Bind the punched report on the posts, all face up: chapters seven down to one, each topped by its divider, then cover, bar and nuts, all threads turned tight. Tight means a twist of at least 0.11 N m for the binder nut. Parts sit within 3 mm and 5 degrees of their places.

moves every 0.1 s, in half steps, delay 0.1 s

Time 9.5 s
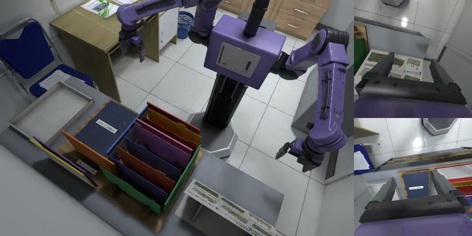C557 R458686456500600500588500453094e538611468 L623692326500600500588500453094e640614405

hold
B500500497
B500500490
B500500479
B500500467
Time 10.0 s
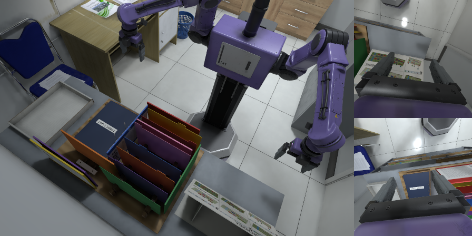C557 R458686457500600500588501452094e538611468 L622692325500600500588500452094e639614405

R497502504 L496498501 B500500457
B500500448
L496500501 B500500440
R499500504 L498500502 B500500432
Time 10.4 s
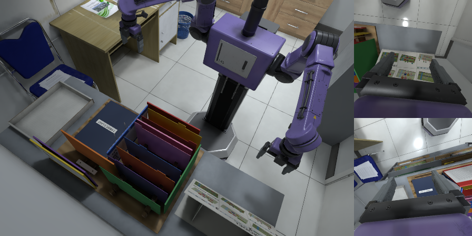C557 R455686477500600500581501441094e536611476 L600691324500600500581500441094e630614401

L498500502 B500500426
B500500421
B500500418
B500500415
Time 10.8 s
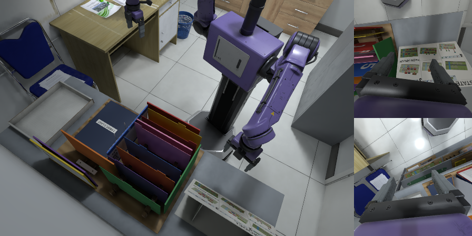C557 R456686508500600500566500425094e536611489 L565692329500600500566500425094e612614397

B500500415
R502498500 L500500500 B500500415
B500500417
B500500420
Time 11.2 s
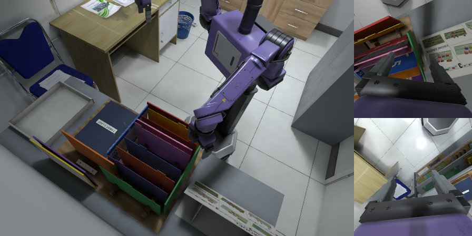C557 R466686543500600500547500412094e539611505 L529692342500600500546500411094e590614398

B500500425
B500500432
B500500439
L502500498 B500500447
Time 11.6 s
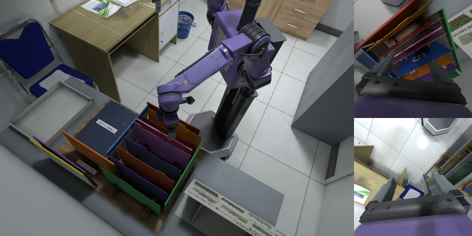C557 R479686567500600500529500404094e544611519 L503692359500600500529500404094e571614402

R500500498 B500500456
L503500496 B500500467
R498500498 B500500478
L503500496 B500500488
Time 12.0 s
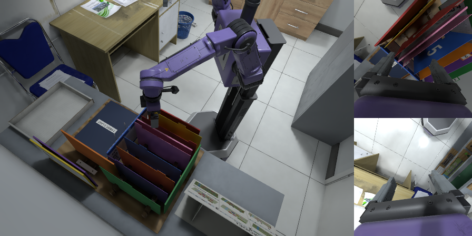C557 R492686584500600500516500401094e549611526 L487692374500600500516500401094e561614407

R499498496 L503500496 B503500496
L503500496 B512500500
B524500501
B537500501
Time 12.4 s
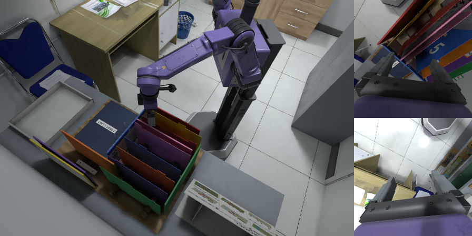C557 R492686585500600500515500401094e548611527 L485691375500600500514500401094e558614408

B548500501
B557500500
B563500500
B567500500
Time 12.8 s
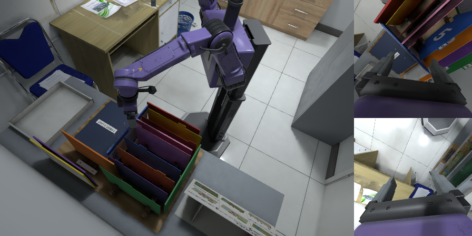C557 R473686582500600500515500401094e530611524 L466691372500600500514500401094e540614405

R500500500 B569500501
B569500500
B566500500
B560500500
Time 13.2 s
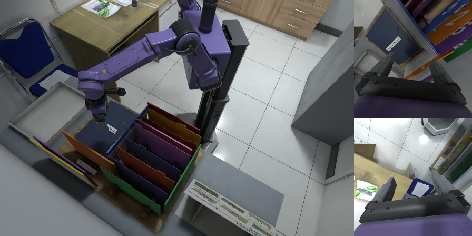C557 R442686577500600500515500401094e503611520 L435692367500600500514500401094e512614401

B552500500
B543500500
B532500500
B519500501
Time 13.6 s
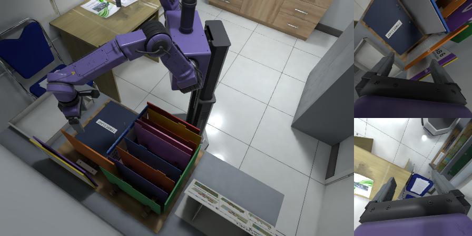C557 R423687574500600501515500401094e481611517 L416692364500600500514500401094e491614398

hold
B501500506
B499500515
B500500527
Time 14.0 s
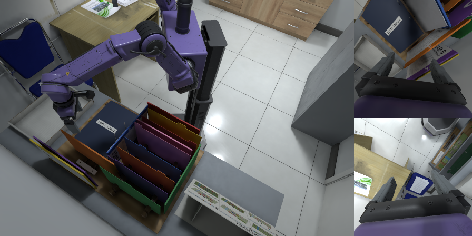C557 R418686573500600500515500401094e476611516 L412692363500600500515500401094e486614397

R497500495 L499502496 B500500537
B501500546
R497500495 B500500555
B500500563
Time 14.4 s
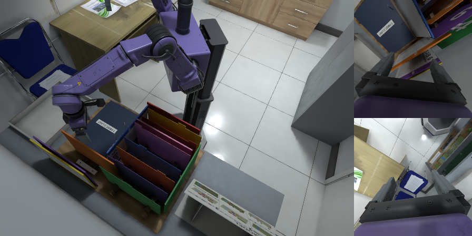C557 R409686562500600500525500403094e472611511 L424692353500600500524500403094e494614393

R502498498 L506498499 B500500569
B500500575
B500500579
R498500498 B500500583
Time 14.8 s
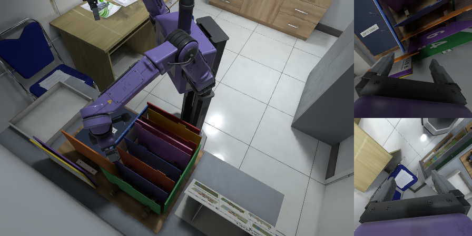C557 R393686534500600500545500411094e466611499 L454691333500600500545500411094e510614388

B500500585
B500500587
B500500587
B500500585
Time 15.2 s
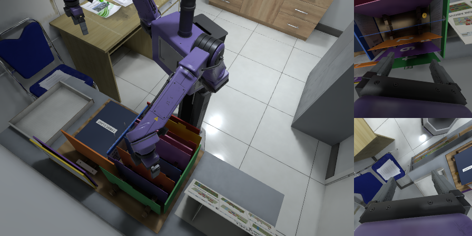C557 R383686503500600501563500422094e462611484 L485692320500600500563500422094e531614386

R500500500 B500500582
B500500577
B500500572
B500500566
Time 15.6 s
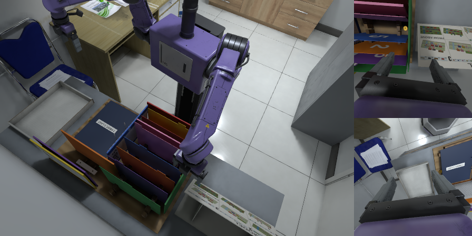C557 R381686465500600501581500441094e462611468 L527692314500600500581500441094e552614389

B500500559
R500500502 B500500551
R499500504 B500500541
B500500532
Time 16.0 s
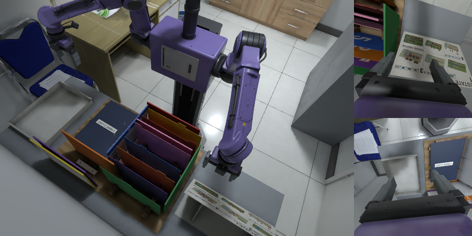C557 R385686441500600501589501455094e464611457 L553692316500600500589500455094e567614395

L496500501 B500500521
B500500511
R497500504 L494500499
hold
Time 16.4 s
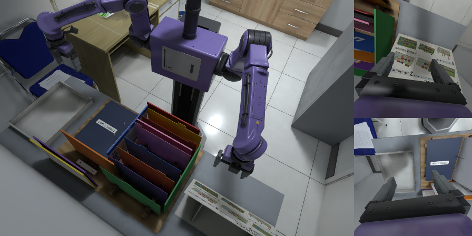C557 R387686434500600500592501460094e466611452 L561692317500600500591500460094e572614397

L498498500
hold
hold
hold
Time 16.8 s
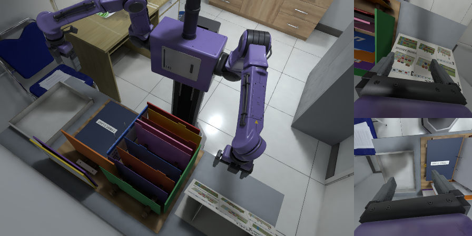C557 R386686434500600500592500460094e466611452 L561691317500600500591500459094e572614397

hold
R500504500500500500460
R503522496496500499460
R508548489491498496460
R518580479485498493500
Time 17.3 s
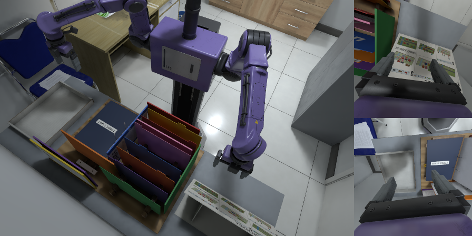C557 R386687434500600500592500460094e466611452 L561691317500600500591500459094e572614397

R526606466479496490500e468502496
R541618453476498487500e465504494
R556618439474498485460e463506493
R575604424475500483462e469506494
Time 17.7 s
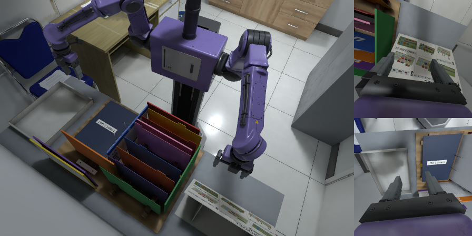C557 R390701430504599491592492462054e461611452 L561691317500600500591500459094e572614397

R589588414477502482500e477506494
R600566406480504478500e487506492
R607546402484504479500
R612524398490504478500
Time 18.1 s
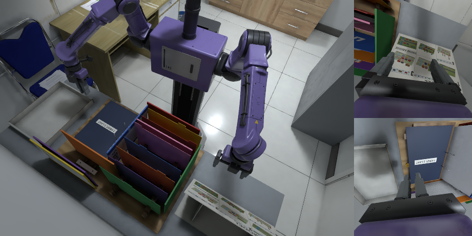C557 R402716417514597478590479463016e457612451 L561691317500600500591500459094e572614397

R616506397494504479500
R616486397500504480500e539504487
R616472399503504482500e547504488
R613458403511504486500e541500497
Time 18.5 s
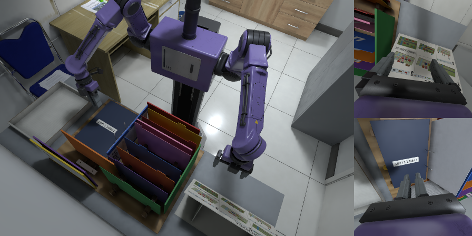C557 R419719401524594474586467462016e460613449 L561691317500600500591500459094e572614397

R613450407516504491500e529494509
R611446415522506502500e528494513
R610450422524506513500e535496508
R603466435522506522500e544502502
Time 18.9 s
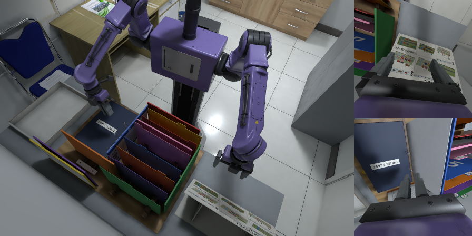C557 R437713387528594480584466457016e466613449 L561692317500600500591500459094e572614397

R592486450520506526500e546508494
R569508466514506523500e530510489
R544520480509504516500e512508488
R520520491e499504492
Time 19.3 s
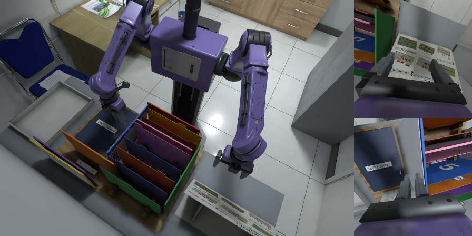C557 R452709378516598491585482451016e473613449 L561692317500600500591500459094e572614397

R507512497e495502495
Re496500499
R502500500500500500500
R502500500
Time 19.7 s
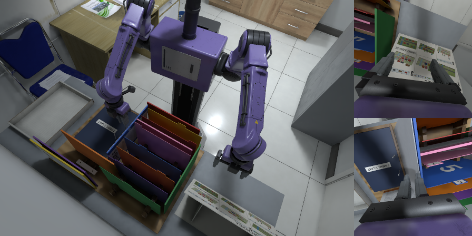C557 R454712376512599493585486450016e473614447 L561691317500600500591500459094e572614397

hold
hold
Re464492508
Re430488514
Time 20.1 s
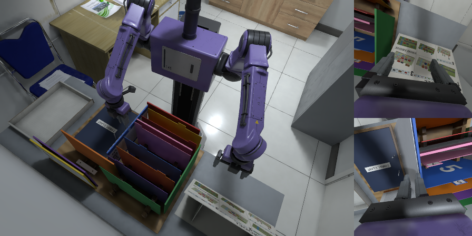C557 R454712376512599493585486450016e473614447 L561692317500600500591500459094e572614397

R500500502e401488519
Re391494519
Re389502518
Re387512516
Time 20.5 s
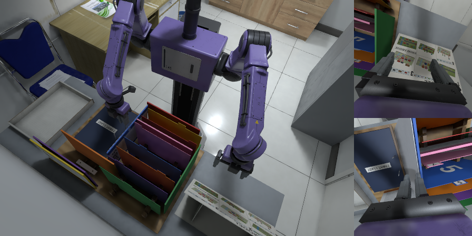C557 R455712377512599493586486450016e461612450 L561691317500600500591500459094e572614397

Re390520514
Re390528513
Re390538511
R498504500502500502500e406542505
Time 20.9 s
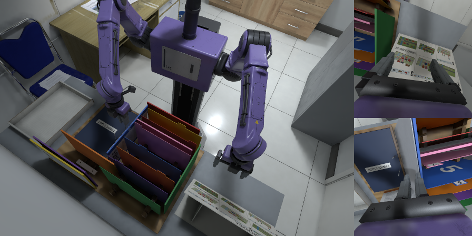C557 R455712377512599493586486450016e444615452 L561691317500600500591500459094e572614397

R498512500503500505500e438534495
R500520498504500509500e475522483
R505522497506500511500e502510478
R507520497e516504479
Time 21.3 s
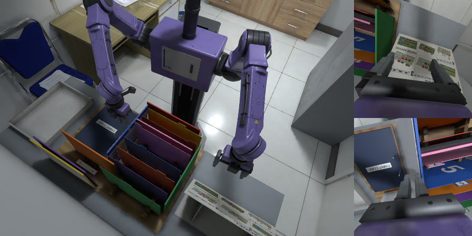C557 R454713376510599494586488450016e432620452 L561691317500600500591500459094e572614397

R506516499503500507500e515502484
R504512499
R500508500
R498506502
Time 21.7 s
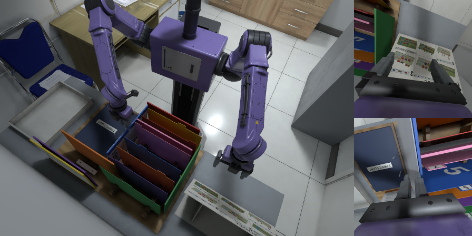C557 R455716376506600496586493450016e434621449 L561692317500600500591500459094e572614397

R493502505
R488500508
R479498513500500498500
R475498516
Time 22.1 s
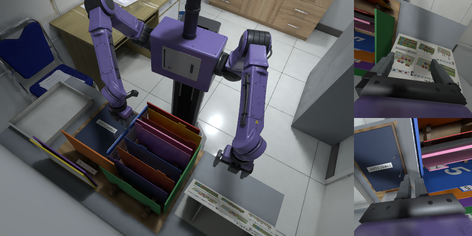C557 R455717376506600496586493450016e434621450 L561691317500600500591500459094e572614397

R479500513498500498500
hold
R495502503
hold
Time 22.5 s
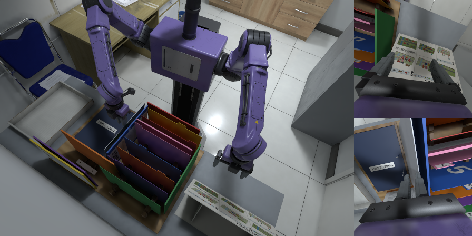C557 R452716378507600495586491450016e431620452 L561691317500600500591500459094e572614397

hold
hold
R489502506499500496500
R479502513496500489500
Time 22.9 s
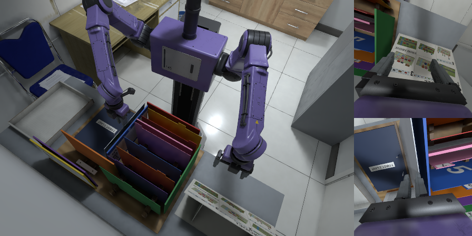C557 R452716378507600495586491450016e431620452 L561692317500600500591500459094e572614397

R470502517491500482500
R466504520487500479500
R464506522486500477500
R464506522486500475500
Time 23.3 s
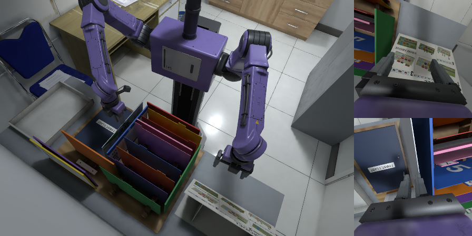C557 R448716380515599491585483450016e425622457 L561692317500600500591500459094e572614397

R468506519486500475500
R473506515488500475500
R482500511486500477500e444544549
R491492506486502477500
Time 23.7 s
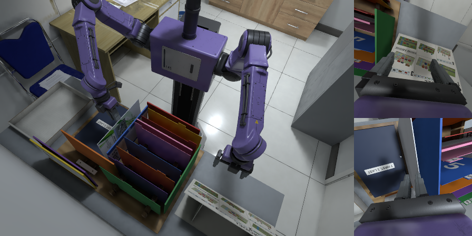C557 R443716383527595484582468453016e415627466 L561691317500600500591500459094e572614397

R498490502489502482500
hold
hold
hold
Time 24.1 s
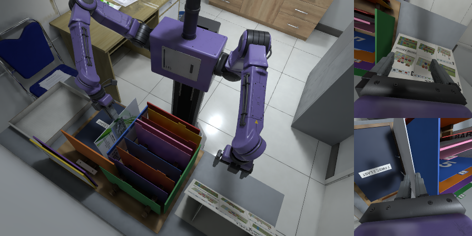C557 R442715384537590478578457454016e408633472 L561691317500600500591500459094e572614397

hold
hold
R500508500506500509500
R502514500513500521500
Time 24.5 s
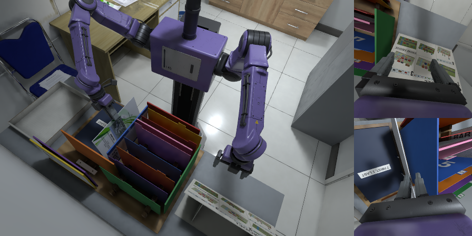C557 R442715384538590478577456454016e408633472 L561691317500600500591500459094e572614397

R504524499519500532500
R507528497520500536500
R507526495520500534500
R505522497517500530500
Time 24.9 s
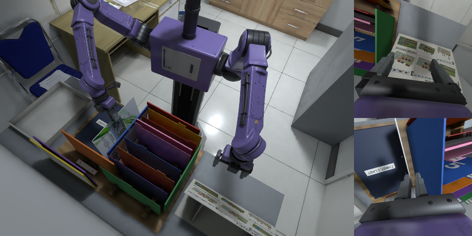C557 R442718384525596485582471452016e415627465 L561691317500600500591500459094e572614397

R502514498
hold
R500502502501500504500
hold
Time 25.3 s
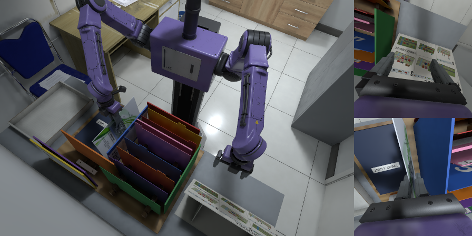C557 R443721383513599492585485450016e423623458 L561692317500600500591500459094e572614397

hold
R500500500
R500500500500500500484
hold
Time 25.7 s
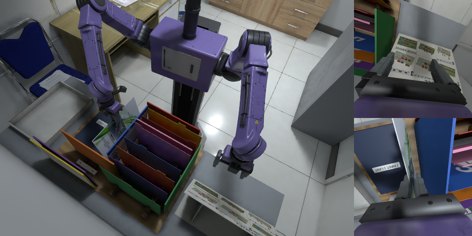C557 R443721383512599492585486450016e423623458 L561691317500600500591500459094e572614397

hold
hold
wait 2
R500482500
R500460500
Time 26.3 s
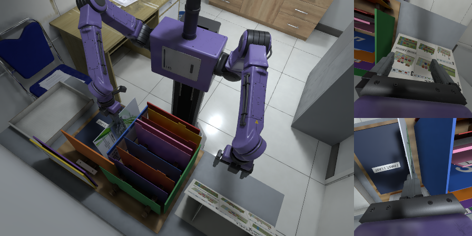C557 R443721383512599492585485450001e423623458 L561691317500600500591500459094e572614397

R500424500e503484531
R500396500e505480542
R502370502500496500500e510476547
R502356502500492502500e516472546
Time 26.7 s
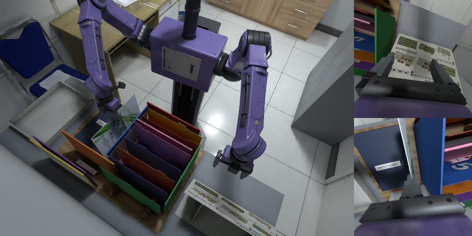C557 R443712383512599493585486450001e424621462 L561692317500600500591500459094e572614397

R504350503499486506500e523472543
R504346503498480510500e526472535
R503346505497472514500
R508348503497466516500e521482516
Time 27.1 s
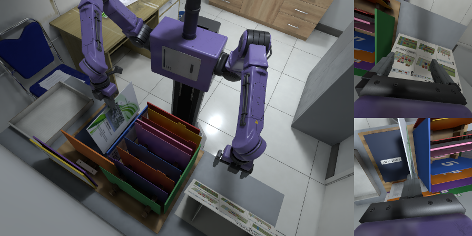C557 R443693384511599493588487453001e427617469 L561691317500600500591500459094e572614397

R517362495497460516500e514492499
R527380485497454514500e516496481
R540408473500450510500
R551434465503448509500
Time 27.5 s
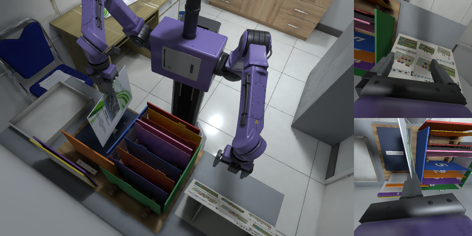C557 R445667383504600493596495473001e430614470 L561691317500600500591500459094e572614397

R560458458503448507500
R565472455503448505500
R567482453504448503500
R567488453504448503500
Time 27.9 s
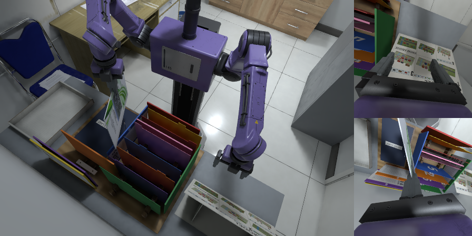C557 R454658377501600495600499501001e435614462 L561692317500600500591500459094e572614397

R567494453504448503500
R570496452504448503500
R570498452504448501500e540528428
R570500450504448501500
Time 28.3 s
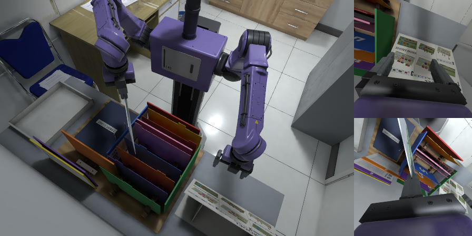C557 R463657371501600498597500526001e442616451 L561691317500600500591500459094e572614397

R568500451502448500500
R568500449500448500500
R568498451498448500500
R568498451498446500500
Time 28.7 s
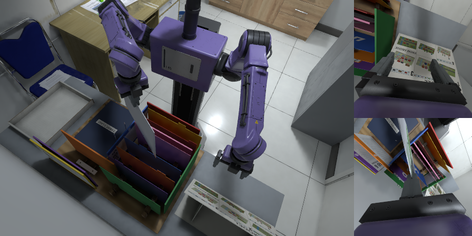C557 R475657362500600500583500555001e449621440 L561692317500600500591500459094e572614397

R568500449498448500500
R564504449498448500500
R558516452498456500500
R544530459500464502500
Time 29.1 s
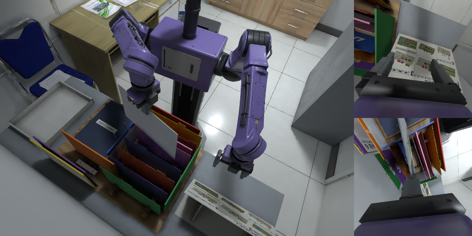C557 R485657354501600500564500577001e460628430 L561691317500600500591500459094e572614397

R530546471500476502500
R516562481
R504590489
R497618493e436498503
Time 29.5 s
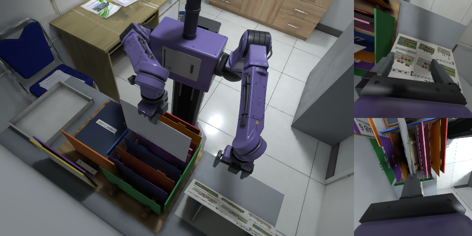C557 R491663348500600500551500586001e467635424 L561692317500600500591500459094e572614397

R495640495
R494648497
R496640497
R498624498
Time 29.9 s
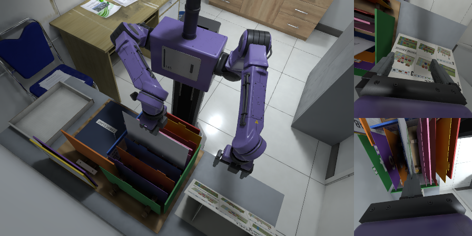C557 R491683347500600500550500586001e458636424 L561691317500600500591500459094e572614397

R498598500
R498570500
R498542500
hold
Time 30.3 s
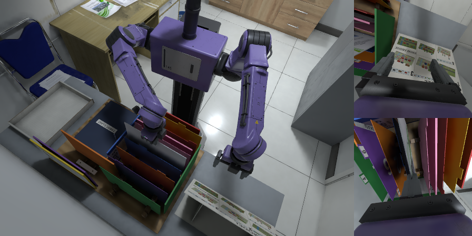C557 R491700347500600500550500586001e454639422 L561692317500600500591500459094e572614397

hold
hold
hold
R502506502
R503514505500500498500
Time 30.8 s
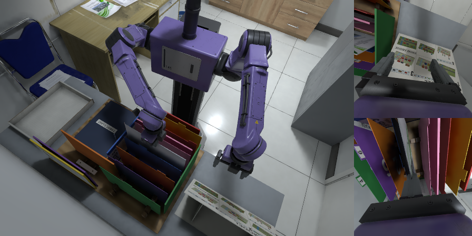C557 R490703346500600500550500586001e454640422 L561692317500600500591500459094e572614397

R503524505e491510496
R502528502e491514494
hold
R500512500
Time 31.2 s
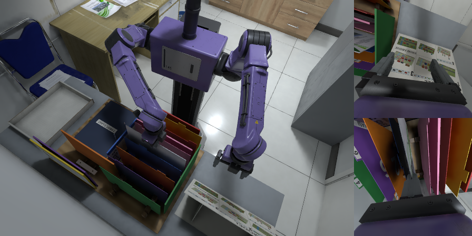C557 R491706347500600500550500586001e453641422 L561692317500600500591500459094e572614397

hold
hold
hold
R502518502500500502500
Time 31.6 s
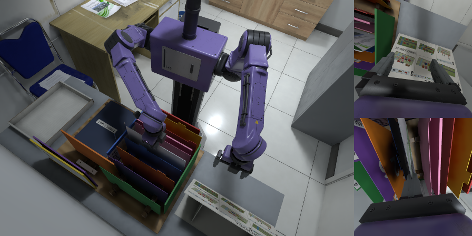C557 R491707347501600500550500586001e453642421 L561691317500600500591500459094e572614397

R501538504498500502500
R504554509495500503500
R504558511493500505500
R506550511491500504500
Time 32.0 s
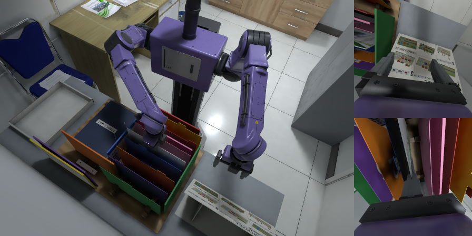C557 R491713347499600498550502586001e453642421 L561692317500600500591500459094e572614397

R506540511
R504526509493500503500
R503516507
R501508504498500502500
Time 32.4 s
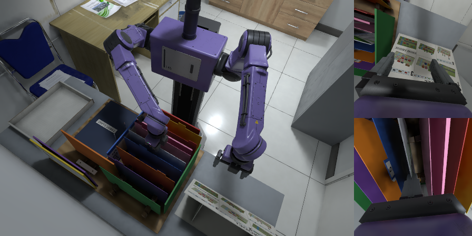C557 R492719349498600495550506586001e452642421 L561691317500600500591500459094e572614397

hold
hold
hold
R500500502500500500515
hold
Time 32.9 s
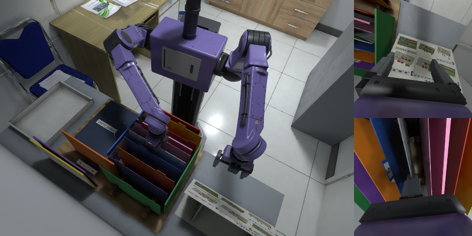C557 R492720349497600494550507586001e452641422 L561692317500600500591500459094e572614397

hold
hold
R500498500
R502488500
R502476502
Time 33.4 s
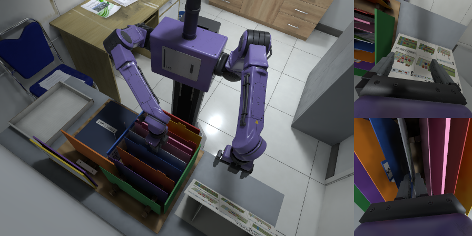C557 R492720349497600494550507586016e452641422 L561691317500600500591500459094e572614397

R502460502
R501448504e494482511
R505444507499500496500
R506450511496500489500
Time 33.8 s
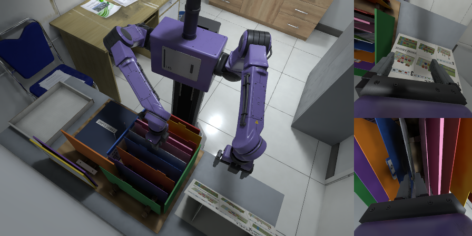C557 R493714350497600494550507586016e452639423 L561691317500600500591500459094e572614397

R513460519492500478500
R519470528488498467500
R531480544483498458500
R539488556482498454500
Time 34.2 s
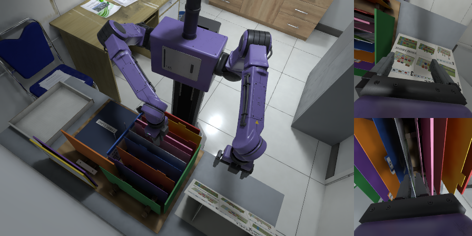C557 R494709352506599490550506586016e446636427 L561692317500600500591500459094e572614397

R540496558484498456500
R537504553485498459500
R526510537489498470500e440518526
R516516523494498479500
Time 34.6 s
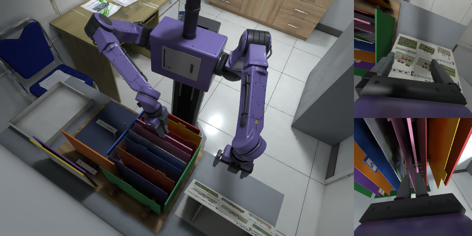C557 R501708361531593480550502586016e433634434 L561691317500600500591500459094e572614397

hold
R503508505499500494500
hold
hold
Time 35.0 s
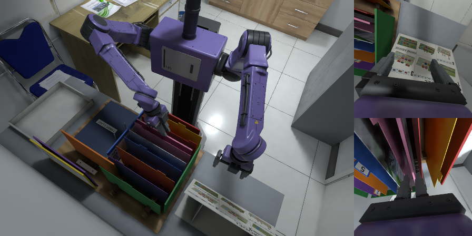C557 R502709363537590478550500587016e428637436 L561692317500600500591500459094e572614397

hold
hold
R500512500
R502524500
R502540500
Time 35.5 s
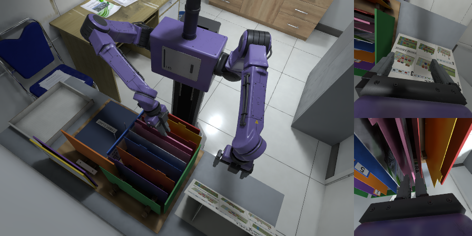C557 R502710363538590478550500587016e428637436 L561691317500600500591500459094e572614397

R502548500
R500546500
R500536500
R500522500
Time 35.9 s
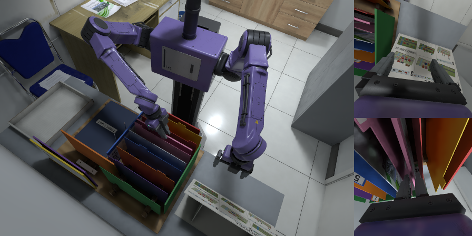C557 R502716363538590478550500587016e428639434 L561691317500600500591500459094e572614397

hold
hold
hold
hold
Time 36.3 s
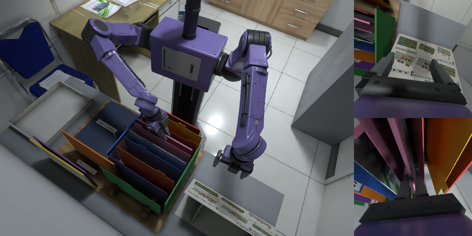C557 R502719363538590478550500587016e429639433 L561691317500600500591500459094e572614397

R498500500500500500484
hold
hold
hold
R500500502
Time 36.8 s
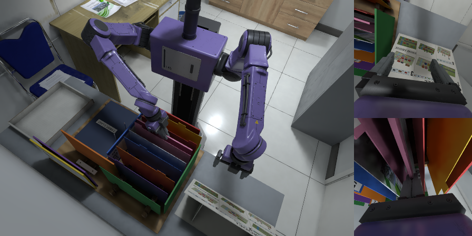C557 R502719363538590478550500587006e429640433 L561691317500600500591500459094e572614397

hold
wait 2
R500480500
R502458498
R505422497
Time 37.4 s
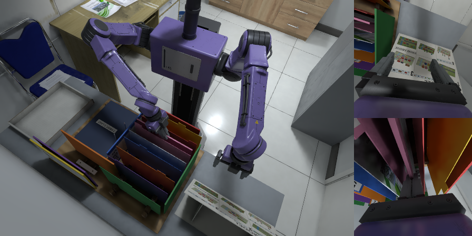C557 R502719363538590478550500587006e429639433 L561692317500600500591500459094e572614397

R509392496e502470521
R509366496e506464525
R509352496e508464526
R505344497500500498500
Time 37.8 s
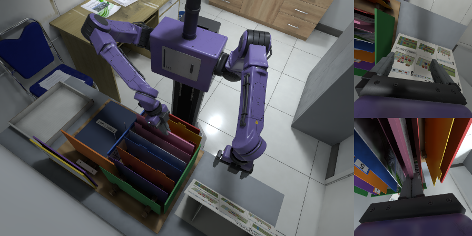C557 R503705363537590479550500587006e429635436 L561691317500600500591500459094e572614397

R501342496
R495342495503502496500
R489342496503504494500
R474348499506510489500e506476521
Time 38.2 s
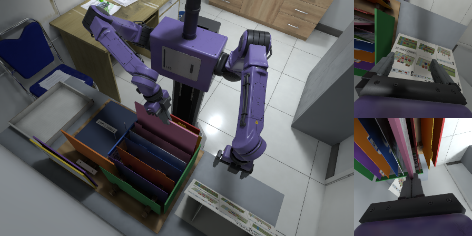C557 R503681362538590480550498586006e432629440 L561692317500600500591500459094e572614397

R458362509507516483500e489484528
R439396521509522475500
R426434535512528468500
R418470546513532464500
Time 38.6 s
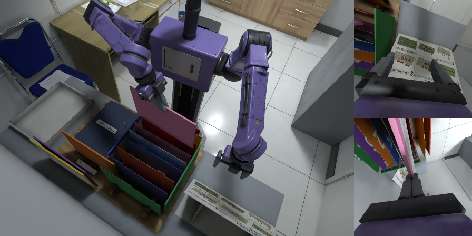C557 R498659363543588480556491582006e431626444 L561692317500600500591500459094e572614397

R417494554515532460500
R417506556515532460500
R417514556517532460500
R415520554517532460500
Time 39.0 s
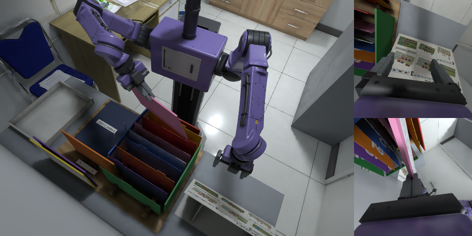C557 R486656370557579477566473571006e417629456 L561691317500600500591500459094e572614397

R413526553517532460500
R411532551515532460500
R410536547513532460500e433586591
R409542544513532460500e441592591
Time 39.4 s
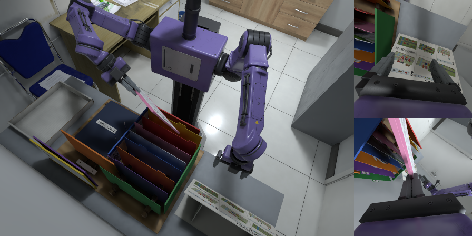C557 R474659377567569473569456557006e405638471 L561692317500600500591500459094e572614397

R409548540514532458500
R410554538514532458500
R410556538512530457500
R410556538509530459500
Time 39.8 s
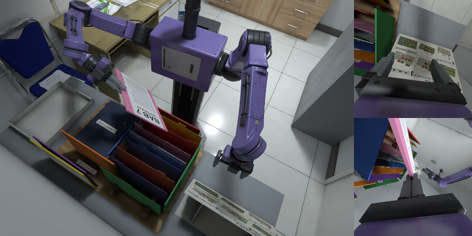C557 R460666384575556465566437542006e396653485 L561691317500600500591500459094e572614397

R408556538509532459500
R408558536510532457500
R408560534510532457500
R408564534510532457500
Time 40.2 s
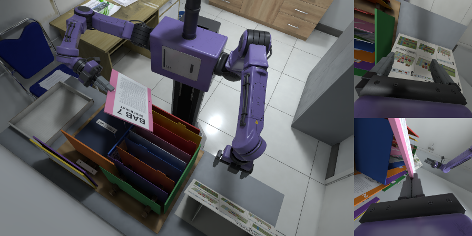C557 R445675390579540454556422527006e395668500 L561691317500600500591500459094e572614397

R408568534508532457500
R408576534508532457500
R406584534508534459500
R407594532508534459500
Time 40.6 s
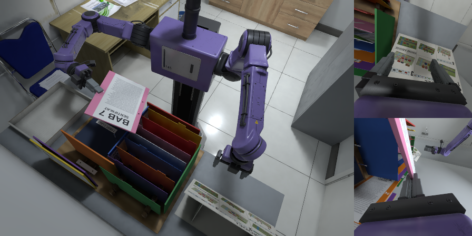C557 R431685395577525442540410515006e398681512 L561691317500600500591500459094e572614397

R409606530505534460500
R414616527505532462500
R422626526506530465500
R431632522506528469500
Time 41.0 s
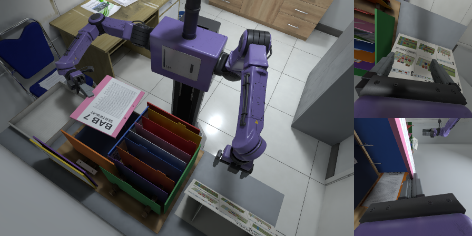C557 R414702401568509427519402505006e403689520 L561691317500600500591500459094e572614397

R442636520507524473500
R457632514504518480500
R472622509504512487500e480504464
R485598505
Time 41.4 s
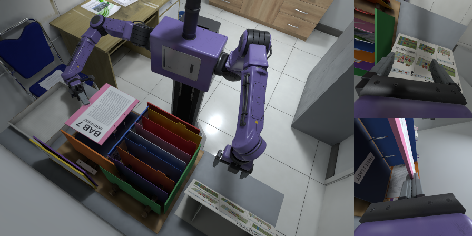C557 R404723404558501419504400501006e404691520 L561691317500600500591500459094e572614397

R491572503
R497542504
hold
hold
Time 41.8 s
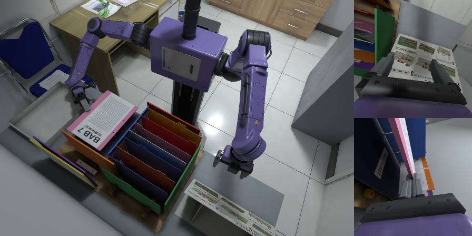C557 R402737404556501417501400499006e401692515 L561691317500600500591500459094e572614397

R502498500498500498500
hold
R500498500499500496500
hold
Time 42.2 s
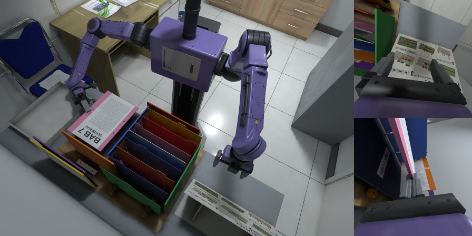C557 R402738404556501417501400499006e401692515 L561691317500600500591500459094e572614397

hold
hold
R502504500496500497500
R504510501
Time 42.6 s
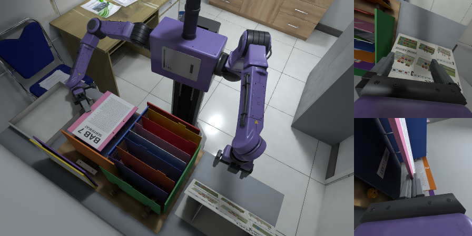C557 R402738404556501417500400499006e401692514 L561691317500600500591500459094e572614397

R504520501494500497500
R504524501496500497500
R502518500
hold
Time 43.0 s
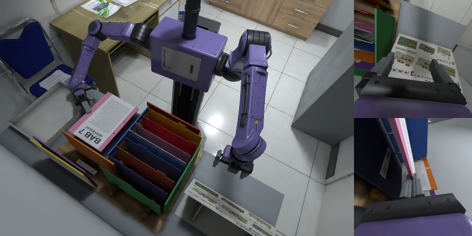C557 R402740404556499417500400501006e402696514 L561691317500600500591500459094e572614397

hold
R502500500
hold
hold
R500510500503500505500
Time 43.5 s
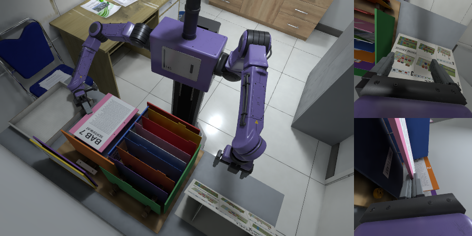C557 R402742404556499417500400501006e402697514 L561691317500600500591500459094e572614397

R502520500506500511500
R502532498511500518500
R504534499513500521500
R504530499511500518500
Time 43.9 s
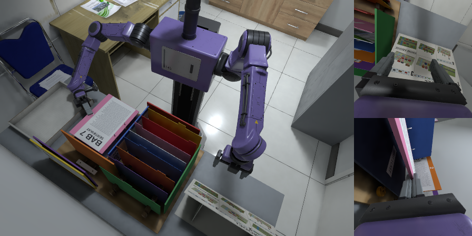C557 R402745404556505417505400498006e402696514 L561691317500600500591500459094e572614397

R504524501508500514500
hold
hold
hold
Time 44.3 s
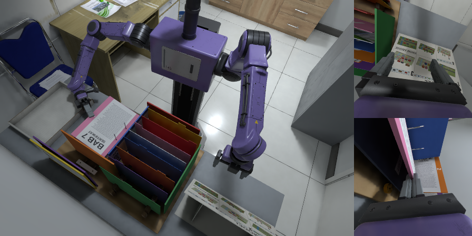C557 R403749404555515417515401492006e401694513 L561691317500600500591500459094e572614397

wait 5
R502496500
hold
hold
R502498500
hold
hold
R502500500500500500510
R502498500500500500507
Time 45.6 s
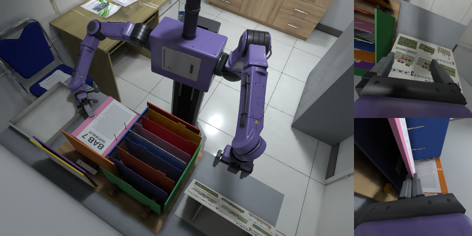C557 R403749404555515418515401492006e401694513 L561691317500600500591500459094e572614397

hold
hold
R500502502503500505500
R498508502508500514500
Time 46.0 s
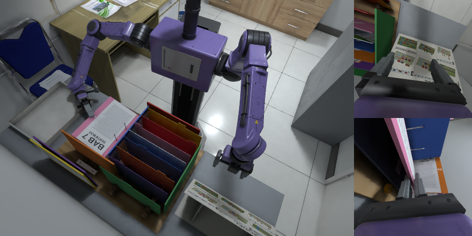C557 R403749404554515418515402492013e401694513 L561691317500600500591500459094e572614397

R495514503514500523500
R493518505517500530500
R495520505519500532500
R495520503519498532500
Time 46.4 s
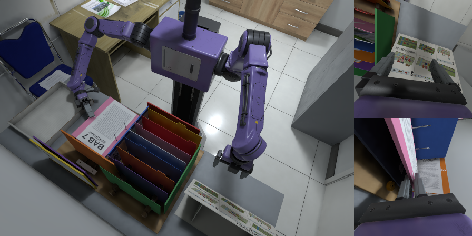C557 R402751405552525419525404486013e399687512 L561691317500600500591500459094e572614397

R486514508514500525500
R469506517509500518500
R459490523
R453472526501498504500
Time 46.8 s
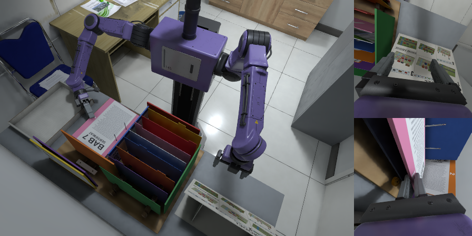C557 R401754406548539422538410478013e400686514 L561691317500600500591500459094e572614397

R469444517499492506500
R491418503497480514500
R526404482496470522500
R555406465493464529500
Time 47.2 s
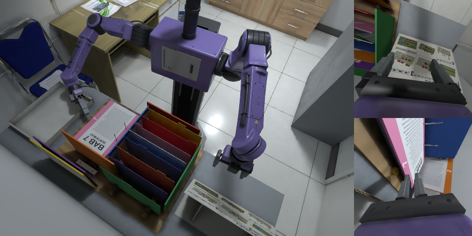C557 R395749409548541423541411479013e402687518 L561691317500600500591500459094e572614397

R580416453492460531500
R593424448492458533500
R601428445492458533500
R605432446492458533500
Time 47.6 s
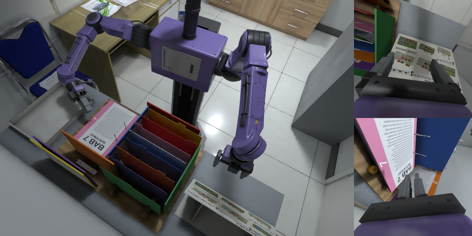C557 R405733402557547433559419493013e400685516 L561691317500600500591500459094e572614397

R609436447492458533500
R609438447492458531500
R612438445490458533500
R611440447490458533500
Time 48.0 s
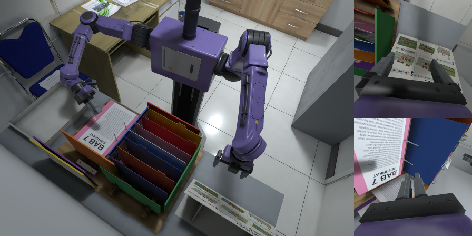C557 R421723394561556444572432511013e396678507 L561691317500600500591500459094e572614397

R613440447490458533500
R613442447490460533500
R615442448490460533500
R615444448490460533500
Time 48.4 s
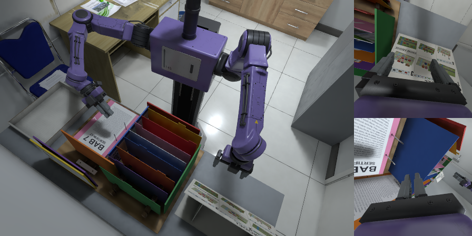C557 R439714385562564455578446531013e394667492 L561691317500600500591500459094e572614397

R617446448490460533500
R618450446488460532500
R619454447488460532500
R620460445488460534500
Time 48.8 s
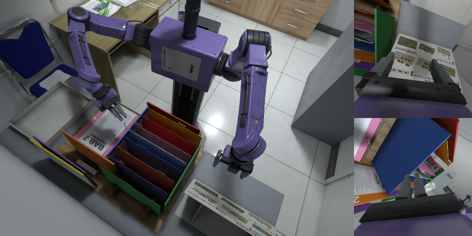C557 R457705377558573465577463551013e397653475 L561691317500600500591500459094e572614397

R624466445488460534500e572436381
R626474444488460534500
R626484444488460532500
R626496444488460532500
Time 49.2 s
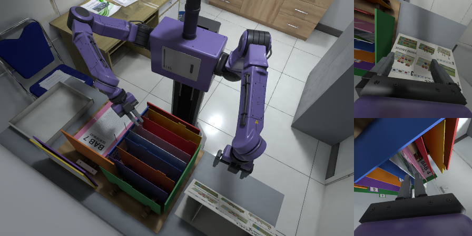C557 R476700368550582473570480569013e408642456 L561691317500600500591500459094e572614397

R618516446488462530500
R602540453491468527500
R575556465492476521500
R545558478e541518453
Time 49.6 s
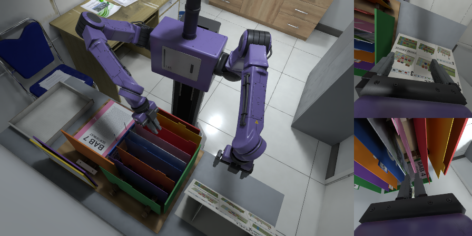C557 R495701360541588478555495583013e423637439 L561692317500600500591500459094e572614397

R518546489
R505528495498498502500
hold
R500504500
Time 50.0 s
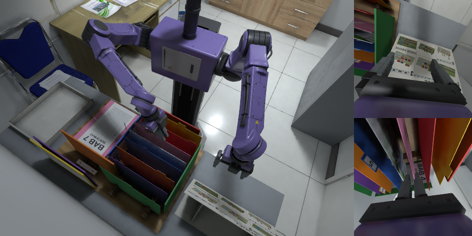C557 R501708357538590479550500586013e429640433 L561692317500600500591500459094e572614397

hold
hold
hold
hold
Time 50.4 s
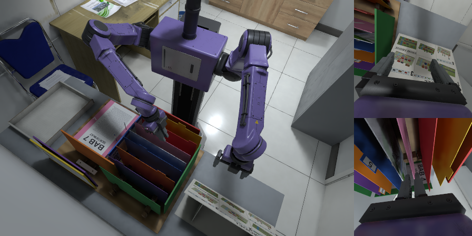C557 R501709357537590478550500587013e429640432 L561692317500600500591500459094e572614397

hold
R498500502
hold
hold
R498500500
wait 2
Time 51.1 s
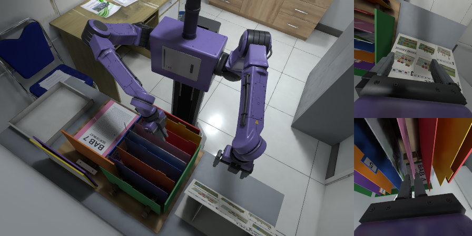C557 R500709357537590478550500586013e429640433 L561691317500600500591500459094e572614397

R500512500
R502524500
R502540500
R500548500
R500544500
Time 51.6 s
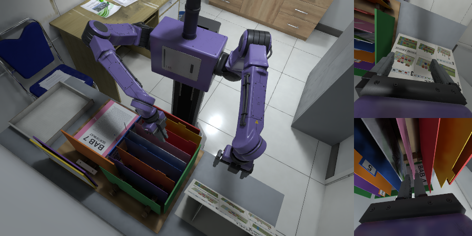C557 R500712357537590478550500586013e429641432 L561691317500600500591500459094e572614397

R500536500
R500522500
R500512502
hold
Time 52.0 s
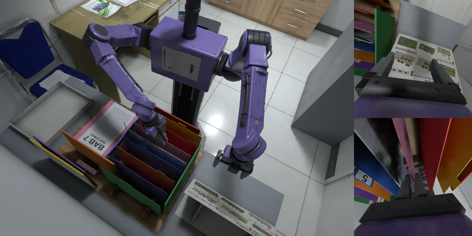C557 R500718357538590478550500587013e429643430 L561691317500600500591500459094e572614397

hold
hold
R500500500500500500487
hold
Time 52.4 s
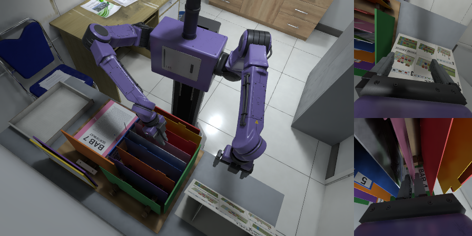C557 R500719357538590478550500586010e429643430 L561691317500600500591500459094e572614397

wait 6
R502500500
hold
hold
R504490499
R505476497
R505446497
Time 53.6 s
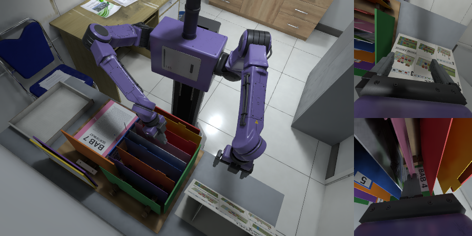C557 R501719357537590478550500587001e429643430 L561691317500600500591500459094e572614397

R504416499e501476516
R502386500e502468523
R502366500e506462525
R500356500e509458526
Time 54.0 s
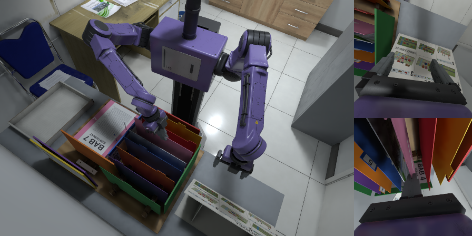C557 R501708356537590478550500586001e430640432 L561692317500600500591500459094e572614397

R500352500e516458523
R500350500e520460522
R502350500e525460519
R502354502e530464516
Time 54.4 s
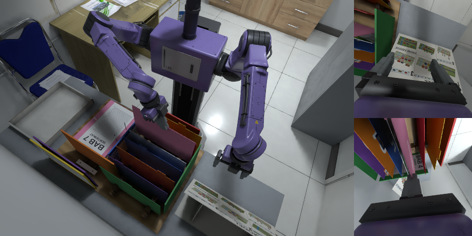C557 R501683356537590478550500586001e431633436 L561692317500600500591500459094e572614397

R499362504500500498500
R493374507501502494500
R483390513504506489500
R465416526508512479500
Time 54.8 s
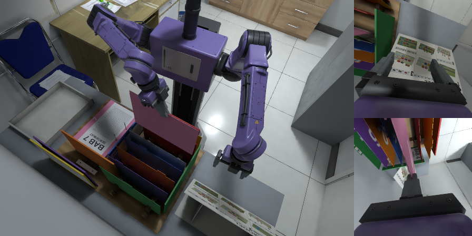C557 R501661357538590479551499586001e436628439 L561692317500600500591500459094e572614397

R447440537512518470500
R433466545515524464500
R426486548515526460500
R426504548518526458500e401538561
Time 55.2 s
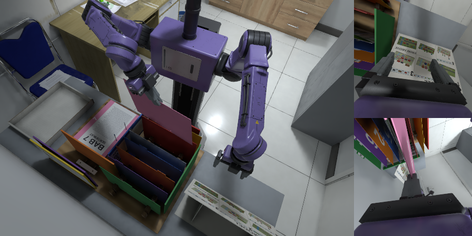C557 R495652361548585479557488581001e430627445 L561692317500600500591500459094e572614397

R427514546518526458500
R427522546518524458500
R425526543518524458500
R423532543518526458500
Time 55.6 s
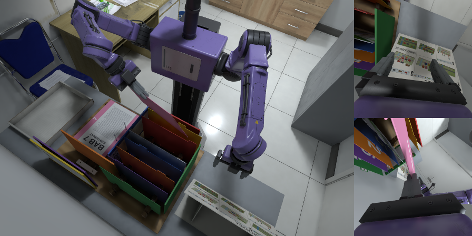C557 R483653368563575478563468571001e415633455 L561691317500600500591500459094e572614397

R421534543518526458500
R417540542516526458500
R416544540515526460500
R414550537513526460500
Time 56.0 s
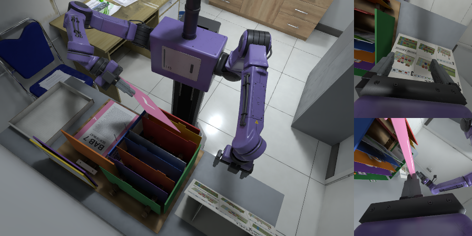C557 R469659376577559474562445557001e403643467 L561691317500600500591500459094e572614397

R412554535513526460500
R410558535514528458500
R408558534513528460500
R408562534513528460500
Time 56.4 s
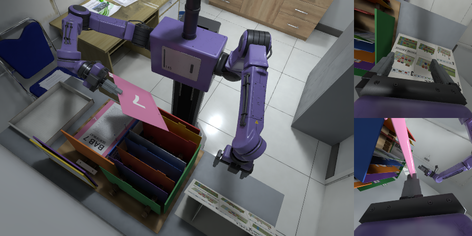C557 R457667381583545467556430545001e396655481 L561691317500600500591500459094e572614397

R408564536513528460500
R408568536511530459500
R408570536511530459500
R408572536511530461500
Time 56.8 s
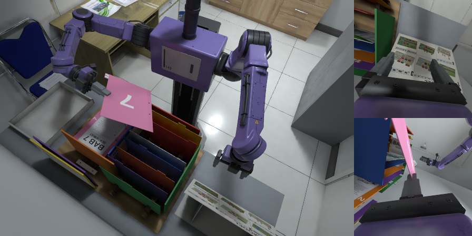C557 R442677386585529456545416532001e394667494 L561691317500600500591500459094e572614397

R408576538513532462500
R408582538513532462500
R407590540513534464500
R409600540513534464500
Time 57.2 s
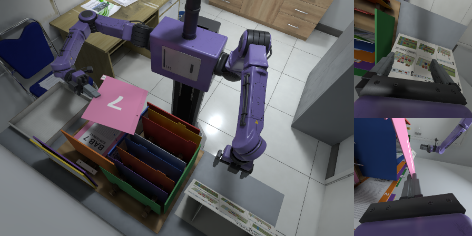C557 R426690393580513441528406518001e396677506 L561691317500600500591500459094e572614397

R412608539512534466500
R418616538512534470500
R424622537511532472500
R435628535513530476500
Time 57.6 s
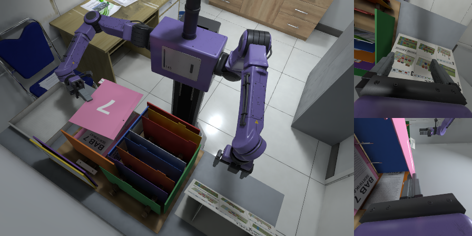C557 R412707399569503428513401508001e400683515 L561691317500600500591500459094e572614397

R445632535512526480500
R458628527511520486500
R472618521508516489500
R484596511
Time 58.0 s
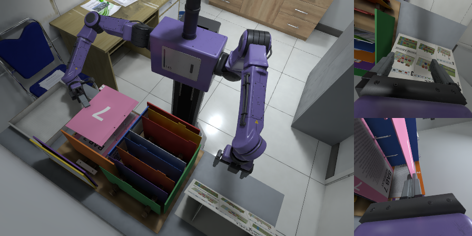C557 R404727404559500419502400501001e400684515 L561691317500600500591500459094e572614397

R491570506
R496542501
hold
R500506500
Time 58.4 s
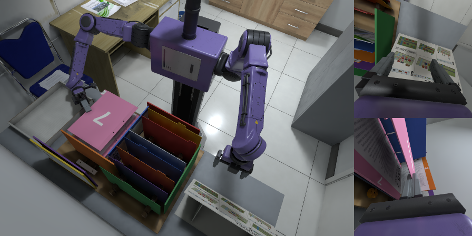C557 R402738405556500417500400500001e397681507 L561692317500600500591500459094e572614397

hold
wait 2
R504506499
R504514499
R504522499e494500475
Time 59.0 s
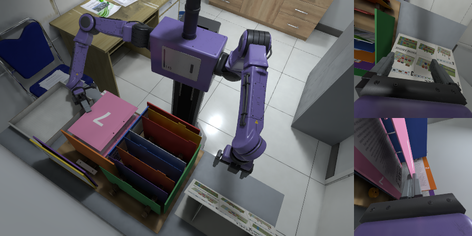C557 R402738405556501417501400500001e396681506 L561691317500600500591500459094e572614397

R502526500
R502520500
hold
hold
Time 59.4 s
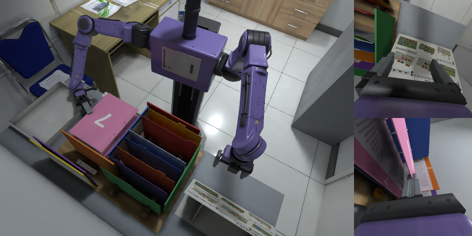C557 R403742405556500417501400500001e395680503 L561692317500600500591500459094e572614397

hold
hold
R500510500503500505500
R500520500506500511500
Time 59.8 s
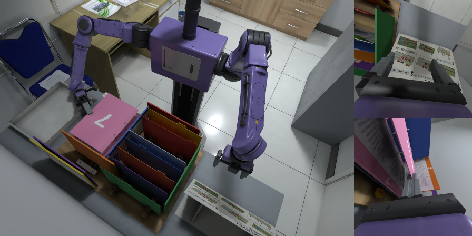C557 R403743405556501417501400500001e395680502 L561691317500600500591500459094e572614397

R500530500509500518500
R502532498511500520500
R502528498511500518500
R502522498510500514500
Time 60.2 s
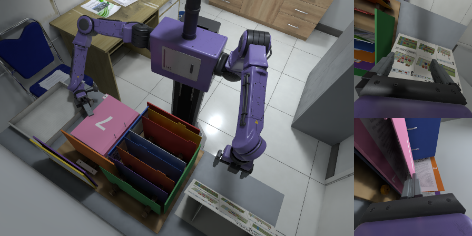C557 R403747404556508417508400496001e395680502 L561691317500600500591500459094e572614397

R502514500
hold
hold
hold
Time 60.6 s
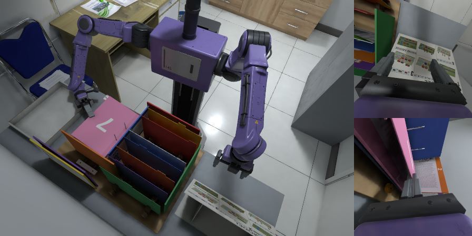C557 R403749404555515418514401492001e395680503 L561691317500600500591500459094e572614397

hold
R500500500500500500515
hold
hold
hold
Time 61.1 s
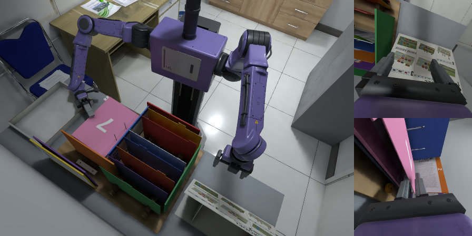C557 R403750404555515418514401491016e395680503 L561691317500600500591500459094e572614397

R500502502503500507500
R497508504509500516500
R495514505514500525500
R491518506517500530500
R482514511515500527500
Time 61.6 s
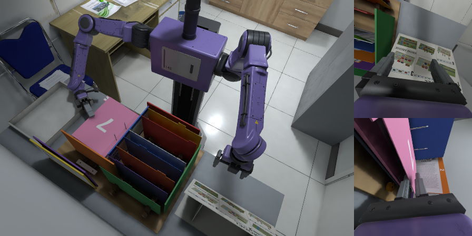C557 R403751405554521419521403488016e396681506 L561691317500600500591500459094e572614397

R469508517511500518500
R455494522506500511500
R451476524501498506500
R445454523498492510500
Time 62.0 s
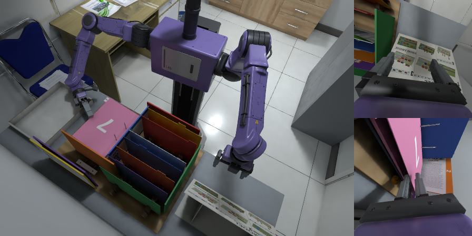C557 R399752407551533420532407482016e398683511 L561691317500600500591500459094e572614397

R442436520497484518500
R439426513495476528500
R442426508494470535500
R445430502493468539500
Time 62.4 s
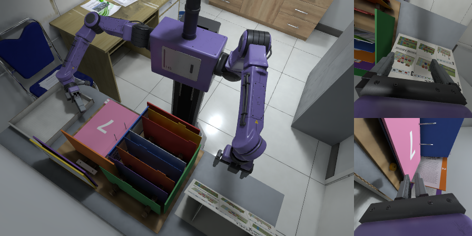C557 R391745410552535423538409484016e400684515 L561691317500600500591500459094e572614397

R449434501493466539500
R453436500493468539500
R455436500492466541500
R457436500492468541500
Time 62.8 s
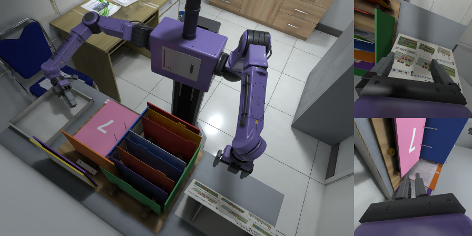C557 R381733411557545432560420497016e398682512 L561691317500600500591500459094e572614397

R457436500492466541500
R457436500492468541500
R457434500492468541500
R459436503494468542500
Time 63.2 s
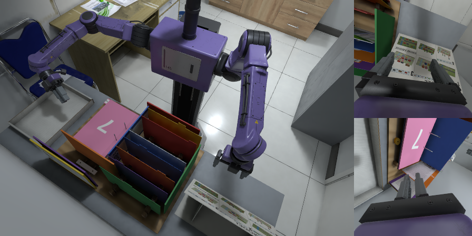C557 R375725411557554439574434511016e396678507 L561691317500600500591500459094e572614397

R459434503494468542500
R457434504494468542500
R457434502494468542500
R459436503495468540500
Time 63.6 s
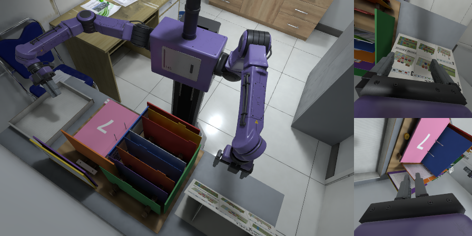C557 R369714411554565447584452526016e395674503 L561691317500600500591500459094e572614397

R463442503496470536500
R469448503497476530500
R475460502496482524500
R484474501497488516500
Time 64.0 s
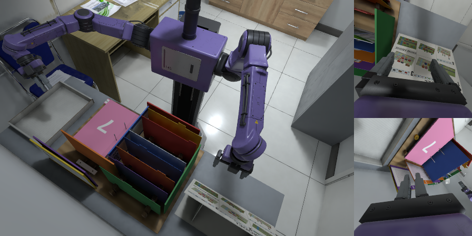C557 R362705412548574453586471542016e394669497 L561691317500600500591500459094e572614397

hold
hold
hold
hold
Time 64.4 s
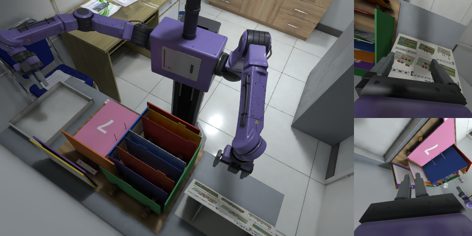C557 R359700412544578455585479548016e394667496 L561691317500600500591500459094e572614397

B500500504
B500500514
B500500530
R503498496 L504500499 B500500546
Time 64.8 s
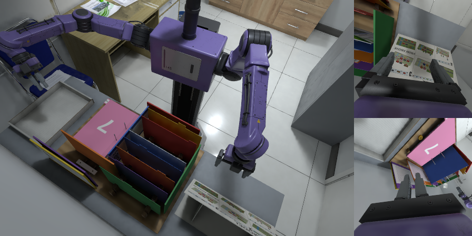C557 R361701408545578456584480550016e394667494 L564691318500600500592500462094e573614398

R505498495 L506502499 B500500559
B500500569
R505500497 L506502501 B500500574
R502500498 B500500576
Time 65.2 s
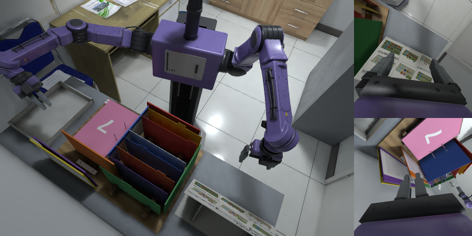C557 R375700380552578465574479564016e393667473 L591692326500600500598500478094e584614406

B500500574
B500500568
L500498500 B500500558
B500500546
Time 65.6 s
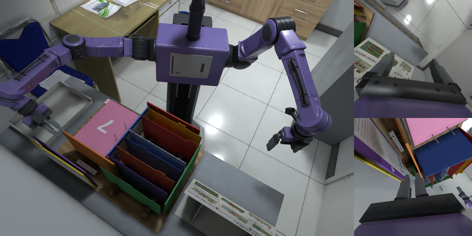C557 R398700351558578476560479578016e396667444 L620692342500600500600500498094e598614419

R497500504 L496498499 B500500532
R495500503 B500500516
R493500505 L494500499
hold
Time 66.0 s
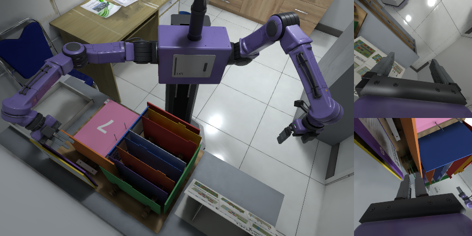C557 R408700341560578481553480582016e400667431 L631692350500600500600500506094e603614426

hold
L500500500
hold
hold
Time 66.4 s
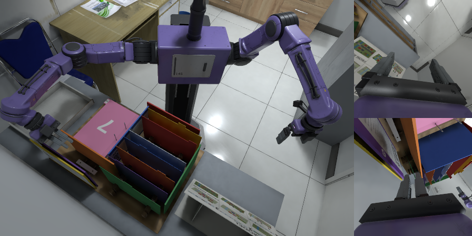C557 R407700341560578480553479582016e400667432 L630691349500600500600500506094e603614426

hold
hold
R496504499495500505500
R492506499490500510500
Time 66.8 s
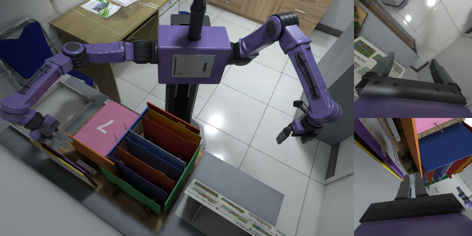C557 R407700341560578480554480582016e400667432 L630692349500600500600500506094e603614426

R485512495482498519500
R479516494477498526500
R475520493474498532500
R473520491472498533500
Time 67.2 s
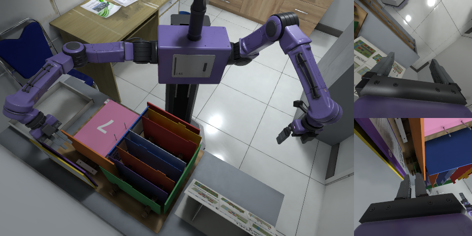C557 R405702341553581475554490583016e398669435 L630692349500600500600500506094e603614426

R473520491471498535500
R473518491469498535500
R473518491469500535500
R473518491469500535500
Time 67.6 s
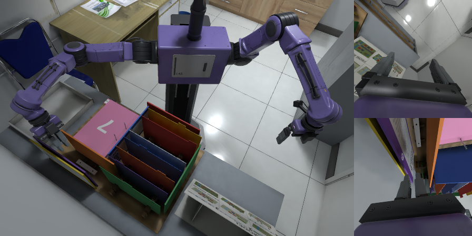C557 R400706339536585461553516584016e397674441 L630692349500600500600500506094e603614426

R475516491472500533500
R477514492474498530500
R483516493482498521500
R489518496487500514500
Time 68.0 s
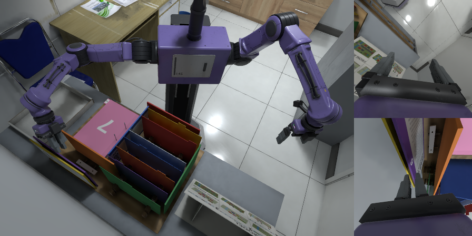C557 R396708338522583448548537580016e396680447 L630692349500600500600500506094e603614426

R494516497
hold
R500504500
hold
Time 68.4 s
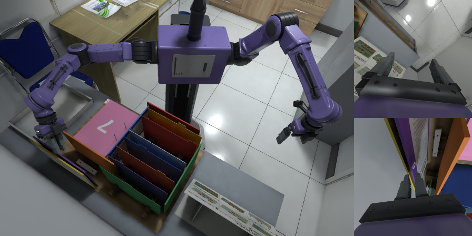C557 R395710337518582445546543578016e396682449 L630692349500600500600500506094e603614426

hold
R502512502
R502522502
R502526502
R500520500
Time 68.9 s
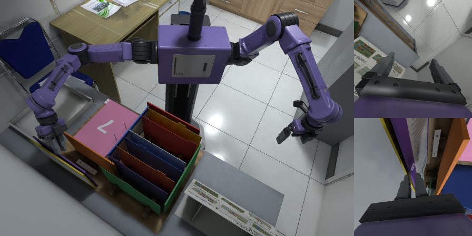C557 R396712338518582445546542578016e396683450 L630692349500600500600500506094e603614426

R500512500
hold
R503504505
R505504507
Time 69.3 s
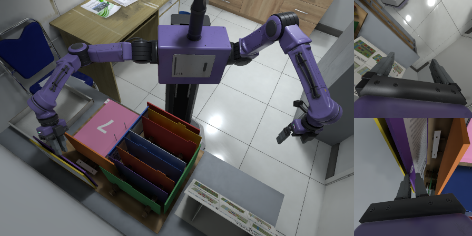C557 R396714338518581445546543578016e396683450 L630691350500600500600500506094e603614426

R506504511
R508504512
R506502509
R503498505502500498500
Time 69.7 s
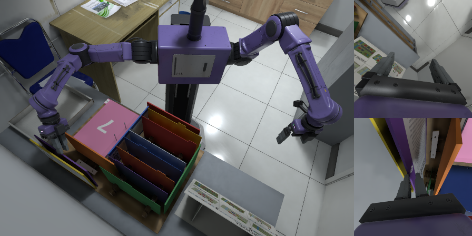C557 R397714339518581445546543578016e396684452 L630692350500600500600500506094e603614426

R502498502507498497500
R500496500511498494500
R500498500521500487500
R500502500530500483500
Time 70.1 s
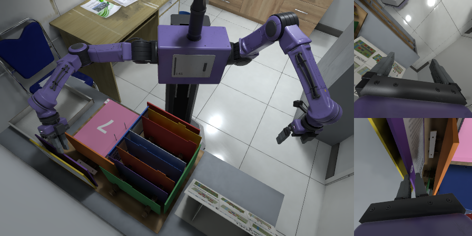C557 R397714340520583448546539580016e396684451 L630692349500600500600500506094e603614426

R500506498536500480500
R500512498538500479500
R500522498532500481500
R500530498525500486500
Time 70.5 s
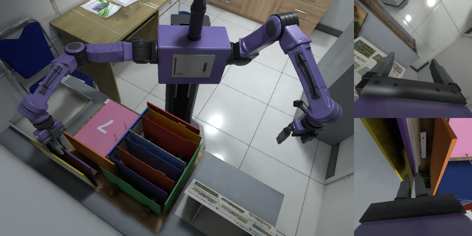C557 R397715340529589464549519585016e396676443 L630692349500600500600500506094e603614426

R500528500
hold
hold
hold
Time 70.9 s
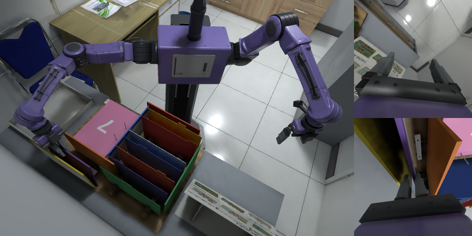C557 R397719339533590471550509586016e398672437 L630692349500600500600500506094e603614426

hold
R500500500500500500484
hold
hold
hold
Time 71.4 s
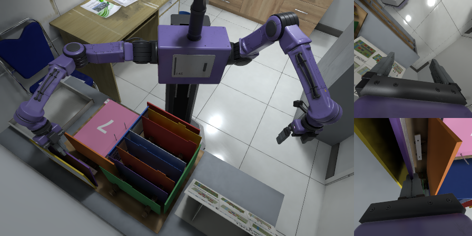C557 R397719339533590471550509586006e398672437 L630692349500600500600500506094e603614426

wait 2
R502482502
R502460502
R503424505
R505396507
R506370511500502498500
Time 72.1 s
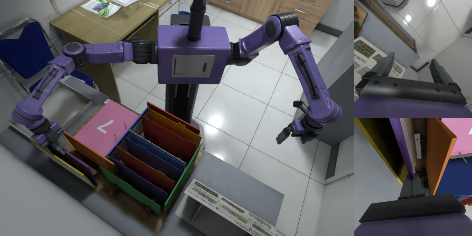C557 R397715340533590472550508586005e398672437 L629692349500600500600500506094e603614426

R506356513
R501348514501506494500
R499346514501506492500
R497344516502510488500
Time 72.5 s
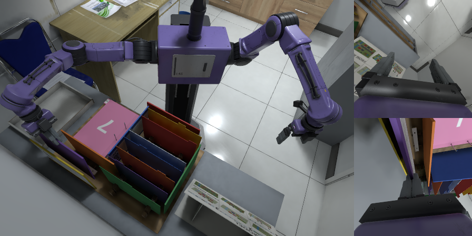C557 R397694342534590472551507586005e398667436 L630692349500600500600500506094e603614426

R497344518503512486500
R498346522506516481500
R500354524507518473500
R502384523508518465500
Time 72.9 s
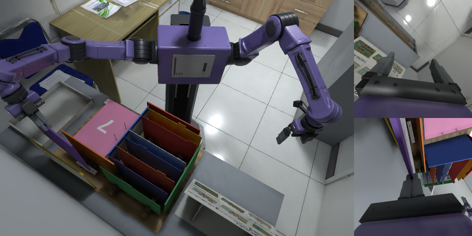C557 R397674344538588472556502583006e402657432 L630692349500600500600500506094e603614426

R504424521508518459500
R505472515508516455500
R502510511507514452500
R499540506507512450500
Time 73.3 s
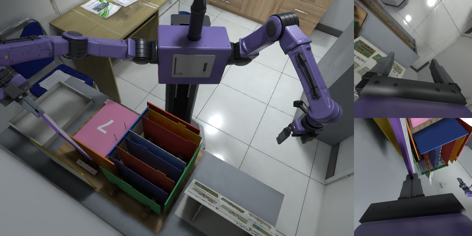C557 R398656348553580472563485576006e405651429 L630692349500600500600500506094e603614426

R495558503507512450500
R493570503507510450500
R491578504507510450500
R490582508507510450500
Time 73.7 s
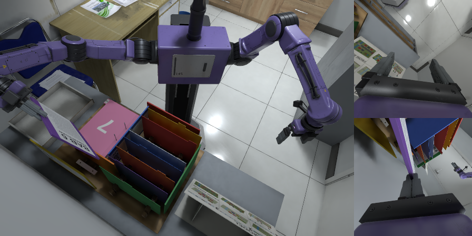C557 R397664348571564470561465571006e402658430 L630691349500600500600500506094e603614426

R488586512507510450500
R488588520507512450500
R489588526509512451500
R492588535509514451500
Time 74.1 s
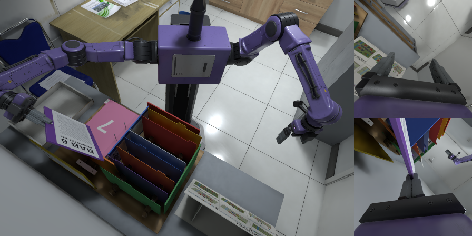C557 R395678349584543468553447567006e399667434 L630692349500600500600500506094e603614426

R494584544509514451500
R498582555509518451500
R500576565511518453500e491574592
R506570576514522454500e498578611
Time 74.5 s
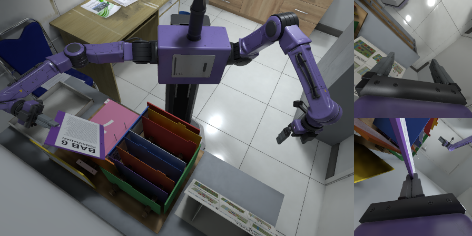C557 R394690354590524463543434561006e396677443 L630692349500600500600500506094e603614426

R509562587516522456500
R515552596518524458500
R518544605519526461500
R520538611523528464500
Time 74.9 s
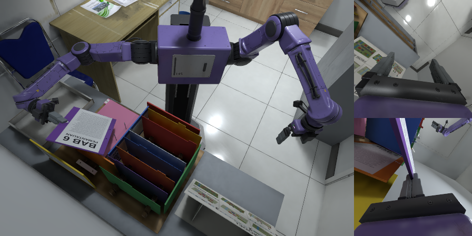C557 R395702367588503452530419549006e397690461 L630691349500600500600500506094e603614426

R522532616526528466500
R524528616528528469500
R522528612530528469500
R522536604532528471500e568476618
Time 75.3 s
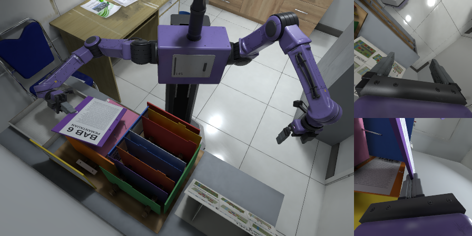C557 R398708382580496440522409536006e405697485 L630692349500600500600500506094e603614426

R518548593532528471500e557450598
R515568574533528474500e538430570
R508588556531526473500e521430542
R505604538528522479500e500444512
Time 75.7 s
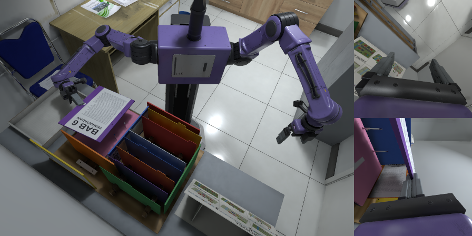C557 R401716399567496425510402515006e415691502 L630692350500600500600500506094e603614426

R502608523521518484500e484462489
R502592513514512490500e474474475
R501570506e471484468
R502540502e476488473
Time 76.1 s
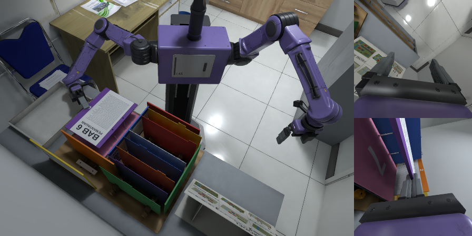C557 R402732404557500418502400501006e414684502 L630691349500600500600500506094e603614426

hold
R502506500
hold
hold
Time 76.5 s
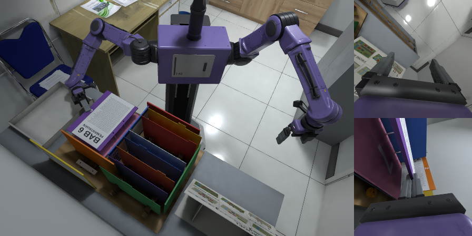C557 R402737404557501418501400499006e412682499 L630692349500600500600500506094e603614426

R502506500497500495500
R504516499495498493500
R504524499
R502528498
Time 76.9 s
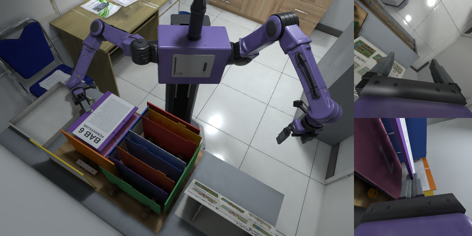C557 R402738404557500418500400500006e411683499 L630692349500600500600500506094e603614426

hold
R500510500
hold
hold
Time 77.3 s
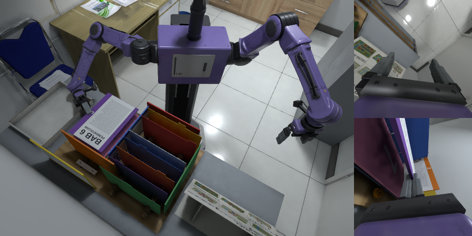C557 R402742404557499418499400501006e410686497 L630691349500600500600500506094e603614426

hold
R502508500501500504500
R502520500504500509500
R502528500507500516500
R502532500509500518500
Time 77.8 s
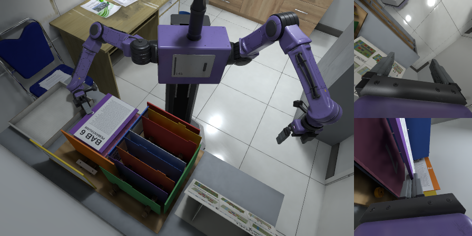C557 R402743404557501418501400500006e410686497 L630692349500600500600500506094e603614426

R502528500509500516500
R502520500508500512500
R502512500
hold
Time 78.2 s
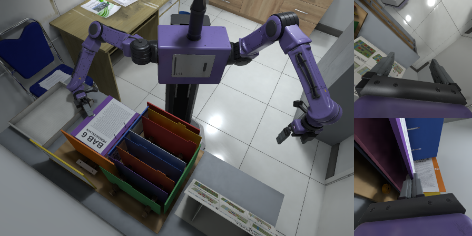C557 R402748404557510418510401495006e410684496 L630692349500600500600500506094e603614426

hold
hold
hold
R502498500500500500510
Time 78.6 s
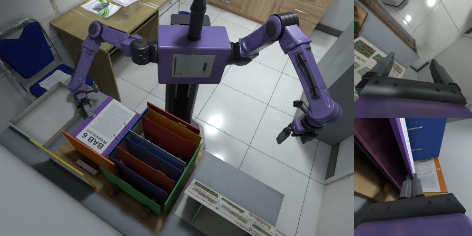C557 R403749404556512418512401493006e410684496 L630692349500600500600500506094e603614426

hold
hold
hold
R500502500503500507500
R495508503509500516500
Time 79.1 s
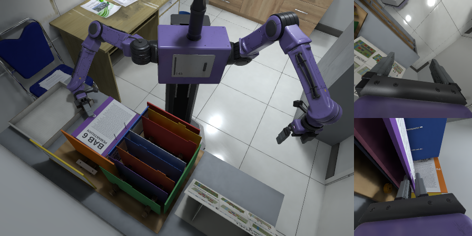C557 R403749404556513418512401493016e410683496 L630692349500600500600500506094e603614426

R493514505514500525500
R491518506517500531500
R482516511515500527500
R468508519511500518500
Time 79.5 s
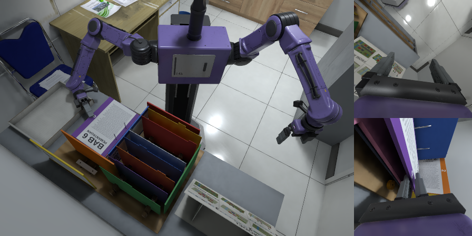C557 R402751405554525420525404486016e410680497 L630692349500600500600500506094e603614426

R457494525506500509500
R450474528501498506500
R455462526498490510500
R461458523497478518500
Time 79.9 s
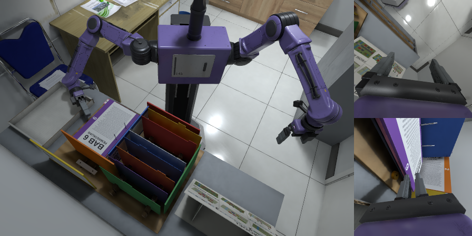C557 R395750408552532421531407483016e409676497 L630692349500600500600500506094e603614426

R470464517498468524500
R480474509497462528500
R489484504497458530500
R496492501496458532500
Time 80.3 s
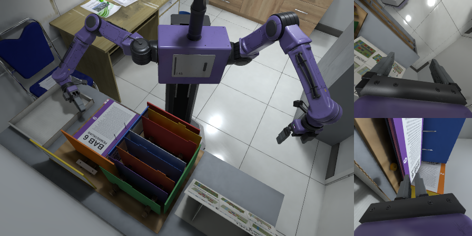C557 R391745411559537428543410489016e408673495 L630692350500600500600500506094e603614426

R500496502498458534500
R502496500498458534500
R502498500498458534500
R502498498498458534500
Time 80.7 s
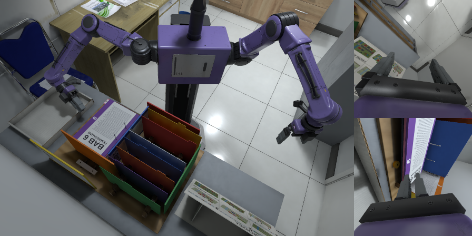C557 R390744411567549444561421504016e406672491 L630692349500600500600500506094e603614426

R502500500498460534500
R502500500498460534500
R504500501498460534500
R502500500497460536500
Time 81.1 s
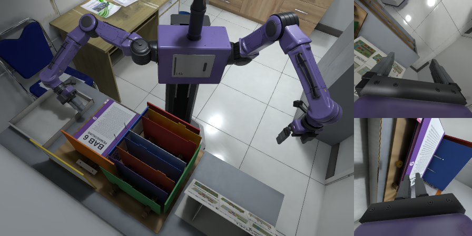C557 R391744411568559456571432518016e404670488 L630692349500600500600500506094e603614426

R502500500497460536500
R502500500497460536500
R500502500497460536500
R500502500497462536500
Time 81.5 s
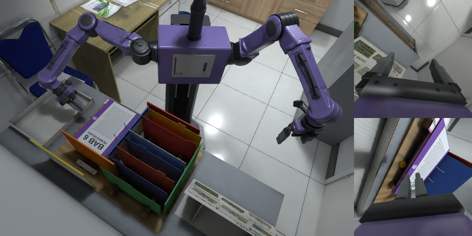C557 R391744411562573472577448537016e404668487 L630692349500600500600500506094e603614426

R500502500495462538500
R500502498495462538500
R500502498495462538500
R500504498497464538500
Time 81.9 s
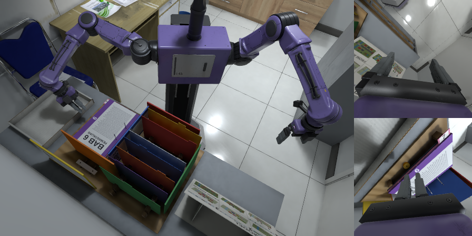C557 R391744411553583481577463552016e404666487 L630692349500600500600500506094e603614426

R500506498497464538500
R500508498497464540500
R501512496495464540500
R501516496495464540500
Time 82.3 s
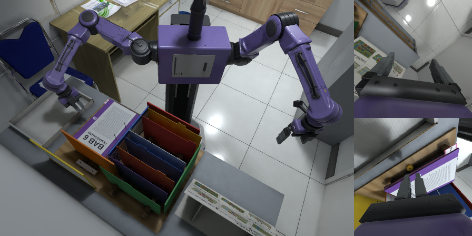C557 R391746411535593489570482569016e405665488 L630692349500600500600500506094e603614426

R503526492495466538500
R506542491496468534500
R508552491497474526500
R507554493499484518500
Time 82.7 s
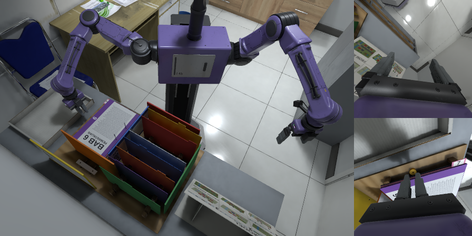C557 R391749410520598491560495580016e406665489 L630692350500600500600500506094e603614426

R505542495
R504526499
hold
hold
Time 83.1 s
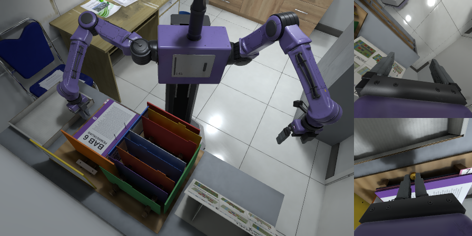C557 R392756409513599492554500584016e404666487 L630692349500600500600500506094e603614426

hold
hold
R502510498500500500522
R505522497
R507532497
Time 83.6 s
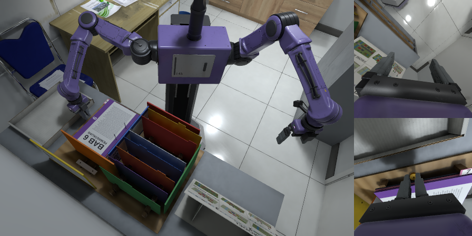C557 R392757409513599492554500584016e404666487 L630692349500600500600500506094e603614426

R507536497
R507536497
R505534497
R505528497
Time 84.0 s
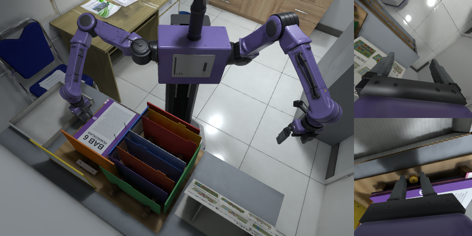C557 R394762408513599492554500584038e403668485 L630692349500600500600500506094e603614426

R502520498
hold
hold
hold
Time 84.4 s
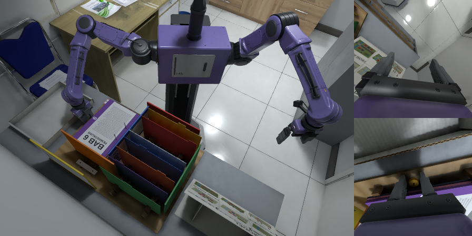C557 R394766408513599492554500584038e402669483 L630692349500600500600500506094e603614426

hold
R500500500500500500462
hold
hold
hold
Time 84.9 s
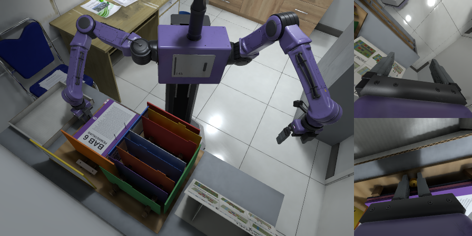C557 R394766408513599492554500584024e402669483 L630692349500600500600500506094e603614426

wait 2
R482492509
R465482514
R447454499498500498500
R444428472496498497500
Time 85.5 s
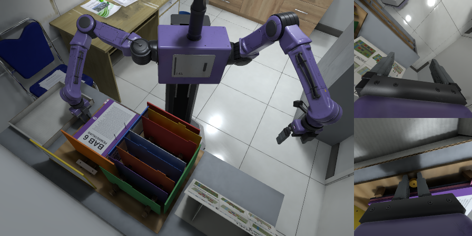C557 R391765409513599492554500584023e402668484 L630692349500600500600500506094e603614426

R444412439494498497500
R447414411492498497500
R449434387492500499500
R454460372492500499500
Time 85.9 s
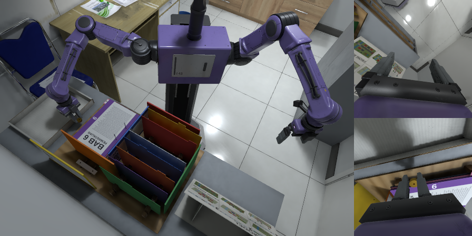C557 R382752400515598489553501585023e401669482 L630691350500600500600500506094e603614426

R458480362494500501500
R460496361497500504500
R460520373501502504500
R462548396507502505500
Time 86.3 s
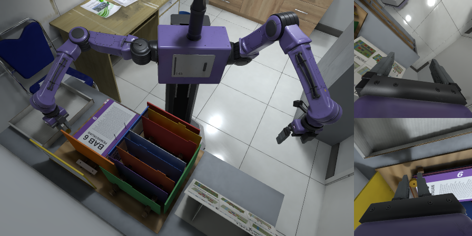C557 R375749379515598487553503585023e396673465 L630691349500600500600500506094e603614426

R472574444508502503500
R484588489508500503500
R494580513506500503500
R499564516
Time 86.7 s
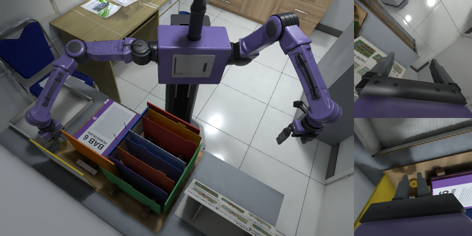C557 R371758369514599490554501584023e396677449 L630692349500600500600500506094e603614426

R500538510
hold
hold
R500502500
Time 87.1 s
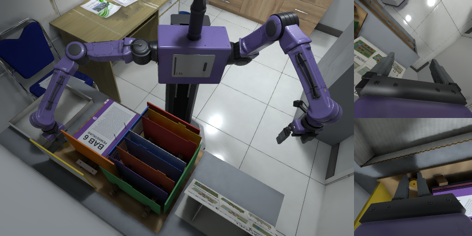C557 R371766371513599492554500584023e396678447 L630692349500600500600500506094e603614426

hold
hold
R500500500500500500513
hold
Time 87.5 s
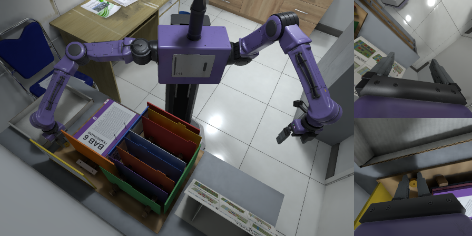C557 R371766372513599492554500584023e396679447 L630691350500600500600500506094e603614426

hold
hold
R500496500
R500482500
R500468500
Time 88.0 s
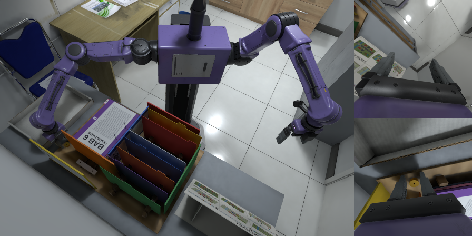C557 R371766371513599492553500584036e396679446 L630692349500600500600500506094e603614426

R502468500
hold
hold
hold
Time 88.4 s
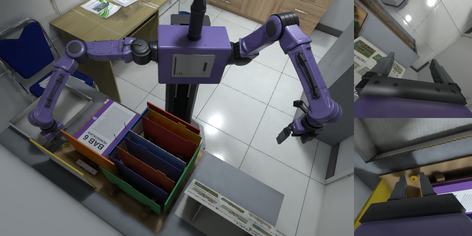C557 R371762371513599492554500584036e396678448 L630692350500600500600500506094e603614426

hold
R498476500500500500476
R498450498
R499414496498500498500
R499388492497500495500
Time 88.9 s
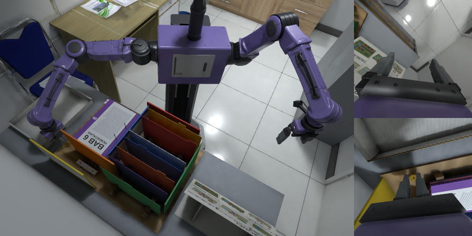C557 R371759371513599492554500584012e396677449 L630692349500600500600500506094e603614426

R500368490495498493500
R502358488495498493500
R506354487495498493500
R513354486493498493500
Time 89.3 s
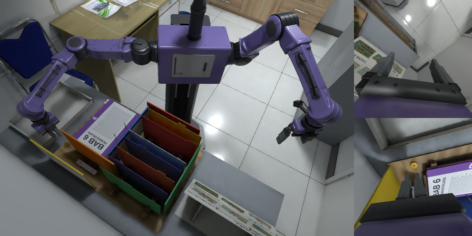C557 R371740370515598490553501585012e395676452 L630692349500600500600500506094e603614426

R526358480492498490500
R543366473492496490500
R570384460492496488500
R592408450492496488500
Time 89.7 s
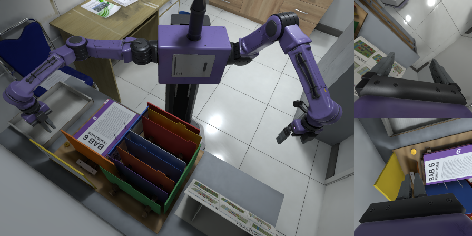C557 R374718367520597486552502585012e396675452 L630692350500600500600500506094e603614426

R613434439494498491500
R626456435494498491500
R632472433496498491500
R634480433496498491500
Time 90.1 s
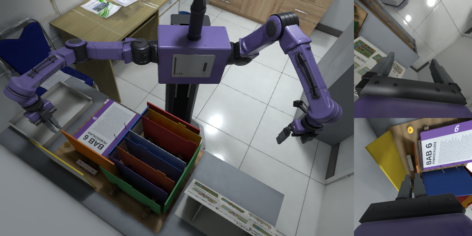C557 R389705359525595482551503586012e396675447 L630692349500600500600500506094e603614426

R634486433496498491500
R634490433496498491500
R634490433496498491500e511502437
R636490433e516506432
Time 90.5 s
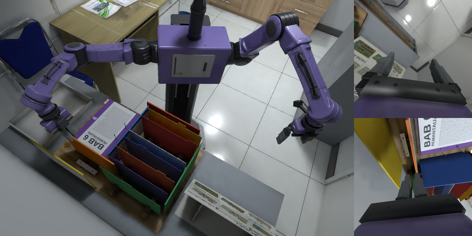C557 R408703349528594481551503586012e397674440 L630692349500600500600500506094e603614426

R636492435497500493500e521508427
R638492436497500493500
R635494437497500493500
R637494438497498493500
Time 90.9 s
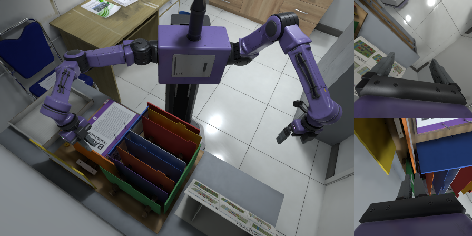C557 R431701338532592479550502586012e400675428 L630691349500600500600500506094e602614426

R635494439497500493500
R635496439
R635502441499500496500e556502417
R635510441499500496500e562506418
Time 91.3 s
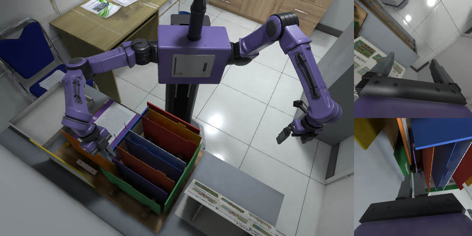C557 R450701329535591478550501587012e406675416 L630692349500600500600500506094e602614426

R621524449e558514429
R604538456
R570544470
R540544483
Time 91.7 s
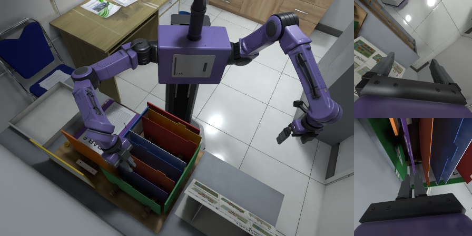C557 R470702320537590478550500587012e416676404 L630692349500600500600500506094e602614426

R516530493
R505518497
R500508500500500498500
hold
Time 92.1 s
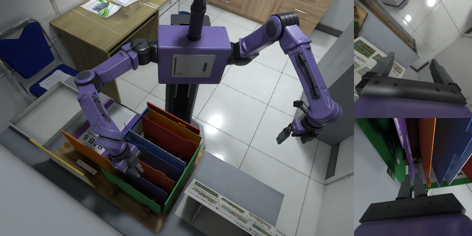C557 R477709317537590478550501587012e418678401 L630692349500600500600500506094e602614426

R500500500
hold
R500500500
R500510500
R498522498
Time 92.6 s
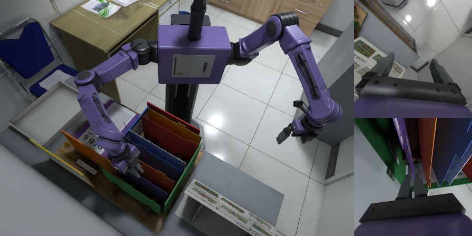C557 R477709317538590478550500587012e418678401 L630692349500600500600500506094e603614426

R498538498
R498546498
R498546500
R498538500
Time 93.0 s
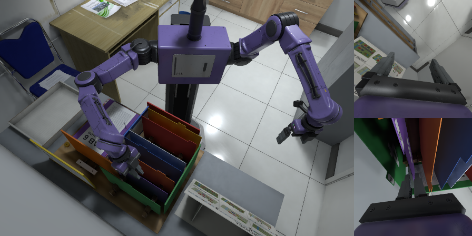C557 R477714316538590478550500587012e418679402 L630692349500600500600500506094e603614426

hold
hold
hold
hold
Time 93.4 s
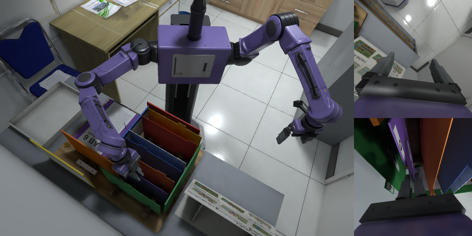C557 R477718316538590478550500587012e417681402 L630692349500600500600500506094e603614426

R500500502500500500488
hold
hold
R500500500
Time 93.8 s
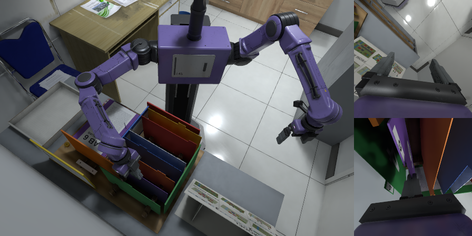C557 R477718316538590478550500587001e417681402 L630692349500600500600500506094e603614426

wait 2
R502488500
R504474499
R504442499e508484491
R504414499e510476490
R502384500e515462486
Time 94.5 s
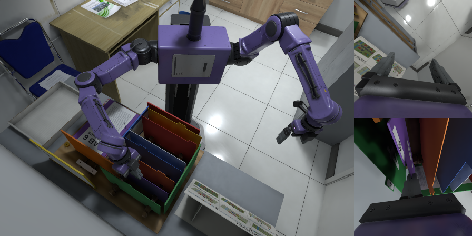C557 R477715316538590478550500587001e418679402 L630692349500600500600500506094e603614426

R502366500e519450483
R502356500e523442484
R502354500e527438485
R502354500e533434484
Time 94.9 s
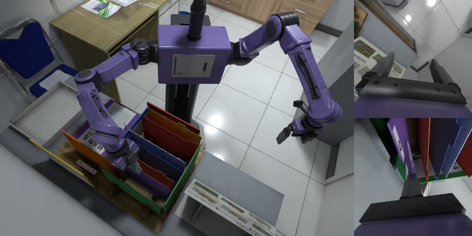C557 R478696316538590478550500587001e420673399 L630691349500600500600500506094e603614426

R500352500e540430483
R500356500e546426484
R500360502e549428487
R497374508501502494500
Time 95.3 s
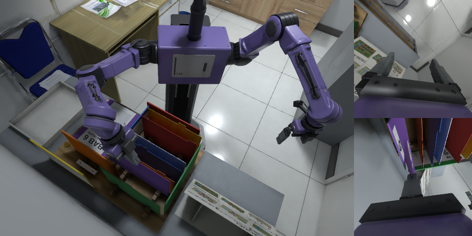C557 R478674316538590479550500587001e426662396 L630691349500600500600500506094e602614426

R491390517502506488500
R475418534506510477500
R458442551508516467500
R444470563511518459500
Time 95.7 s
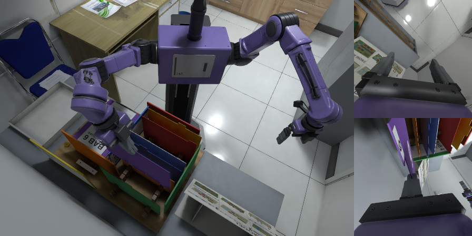C557 R477657317540589479551497586001e431653396 L630692349500600500600500506094e602614426

R439490568514520456500
R436506570516520454500e408556569
R438516570518520455500
R438522570518520455500
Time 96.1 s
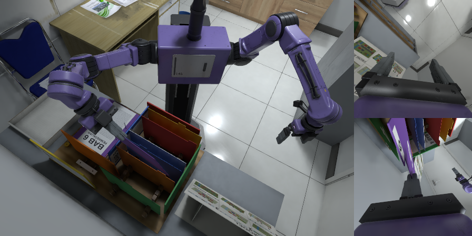C557 R468652328558578479558478579001e417658406 L630691349500600500600500506094e603614426

R436526572518520457500
R434530571518520457500
R434532573518520457500
R436538574520520457500
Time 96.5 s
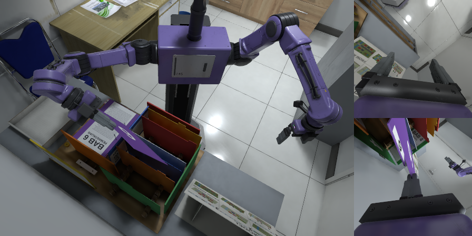C557 R460655337572566479558460571001e405667420 L630692349500600500600500506094e603614426

R436542574520522457500
R438548574518522457500
R438552574518524457500
R437556576516524456500
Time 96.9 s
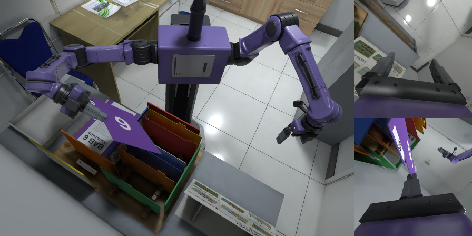C557 R449661348583550475554440559001e397673439 L630692349500600500600500506094e603614426

R435560578518526458500e500510644
R435564578518526458500
R435568580517528460500
R434570582517530460500
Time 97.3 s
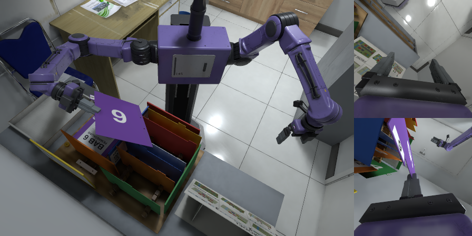C557 R438671362589530466544422545001e396676461 L630691349500600500600500506094e603614426

R432574583517530462500
R430578585517532462500
R430584585517532464500
R432590585516534466500
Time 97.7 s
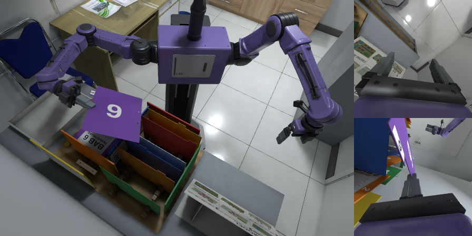C557 R428682374587515454532410531001e401677481 L630692349500600500600500506094e603614426

R432596585516536468500
R434600584518536471500
R436604582517536473500
R439608576517534475500e543506553
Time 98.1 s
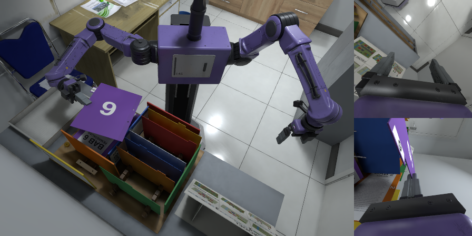C557 R418695386580506440521404519001e409679496 L630692349500600500600500506094e603614426

R444614571517534475500e528488534 Le500500500
R448622562514532476500e506472509
R454630553514530478500e485468483
R463626538513524484500e478488476
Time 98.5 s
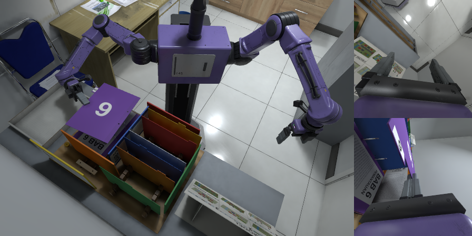C557 R408714399566500425508401507001e415679503 L630692350500600500600500506094e603614426

R473618526510518490500e479516472
R483596515e482530476
R493570507505506497500
R497542504
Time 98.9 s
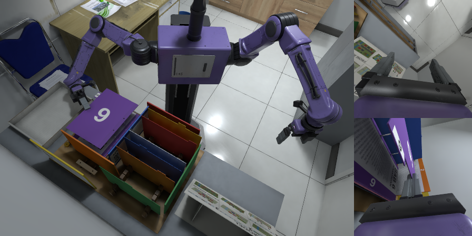C557 R403731404557499418501400501001e412679499 L630692349500600500600500506094e603614426

hold
R502506500500500500500
hold
R500500500
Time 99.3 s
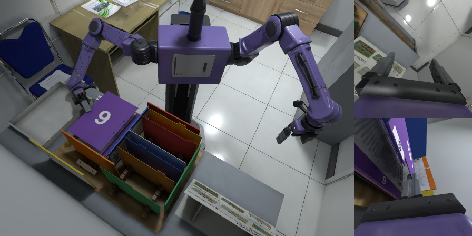C557 R402738405556500417500400500001e410681498 L630692349500600500600500506094e603614426

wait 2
R500506498
R500514498
R500522498
R500526500
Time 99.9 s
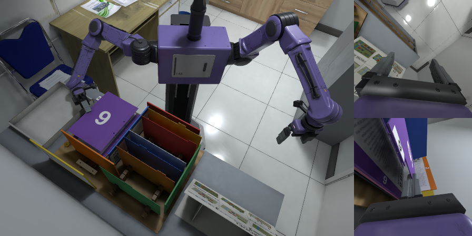C557 R402739404556500417500400500001e410682497 L630692349500600500600500506094e603614426

R502522500
hold
hold
hold
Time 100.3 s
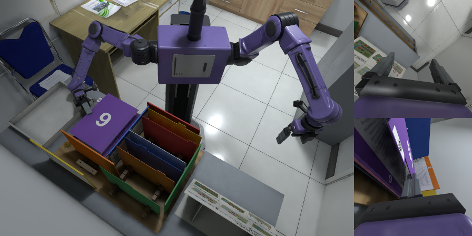C557 R402743404556500417500400500001e410684496 L630691349500600500600500506094e603614426

hold
R500508500503500505500
R500518500506500511500
R500526500509500516500
R500528500509500518500
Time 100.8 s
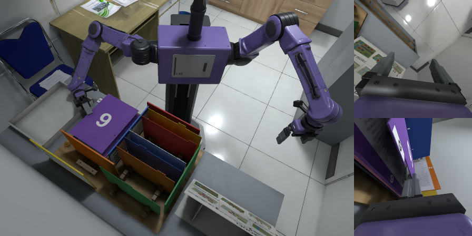C557 R402744404556502417502400499001e409684496 L630692349500600500600500506094e603614426

R500526500507500516500
R500520500506500511500
hold
hold
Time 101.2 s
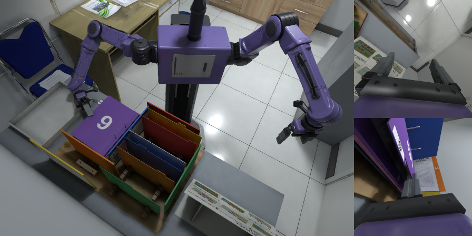C557 R402748404556511418511401494001e409682495 L630692349500600500600500506094e603614426

hold
hold
R500500500500500500515
hold
hold
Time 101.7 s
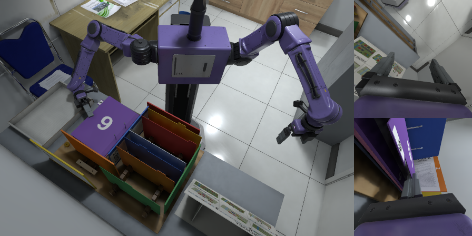C557 R402749404555512418512401493001e409682495 L630692349500600500600500506094e603614426

hold
R500502502503500505500
R495506503508500512500
R493508505511500518500
R491510506512500523500
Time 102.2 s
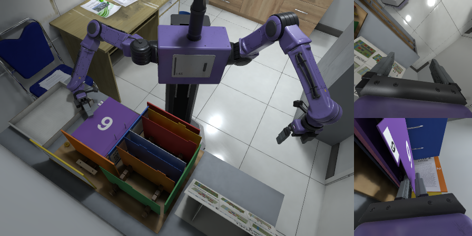C557 R402749404555514418514401492016e409681495 L630692349500600500600500506094e603614426

R484508511511500520500
R470504519508500514500
R460492521505498507500
R454474518504496503500
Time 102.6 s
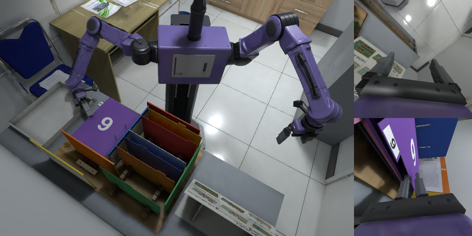C557 R400751406553525419524404486016e409677496 L630692349500600500600500506094e603614426

R464464497508490501500
R482464466516480503500
R506474436524470504500
R524486415529464507500
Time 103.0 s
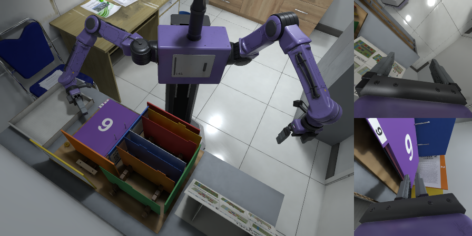C557 R394747407555528421526405484016e407674494 L630691350500600500600500506094e603614426

R539496408533462510500
R552502406534464512500
R559502409534466514500
R568500415536468517500
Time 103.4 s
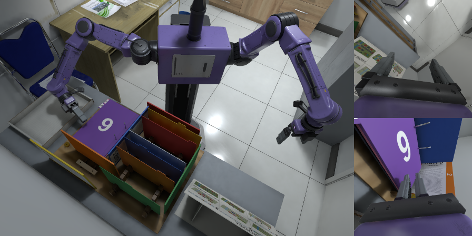C557 R398745393568543441535410474016e401670480 L630692349500600500600500506094e603614426

R573494422537472519500
R578486429536474523500
R581476437536476527500
R585464446535478531500
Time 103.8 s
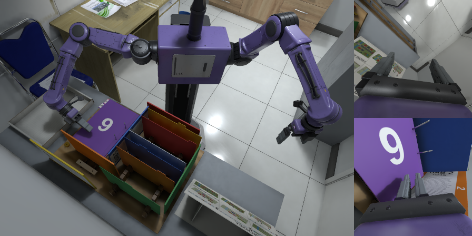C557 R409744380571560463548420464016e397669468 L630692349500600500600500506094e603614426

R586452455535482533500
R584442462532484536500
R581432470532488538500
R577424479529490540500
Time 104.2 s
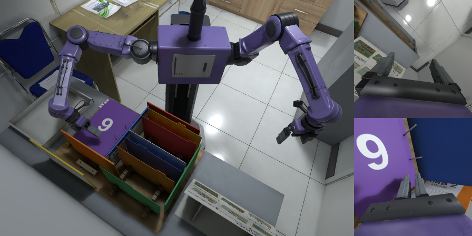C557 R421739373564574482563435458016e396669461 L630692349500600500600500506094e603614426

R575418489527492542500
R575414499525494543500
R577410510524496545500
R580408521522498547500
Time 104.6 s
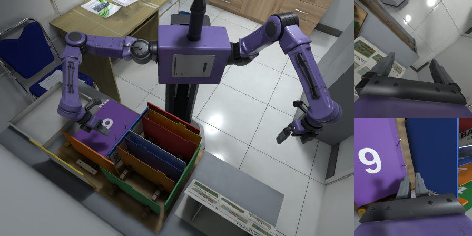C557 R433727370547588498577457453016e396671453 L630692349500600500600500506094e603614426

R587412526518500548500
R598424530516500548500e520532392 Le502500500
R607442528513500543500
R608466524512500537500
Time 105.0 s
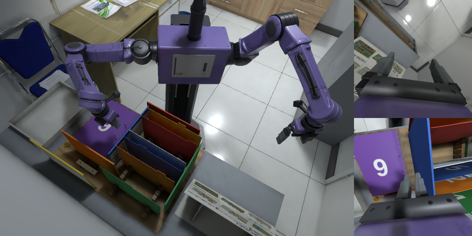C557 R448712373521597510586486451016e397676440 L630692349500600500600500506094e603614426

R592490517509500528500
R565512512507500519500
R537520507
hold
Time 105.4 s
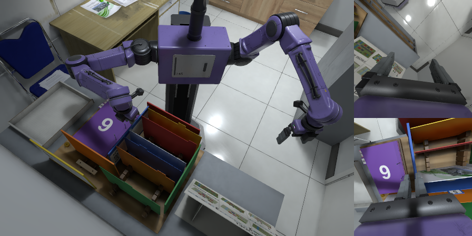C557 R463708376504599515587504451016e402678423 L630692349500600500600500506094e603614426

hold
hold
hold
hold
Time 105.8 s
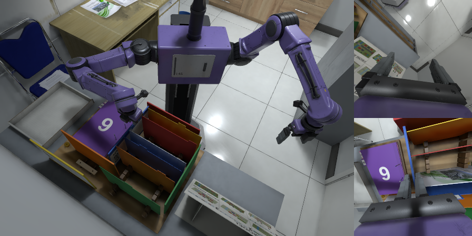C557 R465710377502599516587506451016e403678422 L630691349500600500600500506094e603614426

R498512500
R498526500500502500500
R496540501
R496548501
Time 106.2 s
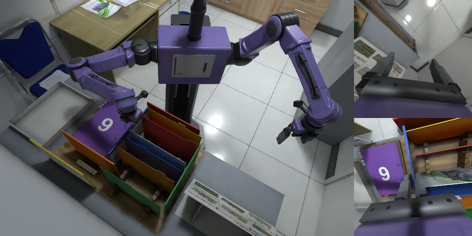C557 R465711377502599516587506451016e403679422 L630692349500600500600500506094e603614426

R498544502
R498536502
hold
hold
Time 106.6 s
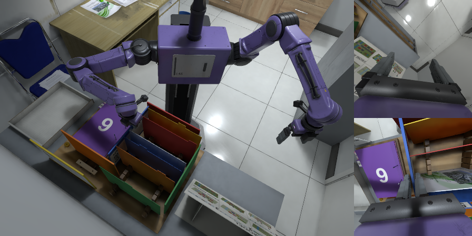C557 R464719377502599516586506450016e402681424 L630692349500600500600500506094e603614426

R500504500
hold
hold
hold
R500500500500500500484
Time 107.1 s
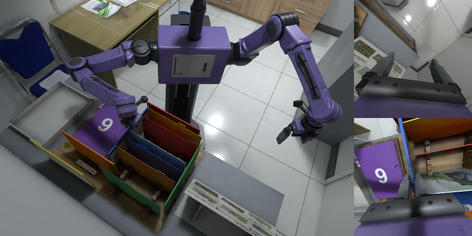C557 R464720377502599516586506450016e402681424 L630692349500600500600500506094e603614426

hold
hold
hold
hold
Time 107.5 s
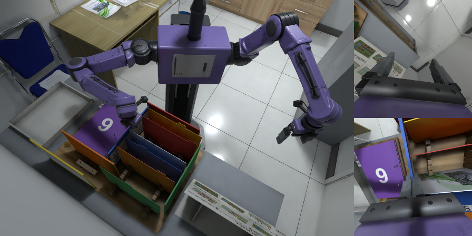C557 R464720377501599517586507450006e402681424 L630691350500600500600500506094e603614426

hold
R500482500
R495462503
R488428508
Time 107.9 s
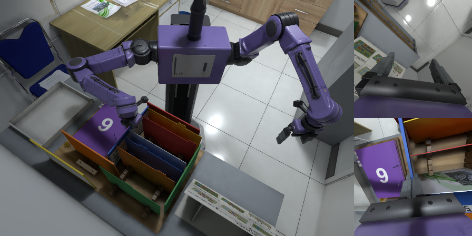C557 R464720377501599517586508450006e402681424 L630692349500600500600500506094e603614426

R479404513498500500500
R465392524497498493500
R451396534495496485500
R439424546489494474500
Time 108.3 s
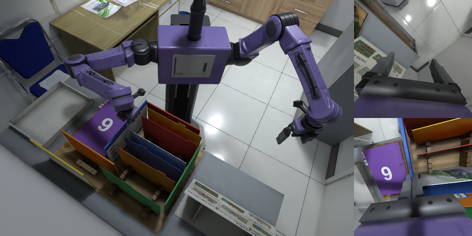C557 R461708379503599516587506450006e401676426 L630692349500600500600500506094e603614426

R431454553484492465500
R430484550481492460500
R431502546477492459500
R434514539477492459500
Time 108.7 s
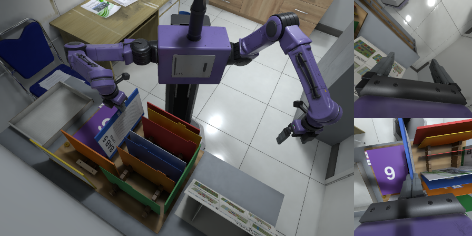C557 R452698386519598510588487454006e396674446 L630692349500600500600500506094e603614426

R437520535475494459500e516504655
R437524535477496457500e524516636
R435526535477500457500e530522625
R437528535477502457500
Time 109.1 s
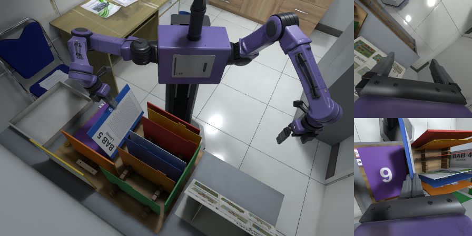C557 R442701392541591499583462460006e397674470 L630692349500600500600500506094e603614426

R439528536477502457500
R443530534477502457500
R445532535477504457500
R449532533477504457500
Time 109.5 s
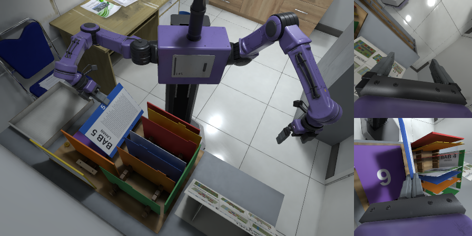C557 R433705397559580490573441465006e403680486 L630691349500600500600500506094e603614426

R452534532477504457500
R456534531475504457500
R458536529476506455500
R458536529476506455500
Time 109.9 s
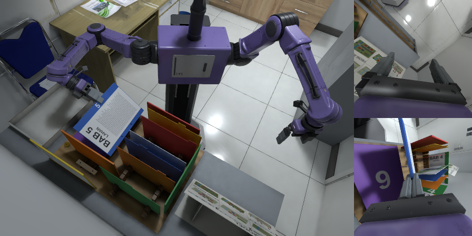C557 R424711403578559479554420474006e408685494 L630691349500600500600500506094e603614426

R458538529477506457500
R458540527477506457500e512540502
R458544527477506457500
R458552527475506457500
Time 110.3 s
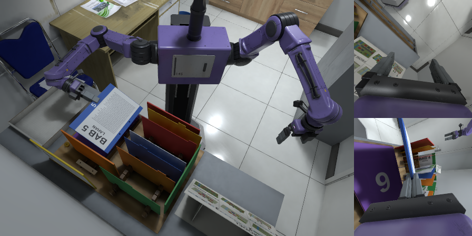C557 R417717407589536471532407484006e411691496 L630691349500600500600500506094e603614426

R460560527475506457500
R465572524478506464500
R472580521483504470500
R481574513489504482500
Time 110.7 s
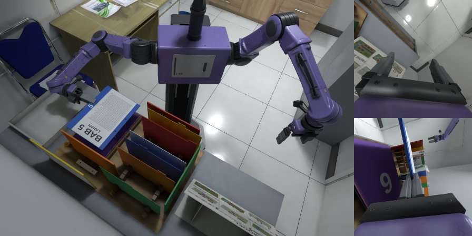C557 R411726411593510465509401496006e411697493 L630692349500600500600500506094e603614426

R491560506e494528475
R498536502e499520486
Re500514490
hold
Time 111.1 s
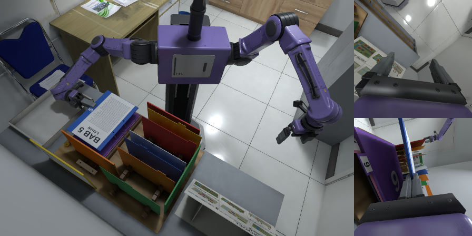C557 R408737413593501463501400500006e410701489 L630692349500600500600500506094e603614426

hold
hold
R502506502499498496500
R500514502497498493500
R500524502
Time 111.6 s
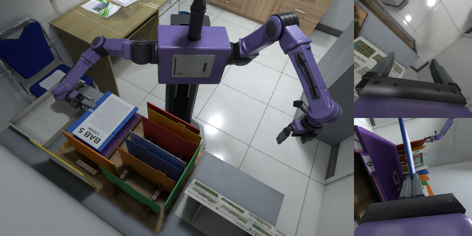C557 R408738413593502463501400500006e410702489 L630692349500600500600500506094e603614426

R500526500
R502520500
R502510500498500498500
hold
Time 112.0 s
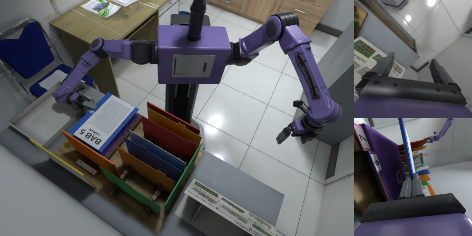C557 R408741413593499464499400500006e409703486 L630692349500600500600500506094e603614426

hold
hold
R502508500500500502500
R502518500503500507500
R502526500506500511500
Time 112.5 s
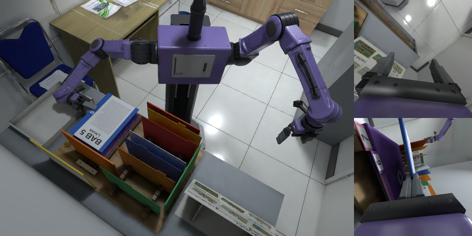C557 R408742413593499464499400500006e409703486 L630692349500600500600500506094e603614426

R500528500508500514500e506508503
R502524500506500513500
R502518500504500509500
R502510500
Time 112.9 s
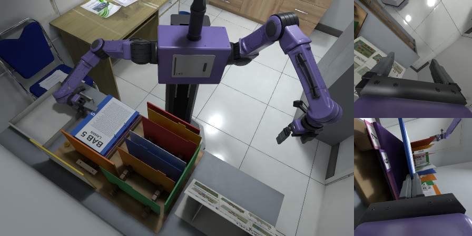C557 R408746413593507464506400496006e409704486 L630692349500600500600500506094e603614426

hold
hold
hold
R502500500500500500510
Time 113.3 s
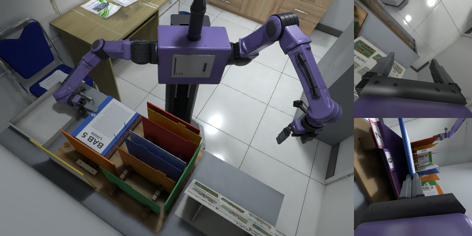C557 R408748413593511464509401494006e409705487 L630692349500600500600500506094e603614426

R502500500500500500507
hold
R500500500500500500500
R500500502502500502500
R493508505506500511500
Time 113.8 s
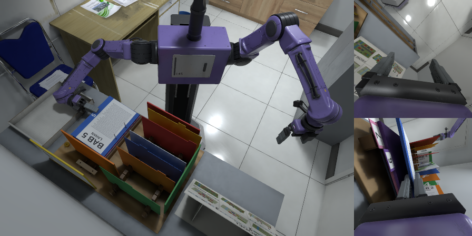C557 R409749413593511464510401494013e410705487 L630692349500600500600500506094e603614426

R484514509511500520500
R470512517511500520500
R459504523
R455484526
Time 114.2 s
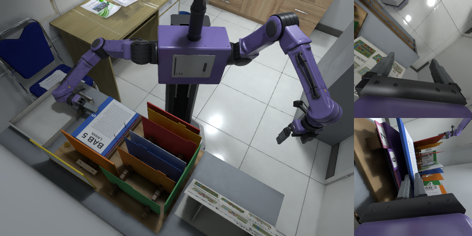C557 R407750414592520465517402490013e409703488 L630692349500600500600500506094e603614426

R459464523499498504500
R479434504494492511500e493470507
R503414482489484518500e498474512
R536408458481478525500
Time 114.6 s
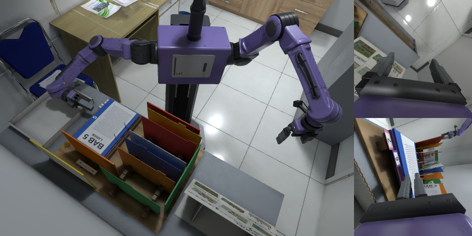C557 R401747417591523465520403489013e407699487 L630691349500600500600500506094e603614426

R562416440479474529500
R580426427476472532500
R590434421476472532500
R594440420476472532500e492516476
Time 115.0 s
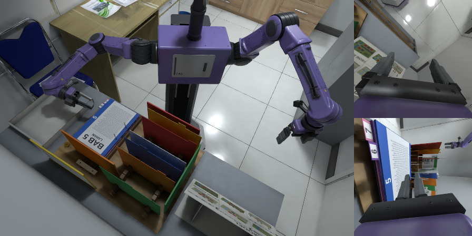C557 R408733409591534475536407503013e408697489 L630692350500600500600500506094e603614426

R596444418476472532500
R598446418474472534500
R598448418474472534500
R600450419474474534500
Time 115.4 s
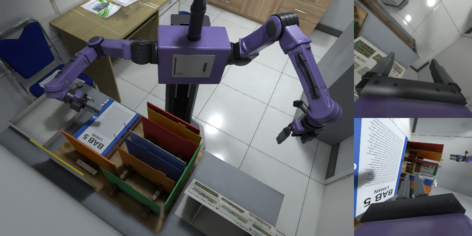C557 R422724397586548483550416521013e406699484 L630692350500600500600500506094e603614426

R600450419476474532500
R602452421476474532500
R602452421474474532500
R602454421474474534500
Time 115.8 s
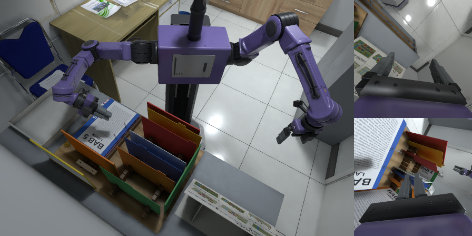C557 R438716384578561488560431540013e401696473 L630691349500600500600500506094e603614426

R602456419474474534500
R602458419474474534500
R603460417472474531500
R603462417472474531500
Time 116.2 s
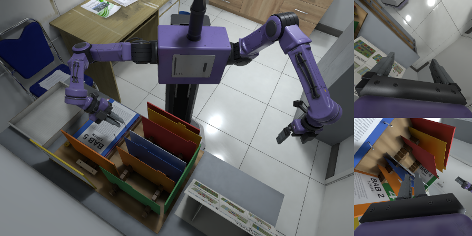C557 R454709371568573490564449558013e396687457 L630692349500600500600500506094e603614426

R603466415472474531500
R603470413472476533500
R604474411472476533500
R606480408472476531500
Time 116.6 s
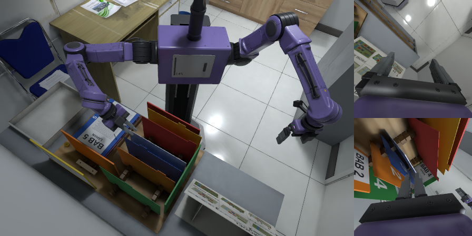C557 R469703358555582488561470573013e398671437 L630692349500600500600500506094e603614426

R606492409472476531500
R594514418475478528500
R578536431478482522500
R551548452485488514500
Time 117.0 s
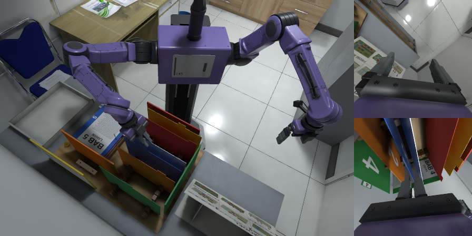C557 R486701345542589482554491583013e408656419 L630692349500600500600500506094e603614426

R527548472490494508500
R508534487
hold
R500506498
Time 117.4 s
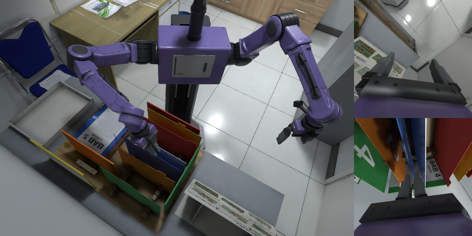C557 R492708339538590478550500587013e414654412 L630692349500600500600500506094e603614426

hold
hold
hold
hold
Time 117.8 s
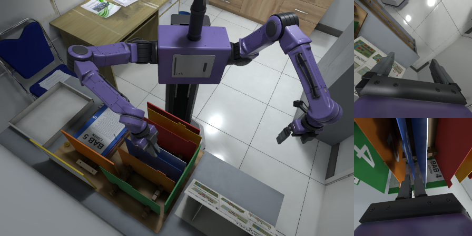C557 R493709338537590478550501587013e414654411 L630692349500600500600500506094e603614426

hold
R498500500
hold
R498500500
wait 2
R500512500
R500524500
R500540500
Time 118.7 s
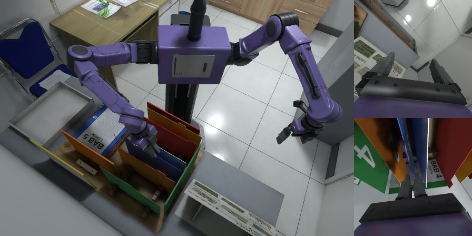C557 R492709338537590478550501587013e414654411 L630692349500600500600500506094e603614426

R500548500
R498546500
R500536500
hold
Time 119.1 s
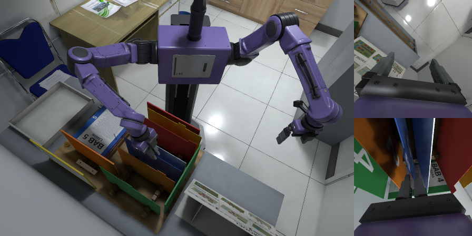C557 R492716338537590478550501587013e414656411 L630692349500600500600500506094e603614426

hold
hold
hold
R500500500500500500487
hold
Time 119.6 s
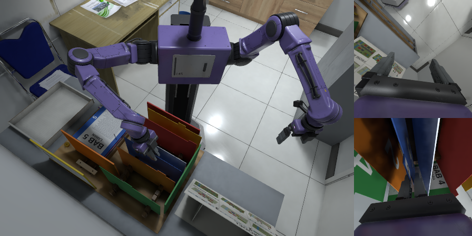C557 R492719338537590478550501587013e414657410 L630692349500600500600500506094e603614426

hold
hold
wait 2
R500482500
R500460500
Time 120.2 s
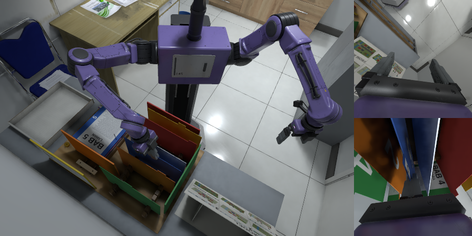C557 R492719338537590478550501587001e414657410 L630692349500600500600500506094e603614426

R500424500
R500396500500500500500
R496372501500500498500e503464515
R492358501503500496500e506464513
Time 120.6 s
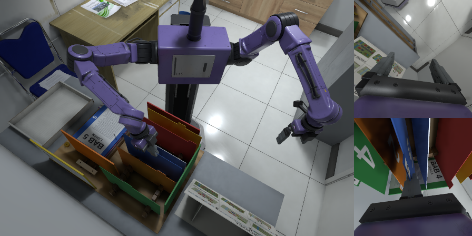C557 R492707338537590478550500587001e414653411 L630692349500600500600500506094e603614426

R482352499505502493500e506468513
R469352494508502489500
R454356494511504484500
R443360492514504478500
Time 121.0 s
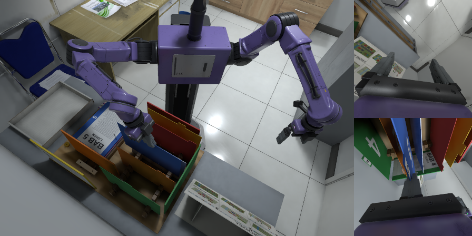C557 R489685338540589480551496586001e415648414 L630692349500600500600500506094e603614426

R430366493518506471500
R422376494519508465500
R417400497519510461500
R416426501520510457500
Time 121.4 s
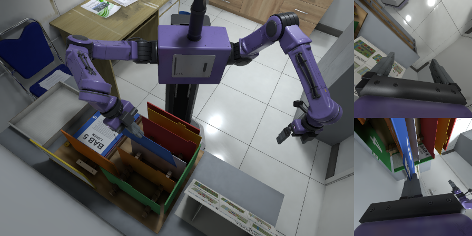C557 R478664337553584487552480583001e415645416 L630692349500600500600500506094e603614426

R421458508518510455500
R425482513519512453500
R430502516517512452500
R429514520517512450500
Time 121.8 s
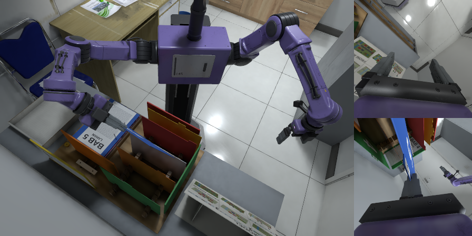C557 R466657338572569491549459577001e411648419 L630692349500600500600500506094e603614426

R433524524517512452500
R432530528517514452500
R431536532517514452500
R430540536517514452500
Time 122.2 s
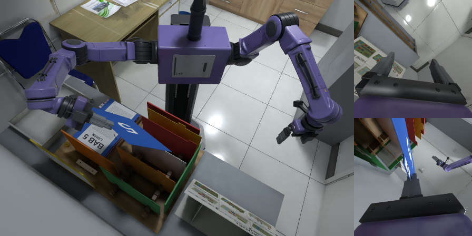C557 R457660341585552491542443570001e404658426 L630692349500600500600500506094e603614426

R430546540517516452500
R431550544517516452500
R432556551516520454500
R431562557516520454500
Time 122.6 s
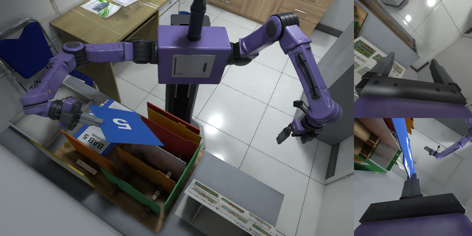C557 R444668348595526486529426560001e398670436 L630692349500600500600500506094e603614426

R432566563516524456500
R431570569518526458500e498576611
R431572577519528461500e509576619
R430574583519530465500
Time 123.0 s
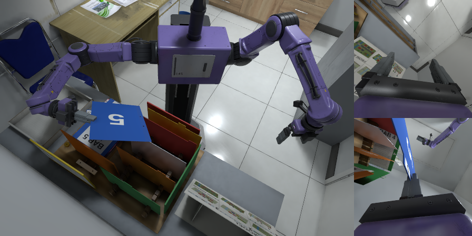C557 R434678357597505474517415550001e396683451 L630691349500600500600500506094e603614426

R431576589520532467500
R432580593522536469500
R433582598523538474500
R435584602524538478500
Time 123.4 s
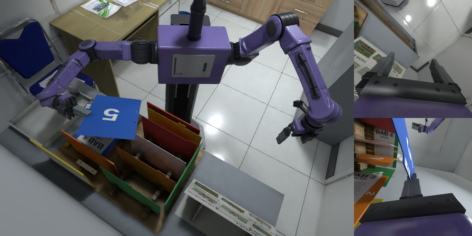C557 R423691371590492457509408538001e400694472 L630692349500600500600500506094e603614426

R437584602526538480500
R437588602530538483500
R437592598529538485500e559474600
R438600592531538487500e544442583
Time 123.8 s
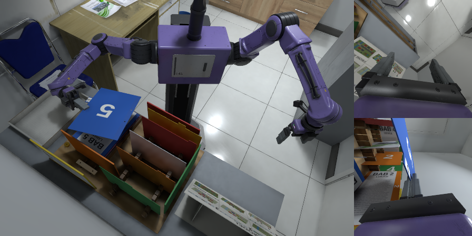C557 R412704387577490437505403522001e410699492 L630692350500600500600500506094e603614426

R443612579528538489500e524426557
R448624564528536491500e503426527
R459626545522530492500e489444502
R470620531517522495500e473458479
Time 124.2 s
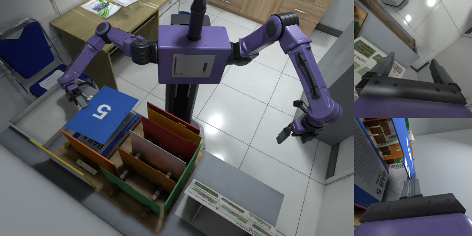C557 R404719398564495423502400508001e416690503 L630691350500600500600500506094e603614426

R483598517511514496500e471476470
R492574509e475492471
R497542504
hold
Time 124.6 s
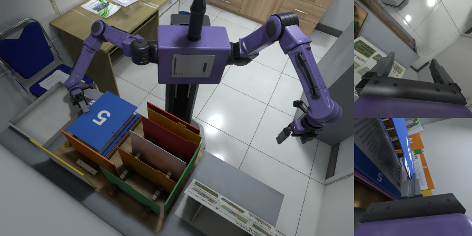C557 R401737402556499417500400501001e412685499 L630691349500600500600500506094e603614426

hold
hold
hold
R502506502
R503514505
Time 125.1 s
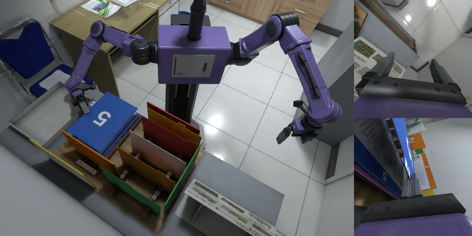C557 R401738402556500417500400500001e411685498 L630692349500600500600500506094e603614426

R505522505
R504526503
R502520500
R500512500
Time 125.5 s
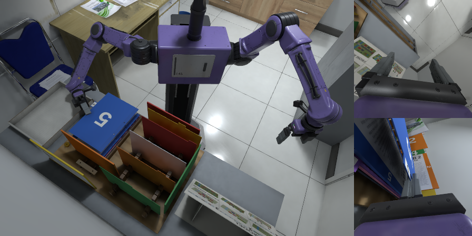C557 R401741403556500417500400500001e411686498 L630692349500600500600500506094e603614426

hold
hold
hold
R500508500503500505500
R500516500506500509500
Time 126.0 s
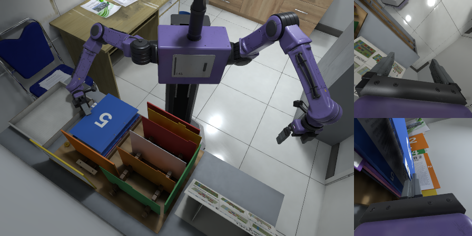C557 R401743403556500417500400500001e411687497 L630692349500600500600500506094e603614426

R500524500508500514500
R502526500508500514500
R502524500506500511500
R502518500506500509500
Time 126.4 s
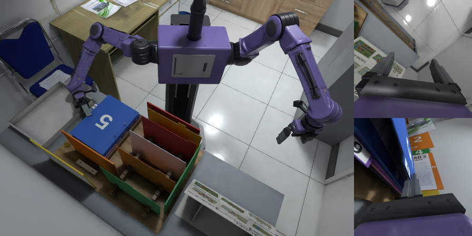C557 R401746403556506417506400497001e410686497 L630692349500600500600500506094e603614426

R500510500
hold
hold
hold
R500500500500500500515
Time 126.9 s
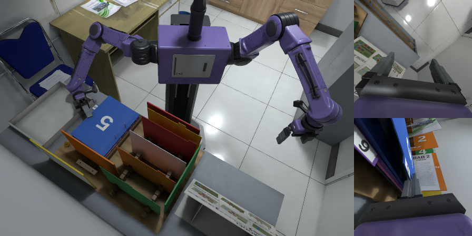C557 R401748403555511417510401494001e410686496 L630692349500600500600500506094e603614426

hold
hold
hold
R497500504501500504500
R491504506504500509500
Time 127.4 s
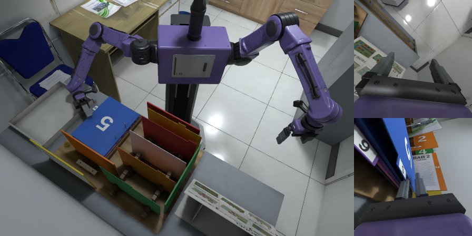C557 R401748403555511417510401494016e410686496 L630692349500600500600500506094e603614426

R477504514506500511500
R464502522
R457492525
R457478525500498502500
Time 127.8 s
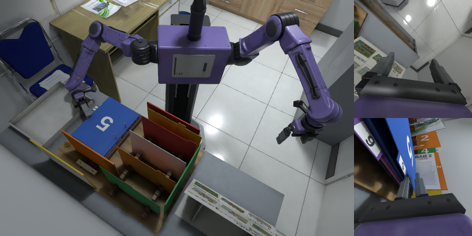C557 R399749404555515418514401492016e410684497 L630692349500600500600500506094e603614426

R464458520497494504500
R471436513492488509500
R483428503490482512500
R497434493487478514500
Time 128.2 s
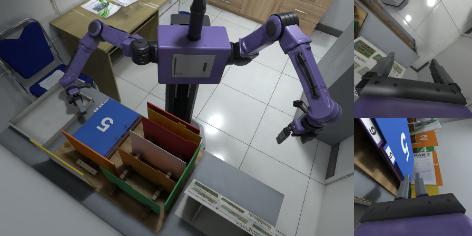C557 R393745407556516419516402492016e410682497 L630691349500600500600500506094e603614426

R506454489490480510500
R508474491493488507500
hold
hold
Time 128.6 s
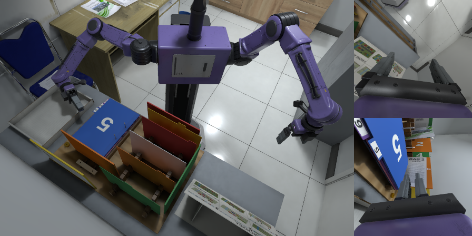C557 R392736407563516424523403500016e409680496 L630692349500600500600500506094e603614426

hold
hold
hold
R512488490495490505500
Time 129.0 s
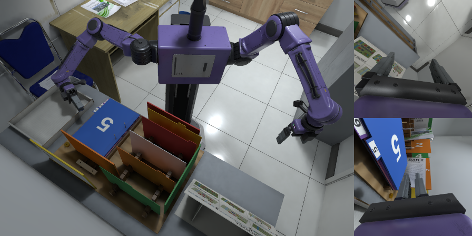C557 R392735407564515425524403501016e409680496 L630692350500600500600500506094e603614426

R524476480490482510500
R541466467485472518500
R552462459480466523500
R562464452477460524500
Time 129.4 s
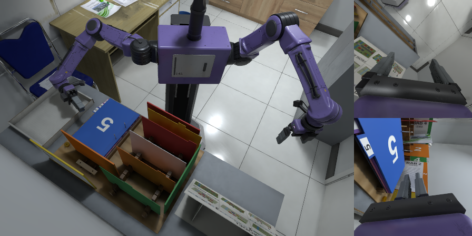C557 R396731403570515430529405509016e408679494 L630691350500600500600500506094e603614426

R566464449477458524500
R569468447477458524500
R570470448477460526500
R573470446475460526500
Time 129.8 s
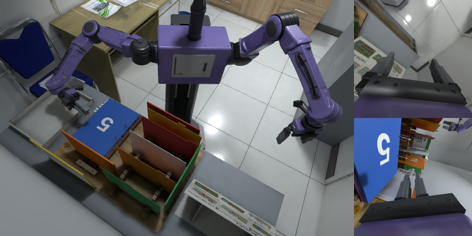C557 R405726397580517443537411525016e405680489 L630692349500600500600500506094e603614426

R572472448475460526500
R573474446477458524500
R573476446477460524500
R573476446477460524500
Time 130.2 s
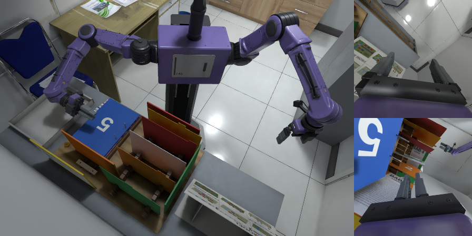C557 R417722387589524461541422547016e401680482 L630692350500600500600500506094e603614426

R575476447477460524500
R574476448477460524500
R574478448475460526500
R574478448475460526500
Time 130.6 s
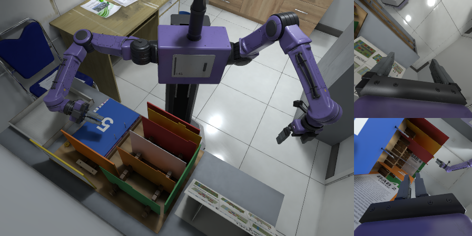C557 R428718380592531476539433563016e398680472 L630692349500600500600500506094e603614426

R573478446475460526500
R573478446475460524500
R572480448477460524500
R574478448475460524500
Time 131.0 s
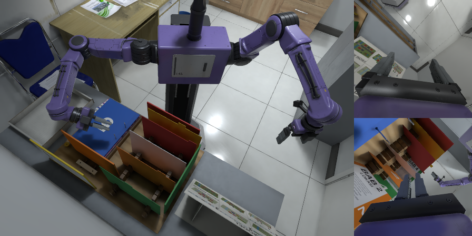C557 R439715371591542492531447579016e396680459 L630692349500600500600500506094e603614426

R574478448475460524500
R574478450475460526500
R574478450475460526500
R576480453475460526500
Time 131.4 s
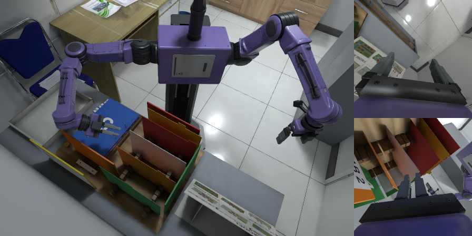C557 R452711362584555506517464592016e396677444 L630692349500600500600500506094e603614426

R578478453475460524500
R577478455475460524500
R577478455475460524500
R579478457475460524500
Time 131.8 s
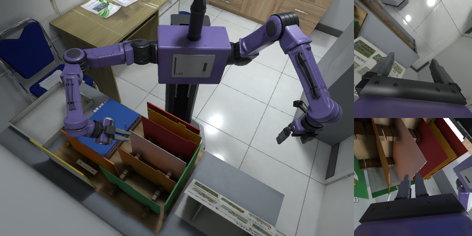C557 R464708355573567516499478597016e400674429 L630692349500600500600500506094e603614426

R579478457475460524500
R579478459475460524500e556470415
R579478459475460524500e562472418
R581478460475460524500e570472417
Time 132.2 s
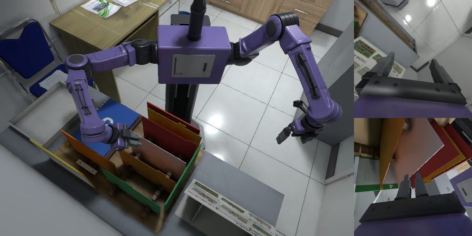C557 R476705348559578521480489597016e407669415 L630692349500600500600500506094e603614426

R581480460475460524500e575470422
R582480460475460524500e580468427
R580480462475460524500e583468434
R580480462475460524500e588468439
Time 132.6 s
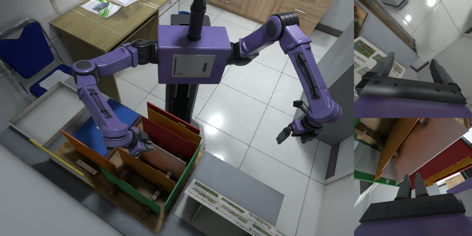C557 R488702342543587522460497591016e419664402 L630692349500600500600500506094e603614426

R580482462473460524500e594470442
R582484460473460524500e597476448
R582486460473458524500
R582490460475458524500
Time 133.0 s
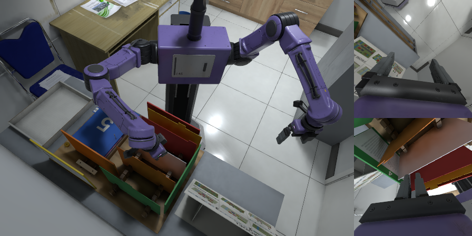C557 R501699336527595517440502580016e433659393 L630692349500600500600500506094e603614426

R582496460475458524500
R583508458475460524500
R581520458475460524500
R572544462478464520500
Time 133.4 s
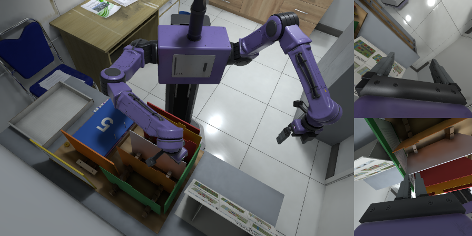C557 R514698329511599509423503564016e450657386 L630692349500600500600500506094e603614426

R561562468481470517500
R541568477488480512500
R523560486493488507500e524530492
R507540493e509522494
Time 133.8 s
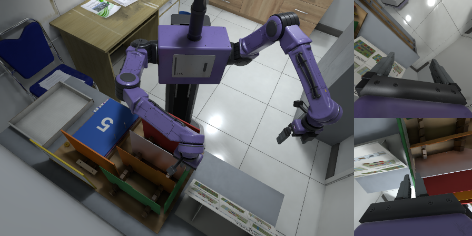C557 R523706325501600502415500552016e463659383 L630692349500600500600500506094e603614426

Re499518496
R500508500498500500500
R500502500
hold
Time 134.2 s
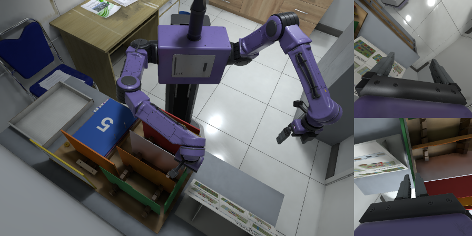C557 R524711324500600500413500550016e464662383 L630691349500600500600500506094e603614426

hold
R500510500
R500524502
R500540502
R500548502
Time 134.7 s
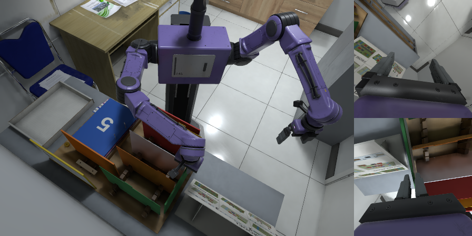C557 R524712324500600500413500550016e464663383 L630692349500600500600500506094e603614426

R500544500
R498536500
hold
hold
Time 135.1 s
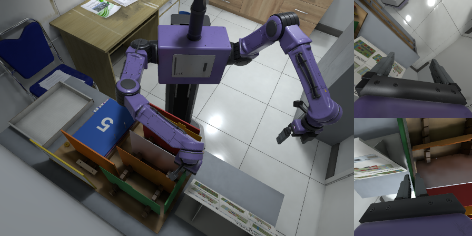C557 R524719324500600500413500550016e463666382 L630692349500600500600500506094e603614426

R500504500
hold
hold
hold
R500500500500500500484
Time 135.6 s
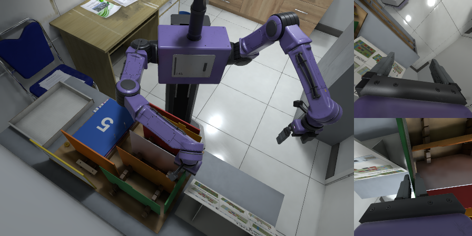C557 R524720324500600500413500550016e463666382 L630692349500600500600500506094e603614426

hold
hold
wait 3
R500482500
R500460500
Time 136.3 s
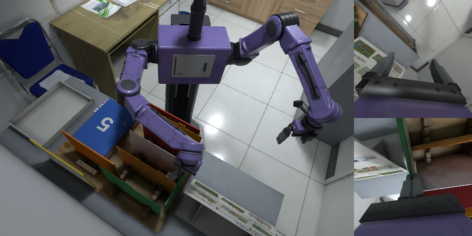C557 R524720324500600500413500550006e463666382 L630692349500600500600500506094e603614426

R500426500
R500398502e508458510
R502372502498500498500e514450511
R505358505497502495500
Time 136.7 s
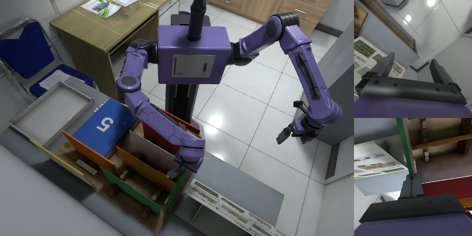C557 R524710324500600500413500550006e464662383 L630692349500600500600500506094e603614426

R505350505495504493500
R504350509496506491500
R502350513496508491500
R499352516496510489500e516440525
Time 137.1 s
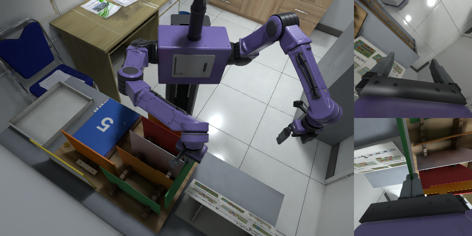C557 R525687324504600499415504552006e467652385 L630692349500600500600500506094e603614426

R492364519498510489500e511446526
R490384521498510489500e504456523
R489422516499508494500
hold
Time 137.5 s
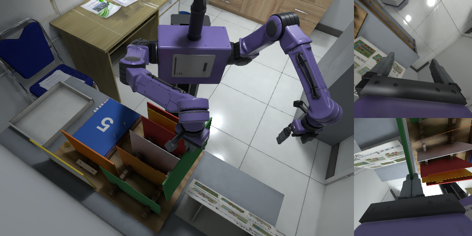C557 R524667327509600497418509557006e469643389 L630692349500600500600500506094e603614426

hold
hold
hold
hold
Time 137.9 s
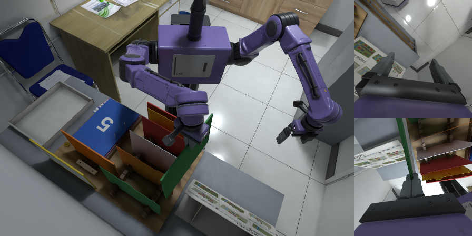C557 R523663328510599497419510558006e469641390 L630692349500600500600500506094e603614426

hold
hold
hold
R500498502
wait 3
R490468512501506494500
R475440526504514491500
R454416542509524485500
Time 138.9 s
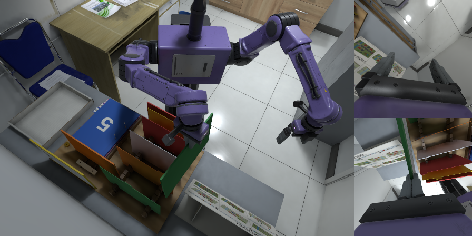C557 R523662329511599497420510559006e469641390 L630692349500600500600500506094e603614426

R437412556513532482500
R424422561520538479500
R418440562524540478500
R416460560528540479500
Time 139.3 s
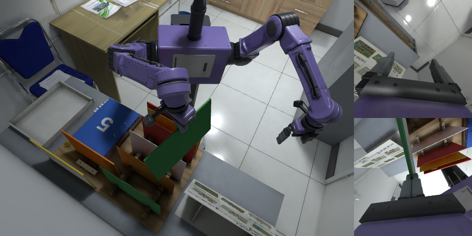C557 R513649337520598502432512572006e459635395 L630692350500600500600500506094e603614426

R414476558528540481500
R414486558530540481500e396508538
R414494558532538481500
R414500558532538481500
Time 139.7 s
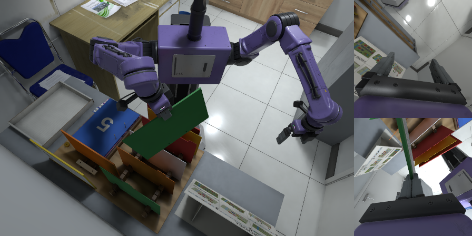C557 R500646346532594511451507587006e444633401 L630692349500600500600500506094e603614426

R415506556534538482500
R415510554534538482500
R415512552534536482500
R415516552534536482500
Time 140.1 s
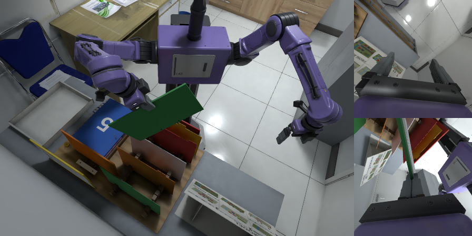C557 R487647354544588519470495595006e428636408 L630692349500600500600500506094e603614426

R415518552534536480500
R418522550536536480500
R420524550536536480500
R420528548536534480500
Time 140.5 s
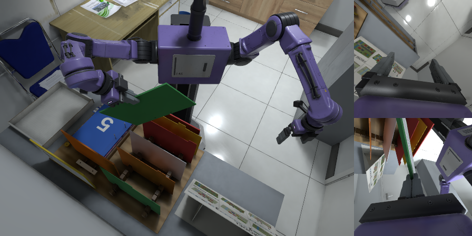C557 R475649361556580524485482597006e415643417 L630692349500600500600500506094e603614426

R424532547535534478500
R427536546535534478500
R429540544535536478500
R429542542535536478500
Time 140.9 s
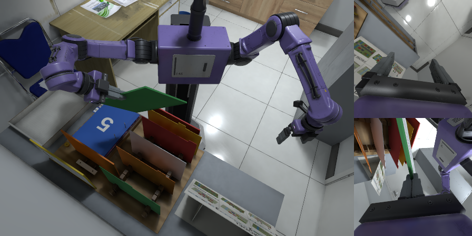C557 R462655369570567525502463593006e405653427 L630692349500600500600500506094e603614426

R432546540535536476500
R434548539533534475500
R436552537533534475500
R438554538533534475500
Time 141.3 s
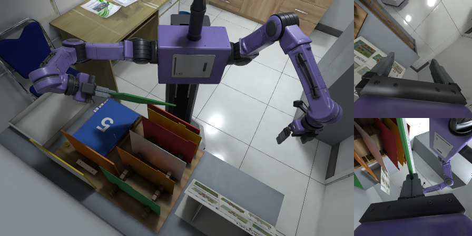C557 R451662376582553521514446583006e398667438 L630692349500600500600500506094e603614426

R438556538533536475500
R438556538531536475500e498590577
R439556536531536475500e506586578
R439558536531534475500
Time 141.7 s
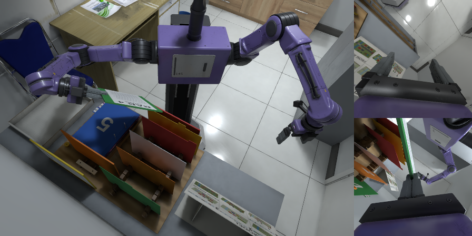C557 R441671381591539512521431569006e396683450 L630692349500600500600500506094e603614426

R439560536531534475500
R441564536531534475500
R441566536531536473500
R440566538529536473500
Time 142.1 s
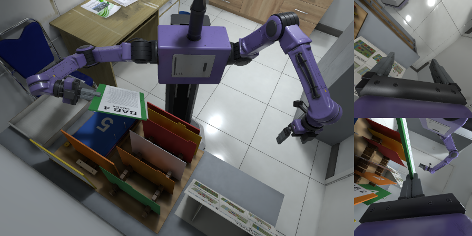C557 R433679386596528501523419554006e398695462 L630692349500600500600500506094e603614426

R438568538529536473500
R438570538529536475500
R438574538529536475500
R440580540529536475500e541534566
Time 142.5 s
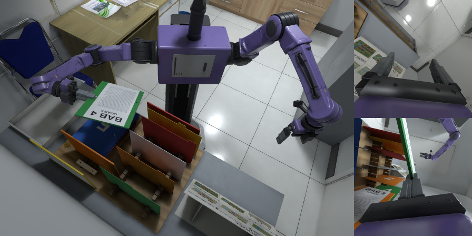C557 R423690392598515485520409536006e404703474 L630692349500600500600500506094e603614426

R440588540529534475500e542532560
R440598540529534475500e541530554
R442608540529534475500e534514549
R447620537527532476500e520492544
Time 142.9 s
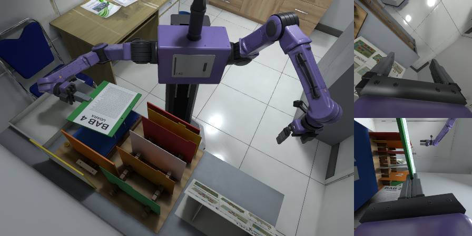C557 R412706398594506465511402515006e410708484 L630692349500600500600500506094e603614426

R453630534522528480500e504472533
R465630526517520485500e493470515
R476620520512514490500
R488596512507508493500
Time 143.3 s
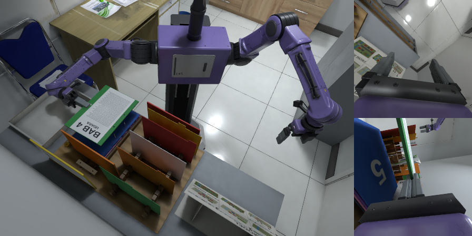C557 R406723403588501453503400504006e412706490 L630692350500600500600500506094e603614426

R495570507
R500540502
hold
R502504500
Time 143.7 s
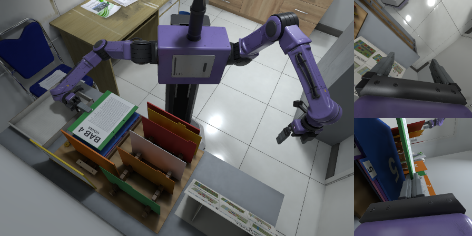C557 R404737404587501450501400500006e411707488 L630691349500600500600500506094e603614426

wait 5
R502496498499500496500
hold
hold
R502498500
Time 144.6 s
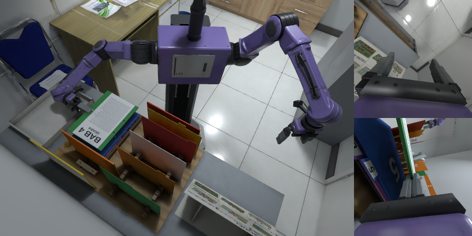C557 R404737404587500450500400500006e411707488 L630692349500600500600500506094e603614426

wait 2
R500508500
R500516500498502500500
R500526500
R500526500
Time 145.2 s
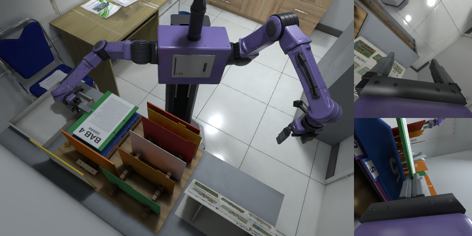C557 R404738404587500450500400500006e411707487 L630692349500600500600500506094e603614426

R500520500498500498500
hold
hold
hold
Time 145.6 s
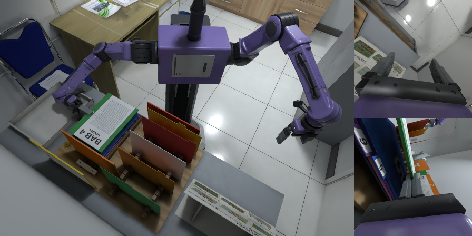C557 R404742404586500449500400500006e411708486 L630692349500600500600500506094e603614426

R502498500
hold
R502500500500500500500
R502514500503500505500
R500526500506500511500e504506499
R500532500508500514500
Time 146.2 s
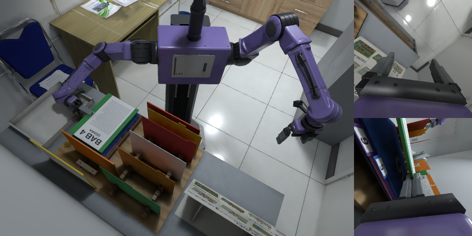C557 R404743404586501450501400500006e411708486 L630692349500600500600500506094e603614426

R500528500506500511500
hold
R502508500502500502500
hold
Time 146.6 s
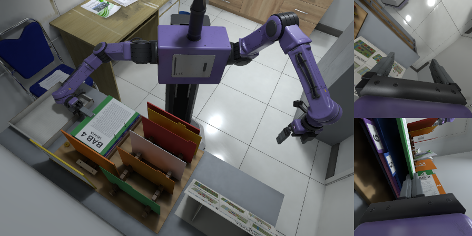C557 R404747404586509450508400496006e412709486 L630692349500600500600500506094e603614426

hold
hold
R500500502500500500510
R500500502500500500507
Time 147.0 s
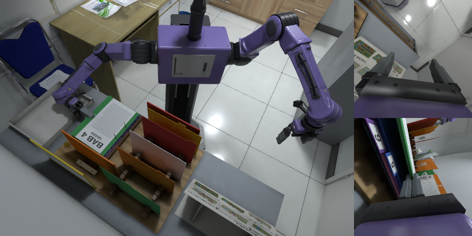C557 R404748404586510450509401495006e412709486 L630692349500600500600500506094e603614426

hold
hold
hold
R493500503503500505500
R486502510504500509500
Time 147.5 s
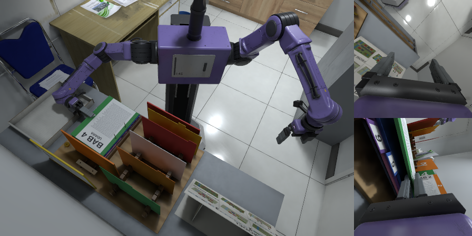C557 R404748404586510450509401495013e412709486 L630692349500600500600500506094e603614426

R470502517504500509500
R459498525503500507500
R453480526
R458460521499498504500
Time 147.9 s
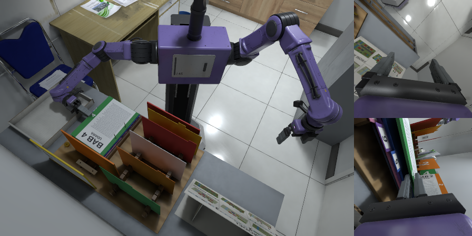C557 R399748407585515450514401493013e410707486 L630692349500600500600500506094e603614426

R474432499494492511500e486470499
R497414473491486519500e488472500
R526408444487478528500e487476494
R550414424484474532500e485484483
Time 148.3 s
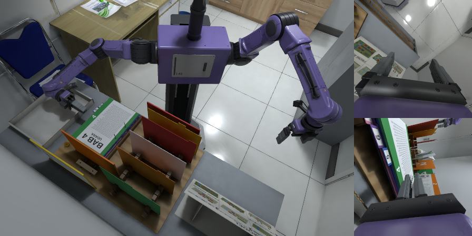C557 R395740407586518452518402496013e408703486 L630691350500600500600500506094e603614426

R569426409481472535500e483492470
R578436404481470535500e481496460
R585442402479470535500
R587448400479472535500
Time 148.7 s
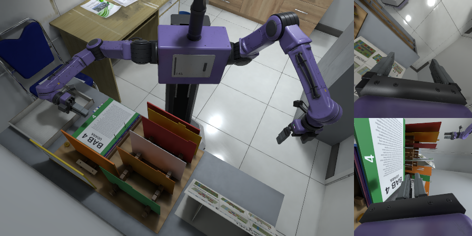C557 R406727393588532465538408510013e406701482 L630691349500600500600500506094e603614426

R589450400479472535500
R590452398481472535500
R590456398481472535500
R590458398479474535500
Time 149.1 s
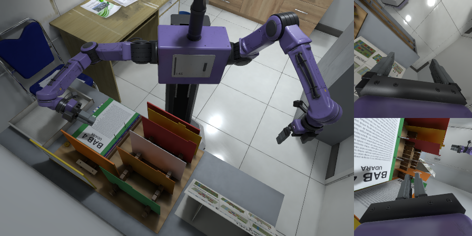C557 R419719377585545474551418526013e401698472 L630692349500600500600500506094e603614426

R588460396479474535500
R588462396479474535500
R588464394479474535500
R587464392477474535500
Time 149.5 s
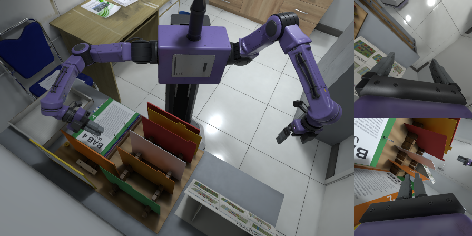C557 R433713361579559481560433542013e397689457 L630691349500600500600500506094e603614426

R587464392477474535500
R585466389477476535500
R585466389477476535500
R586466387475476534500
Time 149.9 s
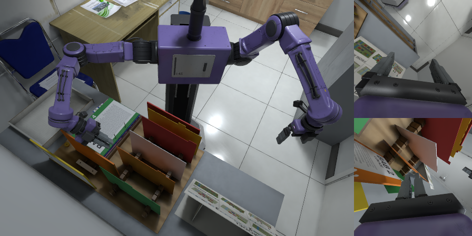C557 R447707344569571485564450558013e397673438 L630692349500600500600500506094e603614426

R586466387475476534500
R586466386475476534500
R588470386475476534500
R588474386475476534500
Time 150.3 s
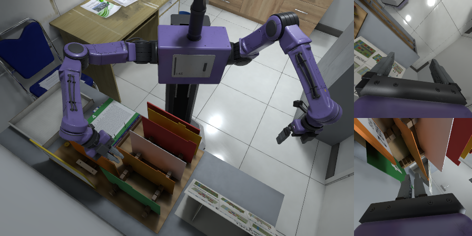C557 R460702327557581484562470572013e407658419 L630692349500600500600500506094e603614426

R588484384475476534500
R586498386475476534500
R575524398479480529500
R560546417482484523500
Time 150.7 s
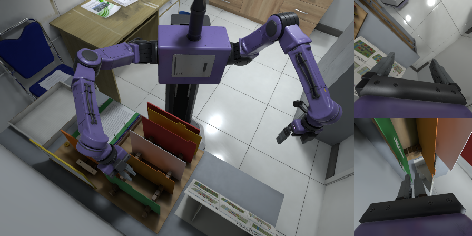C557 R473700309544588481555491583013e424650402 L630692349500600500600500506094e603614426

R539556444489490516500
R518552469492494509500
R505534485
hold
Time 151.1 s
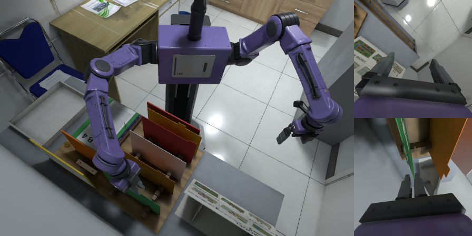C557 R480707300538590478550500586013e436653393 L630692349500600500600500506094e603614426

hold
R500502500
hold
hold
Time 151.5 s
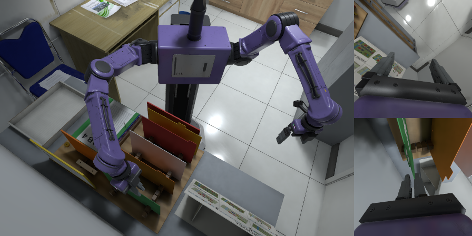C557 R480709300537590477550501587013e437654393 L630692349500600500600500506094e603614426

hold
hold
hold
R498500500
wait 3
R500512500
R500524500
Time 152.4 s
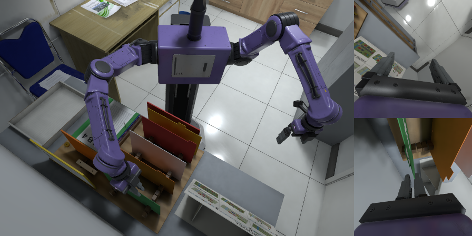C557 R480709299537590477550501587013e436654393 L630692349500600500600500506094e603614426

R500540502
R500548500
R500544500e495522495
R500536500
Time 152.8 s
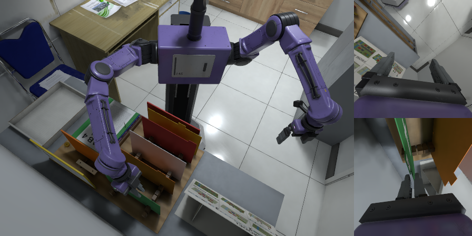C557 R480715300537590477550501587013e436655392 L630692349500600500600500506094e603614426

R500522500
hold
hold
hold
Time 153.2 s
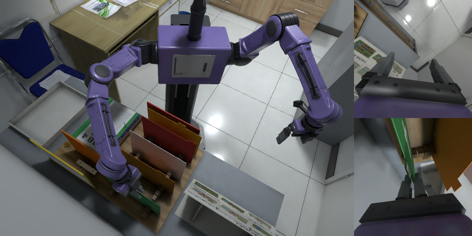C557 R480719299537590477550501587013e436658392 L630692349500600500600500506094e603614426

hold
R500500500500500500487
hold
hold
hold
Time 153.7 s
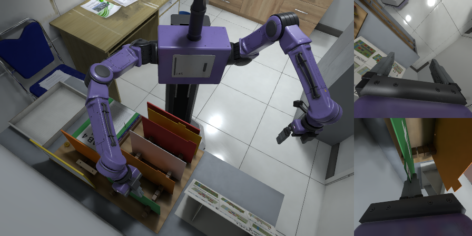C557 R480719299537590477550501587001e436658392 L630692349500600500600500506094e603614426

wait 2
R500482502
R500460502
R500424500
R500396502
R498372502
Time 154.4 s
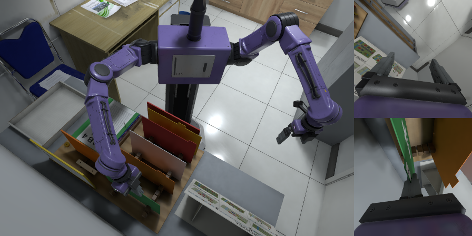C557 R480716300537590478550501587001e436656392 L630692349500600500600500506094e603614426

R493358505
R484354509
R471352515498500498500e505460517
R459356523e496464522
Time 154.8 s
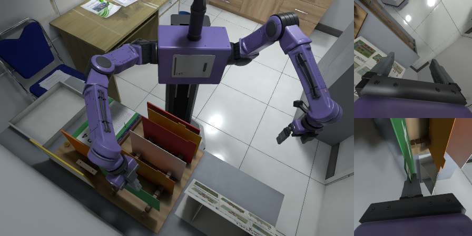C557 R479694300537590477550501586001e438649394 L630692349500600500600500506094e603614426

R450360530497500493500
R440366538497502491500
R435372545500504488500
R431386557506506479500
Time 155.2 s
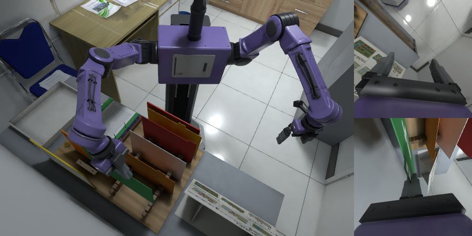C557 R472671304539589476551501586001e437643398 L630692349500600500600500506094e603614426

R429402566509508471500
R432432571513512462500
R436458570516512456500
R443484567518514455500
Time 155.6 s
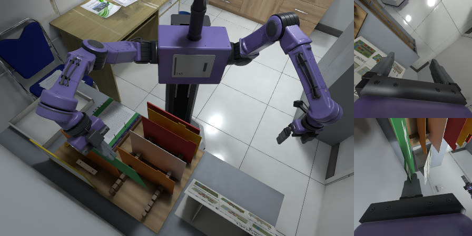C557 R461655313550584477554491584001e430640404 L630692349500600500600500506094e603614426

R448502564519514453500
R450516560521514453500
R453522558519512453500
R455528559519512453500
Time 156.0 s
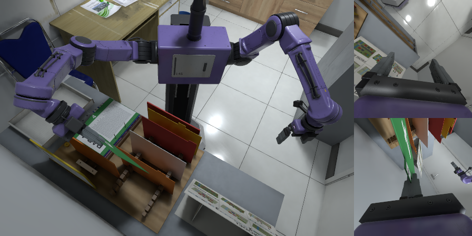C557 R452653323567571480555470578001e417644413 L630692349500600500600500506094e603614426

R453534558519514453500
R452540560519516453500
R450546562519516453500
R448554562519516453500
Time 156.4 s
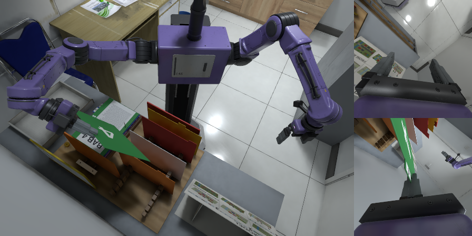C557 R446657331580556480551452571001e406654423 L630692349500600500600500506094e603614426

R446560561519518453500
R444568563516520454500
R440576564516522456500
R437584568516526458500
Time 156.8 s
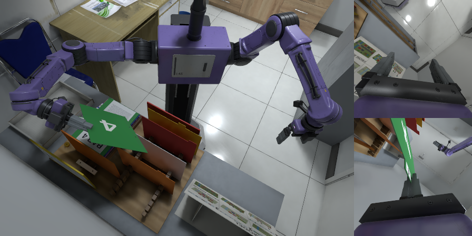C557 R437667342591534475542431559001e398668436 L630692349500600500600500506094e603614426

R436588572516528458500e494612611
R435588578515530460500e507606619
R434588584517530462500e519598619
R433586589519532465500
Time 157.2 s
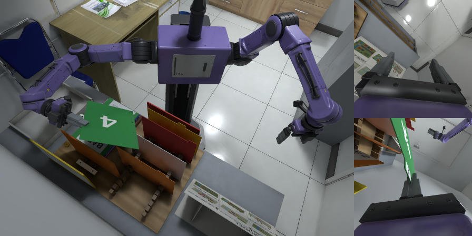C557 R427680353592515463532418548001e396686453 L630692349500600500600500506094e603614426

R434584594520534467500
R435582598522534467500
R437580600522534469500
R439578603523534472500
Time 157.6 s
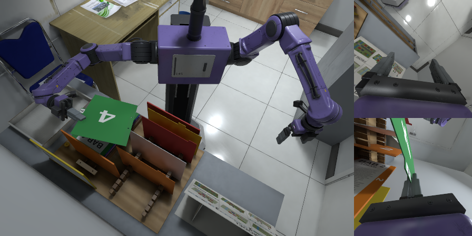C557 R417692365586504450525410536001e402700473 L630692349500600500600500506094e603614426

R441580601525536472500
R442586597527536474500e557494602
R445596590527536474500e543462589
R448610576525534476500e525446565
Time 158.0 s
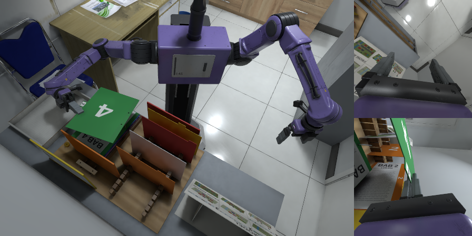C557 R407706382573498432514403518001e412704491 L630692349500600500600500506094e603614426

R450622562522532478500e507440540
R460624543517526483500e492452513
R472618530514518488500e481464492
R485596516509512494500e475476479
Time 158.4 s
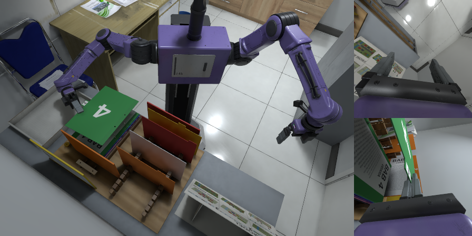C557 R399724393560499420503400504001e415696499 L630691350500600500600500506094e603614426

R492572509e480490478
R497542504
hold
hold
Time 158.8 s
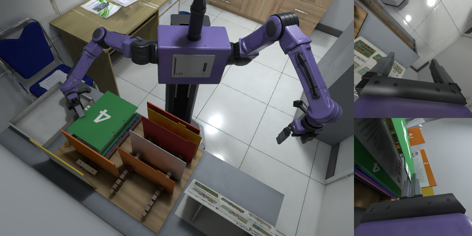C557 R397738395556500417500400500001e412694496 L630692349500600500600500506094e603614426

hold
hold
R500506498500500498500
R500514498
R500524498
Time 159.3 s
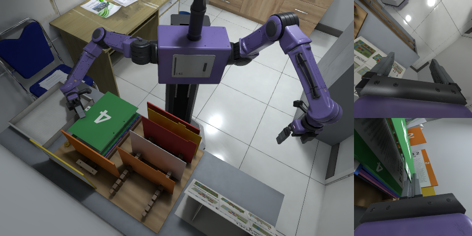C557 R397738395556500417500400500001e411694496 L630692349500600500600500506094e603614426

R500526498
R502522498
hold
hold
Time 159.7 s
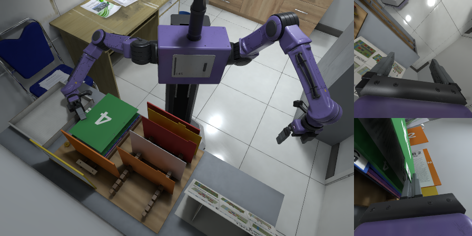C557 R397742395556500417500400500001e411696494 L630692349500600500600500506094e603614426

R500500500
hold
hold
R500510500505500507500
R500520500508500512500
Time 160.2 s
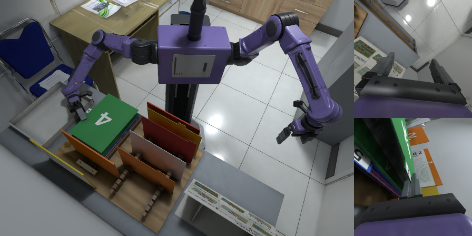C557 R397743395556500417500400500001e411696494 L630692349500600500600500506094e603614426

R500524500509500516500
R500520502510498514500
R500512502
hold
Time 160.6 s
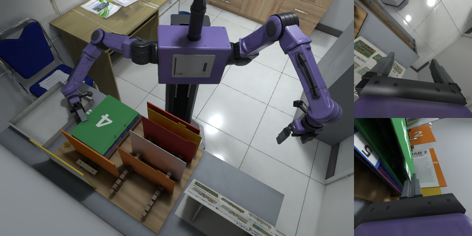C557 R397746395556508417508400495001e410694494 L630692349500600500600500506094e603614426

hold
hold
R500500500500500500515
hold
hold
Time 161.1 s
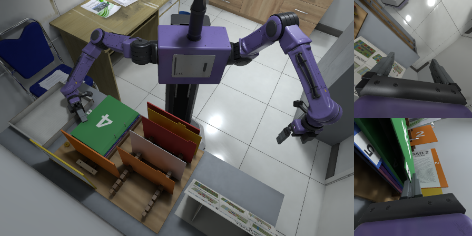C557 R397747395556510418509401494012e410694494 L630692349500600500600500506094e603614426

hold
R500500502500500502500
R493500505503500505500
R484502509504500509500
R470500517504500509500
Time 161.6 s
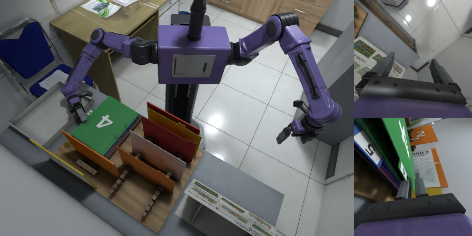C557 R396747395556511418510401494016e410694494 L630692349500600500600500506094e603614426

R459496523
R453480526
R451462524501498504500
R448440509500488512500
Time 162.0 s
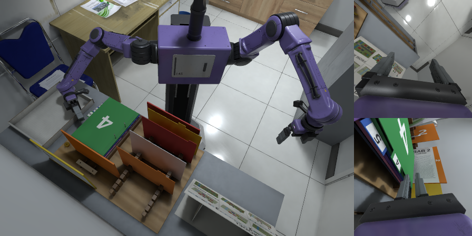C557 R390746399555514418513401492016e409692494 L630692349500600500600500506094e603614426

R448424495498480520500
R456422474497470528500
R467430459496466534500
R479442449496462536500
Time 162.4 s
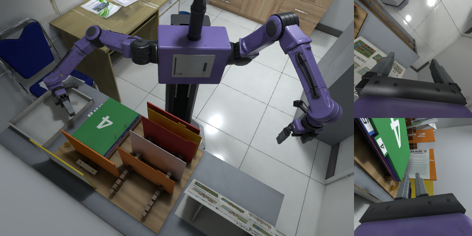C557 R382735398562520424525403495016e406687490 L630692350500600500600500506094e603614426

R486450445495462538500
R492454444495462538500
R494458442497464538500
R496460442497464538500
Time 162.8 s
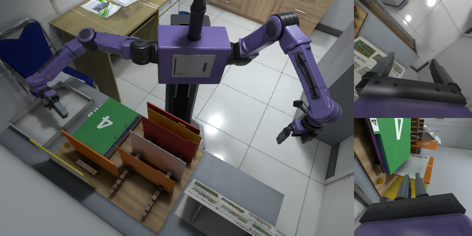C557 R380727389571532437544410504016e400684479 L630692349500600500600500506094e603614426

R498460443497464538500
R500460443497464538500
R500460443497464540500
R502462443497464540500
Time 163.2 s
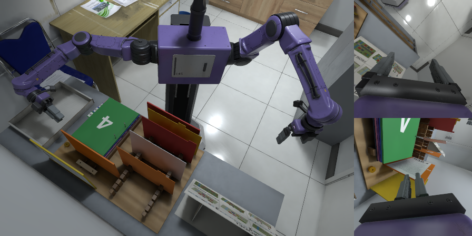C557 R379721381574547451560421515016e397681468 L630692349500600500600500506094e603614426

R502462445497464540500
R504462446497464540500
R504462446497466540500
R508464445499466540500
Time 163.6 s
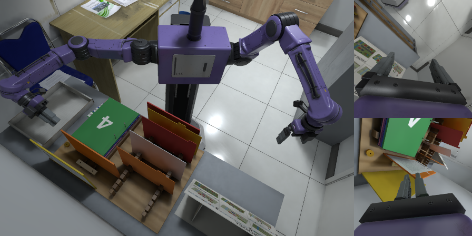C557 R379715373571560463570434528016e396679457 L630692349500600500600500506094e603614426

R510466445499466540500
R512470445499464540500
R514474444499464540500
R516474444499464540500
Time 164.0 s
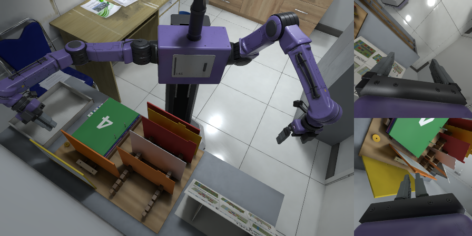C557 R381709363561576477576453544016e396676446 L630692349500600500600500506094e603614426

R519476442499466540500
R519476442499466540500
R521478443501466541500
R521478443501466541500
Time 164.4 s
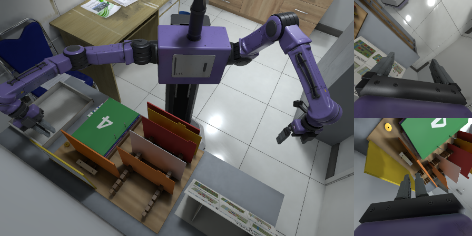C557 R383706354546588487575469559016e398674435 L630692349500600500600500506094e603614426

R521478443501464541500
R519480442501464541500
R519482442501464541500
R519490442501466541500
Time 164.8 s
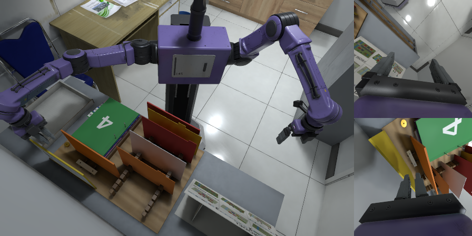C557 R386702345528596495567485573016e402670425 L630692349500600500600500506094e603614426

R518500444501466539500
R518520448501468537500
R514540454503472531500
R510552467502482523500
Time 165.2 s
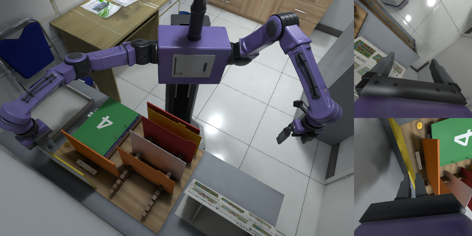C557 R389703337508600499555497584016e406668417 L630692349500600500600500506094e603614426

R506550481502490513500
R501536492
R500520498500498502500
hold
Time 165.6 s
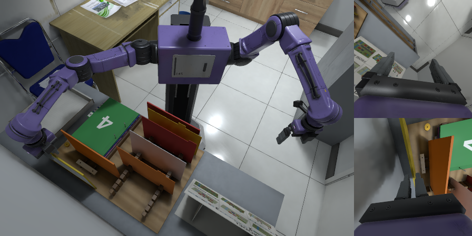C557 R390710333500600500549500587016e408670414 L630692349500600500600500506094e603614426

hold
hold
R500510500
R500522500
R500538502
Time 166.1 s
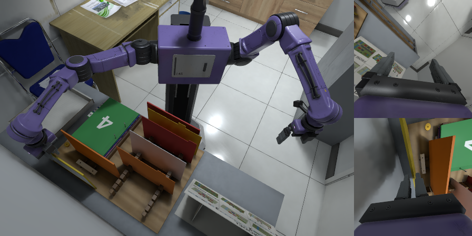C557 R390711333500600500549500587016e407670415 L630692349500600500600500506094e603614426

R500546502
R500544500
R500536500
R500522500
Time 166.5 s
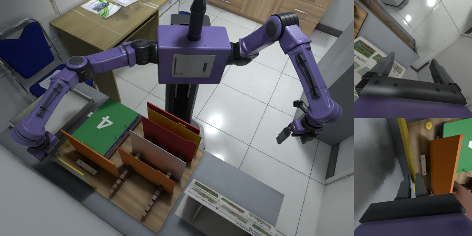C557 R390716333500600500549500587016e407672415 L630692349500600500600500506094e603614426

hold
hold
hold
R500500500500500500484
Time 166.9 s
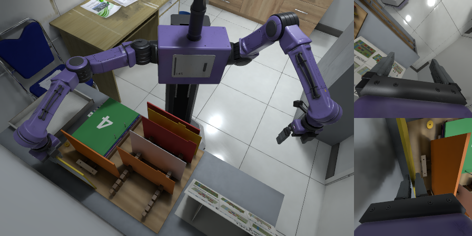C557 R390720333500600500549500587016e406672416 L630692349500600500600500506094e603614426

hold
hold
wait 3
R500482500e502502502
R500460500e504496501
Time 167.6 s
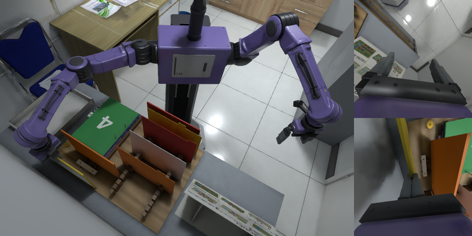C557 R390720333500600500549500587006e406672416 L630692349500600500600500506094e603614426

R502424502496498499500e500486498
R503398507491494496500
R504384513479488492500
R502388521470484486500
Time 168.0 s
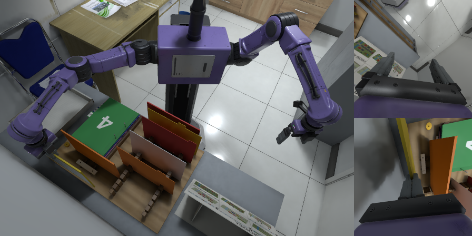C557 R390709334501600498548502588006e407671416 L630691349500600500600500506094e603614426

R501406527464480483500
R503428531461476481500
R504446533459474480500
R506458536459474480500
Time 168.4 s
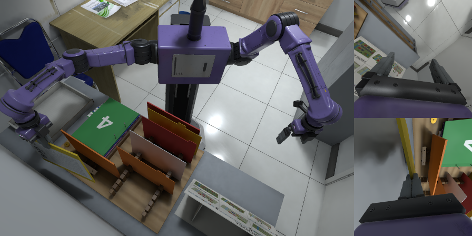C557 R391695338511597479538515591006e402669425 L630692349500600500600500506094e603614426

R507464538458476482500
R509468540458476482500
R510472545458474482500
R510474547458474482500
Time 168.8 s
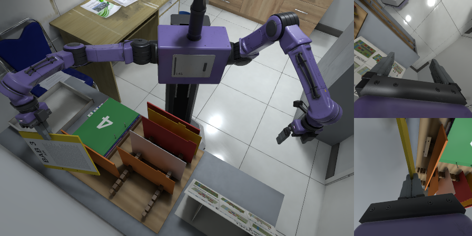C557 R392690343525589461528532590006e397673439 L630692349500600500600500506094e603614426

R509478548458474482500
R511480551458474484500
R513484553458472484500
R512488555458472486500
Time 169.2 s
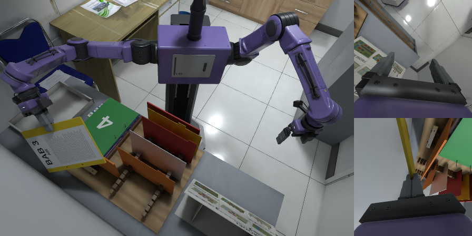C557 R393687351539575447519550584006e395676453 L630692349500600500600500506094e603614426

R512492557457472488500
R514494559457474488500
R513498561457472488500
R515502564457472490500
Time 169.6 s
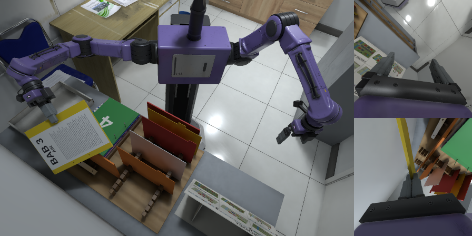C557 R395686358551561439511565575006e397682465 L630692349500600500600500506094e603614426

R516504568457472490500e521542563
R518508570457474490500e525544564
R519510575457474490500
R520516579457472490500
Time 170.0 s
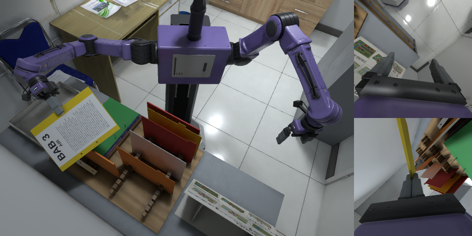C557 R397687369563544436504580559006e400688475 L630692349500600500600500506094e603614426

R521520583455472492500
R523526587455472492500
R524532592455474492500
R523542596455474492500
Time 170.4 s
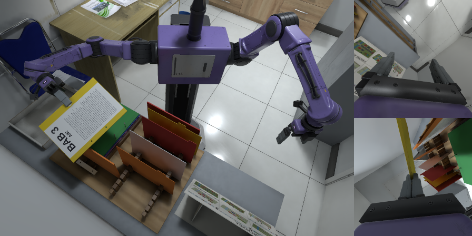C557 R401690381574526438501592539006e405697483 L630691349500600500600500506094e603614426

R523558598457474492500
R521576597459476492500
R515600584464480496500
R508620569470486497500e530524524
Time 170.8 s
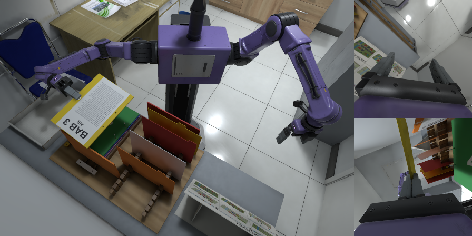C557 R405699398584507447500599514006e412705490 L630692349500600500600500506094e603614426

R504638547480492498500e510500514
R501646531486496499500e502500502
R499640518492500501500
R500624510
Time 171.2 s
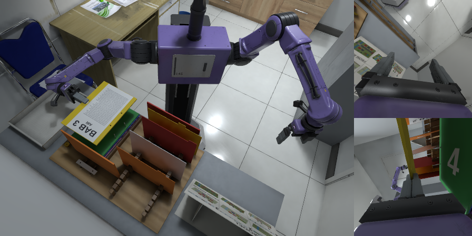C557 R405720405587500450501600502006e415708493 L630692349500600500600500506094e603614426

R501598506
R504570503498500500500
R502540502
R502518500
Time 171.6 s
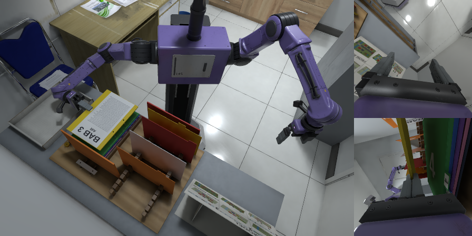C557 R405736406587500450500600500006e416712490 L630692349500600500600500506094e603614426

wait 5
R502498500498500498500
R502496500
hold
hold
hold
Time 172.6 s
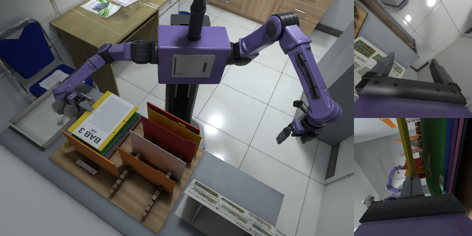C557 R405737406587500450500600500006e416713489 L630692349500600500600500506094e603614426

R500508502498500498500
R500516502
R502526502
R502526500498500498500
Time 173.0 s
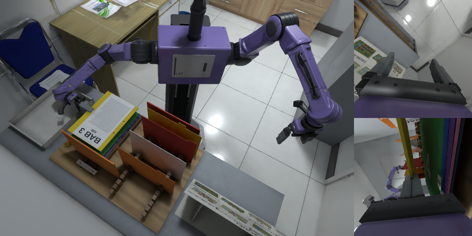C557 R405739406587500450500600500006e416713489 L630692349500600500600500506094e603614426

R502520500
hold
R502504500498500498500
R502500500
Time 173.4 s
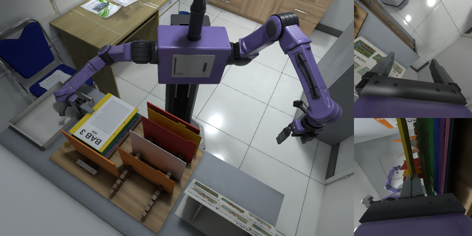C557 R405742406587500450500600500006e416714488 L630692349500600500600500506094e603614426

hold
hold
R500508500503500505500
R500518500506500511500
R500522500508500514500
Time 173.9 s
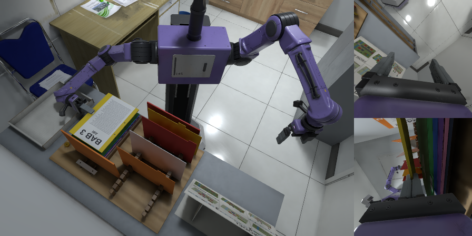C557 R405742406587500450500600500006e416714488 L630692349500600500600500506094e603614426

R500520500506500511500
hold
hold
hold
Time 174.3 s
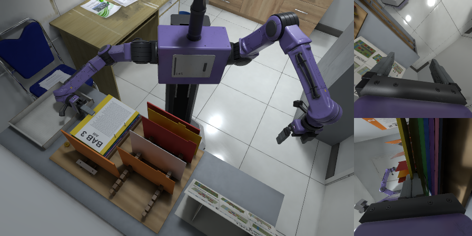C557 R405746406586509450492600504006e416714488 L630692349500600500600500506094e603614426

hold
R502500500500500500510
R502500500500500500507
hold
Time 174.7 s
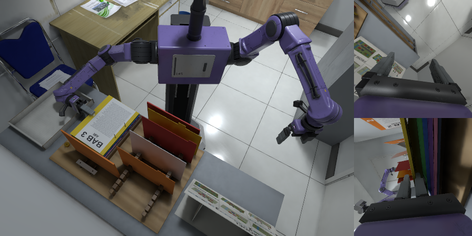C557 R405746406586509450492600504016e416714488 L630692349500600500600500506094e603614426

hold
R500500502
R493500505503500505500
R484502509506500511500
R470500519
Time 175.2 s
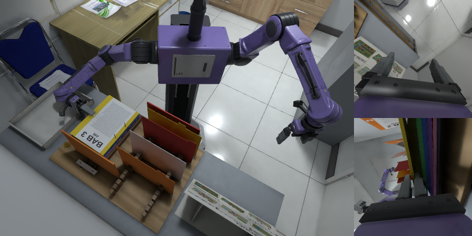C557 R405747407586510450491599505013e416714488 L630692349500600500600500506094e603614426

R459496525
R455480526504500503500
R458462521506502503500
R475436502515506505500
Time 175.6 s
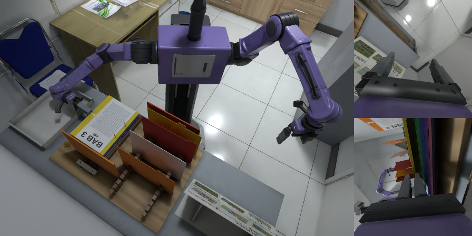C557 R399745410586515450487599508013e414711488 L630692349500600500600500506094e603614426

R500420478525512509500
R529416452536516513500e507466538
R550424436542518516500
R566436427544520516500
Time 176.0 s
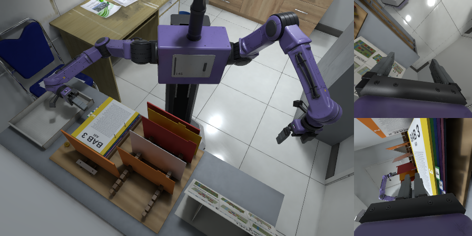C557 R399734407582526448483596522013e413705492 L630691350500600500600500506094e603614426

R575446422544520514500
R582452419544522514500
R586454420544522514500
R590454421544524514500
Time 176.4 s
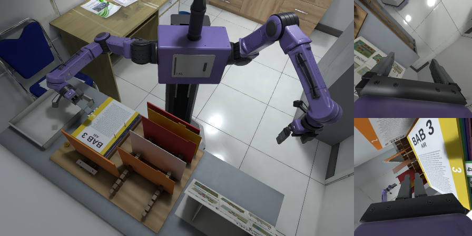C557 R410725394573545449479586547013e413700495 L630692349500600500600500506094e603614426

R591454423544524514500
R595456426542524514500
R596456428542524514500
R598458432542526514500
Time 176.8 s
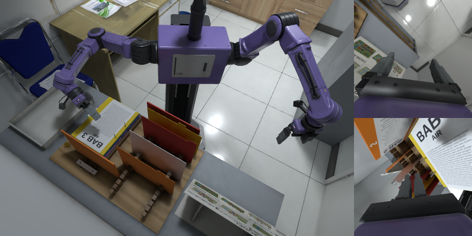C557 R424718382562563453480570568013e407690491 L630692350500600500600500506094e603614426

R599458437542526514500
R600458441542528514500
R601458445540528513500
R604458452540530515500
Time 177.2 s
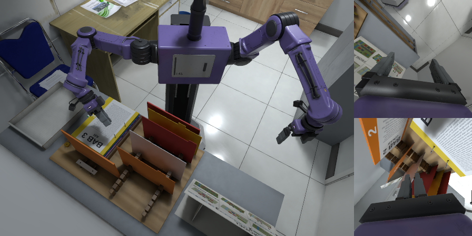C557 R439712372551577462486551585013e400680478 L630692349500600500600500506094e603614426

R607460459538532515500
R611462469538534515500
R615464480536536517500
R621468496534536516500
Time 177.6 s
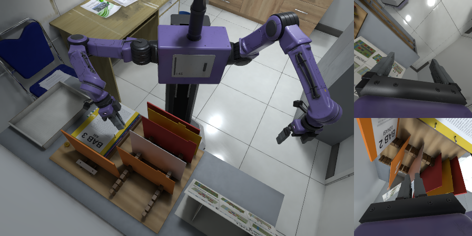C557 R456705366538588472498531595013e396675456 L630692349500600500600500506094e603614426

R625470506531538518500
R628476521529540520500
R628480531527540521500
R631486542527540521500
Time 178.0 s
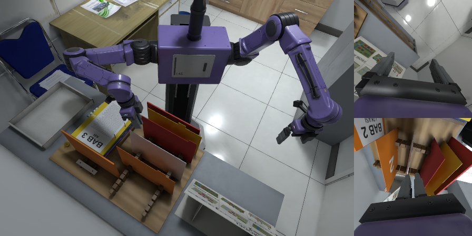C557 R473701366527594481513517598013e399673432 L630692349500600500600500506094e603614426

R631490548525542521500
R632500555524542523500
R628514556522540522500e612438388
R611534551521536520500
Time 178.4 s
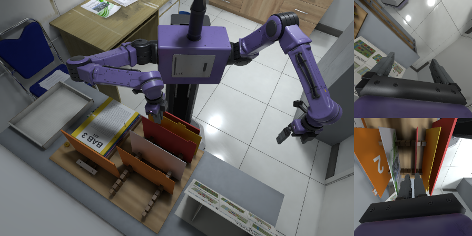C557 R496700374510599491535505594013e411665410 L630692349500600500600500506094e603614426

R590552543518530515500
R560558529510520510500
R533554518507512505500
R515536509
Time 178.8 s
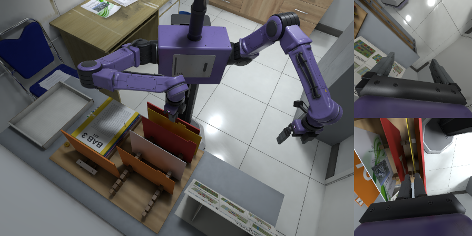C557 R509706380500600499548501588013e427659397 L630692349500600500600500506094e603614426

hold
hold
hold
R500500500
hold
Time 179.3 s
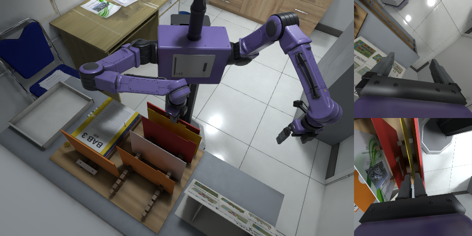C557 R511711381500600500550500587013e429660395 L630692349500600500600500506094e603614426

hold
hold
hold
R498502500
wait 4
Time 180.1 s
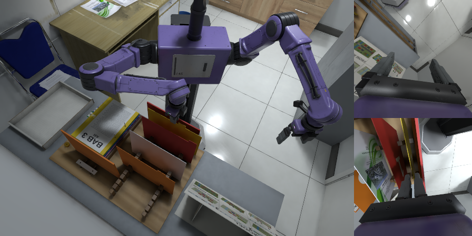C557 R511711381500600500550500587013e428660395 L630692349500600500600500506094e603614426

R500510500
R500524500e499520496
R500538500e495528495
R500548500e497534493
R500544500
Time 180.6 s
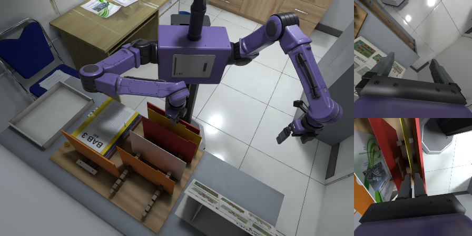C557 R511714381500600500550500587013e428662395 L630692350500600500600500506094e603614426

R500536502
R500522502
hold
hold
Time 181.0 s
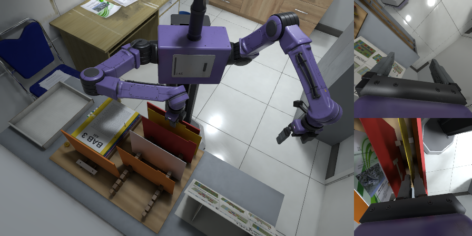C557 R511720381500600500550500587013e428666394 L630692349500600500600500506094e603614426

hold
hold
R500500500500500500487
hold
hold
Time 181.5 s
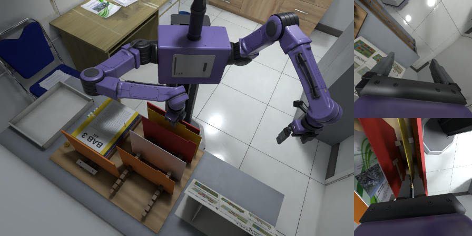C557 R511720381500600500550500587001e428666394 L630692349500600500600500506094e603614426

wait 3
R500482500
R500460500
R500426500e501460508
R500398500e502446513
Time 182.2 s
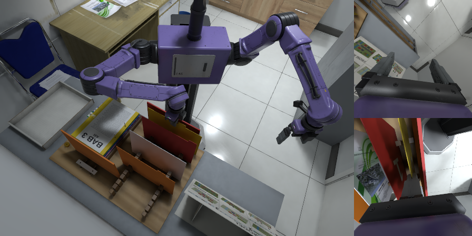C557 R511719381500600500550500587001e428665394 L630692349500600500600500506094e603614426

R498374500500500498500e503436517
R492362499e500430524
R478356498503502494500e488434534
R462358497505504493500e474444544
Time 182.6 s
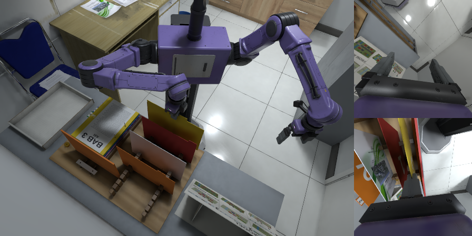C557 R511704381500600500550500587001e428656397 L630692349500600500600500506094e603614426

R444364496508506487500e462456552
R430370495509508485500e455468557
R418378495512510480500
R409388496514512478500
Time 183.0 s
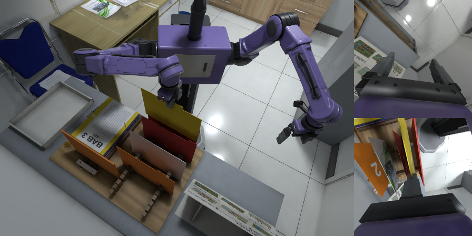C557 R503680380506600504552494585001e424648404 L630692349500600500600500506094e603614426

R403402499515518472500
R398420504518522469500
R401448510517526464500
R406474515517526460500
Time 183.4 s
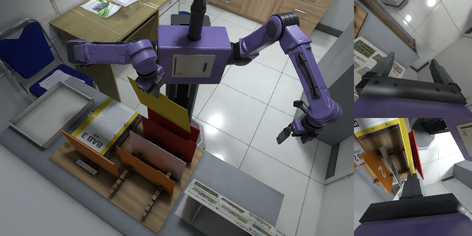C557 R489663380520597510557480580001e414647415 L630692349500600500600500506094e603614426

R413498519517528460500
R419512522515528460500
R423524523515530462500
R425530523515530462500
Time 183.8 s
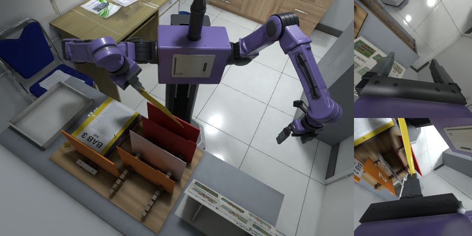C557 R475661383542590514562461568001e404657427 L630692349500600500600500506094e603614426

R425538523515530462500
R423542523513530460500
R423546523513530460500
R422548525513532462500
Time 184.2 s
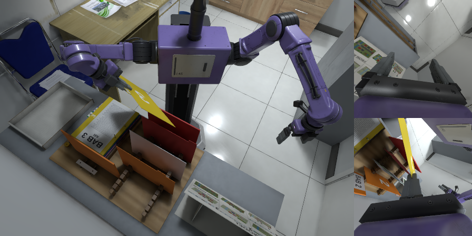C557 R465665386560579512562445556001e397670442 L630692349500600500600500506094e603614426

R422550525513532462500e499576606
R422550525513532462500
R422552525513530462500
R420552526513530462500
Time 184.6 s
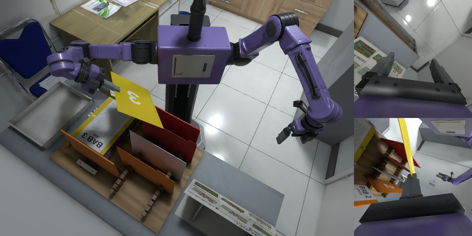C557 R451674390579562504555427540001e396684458 L630692349500600500600500506094e603615426

R420554526513532462500
R420558528513532462500
R420560528511532463500
R420566528511532463500
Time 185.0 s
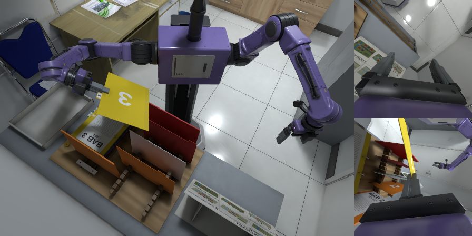C557 R440681393589546495545415527001e400692474 L630691349500600500600500506094e603615426

R420574528511532463500e543544567
R420582528511534463500e544542559
R420592528511534463500e545542553
R421602530510534465500e543540544
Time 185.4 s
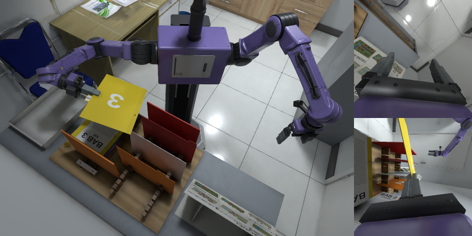C557 R425693398594525479529405514001e406699485 L630691349500600500600500506094e603614426

R424612529510534467500
R430618528510532469500e529524530
R438626525509530473500e514502521
R449630523508526477500e496480509
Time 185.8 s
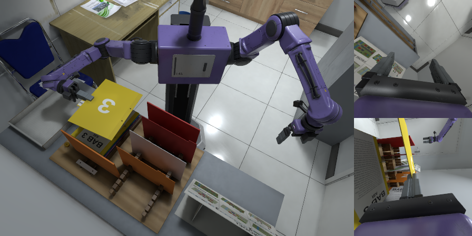C557 R414707402593511465514401506001e412705491 L630692349500600500600500506094e603614426

R462626519507520485500e488476498
R473616515504514491500
R484594509503508494500
R493570505
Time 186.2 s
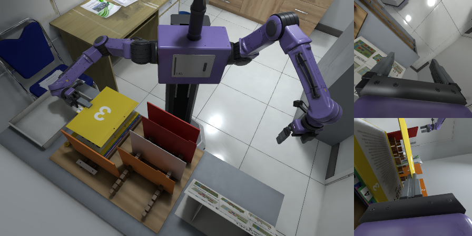C557 R406729406588501452501400501001e412703491 L630691349500600500600500506094e603614426

R498542502
hold
hold
hold
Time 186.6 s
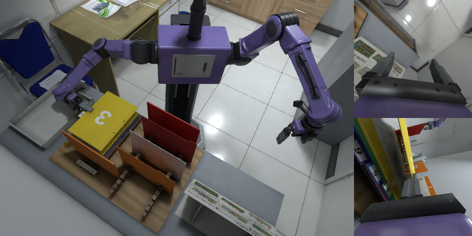C557 R405738406587500451500400500001e411705489 L630692349500600500600500506094e603614426

hold
R500504498500502500500
R500512498
R502520500
R502526500
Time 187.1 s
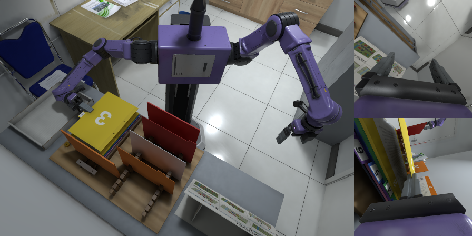C557 R405739406587500450500400500001e411705489 L630692349500600500600500506094e603614426

R502520500
R500512500
hold
hold
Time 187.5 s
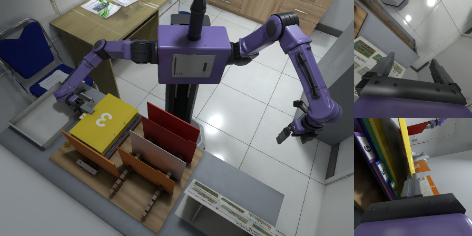C557 R405742406587500450500400500001e411706488 L630692349500600500600500506094e603614426

hold
R500506500503500507500
R500512500506500513500
R500514500507500516500
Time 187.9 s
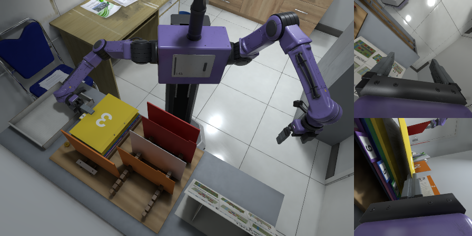C557 R405743406586502450502400499001e411706488 L630692349500600500600500506094e603614426

R500512500508500514500
hold
hold
hold
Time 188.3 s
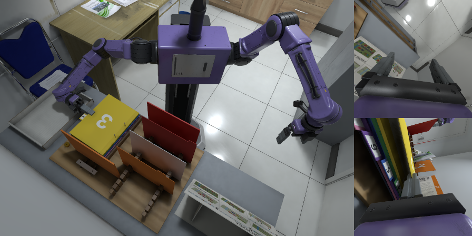C557 R405745406586510450509400495001e411705489 L630692349500600500600500506094e603614426

hold
R500500500500500500515
hold
hold
hold
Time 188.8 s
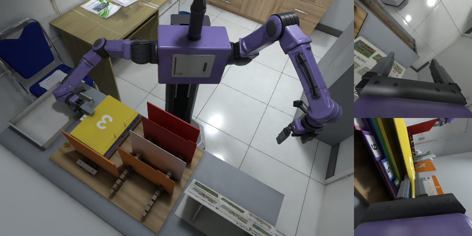C557 R405745406586510450509401495016e411705489 L630692349500600500600500506094e603614426

R500500502500500502500
R493500505503500505500
R486502510506500509500
R470500517506500509500e496492501
R459496523
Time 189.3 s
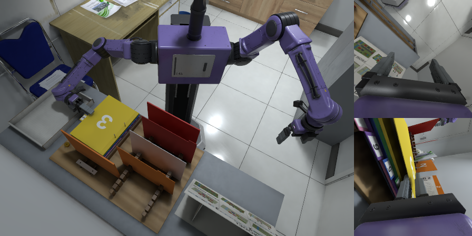C557 R404745407586514450512401493016e411704489 L630692349500600500600500506094e603614426

R453480524499500504500
R458464521497498506500
R469444503492490513500
R483434483488484522500
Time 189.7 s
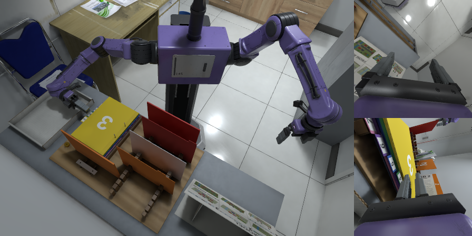C557 R397742411585516451515401493016e409702489 L630691349500600500600500506094e603614426

R501434462482476531500
R514440448479474535500
R521448441479472537500e485494471
R526454438479472537500
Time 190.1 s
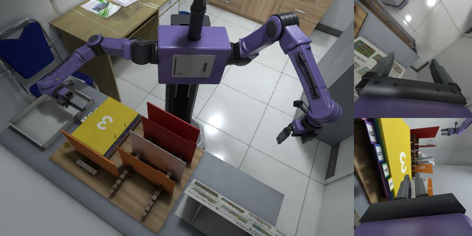C557 R396733406587525458529404503016e406697486 L630692349500600500600500506094e603614426

R528458436479472537500
R530460434477472536500
R530462434477472536500
R530462434479474537500
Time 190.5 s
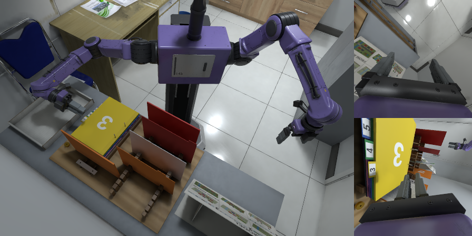C557 R401726395586540469547414521016e404697481 L630692349500600500600500506094e603614426

R530462434479474537500
R530462434479474537500
R531462432479472537500
R531462432477472536500e484486444
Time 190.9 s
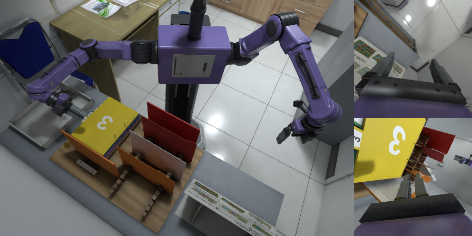C557 R405720385581554476559428538016e401695473 L630692349500600500600500506094e603614426

R531462432477472536500
R531464432477474536500
R531464432479474537500
R529464432479474537500
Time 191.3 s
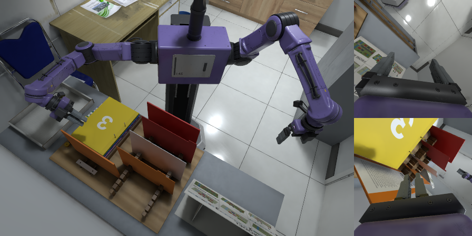C557 R410715375574565480564444553016e398692464 L630692349500600500600500506094e603614426

R529464430479474537500
R529464430479472537500
R529464428477472536500
R529466428477472536500
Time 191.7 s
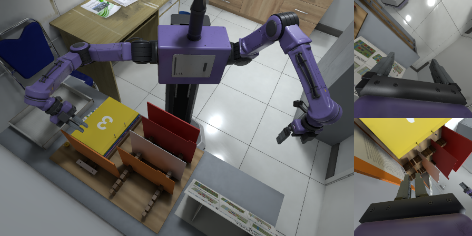C557 R415709363561578482563466569016e396685455 L630692349500600500600500506094e603614426

R527472428477474536500
R525478427477474536500
R523494431479476535500
R519510438482478531500
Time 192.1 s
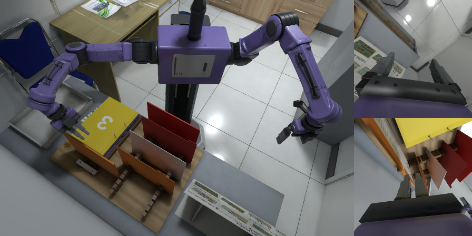C557 R419704352547586481557487581016e396677445 L630692349500600500600500506094e603614426

R514526456486484522500
R509534473
R504528489495496505500
hold
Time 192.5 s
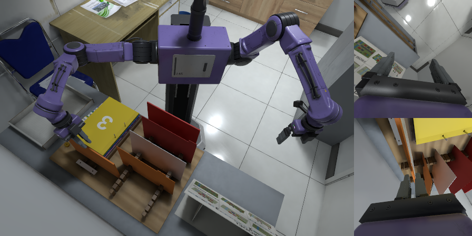C557 R421708345538590478550499587016e397673440 L630692349500600500600500506094e603614426

hold
R500502500
hold
hold
R498512500
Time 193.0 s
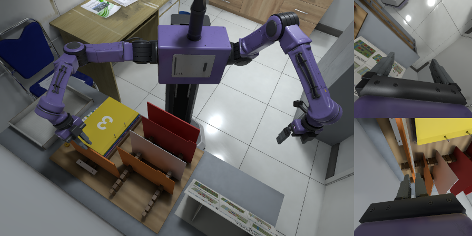C557 R421709344538590478550500587016e397673440 L630692349500600500600500506094e603614426

R498524500
R498538500
R500546500
R500544500
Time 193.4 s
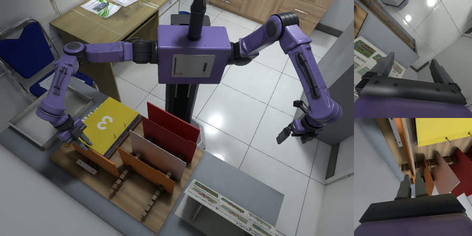C557 R421713344538590478550500587016e397674440 L630692349500600500600500506094e603614426

R500536502
R500522502
hold
hold
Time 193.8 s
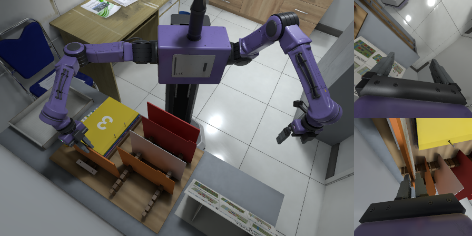C557 R421718344538590478550500587016e397675440 L630692349500600500600500506094e603614426

hold
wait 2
R500500500500500502484
hold
hold
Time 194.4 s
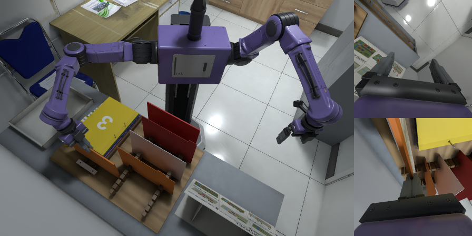C557 R421719344538590478550500587005e397675440 L630692349500600500600500506094e603614426

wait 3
R500480500
R502460500
R502424500500500500500
R502396500500500498500
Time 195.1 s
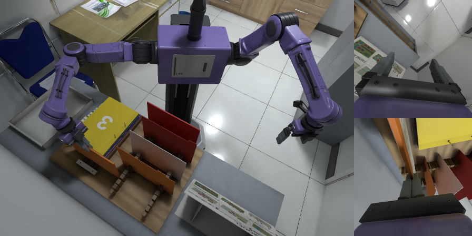C557 R421716344537590478550501587006e397675440 L630692349500600500600500506094e603614426

R498370502501502494500
R491360504501504486500
R480366509503508474500
R469384513505510462500
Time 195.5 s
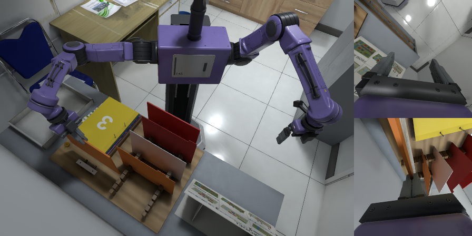C557 R420697345540589479551497586006e397671438 L630692349500600500600500506094e603614426

R463408516508512457500
R459430515509514453500
R459448515509514453500
R459460515509514451500
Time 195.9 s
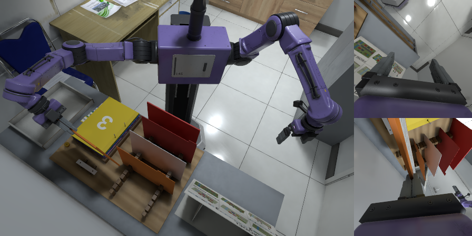C557 R415683347559578479554482582006e398668437 L630692349500600500600500506094e603614426

R459470515509514451500
R461480515509514451500
R463492514509516453500
R467504516511516453500
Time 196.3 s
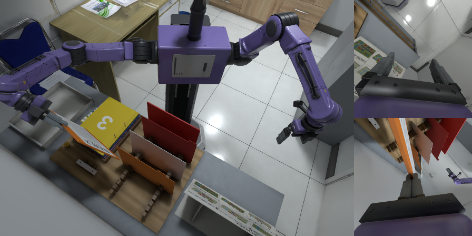C557 R408678349576561477553463577006e398668436 L630692349500600500600500506094e603614426

R472516517511516453500
R476526520511516451500
R481538525513516453500
R483544527513516453500
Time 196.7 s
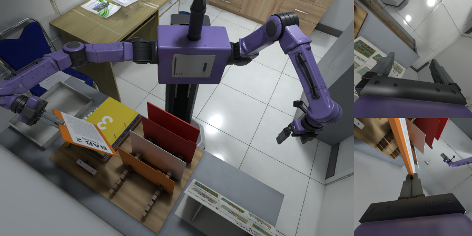C557 R405681351586544474548448570006e397672438 L630692349500600500600500506094e603614426

R486552532514516454500
R489556537514518454500
R490560543516520454500
R493562548516522456500
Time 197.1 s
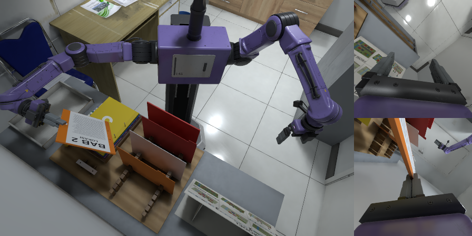C557 R402688356592523468539432562006e396678445 L630692349500600500600500506094e603614426

R494562556518522457500e503554582
R497562560520524459500e508552589
R498560567521526461500
R499560571523528464500
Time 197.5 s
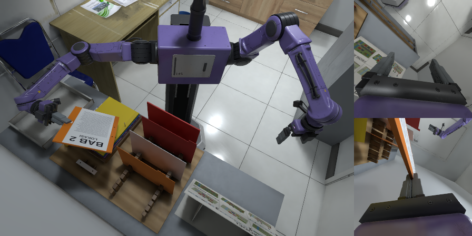C557 R401698363590505458529419551006e396687457 L630692349500600500600500506094e603614426

R499558575525530466500
R500554579526530468500
R499552583528530470500
R500548587530530471500
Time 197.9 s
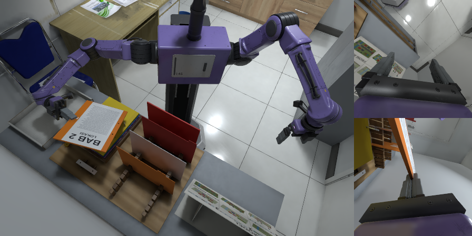C557 R401709376581495441519408533006e401694475 L630692349500600500600500506094e603614426

R500548591529532473500
R501550596529532475500e558480606
R504562598529532475500e552452595
R509574597529530477500e539430574
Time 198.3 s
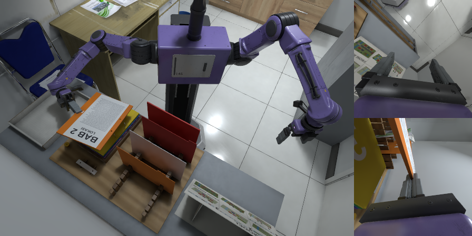C557 R400717390568495427510402515006e410695493 L630692349500600500600500506094e603614426

R509586583524526482500e520428544
R509590563519520487500e501440514
R507582538e486464489
R503564519e480480478
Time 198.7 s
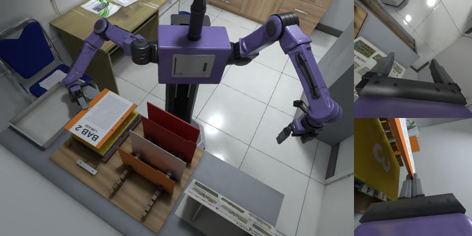C557 R402731403557499418502400502006e415685502 L630692350500600500600500506094e603614426

R501540508e483490481
Re490496488
hold
hold
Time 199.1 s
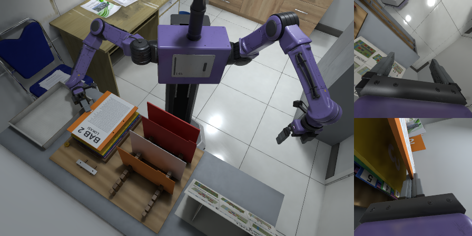C557 R402737404556501417501400500006e412682499 L629692349500600500600500506094e603614426

hold
hold
R502506498499500496500
R502512498497500493500
R502522498
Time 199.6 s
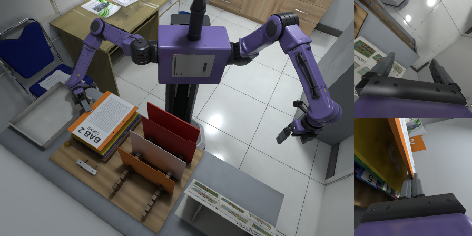C557 R402738404556501417501400500006e412682499 L630692349500600500600500506094e603614426

R502524498
R502520500
hold
hold
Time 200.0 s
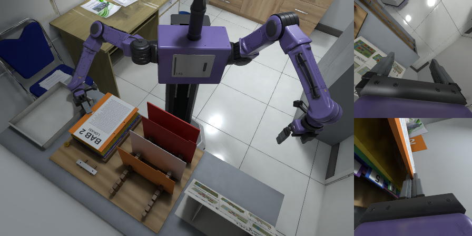C557 R402741404556499417499400501006e411685498 L630692349500600500600500506094e603614426

hold
R500498500
hold
R500500500500500498500
R500504500503500505500
R502510500506500509500
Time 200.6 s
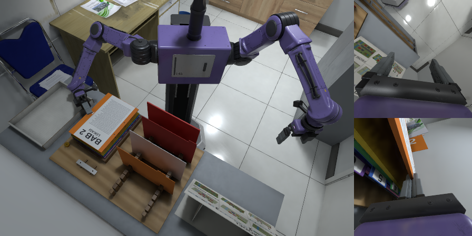C557 R402742404556499417499400500006e411685498 L630692349500600500600500506094e603614426

R502510500506500511500
R502510500506500509500
hold
R500502500502500502500
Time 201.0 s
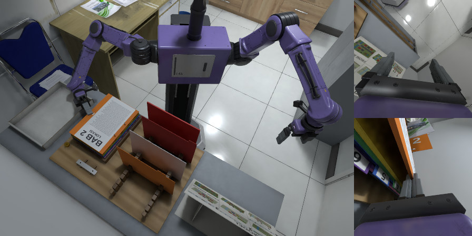C557 R402744404556506417506400496006e411683498 L630692349500600500600500506094e603614426

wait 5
R502496500
hold
hold
hold
R502498500500500500510
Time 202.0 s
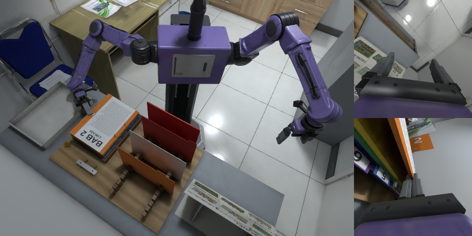C557 R402744404555508417507400495006e411683498 L630692349500600500600500506094e603614426

R502498500500500500507
hold
hold
R500500502
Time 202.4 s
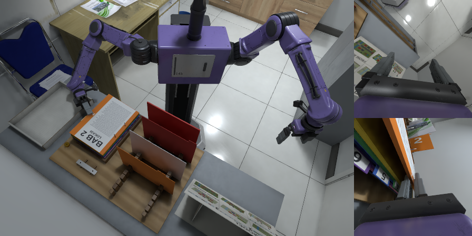C557 R403744404555508417507400495013e411683498 L630692349500600500600500506094e603614426

R493502505503500507500
R484502509506500511500
R470500519
R459496525
R455480526501498504500
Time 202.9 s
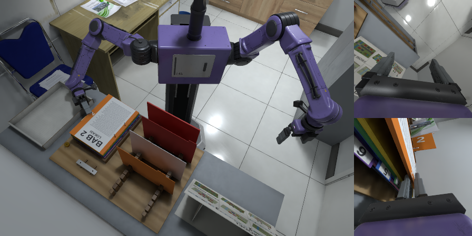C557 R400744406555512417512401493013e411681498 L630692349500600500600500506094e603614426

R458462521499496504500
R477442502494488511500
R502432480491478519500
R531432455487468524500
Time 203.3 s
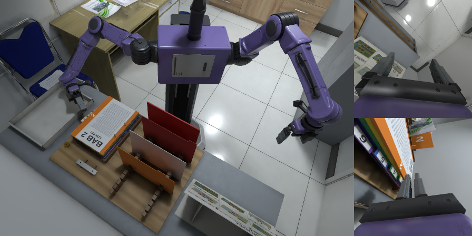C557 R394739408557514419515401494013e410679498 L630691350500600500600500506094e603614426

R552442438487464528500
R565452431484462530500
R572460428484464530500
R578462427484464532500
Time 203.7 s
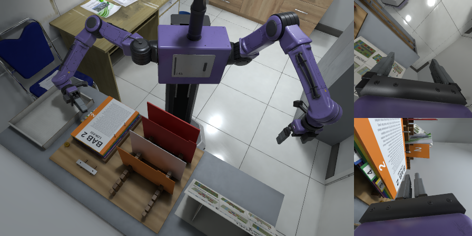C557 R402730399569518430530405506013e408676495 L630692349500600500600500506094e603614426

R581464425486464532500
R583464424486464532500
R585466424486464532500
R587466426486464534500
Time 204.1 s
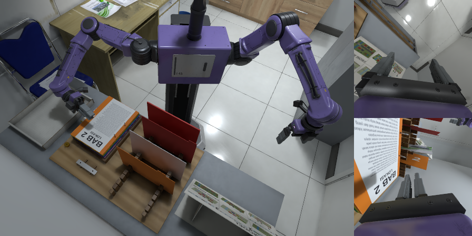C557 R414724387578526443544412520013e404675489 L630692350500600500600500506094e603614426

R587466426486464534500
R588464429486466534500
R590462429486466534500
R590462429485468536500
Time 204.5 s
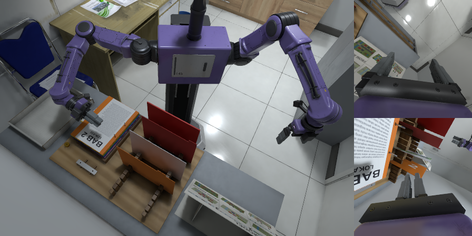C557 R428719376582537456553423536013e400674480 L630692349500600500600500506094e603614426

R592460431485468536500
R589462433485470538500
R591460433485470538500
R589462433485472538500
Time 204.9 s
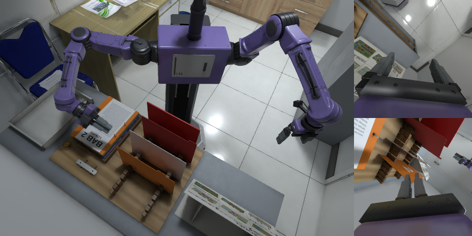C557 R442713365580550468559438551013e397674468 L630692349500600500600500506094e603614426

R589462433485472538500
R590466431485472540500
R588466431485474540500
R586468428485474540500
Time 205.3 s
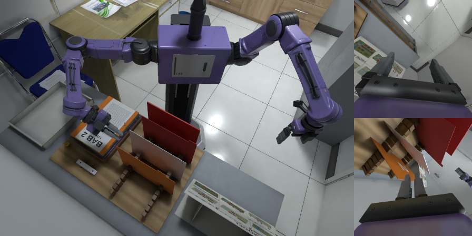C557 R456707354573564475561456565013e396675452 L630692349500600500600500506094e603614426

R582470428485476540500
R582474428484476542500
R580478427484478542500e548496370
R578484427484478544500
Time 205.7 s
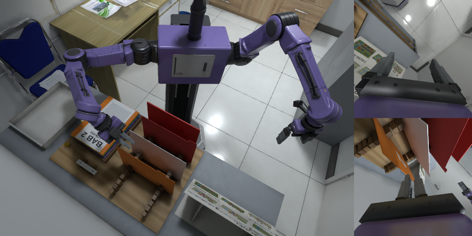C557 R469703343560577479559475576013e399675432 L630692349500600500600500506094e603614426

R576494428484478542500
R569514433487480538500
R559534444488484534500
R540544460491488525500
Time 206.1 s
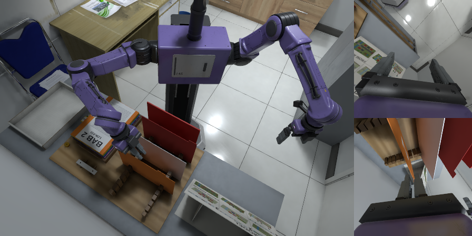C557 R480702332544587479553493584013e408674413 L630692349500600500600500506094e603614426

R522546478
R508534491
hold
hold
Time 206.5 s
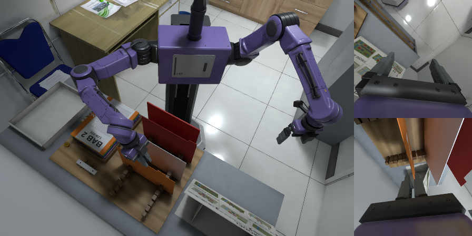C557 R484709328538590478550500587013e414674406 L630692349500600500600500506094e603614426

R500502500
hold
hold
hold
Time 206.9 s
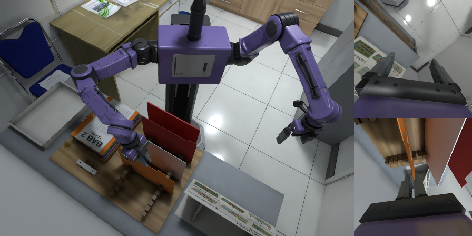C557 R484709328538590478550500587013e414674406 L630692349500600500600500506094e603614426

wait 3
R500512500
R498524500
R498540500e498518502
R498546500e497522504 Le500502502
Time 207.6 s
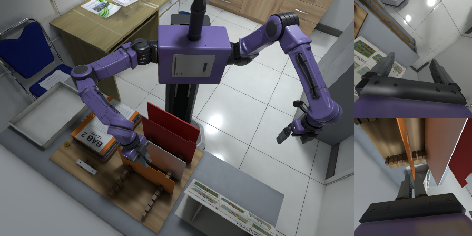C557 R484710328538590478550500587013e413675406 L630692349500600500600500506094e603614426

R500546500
R500536500
hold
R500510502
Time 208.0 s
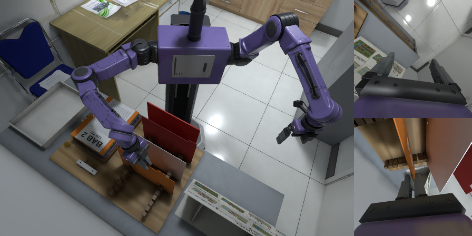C557 R484717327538590478550500587013e413678406 L630691349500600500600500506094e603614426

hold
hold
hold
R500500500500500500487
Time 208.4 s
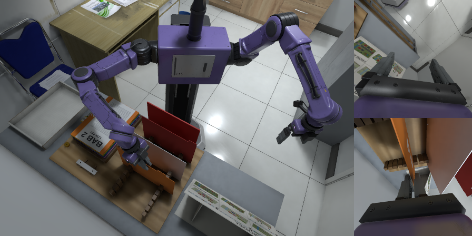C557 R484719328538590478550500587013e413678407 L630692349500600500600500506094e603614426

hold
hold
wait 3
R500482500
R500460500
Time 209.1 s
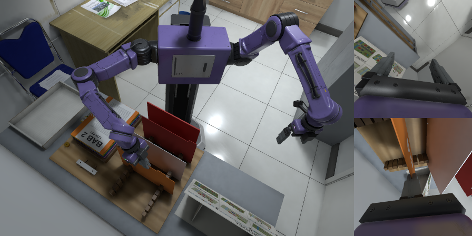C557 R484719328538590478550500587001e413678407 L630692349500600500600500506094e603614426

R500426500
R500398500e507466493
R498374502e512462488
R493360505500502498500
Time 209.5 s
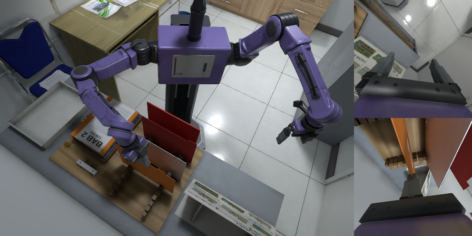C557 R484712328538590478550500587001e413675406 L630692349500600500600500506094e603614426

R482356511503504492500
R468358519506508487500
R450362528510510479500
R437368535513512474500e480470531
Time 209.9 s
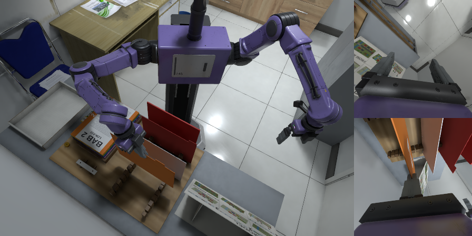C557 R482688329540589479552497586001e415668406 L630692349500600500600500506094e603614426

R423378541516516468500
R417390544519518463500
R412408547519520461500
R412428549520520459500
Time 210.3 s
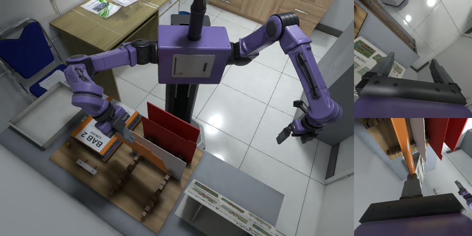C557 R471669335552584482557483580001e411663411 L630692349500600500600500506094e603614426

R415456552518522457500
R420480550516522456500
R426504552516524456500
R430520552514524456500
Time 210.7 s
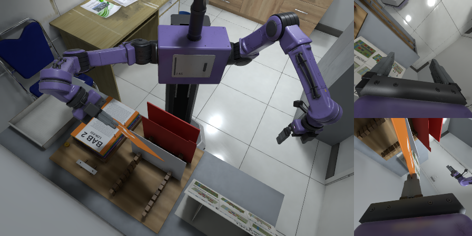C557 R458660342567572483559462571001e404665421 L630692349500600500600500506094e603614426

R433534553514524456500
R435540555514524456500
R435546555514524456500
R435550557516524458500
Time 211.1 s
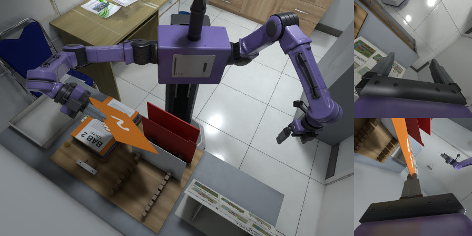C557 R449663349579557478557445561001e398672438 L630692349500600500600500506094e603614426

R434556559516524458500
R434560561516526458500e499522620
R434564561513528460500e507516619
R434568563513528460500
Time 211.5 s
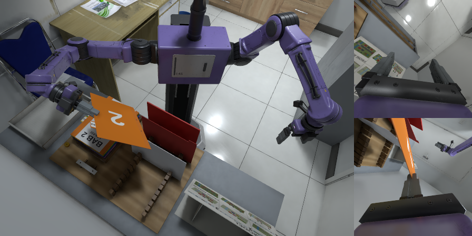C557 R437672360588538470548426547001e396677456 L630692349500600500600500506094e603614426

R433570565515530462500
R433576567515532462500
R435578567515532464500
R436582570515534464500
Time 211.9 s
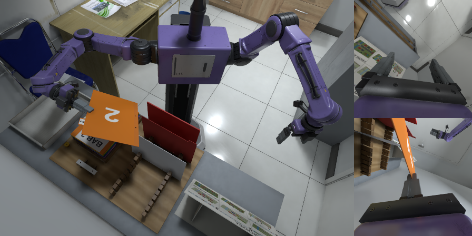C557 R426683369588521458537414534001e398679474 L630692349500600500600500506094e603614426

R438582572516534466500
R440584574516534466500
R439588576516536468500
R441592579516536468500
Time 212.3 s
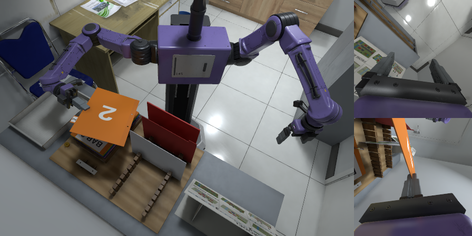C557 R418694379583510445527406523001e405682489 L630691349500600500600500506094e603614426

R445598579518536469500
R449604580518536471500e543502555
R455614577517534475500e530484538
R462620572514532478500e508466514
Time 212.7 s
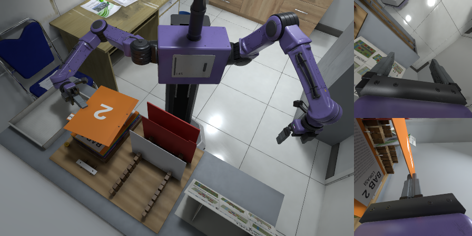C557 R409709391571502430513401510001e412684500 L630692349500600500600500506094e603614426

R475620558511524484500e493466495
R482612543508518489500e478480476
R491590525e477496471
R496570513503506496500e482506476
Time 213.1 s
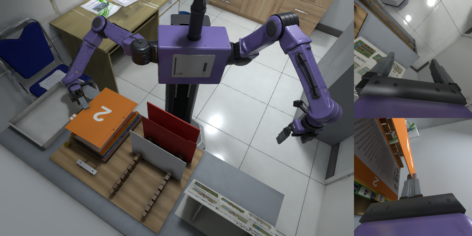C557 R403727402559500419502400502001e413680501 L630692350500600500600500506094e603614426

R499542506502502498500
hold
R502506500
hold
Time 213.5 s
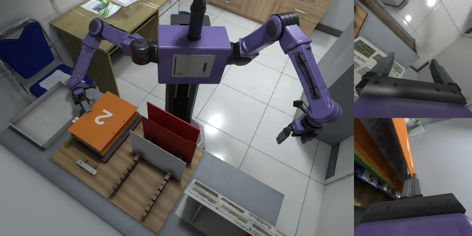C557 R402738404556500417500400500001e410681498 L630691349500600500600500506094e603614426

hold
hold
R500506500
R500512498
R500522498
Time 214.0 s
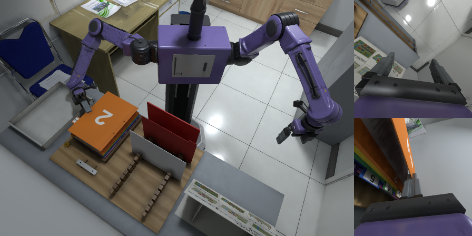C557 R402739404556500417500400500001e410681498 L630692349500600500600500506094e603614426

R500526498
R500522500
hold
hold
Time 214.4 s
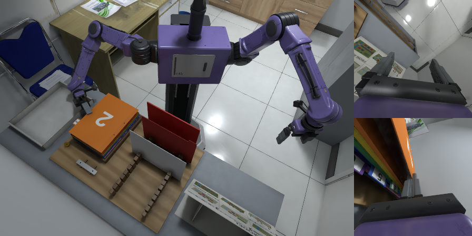C557 R402742404556500417500400500001e409683496 L630692349500600500600500506094e603614426

hold
hold
R502500500503500507500
R500500500508500512500
R500500500509500516500
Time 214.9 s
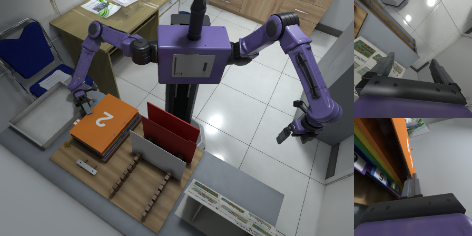C557 R402743404556501417501400500001e409683496 L630692349500600500600500506094e603614426

R500500502508500514500
R500498500504500509500
hold
hold
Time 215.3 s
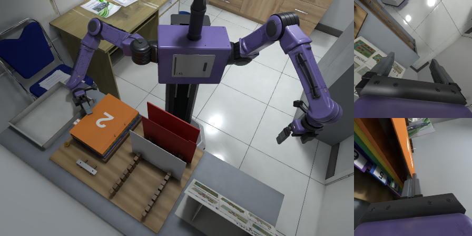C557 R402743404556509417509400495001e410680497 L630692349500600500600500506094e603614426

R500500500
hold
hold
R500500500500500500515
hold
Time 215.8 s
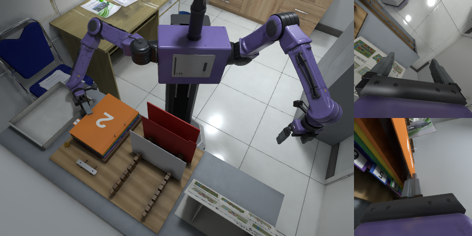C557 R402743404556509417509401495001e410679497 L630692349500600500600500506094e603614426

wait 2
R497500504502500502500
R491500506505500507500
R477500514504500509500
R464500522
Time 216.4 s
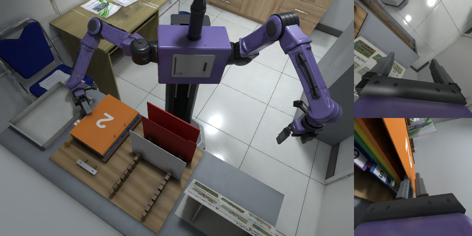C557 R402743404556511418510401494016e410679497 L630692349500600500600500506094e603614426

R457490527501500504500
R455470526502498502500
R470450517499490506500
R498436502497478514500
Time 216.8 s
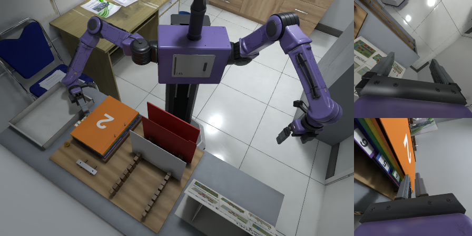C557 R396742408555514418513401493016e410678497 L630692349500600500600500506094e603614426

R530434483496466520500
R557442468498458524500
R575452459497454526500
R586462455497454528500
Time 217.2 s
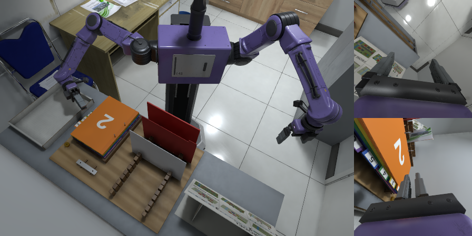C557 R398732407565518426523403496016e409672496 L630692350500600500600500506094e603614426

R592468454497454528500
R596470454497454528500
R600472453497454530500
R602472453497454530500
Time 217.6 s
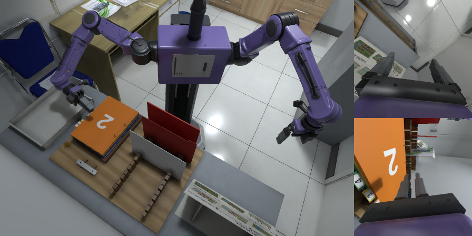C557 R411727400578528444537407505016e407668492 L630692349500600500600500506094e603614426

R604472454496456532500
R606472456496456532500
R607470459496458532500
R609470461496458532500
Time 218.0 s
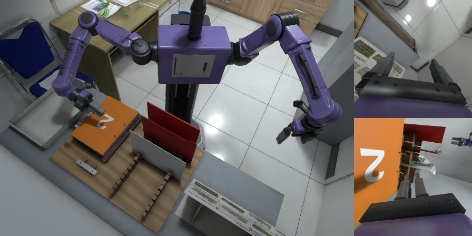C557 R427722392583541464550415517016e404666486 L630692349500600500600500506094e603614426

R611468461496458534500
R612468464496460536500
R612468465496460536500
R611466469496462536500
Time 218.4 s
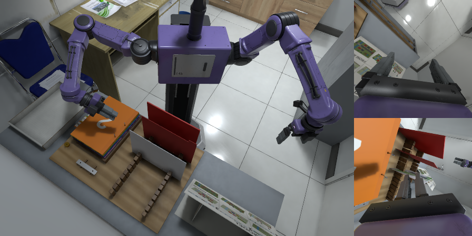C557 R444718386581556482559425531016e400666478 L630692349500600500600500506094e603614426

R611466471494462535500
R611464473493464537500
R608466475493464537500
R608464479493464539500
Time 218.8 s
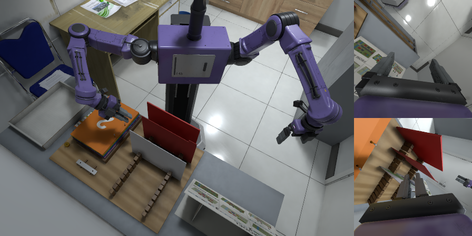C557 R462712381570571496564439546016e396669463 L630692349500600500600500506094e603614426

R605466482491464539500
R604468488491466539500
R604470497489468541500e547546332
R604472507489470541500e560534336
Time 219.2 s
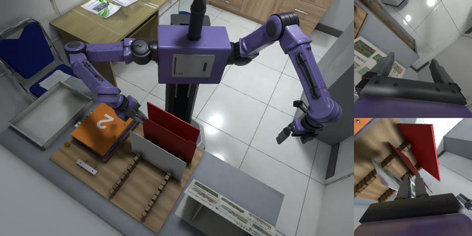C557 R478707378553584506565455561016e397676440 L630692349500600500600500506094e603614426

R603474515486470542500e578516339
R602478523486470542500e590494350
R601486528484470544500
R602494533484472544500
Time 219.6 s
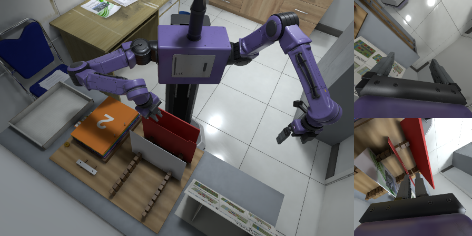C557 R494703380532595507562474574016e407680414 L630692349500600500600500506094e603614426

R595510536486474542500
R583528533487478536500e613462413
R564544528491482529500e591486437
R539550519
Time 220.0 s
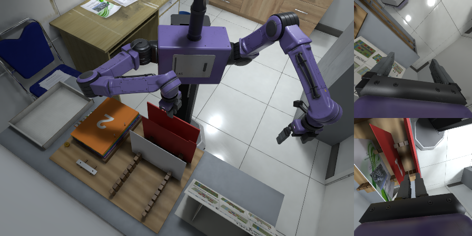C557 R508703384511599503555491583016e425672395 L630692349500600500600500506094e603614426

R521542510496494509500
R507526505
R502512502
hold
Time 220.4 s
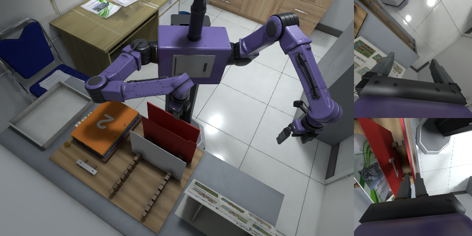C557 R515710387500600500550500587016e433673391 L630692349500600500600500506094e603614426

hold
hold
hold
R500510500
R500524500
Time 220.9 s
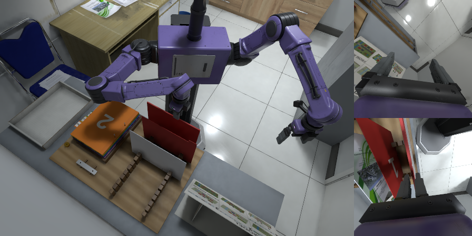C557 R515711387500600500550500587016e433674391 L630692349500600500600500506094e603614426

R500540500
R500548500e498538502
R500544500e498536502
R500534500e498532502
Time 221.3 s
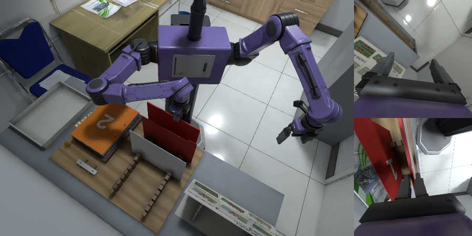C557 R515716387500600500550500587016e432677391 L630692349500600500600500506094e603614426

R500522500
hold
hold
hold
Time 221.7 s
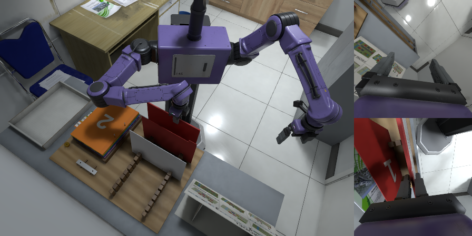C557 R515720387500600500550500587016e432681391 L630692349500600500600500506094e603614426

hold
R498500500500500500484
hold
hold
hold
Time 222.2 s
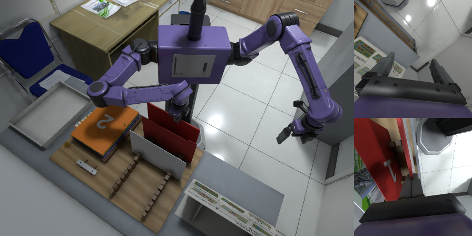C557 R515720387500600500550500587005e432681391 L630692349500600500600500506094e603614426

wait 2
R500480500
R500458500
R500424500
R500396500500500498500e504426501
R491372503501502496500e494420509
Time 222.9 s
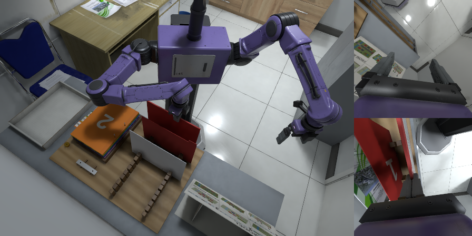C557 R515716387500600500550500587006e432677391 L630692349500600500600500506094e603614426

R479362504503504492500e480424521
R452370506505510483500
R428384507509516473500
R405410509512522466500
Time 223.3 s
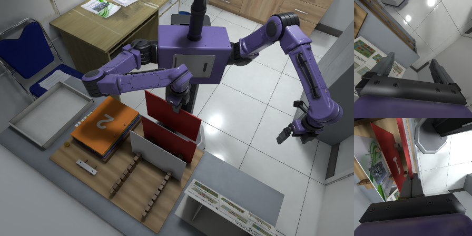C557 R513699387502600501551498586006e430665393 L630692349500600500600500506094e603614426

R390430513515526462500
R386452514515528460500e384540625
R388466514515528460500
R392478515515528460500
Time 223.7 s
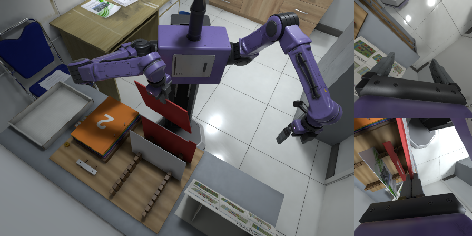C557 R499684389520598507559483579006e412666409 L630692349500600500600500506094e603614426

R394488515515528460500
R396494516515528460500
R397498516513528460500
R401504517513530460500
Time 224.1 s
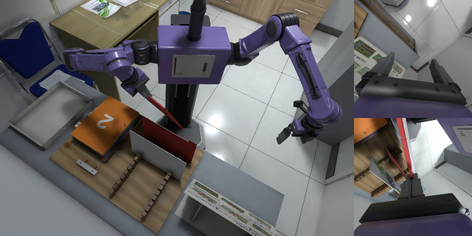C557 R480681391545589510563460566006e399672434 L630692349500600500600500506094e603614426

R405508517513530460500
R409512518513530460500
R412514516513530460500e514502637
R412518516511530461500e522500624
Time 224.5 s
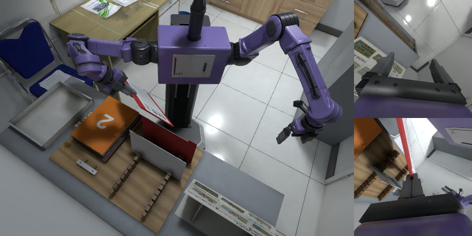C557 R465682394565576507562442553006e396674460 L630692349500600500600500506094e603614426

R412522514513532462500
R412524514513532462500
R414524515511530459500
R414526515511530459500
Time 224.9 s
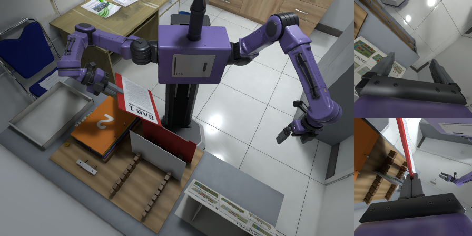C557 R453685396579562500556428540006e400674478 L630692349500600500600500506094e603614426

R416530513511530459500
R414534513511532459500
R414538513511532459500
R412546513511532461500
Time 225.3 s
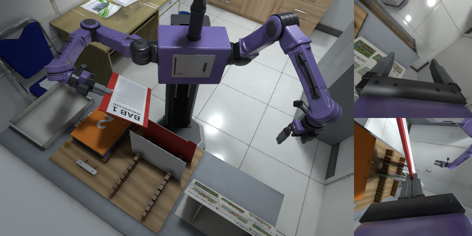C557 R438690398590541488543413525006e404675487 L630692349500600500600500506094e603614426

R411554510511532461500
R409568508513532462500
R408580506513534462500
R409594506513534464500
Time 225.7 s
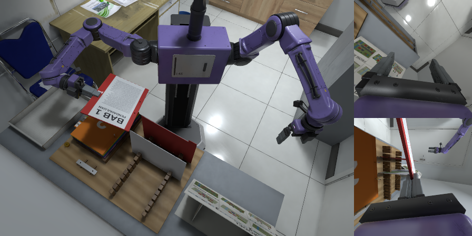C557 R424698400594522474527405514006e406676491 L630692349500600500600500506094e603614426

R412606504512532466500
R422618504512528470500
R432624504511524475500
R449624503508518481500
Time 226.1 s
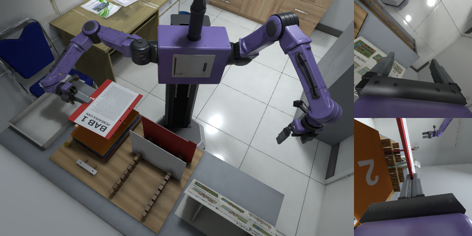C557 R409714401591506458509401504006e404680488 L630691349500600500600500506094e603614426

R465614502506512487500
R482592501503506492500
R494568499
R500540500
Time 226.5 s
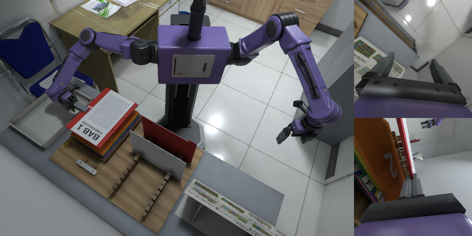C557 R402730401587501451501400501006e401685481 L630691349500600500600500506094e603614426

R502518500
hold
hold
hold
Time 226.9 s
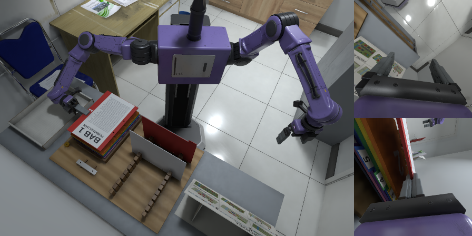C557 R402738401587501450501400500006e400687478 L630692349500600500600500506094e603614426

hold
R502496500499500496500
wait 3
R502504498498502498500
R502514498
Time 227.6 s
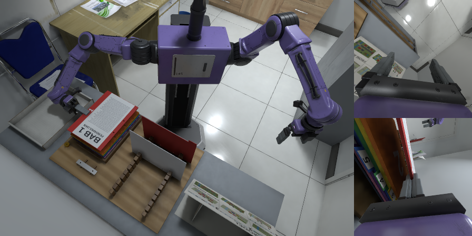C557 R402737401587500450500400500006e400687478 L630692349500600500600500506094e603614426

R502522498
R502526500
R502520500498500498500
hold
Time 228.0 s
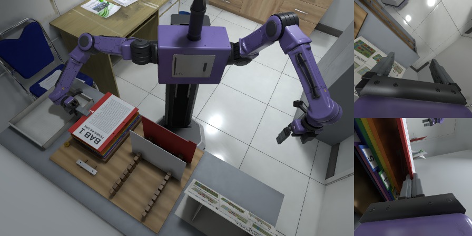C557 R402740401586500450500400500006e400688476 L630692349500600500600500506094e603614426

hold
hold
hold
R502498500504500503500
R500500500506500509500
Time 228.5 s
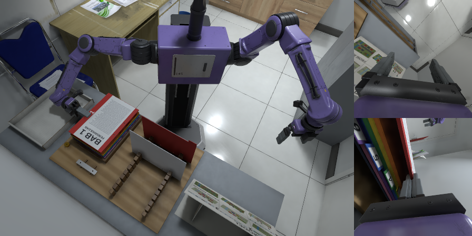C557 R402742401586500450500400501006e400689475 L630692349500600500600500506094e603614426

R500500500508500512500
R500500500506500511500
hold
hold
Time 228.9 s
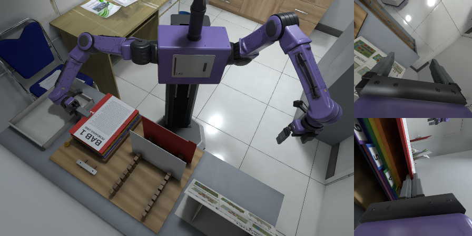C557 R402742401586507450506400497006e400687477 L630692349500600500600500506094e603614426

hold
hold
R502498500500500500510
R502498500500500500507
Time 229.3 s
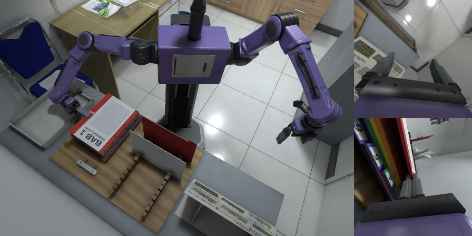C557 R402743401586509450508400496006e400686477 L630692349500600500600500506094e603614426

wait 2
R500500502500500500500
R493502505503500505500
R484502509506500511500
R470500517506500511500
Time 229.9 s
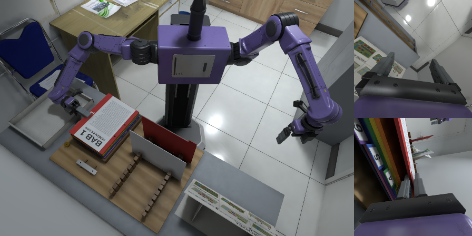C557 R402743401586509450508400496013e400686477 L630692349500600500600500506094e603614426

R459496525
R456480529501498504500
R463460526499496504500
R492440513494488513500
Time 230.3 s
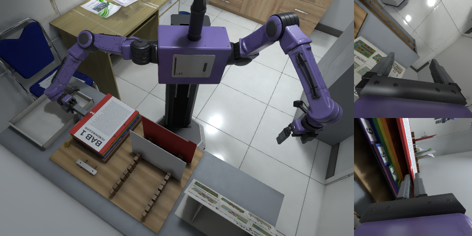C557 R397742404586515451513401493013e400685477 L630692349500600500600500506094e603614426

R527428499490478521500
R564430483487470528500
R589438471484466532500
R602450464483464536500
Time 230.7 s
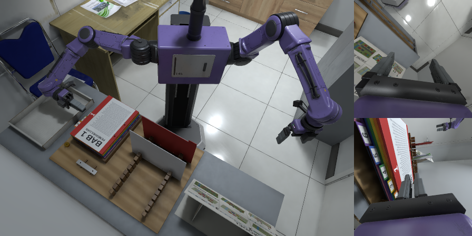C557 R398732405588521458522403498013e401681482 L630691350500600500600500506094e603614426

R609458459481464535500
R614462456481464535500
R618464456481464535500
R620466455481464537500
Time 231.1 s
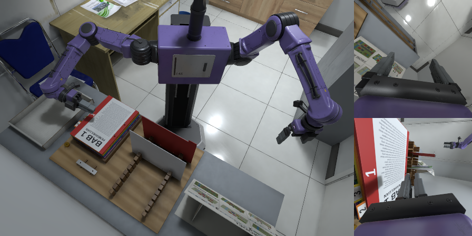C557 R415725398590535472539409513013e402679484 L630692349500600500600500506094e603614426

R622466455481466537500
R622468455481466537500
R622468455481466535500
R622466457481468535500
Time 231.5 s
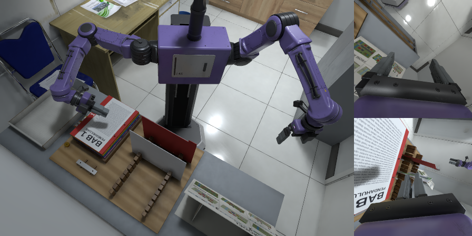C557 R431721392586549484551419528013e401678481 L630692349500600500600500506094e603614426

R622466457481468537500
R620464455481468537500
R620464455481468537500
R618462452479470537500
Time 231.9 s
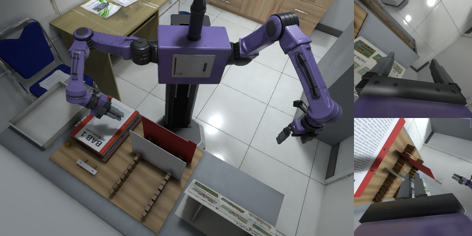C557 R452715384575566494560436548013e397678471 L630692349500600500600500506094e603614426

R618462452479470537500
R618462452477470536500
R618462456477470538500
R617464462475472538500
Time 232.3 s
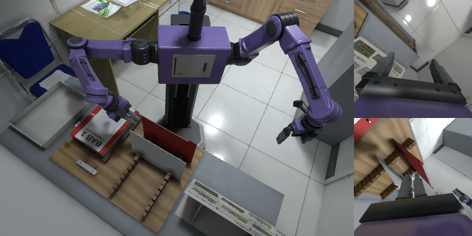C557 R468710378563578497562452562013e396676450 L630692349500600500600500506094e603614426

R616466468475474538500
R617472472473474538500
R616482478473476536500
R607504483475478534500
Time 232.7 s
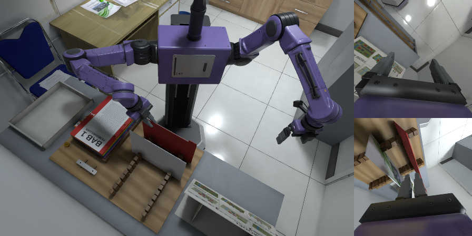C557 R489704371543590495558477578013e401672426 L630692349500600500600500506094e603614426

R592524486479482529500e574478398
R565538491486486522500
R537542497492492513500
R514532499
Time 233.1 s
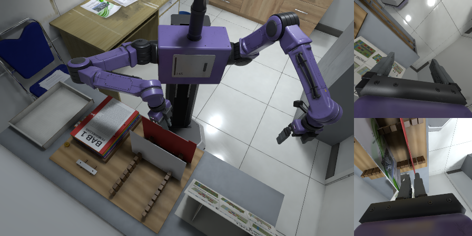C557 R504706368528595488551496586013e412667408 L630692349500600500600500506094e603614426

R504518501
hold
hold
hold
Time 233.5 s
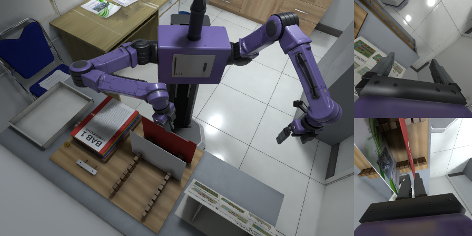C557 R506710368526596486550499586013e414668406 L630692349500600500600500506094e603614426

hold
hold
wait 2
R498502502
hold
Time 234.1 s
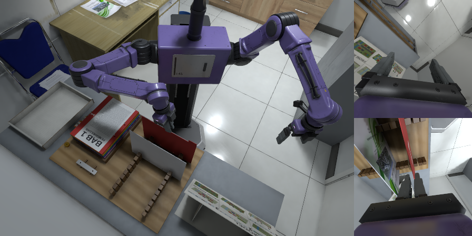C557 R506710368526596486550499586013e414668406 L630692349500600500600500506094e603614426

hold
hold
hold
R500510500
R502522500498500500500
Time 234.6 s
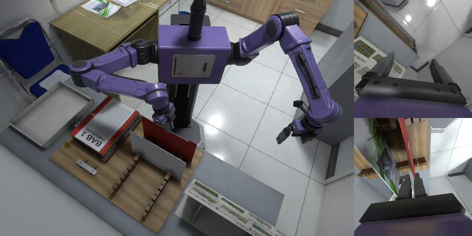C557 R506710368526596486550499586013e414668406 L630692349500600500600500506094e603614426

R500538500
R500546500
R500544500
R500536502
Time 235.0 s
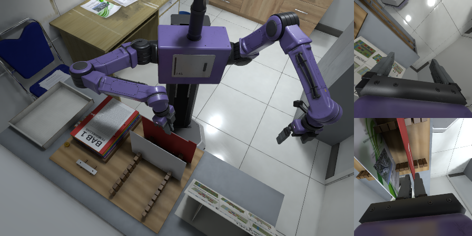C557 R506716368526595486550499586013e414670406 L630692349500600500600500506094e603614426

R500524502
hold
hold
hold
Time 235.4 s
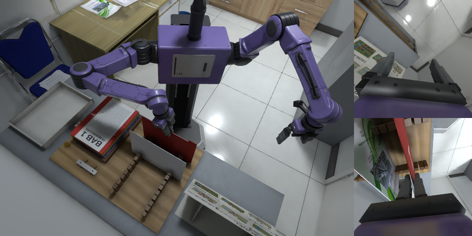C557 R506719369526595486550499587013e413672406 L630692349500600500600500506094e603614426

hold
R500500500500500500487
hold
hold
hold
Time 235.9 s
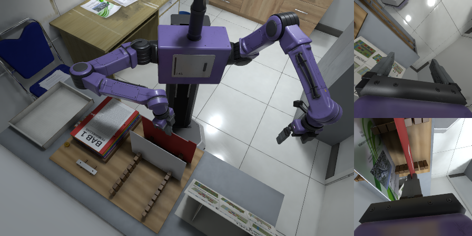C557 R506719368526595486550499587001e413672406 L630692349500600500600500506094e603614426

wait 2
R502480500e502496498
R502458500e502488498
R500422500e507476497
R498394500
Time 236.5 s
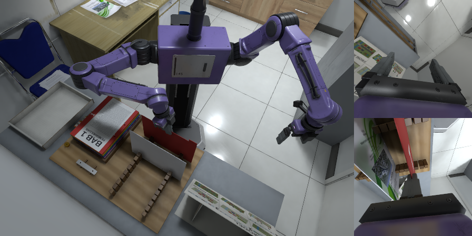C557 R506716368526595485550500587001e413671406 L630692349500600500600500506094e603614426

R492372501503502496500
R481364503504504491500
R458384507506510479500
R435414511508518467500
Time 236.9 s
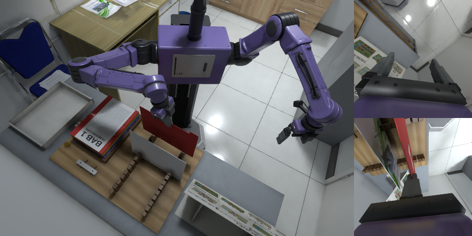C557 R505700368527595486551498586001e414664407 L630692349500600500600500506094e603614426

R416450513511522459500
R406474515512524455500
R404492515512524455500
R406500515514526456500
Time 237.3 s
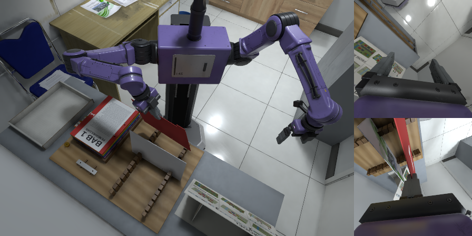C557 R494689370544589487557483580001e404666422 L630692349500600500600500506094e603614426

R407506518514526456500
R407508518514528456500
R407510522512528455500
R406512524512528455500e496530635
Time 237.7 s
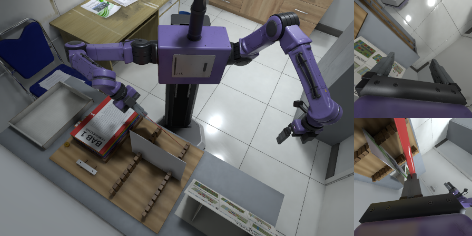C557 R478689373564575485562461568001e396674444 L630692349500600500600500506094e603614426

R409516528512528455500e506524633
R411516533512528457500
R410516535512528457500
R408516536512528457500
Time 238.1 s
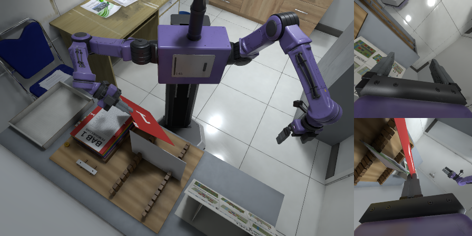C557 R463692378578559479559442556001e396679465 L630692349500600500600500506094e603614426

R408516538512528455500
R406518538514528456500
R405518540514528456500
R403520539514528458500
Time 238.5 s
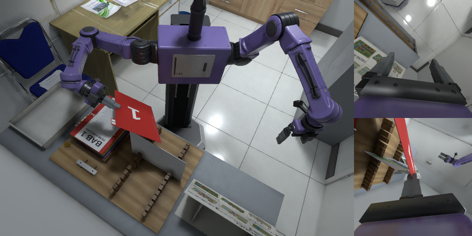C557 R449694383586541469551425543001e401683482 L630691349500600500600500506094e603614426

R405522542514528458500
R403524541514528458500
R403530541514528458500
R403534541514530458500
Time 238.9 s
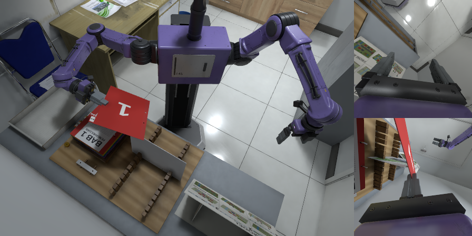C557 R433698390588523458537412530001e407685493 L630692349500600500600500506094e603614426

R405544542515530460500
R407554542517532460500
R411572541519532463500
R415590541519534465500e513500517
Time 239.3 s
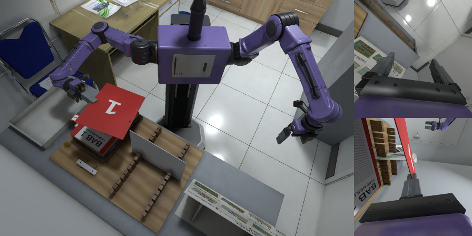C557 R418705396583508445520404517001e412687499 L630692349500600500600500506094e603614426

R424610539520534469500e501484504
R434624539519532473500e493482495
R452626532518526479500e490498488
R467620526513520486500e487516481
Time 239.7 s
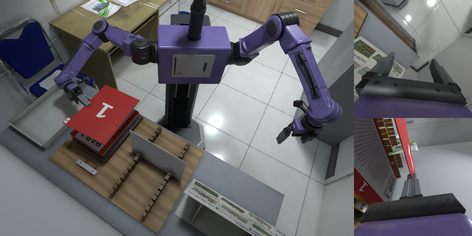C557 R407722402573500432505400505001e413686500 L630691349500600500600500506094e603614426

R483598515508512491500e491528482
R492572509
R497542504
R500520502502502500500
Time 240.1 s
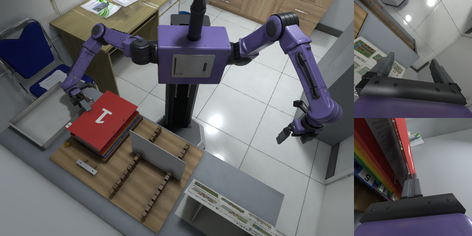C557 R403737405568499427500400501001e412689498 L630691349500600500600500506094e603614426

hold
hold
hold
R500506500
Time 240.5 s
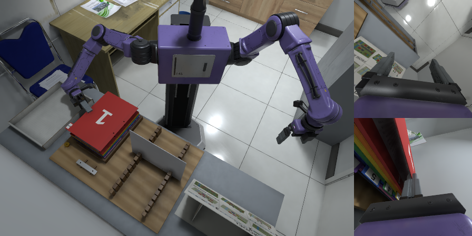C557 R403738405568500426500400500001e411690497 L630692349500600500600500506094e603614426

R500514498498498500500
R500522498
R500526498
R502520500
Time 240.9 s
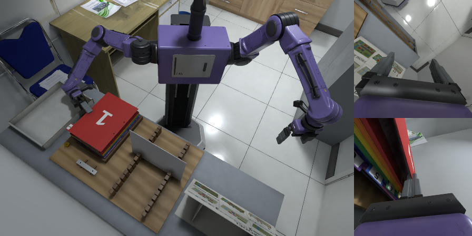C557 R403741405568500427500400501001e411691496 L630692349500600500600500506094e603614426

R502512500
hold
hold
hold
R500494500505500507500
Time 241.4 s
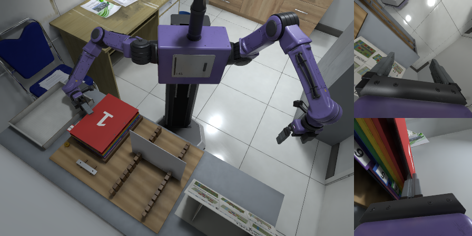C557 R403743405568500427500400501001e411692495 L630692349500600500600500506094e603614426

R500490500508500514500
R500488500509500516500
R500490502508500514500
hold
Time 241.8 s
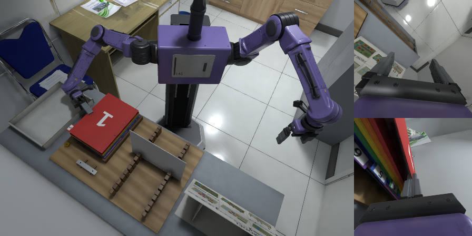C557 R403742405568506427505400497001e411689497 L630692349500600500600500506094e603614426

R500496500503500505500
hold
hold
hold
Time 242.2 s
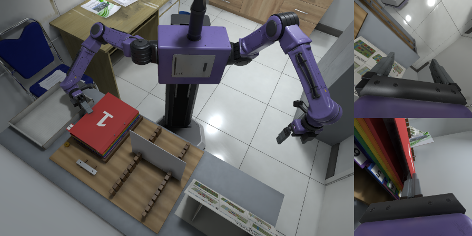C557 R403741405568510427509401495001e411687497 L630692349500600500600500506094e603614426

hold
R500500500500500500512
hold
hold
hold
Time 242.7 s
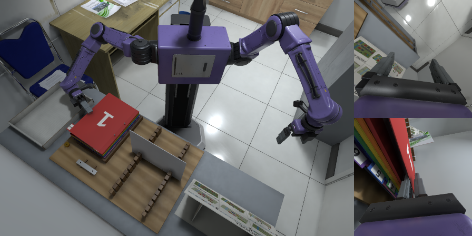C557 R403741405568510427510401495013e411687497 L630692349500600500600500506094e603614426

R495500503502500502500
R489502506503500507500
R477502514504500509500
R465500522
R457488527
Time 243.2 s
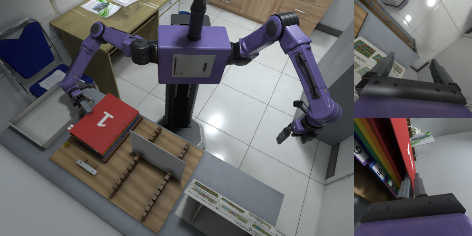C557 R402741406567513427512401494013e411686497 L630692349500600500600500506094e603614426

R455470526
R469448517497494508500
R492428501493484517500
R524422482489476528500
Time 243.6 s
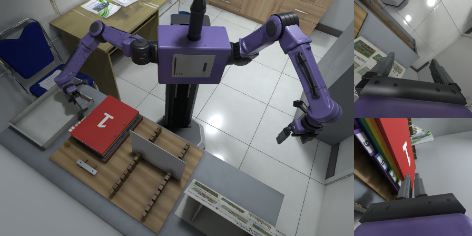C557 R396739409567515427514401493013e410684497 L630691349500600500600500506094e603614426

R551428465486470534500
R574440452485468536500
R585450444485466536500
R594458442485466538500
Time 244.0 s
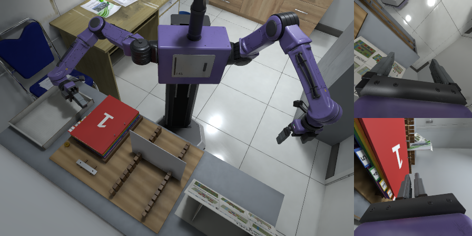C557 R401727405574522436531405502013e410679498 L630692349500600500600500506094e603614426

R596462440483466538500
R601464439483468540500
R603466437483468540500
R603466437483468540500
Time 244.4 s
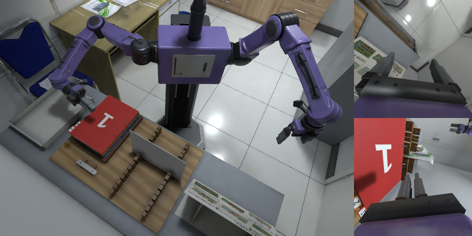C557 R416720396579533448548414517013e409677496 L630692349500600500600500506094e603614426

R605466438483468538500
R605466438483470538500
R605468438483470540500
R604468440483470540500
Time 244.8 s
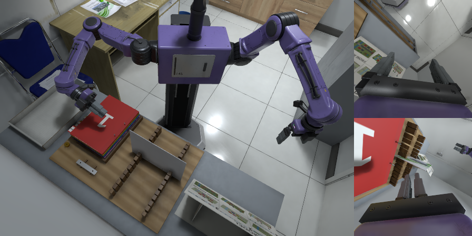C557 R430716387579544457559426532013e405676490 L630692349500600500600500506094e603614426

R604468440483470540500
R604466440483470540500
R603466437483470540500
R601466437483470540500
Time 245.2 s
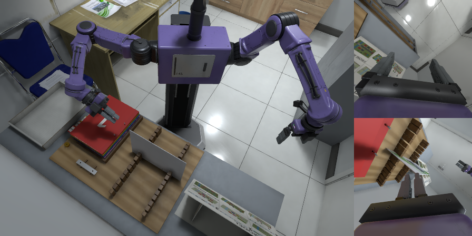C557 R448710376573559466567446550013e400674479 L630692350500600500600500506094e603614426

R601468439483470540500
R602468441483470540500
R604470444483472540500
R603472446481472539500
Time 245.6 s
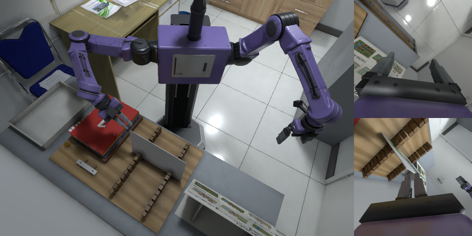C557 R462706368565570472568463564013e396674459 L630692349500600500600500506094e603614426

R603474446481474539500
R601480445482474542500
R601488445482474542500
R595504446483476540500
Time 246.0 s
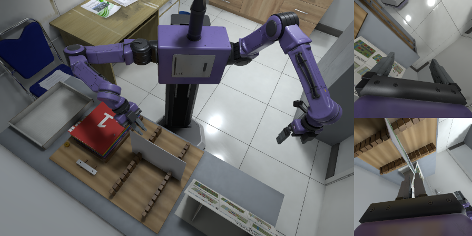C557 R480701358551582474561486578013e398675435 L630692349500600500600500506094e603614426

R584528452485478536500
R564546463489484528500
R539552475492490519500
R519544487496494509500
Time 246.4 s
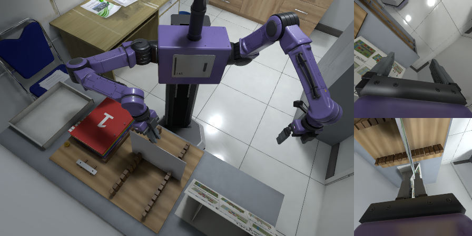C557 R492703351538588473553503585013e407674414 L630692349500600500600500506094e603614426

R505528495
hold
hold
hold
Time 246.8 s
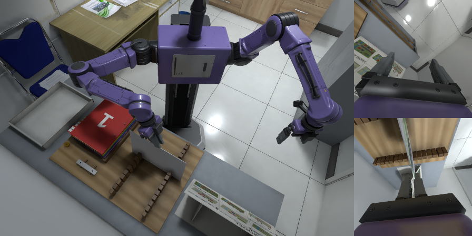C557 R496709348534590472550508586013e409675411 L630691349500600500600500506094e603614426

hold
R500512500
R500524500
R498540498
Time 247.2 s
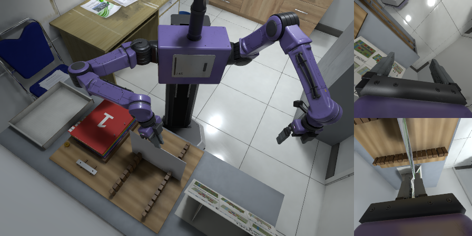C557 R496710348534590472550508586013e409675411 L630692349500600500600500506094e603614426

R498548498e497522504 Le498500500
R498544498
R498536498
R498522498
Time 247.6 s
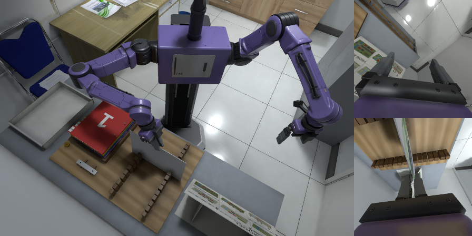C557 R496716348534590472550508586013e409678412 L630692349500600500600500506094e603614426

hold
hold
hold
hold
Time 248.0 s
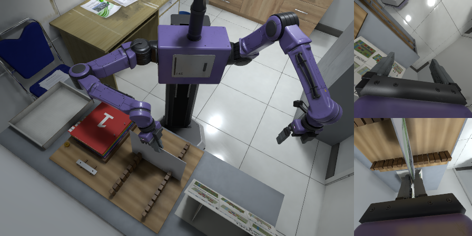C557 R496719348534590472550508586013e409679412 L630692349500600500600500506094e603614426

R500500502500500500487
hold
hold
hold
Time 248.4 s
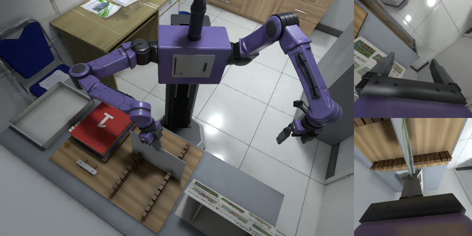C557 R496719348534590472550508586001e409679412 L630692349500600500600500506094e603614426

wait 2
R500480502
R502458502
R503422505
R505396507
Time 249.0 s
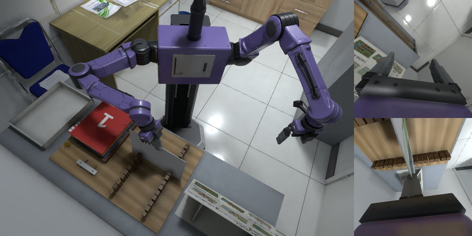C557 R496717348534590472550508586001e409678412 L630692349500600500600500506094e603614426

R499372514501502496500e502460498
R490366521502506490500e496462509
R468392531506512479500e474482540
R446430539510516467500
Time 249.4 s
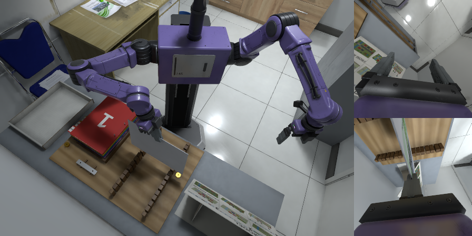C557 R495697350536589472551506586001e409672411 L630692349500600500600500506094e603614426

R429472544511520459500
R421498545514524456500
R419516544514526454500
R419522544514526454500
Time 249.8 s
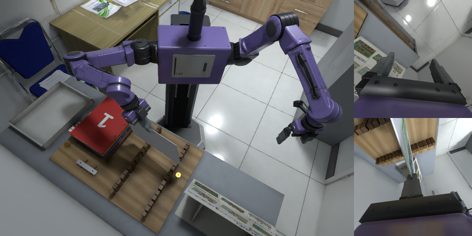C557 R485692357551582473560489579001e401673425 L630691349500600500600500506094e603614426

R419528544514526456500
R419528542516526456500
R417528542516526458500
R417528542516526456500
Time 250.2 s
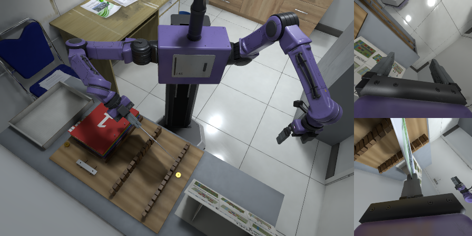C557 R472696363566569471565468569001e396675449 L630692349500600500600500506094e603614426

R419526542516528458500
R423526543516528458500
R425526543516528458500e524500604
R425526543514528458500
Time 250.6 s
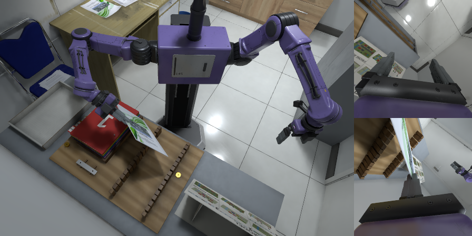C557 R460700370576555465564447555001e397676468 L630692349500600500600500506094e603614426

R423526543514528458500
R421528543514530458500
R419528542514530458500
R417530544514530458500
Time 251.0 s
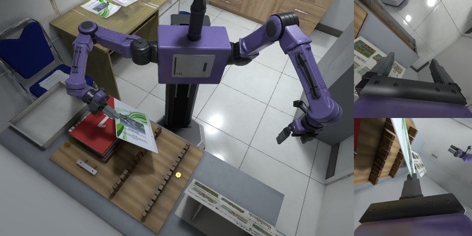C557 R448704377581540457557429541001e402676483 L630692349500600500600500506094e603614426

R415532543514530458500
R413534545515530460500
R413536545515530460500
R412536547513530460500
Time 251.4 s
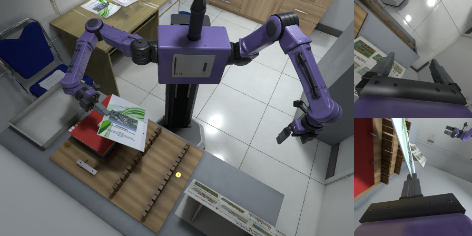C557 R436709383580527447547416528001e407679493 L630692349500600500600500506094e603614426

R412538547513530460500
R412538549513532460500
R411542551513532460500
R413546553513532460500e518504522
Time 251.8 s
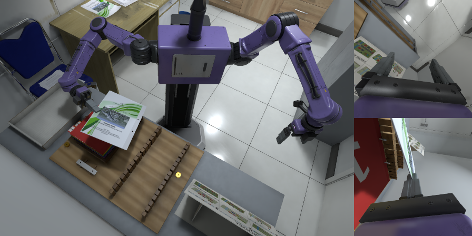C557 R420715391574513434529405514001e412681499 L630692349500600500600500506094e603614426

R417556556513532460500e506482509
R421568557513532462500e491468492
R434582551510530469500e483476481
R450590542508524477500
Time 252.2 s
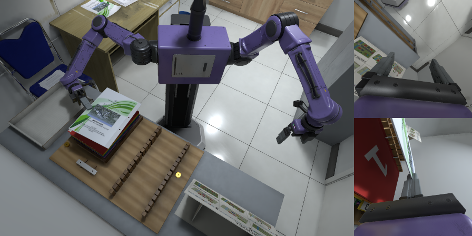C557 R407724400563503423509400504001e413679502 L630692350500600500600500506094e603614426

R470582529505516485500
R485566516
R495540505
hold
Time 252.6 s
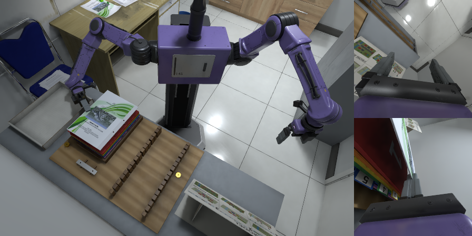C557 R402737404556499417500400501001e411681499 L630691349500600500600500506094e603614426

hold
hold
hold
R502506500
R502512500
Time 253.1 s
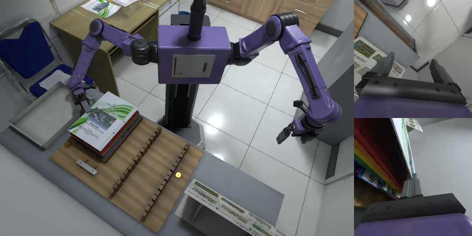C557 R402738404556500417500400500001e411682498 L630692349500600500600500506094e603614426

R502522500
R502526500
hold
R500512500
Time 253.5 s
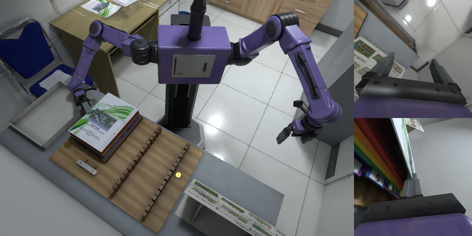C557 R402741404556500417500400500001e410684497 L630692349500600500600500506094e603614426

hold
hold
hold
R500492500505500507500
R500488500508500514500
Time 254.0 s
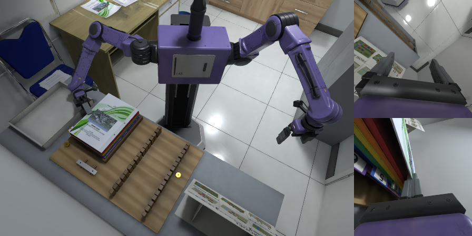C557 R402743404556500417500400500001e410684497 L630692349500600500600500506094e603614426

R500486500509500516500
R502486500508500514500
R500490500504498509500
hold
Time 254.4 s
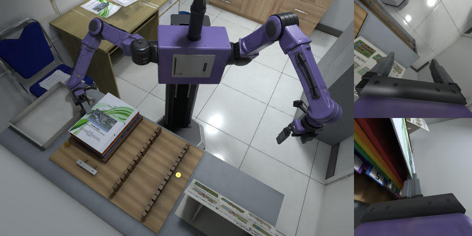C557 R402741404556508417507400496001e410680498 L630692349500600500600500506094e603614426

hold
hold
R500500502
hold
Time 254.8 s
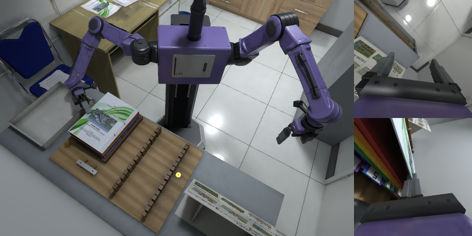C557 R402740404556510418510401495001e410679498 L630692349500600500600500506094e603614426

R500500502500502500514
hold
hold
hold
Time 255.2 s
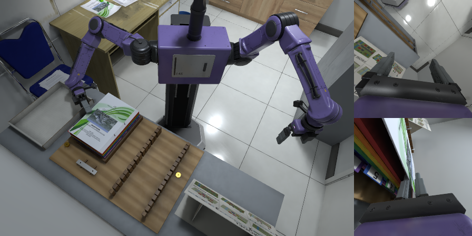C557 R402741404556510418510401495015e411679498 L630692349500600500600500506094e603614426

hold
R493502505503498505500
R484502509504500509500
R470502517506500509500
R459496523
R453482526501498504500
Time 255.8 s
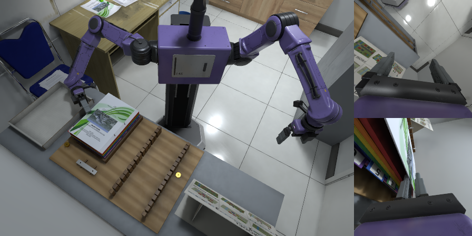C557 R400741405555513418513401493015e411678498 L630692349500600500600500506094e603614426

R451466524499494504500
R456454506498486512500
R461452489496476520500
R475462467497466528500
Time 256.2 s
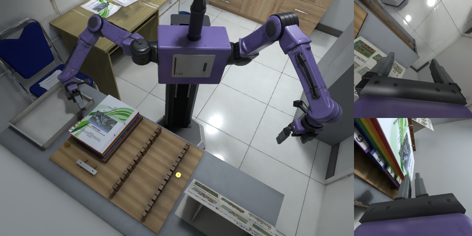C557 R393737409557515419516402493015e410676498 L630691350500600500600500506094e603614426

R488476455496462532500
R500490445496460534500
R506498442496460534500
R513502439496460534500
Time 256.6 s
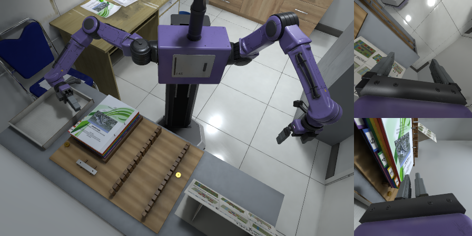C557 R390732403568524431532405499015e405675490 L630692349500600500600500506094e603614426

R515504440496462536500
R517504438497462536500
R517504438497462536500
R517506440497462538500
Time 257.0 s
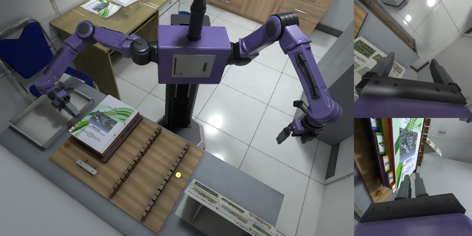C557 R391733395575535444547412508015e400675480 L630692349500600500600500506094e603614426

R517506440497462538500
R517504440497462538500
R519504440497464538500
R519504442497464538500
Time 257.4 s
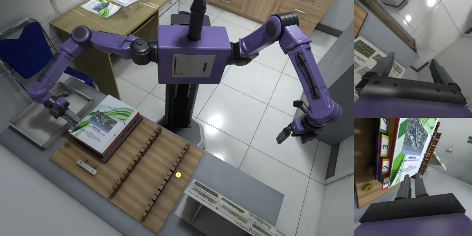C557 R394734384577551461562425523015e397675470 L630692349500600500600500506094e603614426

R519504442497464538500
R518504444497464538500
R516504444497464540500
R516506444497466540500
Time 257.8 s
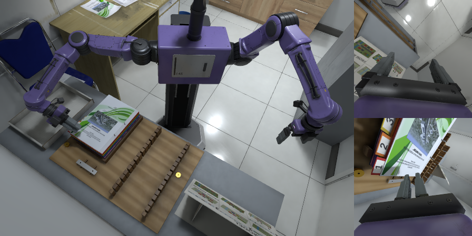C557 R397734375571566475570439537015e396676461 L630692349500600500600500506094e603614426

R516506444497466540500
R518510444497466540500
R518512444497466540500
R518514444496466542500
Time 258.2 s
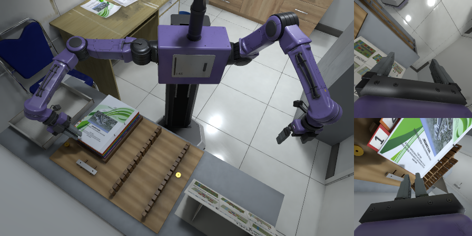C557 R399735368560578485573453550015e396677452 L630692349500600500600500506094e603614426

R516514446498466542500
R516514446498466542500
R514516446498466542500
R514518444496468542500
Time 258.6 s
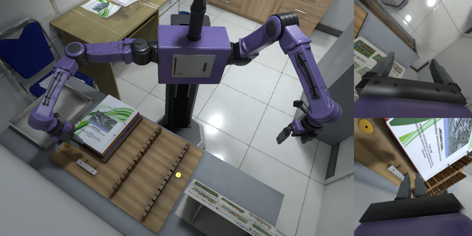C557 R402738358541591495570472565015e396678443 L630692349500600500600500506094e603614426

R515522442496468542500
R513528441496468542500
R513538441497468540500
R510556447497470536500
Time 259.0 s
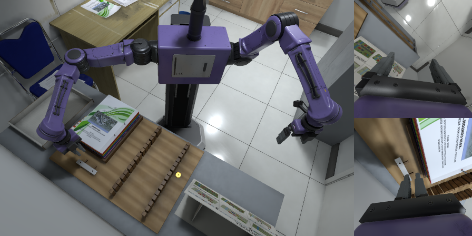C557 R404741349520598499562488578015e399678433 L630692349500600500600500506094e603614426

R508570455499476530500
R506570469498484522500
R501560482
R501538494499496506500
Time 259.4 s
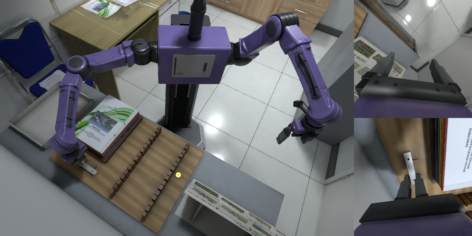C557 R406750341503600500551498586015e402680424 L630692349500600500600500506094e603614426

R500520500
hold
hold
hold
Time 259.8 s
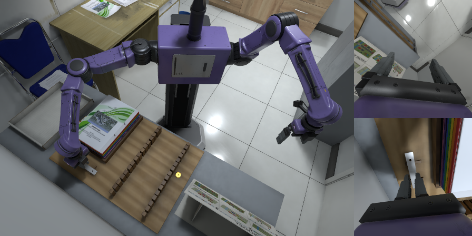C557 R406755340500600500550500587015e403681422 L630691349500600500600500506094e603614426

R500512500500500500521e502510502
R500522500
R500532500
R500534500
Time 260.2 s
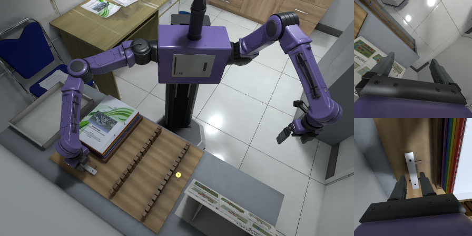C557 R406756340500600500550500587036e403682422 L630691349500600500600500506094e603614426

R500536500
R502534500
R502528500
R502520500
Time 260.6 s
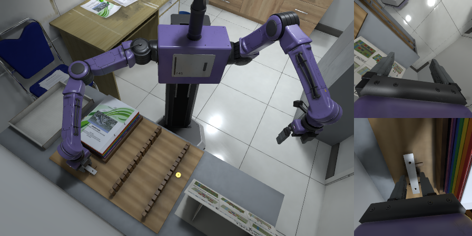C557 R406763340500600500550500587036e404684421 L630692349500600500600500506094e603614426

R500512500
hold
hold
hold
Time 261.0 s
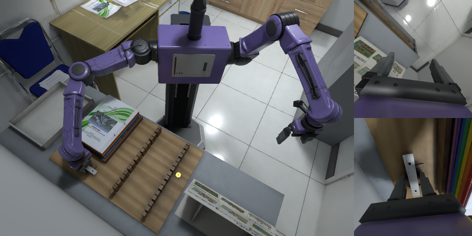C557 R406765340500600500550500587036e404685421 L630692349500600500600500506094e603614426

R500500500500500500464
hold
hold
hold
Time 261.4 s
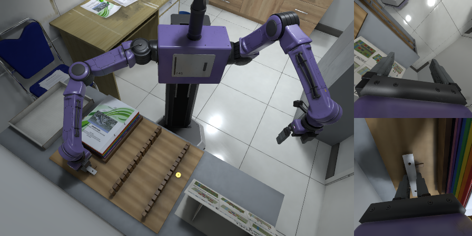C557 R406765340500600500550500587021e404685421 L630692349500600500600500506094e603614426

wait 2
R500476500
R502452502500498500500
R509416508498488500500
R518394515498478498500
R524388523498464498500
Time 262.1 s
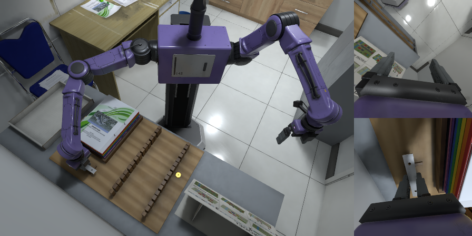C557 R406761340500600500549500587021e403683422 L630692349500600500600500506094e603614426

R531396530501456496500
R534414537500452498500
R537432541500450498500
R540448546500450498500
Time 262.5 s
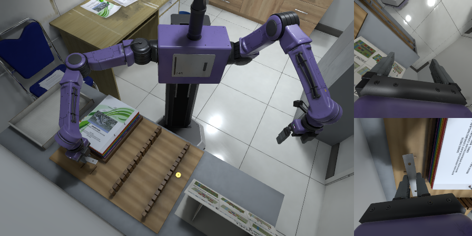C557 R411743344501600499530501595021e400678428 L630692350500600500600500506094e603614426

R542458550502448498500
R543468553502448500500
R543474555502448500500
R543480555500450500500
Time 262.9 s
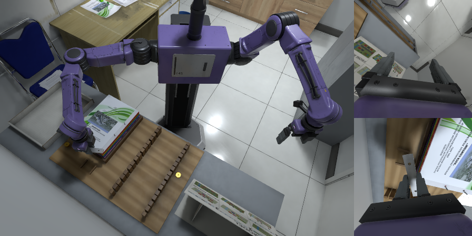C557 R417735352502600499503501600021e398677434 L630692349500600500600500506094e603614426

R543480553500450500500
R543482555500450500500
R543484555502450500500
R543486555502450500500
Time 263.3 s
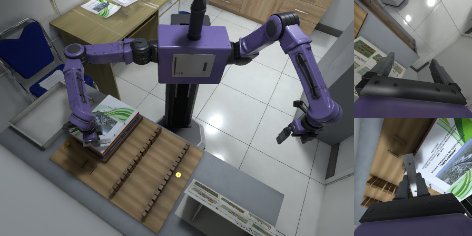C557 R423732360501600500476501597021e397676440 L630692349500600500600500506094e603614426

R543488555500450500500
R543488555500450500500
R543490555500450500500
R543492555500450500500
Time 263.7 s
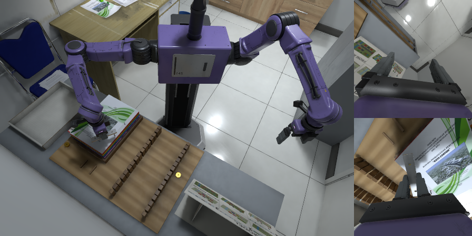C557 R430730369501600500450501587021e396676446 L630692349500600500600500506094e603614426

R543494553500448500500
R543500553500450502500
R543508553500450502500
R538528548500456500500
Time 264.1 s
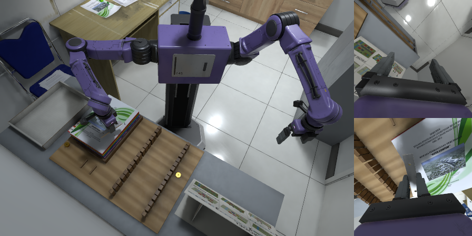C557 R437729377500600500428500570021e396676450 L630692349500600500600500506094e603614426

R533544541500462500500
R521552528500474500500
R513548517500484500500
R505534507
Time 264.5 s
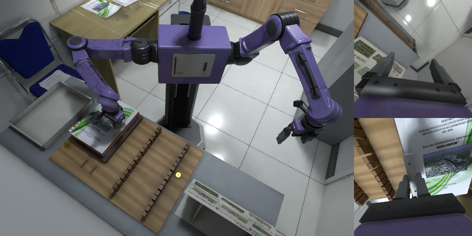C557 R442734384500600500415500553021e395676454 L630692350500600500600500506094e603614426

hold
hold
hold
hold
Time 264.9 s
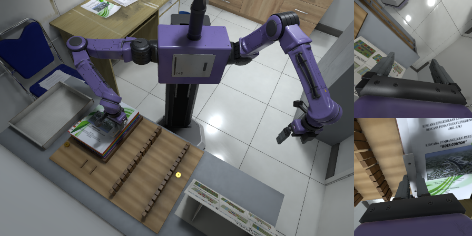C557 R443739385500600500413500550021e395677454 L630692349500600500600500506094e603614426

R500504500
R500510500
R500516500
R500516500
R500512500
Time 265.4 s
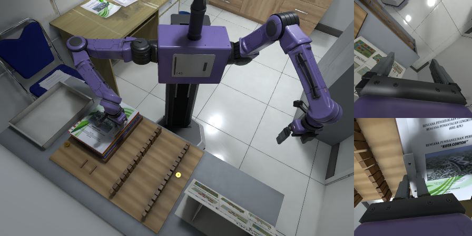C557 R443740385500600500413500550021e395677454 L630692349500600500600500506094e603614426

hold
hold
hold
hold
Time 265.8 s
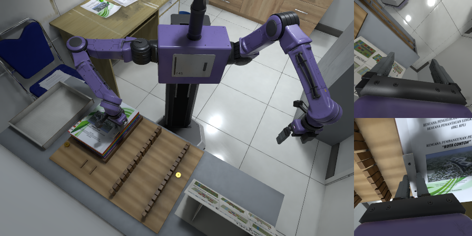C557 R443742384500600500413500550021e395677453 L630692349500600500600500506094e603614426

R502510500
R500518500
R500522500
R500520500
R500512500
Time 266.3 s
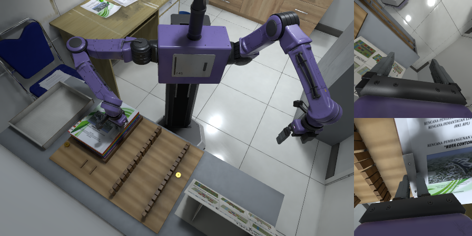C557 R443744384500600500413500550021e396677453 L630692349500600500600500506094e603614426

hold
hold
hold
R500500500500500500517
hold
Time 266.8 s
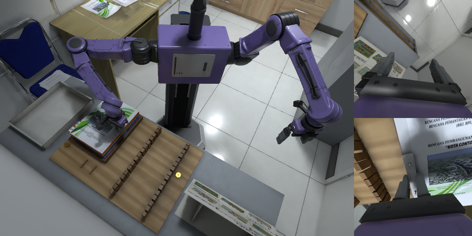C557 R443745384500600500413500550021e396677453 L630692349500600500600500506094e603614426

hold
hold
R500496500
R500476500
R494452497500502500500
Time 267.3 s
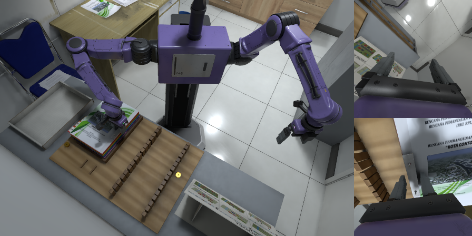C557 R443745384500600500413500550038e395677453 L630692349500600500600500506094e603614426

R469432490500510500500
R438422481500518500500
R401436472500528500500
R376456467498534500500e501492531 Le500502500
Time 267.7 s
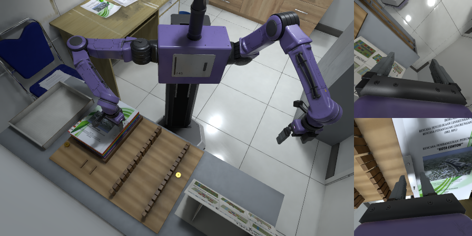C557 R439737383500600500415500553038e395677455 L630692349500600500600500506094e603614426

R360478464498538500500
R352492465498540500500
R350498467498542500500
R350502467498542502500
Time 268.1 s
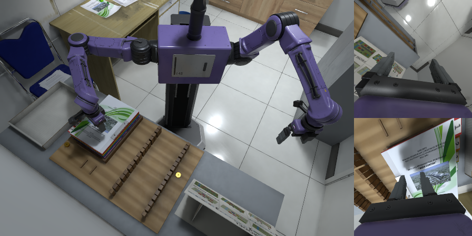C557 R419731378500600499427501568038e396676459 L630692349500600500600500506094e603614426

R350506467498542502500
R350510467500542502500
R351520469500542502500
R359538472500542502500
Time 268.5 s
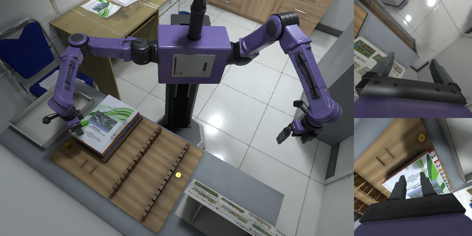C557 R396732373501600498444502583038e396676458 L630691350500600500600500506094e603614426

R384570481502540502500
R414600491502534502500
R449618499502526502500
R477618506502518502500
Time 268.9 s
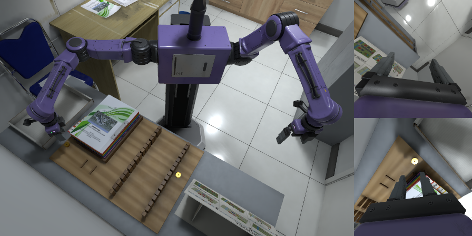C557 R376740369501600499464501593038e396677451 L630692349500600500600500506094e603614426

R493598507500512502500
R501574504
R500544502
hold
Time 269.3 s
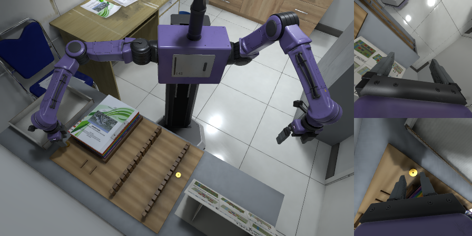C557 R374757370500600500472500596038e396678448 L630692349500600500600500506094e603614426

hold
R502502500
hold
hold
hold
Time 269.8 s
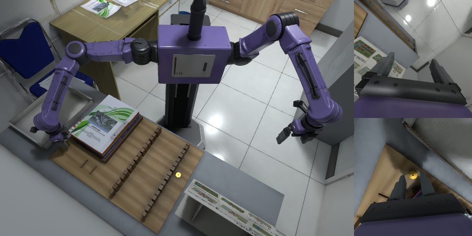C557 R374759370500600500472500596038e396678447 L630692349500600500600500506094e603614426

R500500500
R500506500
R500518500
R502530500
R500536500
R500532500
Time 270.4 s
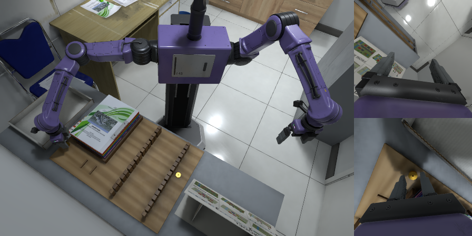C557 R374762370500600500472500596038e396679446 L630692349500600500600500506094e603614426

R500524500
R500516500
hold
hold
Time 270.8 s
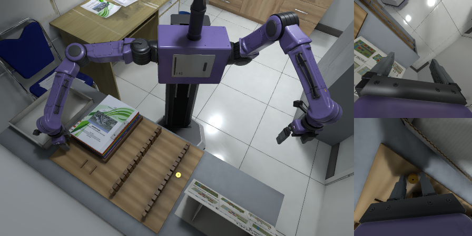C557 R374766370500600500472500596038e396679445 L630692349500600500600500506094e603614426

hold
hold
R500500500500500500462
hold
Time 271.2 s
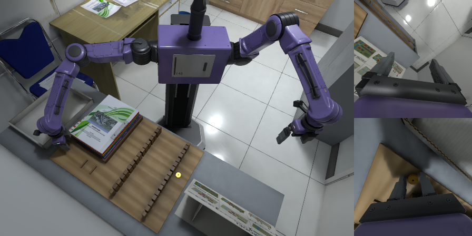C557 R374767370500600500472500596038e396679444 L630692349500600500600500506094e603614426

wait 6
R502500500
hold
hold
hold
R500478498
R501452496502498500500
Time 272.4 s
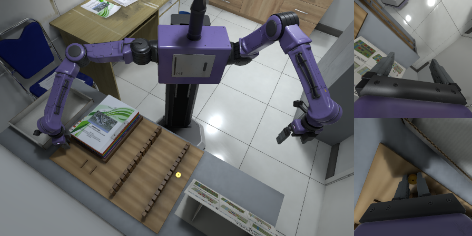C557 R374767370500600500472500596023e396679445 L630692349500600500600500506094e603614426

R499416494502492502500
R502388490502486502500
R510370492504476503500
R526366492504470503500
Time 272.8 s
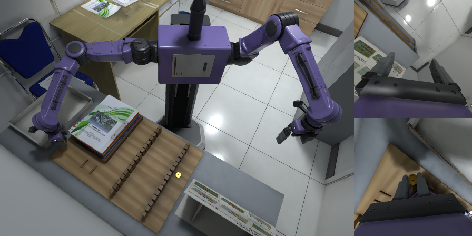C557 R374754369499600500468500595023e396678447 L630692349500600500600500506094e603614426

R555382498504462503500
R585406503502456500500
R614434509502452500500
R632456514500450498500
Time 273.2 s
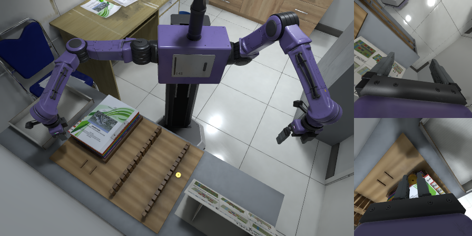C557 R382736368497600501450498586023e396677451 L630692349500600500600500506094e603614426

R641472516500450498500e499494518 Le500502500
R645482518501450496500
R649488519501452496500
R649492521501452496500
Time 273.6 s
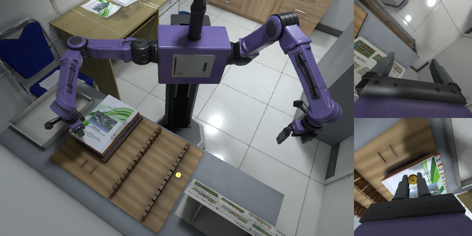C557 R403731371497600500428498570023e395677454 L630692349500600500600500506094e603614426

R650496523501452496500
R646504523501452496500
R632520522501458496500
R611536518501466496500
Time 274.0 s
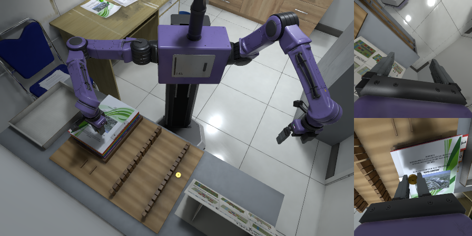C557 R426731374498600499413499549023e395677453 L630691349500600500600500506094e602614426

R575544514501478496500
R541544508
R517532505500494498500
hold
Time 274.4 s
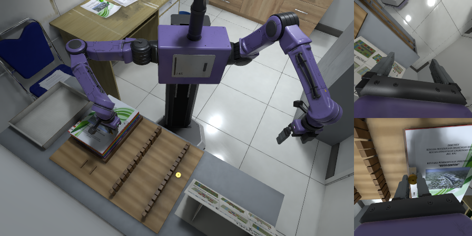C557 R438737375500600500408500538023e396677449 L630692349500600500600500506094e602614426

hold
hold
hold
R498506500
R498512500
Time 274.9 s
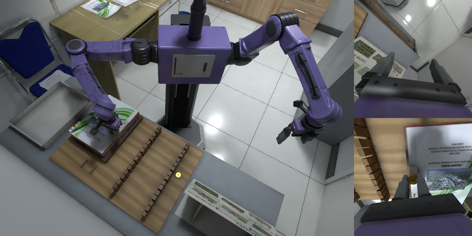C557 R438739376500600500407500538023e396677448 L630692349500600500600500506094e602614426

R498516500
R500516500
hold
hold
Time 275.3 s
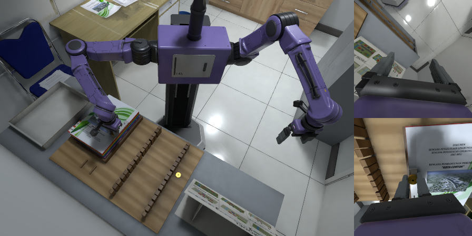C557 R438741376500600500407500538023e396677448 L630692349500600500600500506094e603614426

hold
hold
R500504500
R500506500
R500506500
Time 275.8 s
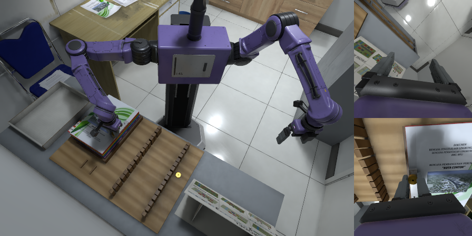C557 R438742376500600500407500538023e396677448 L630692349500600500600500506094e603614426

R502506500500508500500
R502502500500546500500
R502502500500590500500
R502502500500626500500
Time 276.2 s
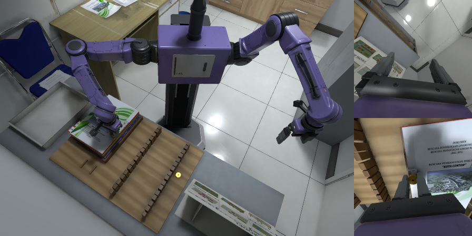C557 R438742376500600500412500547023e396677448 L630691350500600500600500506094e602614426

R502502500500644500500
R502502500500650500500
R502502500500652500500
R502502500500652500500
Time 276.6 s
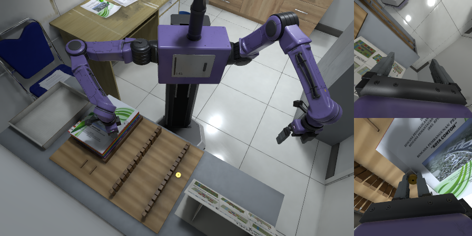C557 R438742376500600500458500591023e396677448 L630692349500600500600500506094e603614426

R502502500500652500500
R502502500500652500500
R502502500500652500500
R502502500500652500500
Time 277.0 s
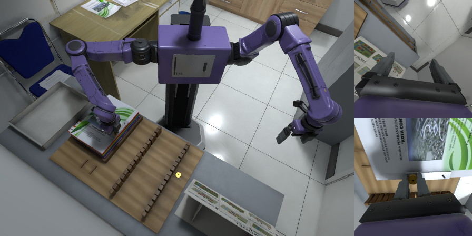C557 R438742376500600500537501593023e396678448 L630692350500600500600500506094e603614426

R502502500500654500500
R502502500500654500500
R502502500500654500500
R502502500500652500500
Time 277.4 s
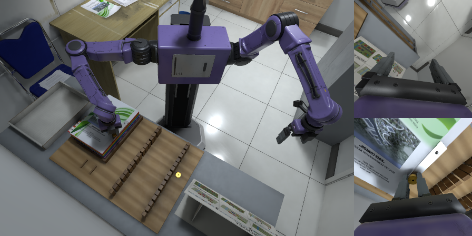C557 R438742376500600500593500536023e396678448 L630691350500600500600500506094e602614426

R502502500500652500500
R502502500500652500500
R502502500500652500500
R502502500500654500500
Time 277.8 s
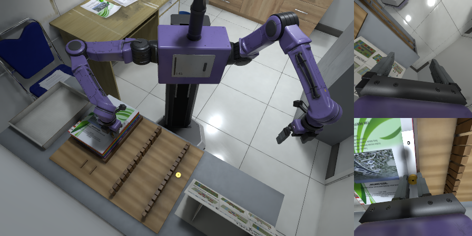C557 R438742376500600500590500457023e396678448 L630691350500600500600500506094e602614426

R502502500500654500500
R502502500500654500500
R502502500500646500500
R502502500500608500500
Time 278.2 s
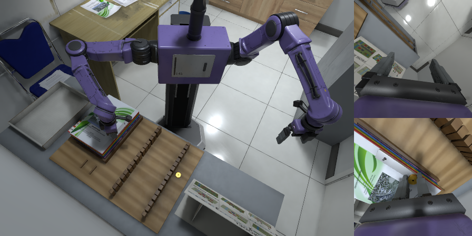C557 R438742376500600500530500405023e396678448 L630691350500600500600500506094e602614426

hold
hold
hold
hold
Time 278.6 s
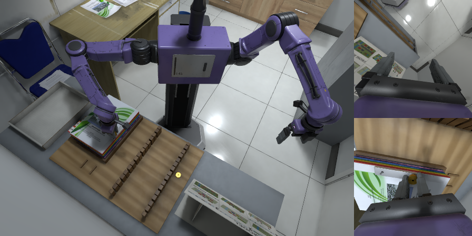C557 R438742376500600500484500401023e396678448 L630691350500600500600500506094e602614426

hold
R502502500500500500511
hold
R502500500
hold
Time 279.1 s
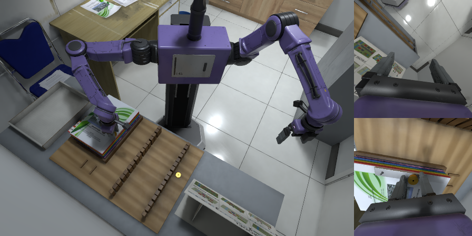C557 R438742376500600500483500401034e396678448 L630692349500600500600500506094e602614426

R500498500500494500500
R500498500500458500500
R500500500500414500500
R500500500500380500500
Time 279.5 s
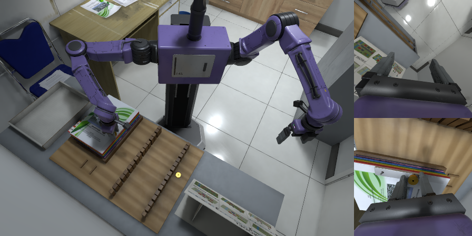C557 R438742376500600500488500401034e396678448 L630691350500600500600500506094e602614426

R500500500500362498500
R500500500500358498500
R500500500500356500500
R500500500500354500500
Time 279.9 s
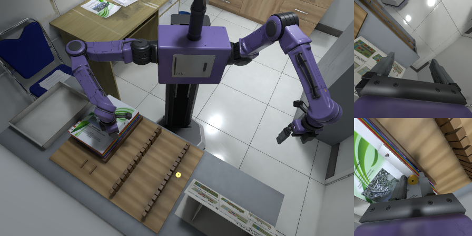C557 R438742376500600500544500410034e396678448 L630692349500600500600500506094e602614426

R500500500500354500500
R500500500500354500500
R500500500500354500500
R500500500500354500500
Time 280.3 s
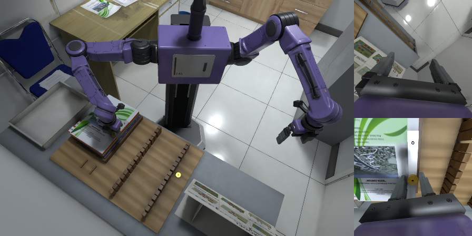C557 R438742376500600500597500477034e396678448 L630692349500600500600500506094e602614426

R500500500500354500500
R500500502500354500500
R500500500500356500500
R500498500500356500500
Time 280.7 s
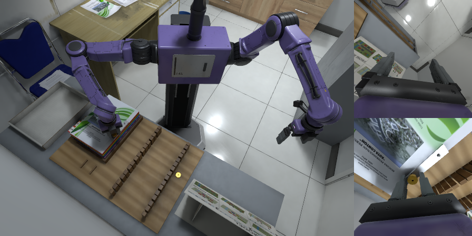C557 R438742376500600500585500553034e396678448 L630692349500600500600500506094e602614426

R500500500500356500500
R500500500500354500500
R500500500500354500500
R500500500500354500500
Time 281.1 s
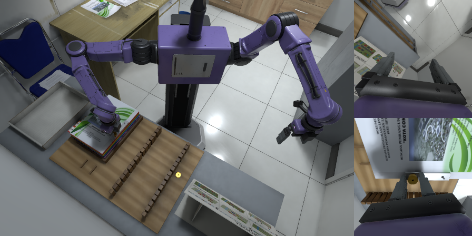C557 R438742376500600500523500597034e396679448 L630692349500600500600500506094e602614426

R500500502500354500500
R500500502500354500500
R500498500500354500500
R500500500500354500500
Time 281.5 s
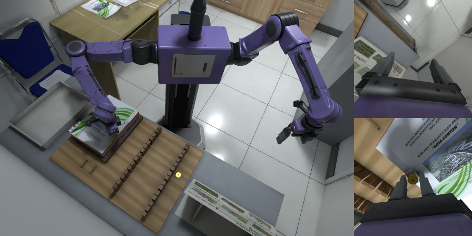C557 R438742376500600500447500585034e396679448 L630692349500600500600500506094e602614426

R500500500500354500500
R500500500500354498500
R500500500500356498500
R500500500500356500500
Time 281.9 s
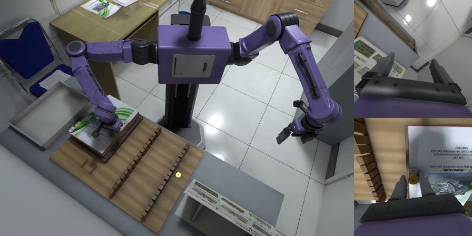C557 R438742376500600500403500522034e396679448 L630692349500600500600500506094e602614426

R500500500500362500500
R500500500498398500500
R500498500500440500500
hold
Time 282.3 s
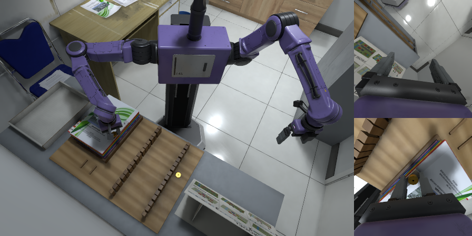C557 R438742376500600500413500451034e396679448 L630692349500600500600500506094e602614426

R500500500500492500500
hold
hold
hold
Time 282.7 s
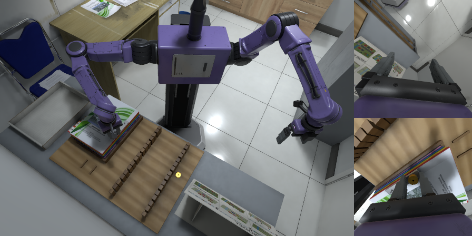C557 R438742376500600500419500442034e396679448 L630692349500600500600500506094e602614426

R500500502500500500466
hold
hold
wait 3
R502500500500544500500
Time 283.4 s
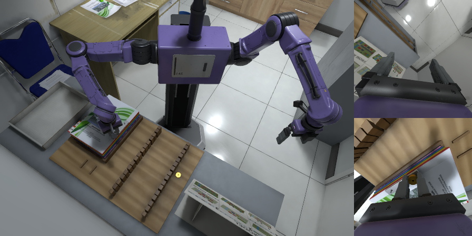C557 R438742376500600500418500442023e396679448 L630692349500600500600500506094e603614426

R502500500500588500500
R502500500500626500500
R502500500500640500500
R502500500500644500500
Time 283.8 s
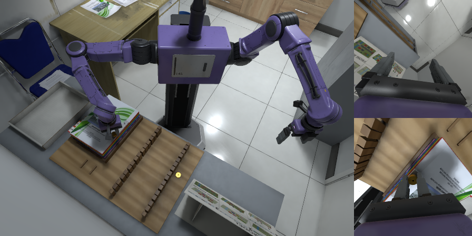C557 R438742376500600500404500473023e396679448 L630691349500600500600500506094e602614426

R502500502500644500500
R502500502500644500500
R502500502500646500500
R502500500500646500500
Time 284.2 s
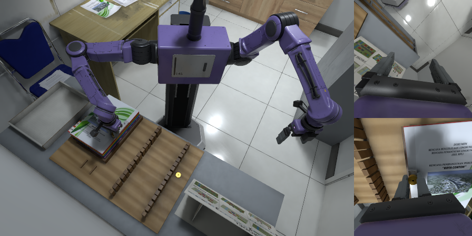C557 R438742376500600499412500548023e396679448 L630692349500600500600500506094e602614426

R502500500500646500500
R502500500500646500500
R502498500500646500500
R502498500500646500500
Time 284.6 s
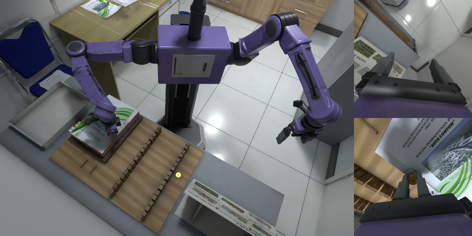C557 R438742376500600500472500596023e396679448 L630691349500600500600500506094e602614426

R502498500500646500500
R502498500500646500500
R502498500500644500500
R502498500500644500500
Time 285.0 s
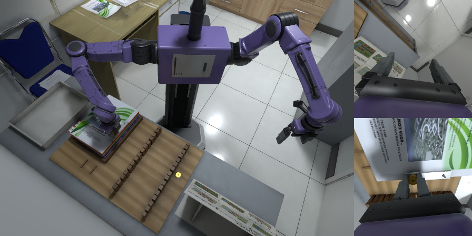C557 R438742376500600500549500587023e396679448 L630691349500600500600500506094e602614426

R502498500500646500500
R502498500500646500500
R502498500500646500500
R502498500500646500500
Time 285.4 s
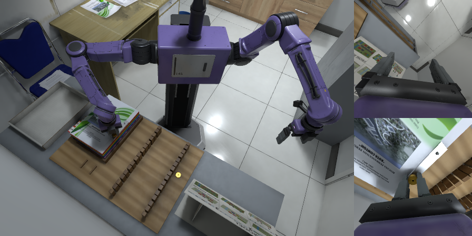C557 R438742376500600500596500528023e396679448 L630691349500600500600500506094e602614426

R502498500500646500500
R500498500500646500500
R500498500500646500500
R500498500500646500500
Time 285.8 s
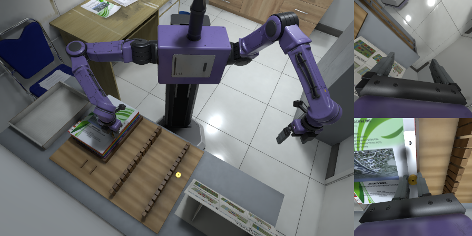C557 R438742376500600500587500452023e396679448 L630691349500600500600500506094e602614426

R500498500500646500500
R500498500500646500500
R500498500500638500500
R500498500500602500500
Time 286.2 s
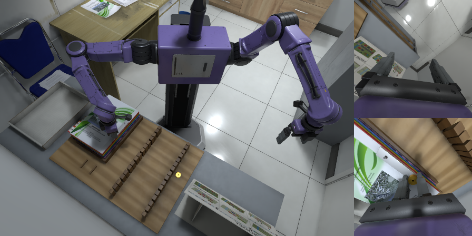C557 R438742376500600500527500404023e396679448 L630692349500600500600500506094e602614426

hold
hold
hold
hold
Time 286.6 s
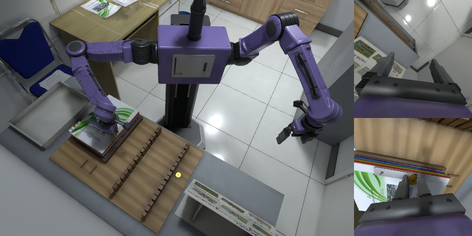C557 R438742376500600499485499401023e396679448 L630692349500600500600500506094e602614426

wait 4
R500496500
hold
hold
R500496502500500500511
hold
hold
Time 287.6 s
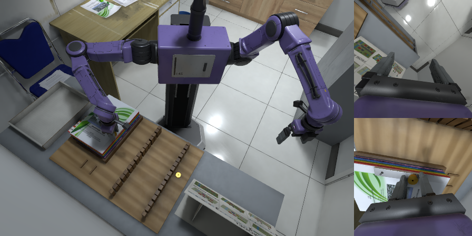C557 R438742376500600499483499401034e396679448 L630692349500600500600500506094e602614426

hold
R500500500500494500500
R500500500500458500500
R500500500500414500500
R500500500500380500500
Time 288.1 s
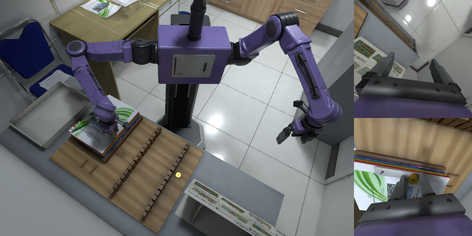C557 R438742376500600499488499401034e396679449 L630692349500600500600500506094e603614426

R500500500500362500500
R500500500500358500500
R500500500500354500500
R502500500500354500500
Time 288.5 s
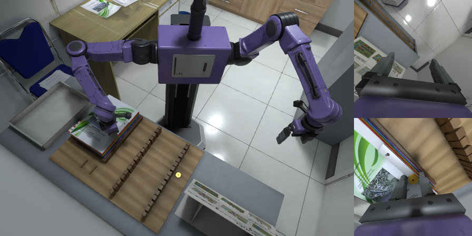C557 R438742376500600499544499410034e396679449 L630692349500600500600500506094e603614426

R502500500500354500500
R502500500500354500500
R500500500500354500500
R500500500500354500500
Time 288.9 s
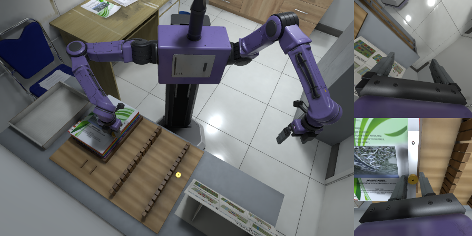C557 R438742376500600500597500477034e396680448 L630692349500600500600500506094e603614426

R500500500500356500500
R500500500500356500500
R500500500500356500500
R500500500500354500500
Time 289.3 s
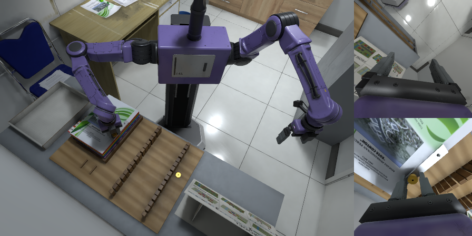C557 R438742376500600500590500544034e396680448 L630692349500600500600500506094e602614426

R500500500500354500500e498496500
R500498500498354500500
R500500500498354500500
R500500500498354500500
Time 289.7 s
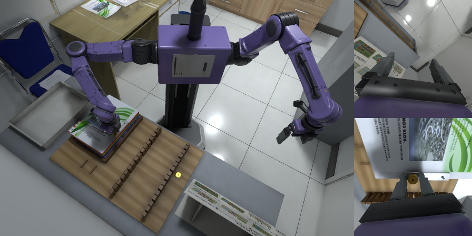C557 R438742376500600500532500595034e396679448 L630691349500600500600500506094e602614426

R500500500500354500500
R500500500500354500500
R500498500500354500500
R500500500500356500500
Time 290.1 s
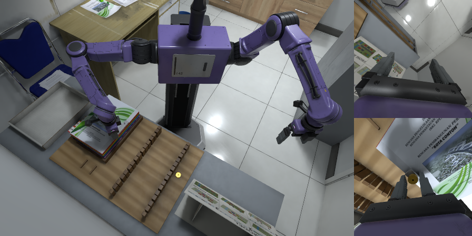C557 R438742376500600500447500585034e396680448 L630692349500600500600500506094e603614426

R500500502500356500500
R500500500500356500500
R500500500498354500500
R500500500498354500500
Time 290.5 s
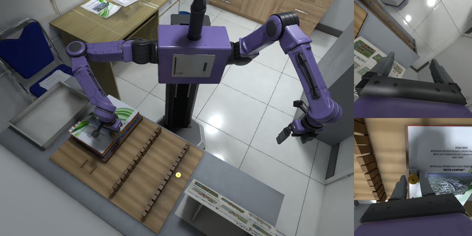C557 R438742376500600500405500532034e396680448 L630692349500600500600500506094e603614426

R500500500500362500500
R500500500500398500500
R500498500500440500500
hold
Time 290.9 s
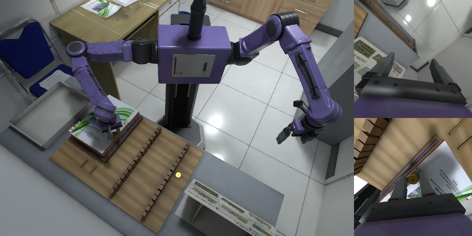C557 R438742376500600500412500452034e396680448 L630692349500600500600500506094e603614426

hold
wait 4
R500502500
hold
hold
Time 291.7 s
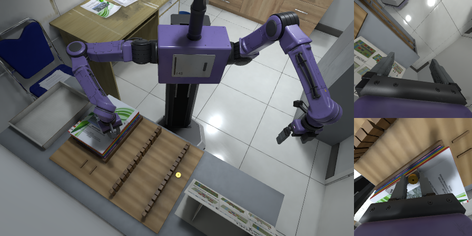C557 R438742376500600500418500442034e396680449 L630692349500600500600500506094e603614426

hold
R502500500500500500466
hold
R502500500
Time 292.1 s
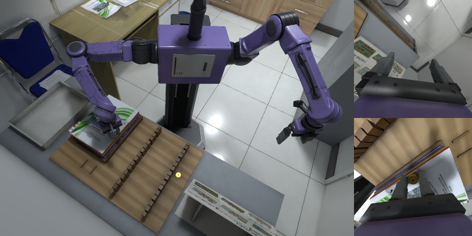C557 R438742376500600500418500442032e396680448 L630692349500600500600500506094e603614426

hold
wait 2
R502500500500544500500
R502500500500588500500
R502500500500624500500
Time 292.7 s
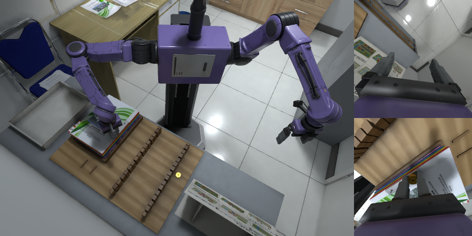C557 R438742376500600500416500445023e396680448 L630692349500600500600500506094e603614426

R502500500500640500500
R502500500500644500500
R502500500500646500500
R502500500500646500500
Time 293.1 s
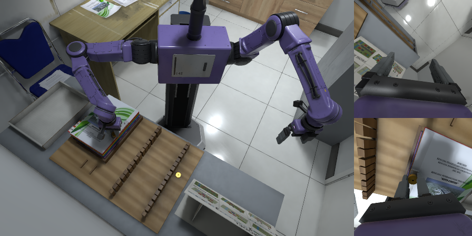C557 R438742376500600500401500511023e396680448 L630692349500600500600500506094e603614426

R502500500500646500500
R502500500500646500500
R502500500500648500500
R502500500500648500500
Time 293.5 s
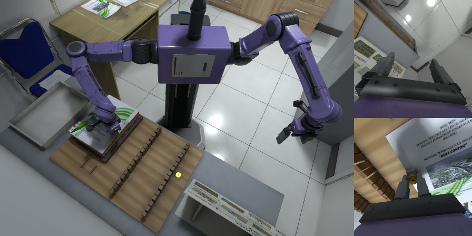C557 R438742376500600499437500578023e396680448 L630691349500600500600500506094e603614426

R502500500500646500500
R502500500500646500500
R502500500500646500500
R502500500500646500500
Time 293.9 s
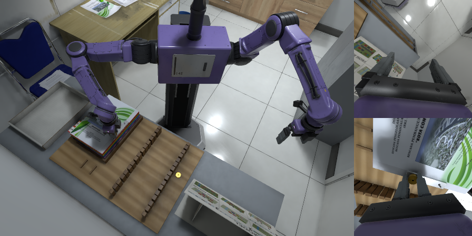C557 R438742376500600499501501600023e396680448 L630691349500600500600500506094e603614426

R502500500500646500500
R502500500500646500500
R502500500500646500500
R502500500500646500500
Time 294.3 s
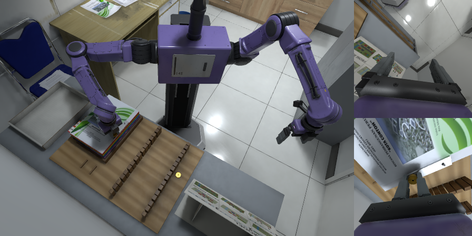C557 R438742376500600500578501562023e396680448 L630691349500600500600500506094e603614426

R502500500500644500500
R502500500500644500500
R502500500500646500500
R502500500500646500500
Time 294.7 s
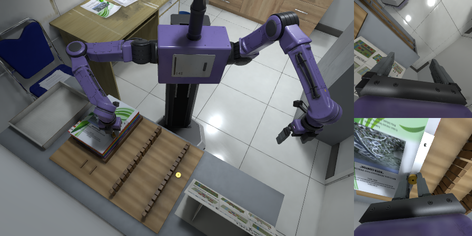C557 R438742376500600500599500489023e396680448 L630691349500600500600500506094e603614426

R502500500500646500500
R502500500500646500500
R502498500500646500500
R502498500500646500500
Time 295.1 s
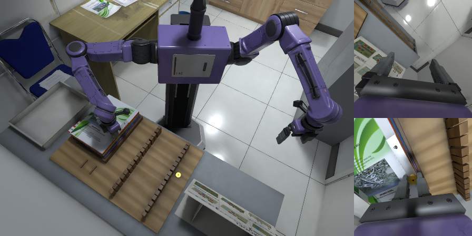C557 R438742376500600500562500422023e396679448 L630691349500600500600500506094e603614426

R502498500500638500500
R502498500500602500500
R502498500500560500500
hold
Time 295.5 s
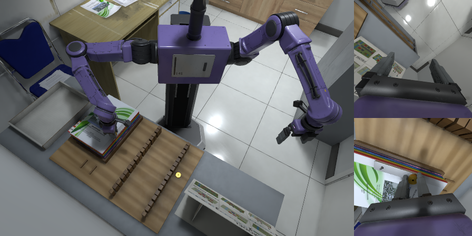C557 R438742376500600500494500400023e396679448 L630691349500600500600500506094e603614426

hold
hold
hold
R502498500500498500511
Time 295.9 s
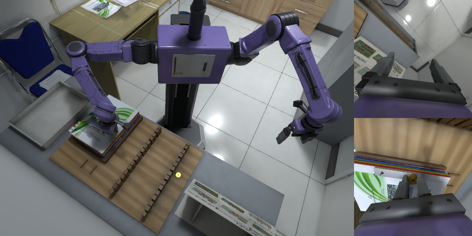C557 R438742376500600500482500402023e396679448 L630691349500600500600500506094e603614426

hold
hold
R498500500
R498500500500494500500
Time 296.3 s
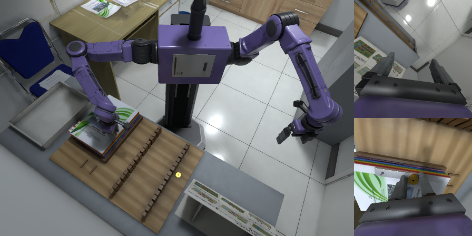C557 R438742376500600500483500401034e396679448 L630692349500600500600500506094e603614426

R498500500500458500500
R500500500500414500500
R500500500500378500500
R500500500500362500500
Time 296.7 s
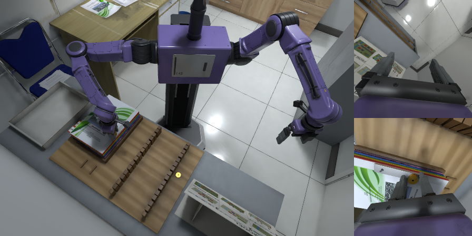C557 R438742376500600500500500400034e396679448 L630692349500600500600500506094e603614426

R500500500500358500500
R500500500500356500500
R500500500500354500500
R500500500500354500500
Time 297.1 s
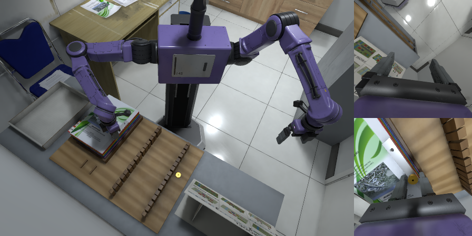C557 R438742376500600500568500427034e396680448 L630692349500600500600500506094e603614426

R500500502500354500500
R500500502500354500500
R500500500500354500500
R500500500500354500500
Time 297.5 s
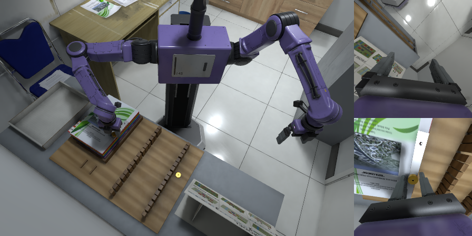C557 R438742376500600500600500497034e396680449 L630692349500600500600500506094e603614426

R500500500500356500500
R500500500500356500500
R500500500500354500500
R500500500500354500500
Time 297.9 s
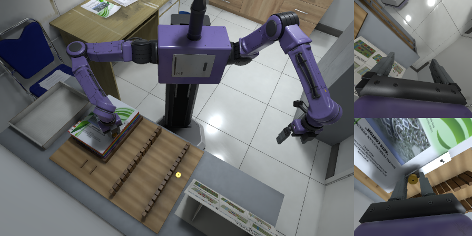C557 R438742376500600500573500568034e396680449 L630692349500600500600500506094e603614426

R500500500500354500500
R500500500500354500500
R500500500500354500500
R500500500500354500500
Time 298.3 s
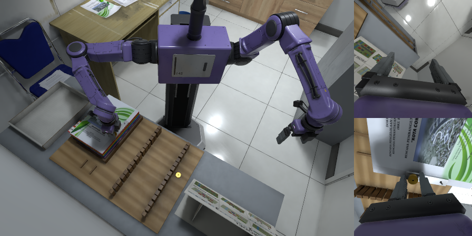C557 R438742376500600500503500600034e396680448 L630692349500600500600500506094e603614426

R500498500498354500500
R500498500498356500500
R500500500500356500500
R500500502500354500500
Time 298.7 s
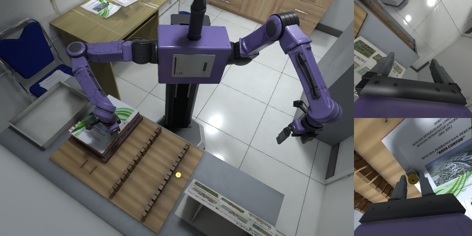C557 R438742376500600500432500573034e396681448 L630692349500600500600500506094e603614426

R500500500500354500500
R500500500500354500500
R500500500500354500500
R500500500500362500500
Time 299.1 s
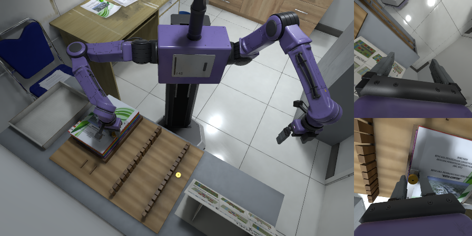C557 R438742376500600500400500503034e396681448 L630692349500600500600500506094e603614426

R502500500500398500500
hold
hold
hold
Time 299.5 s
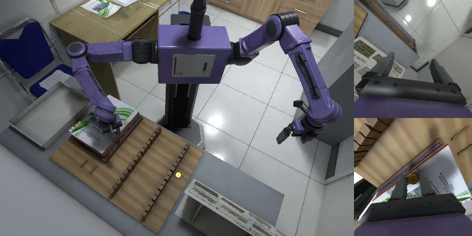C557 R438742376499600500415499447034e396681448 L630692349500600500600500506094e603614426

hold
hold
R500500500500500500466
hold
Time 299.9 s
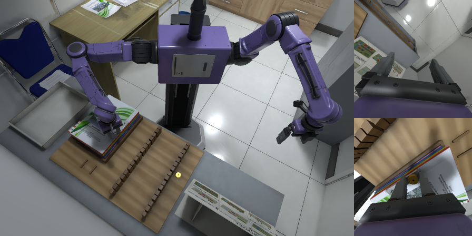C557 R438742376499600500418499443034e396681448 L630692349500600500600500506094e603614426

hold
hold
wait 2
R500500502500542500500
R500500502500586500500
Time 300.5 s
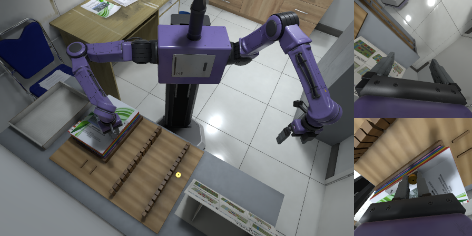C557 R438742376499600500418499443023e396681448 L630692349500600500600500506094e603614426

R500500502500624500500
R500500502500640500500
R500500502500644500500
R500500502500646500500
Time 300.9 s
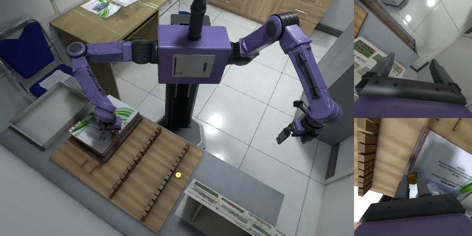C557 R438742376500600500400500492023e396681448 L630692349500600500600500506094e603614426

R500500500500646500500
R502500500500646500500
R502500500500644500500
R502500500500644500500
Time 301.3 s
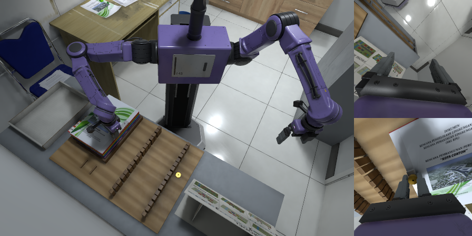C557 R438742376500600500424500565023e396681448 L630692349500600500600500506094e603614426

R502500500500646500500
R502498500500646500500
R502498500500646500500
R502498500500646500500
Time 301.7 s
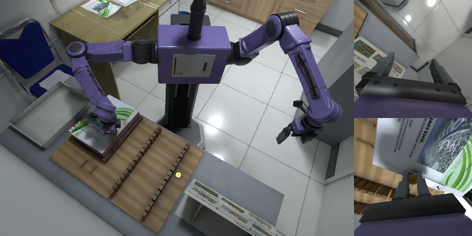C557 R438742376500600500492500600023e396681448 L630691349500600500600500506094e602614426

R502498500500646500500
R502498500500646500500
R500498500500646500500
R500498500500646500500
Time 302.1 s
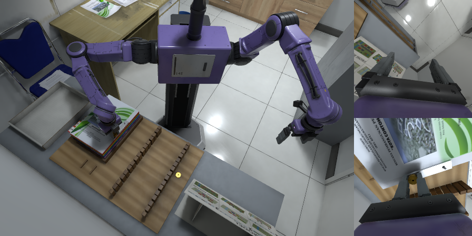C557 R438742376500600500565500576023e396680449 L630691349500600500600500506094e603614426

R500498500500646500500
R500498500500646500500
R500498500500644500500
R500498500500644500500
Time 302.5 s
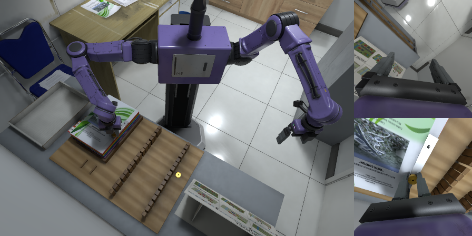C557 R438742376500600499600500498023e396680449 L630692349500600500600500506094e603614426

R500498500500646500500
R500498500500646500500
R500498500500646500500
R500498500500646500500
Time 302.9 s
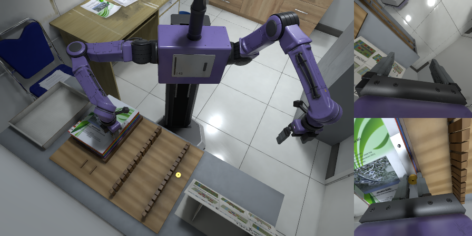C557 R438742376500600499570500428023e396680449 L630692349500600500600500506094e603614426

R500498500500646500500
R500498500500638500500
R500498500500602500500
hold
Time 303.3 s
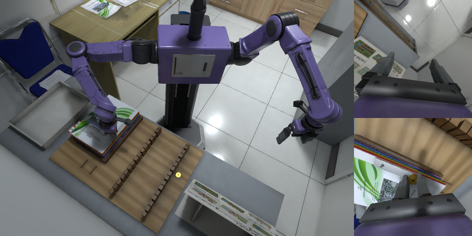C557 R438742376500600500509500400023e396680448 L630692349500600500600500506094e603614426

hold
R500498500500508500500
hold
hold
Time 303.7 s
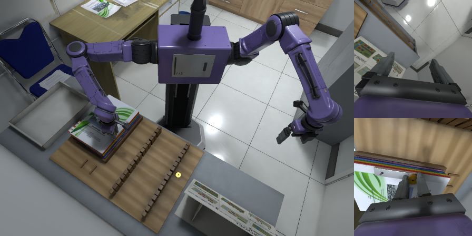C557 R438742376500600500483500401023e396680448 L630692349500600500600500506094e603614426

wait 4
R498496500
hold
hold
hold
R500496500500500500511
hold
hold
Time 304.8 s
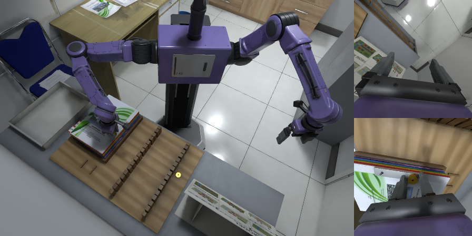C557 R438742376500600499483499401034e396680448 L630692349500600500600500506094e603614426

R500500502
R500500502500476500500
R500500500500434500500
R500500500500394500500
R500500500500370500500
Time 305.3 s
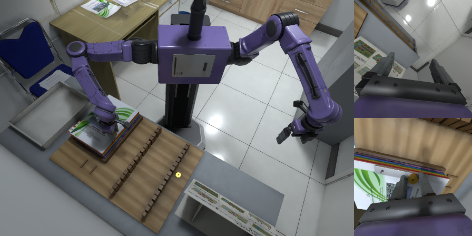C557 R438742376500600500493499400034e396680448 L630692349500600500600500506094e603614426

R500500500500360500500
R500500500500356500500
R500500500500354500500
R500500500500354500500e498496498
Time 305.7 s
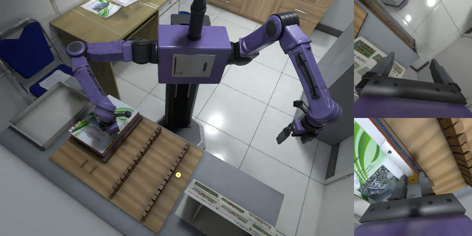C557 R438742376500600499553500415034e396680449 L630692349500600500600500506094e603614426

R500500500500354500500
R500500500500354500500
R500500500500356500500
R500500500500356500500
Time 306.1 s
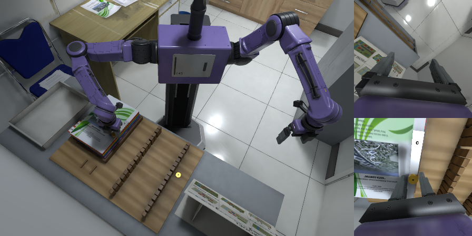C557 R438742376500600499597500477034e396680449 L630691349500600500600500506094e603614426

R500500502500356500500
R500500500500354500500
R500500500500354500500
R500500500500354500500
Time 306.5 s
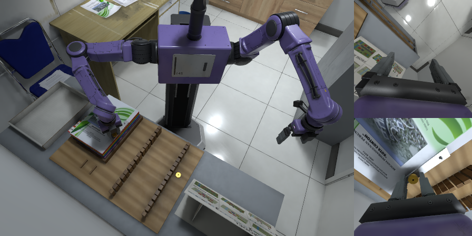C557 R438742376500600500580500561034e396680449 L630692349500600500600500506094e603614426

R500500500500354500500
R500500500500354500500
R500498500500354500500
R500500500500354500500
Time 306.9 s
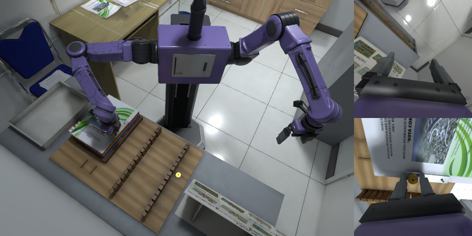C557 R438742376500600500513500599034e396680448 L630692349500600500600500506094e603614426

R500500502498354500500
R500500502498354500500
R500500500498356500500
R500498500500356500500
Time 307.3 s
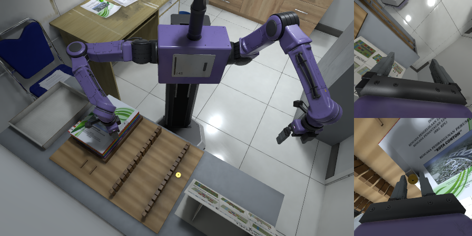C557 R438742376500600500439500579034e396680449 L630692349500600500600500506094e603614426

R502500500500356500500
R502500500500354500500
R500500500500354500500
R500500500500354500500
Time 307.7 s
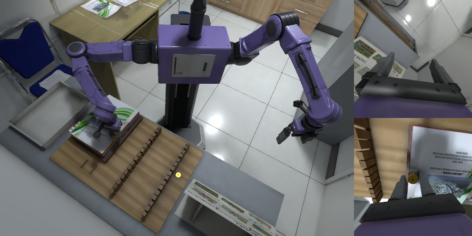C557 R438742376500600500401500513034e396681448 L630692349500600500600500506094e603614426

R500500500500378500500
R500500500500420500500
hold
hold
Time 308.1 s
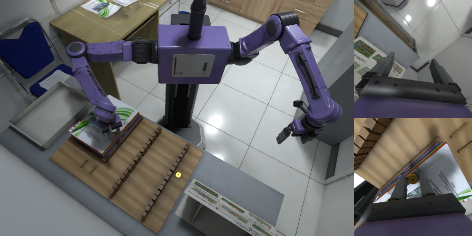C557 R438742376500600500415500448034e396681448 L630692349500600500600500506094e603614426

hold
hold
hold
R500500500500500500466
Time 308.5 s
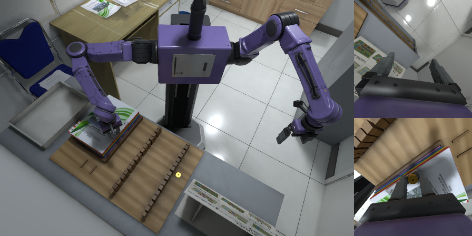C557 R438742376500600500418500443034e396681448 L630692349500600500600500506094e603614426

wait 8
R500502500
hold
hold
R500502500500544500500
R500502500500590500500
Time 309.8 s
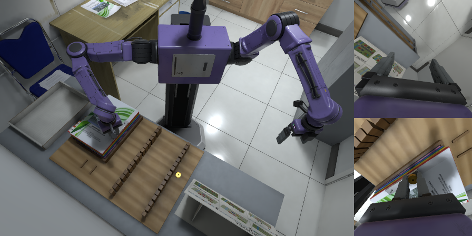C557 R438742376500600500418499443023e396681448 L630692350500600500600500506094e603614426

R500502500500630500500
R500502500500648500500
R500502500500652500500
R500502500500654500500
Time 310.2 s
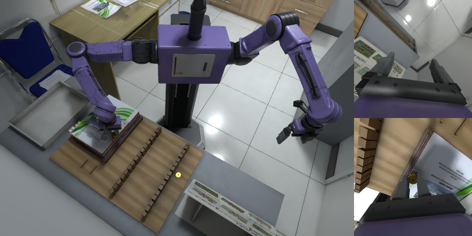C557 R438742376500600500400500494023e396681448 L630692350500600500600500506094e603614426

R500502500500654500500
R500502500500654500500
R500502500500654500500
R500502500500654500500
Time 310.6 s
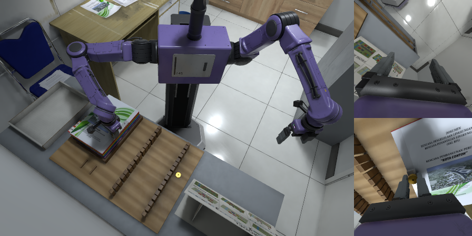C557 R438742376500600500421500561023e396680448 L630692350500600500600500506094e603614426

R500502500500654500500
R500502500500654500500
R500502500500652500500
R500500500500652500500
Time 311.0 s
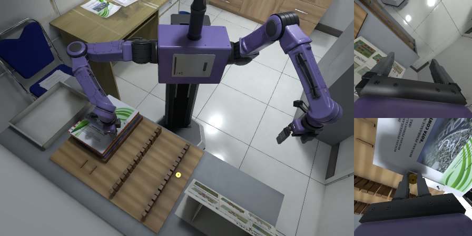C557 R438742376500600499502501600023e396680448 L630692350500600500600500506094e603614426

R500500500500652500500
R500500500500654500500
R500500500500654500500
R500500500500654500500
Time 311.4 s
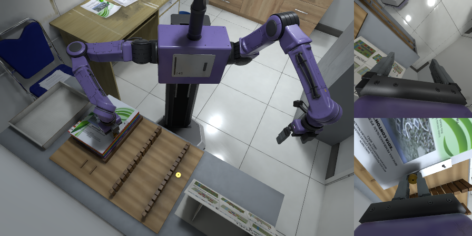C557 R438742376500600499567501574023e396680449 L630692349500600500600500506094e603614426

R500500500500652500500
R500500500500652500500
R500500500500652500500
R500500500500646500500
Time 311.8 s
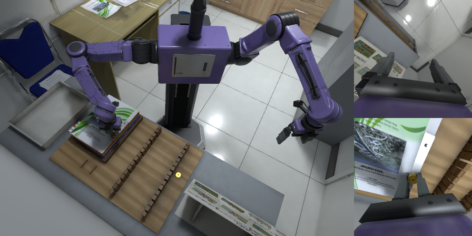C557 R438742376500600499600500490023e396680449 L630692349500600500600500506094e603614426

R500500500500608500500
R500500500500566500500
hold
hold
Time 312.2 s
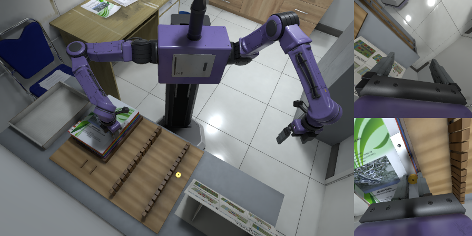C557 R438742376499600499575500433025e396680448 L630692349500600500600500506094e603614426

hold
hold
R500500500500502500513
hold
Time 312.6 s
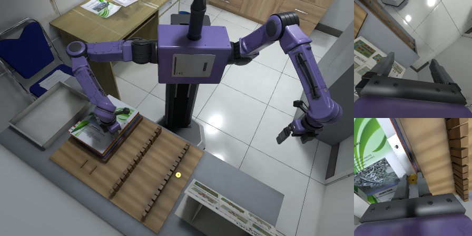C557 R438742376499600499572500430025e396680448 L630692349500600500600500506094e603614426

hold
hold
R500496500
R500478500
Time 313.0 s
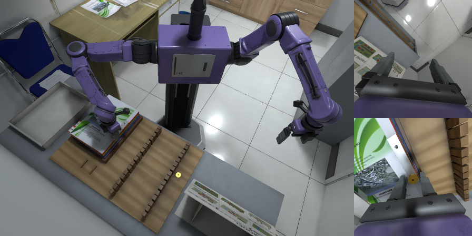C557 R438742376499600499571500430038e396680448 L630692349500600500600500506094e603614426

R505454497500498500500
R525434486500486498500
R550426472500474498500
R572440460500460500500
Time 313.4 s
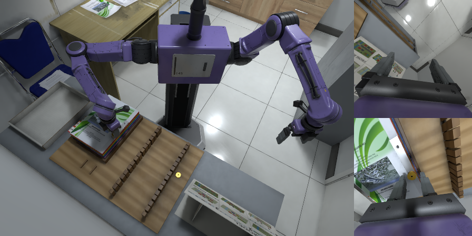C557 R439735375500600499573500432038e396679448 L630691350500600500600500506094e603614426

R588462453500454500500e519456406
R594484450500450500500e526462399
R597498448500448498500e535466399
R599504449498446498500e543470398
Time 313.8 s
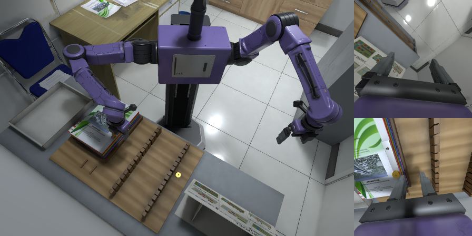C557 R452729368500600500588500452038e398673435 L630692349500600500600500506094e602614426

R599508449498446498500
R598510451498448500500
R598512451498448500500
R598512451498448500500
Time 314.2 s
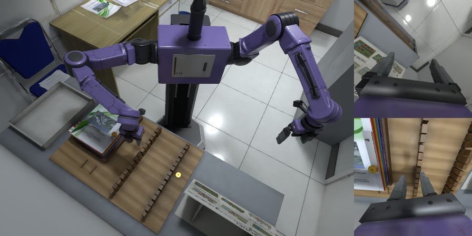C557 R466730361500600500597500475038e405668419 L630692349500600500600500506094e602614426

R601514449498446500500e568494415
R600514451498446500500e574502418
R600516451498446500500e577508423
R600516451498448500500e582508428
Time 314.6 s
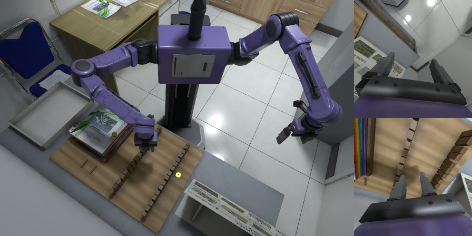C557 R483733352500600500600500507038e416666405 L630692349500600500600500506094e602614426

R600518451498448500500e586514432
R600518451498448500500e589520437
R598522451498448500500
R596528452498448500500
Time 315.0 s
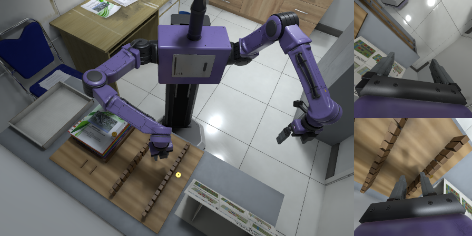C557 R499735344500600500594500535038e429668393 L630691349500600500600500506094e602614426

R596536454498448500500
R591554456500448500500e597546461
R582574460500450500500e591558470 Le500500502
R558594472500458500500e571564480
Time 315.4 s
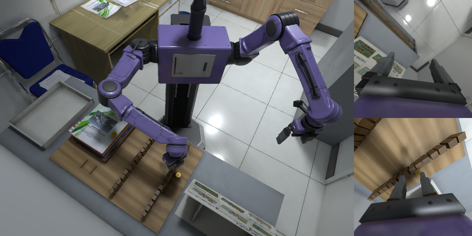C557 R514741337500600500580500560038e444672385 L630692349500600500600500506094e602614426

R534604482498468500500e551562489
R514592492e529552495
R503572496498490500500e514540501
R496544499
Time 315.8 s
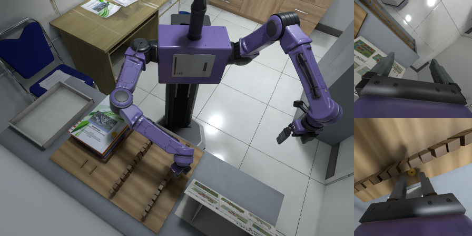C557 R521756334500600500569500573038e454682383 L630692349500600500600500506094e602613426

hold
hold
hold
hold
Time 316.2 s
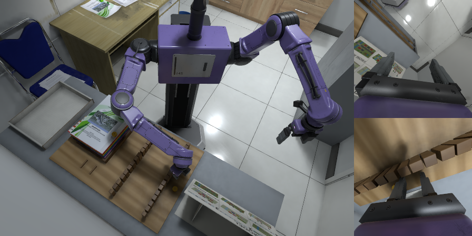C557 R520760334500600500568500573038e455685383 L630692349500600500600500506094e603614426

R499490492502494502500
R500480480504490503500
R497478451506484503500
R489486425504482503500
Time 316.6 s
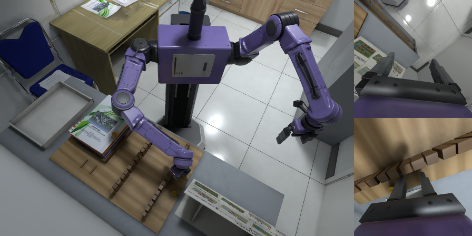C557 R520758333499600501566500575038e456684383 L630691349500600500600500506094e603614426

R480496411500484500500
R475504414496486497500e547520498
R477512435494492497500
R485518461
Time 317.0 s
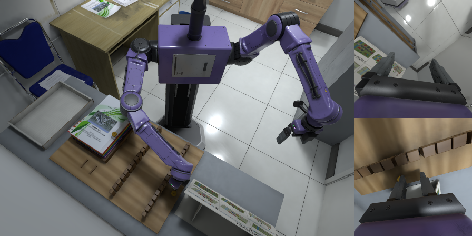C557 R518758320499600502559499581038e464685382 L630692349500600500600500506094e603614426

R493516482
hold
hold
R500502498
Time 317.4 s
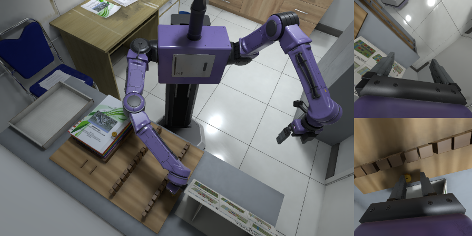C557 R516760317499600500558500581038e467688382 L630692349500600500600500506094e603614426

hold
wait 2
R497496493495498495500
R497492483492496490500
R497486473487498483500
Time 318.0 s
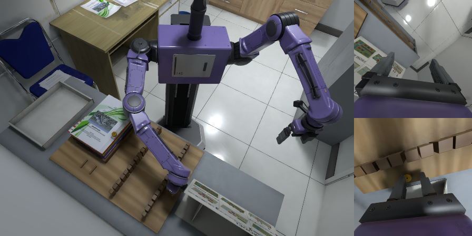C557 R516760316500600499558501581038e467688382 L630692349500600500600500506094e603614426

R497484469486500479500
R497492473489502482500
R499506482492502486500
R500512490
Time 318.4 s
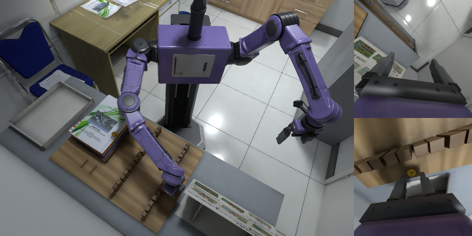C557 R516758312509599493558501582038e462687382 L630692349500600500600500506094e603614426

hold
hold
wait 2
R500512502
R500524502
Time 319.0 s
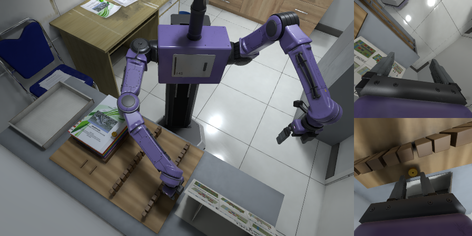C557 R516759311512599491558500581038e461688382 L630692349500600500600500506094e603614426

R500534502
R500534500
R502528500
R502520500
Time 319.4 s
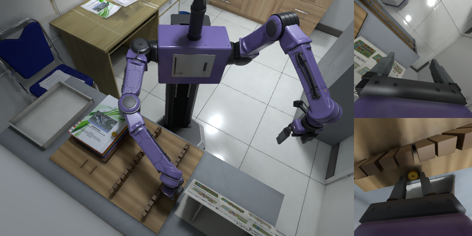C557 R516764311512599491558500581038e462690383 L630692349500600500600500506094e603614426

R500512502
hold
hold
hold
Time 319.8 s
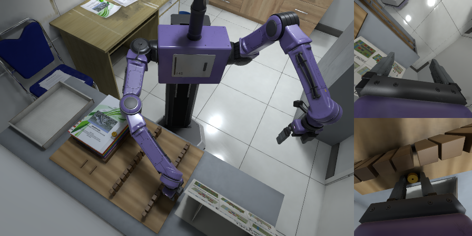C557 R516766311512599491558500581038e463691383 L630692349500600500600500506094e603614426

R500500500500500500462
hold
hold
hold
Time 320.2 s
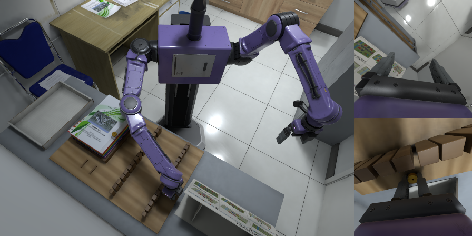C557 R516766311512599491558500581025e463691383 L630692349500600500600500506094e603614426

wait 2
R500478502e490498500
R499454506
R496424522
R496402544
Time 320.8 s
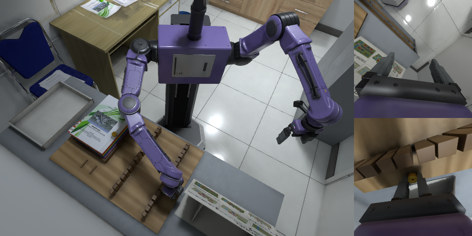C557 R516763311512599491558501581025e462691383 L630692349500600500600500506094e603614426

R496394564500500498500e417444507
R496392579e414442515
R477404591500500498500e404448523
R454416597e394452536
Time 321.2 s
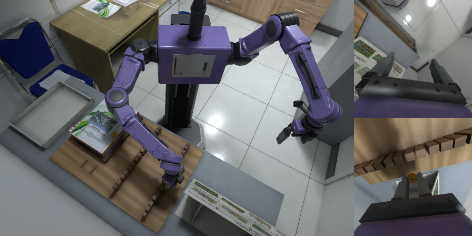C557 R515747320513599490558501581025e450682384 L630692349500600500600500506094e603614426

R432430604e386462548
R420438603504500501500
R414442604
R414444602
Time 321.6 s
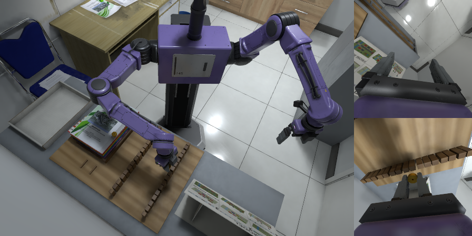C557 R507736334513599489558501581025e433676390 L630691349500600500600500506094e603614425

R421448597504500503500
R429454589e424482570
R445464569e443492557
R458474551
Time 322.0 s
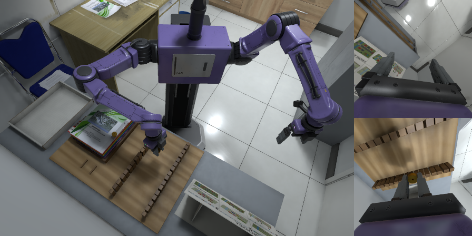C557 R495728349512599490558501581025e418671402 L630692349500600500600500506094e603614425

R476484530
hold
hold
hold
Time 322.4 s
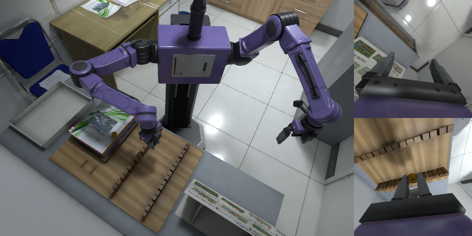C557 R489724356512599491558500581025e413670407 L630691349500600500600500506094e603614426

hold
hold
B500500496
B500500483
B500500465
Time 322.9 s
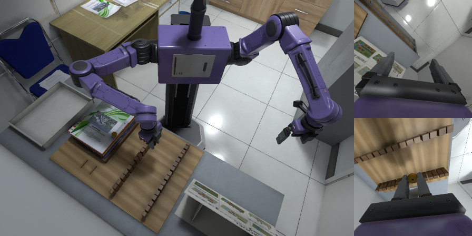C557 R489725356512599491558500581025e413670408 L630692349500600500600500506094e602614425

R496500501 L496500499 B500500448
R492502501 L492498499 B500500437
L492498499 B500500431
B500500432
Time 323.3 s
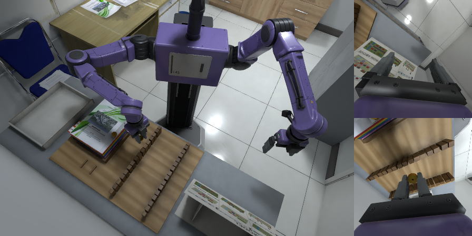C557 R471725363510599489570500571025e405670423 L609692335500600500600500490094e595614416

B500500439
B500500451
B500500467
L504500501 B500500485
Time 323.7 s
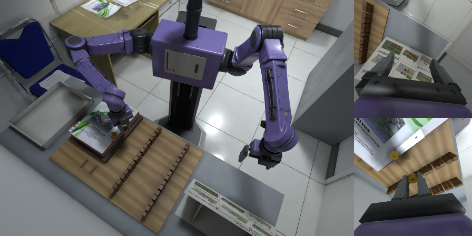C557 R453725374509599488581500559025e397670446 L584691324500600500597500474094e584614405

R504498499 L506500501
hold
hold
L502500500
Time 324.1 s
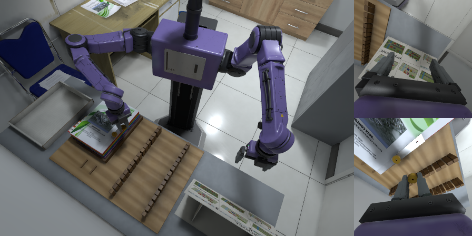C557 R452725375508599488582500558025e397670449 L583692323500600500596500473094e582614404

hold
hold
hold
hold
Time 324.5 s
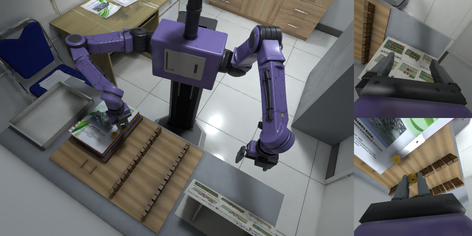C557 R452725375508599488582500558025e397670449 L583691323500600500596500473094e582614404

R497508516
R492520533
R486536556
R482548574
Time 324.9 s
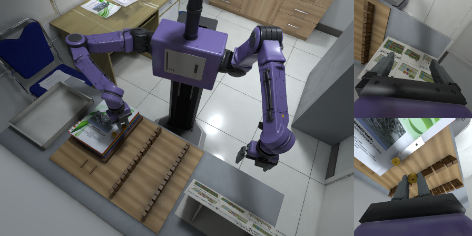C557 R452726377508599488582500558025e396671451 L583692323500600500596500473094e582614404

R481552580
R484552576
R490544555
R494538533
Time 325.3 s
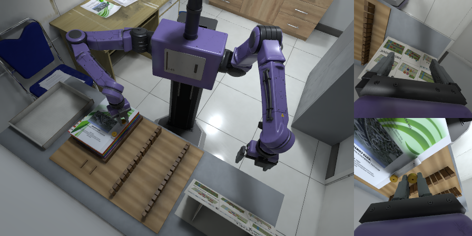C557 R449734389508599487582501558025e393674462 L583691323500600500596500473094e582614404

hold
R499514506
hold
hold
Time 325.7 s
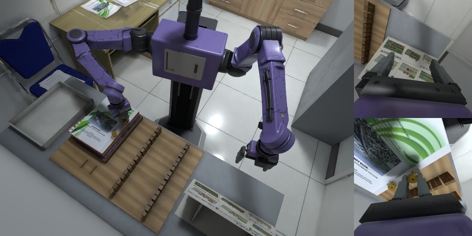C557 R449738392508599488582500558025e393675465 L583692323500600500596500473094e582614404

hold
R500504500
R500510498
R500516498
R500516498
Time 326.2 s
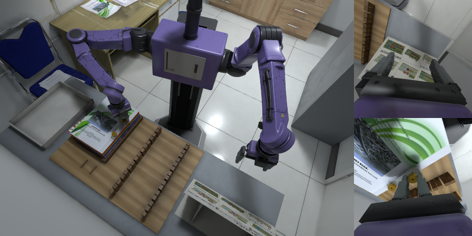C557 R449739392508599488582500558025e393675465 L583692323500600500596500473094e582614404

R500512500
hold
hold
hold
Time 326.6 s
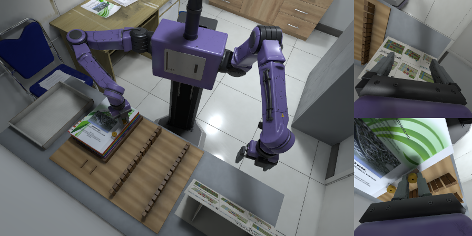C557 R449741392508599488582500558025e393676465 L583692323500600500596500473094e582614404

R502502500
R500504500
R500506500
R500506500
hold
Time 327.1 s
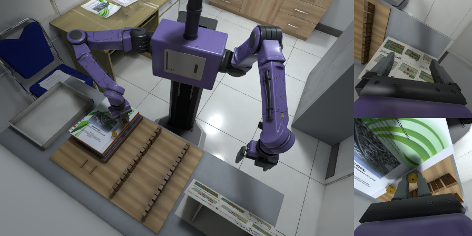C557 R449742392508599488582500558025e393676465 L583692323500600500596500473094e582614404

hold
hold
R500500500500500500511
hold
hold
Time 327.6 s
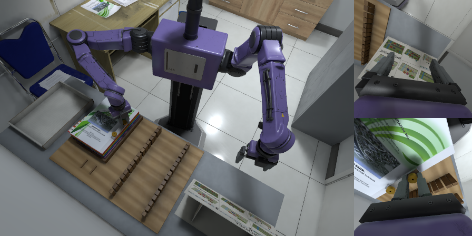C557 R449742392508599488582500558026e393676465 L583692323500600500596500473094e582614404

hold
R500500502504500503500
R500500502509500508500
R497500504516500511500e507500461
R497502504520500514500
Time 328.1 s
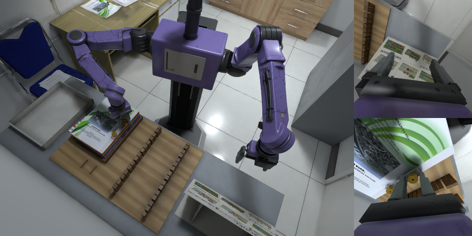C557 R449742392507599489582500558036e393676464 L583691323500600500596500473094e582614404

R497500504518500513500
R498500502513500508500
hold
hold
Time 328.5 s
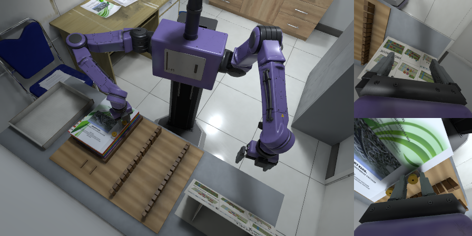C557 R448742393501600498582500558036e394676457 L583692323500600500596500473094e582614404

hold
hold
R500500500500456500500
R500500500500412500500
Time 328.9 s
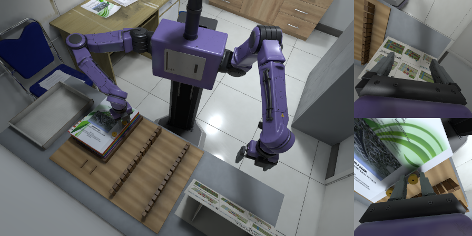C557 R448742393500600500581500558036e394675457 L583692323500600500596500473094e582614404

R500500500500376500500e498510500
R500500500500362500500
R500500500500358500500
R500500500500356500500e500514502 Le500498500
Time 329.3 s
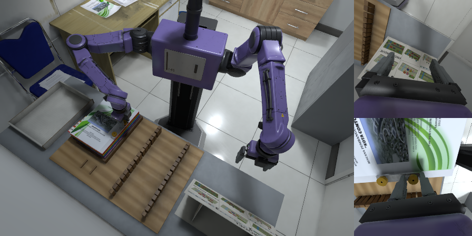C557 R448742393500600500532500595036e394676457 L583692323500600500596500473094e582614404

R502500500500354500500
R502500502500354500500
R500500500498354500500
R500500500498354500500e499514506
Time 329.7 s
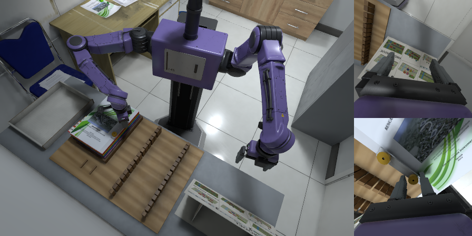C557 R448742393500600500456500590036e394678457 L583692323500600500596500473094e582614404

R500500500500354500500
R500500502500354500500
R500500500500354500500e499516504
R500500500500356500500
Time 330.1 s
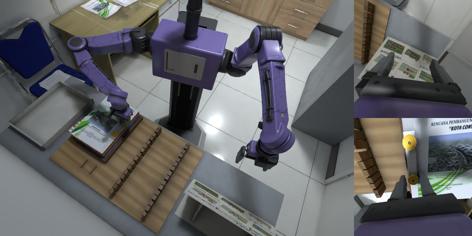C557 R448742393500600500405500532036e394680457 L583692323500600500596500473094e582614404

R500500500500356500500
R500500500500356500500
R500500500500354500500e499514504
R500500500500362500500
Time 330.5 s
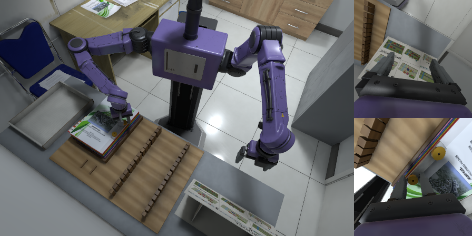C557 R448742393500600500410500456036e394682457 L583692323500600500596500473094e582614404

R500500500500398500500
R500500500500440500500
hold
hold
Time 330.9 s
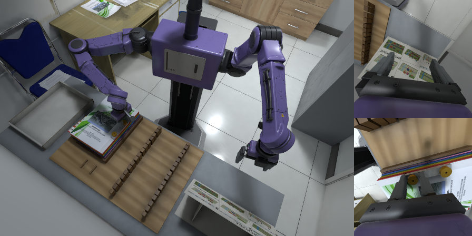C557 R448742393500600500445499416036e394683458 L583692323500600500596500473094e582614404

hold
hold
R500500500500500500464
hold
hold
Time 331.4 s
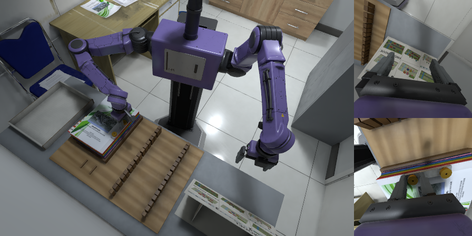C557 R448742393500600500447499415031e394683458 L583692323500600500596500473094e582614404

hold
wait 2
R500500500500546500500
R500500500500592500500
R500500500500630500500e498490502
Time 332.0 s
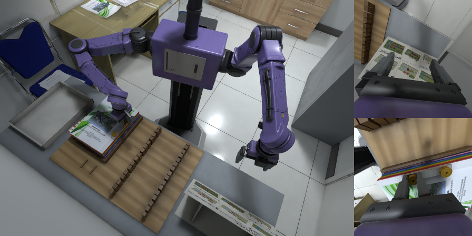C557 R448742393500600500444500417024e394683457 L583692323500600500596500473094e582614404

R500498500500644500500
R500498500500648500500
R500498500500650500500e500490498
R500498500500652500500
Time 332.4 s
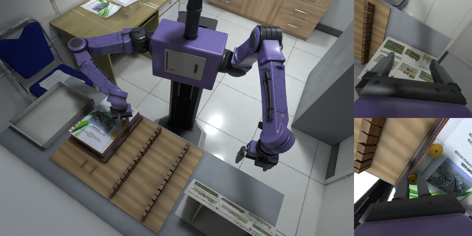C557 R448742393500600500403500475023e394681457 L583692323500600500596500473094e582614404

R500498500500652500500
R500498500500652500500e500488498
R500498500500650500500
R502498500500650500500
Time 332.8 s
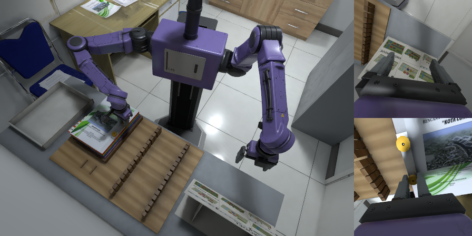C557 R448742393500600500421500562023e394679457 L583692323500600500596500473094e582614404

R502498500500650500500e500492500
R502498500500652500500
R502498500500652500500
R502498498500652500500e498488498
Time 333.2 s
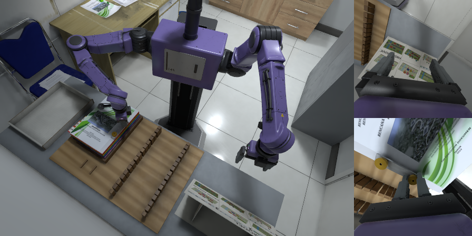C557 R448742393500600500491500600023e394678457 L583691323500600500596500473094e582614404

R502498498500650500500
R502498498500650500500
R502498498500650500500e501492496
R502498498500652500500
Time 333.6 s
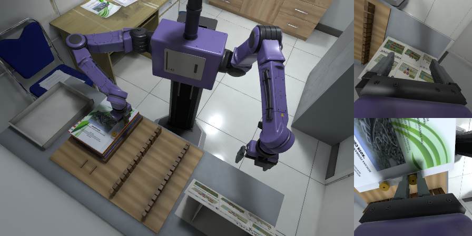C557 R448742393500600500566500575023e394676457 L583691323500600500596500473094e582614404

R502498498500652500500
R500498498500652500500
R500498498500652500500e500490500
R500498498500652500500
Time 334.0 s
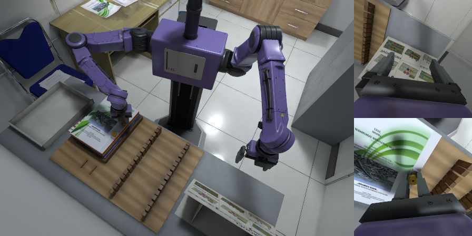C557 R448742393500600500600500503023e394674456 L583691323500600500596500473094e582614404

R500498498500650500500
R500498498500650500500e500488498
R500498498500650500500
R500498498500652500500
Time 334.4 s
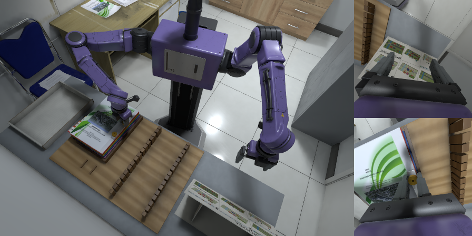C557 R448743393500600500571500430023e395672456 L583691323500600500596500473094e582614404

R500498498500644500500e500486500
R500498498500606500500
R500498498500562500500
hold
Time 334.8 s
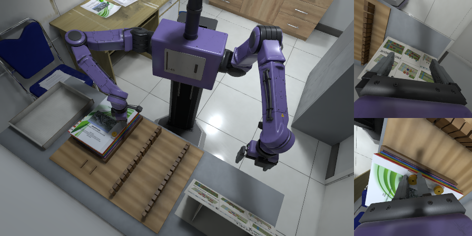C557 R448743393500600500508500400023e395670456 L583692323500600500596500473094e582614404

hold
hold
hold
R500498498498500500511
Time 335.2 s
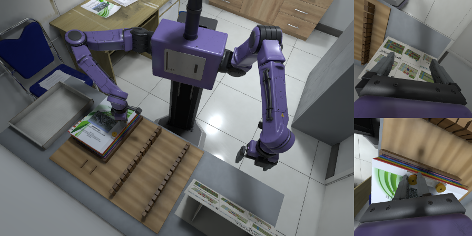C557 R448743393500600500501500400023e395670455 L583691323500600500596500473094e582614404

R500498500
hold
hold
R500500502500492500500
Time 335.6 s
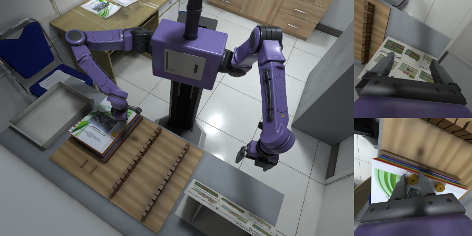C557 R448742393500600499501499400034e395670456 L583692323500600500596500473094e582614404

R500500500500456500500
R500500500500414500500e500510500
R500500500500378500500
R500500500500362500500
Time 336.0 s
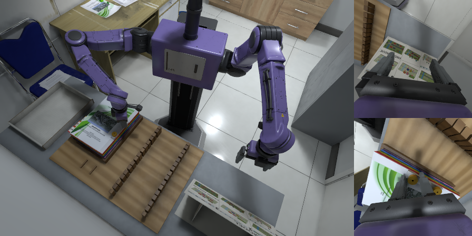C557 R448742393500600499519499402034e395670456 L583692323500600500596500473094e582614404

R500500500500356500500e497516504
R500500500500356500500
R500500500500354500500
R500500500500354500500e498516502
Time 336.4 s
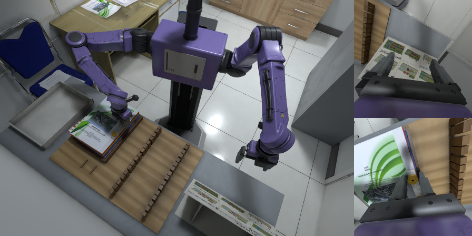C557 R448742393500600499586499449034e394672456 L583692323500600500596500473094e582614404

R500500500500354500500
R500500502500356500500
R500500502500356502500
R500500500500354502500e498510502
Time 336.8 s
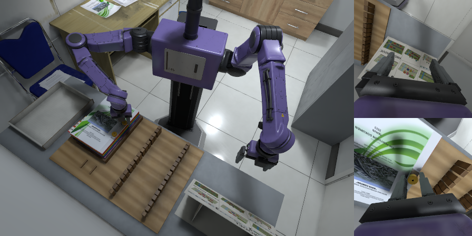C557 R448742393500600500597500525034e394674457 L583692323500600500596500473094e582614404

R500498500500354500500
R500500500500354500500
R500500500500354500500e499516504 Le500500502
R500500500500354500500
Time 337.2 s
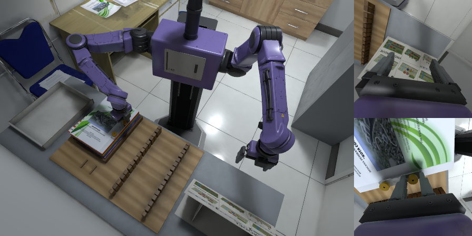C557 R448742393500600500551500586034e394676457 L583692323500600500596500473094e582614404

R500500500500354500500
R500500500500356500500
R500500500500356500500e499514504
R500500500500356500500
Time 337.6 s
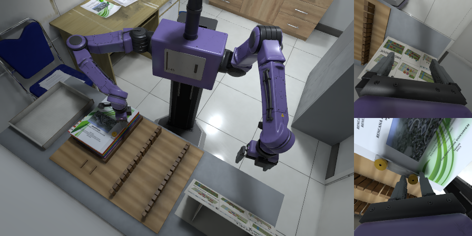C557 R448742393500600500475500597034e394677457 L583692323500600500596500473094e582614404

R500500500500354500500
R500500500500354500500
R500500500500354500500e499516504
R500500500500354500500
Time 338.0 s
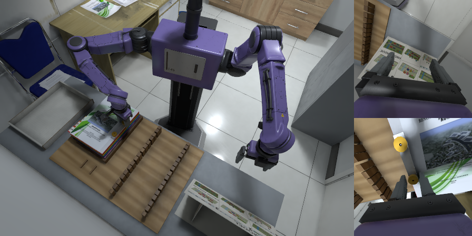C557 R448742393500600500414500551034e394679457 L583692323500600500596500473094e582614404

R500500500500354498500
R500500500500354500500
R500500502500356498500
R500498500500362500500e499514504
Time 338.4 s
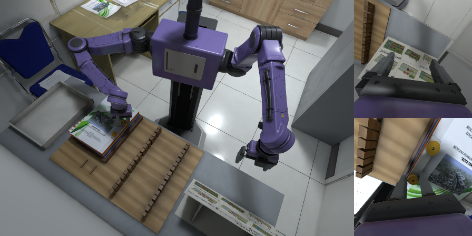C557 R448742393500600500401500485034e394681457 L583692323500600500596500473094e582614404

R500498500500398500500
R500500500500440500500
hold
hold
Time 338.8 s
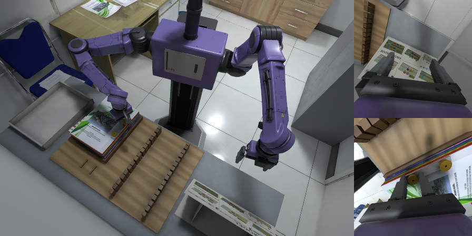C557 R448742393500600500429500429034e394683457 L583692323500600500596500473094e582614404

hold
hold
R500500500500500500466
hold
hold
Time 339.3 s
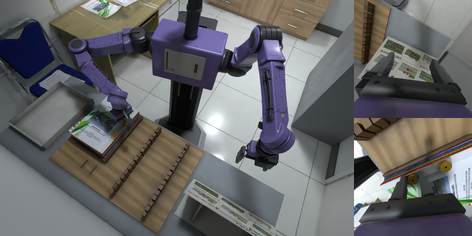C557 R448742393500600500431500428033e394683458 L583692323500600500596500473094e582614404

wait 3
R500500500500544500500
R500500500500588500500
R500500500500626500500
R500500500500640500500e500490498
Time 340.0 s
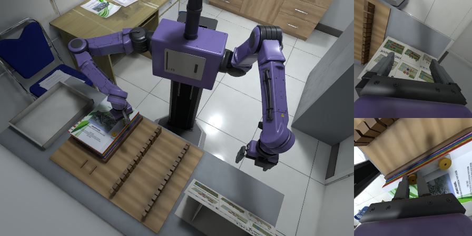C557 R448742393500600500420500441023e394682457 L583692323500600500596500473094e582614404

R500500500500644500500
R500500500500644500500
R500500500500644500500e500490498
R500500500500644500500
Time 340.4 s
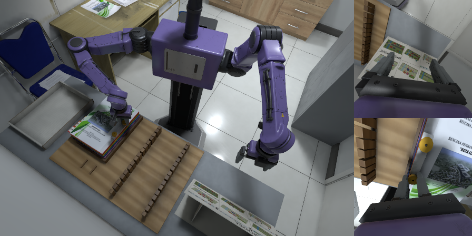C557 R448742393500600500401500512023e394680457 L583692323500600500596500473094e582614404

R500500500500646500500
R502500500500646500500e500490498
R502500500500646500500
R502500500500646500500
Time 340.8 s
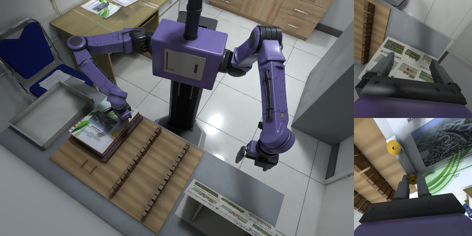C557 R448742393500600500438500579023e394678457 L583692323500600500596500473094e582614404

R502500500500646500500e500490500
R502498500500646500500
R502498500500646500500e500494498
R502498500500646500500
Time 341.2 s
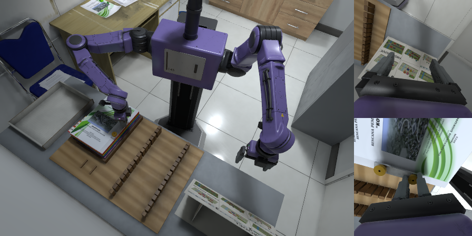C557 R448742393500600499512501599023e394677457 L583691323500600500596500473094e582614404

R502498500500646500500
R502498500500646500500e500488498
R502498500500644500500
R502498500500644500500
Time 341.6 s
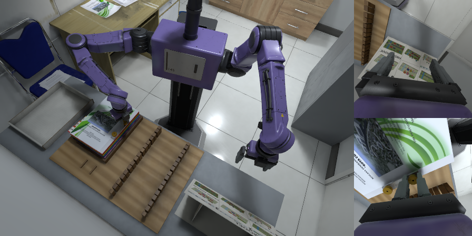C557 R448742393500600499579501561023e394675457 L583692323500600500596500473094e582614404

R502498500500646498500e503492496
R500498500500646498500
R500498500500646498500
R500498500500646500500e500490500
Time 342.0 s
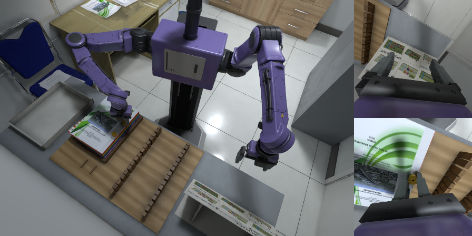C557 R448742393500600499599500488023e394673456 L583691323500600500596500473094e582614404

R500498500500646500500
R500498500500646500500
R500498500500646500500e500486500
R500498500500638500500
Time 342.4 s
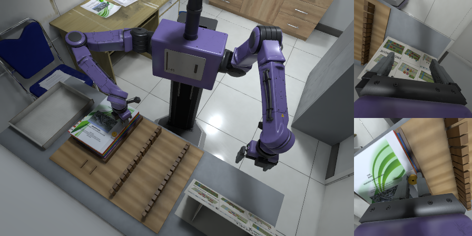C557 R448742393500600500569500428023e395671456 L583692323500600500596500473094e582614404

R500498500500602500500
hold
hold
R500498500500508500500
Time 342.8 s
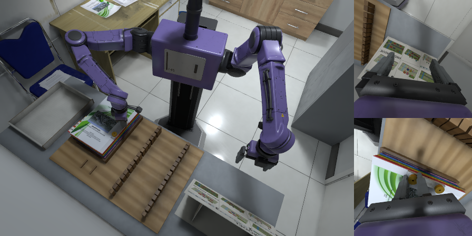C557 R448742393500600500508500400023e395670456 L583692323500600500596500473094e582614404

hold
hold
hold
hold
hold
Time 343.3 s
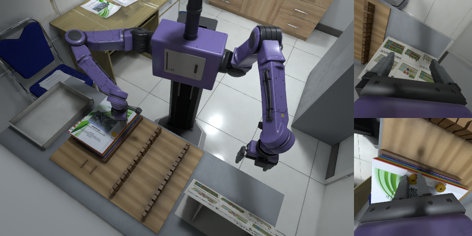C557 R448742393500600500501500400023e395669456 L583692323500600500596500473094e582614404

hold
R500496500
hold
hold
R500496500498500500511
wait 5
R502500500500492500500
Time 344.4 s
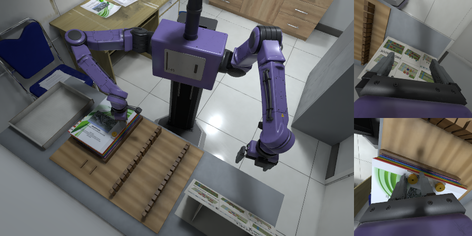C557 R448742393500600499501499400034e395669456 L583692323500600500596500473094e582614404

R500500500500456500500
R500500500500414500500e497514504
R500500502500380500500
R500500502500362500500
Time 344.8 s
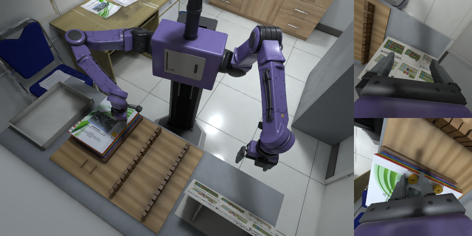C557 R448742393500600499519499402034e395670456 L583692323500600500596500473094e582614404

R500500500500356500500e498514502
R500500500500354500500
R500500500500356500500
R500502500500356500500e497514504
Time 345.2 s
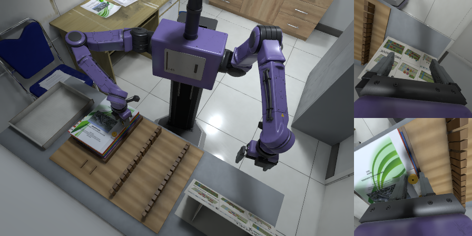C557 R448742393500600499581500441034e394672456 L583691323500600500596500473094e582614404

R500500500500356500500
R500500500500354500500
R500500500500354502500e498514502
R500500500500354500500
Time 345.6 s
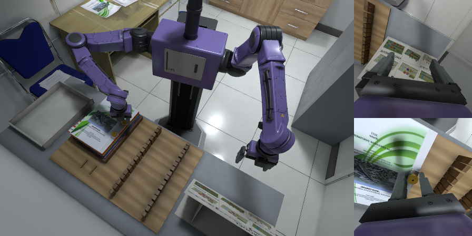C557 R448742393500600500599500515034e394674457 L583692323500600500596500473094e582614404

R500500500500354500500
R500500500500354500500e498512502
R500500500500354500500
R500500502500356500500
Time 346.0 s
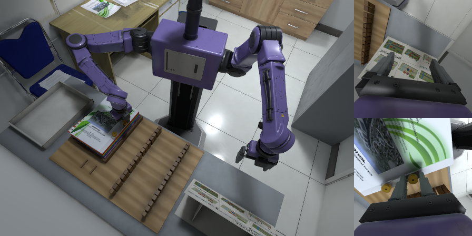C557 R448742393500600500559500581034e394676457 L583692323500600500596500473094e582614404

R500498502500356500500e499514504 Le500498500
R500500500500354500500
R500500500500354500500
R500500500498354500500
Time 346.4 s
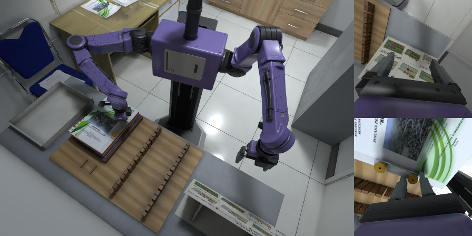C557 R448742393500600500495500600034e394678457 L583691323500600500596500473094e582614404

R500500500498354500500e502514502
R500500502500354500500
R500500500500354500500
R500500500500356500500
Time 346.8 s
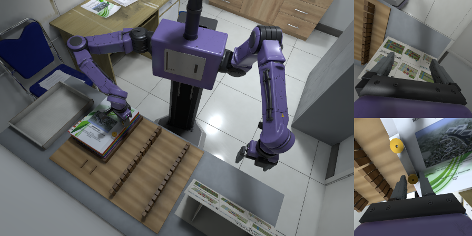C557 R448742393500600500425500567034e394679457 L583692323500600500596500473094e582614404

R500500500500356500500e499516504
R500500500500354500500
R500500500500354500500
R500500500500362500500
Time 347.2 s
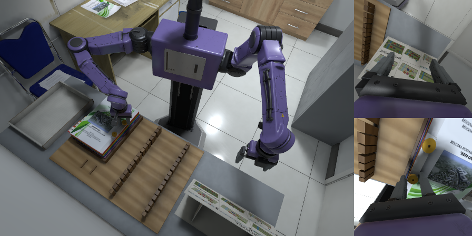C557 R448742393500600500401500485034e394681458 L583692323500600500596500473094e582614404

R500500500500398500500
hold
hold
hold
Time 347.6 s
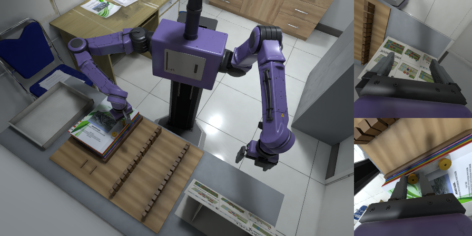C557 R448742393500600500428500430034e394682458 L583692323500600500596500473094e582614404

R500500500500498500500
hold
hold
R500500500500500500466
hold
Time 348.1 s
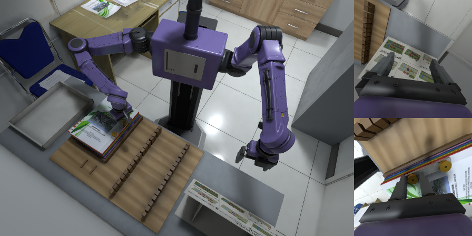C557 R448742393500600500430500428034e394682458 L583692323500600500596500473094e582614404

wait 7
R500502500
hold
hold
hold
R500502500500544500500e500500500
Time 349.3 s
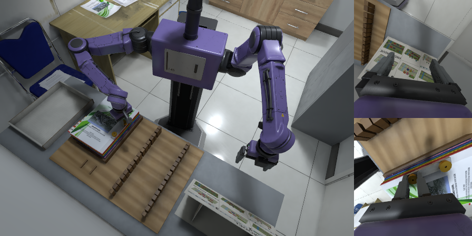C557 R448742393500600500430499428023e394682458 L583692323500600500596500473094e582614404

R500502500500588500500
R500502500500624500500e500494498
R500502500500640500500
R500502500500644500500
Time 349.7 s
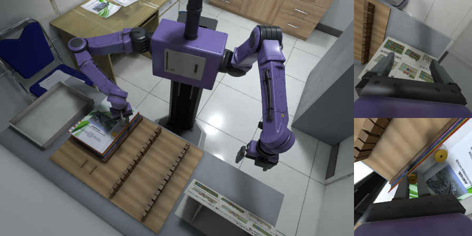C557 R448742393500600500407500464023e394682457 L583692323500600500596500473094e582614404

R500500500500646500500e500490498
R500500500500646500500
R500500500500646500500
R500500500500646500500e500494500
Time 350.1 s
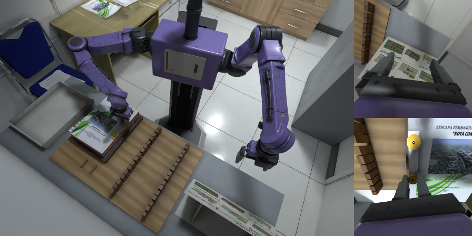C557 R448742393500600500409500541023e394680457 L583692323500600500596500473094e582614404

R500500500500644500500
R500500500500644500500
R500500500500646500500
R500500500500646500500e500490500
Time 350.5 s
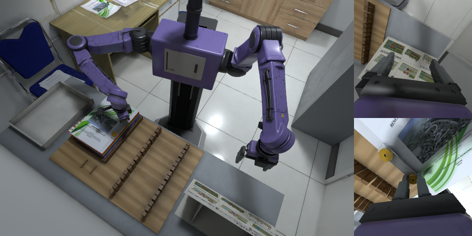C557 R448742393500600500464500593023e394678457 L583692323500600500596500473094e582614404

R500500500500646500500
R500500500500646500500
R500500500500646500500e500492498
R500500500500646500500
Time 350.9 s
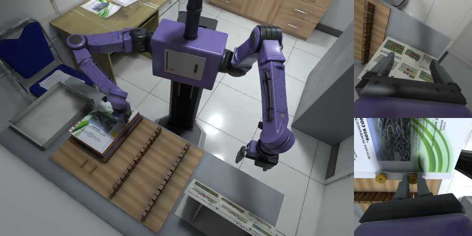C557 R448742393500600499531500595023e394676457 L583692323500600500596500473094e582614404

R500500500500646500500
R500500500500646500500e500490498
R500500500500646500500
R500500500500646500500
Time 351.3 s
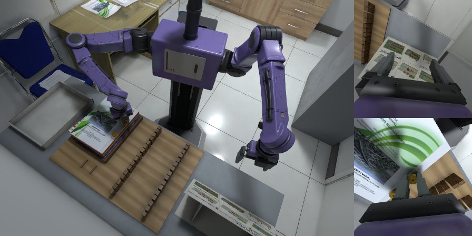C557 R448742393500600499589500545023e394675457 L583692323500600500596500473094e582614404

R500500500500644500500e500490498
R500500500500644500500
R500500500500644500500
R500500500500646500500e500490500
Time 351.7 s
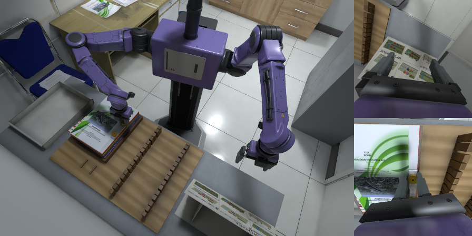C557 R448742393500600500592500460023e394673456 L583691323500600500596500473094e582614404

R500500500500646500500
R500500500500646500500
R500500500500638500500e500486500
R500500500500602500500
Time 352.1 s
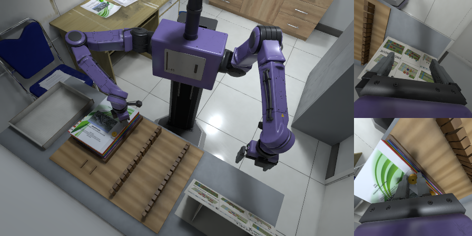C557 R448742393500600500545500411023e395671456 L583692323500600500596500473094e582614404

R500500500500560500500
hold
hold
hold
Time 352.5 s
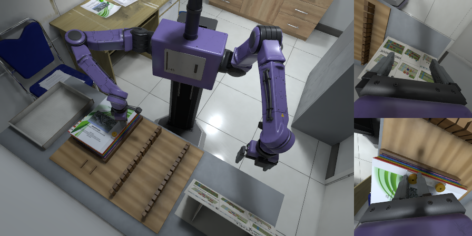C557 R448742393500600500502500400023e395670456 L583692323500600500596500473094e582614404

hold
R500500500500500500511
hold
hold
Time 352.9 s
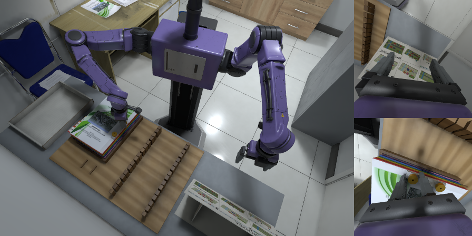C557 R448742393500600500502500400035e395670456 L583692323500600500596500473094e582614404

hold
R500500500500492500500
R500500500500456500500
R500500500500414500500e497512504
R500500500500380500500
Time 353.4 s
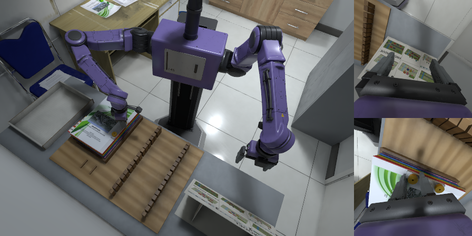C557 R448742393500600500507500400034e395670456 L583692323500600500596500473094e582614404

R500500500500364500500
R500500500500358500500e497514504
R500500500500354500500
R500500502500354500500
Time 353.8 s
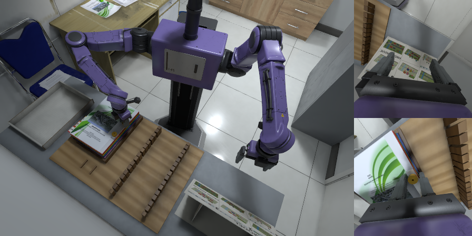C557 R448742393500600500574500433034e395672456 L583692323500600500596500473094e582614404

R500500500500354500500e497516504
R500500500500354500500
R500500500500354500500
R500500500500354500500
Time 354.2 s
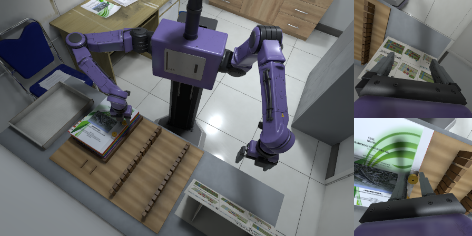C557 R448742393500600500600500506034e394674457 L583692323500600500596500473094e582614404

R500500500500356500500e498514502
R500500500500356500500
R500500500500356500500
R500500500500354500500
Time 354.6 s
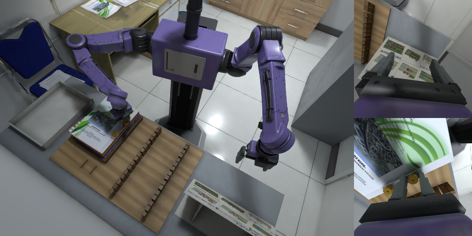C557 R448742393500600500567500574034e394676457 L583692323500600500596500473094e582614404

R500500500500354500500e500512502 Le498500500
R500500500500354500500
R500500502500354500500
R500500502500354500500e499514504
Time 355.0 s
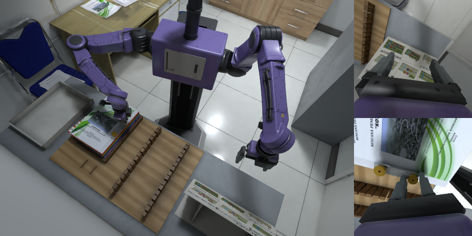C557 R448742393500600500494500600034e394677457 L583692323500600500596500473094e582614404

R500500500500354500500
R502500500500354500500
R500500500500356500500
R500500500498356500500e502514502
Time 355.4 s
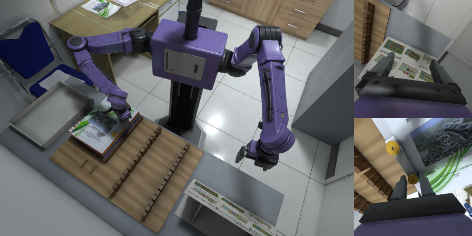C557 R448742393500600500425500567034e394679457 L583692323500600500596500473094e582614404

R500500500500356500500
R500500500500354500500
R500500500500354500500
R500498500500354500500e499512504
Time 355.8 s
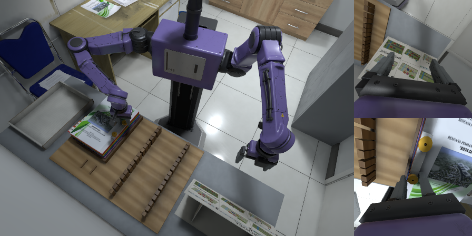C557 R448742393500600500400500495034e394681457 L583692323500600500596500473094e582614404

R500500500500362500500
R500500502500398500500
R500500500500440500500
hold
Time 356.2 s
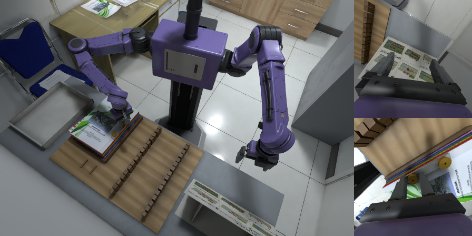C557 R448742393500600500426499433034e394682458 L583692323500600500596500473094e582614404

hold
hold
hold
R500500502500500500466
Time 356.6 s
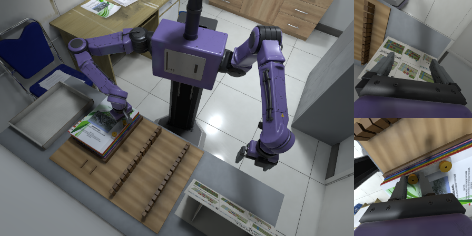C557 R448742393500600500431499428034e394682458 L583692323500600500596500473094e582614404

hold
hold
hold
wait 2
R500500500500544500500
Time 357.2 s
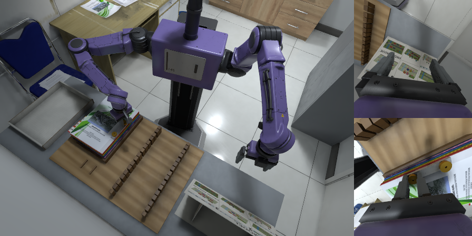C557 R448742393500600499431499428023e394682458 L583692323500600500596500473094e582614404

R500500500500588500500e500496498
R500500500500626500500
R500500500500640500500
R500500500500644500500e500492498
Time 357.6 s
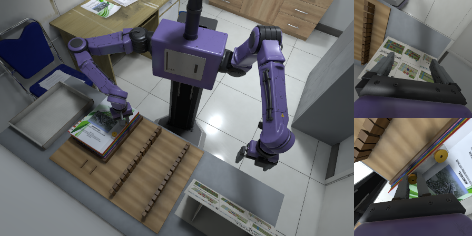C557 R448742393500600500406500465023e394682457 L583692323500600500596500473094e582614404

R500500500500644500500
R500500500500644500500
R500500500500646500500e500490498
R500500500500646500500
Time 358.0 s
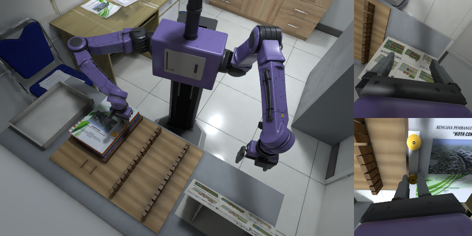C557 R448742393500600500408500540023e394680457 L583692323500600500596500473094e582614404

R500500500500646500500
R500500500500646500500e500492500
R500500500500646500500
R500500500500646500500
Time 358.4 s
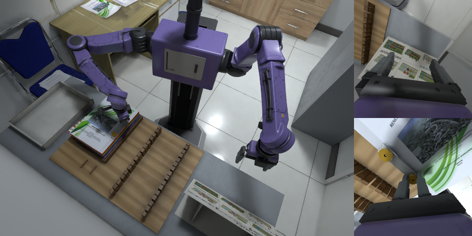C557 R448742393500600500455500589023e394678457 L583692323500600500596500473094e582614404

R500500500500646500500
R500500500500644500500e498490498
R500500500500644500500
R500500500500646500500
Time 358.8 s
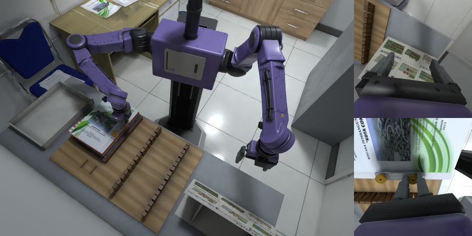C557 R448742393500600500540500591023e394676457 L583692323500600500596500473094e582614404

R500500500500646500500e500492498
R500498500500646500500
R500498500500646500500
R500498500500646500500e500490500
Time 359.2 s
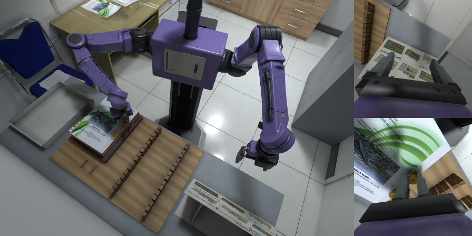C557 R448742393500600499593500536023e394675457 L583692323500600500596500473094e582614404

R500498500500646500500
R500498500500646500500
R500498500500646500500e500490500
R500498500500646500500
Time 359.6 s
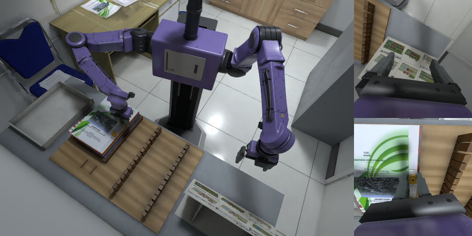C557 R448742393500600500591500459023e394673456 L583692323500600500596500473094e582614404

R500498500500646500500
R500498500500644500500e500488498
R500498500500638500500
R500498500500602500500
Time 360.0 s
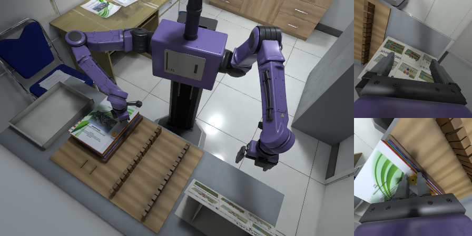C557 R448742393500600500536500407023e395671456 L583691323500600500596500473094e582614404

R500498500500560500500
hold
hold
hold
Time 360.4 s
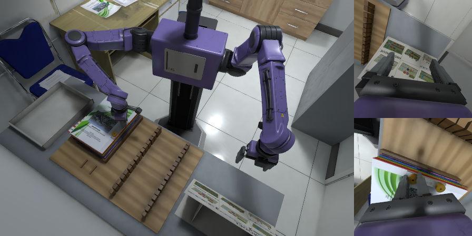C557 R448742393500600500502500400023e395670456 L583692323500600500596500473094e582613404

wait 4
R500496500
hold
hold
R500496500500500500511
hold
hold
hold
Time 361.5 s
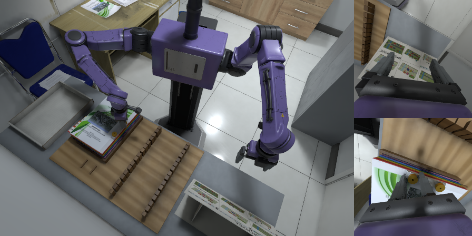C557 R448742393500600500502500400034e395670456 L583692323500600500596500473094e582613404

R500502500500492500500
R500502500500456500500
R502500502500414500500e497512506
R502500502500380500500
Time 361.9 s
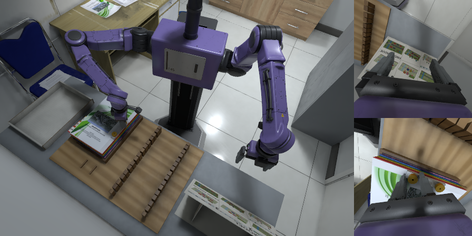C557 R448742393500600500503500400034e395670456 L583692323500600500596500473094e582613404

R500500502500364500500
R500500500500358500500e497514504
R500500500500354500500
R500500500500354500500
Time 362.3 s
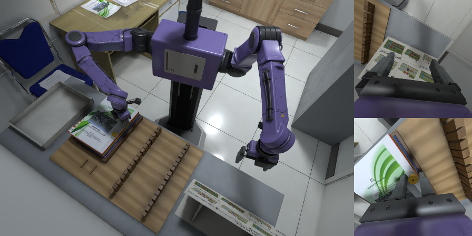C557 R448742393500600500567500426034e394672456 L583692323500600500596500473094e582614404

R500500500500354500500e497514504
R500500500500354500500
R500500500500354500500
R500500500500354500500e498516502
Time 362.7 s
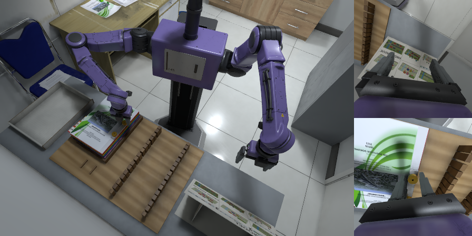C557 R448742393500600500600500496034e394674457 L583692323500600500596500473094e582614404

R500500500500356500500
R500500500500356500500
R500500500500356500500
R500500500500354500500e500512502 Le500500502
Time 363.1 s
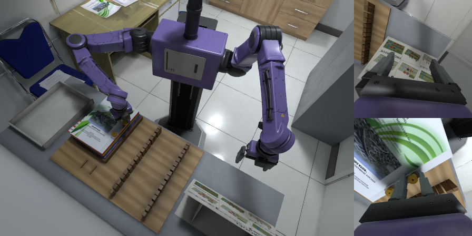C557 R448742393500600500580500560034e394676457 L583692323500600500596500473094e582614404

R500500500500354500500
R500500500500354500500
R500500500500354500500e500512502
R500500502500354500500
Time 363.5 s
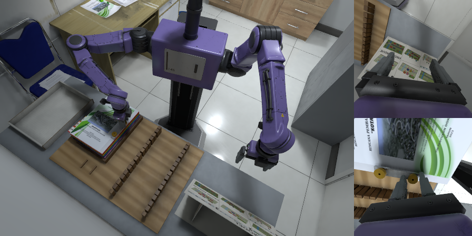C557 R448742393500600500504500600034e394677457 L583692323500600500596500473094e582614404

R500500502500362500500
R500500500498398500500
hold
hold
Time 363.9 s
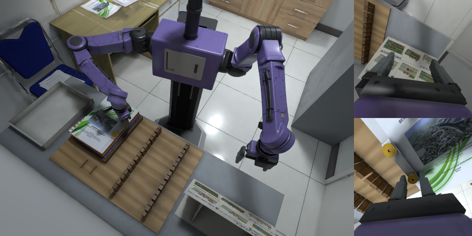C557 R448742393500600500441500581034e394679457 L583692323500600500596500473094e582614404

R500498500500492500500
hold
hold
R500500500
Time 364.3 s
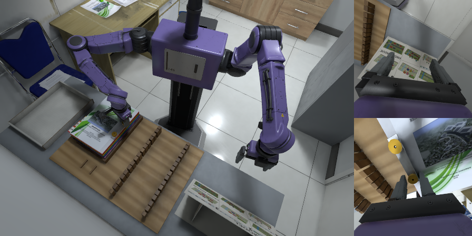C557 R448742393500600500428500570034e394679457 L583692323500600500596500473094e582614404

R500500500500500500466
hold
hold
hold
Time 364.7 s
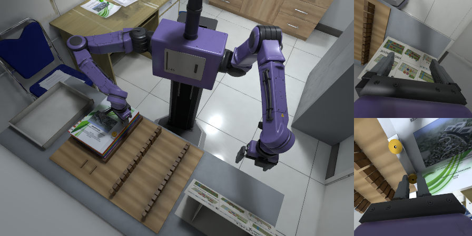C557 R448742393500600500428500569023e394679457 L583692323500600500596500473094e582614404

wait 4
R500502500
hold
hold
R500502500500546500500e500502500
R500502500500594500500
R500502500500634500500
R500502500500648500500e500492500
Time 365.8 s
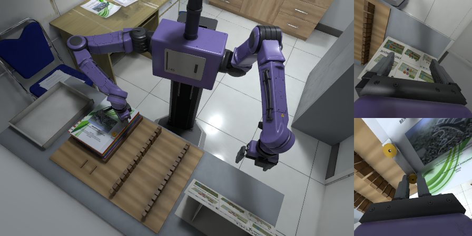C557 R448742393500600500449500586023e394679457 L583692323500600500596500473094e582614404

R500502500500652500500
R500502500500654500500
R500502500500654500500e501490496
R500502500500654500500
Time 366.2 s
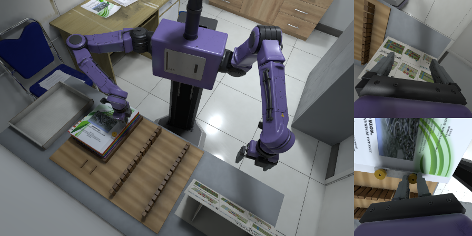C557 R448742393500600499528501596023e394677457 L583691323500600500596500473094e582614404

R500502500500654500500
R500502500500654500500e500490498
R500502500500654500500
R500502500500654498500e500496500
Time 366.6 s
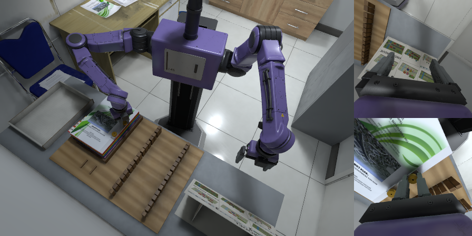C557 R448742393500600499590501545023e394675457 L583692323500600500596500473094e582614404

R500502500500654498500
R500502500500656498500
R502502500500656500500e500488498
R502502500500648500500
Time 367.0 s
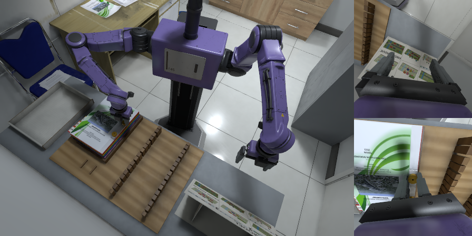C557 R448742393500600499593500464023e394673456 L583691323500600500596500473094e582613404

R502502500500608500500
R502502500500564498500
R500500500
R500500500
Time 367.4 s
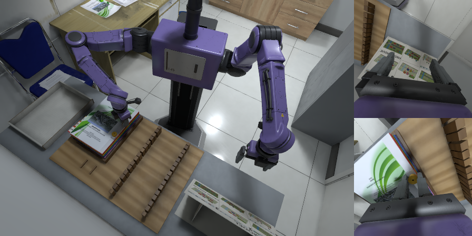C557 R448742393500600500560500420025e395672456 L583692323500600500596500473094e582614404

hold
hold
R500500500500502500525
hold
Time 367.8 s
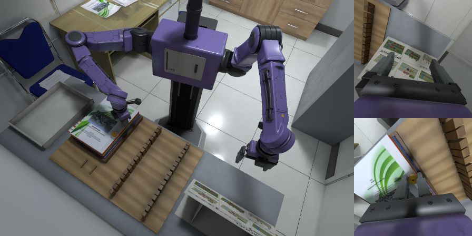C557 R448742393500600500559500419025e394672456 L583692323500600500596500473094e582614404

hold
hold
R500498500
R500488500
R500474500
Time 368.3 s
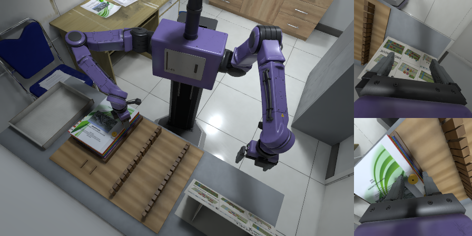C557 R448742393500600500558500419050e394671456 L583692323500600500596500473094e582614404

R498454502
R493434505
R482410511e494478533
R470392517e494478542
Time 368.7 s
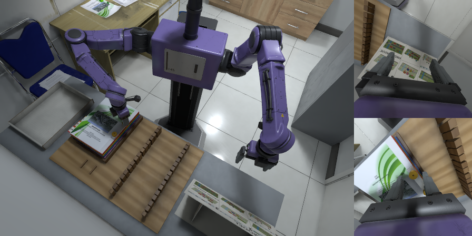C557 R448735393500600500558499418050e394669457 L583692323500600500596500473094e582614404

R464388522e493482550
R461396525
R466418520
R475440516
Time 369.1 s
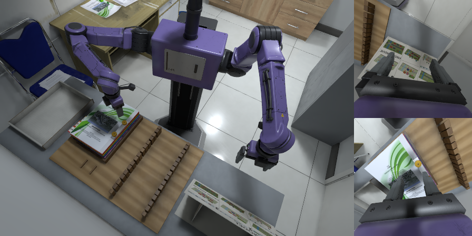C557 R442718397500600499558499418050e393666465 L583692323500600500596500473094e582614404

R484464509
hold
hold
hold
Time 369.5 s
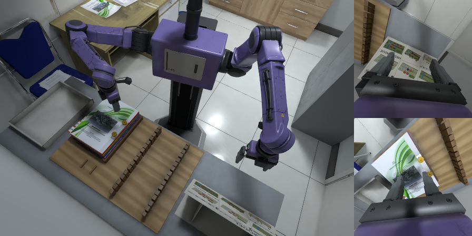C557 R439712398500600500558500418050e393665468 L583692323500600500596500473094e582614404

R500500500
hold
hold
hold
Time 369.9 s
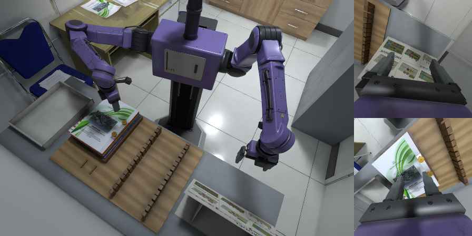C557 R439712398500600500558500418050e393665468 L583692323500600500596500473094e582614404

hold
hold
hold
hold
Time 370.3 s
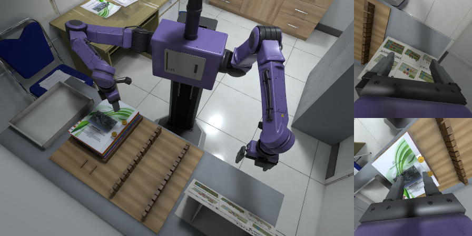C557 R439712398500600500558500418050e393665468 L583692323500600500596500473094e582614404

done
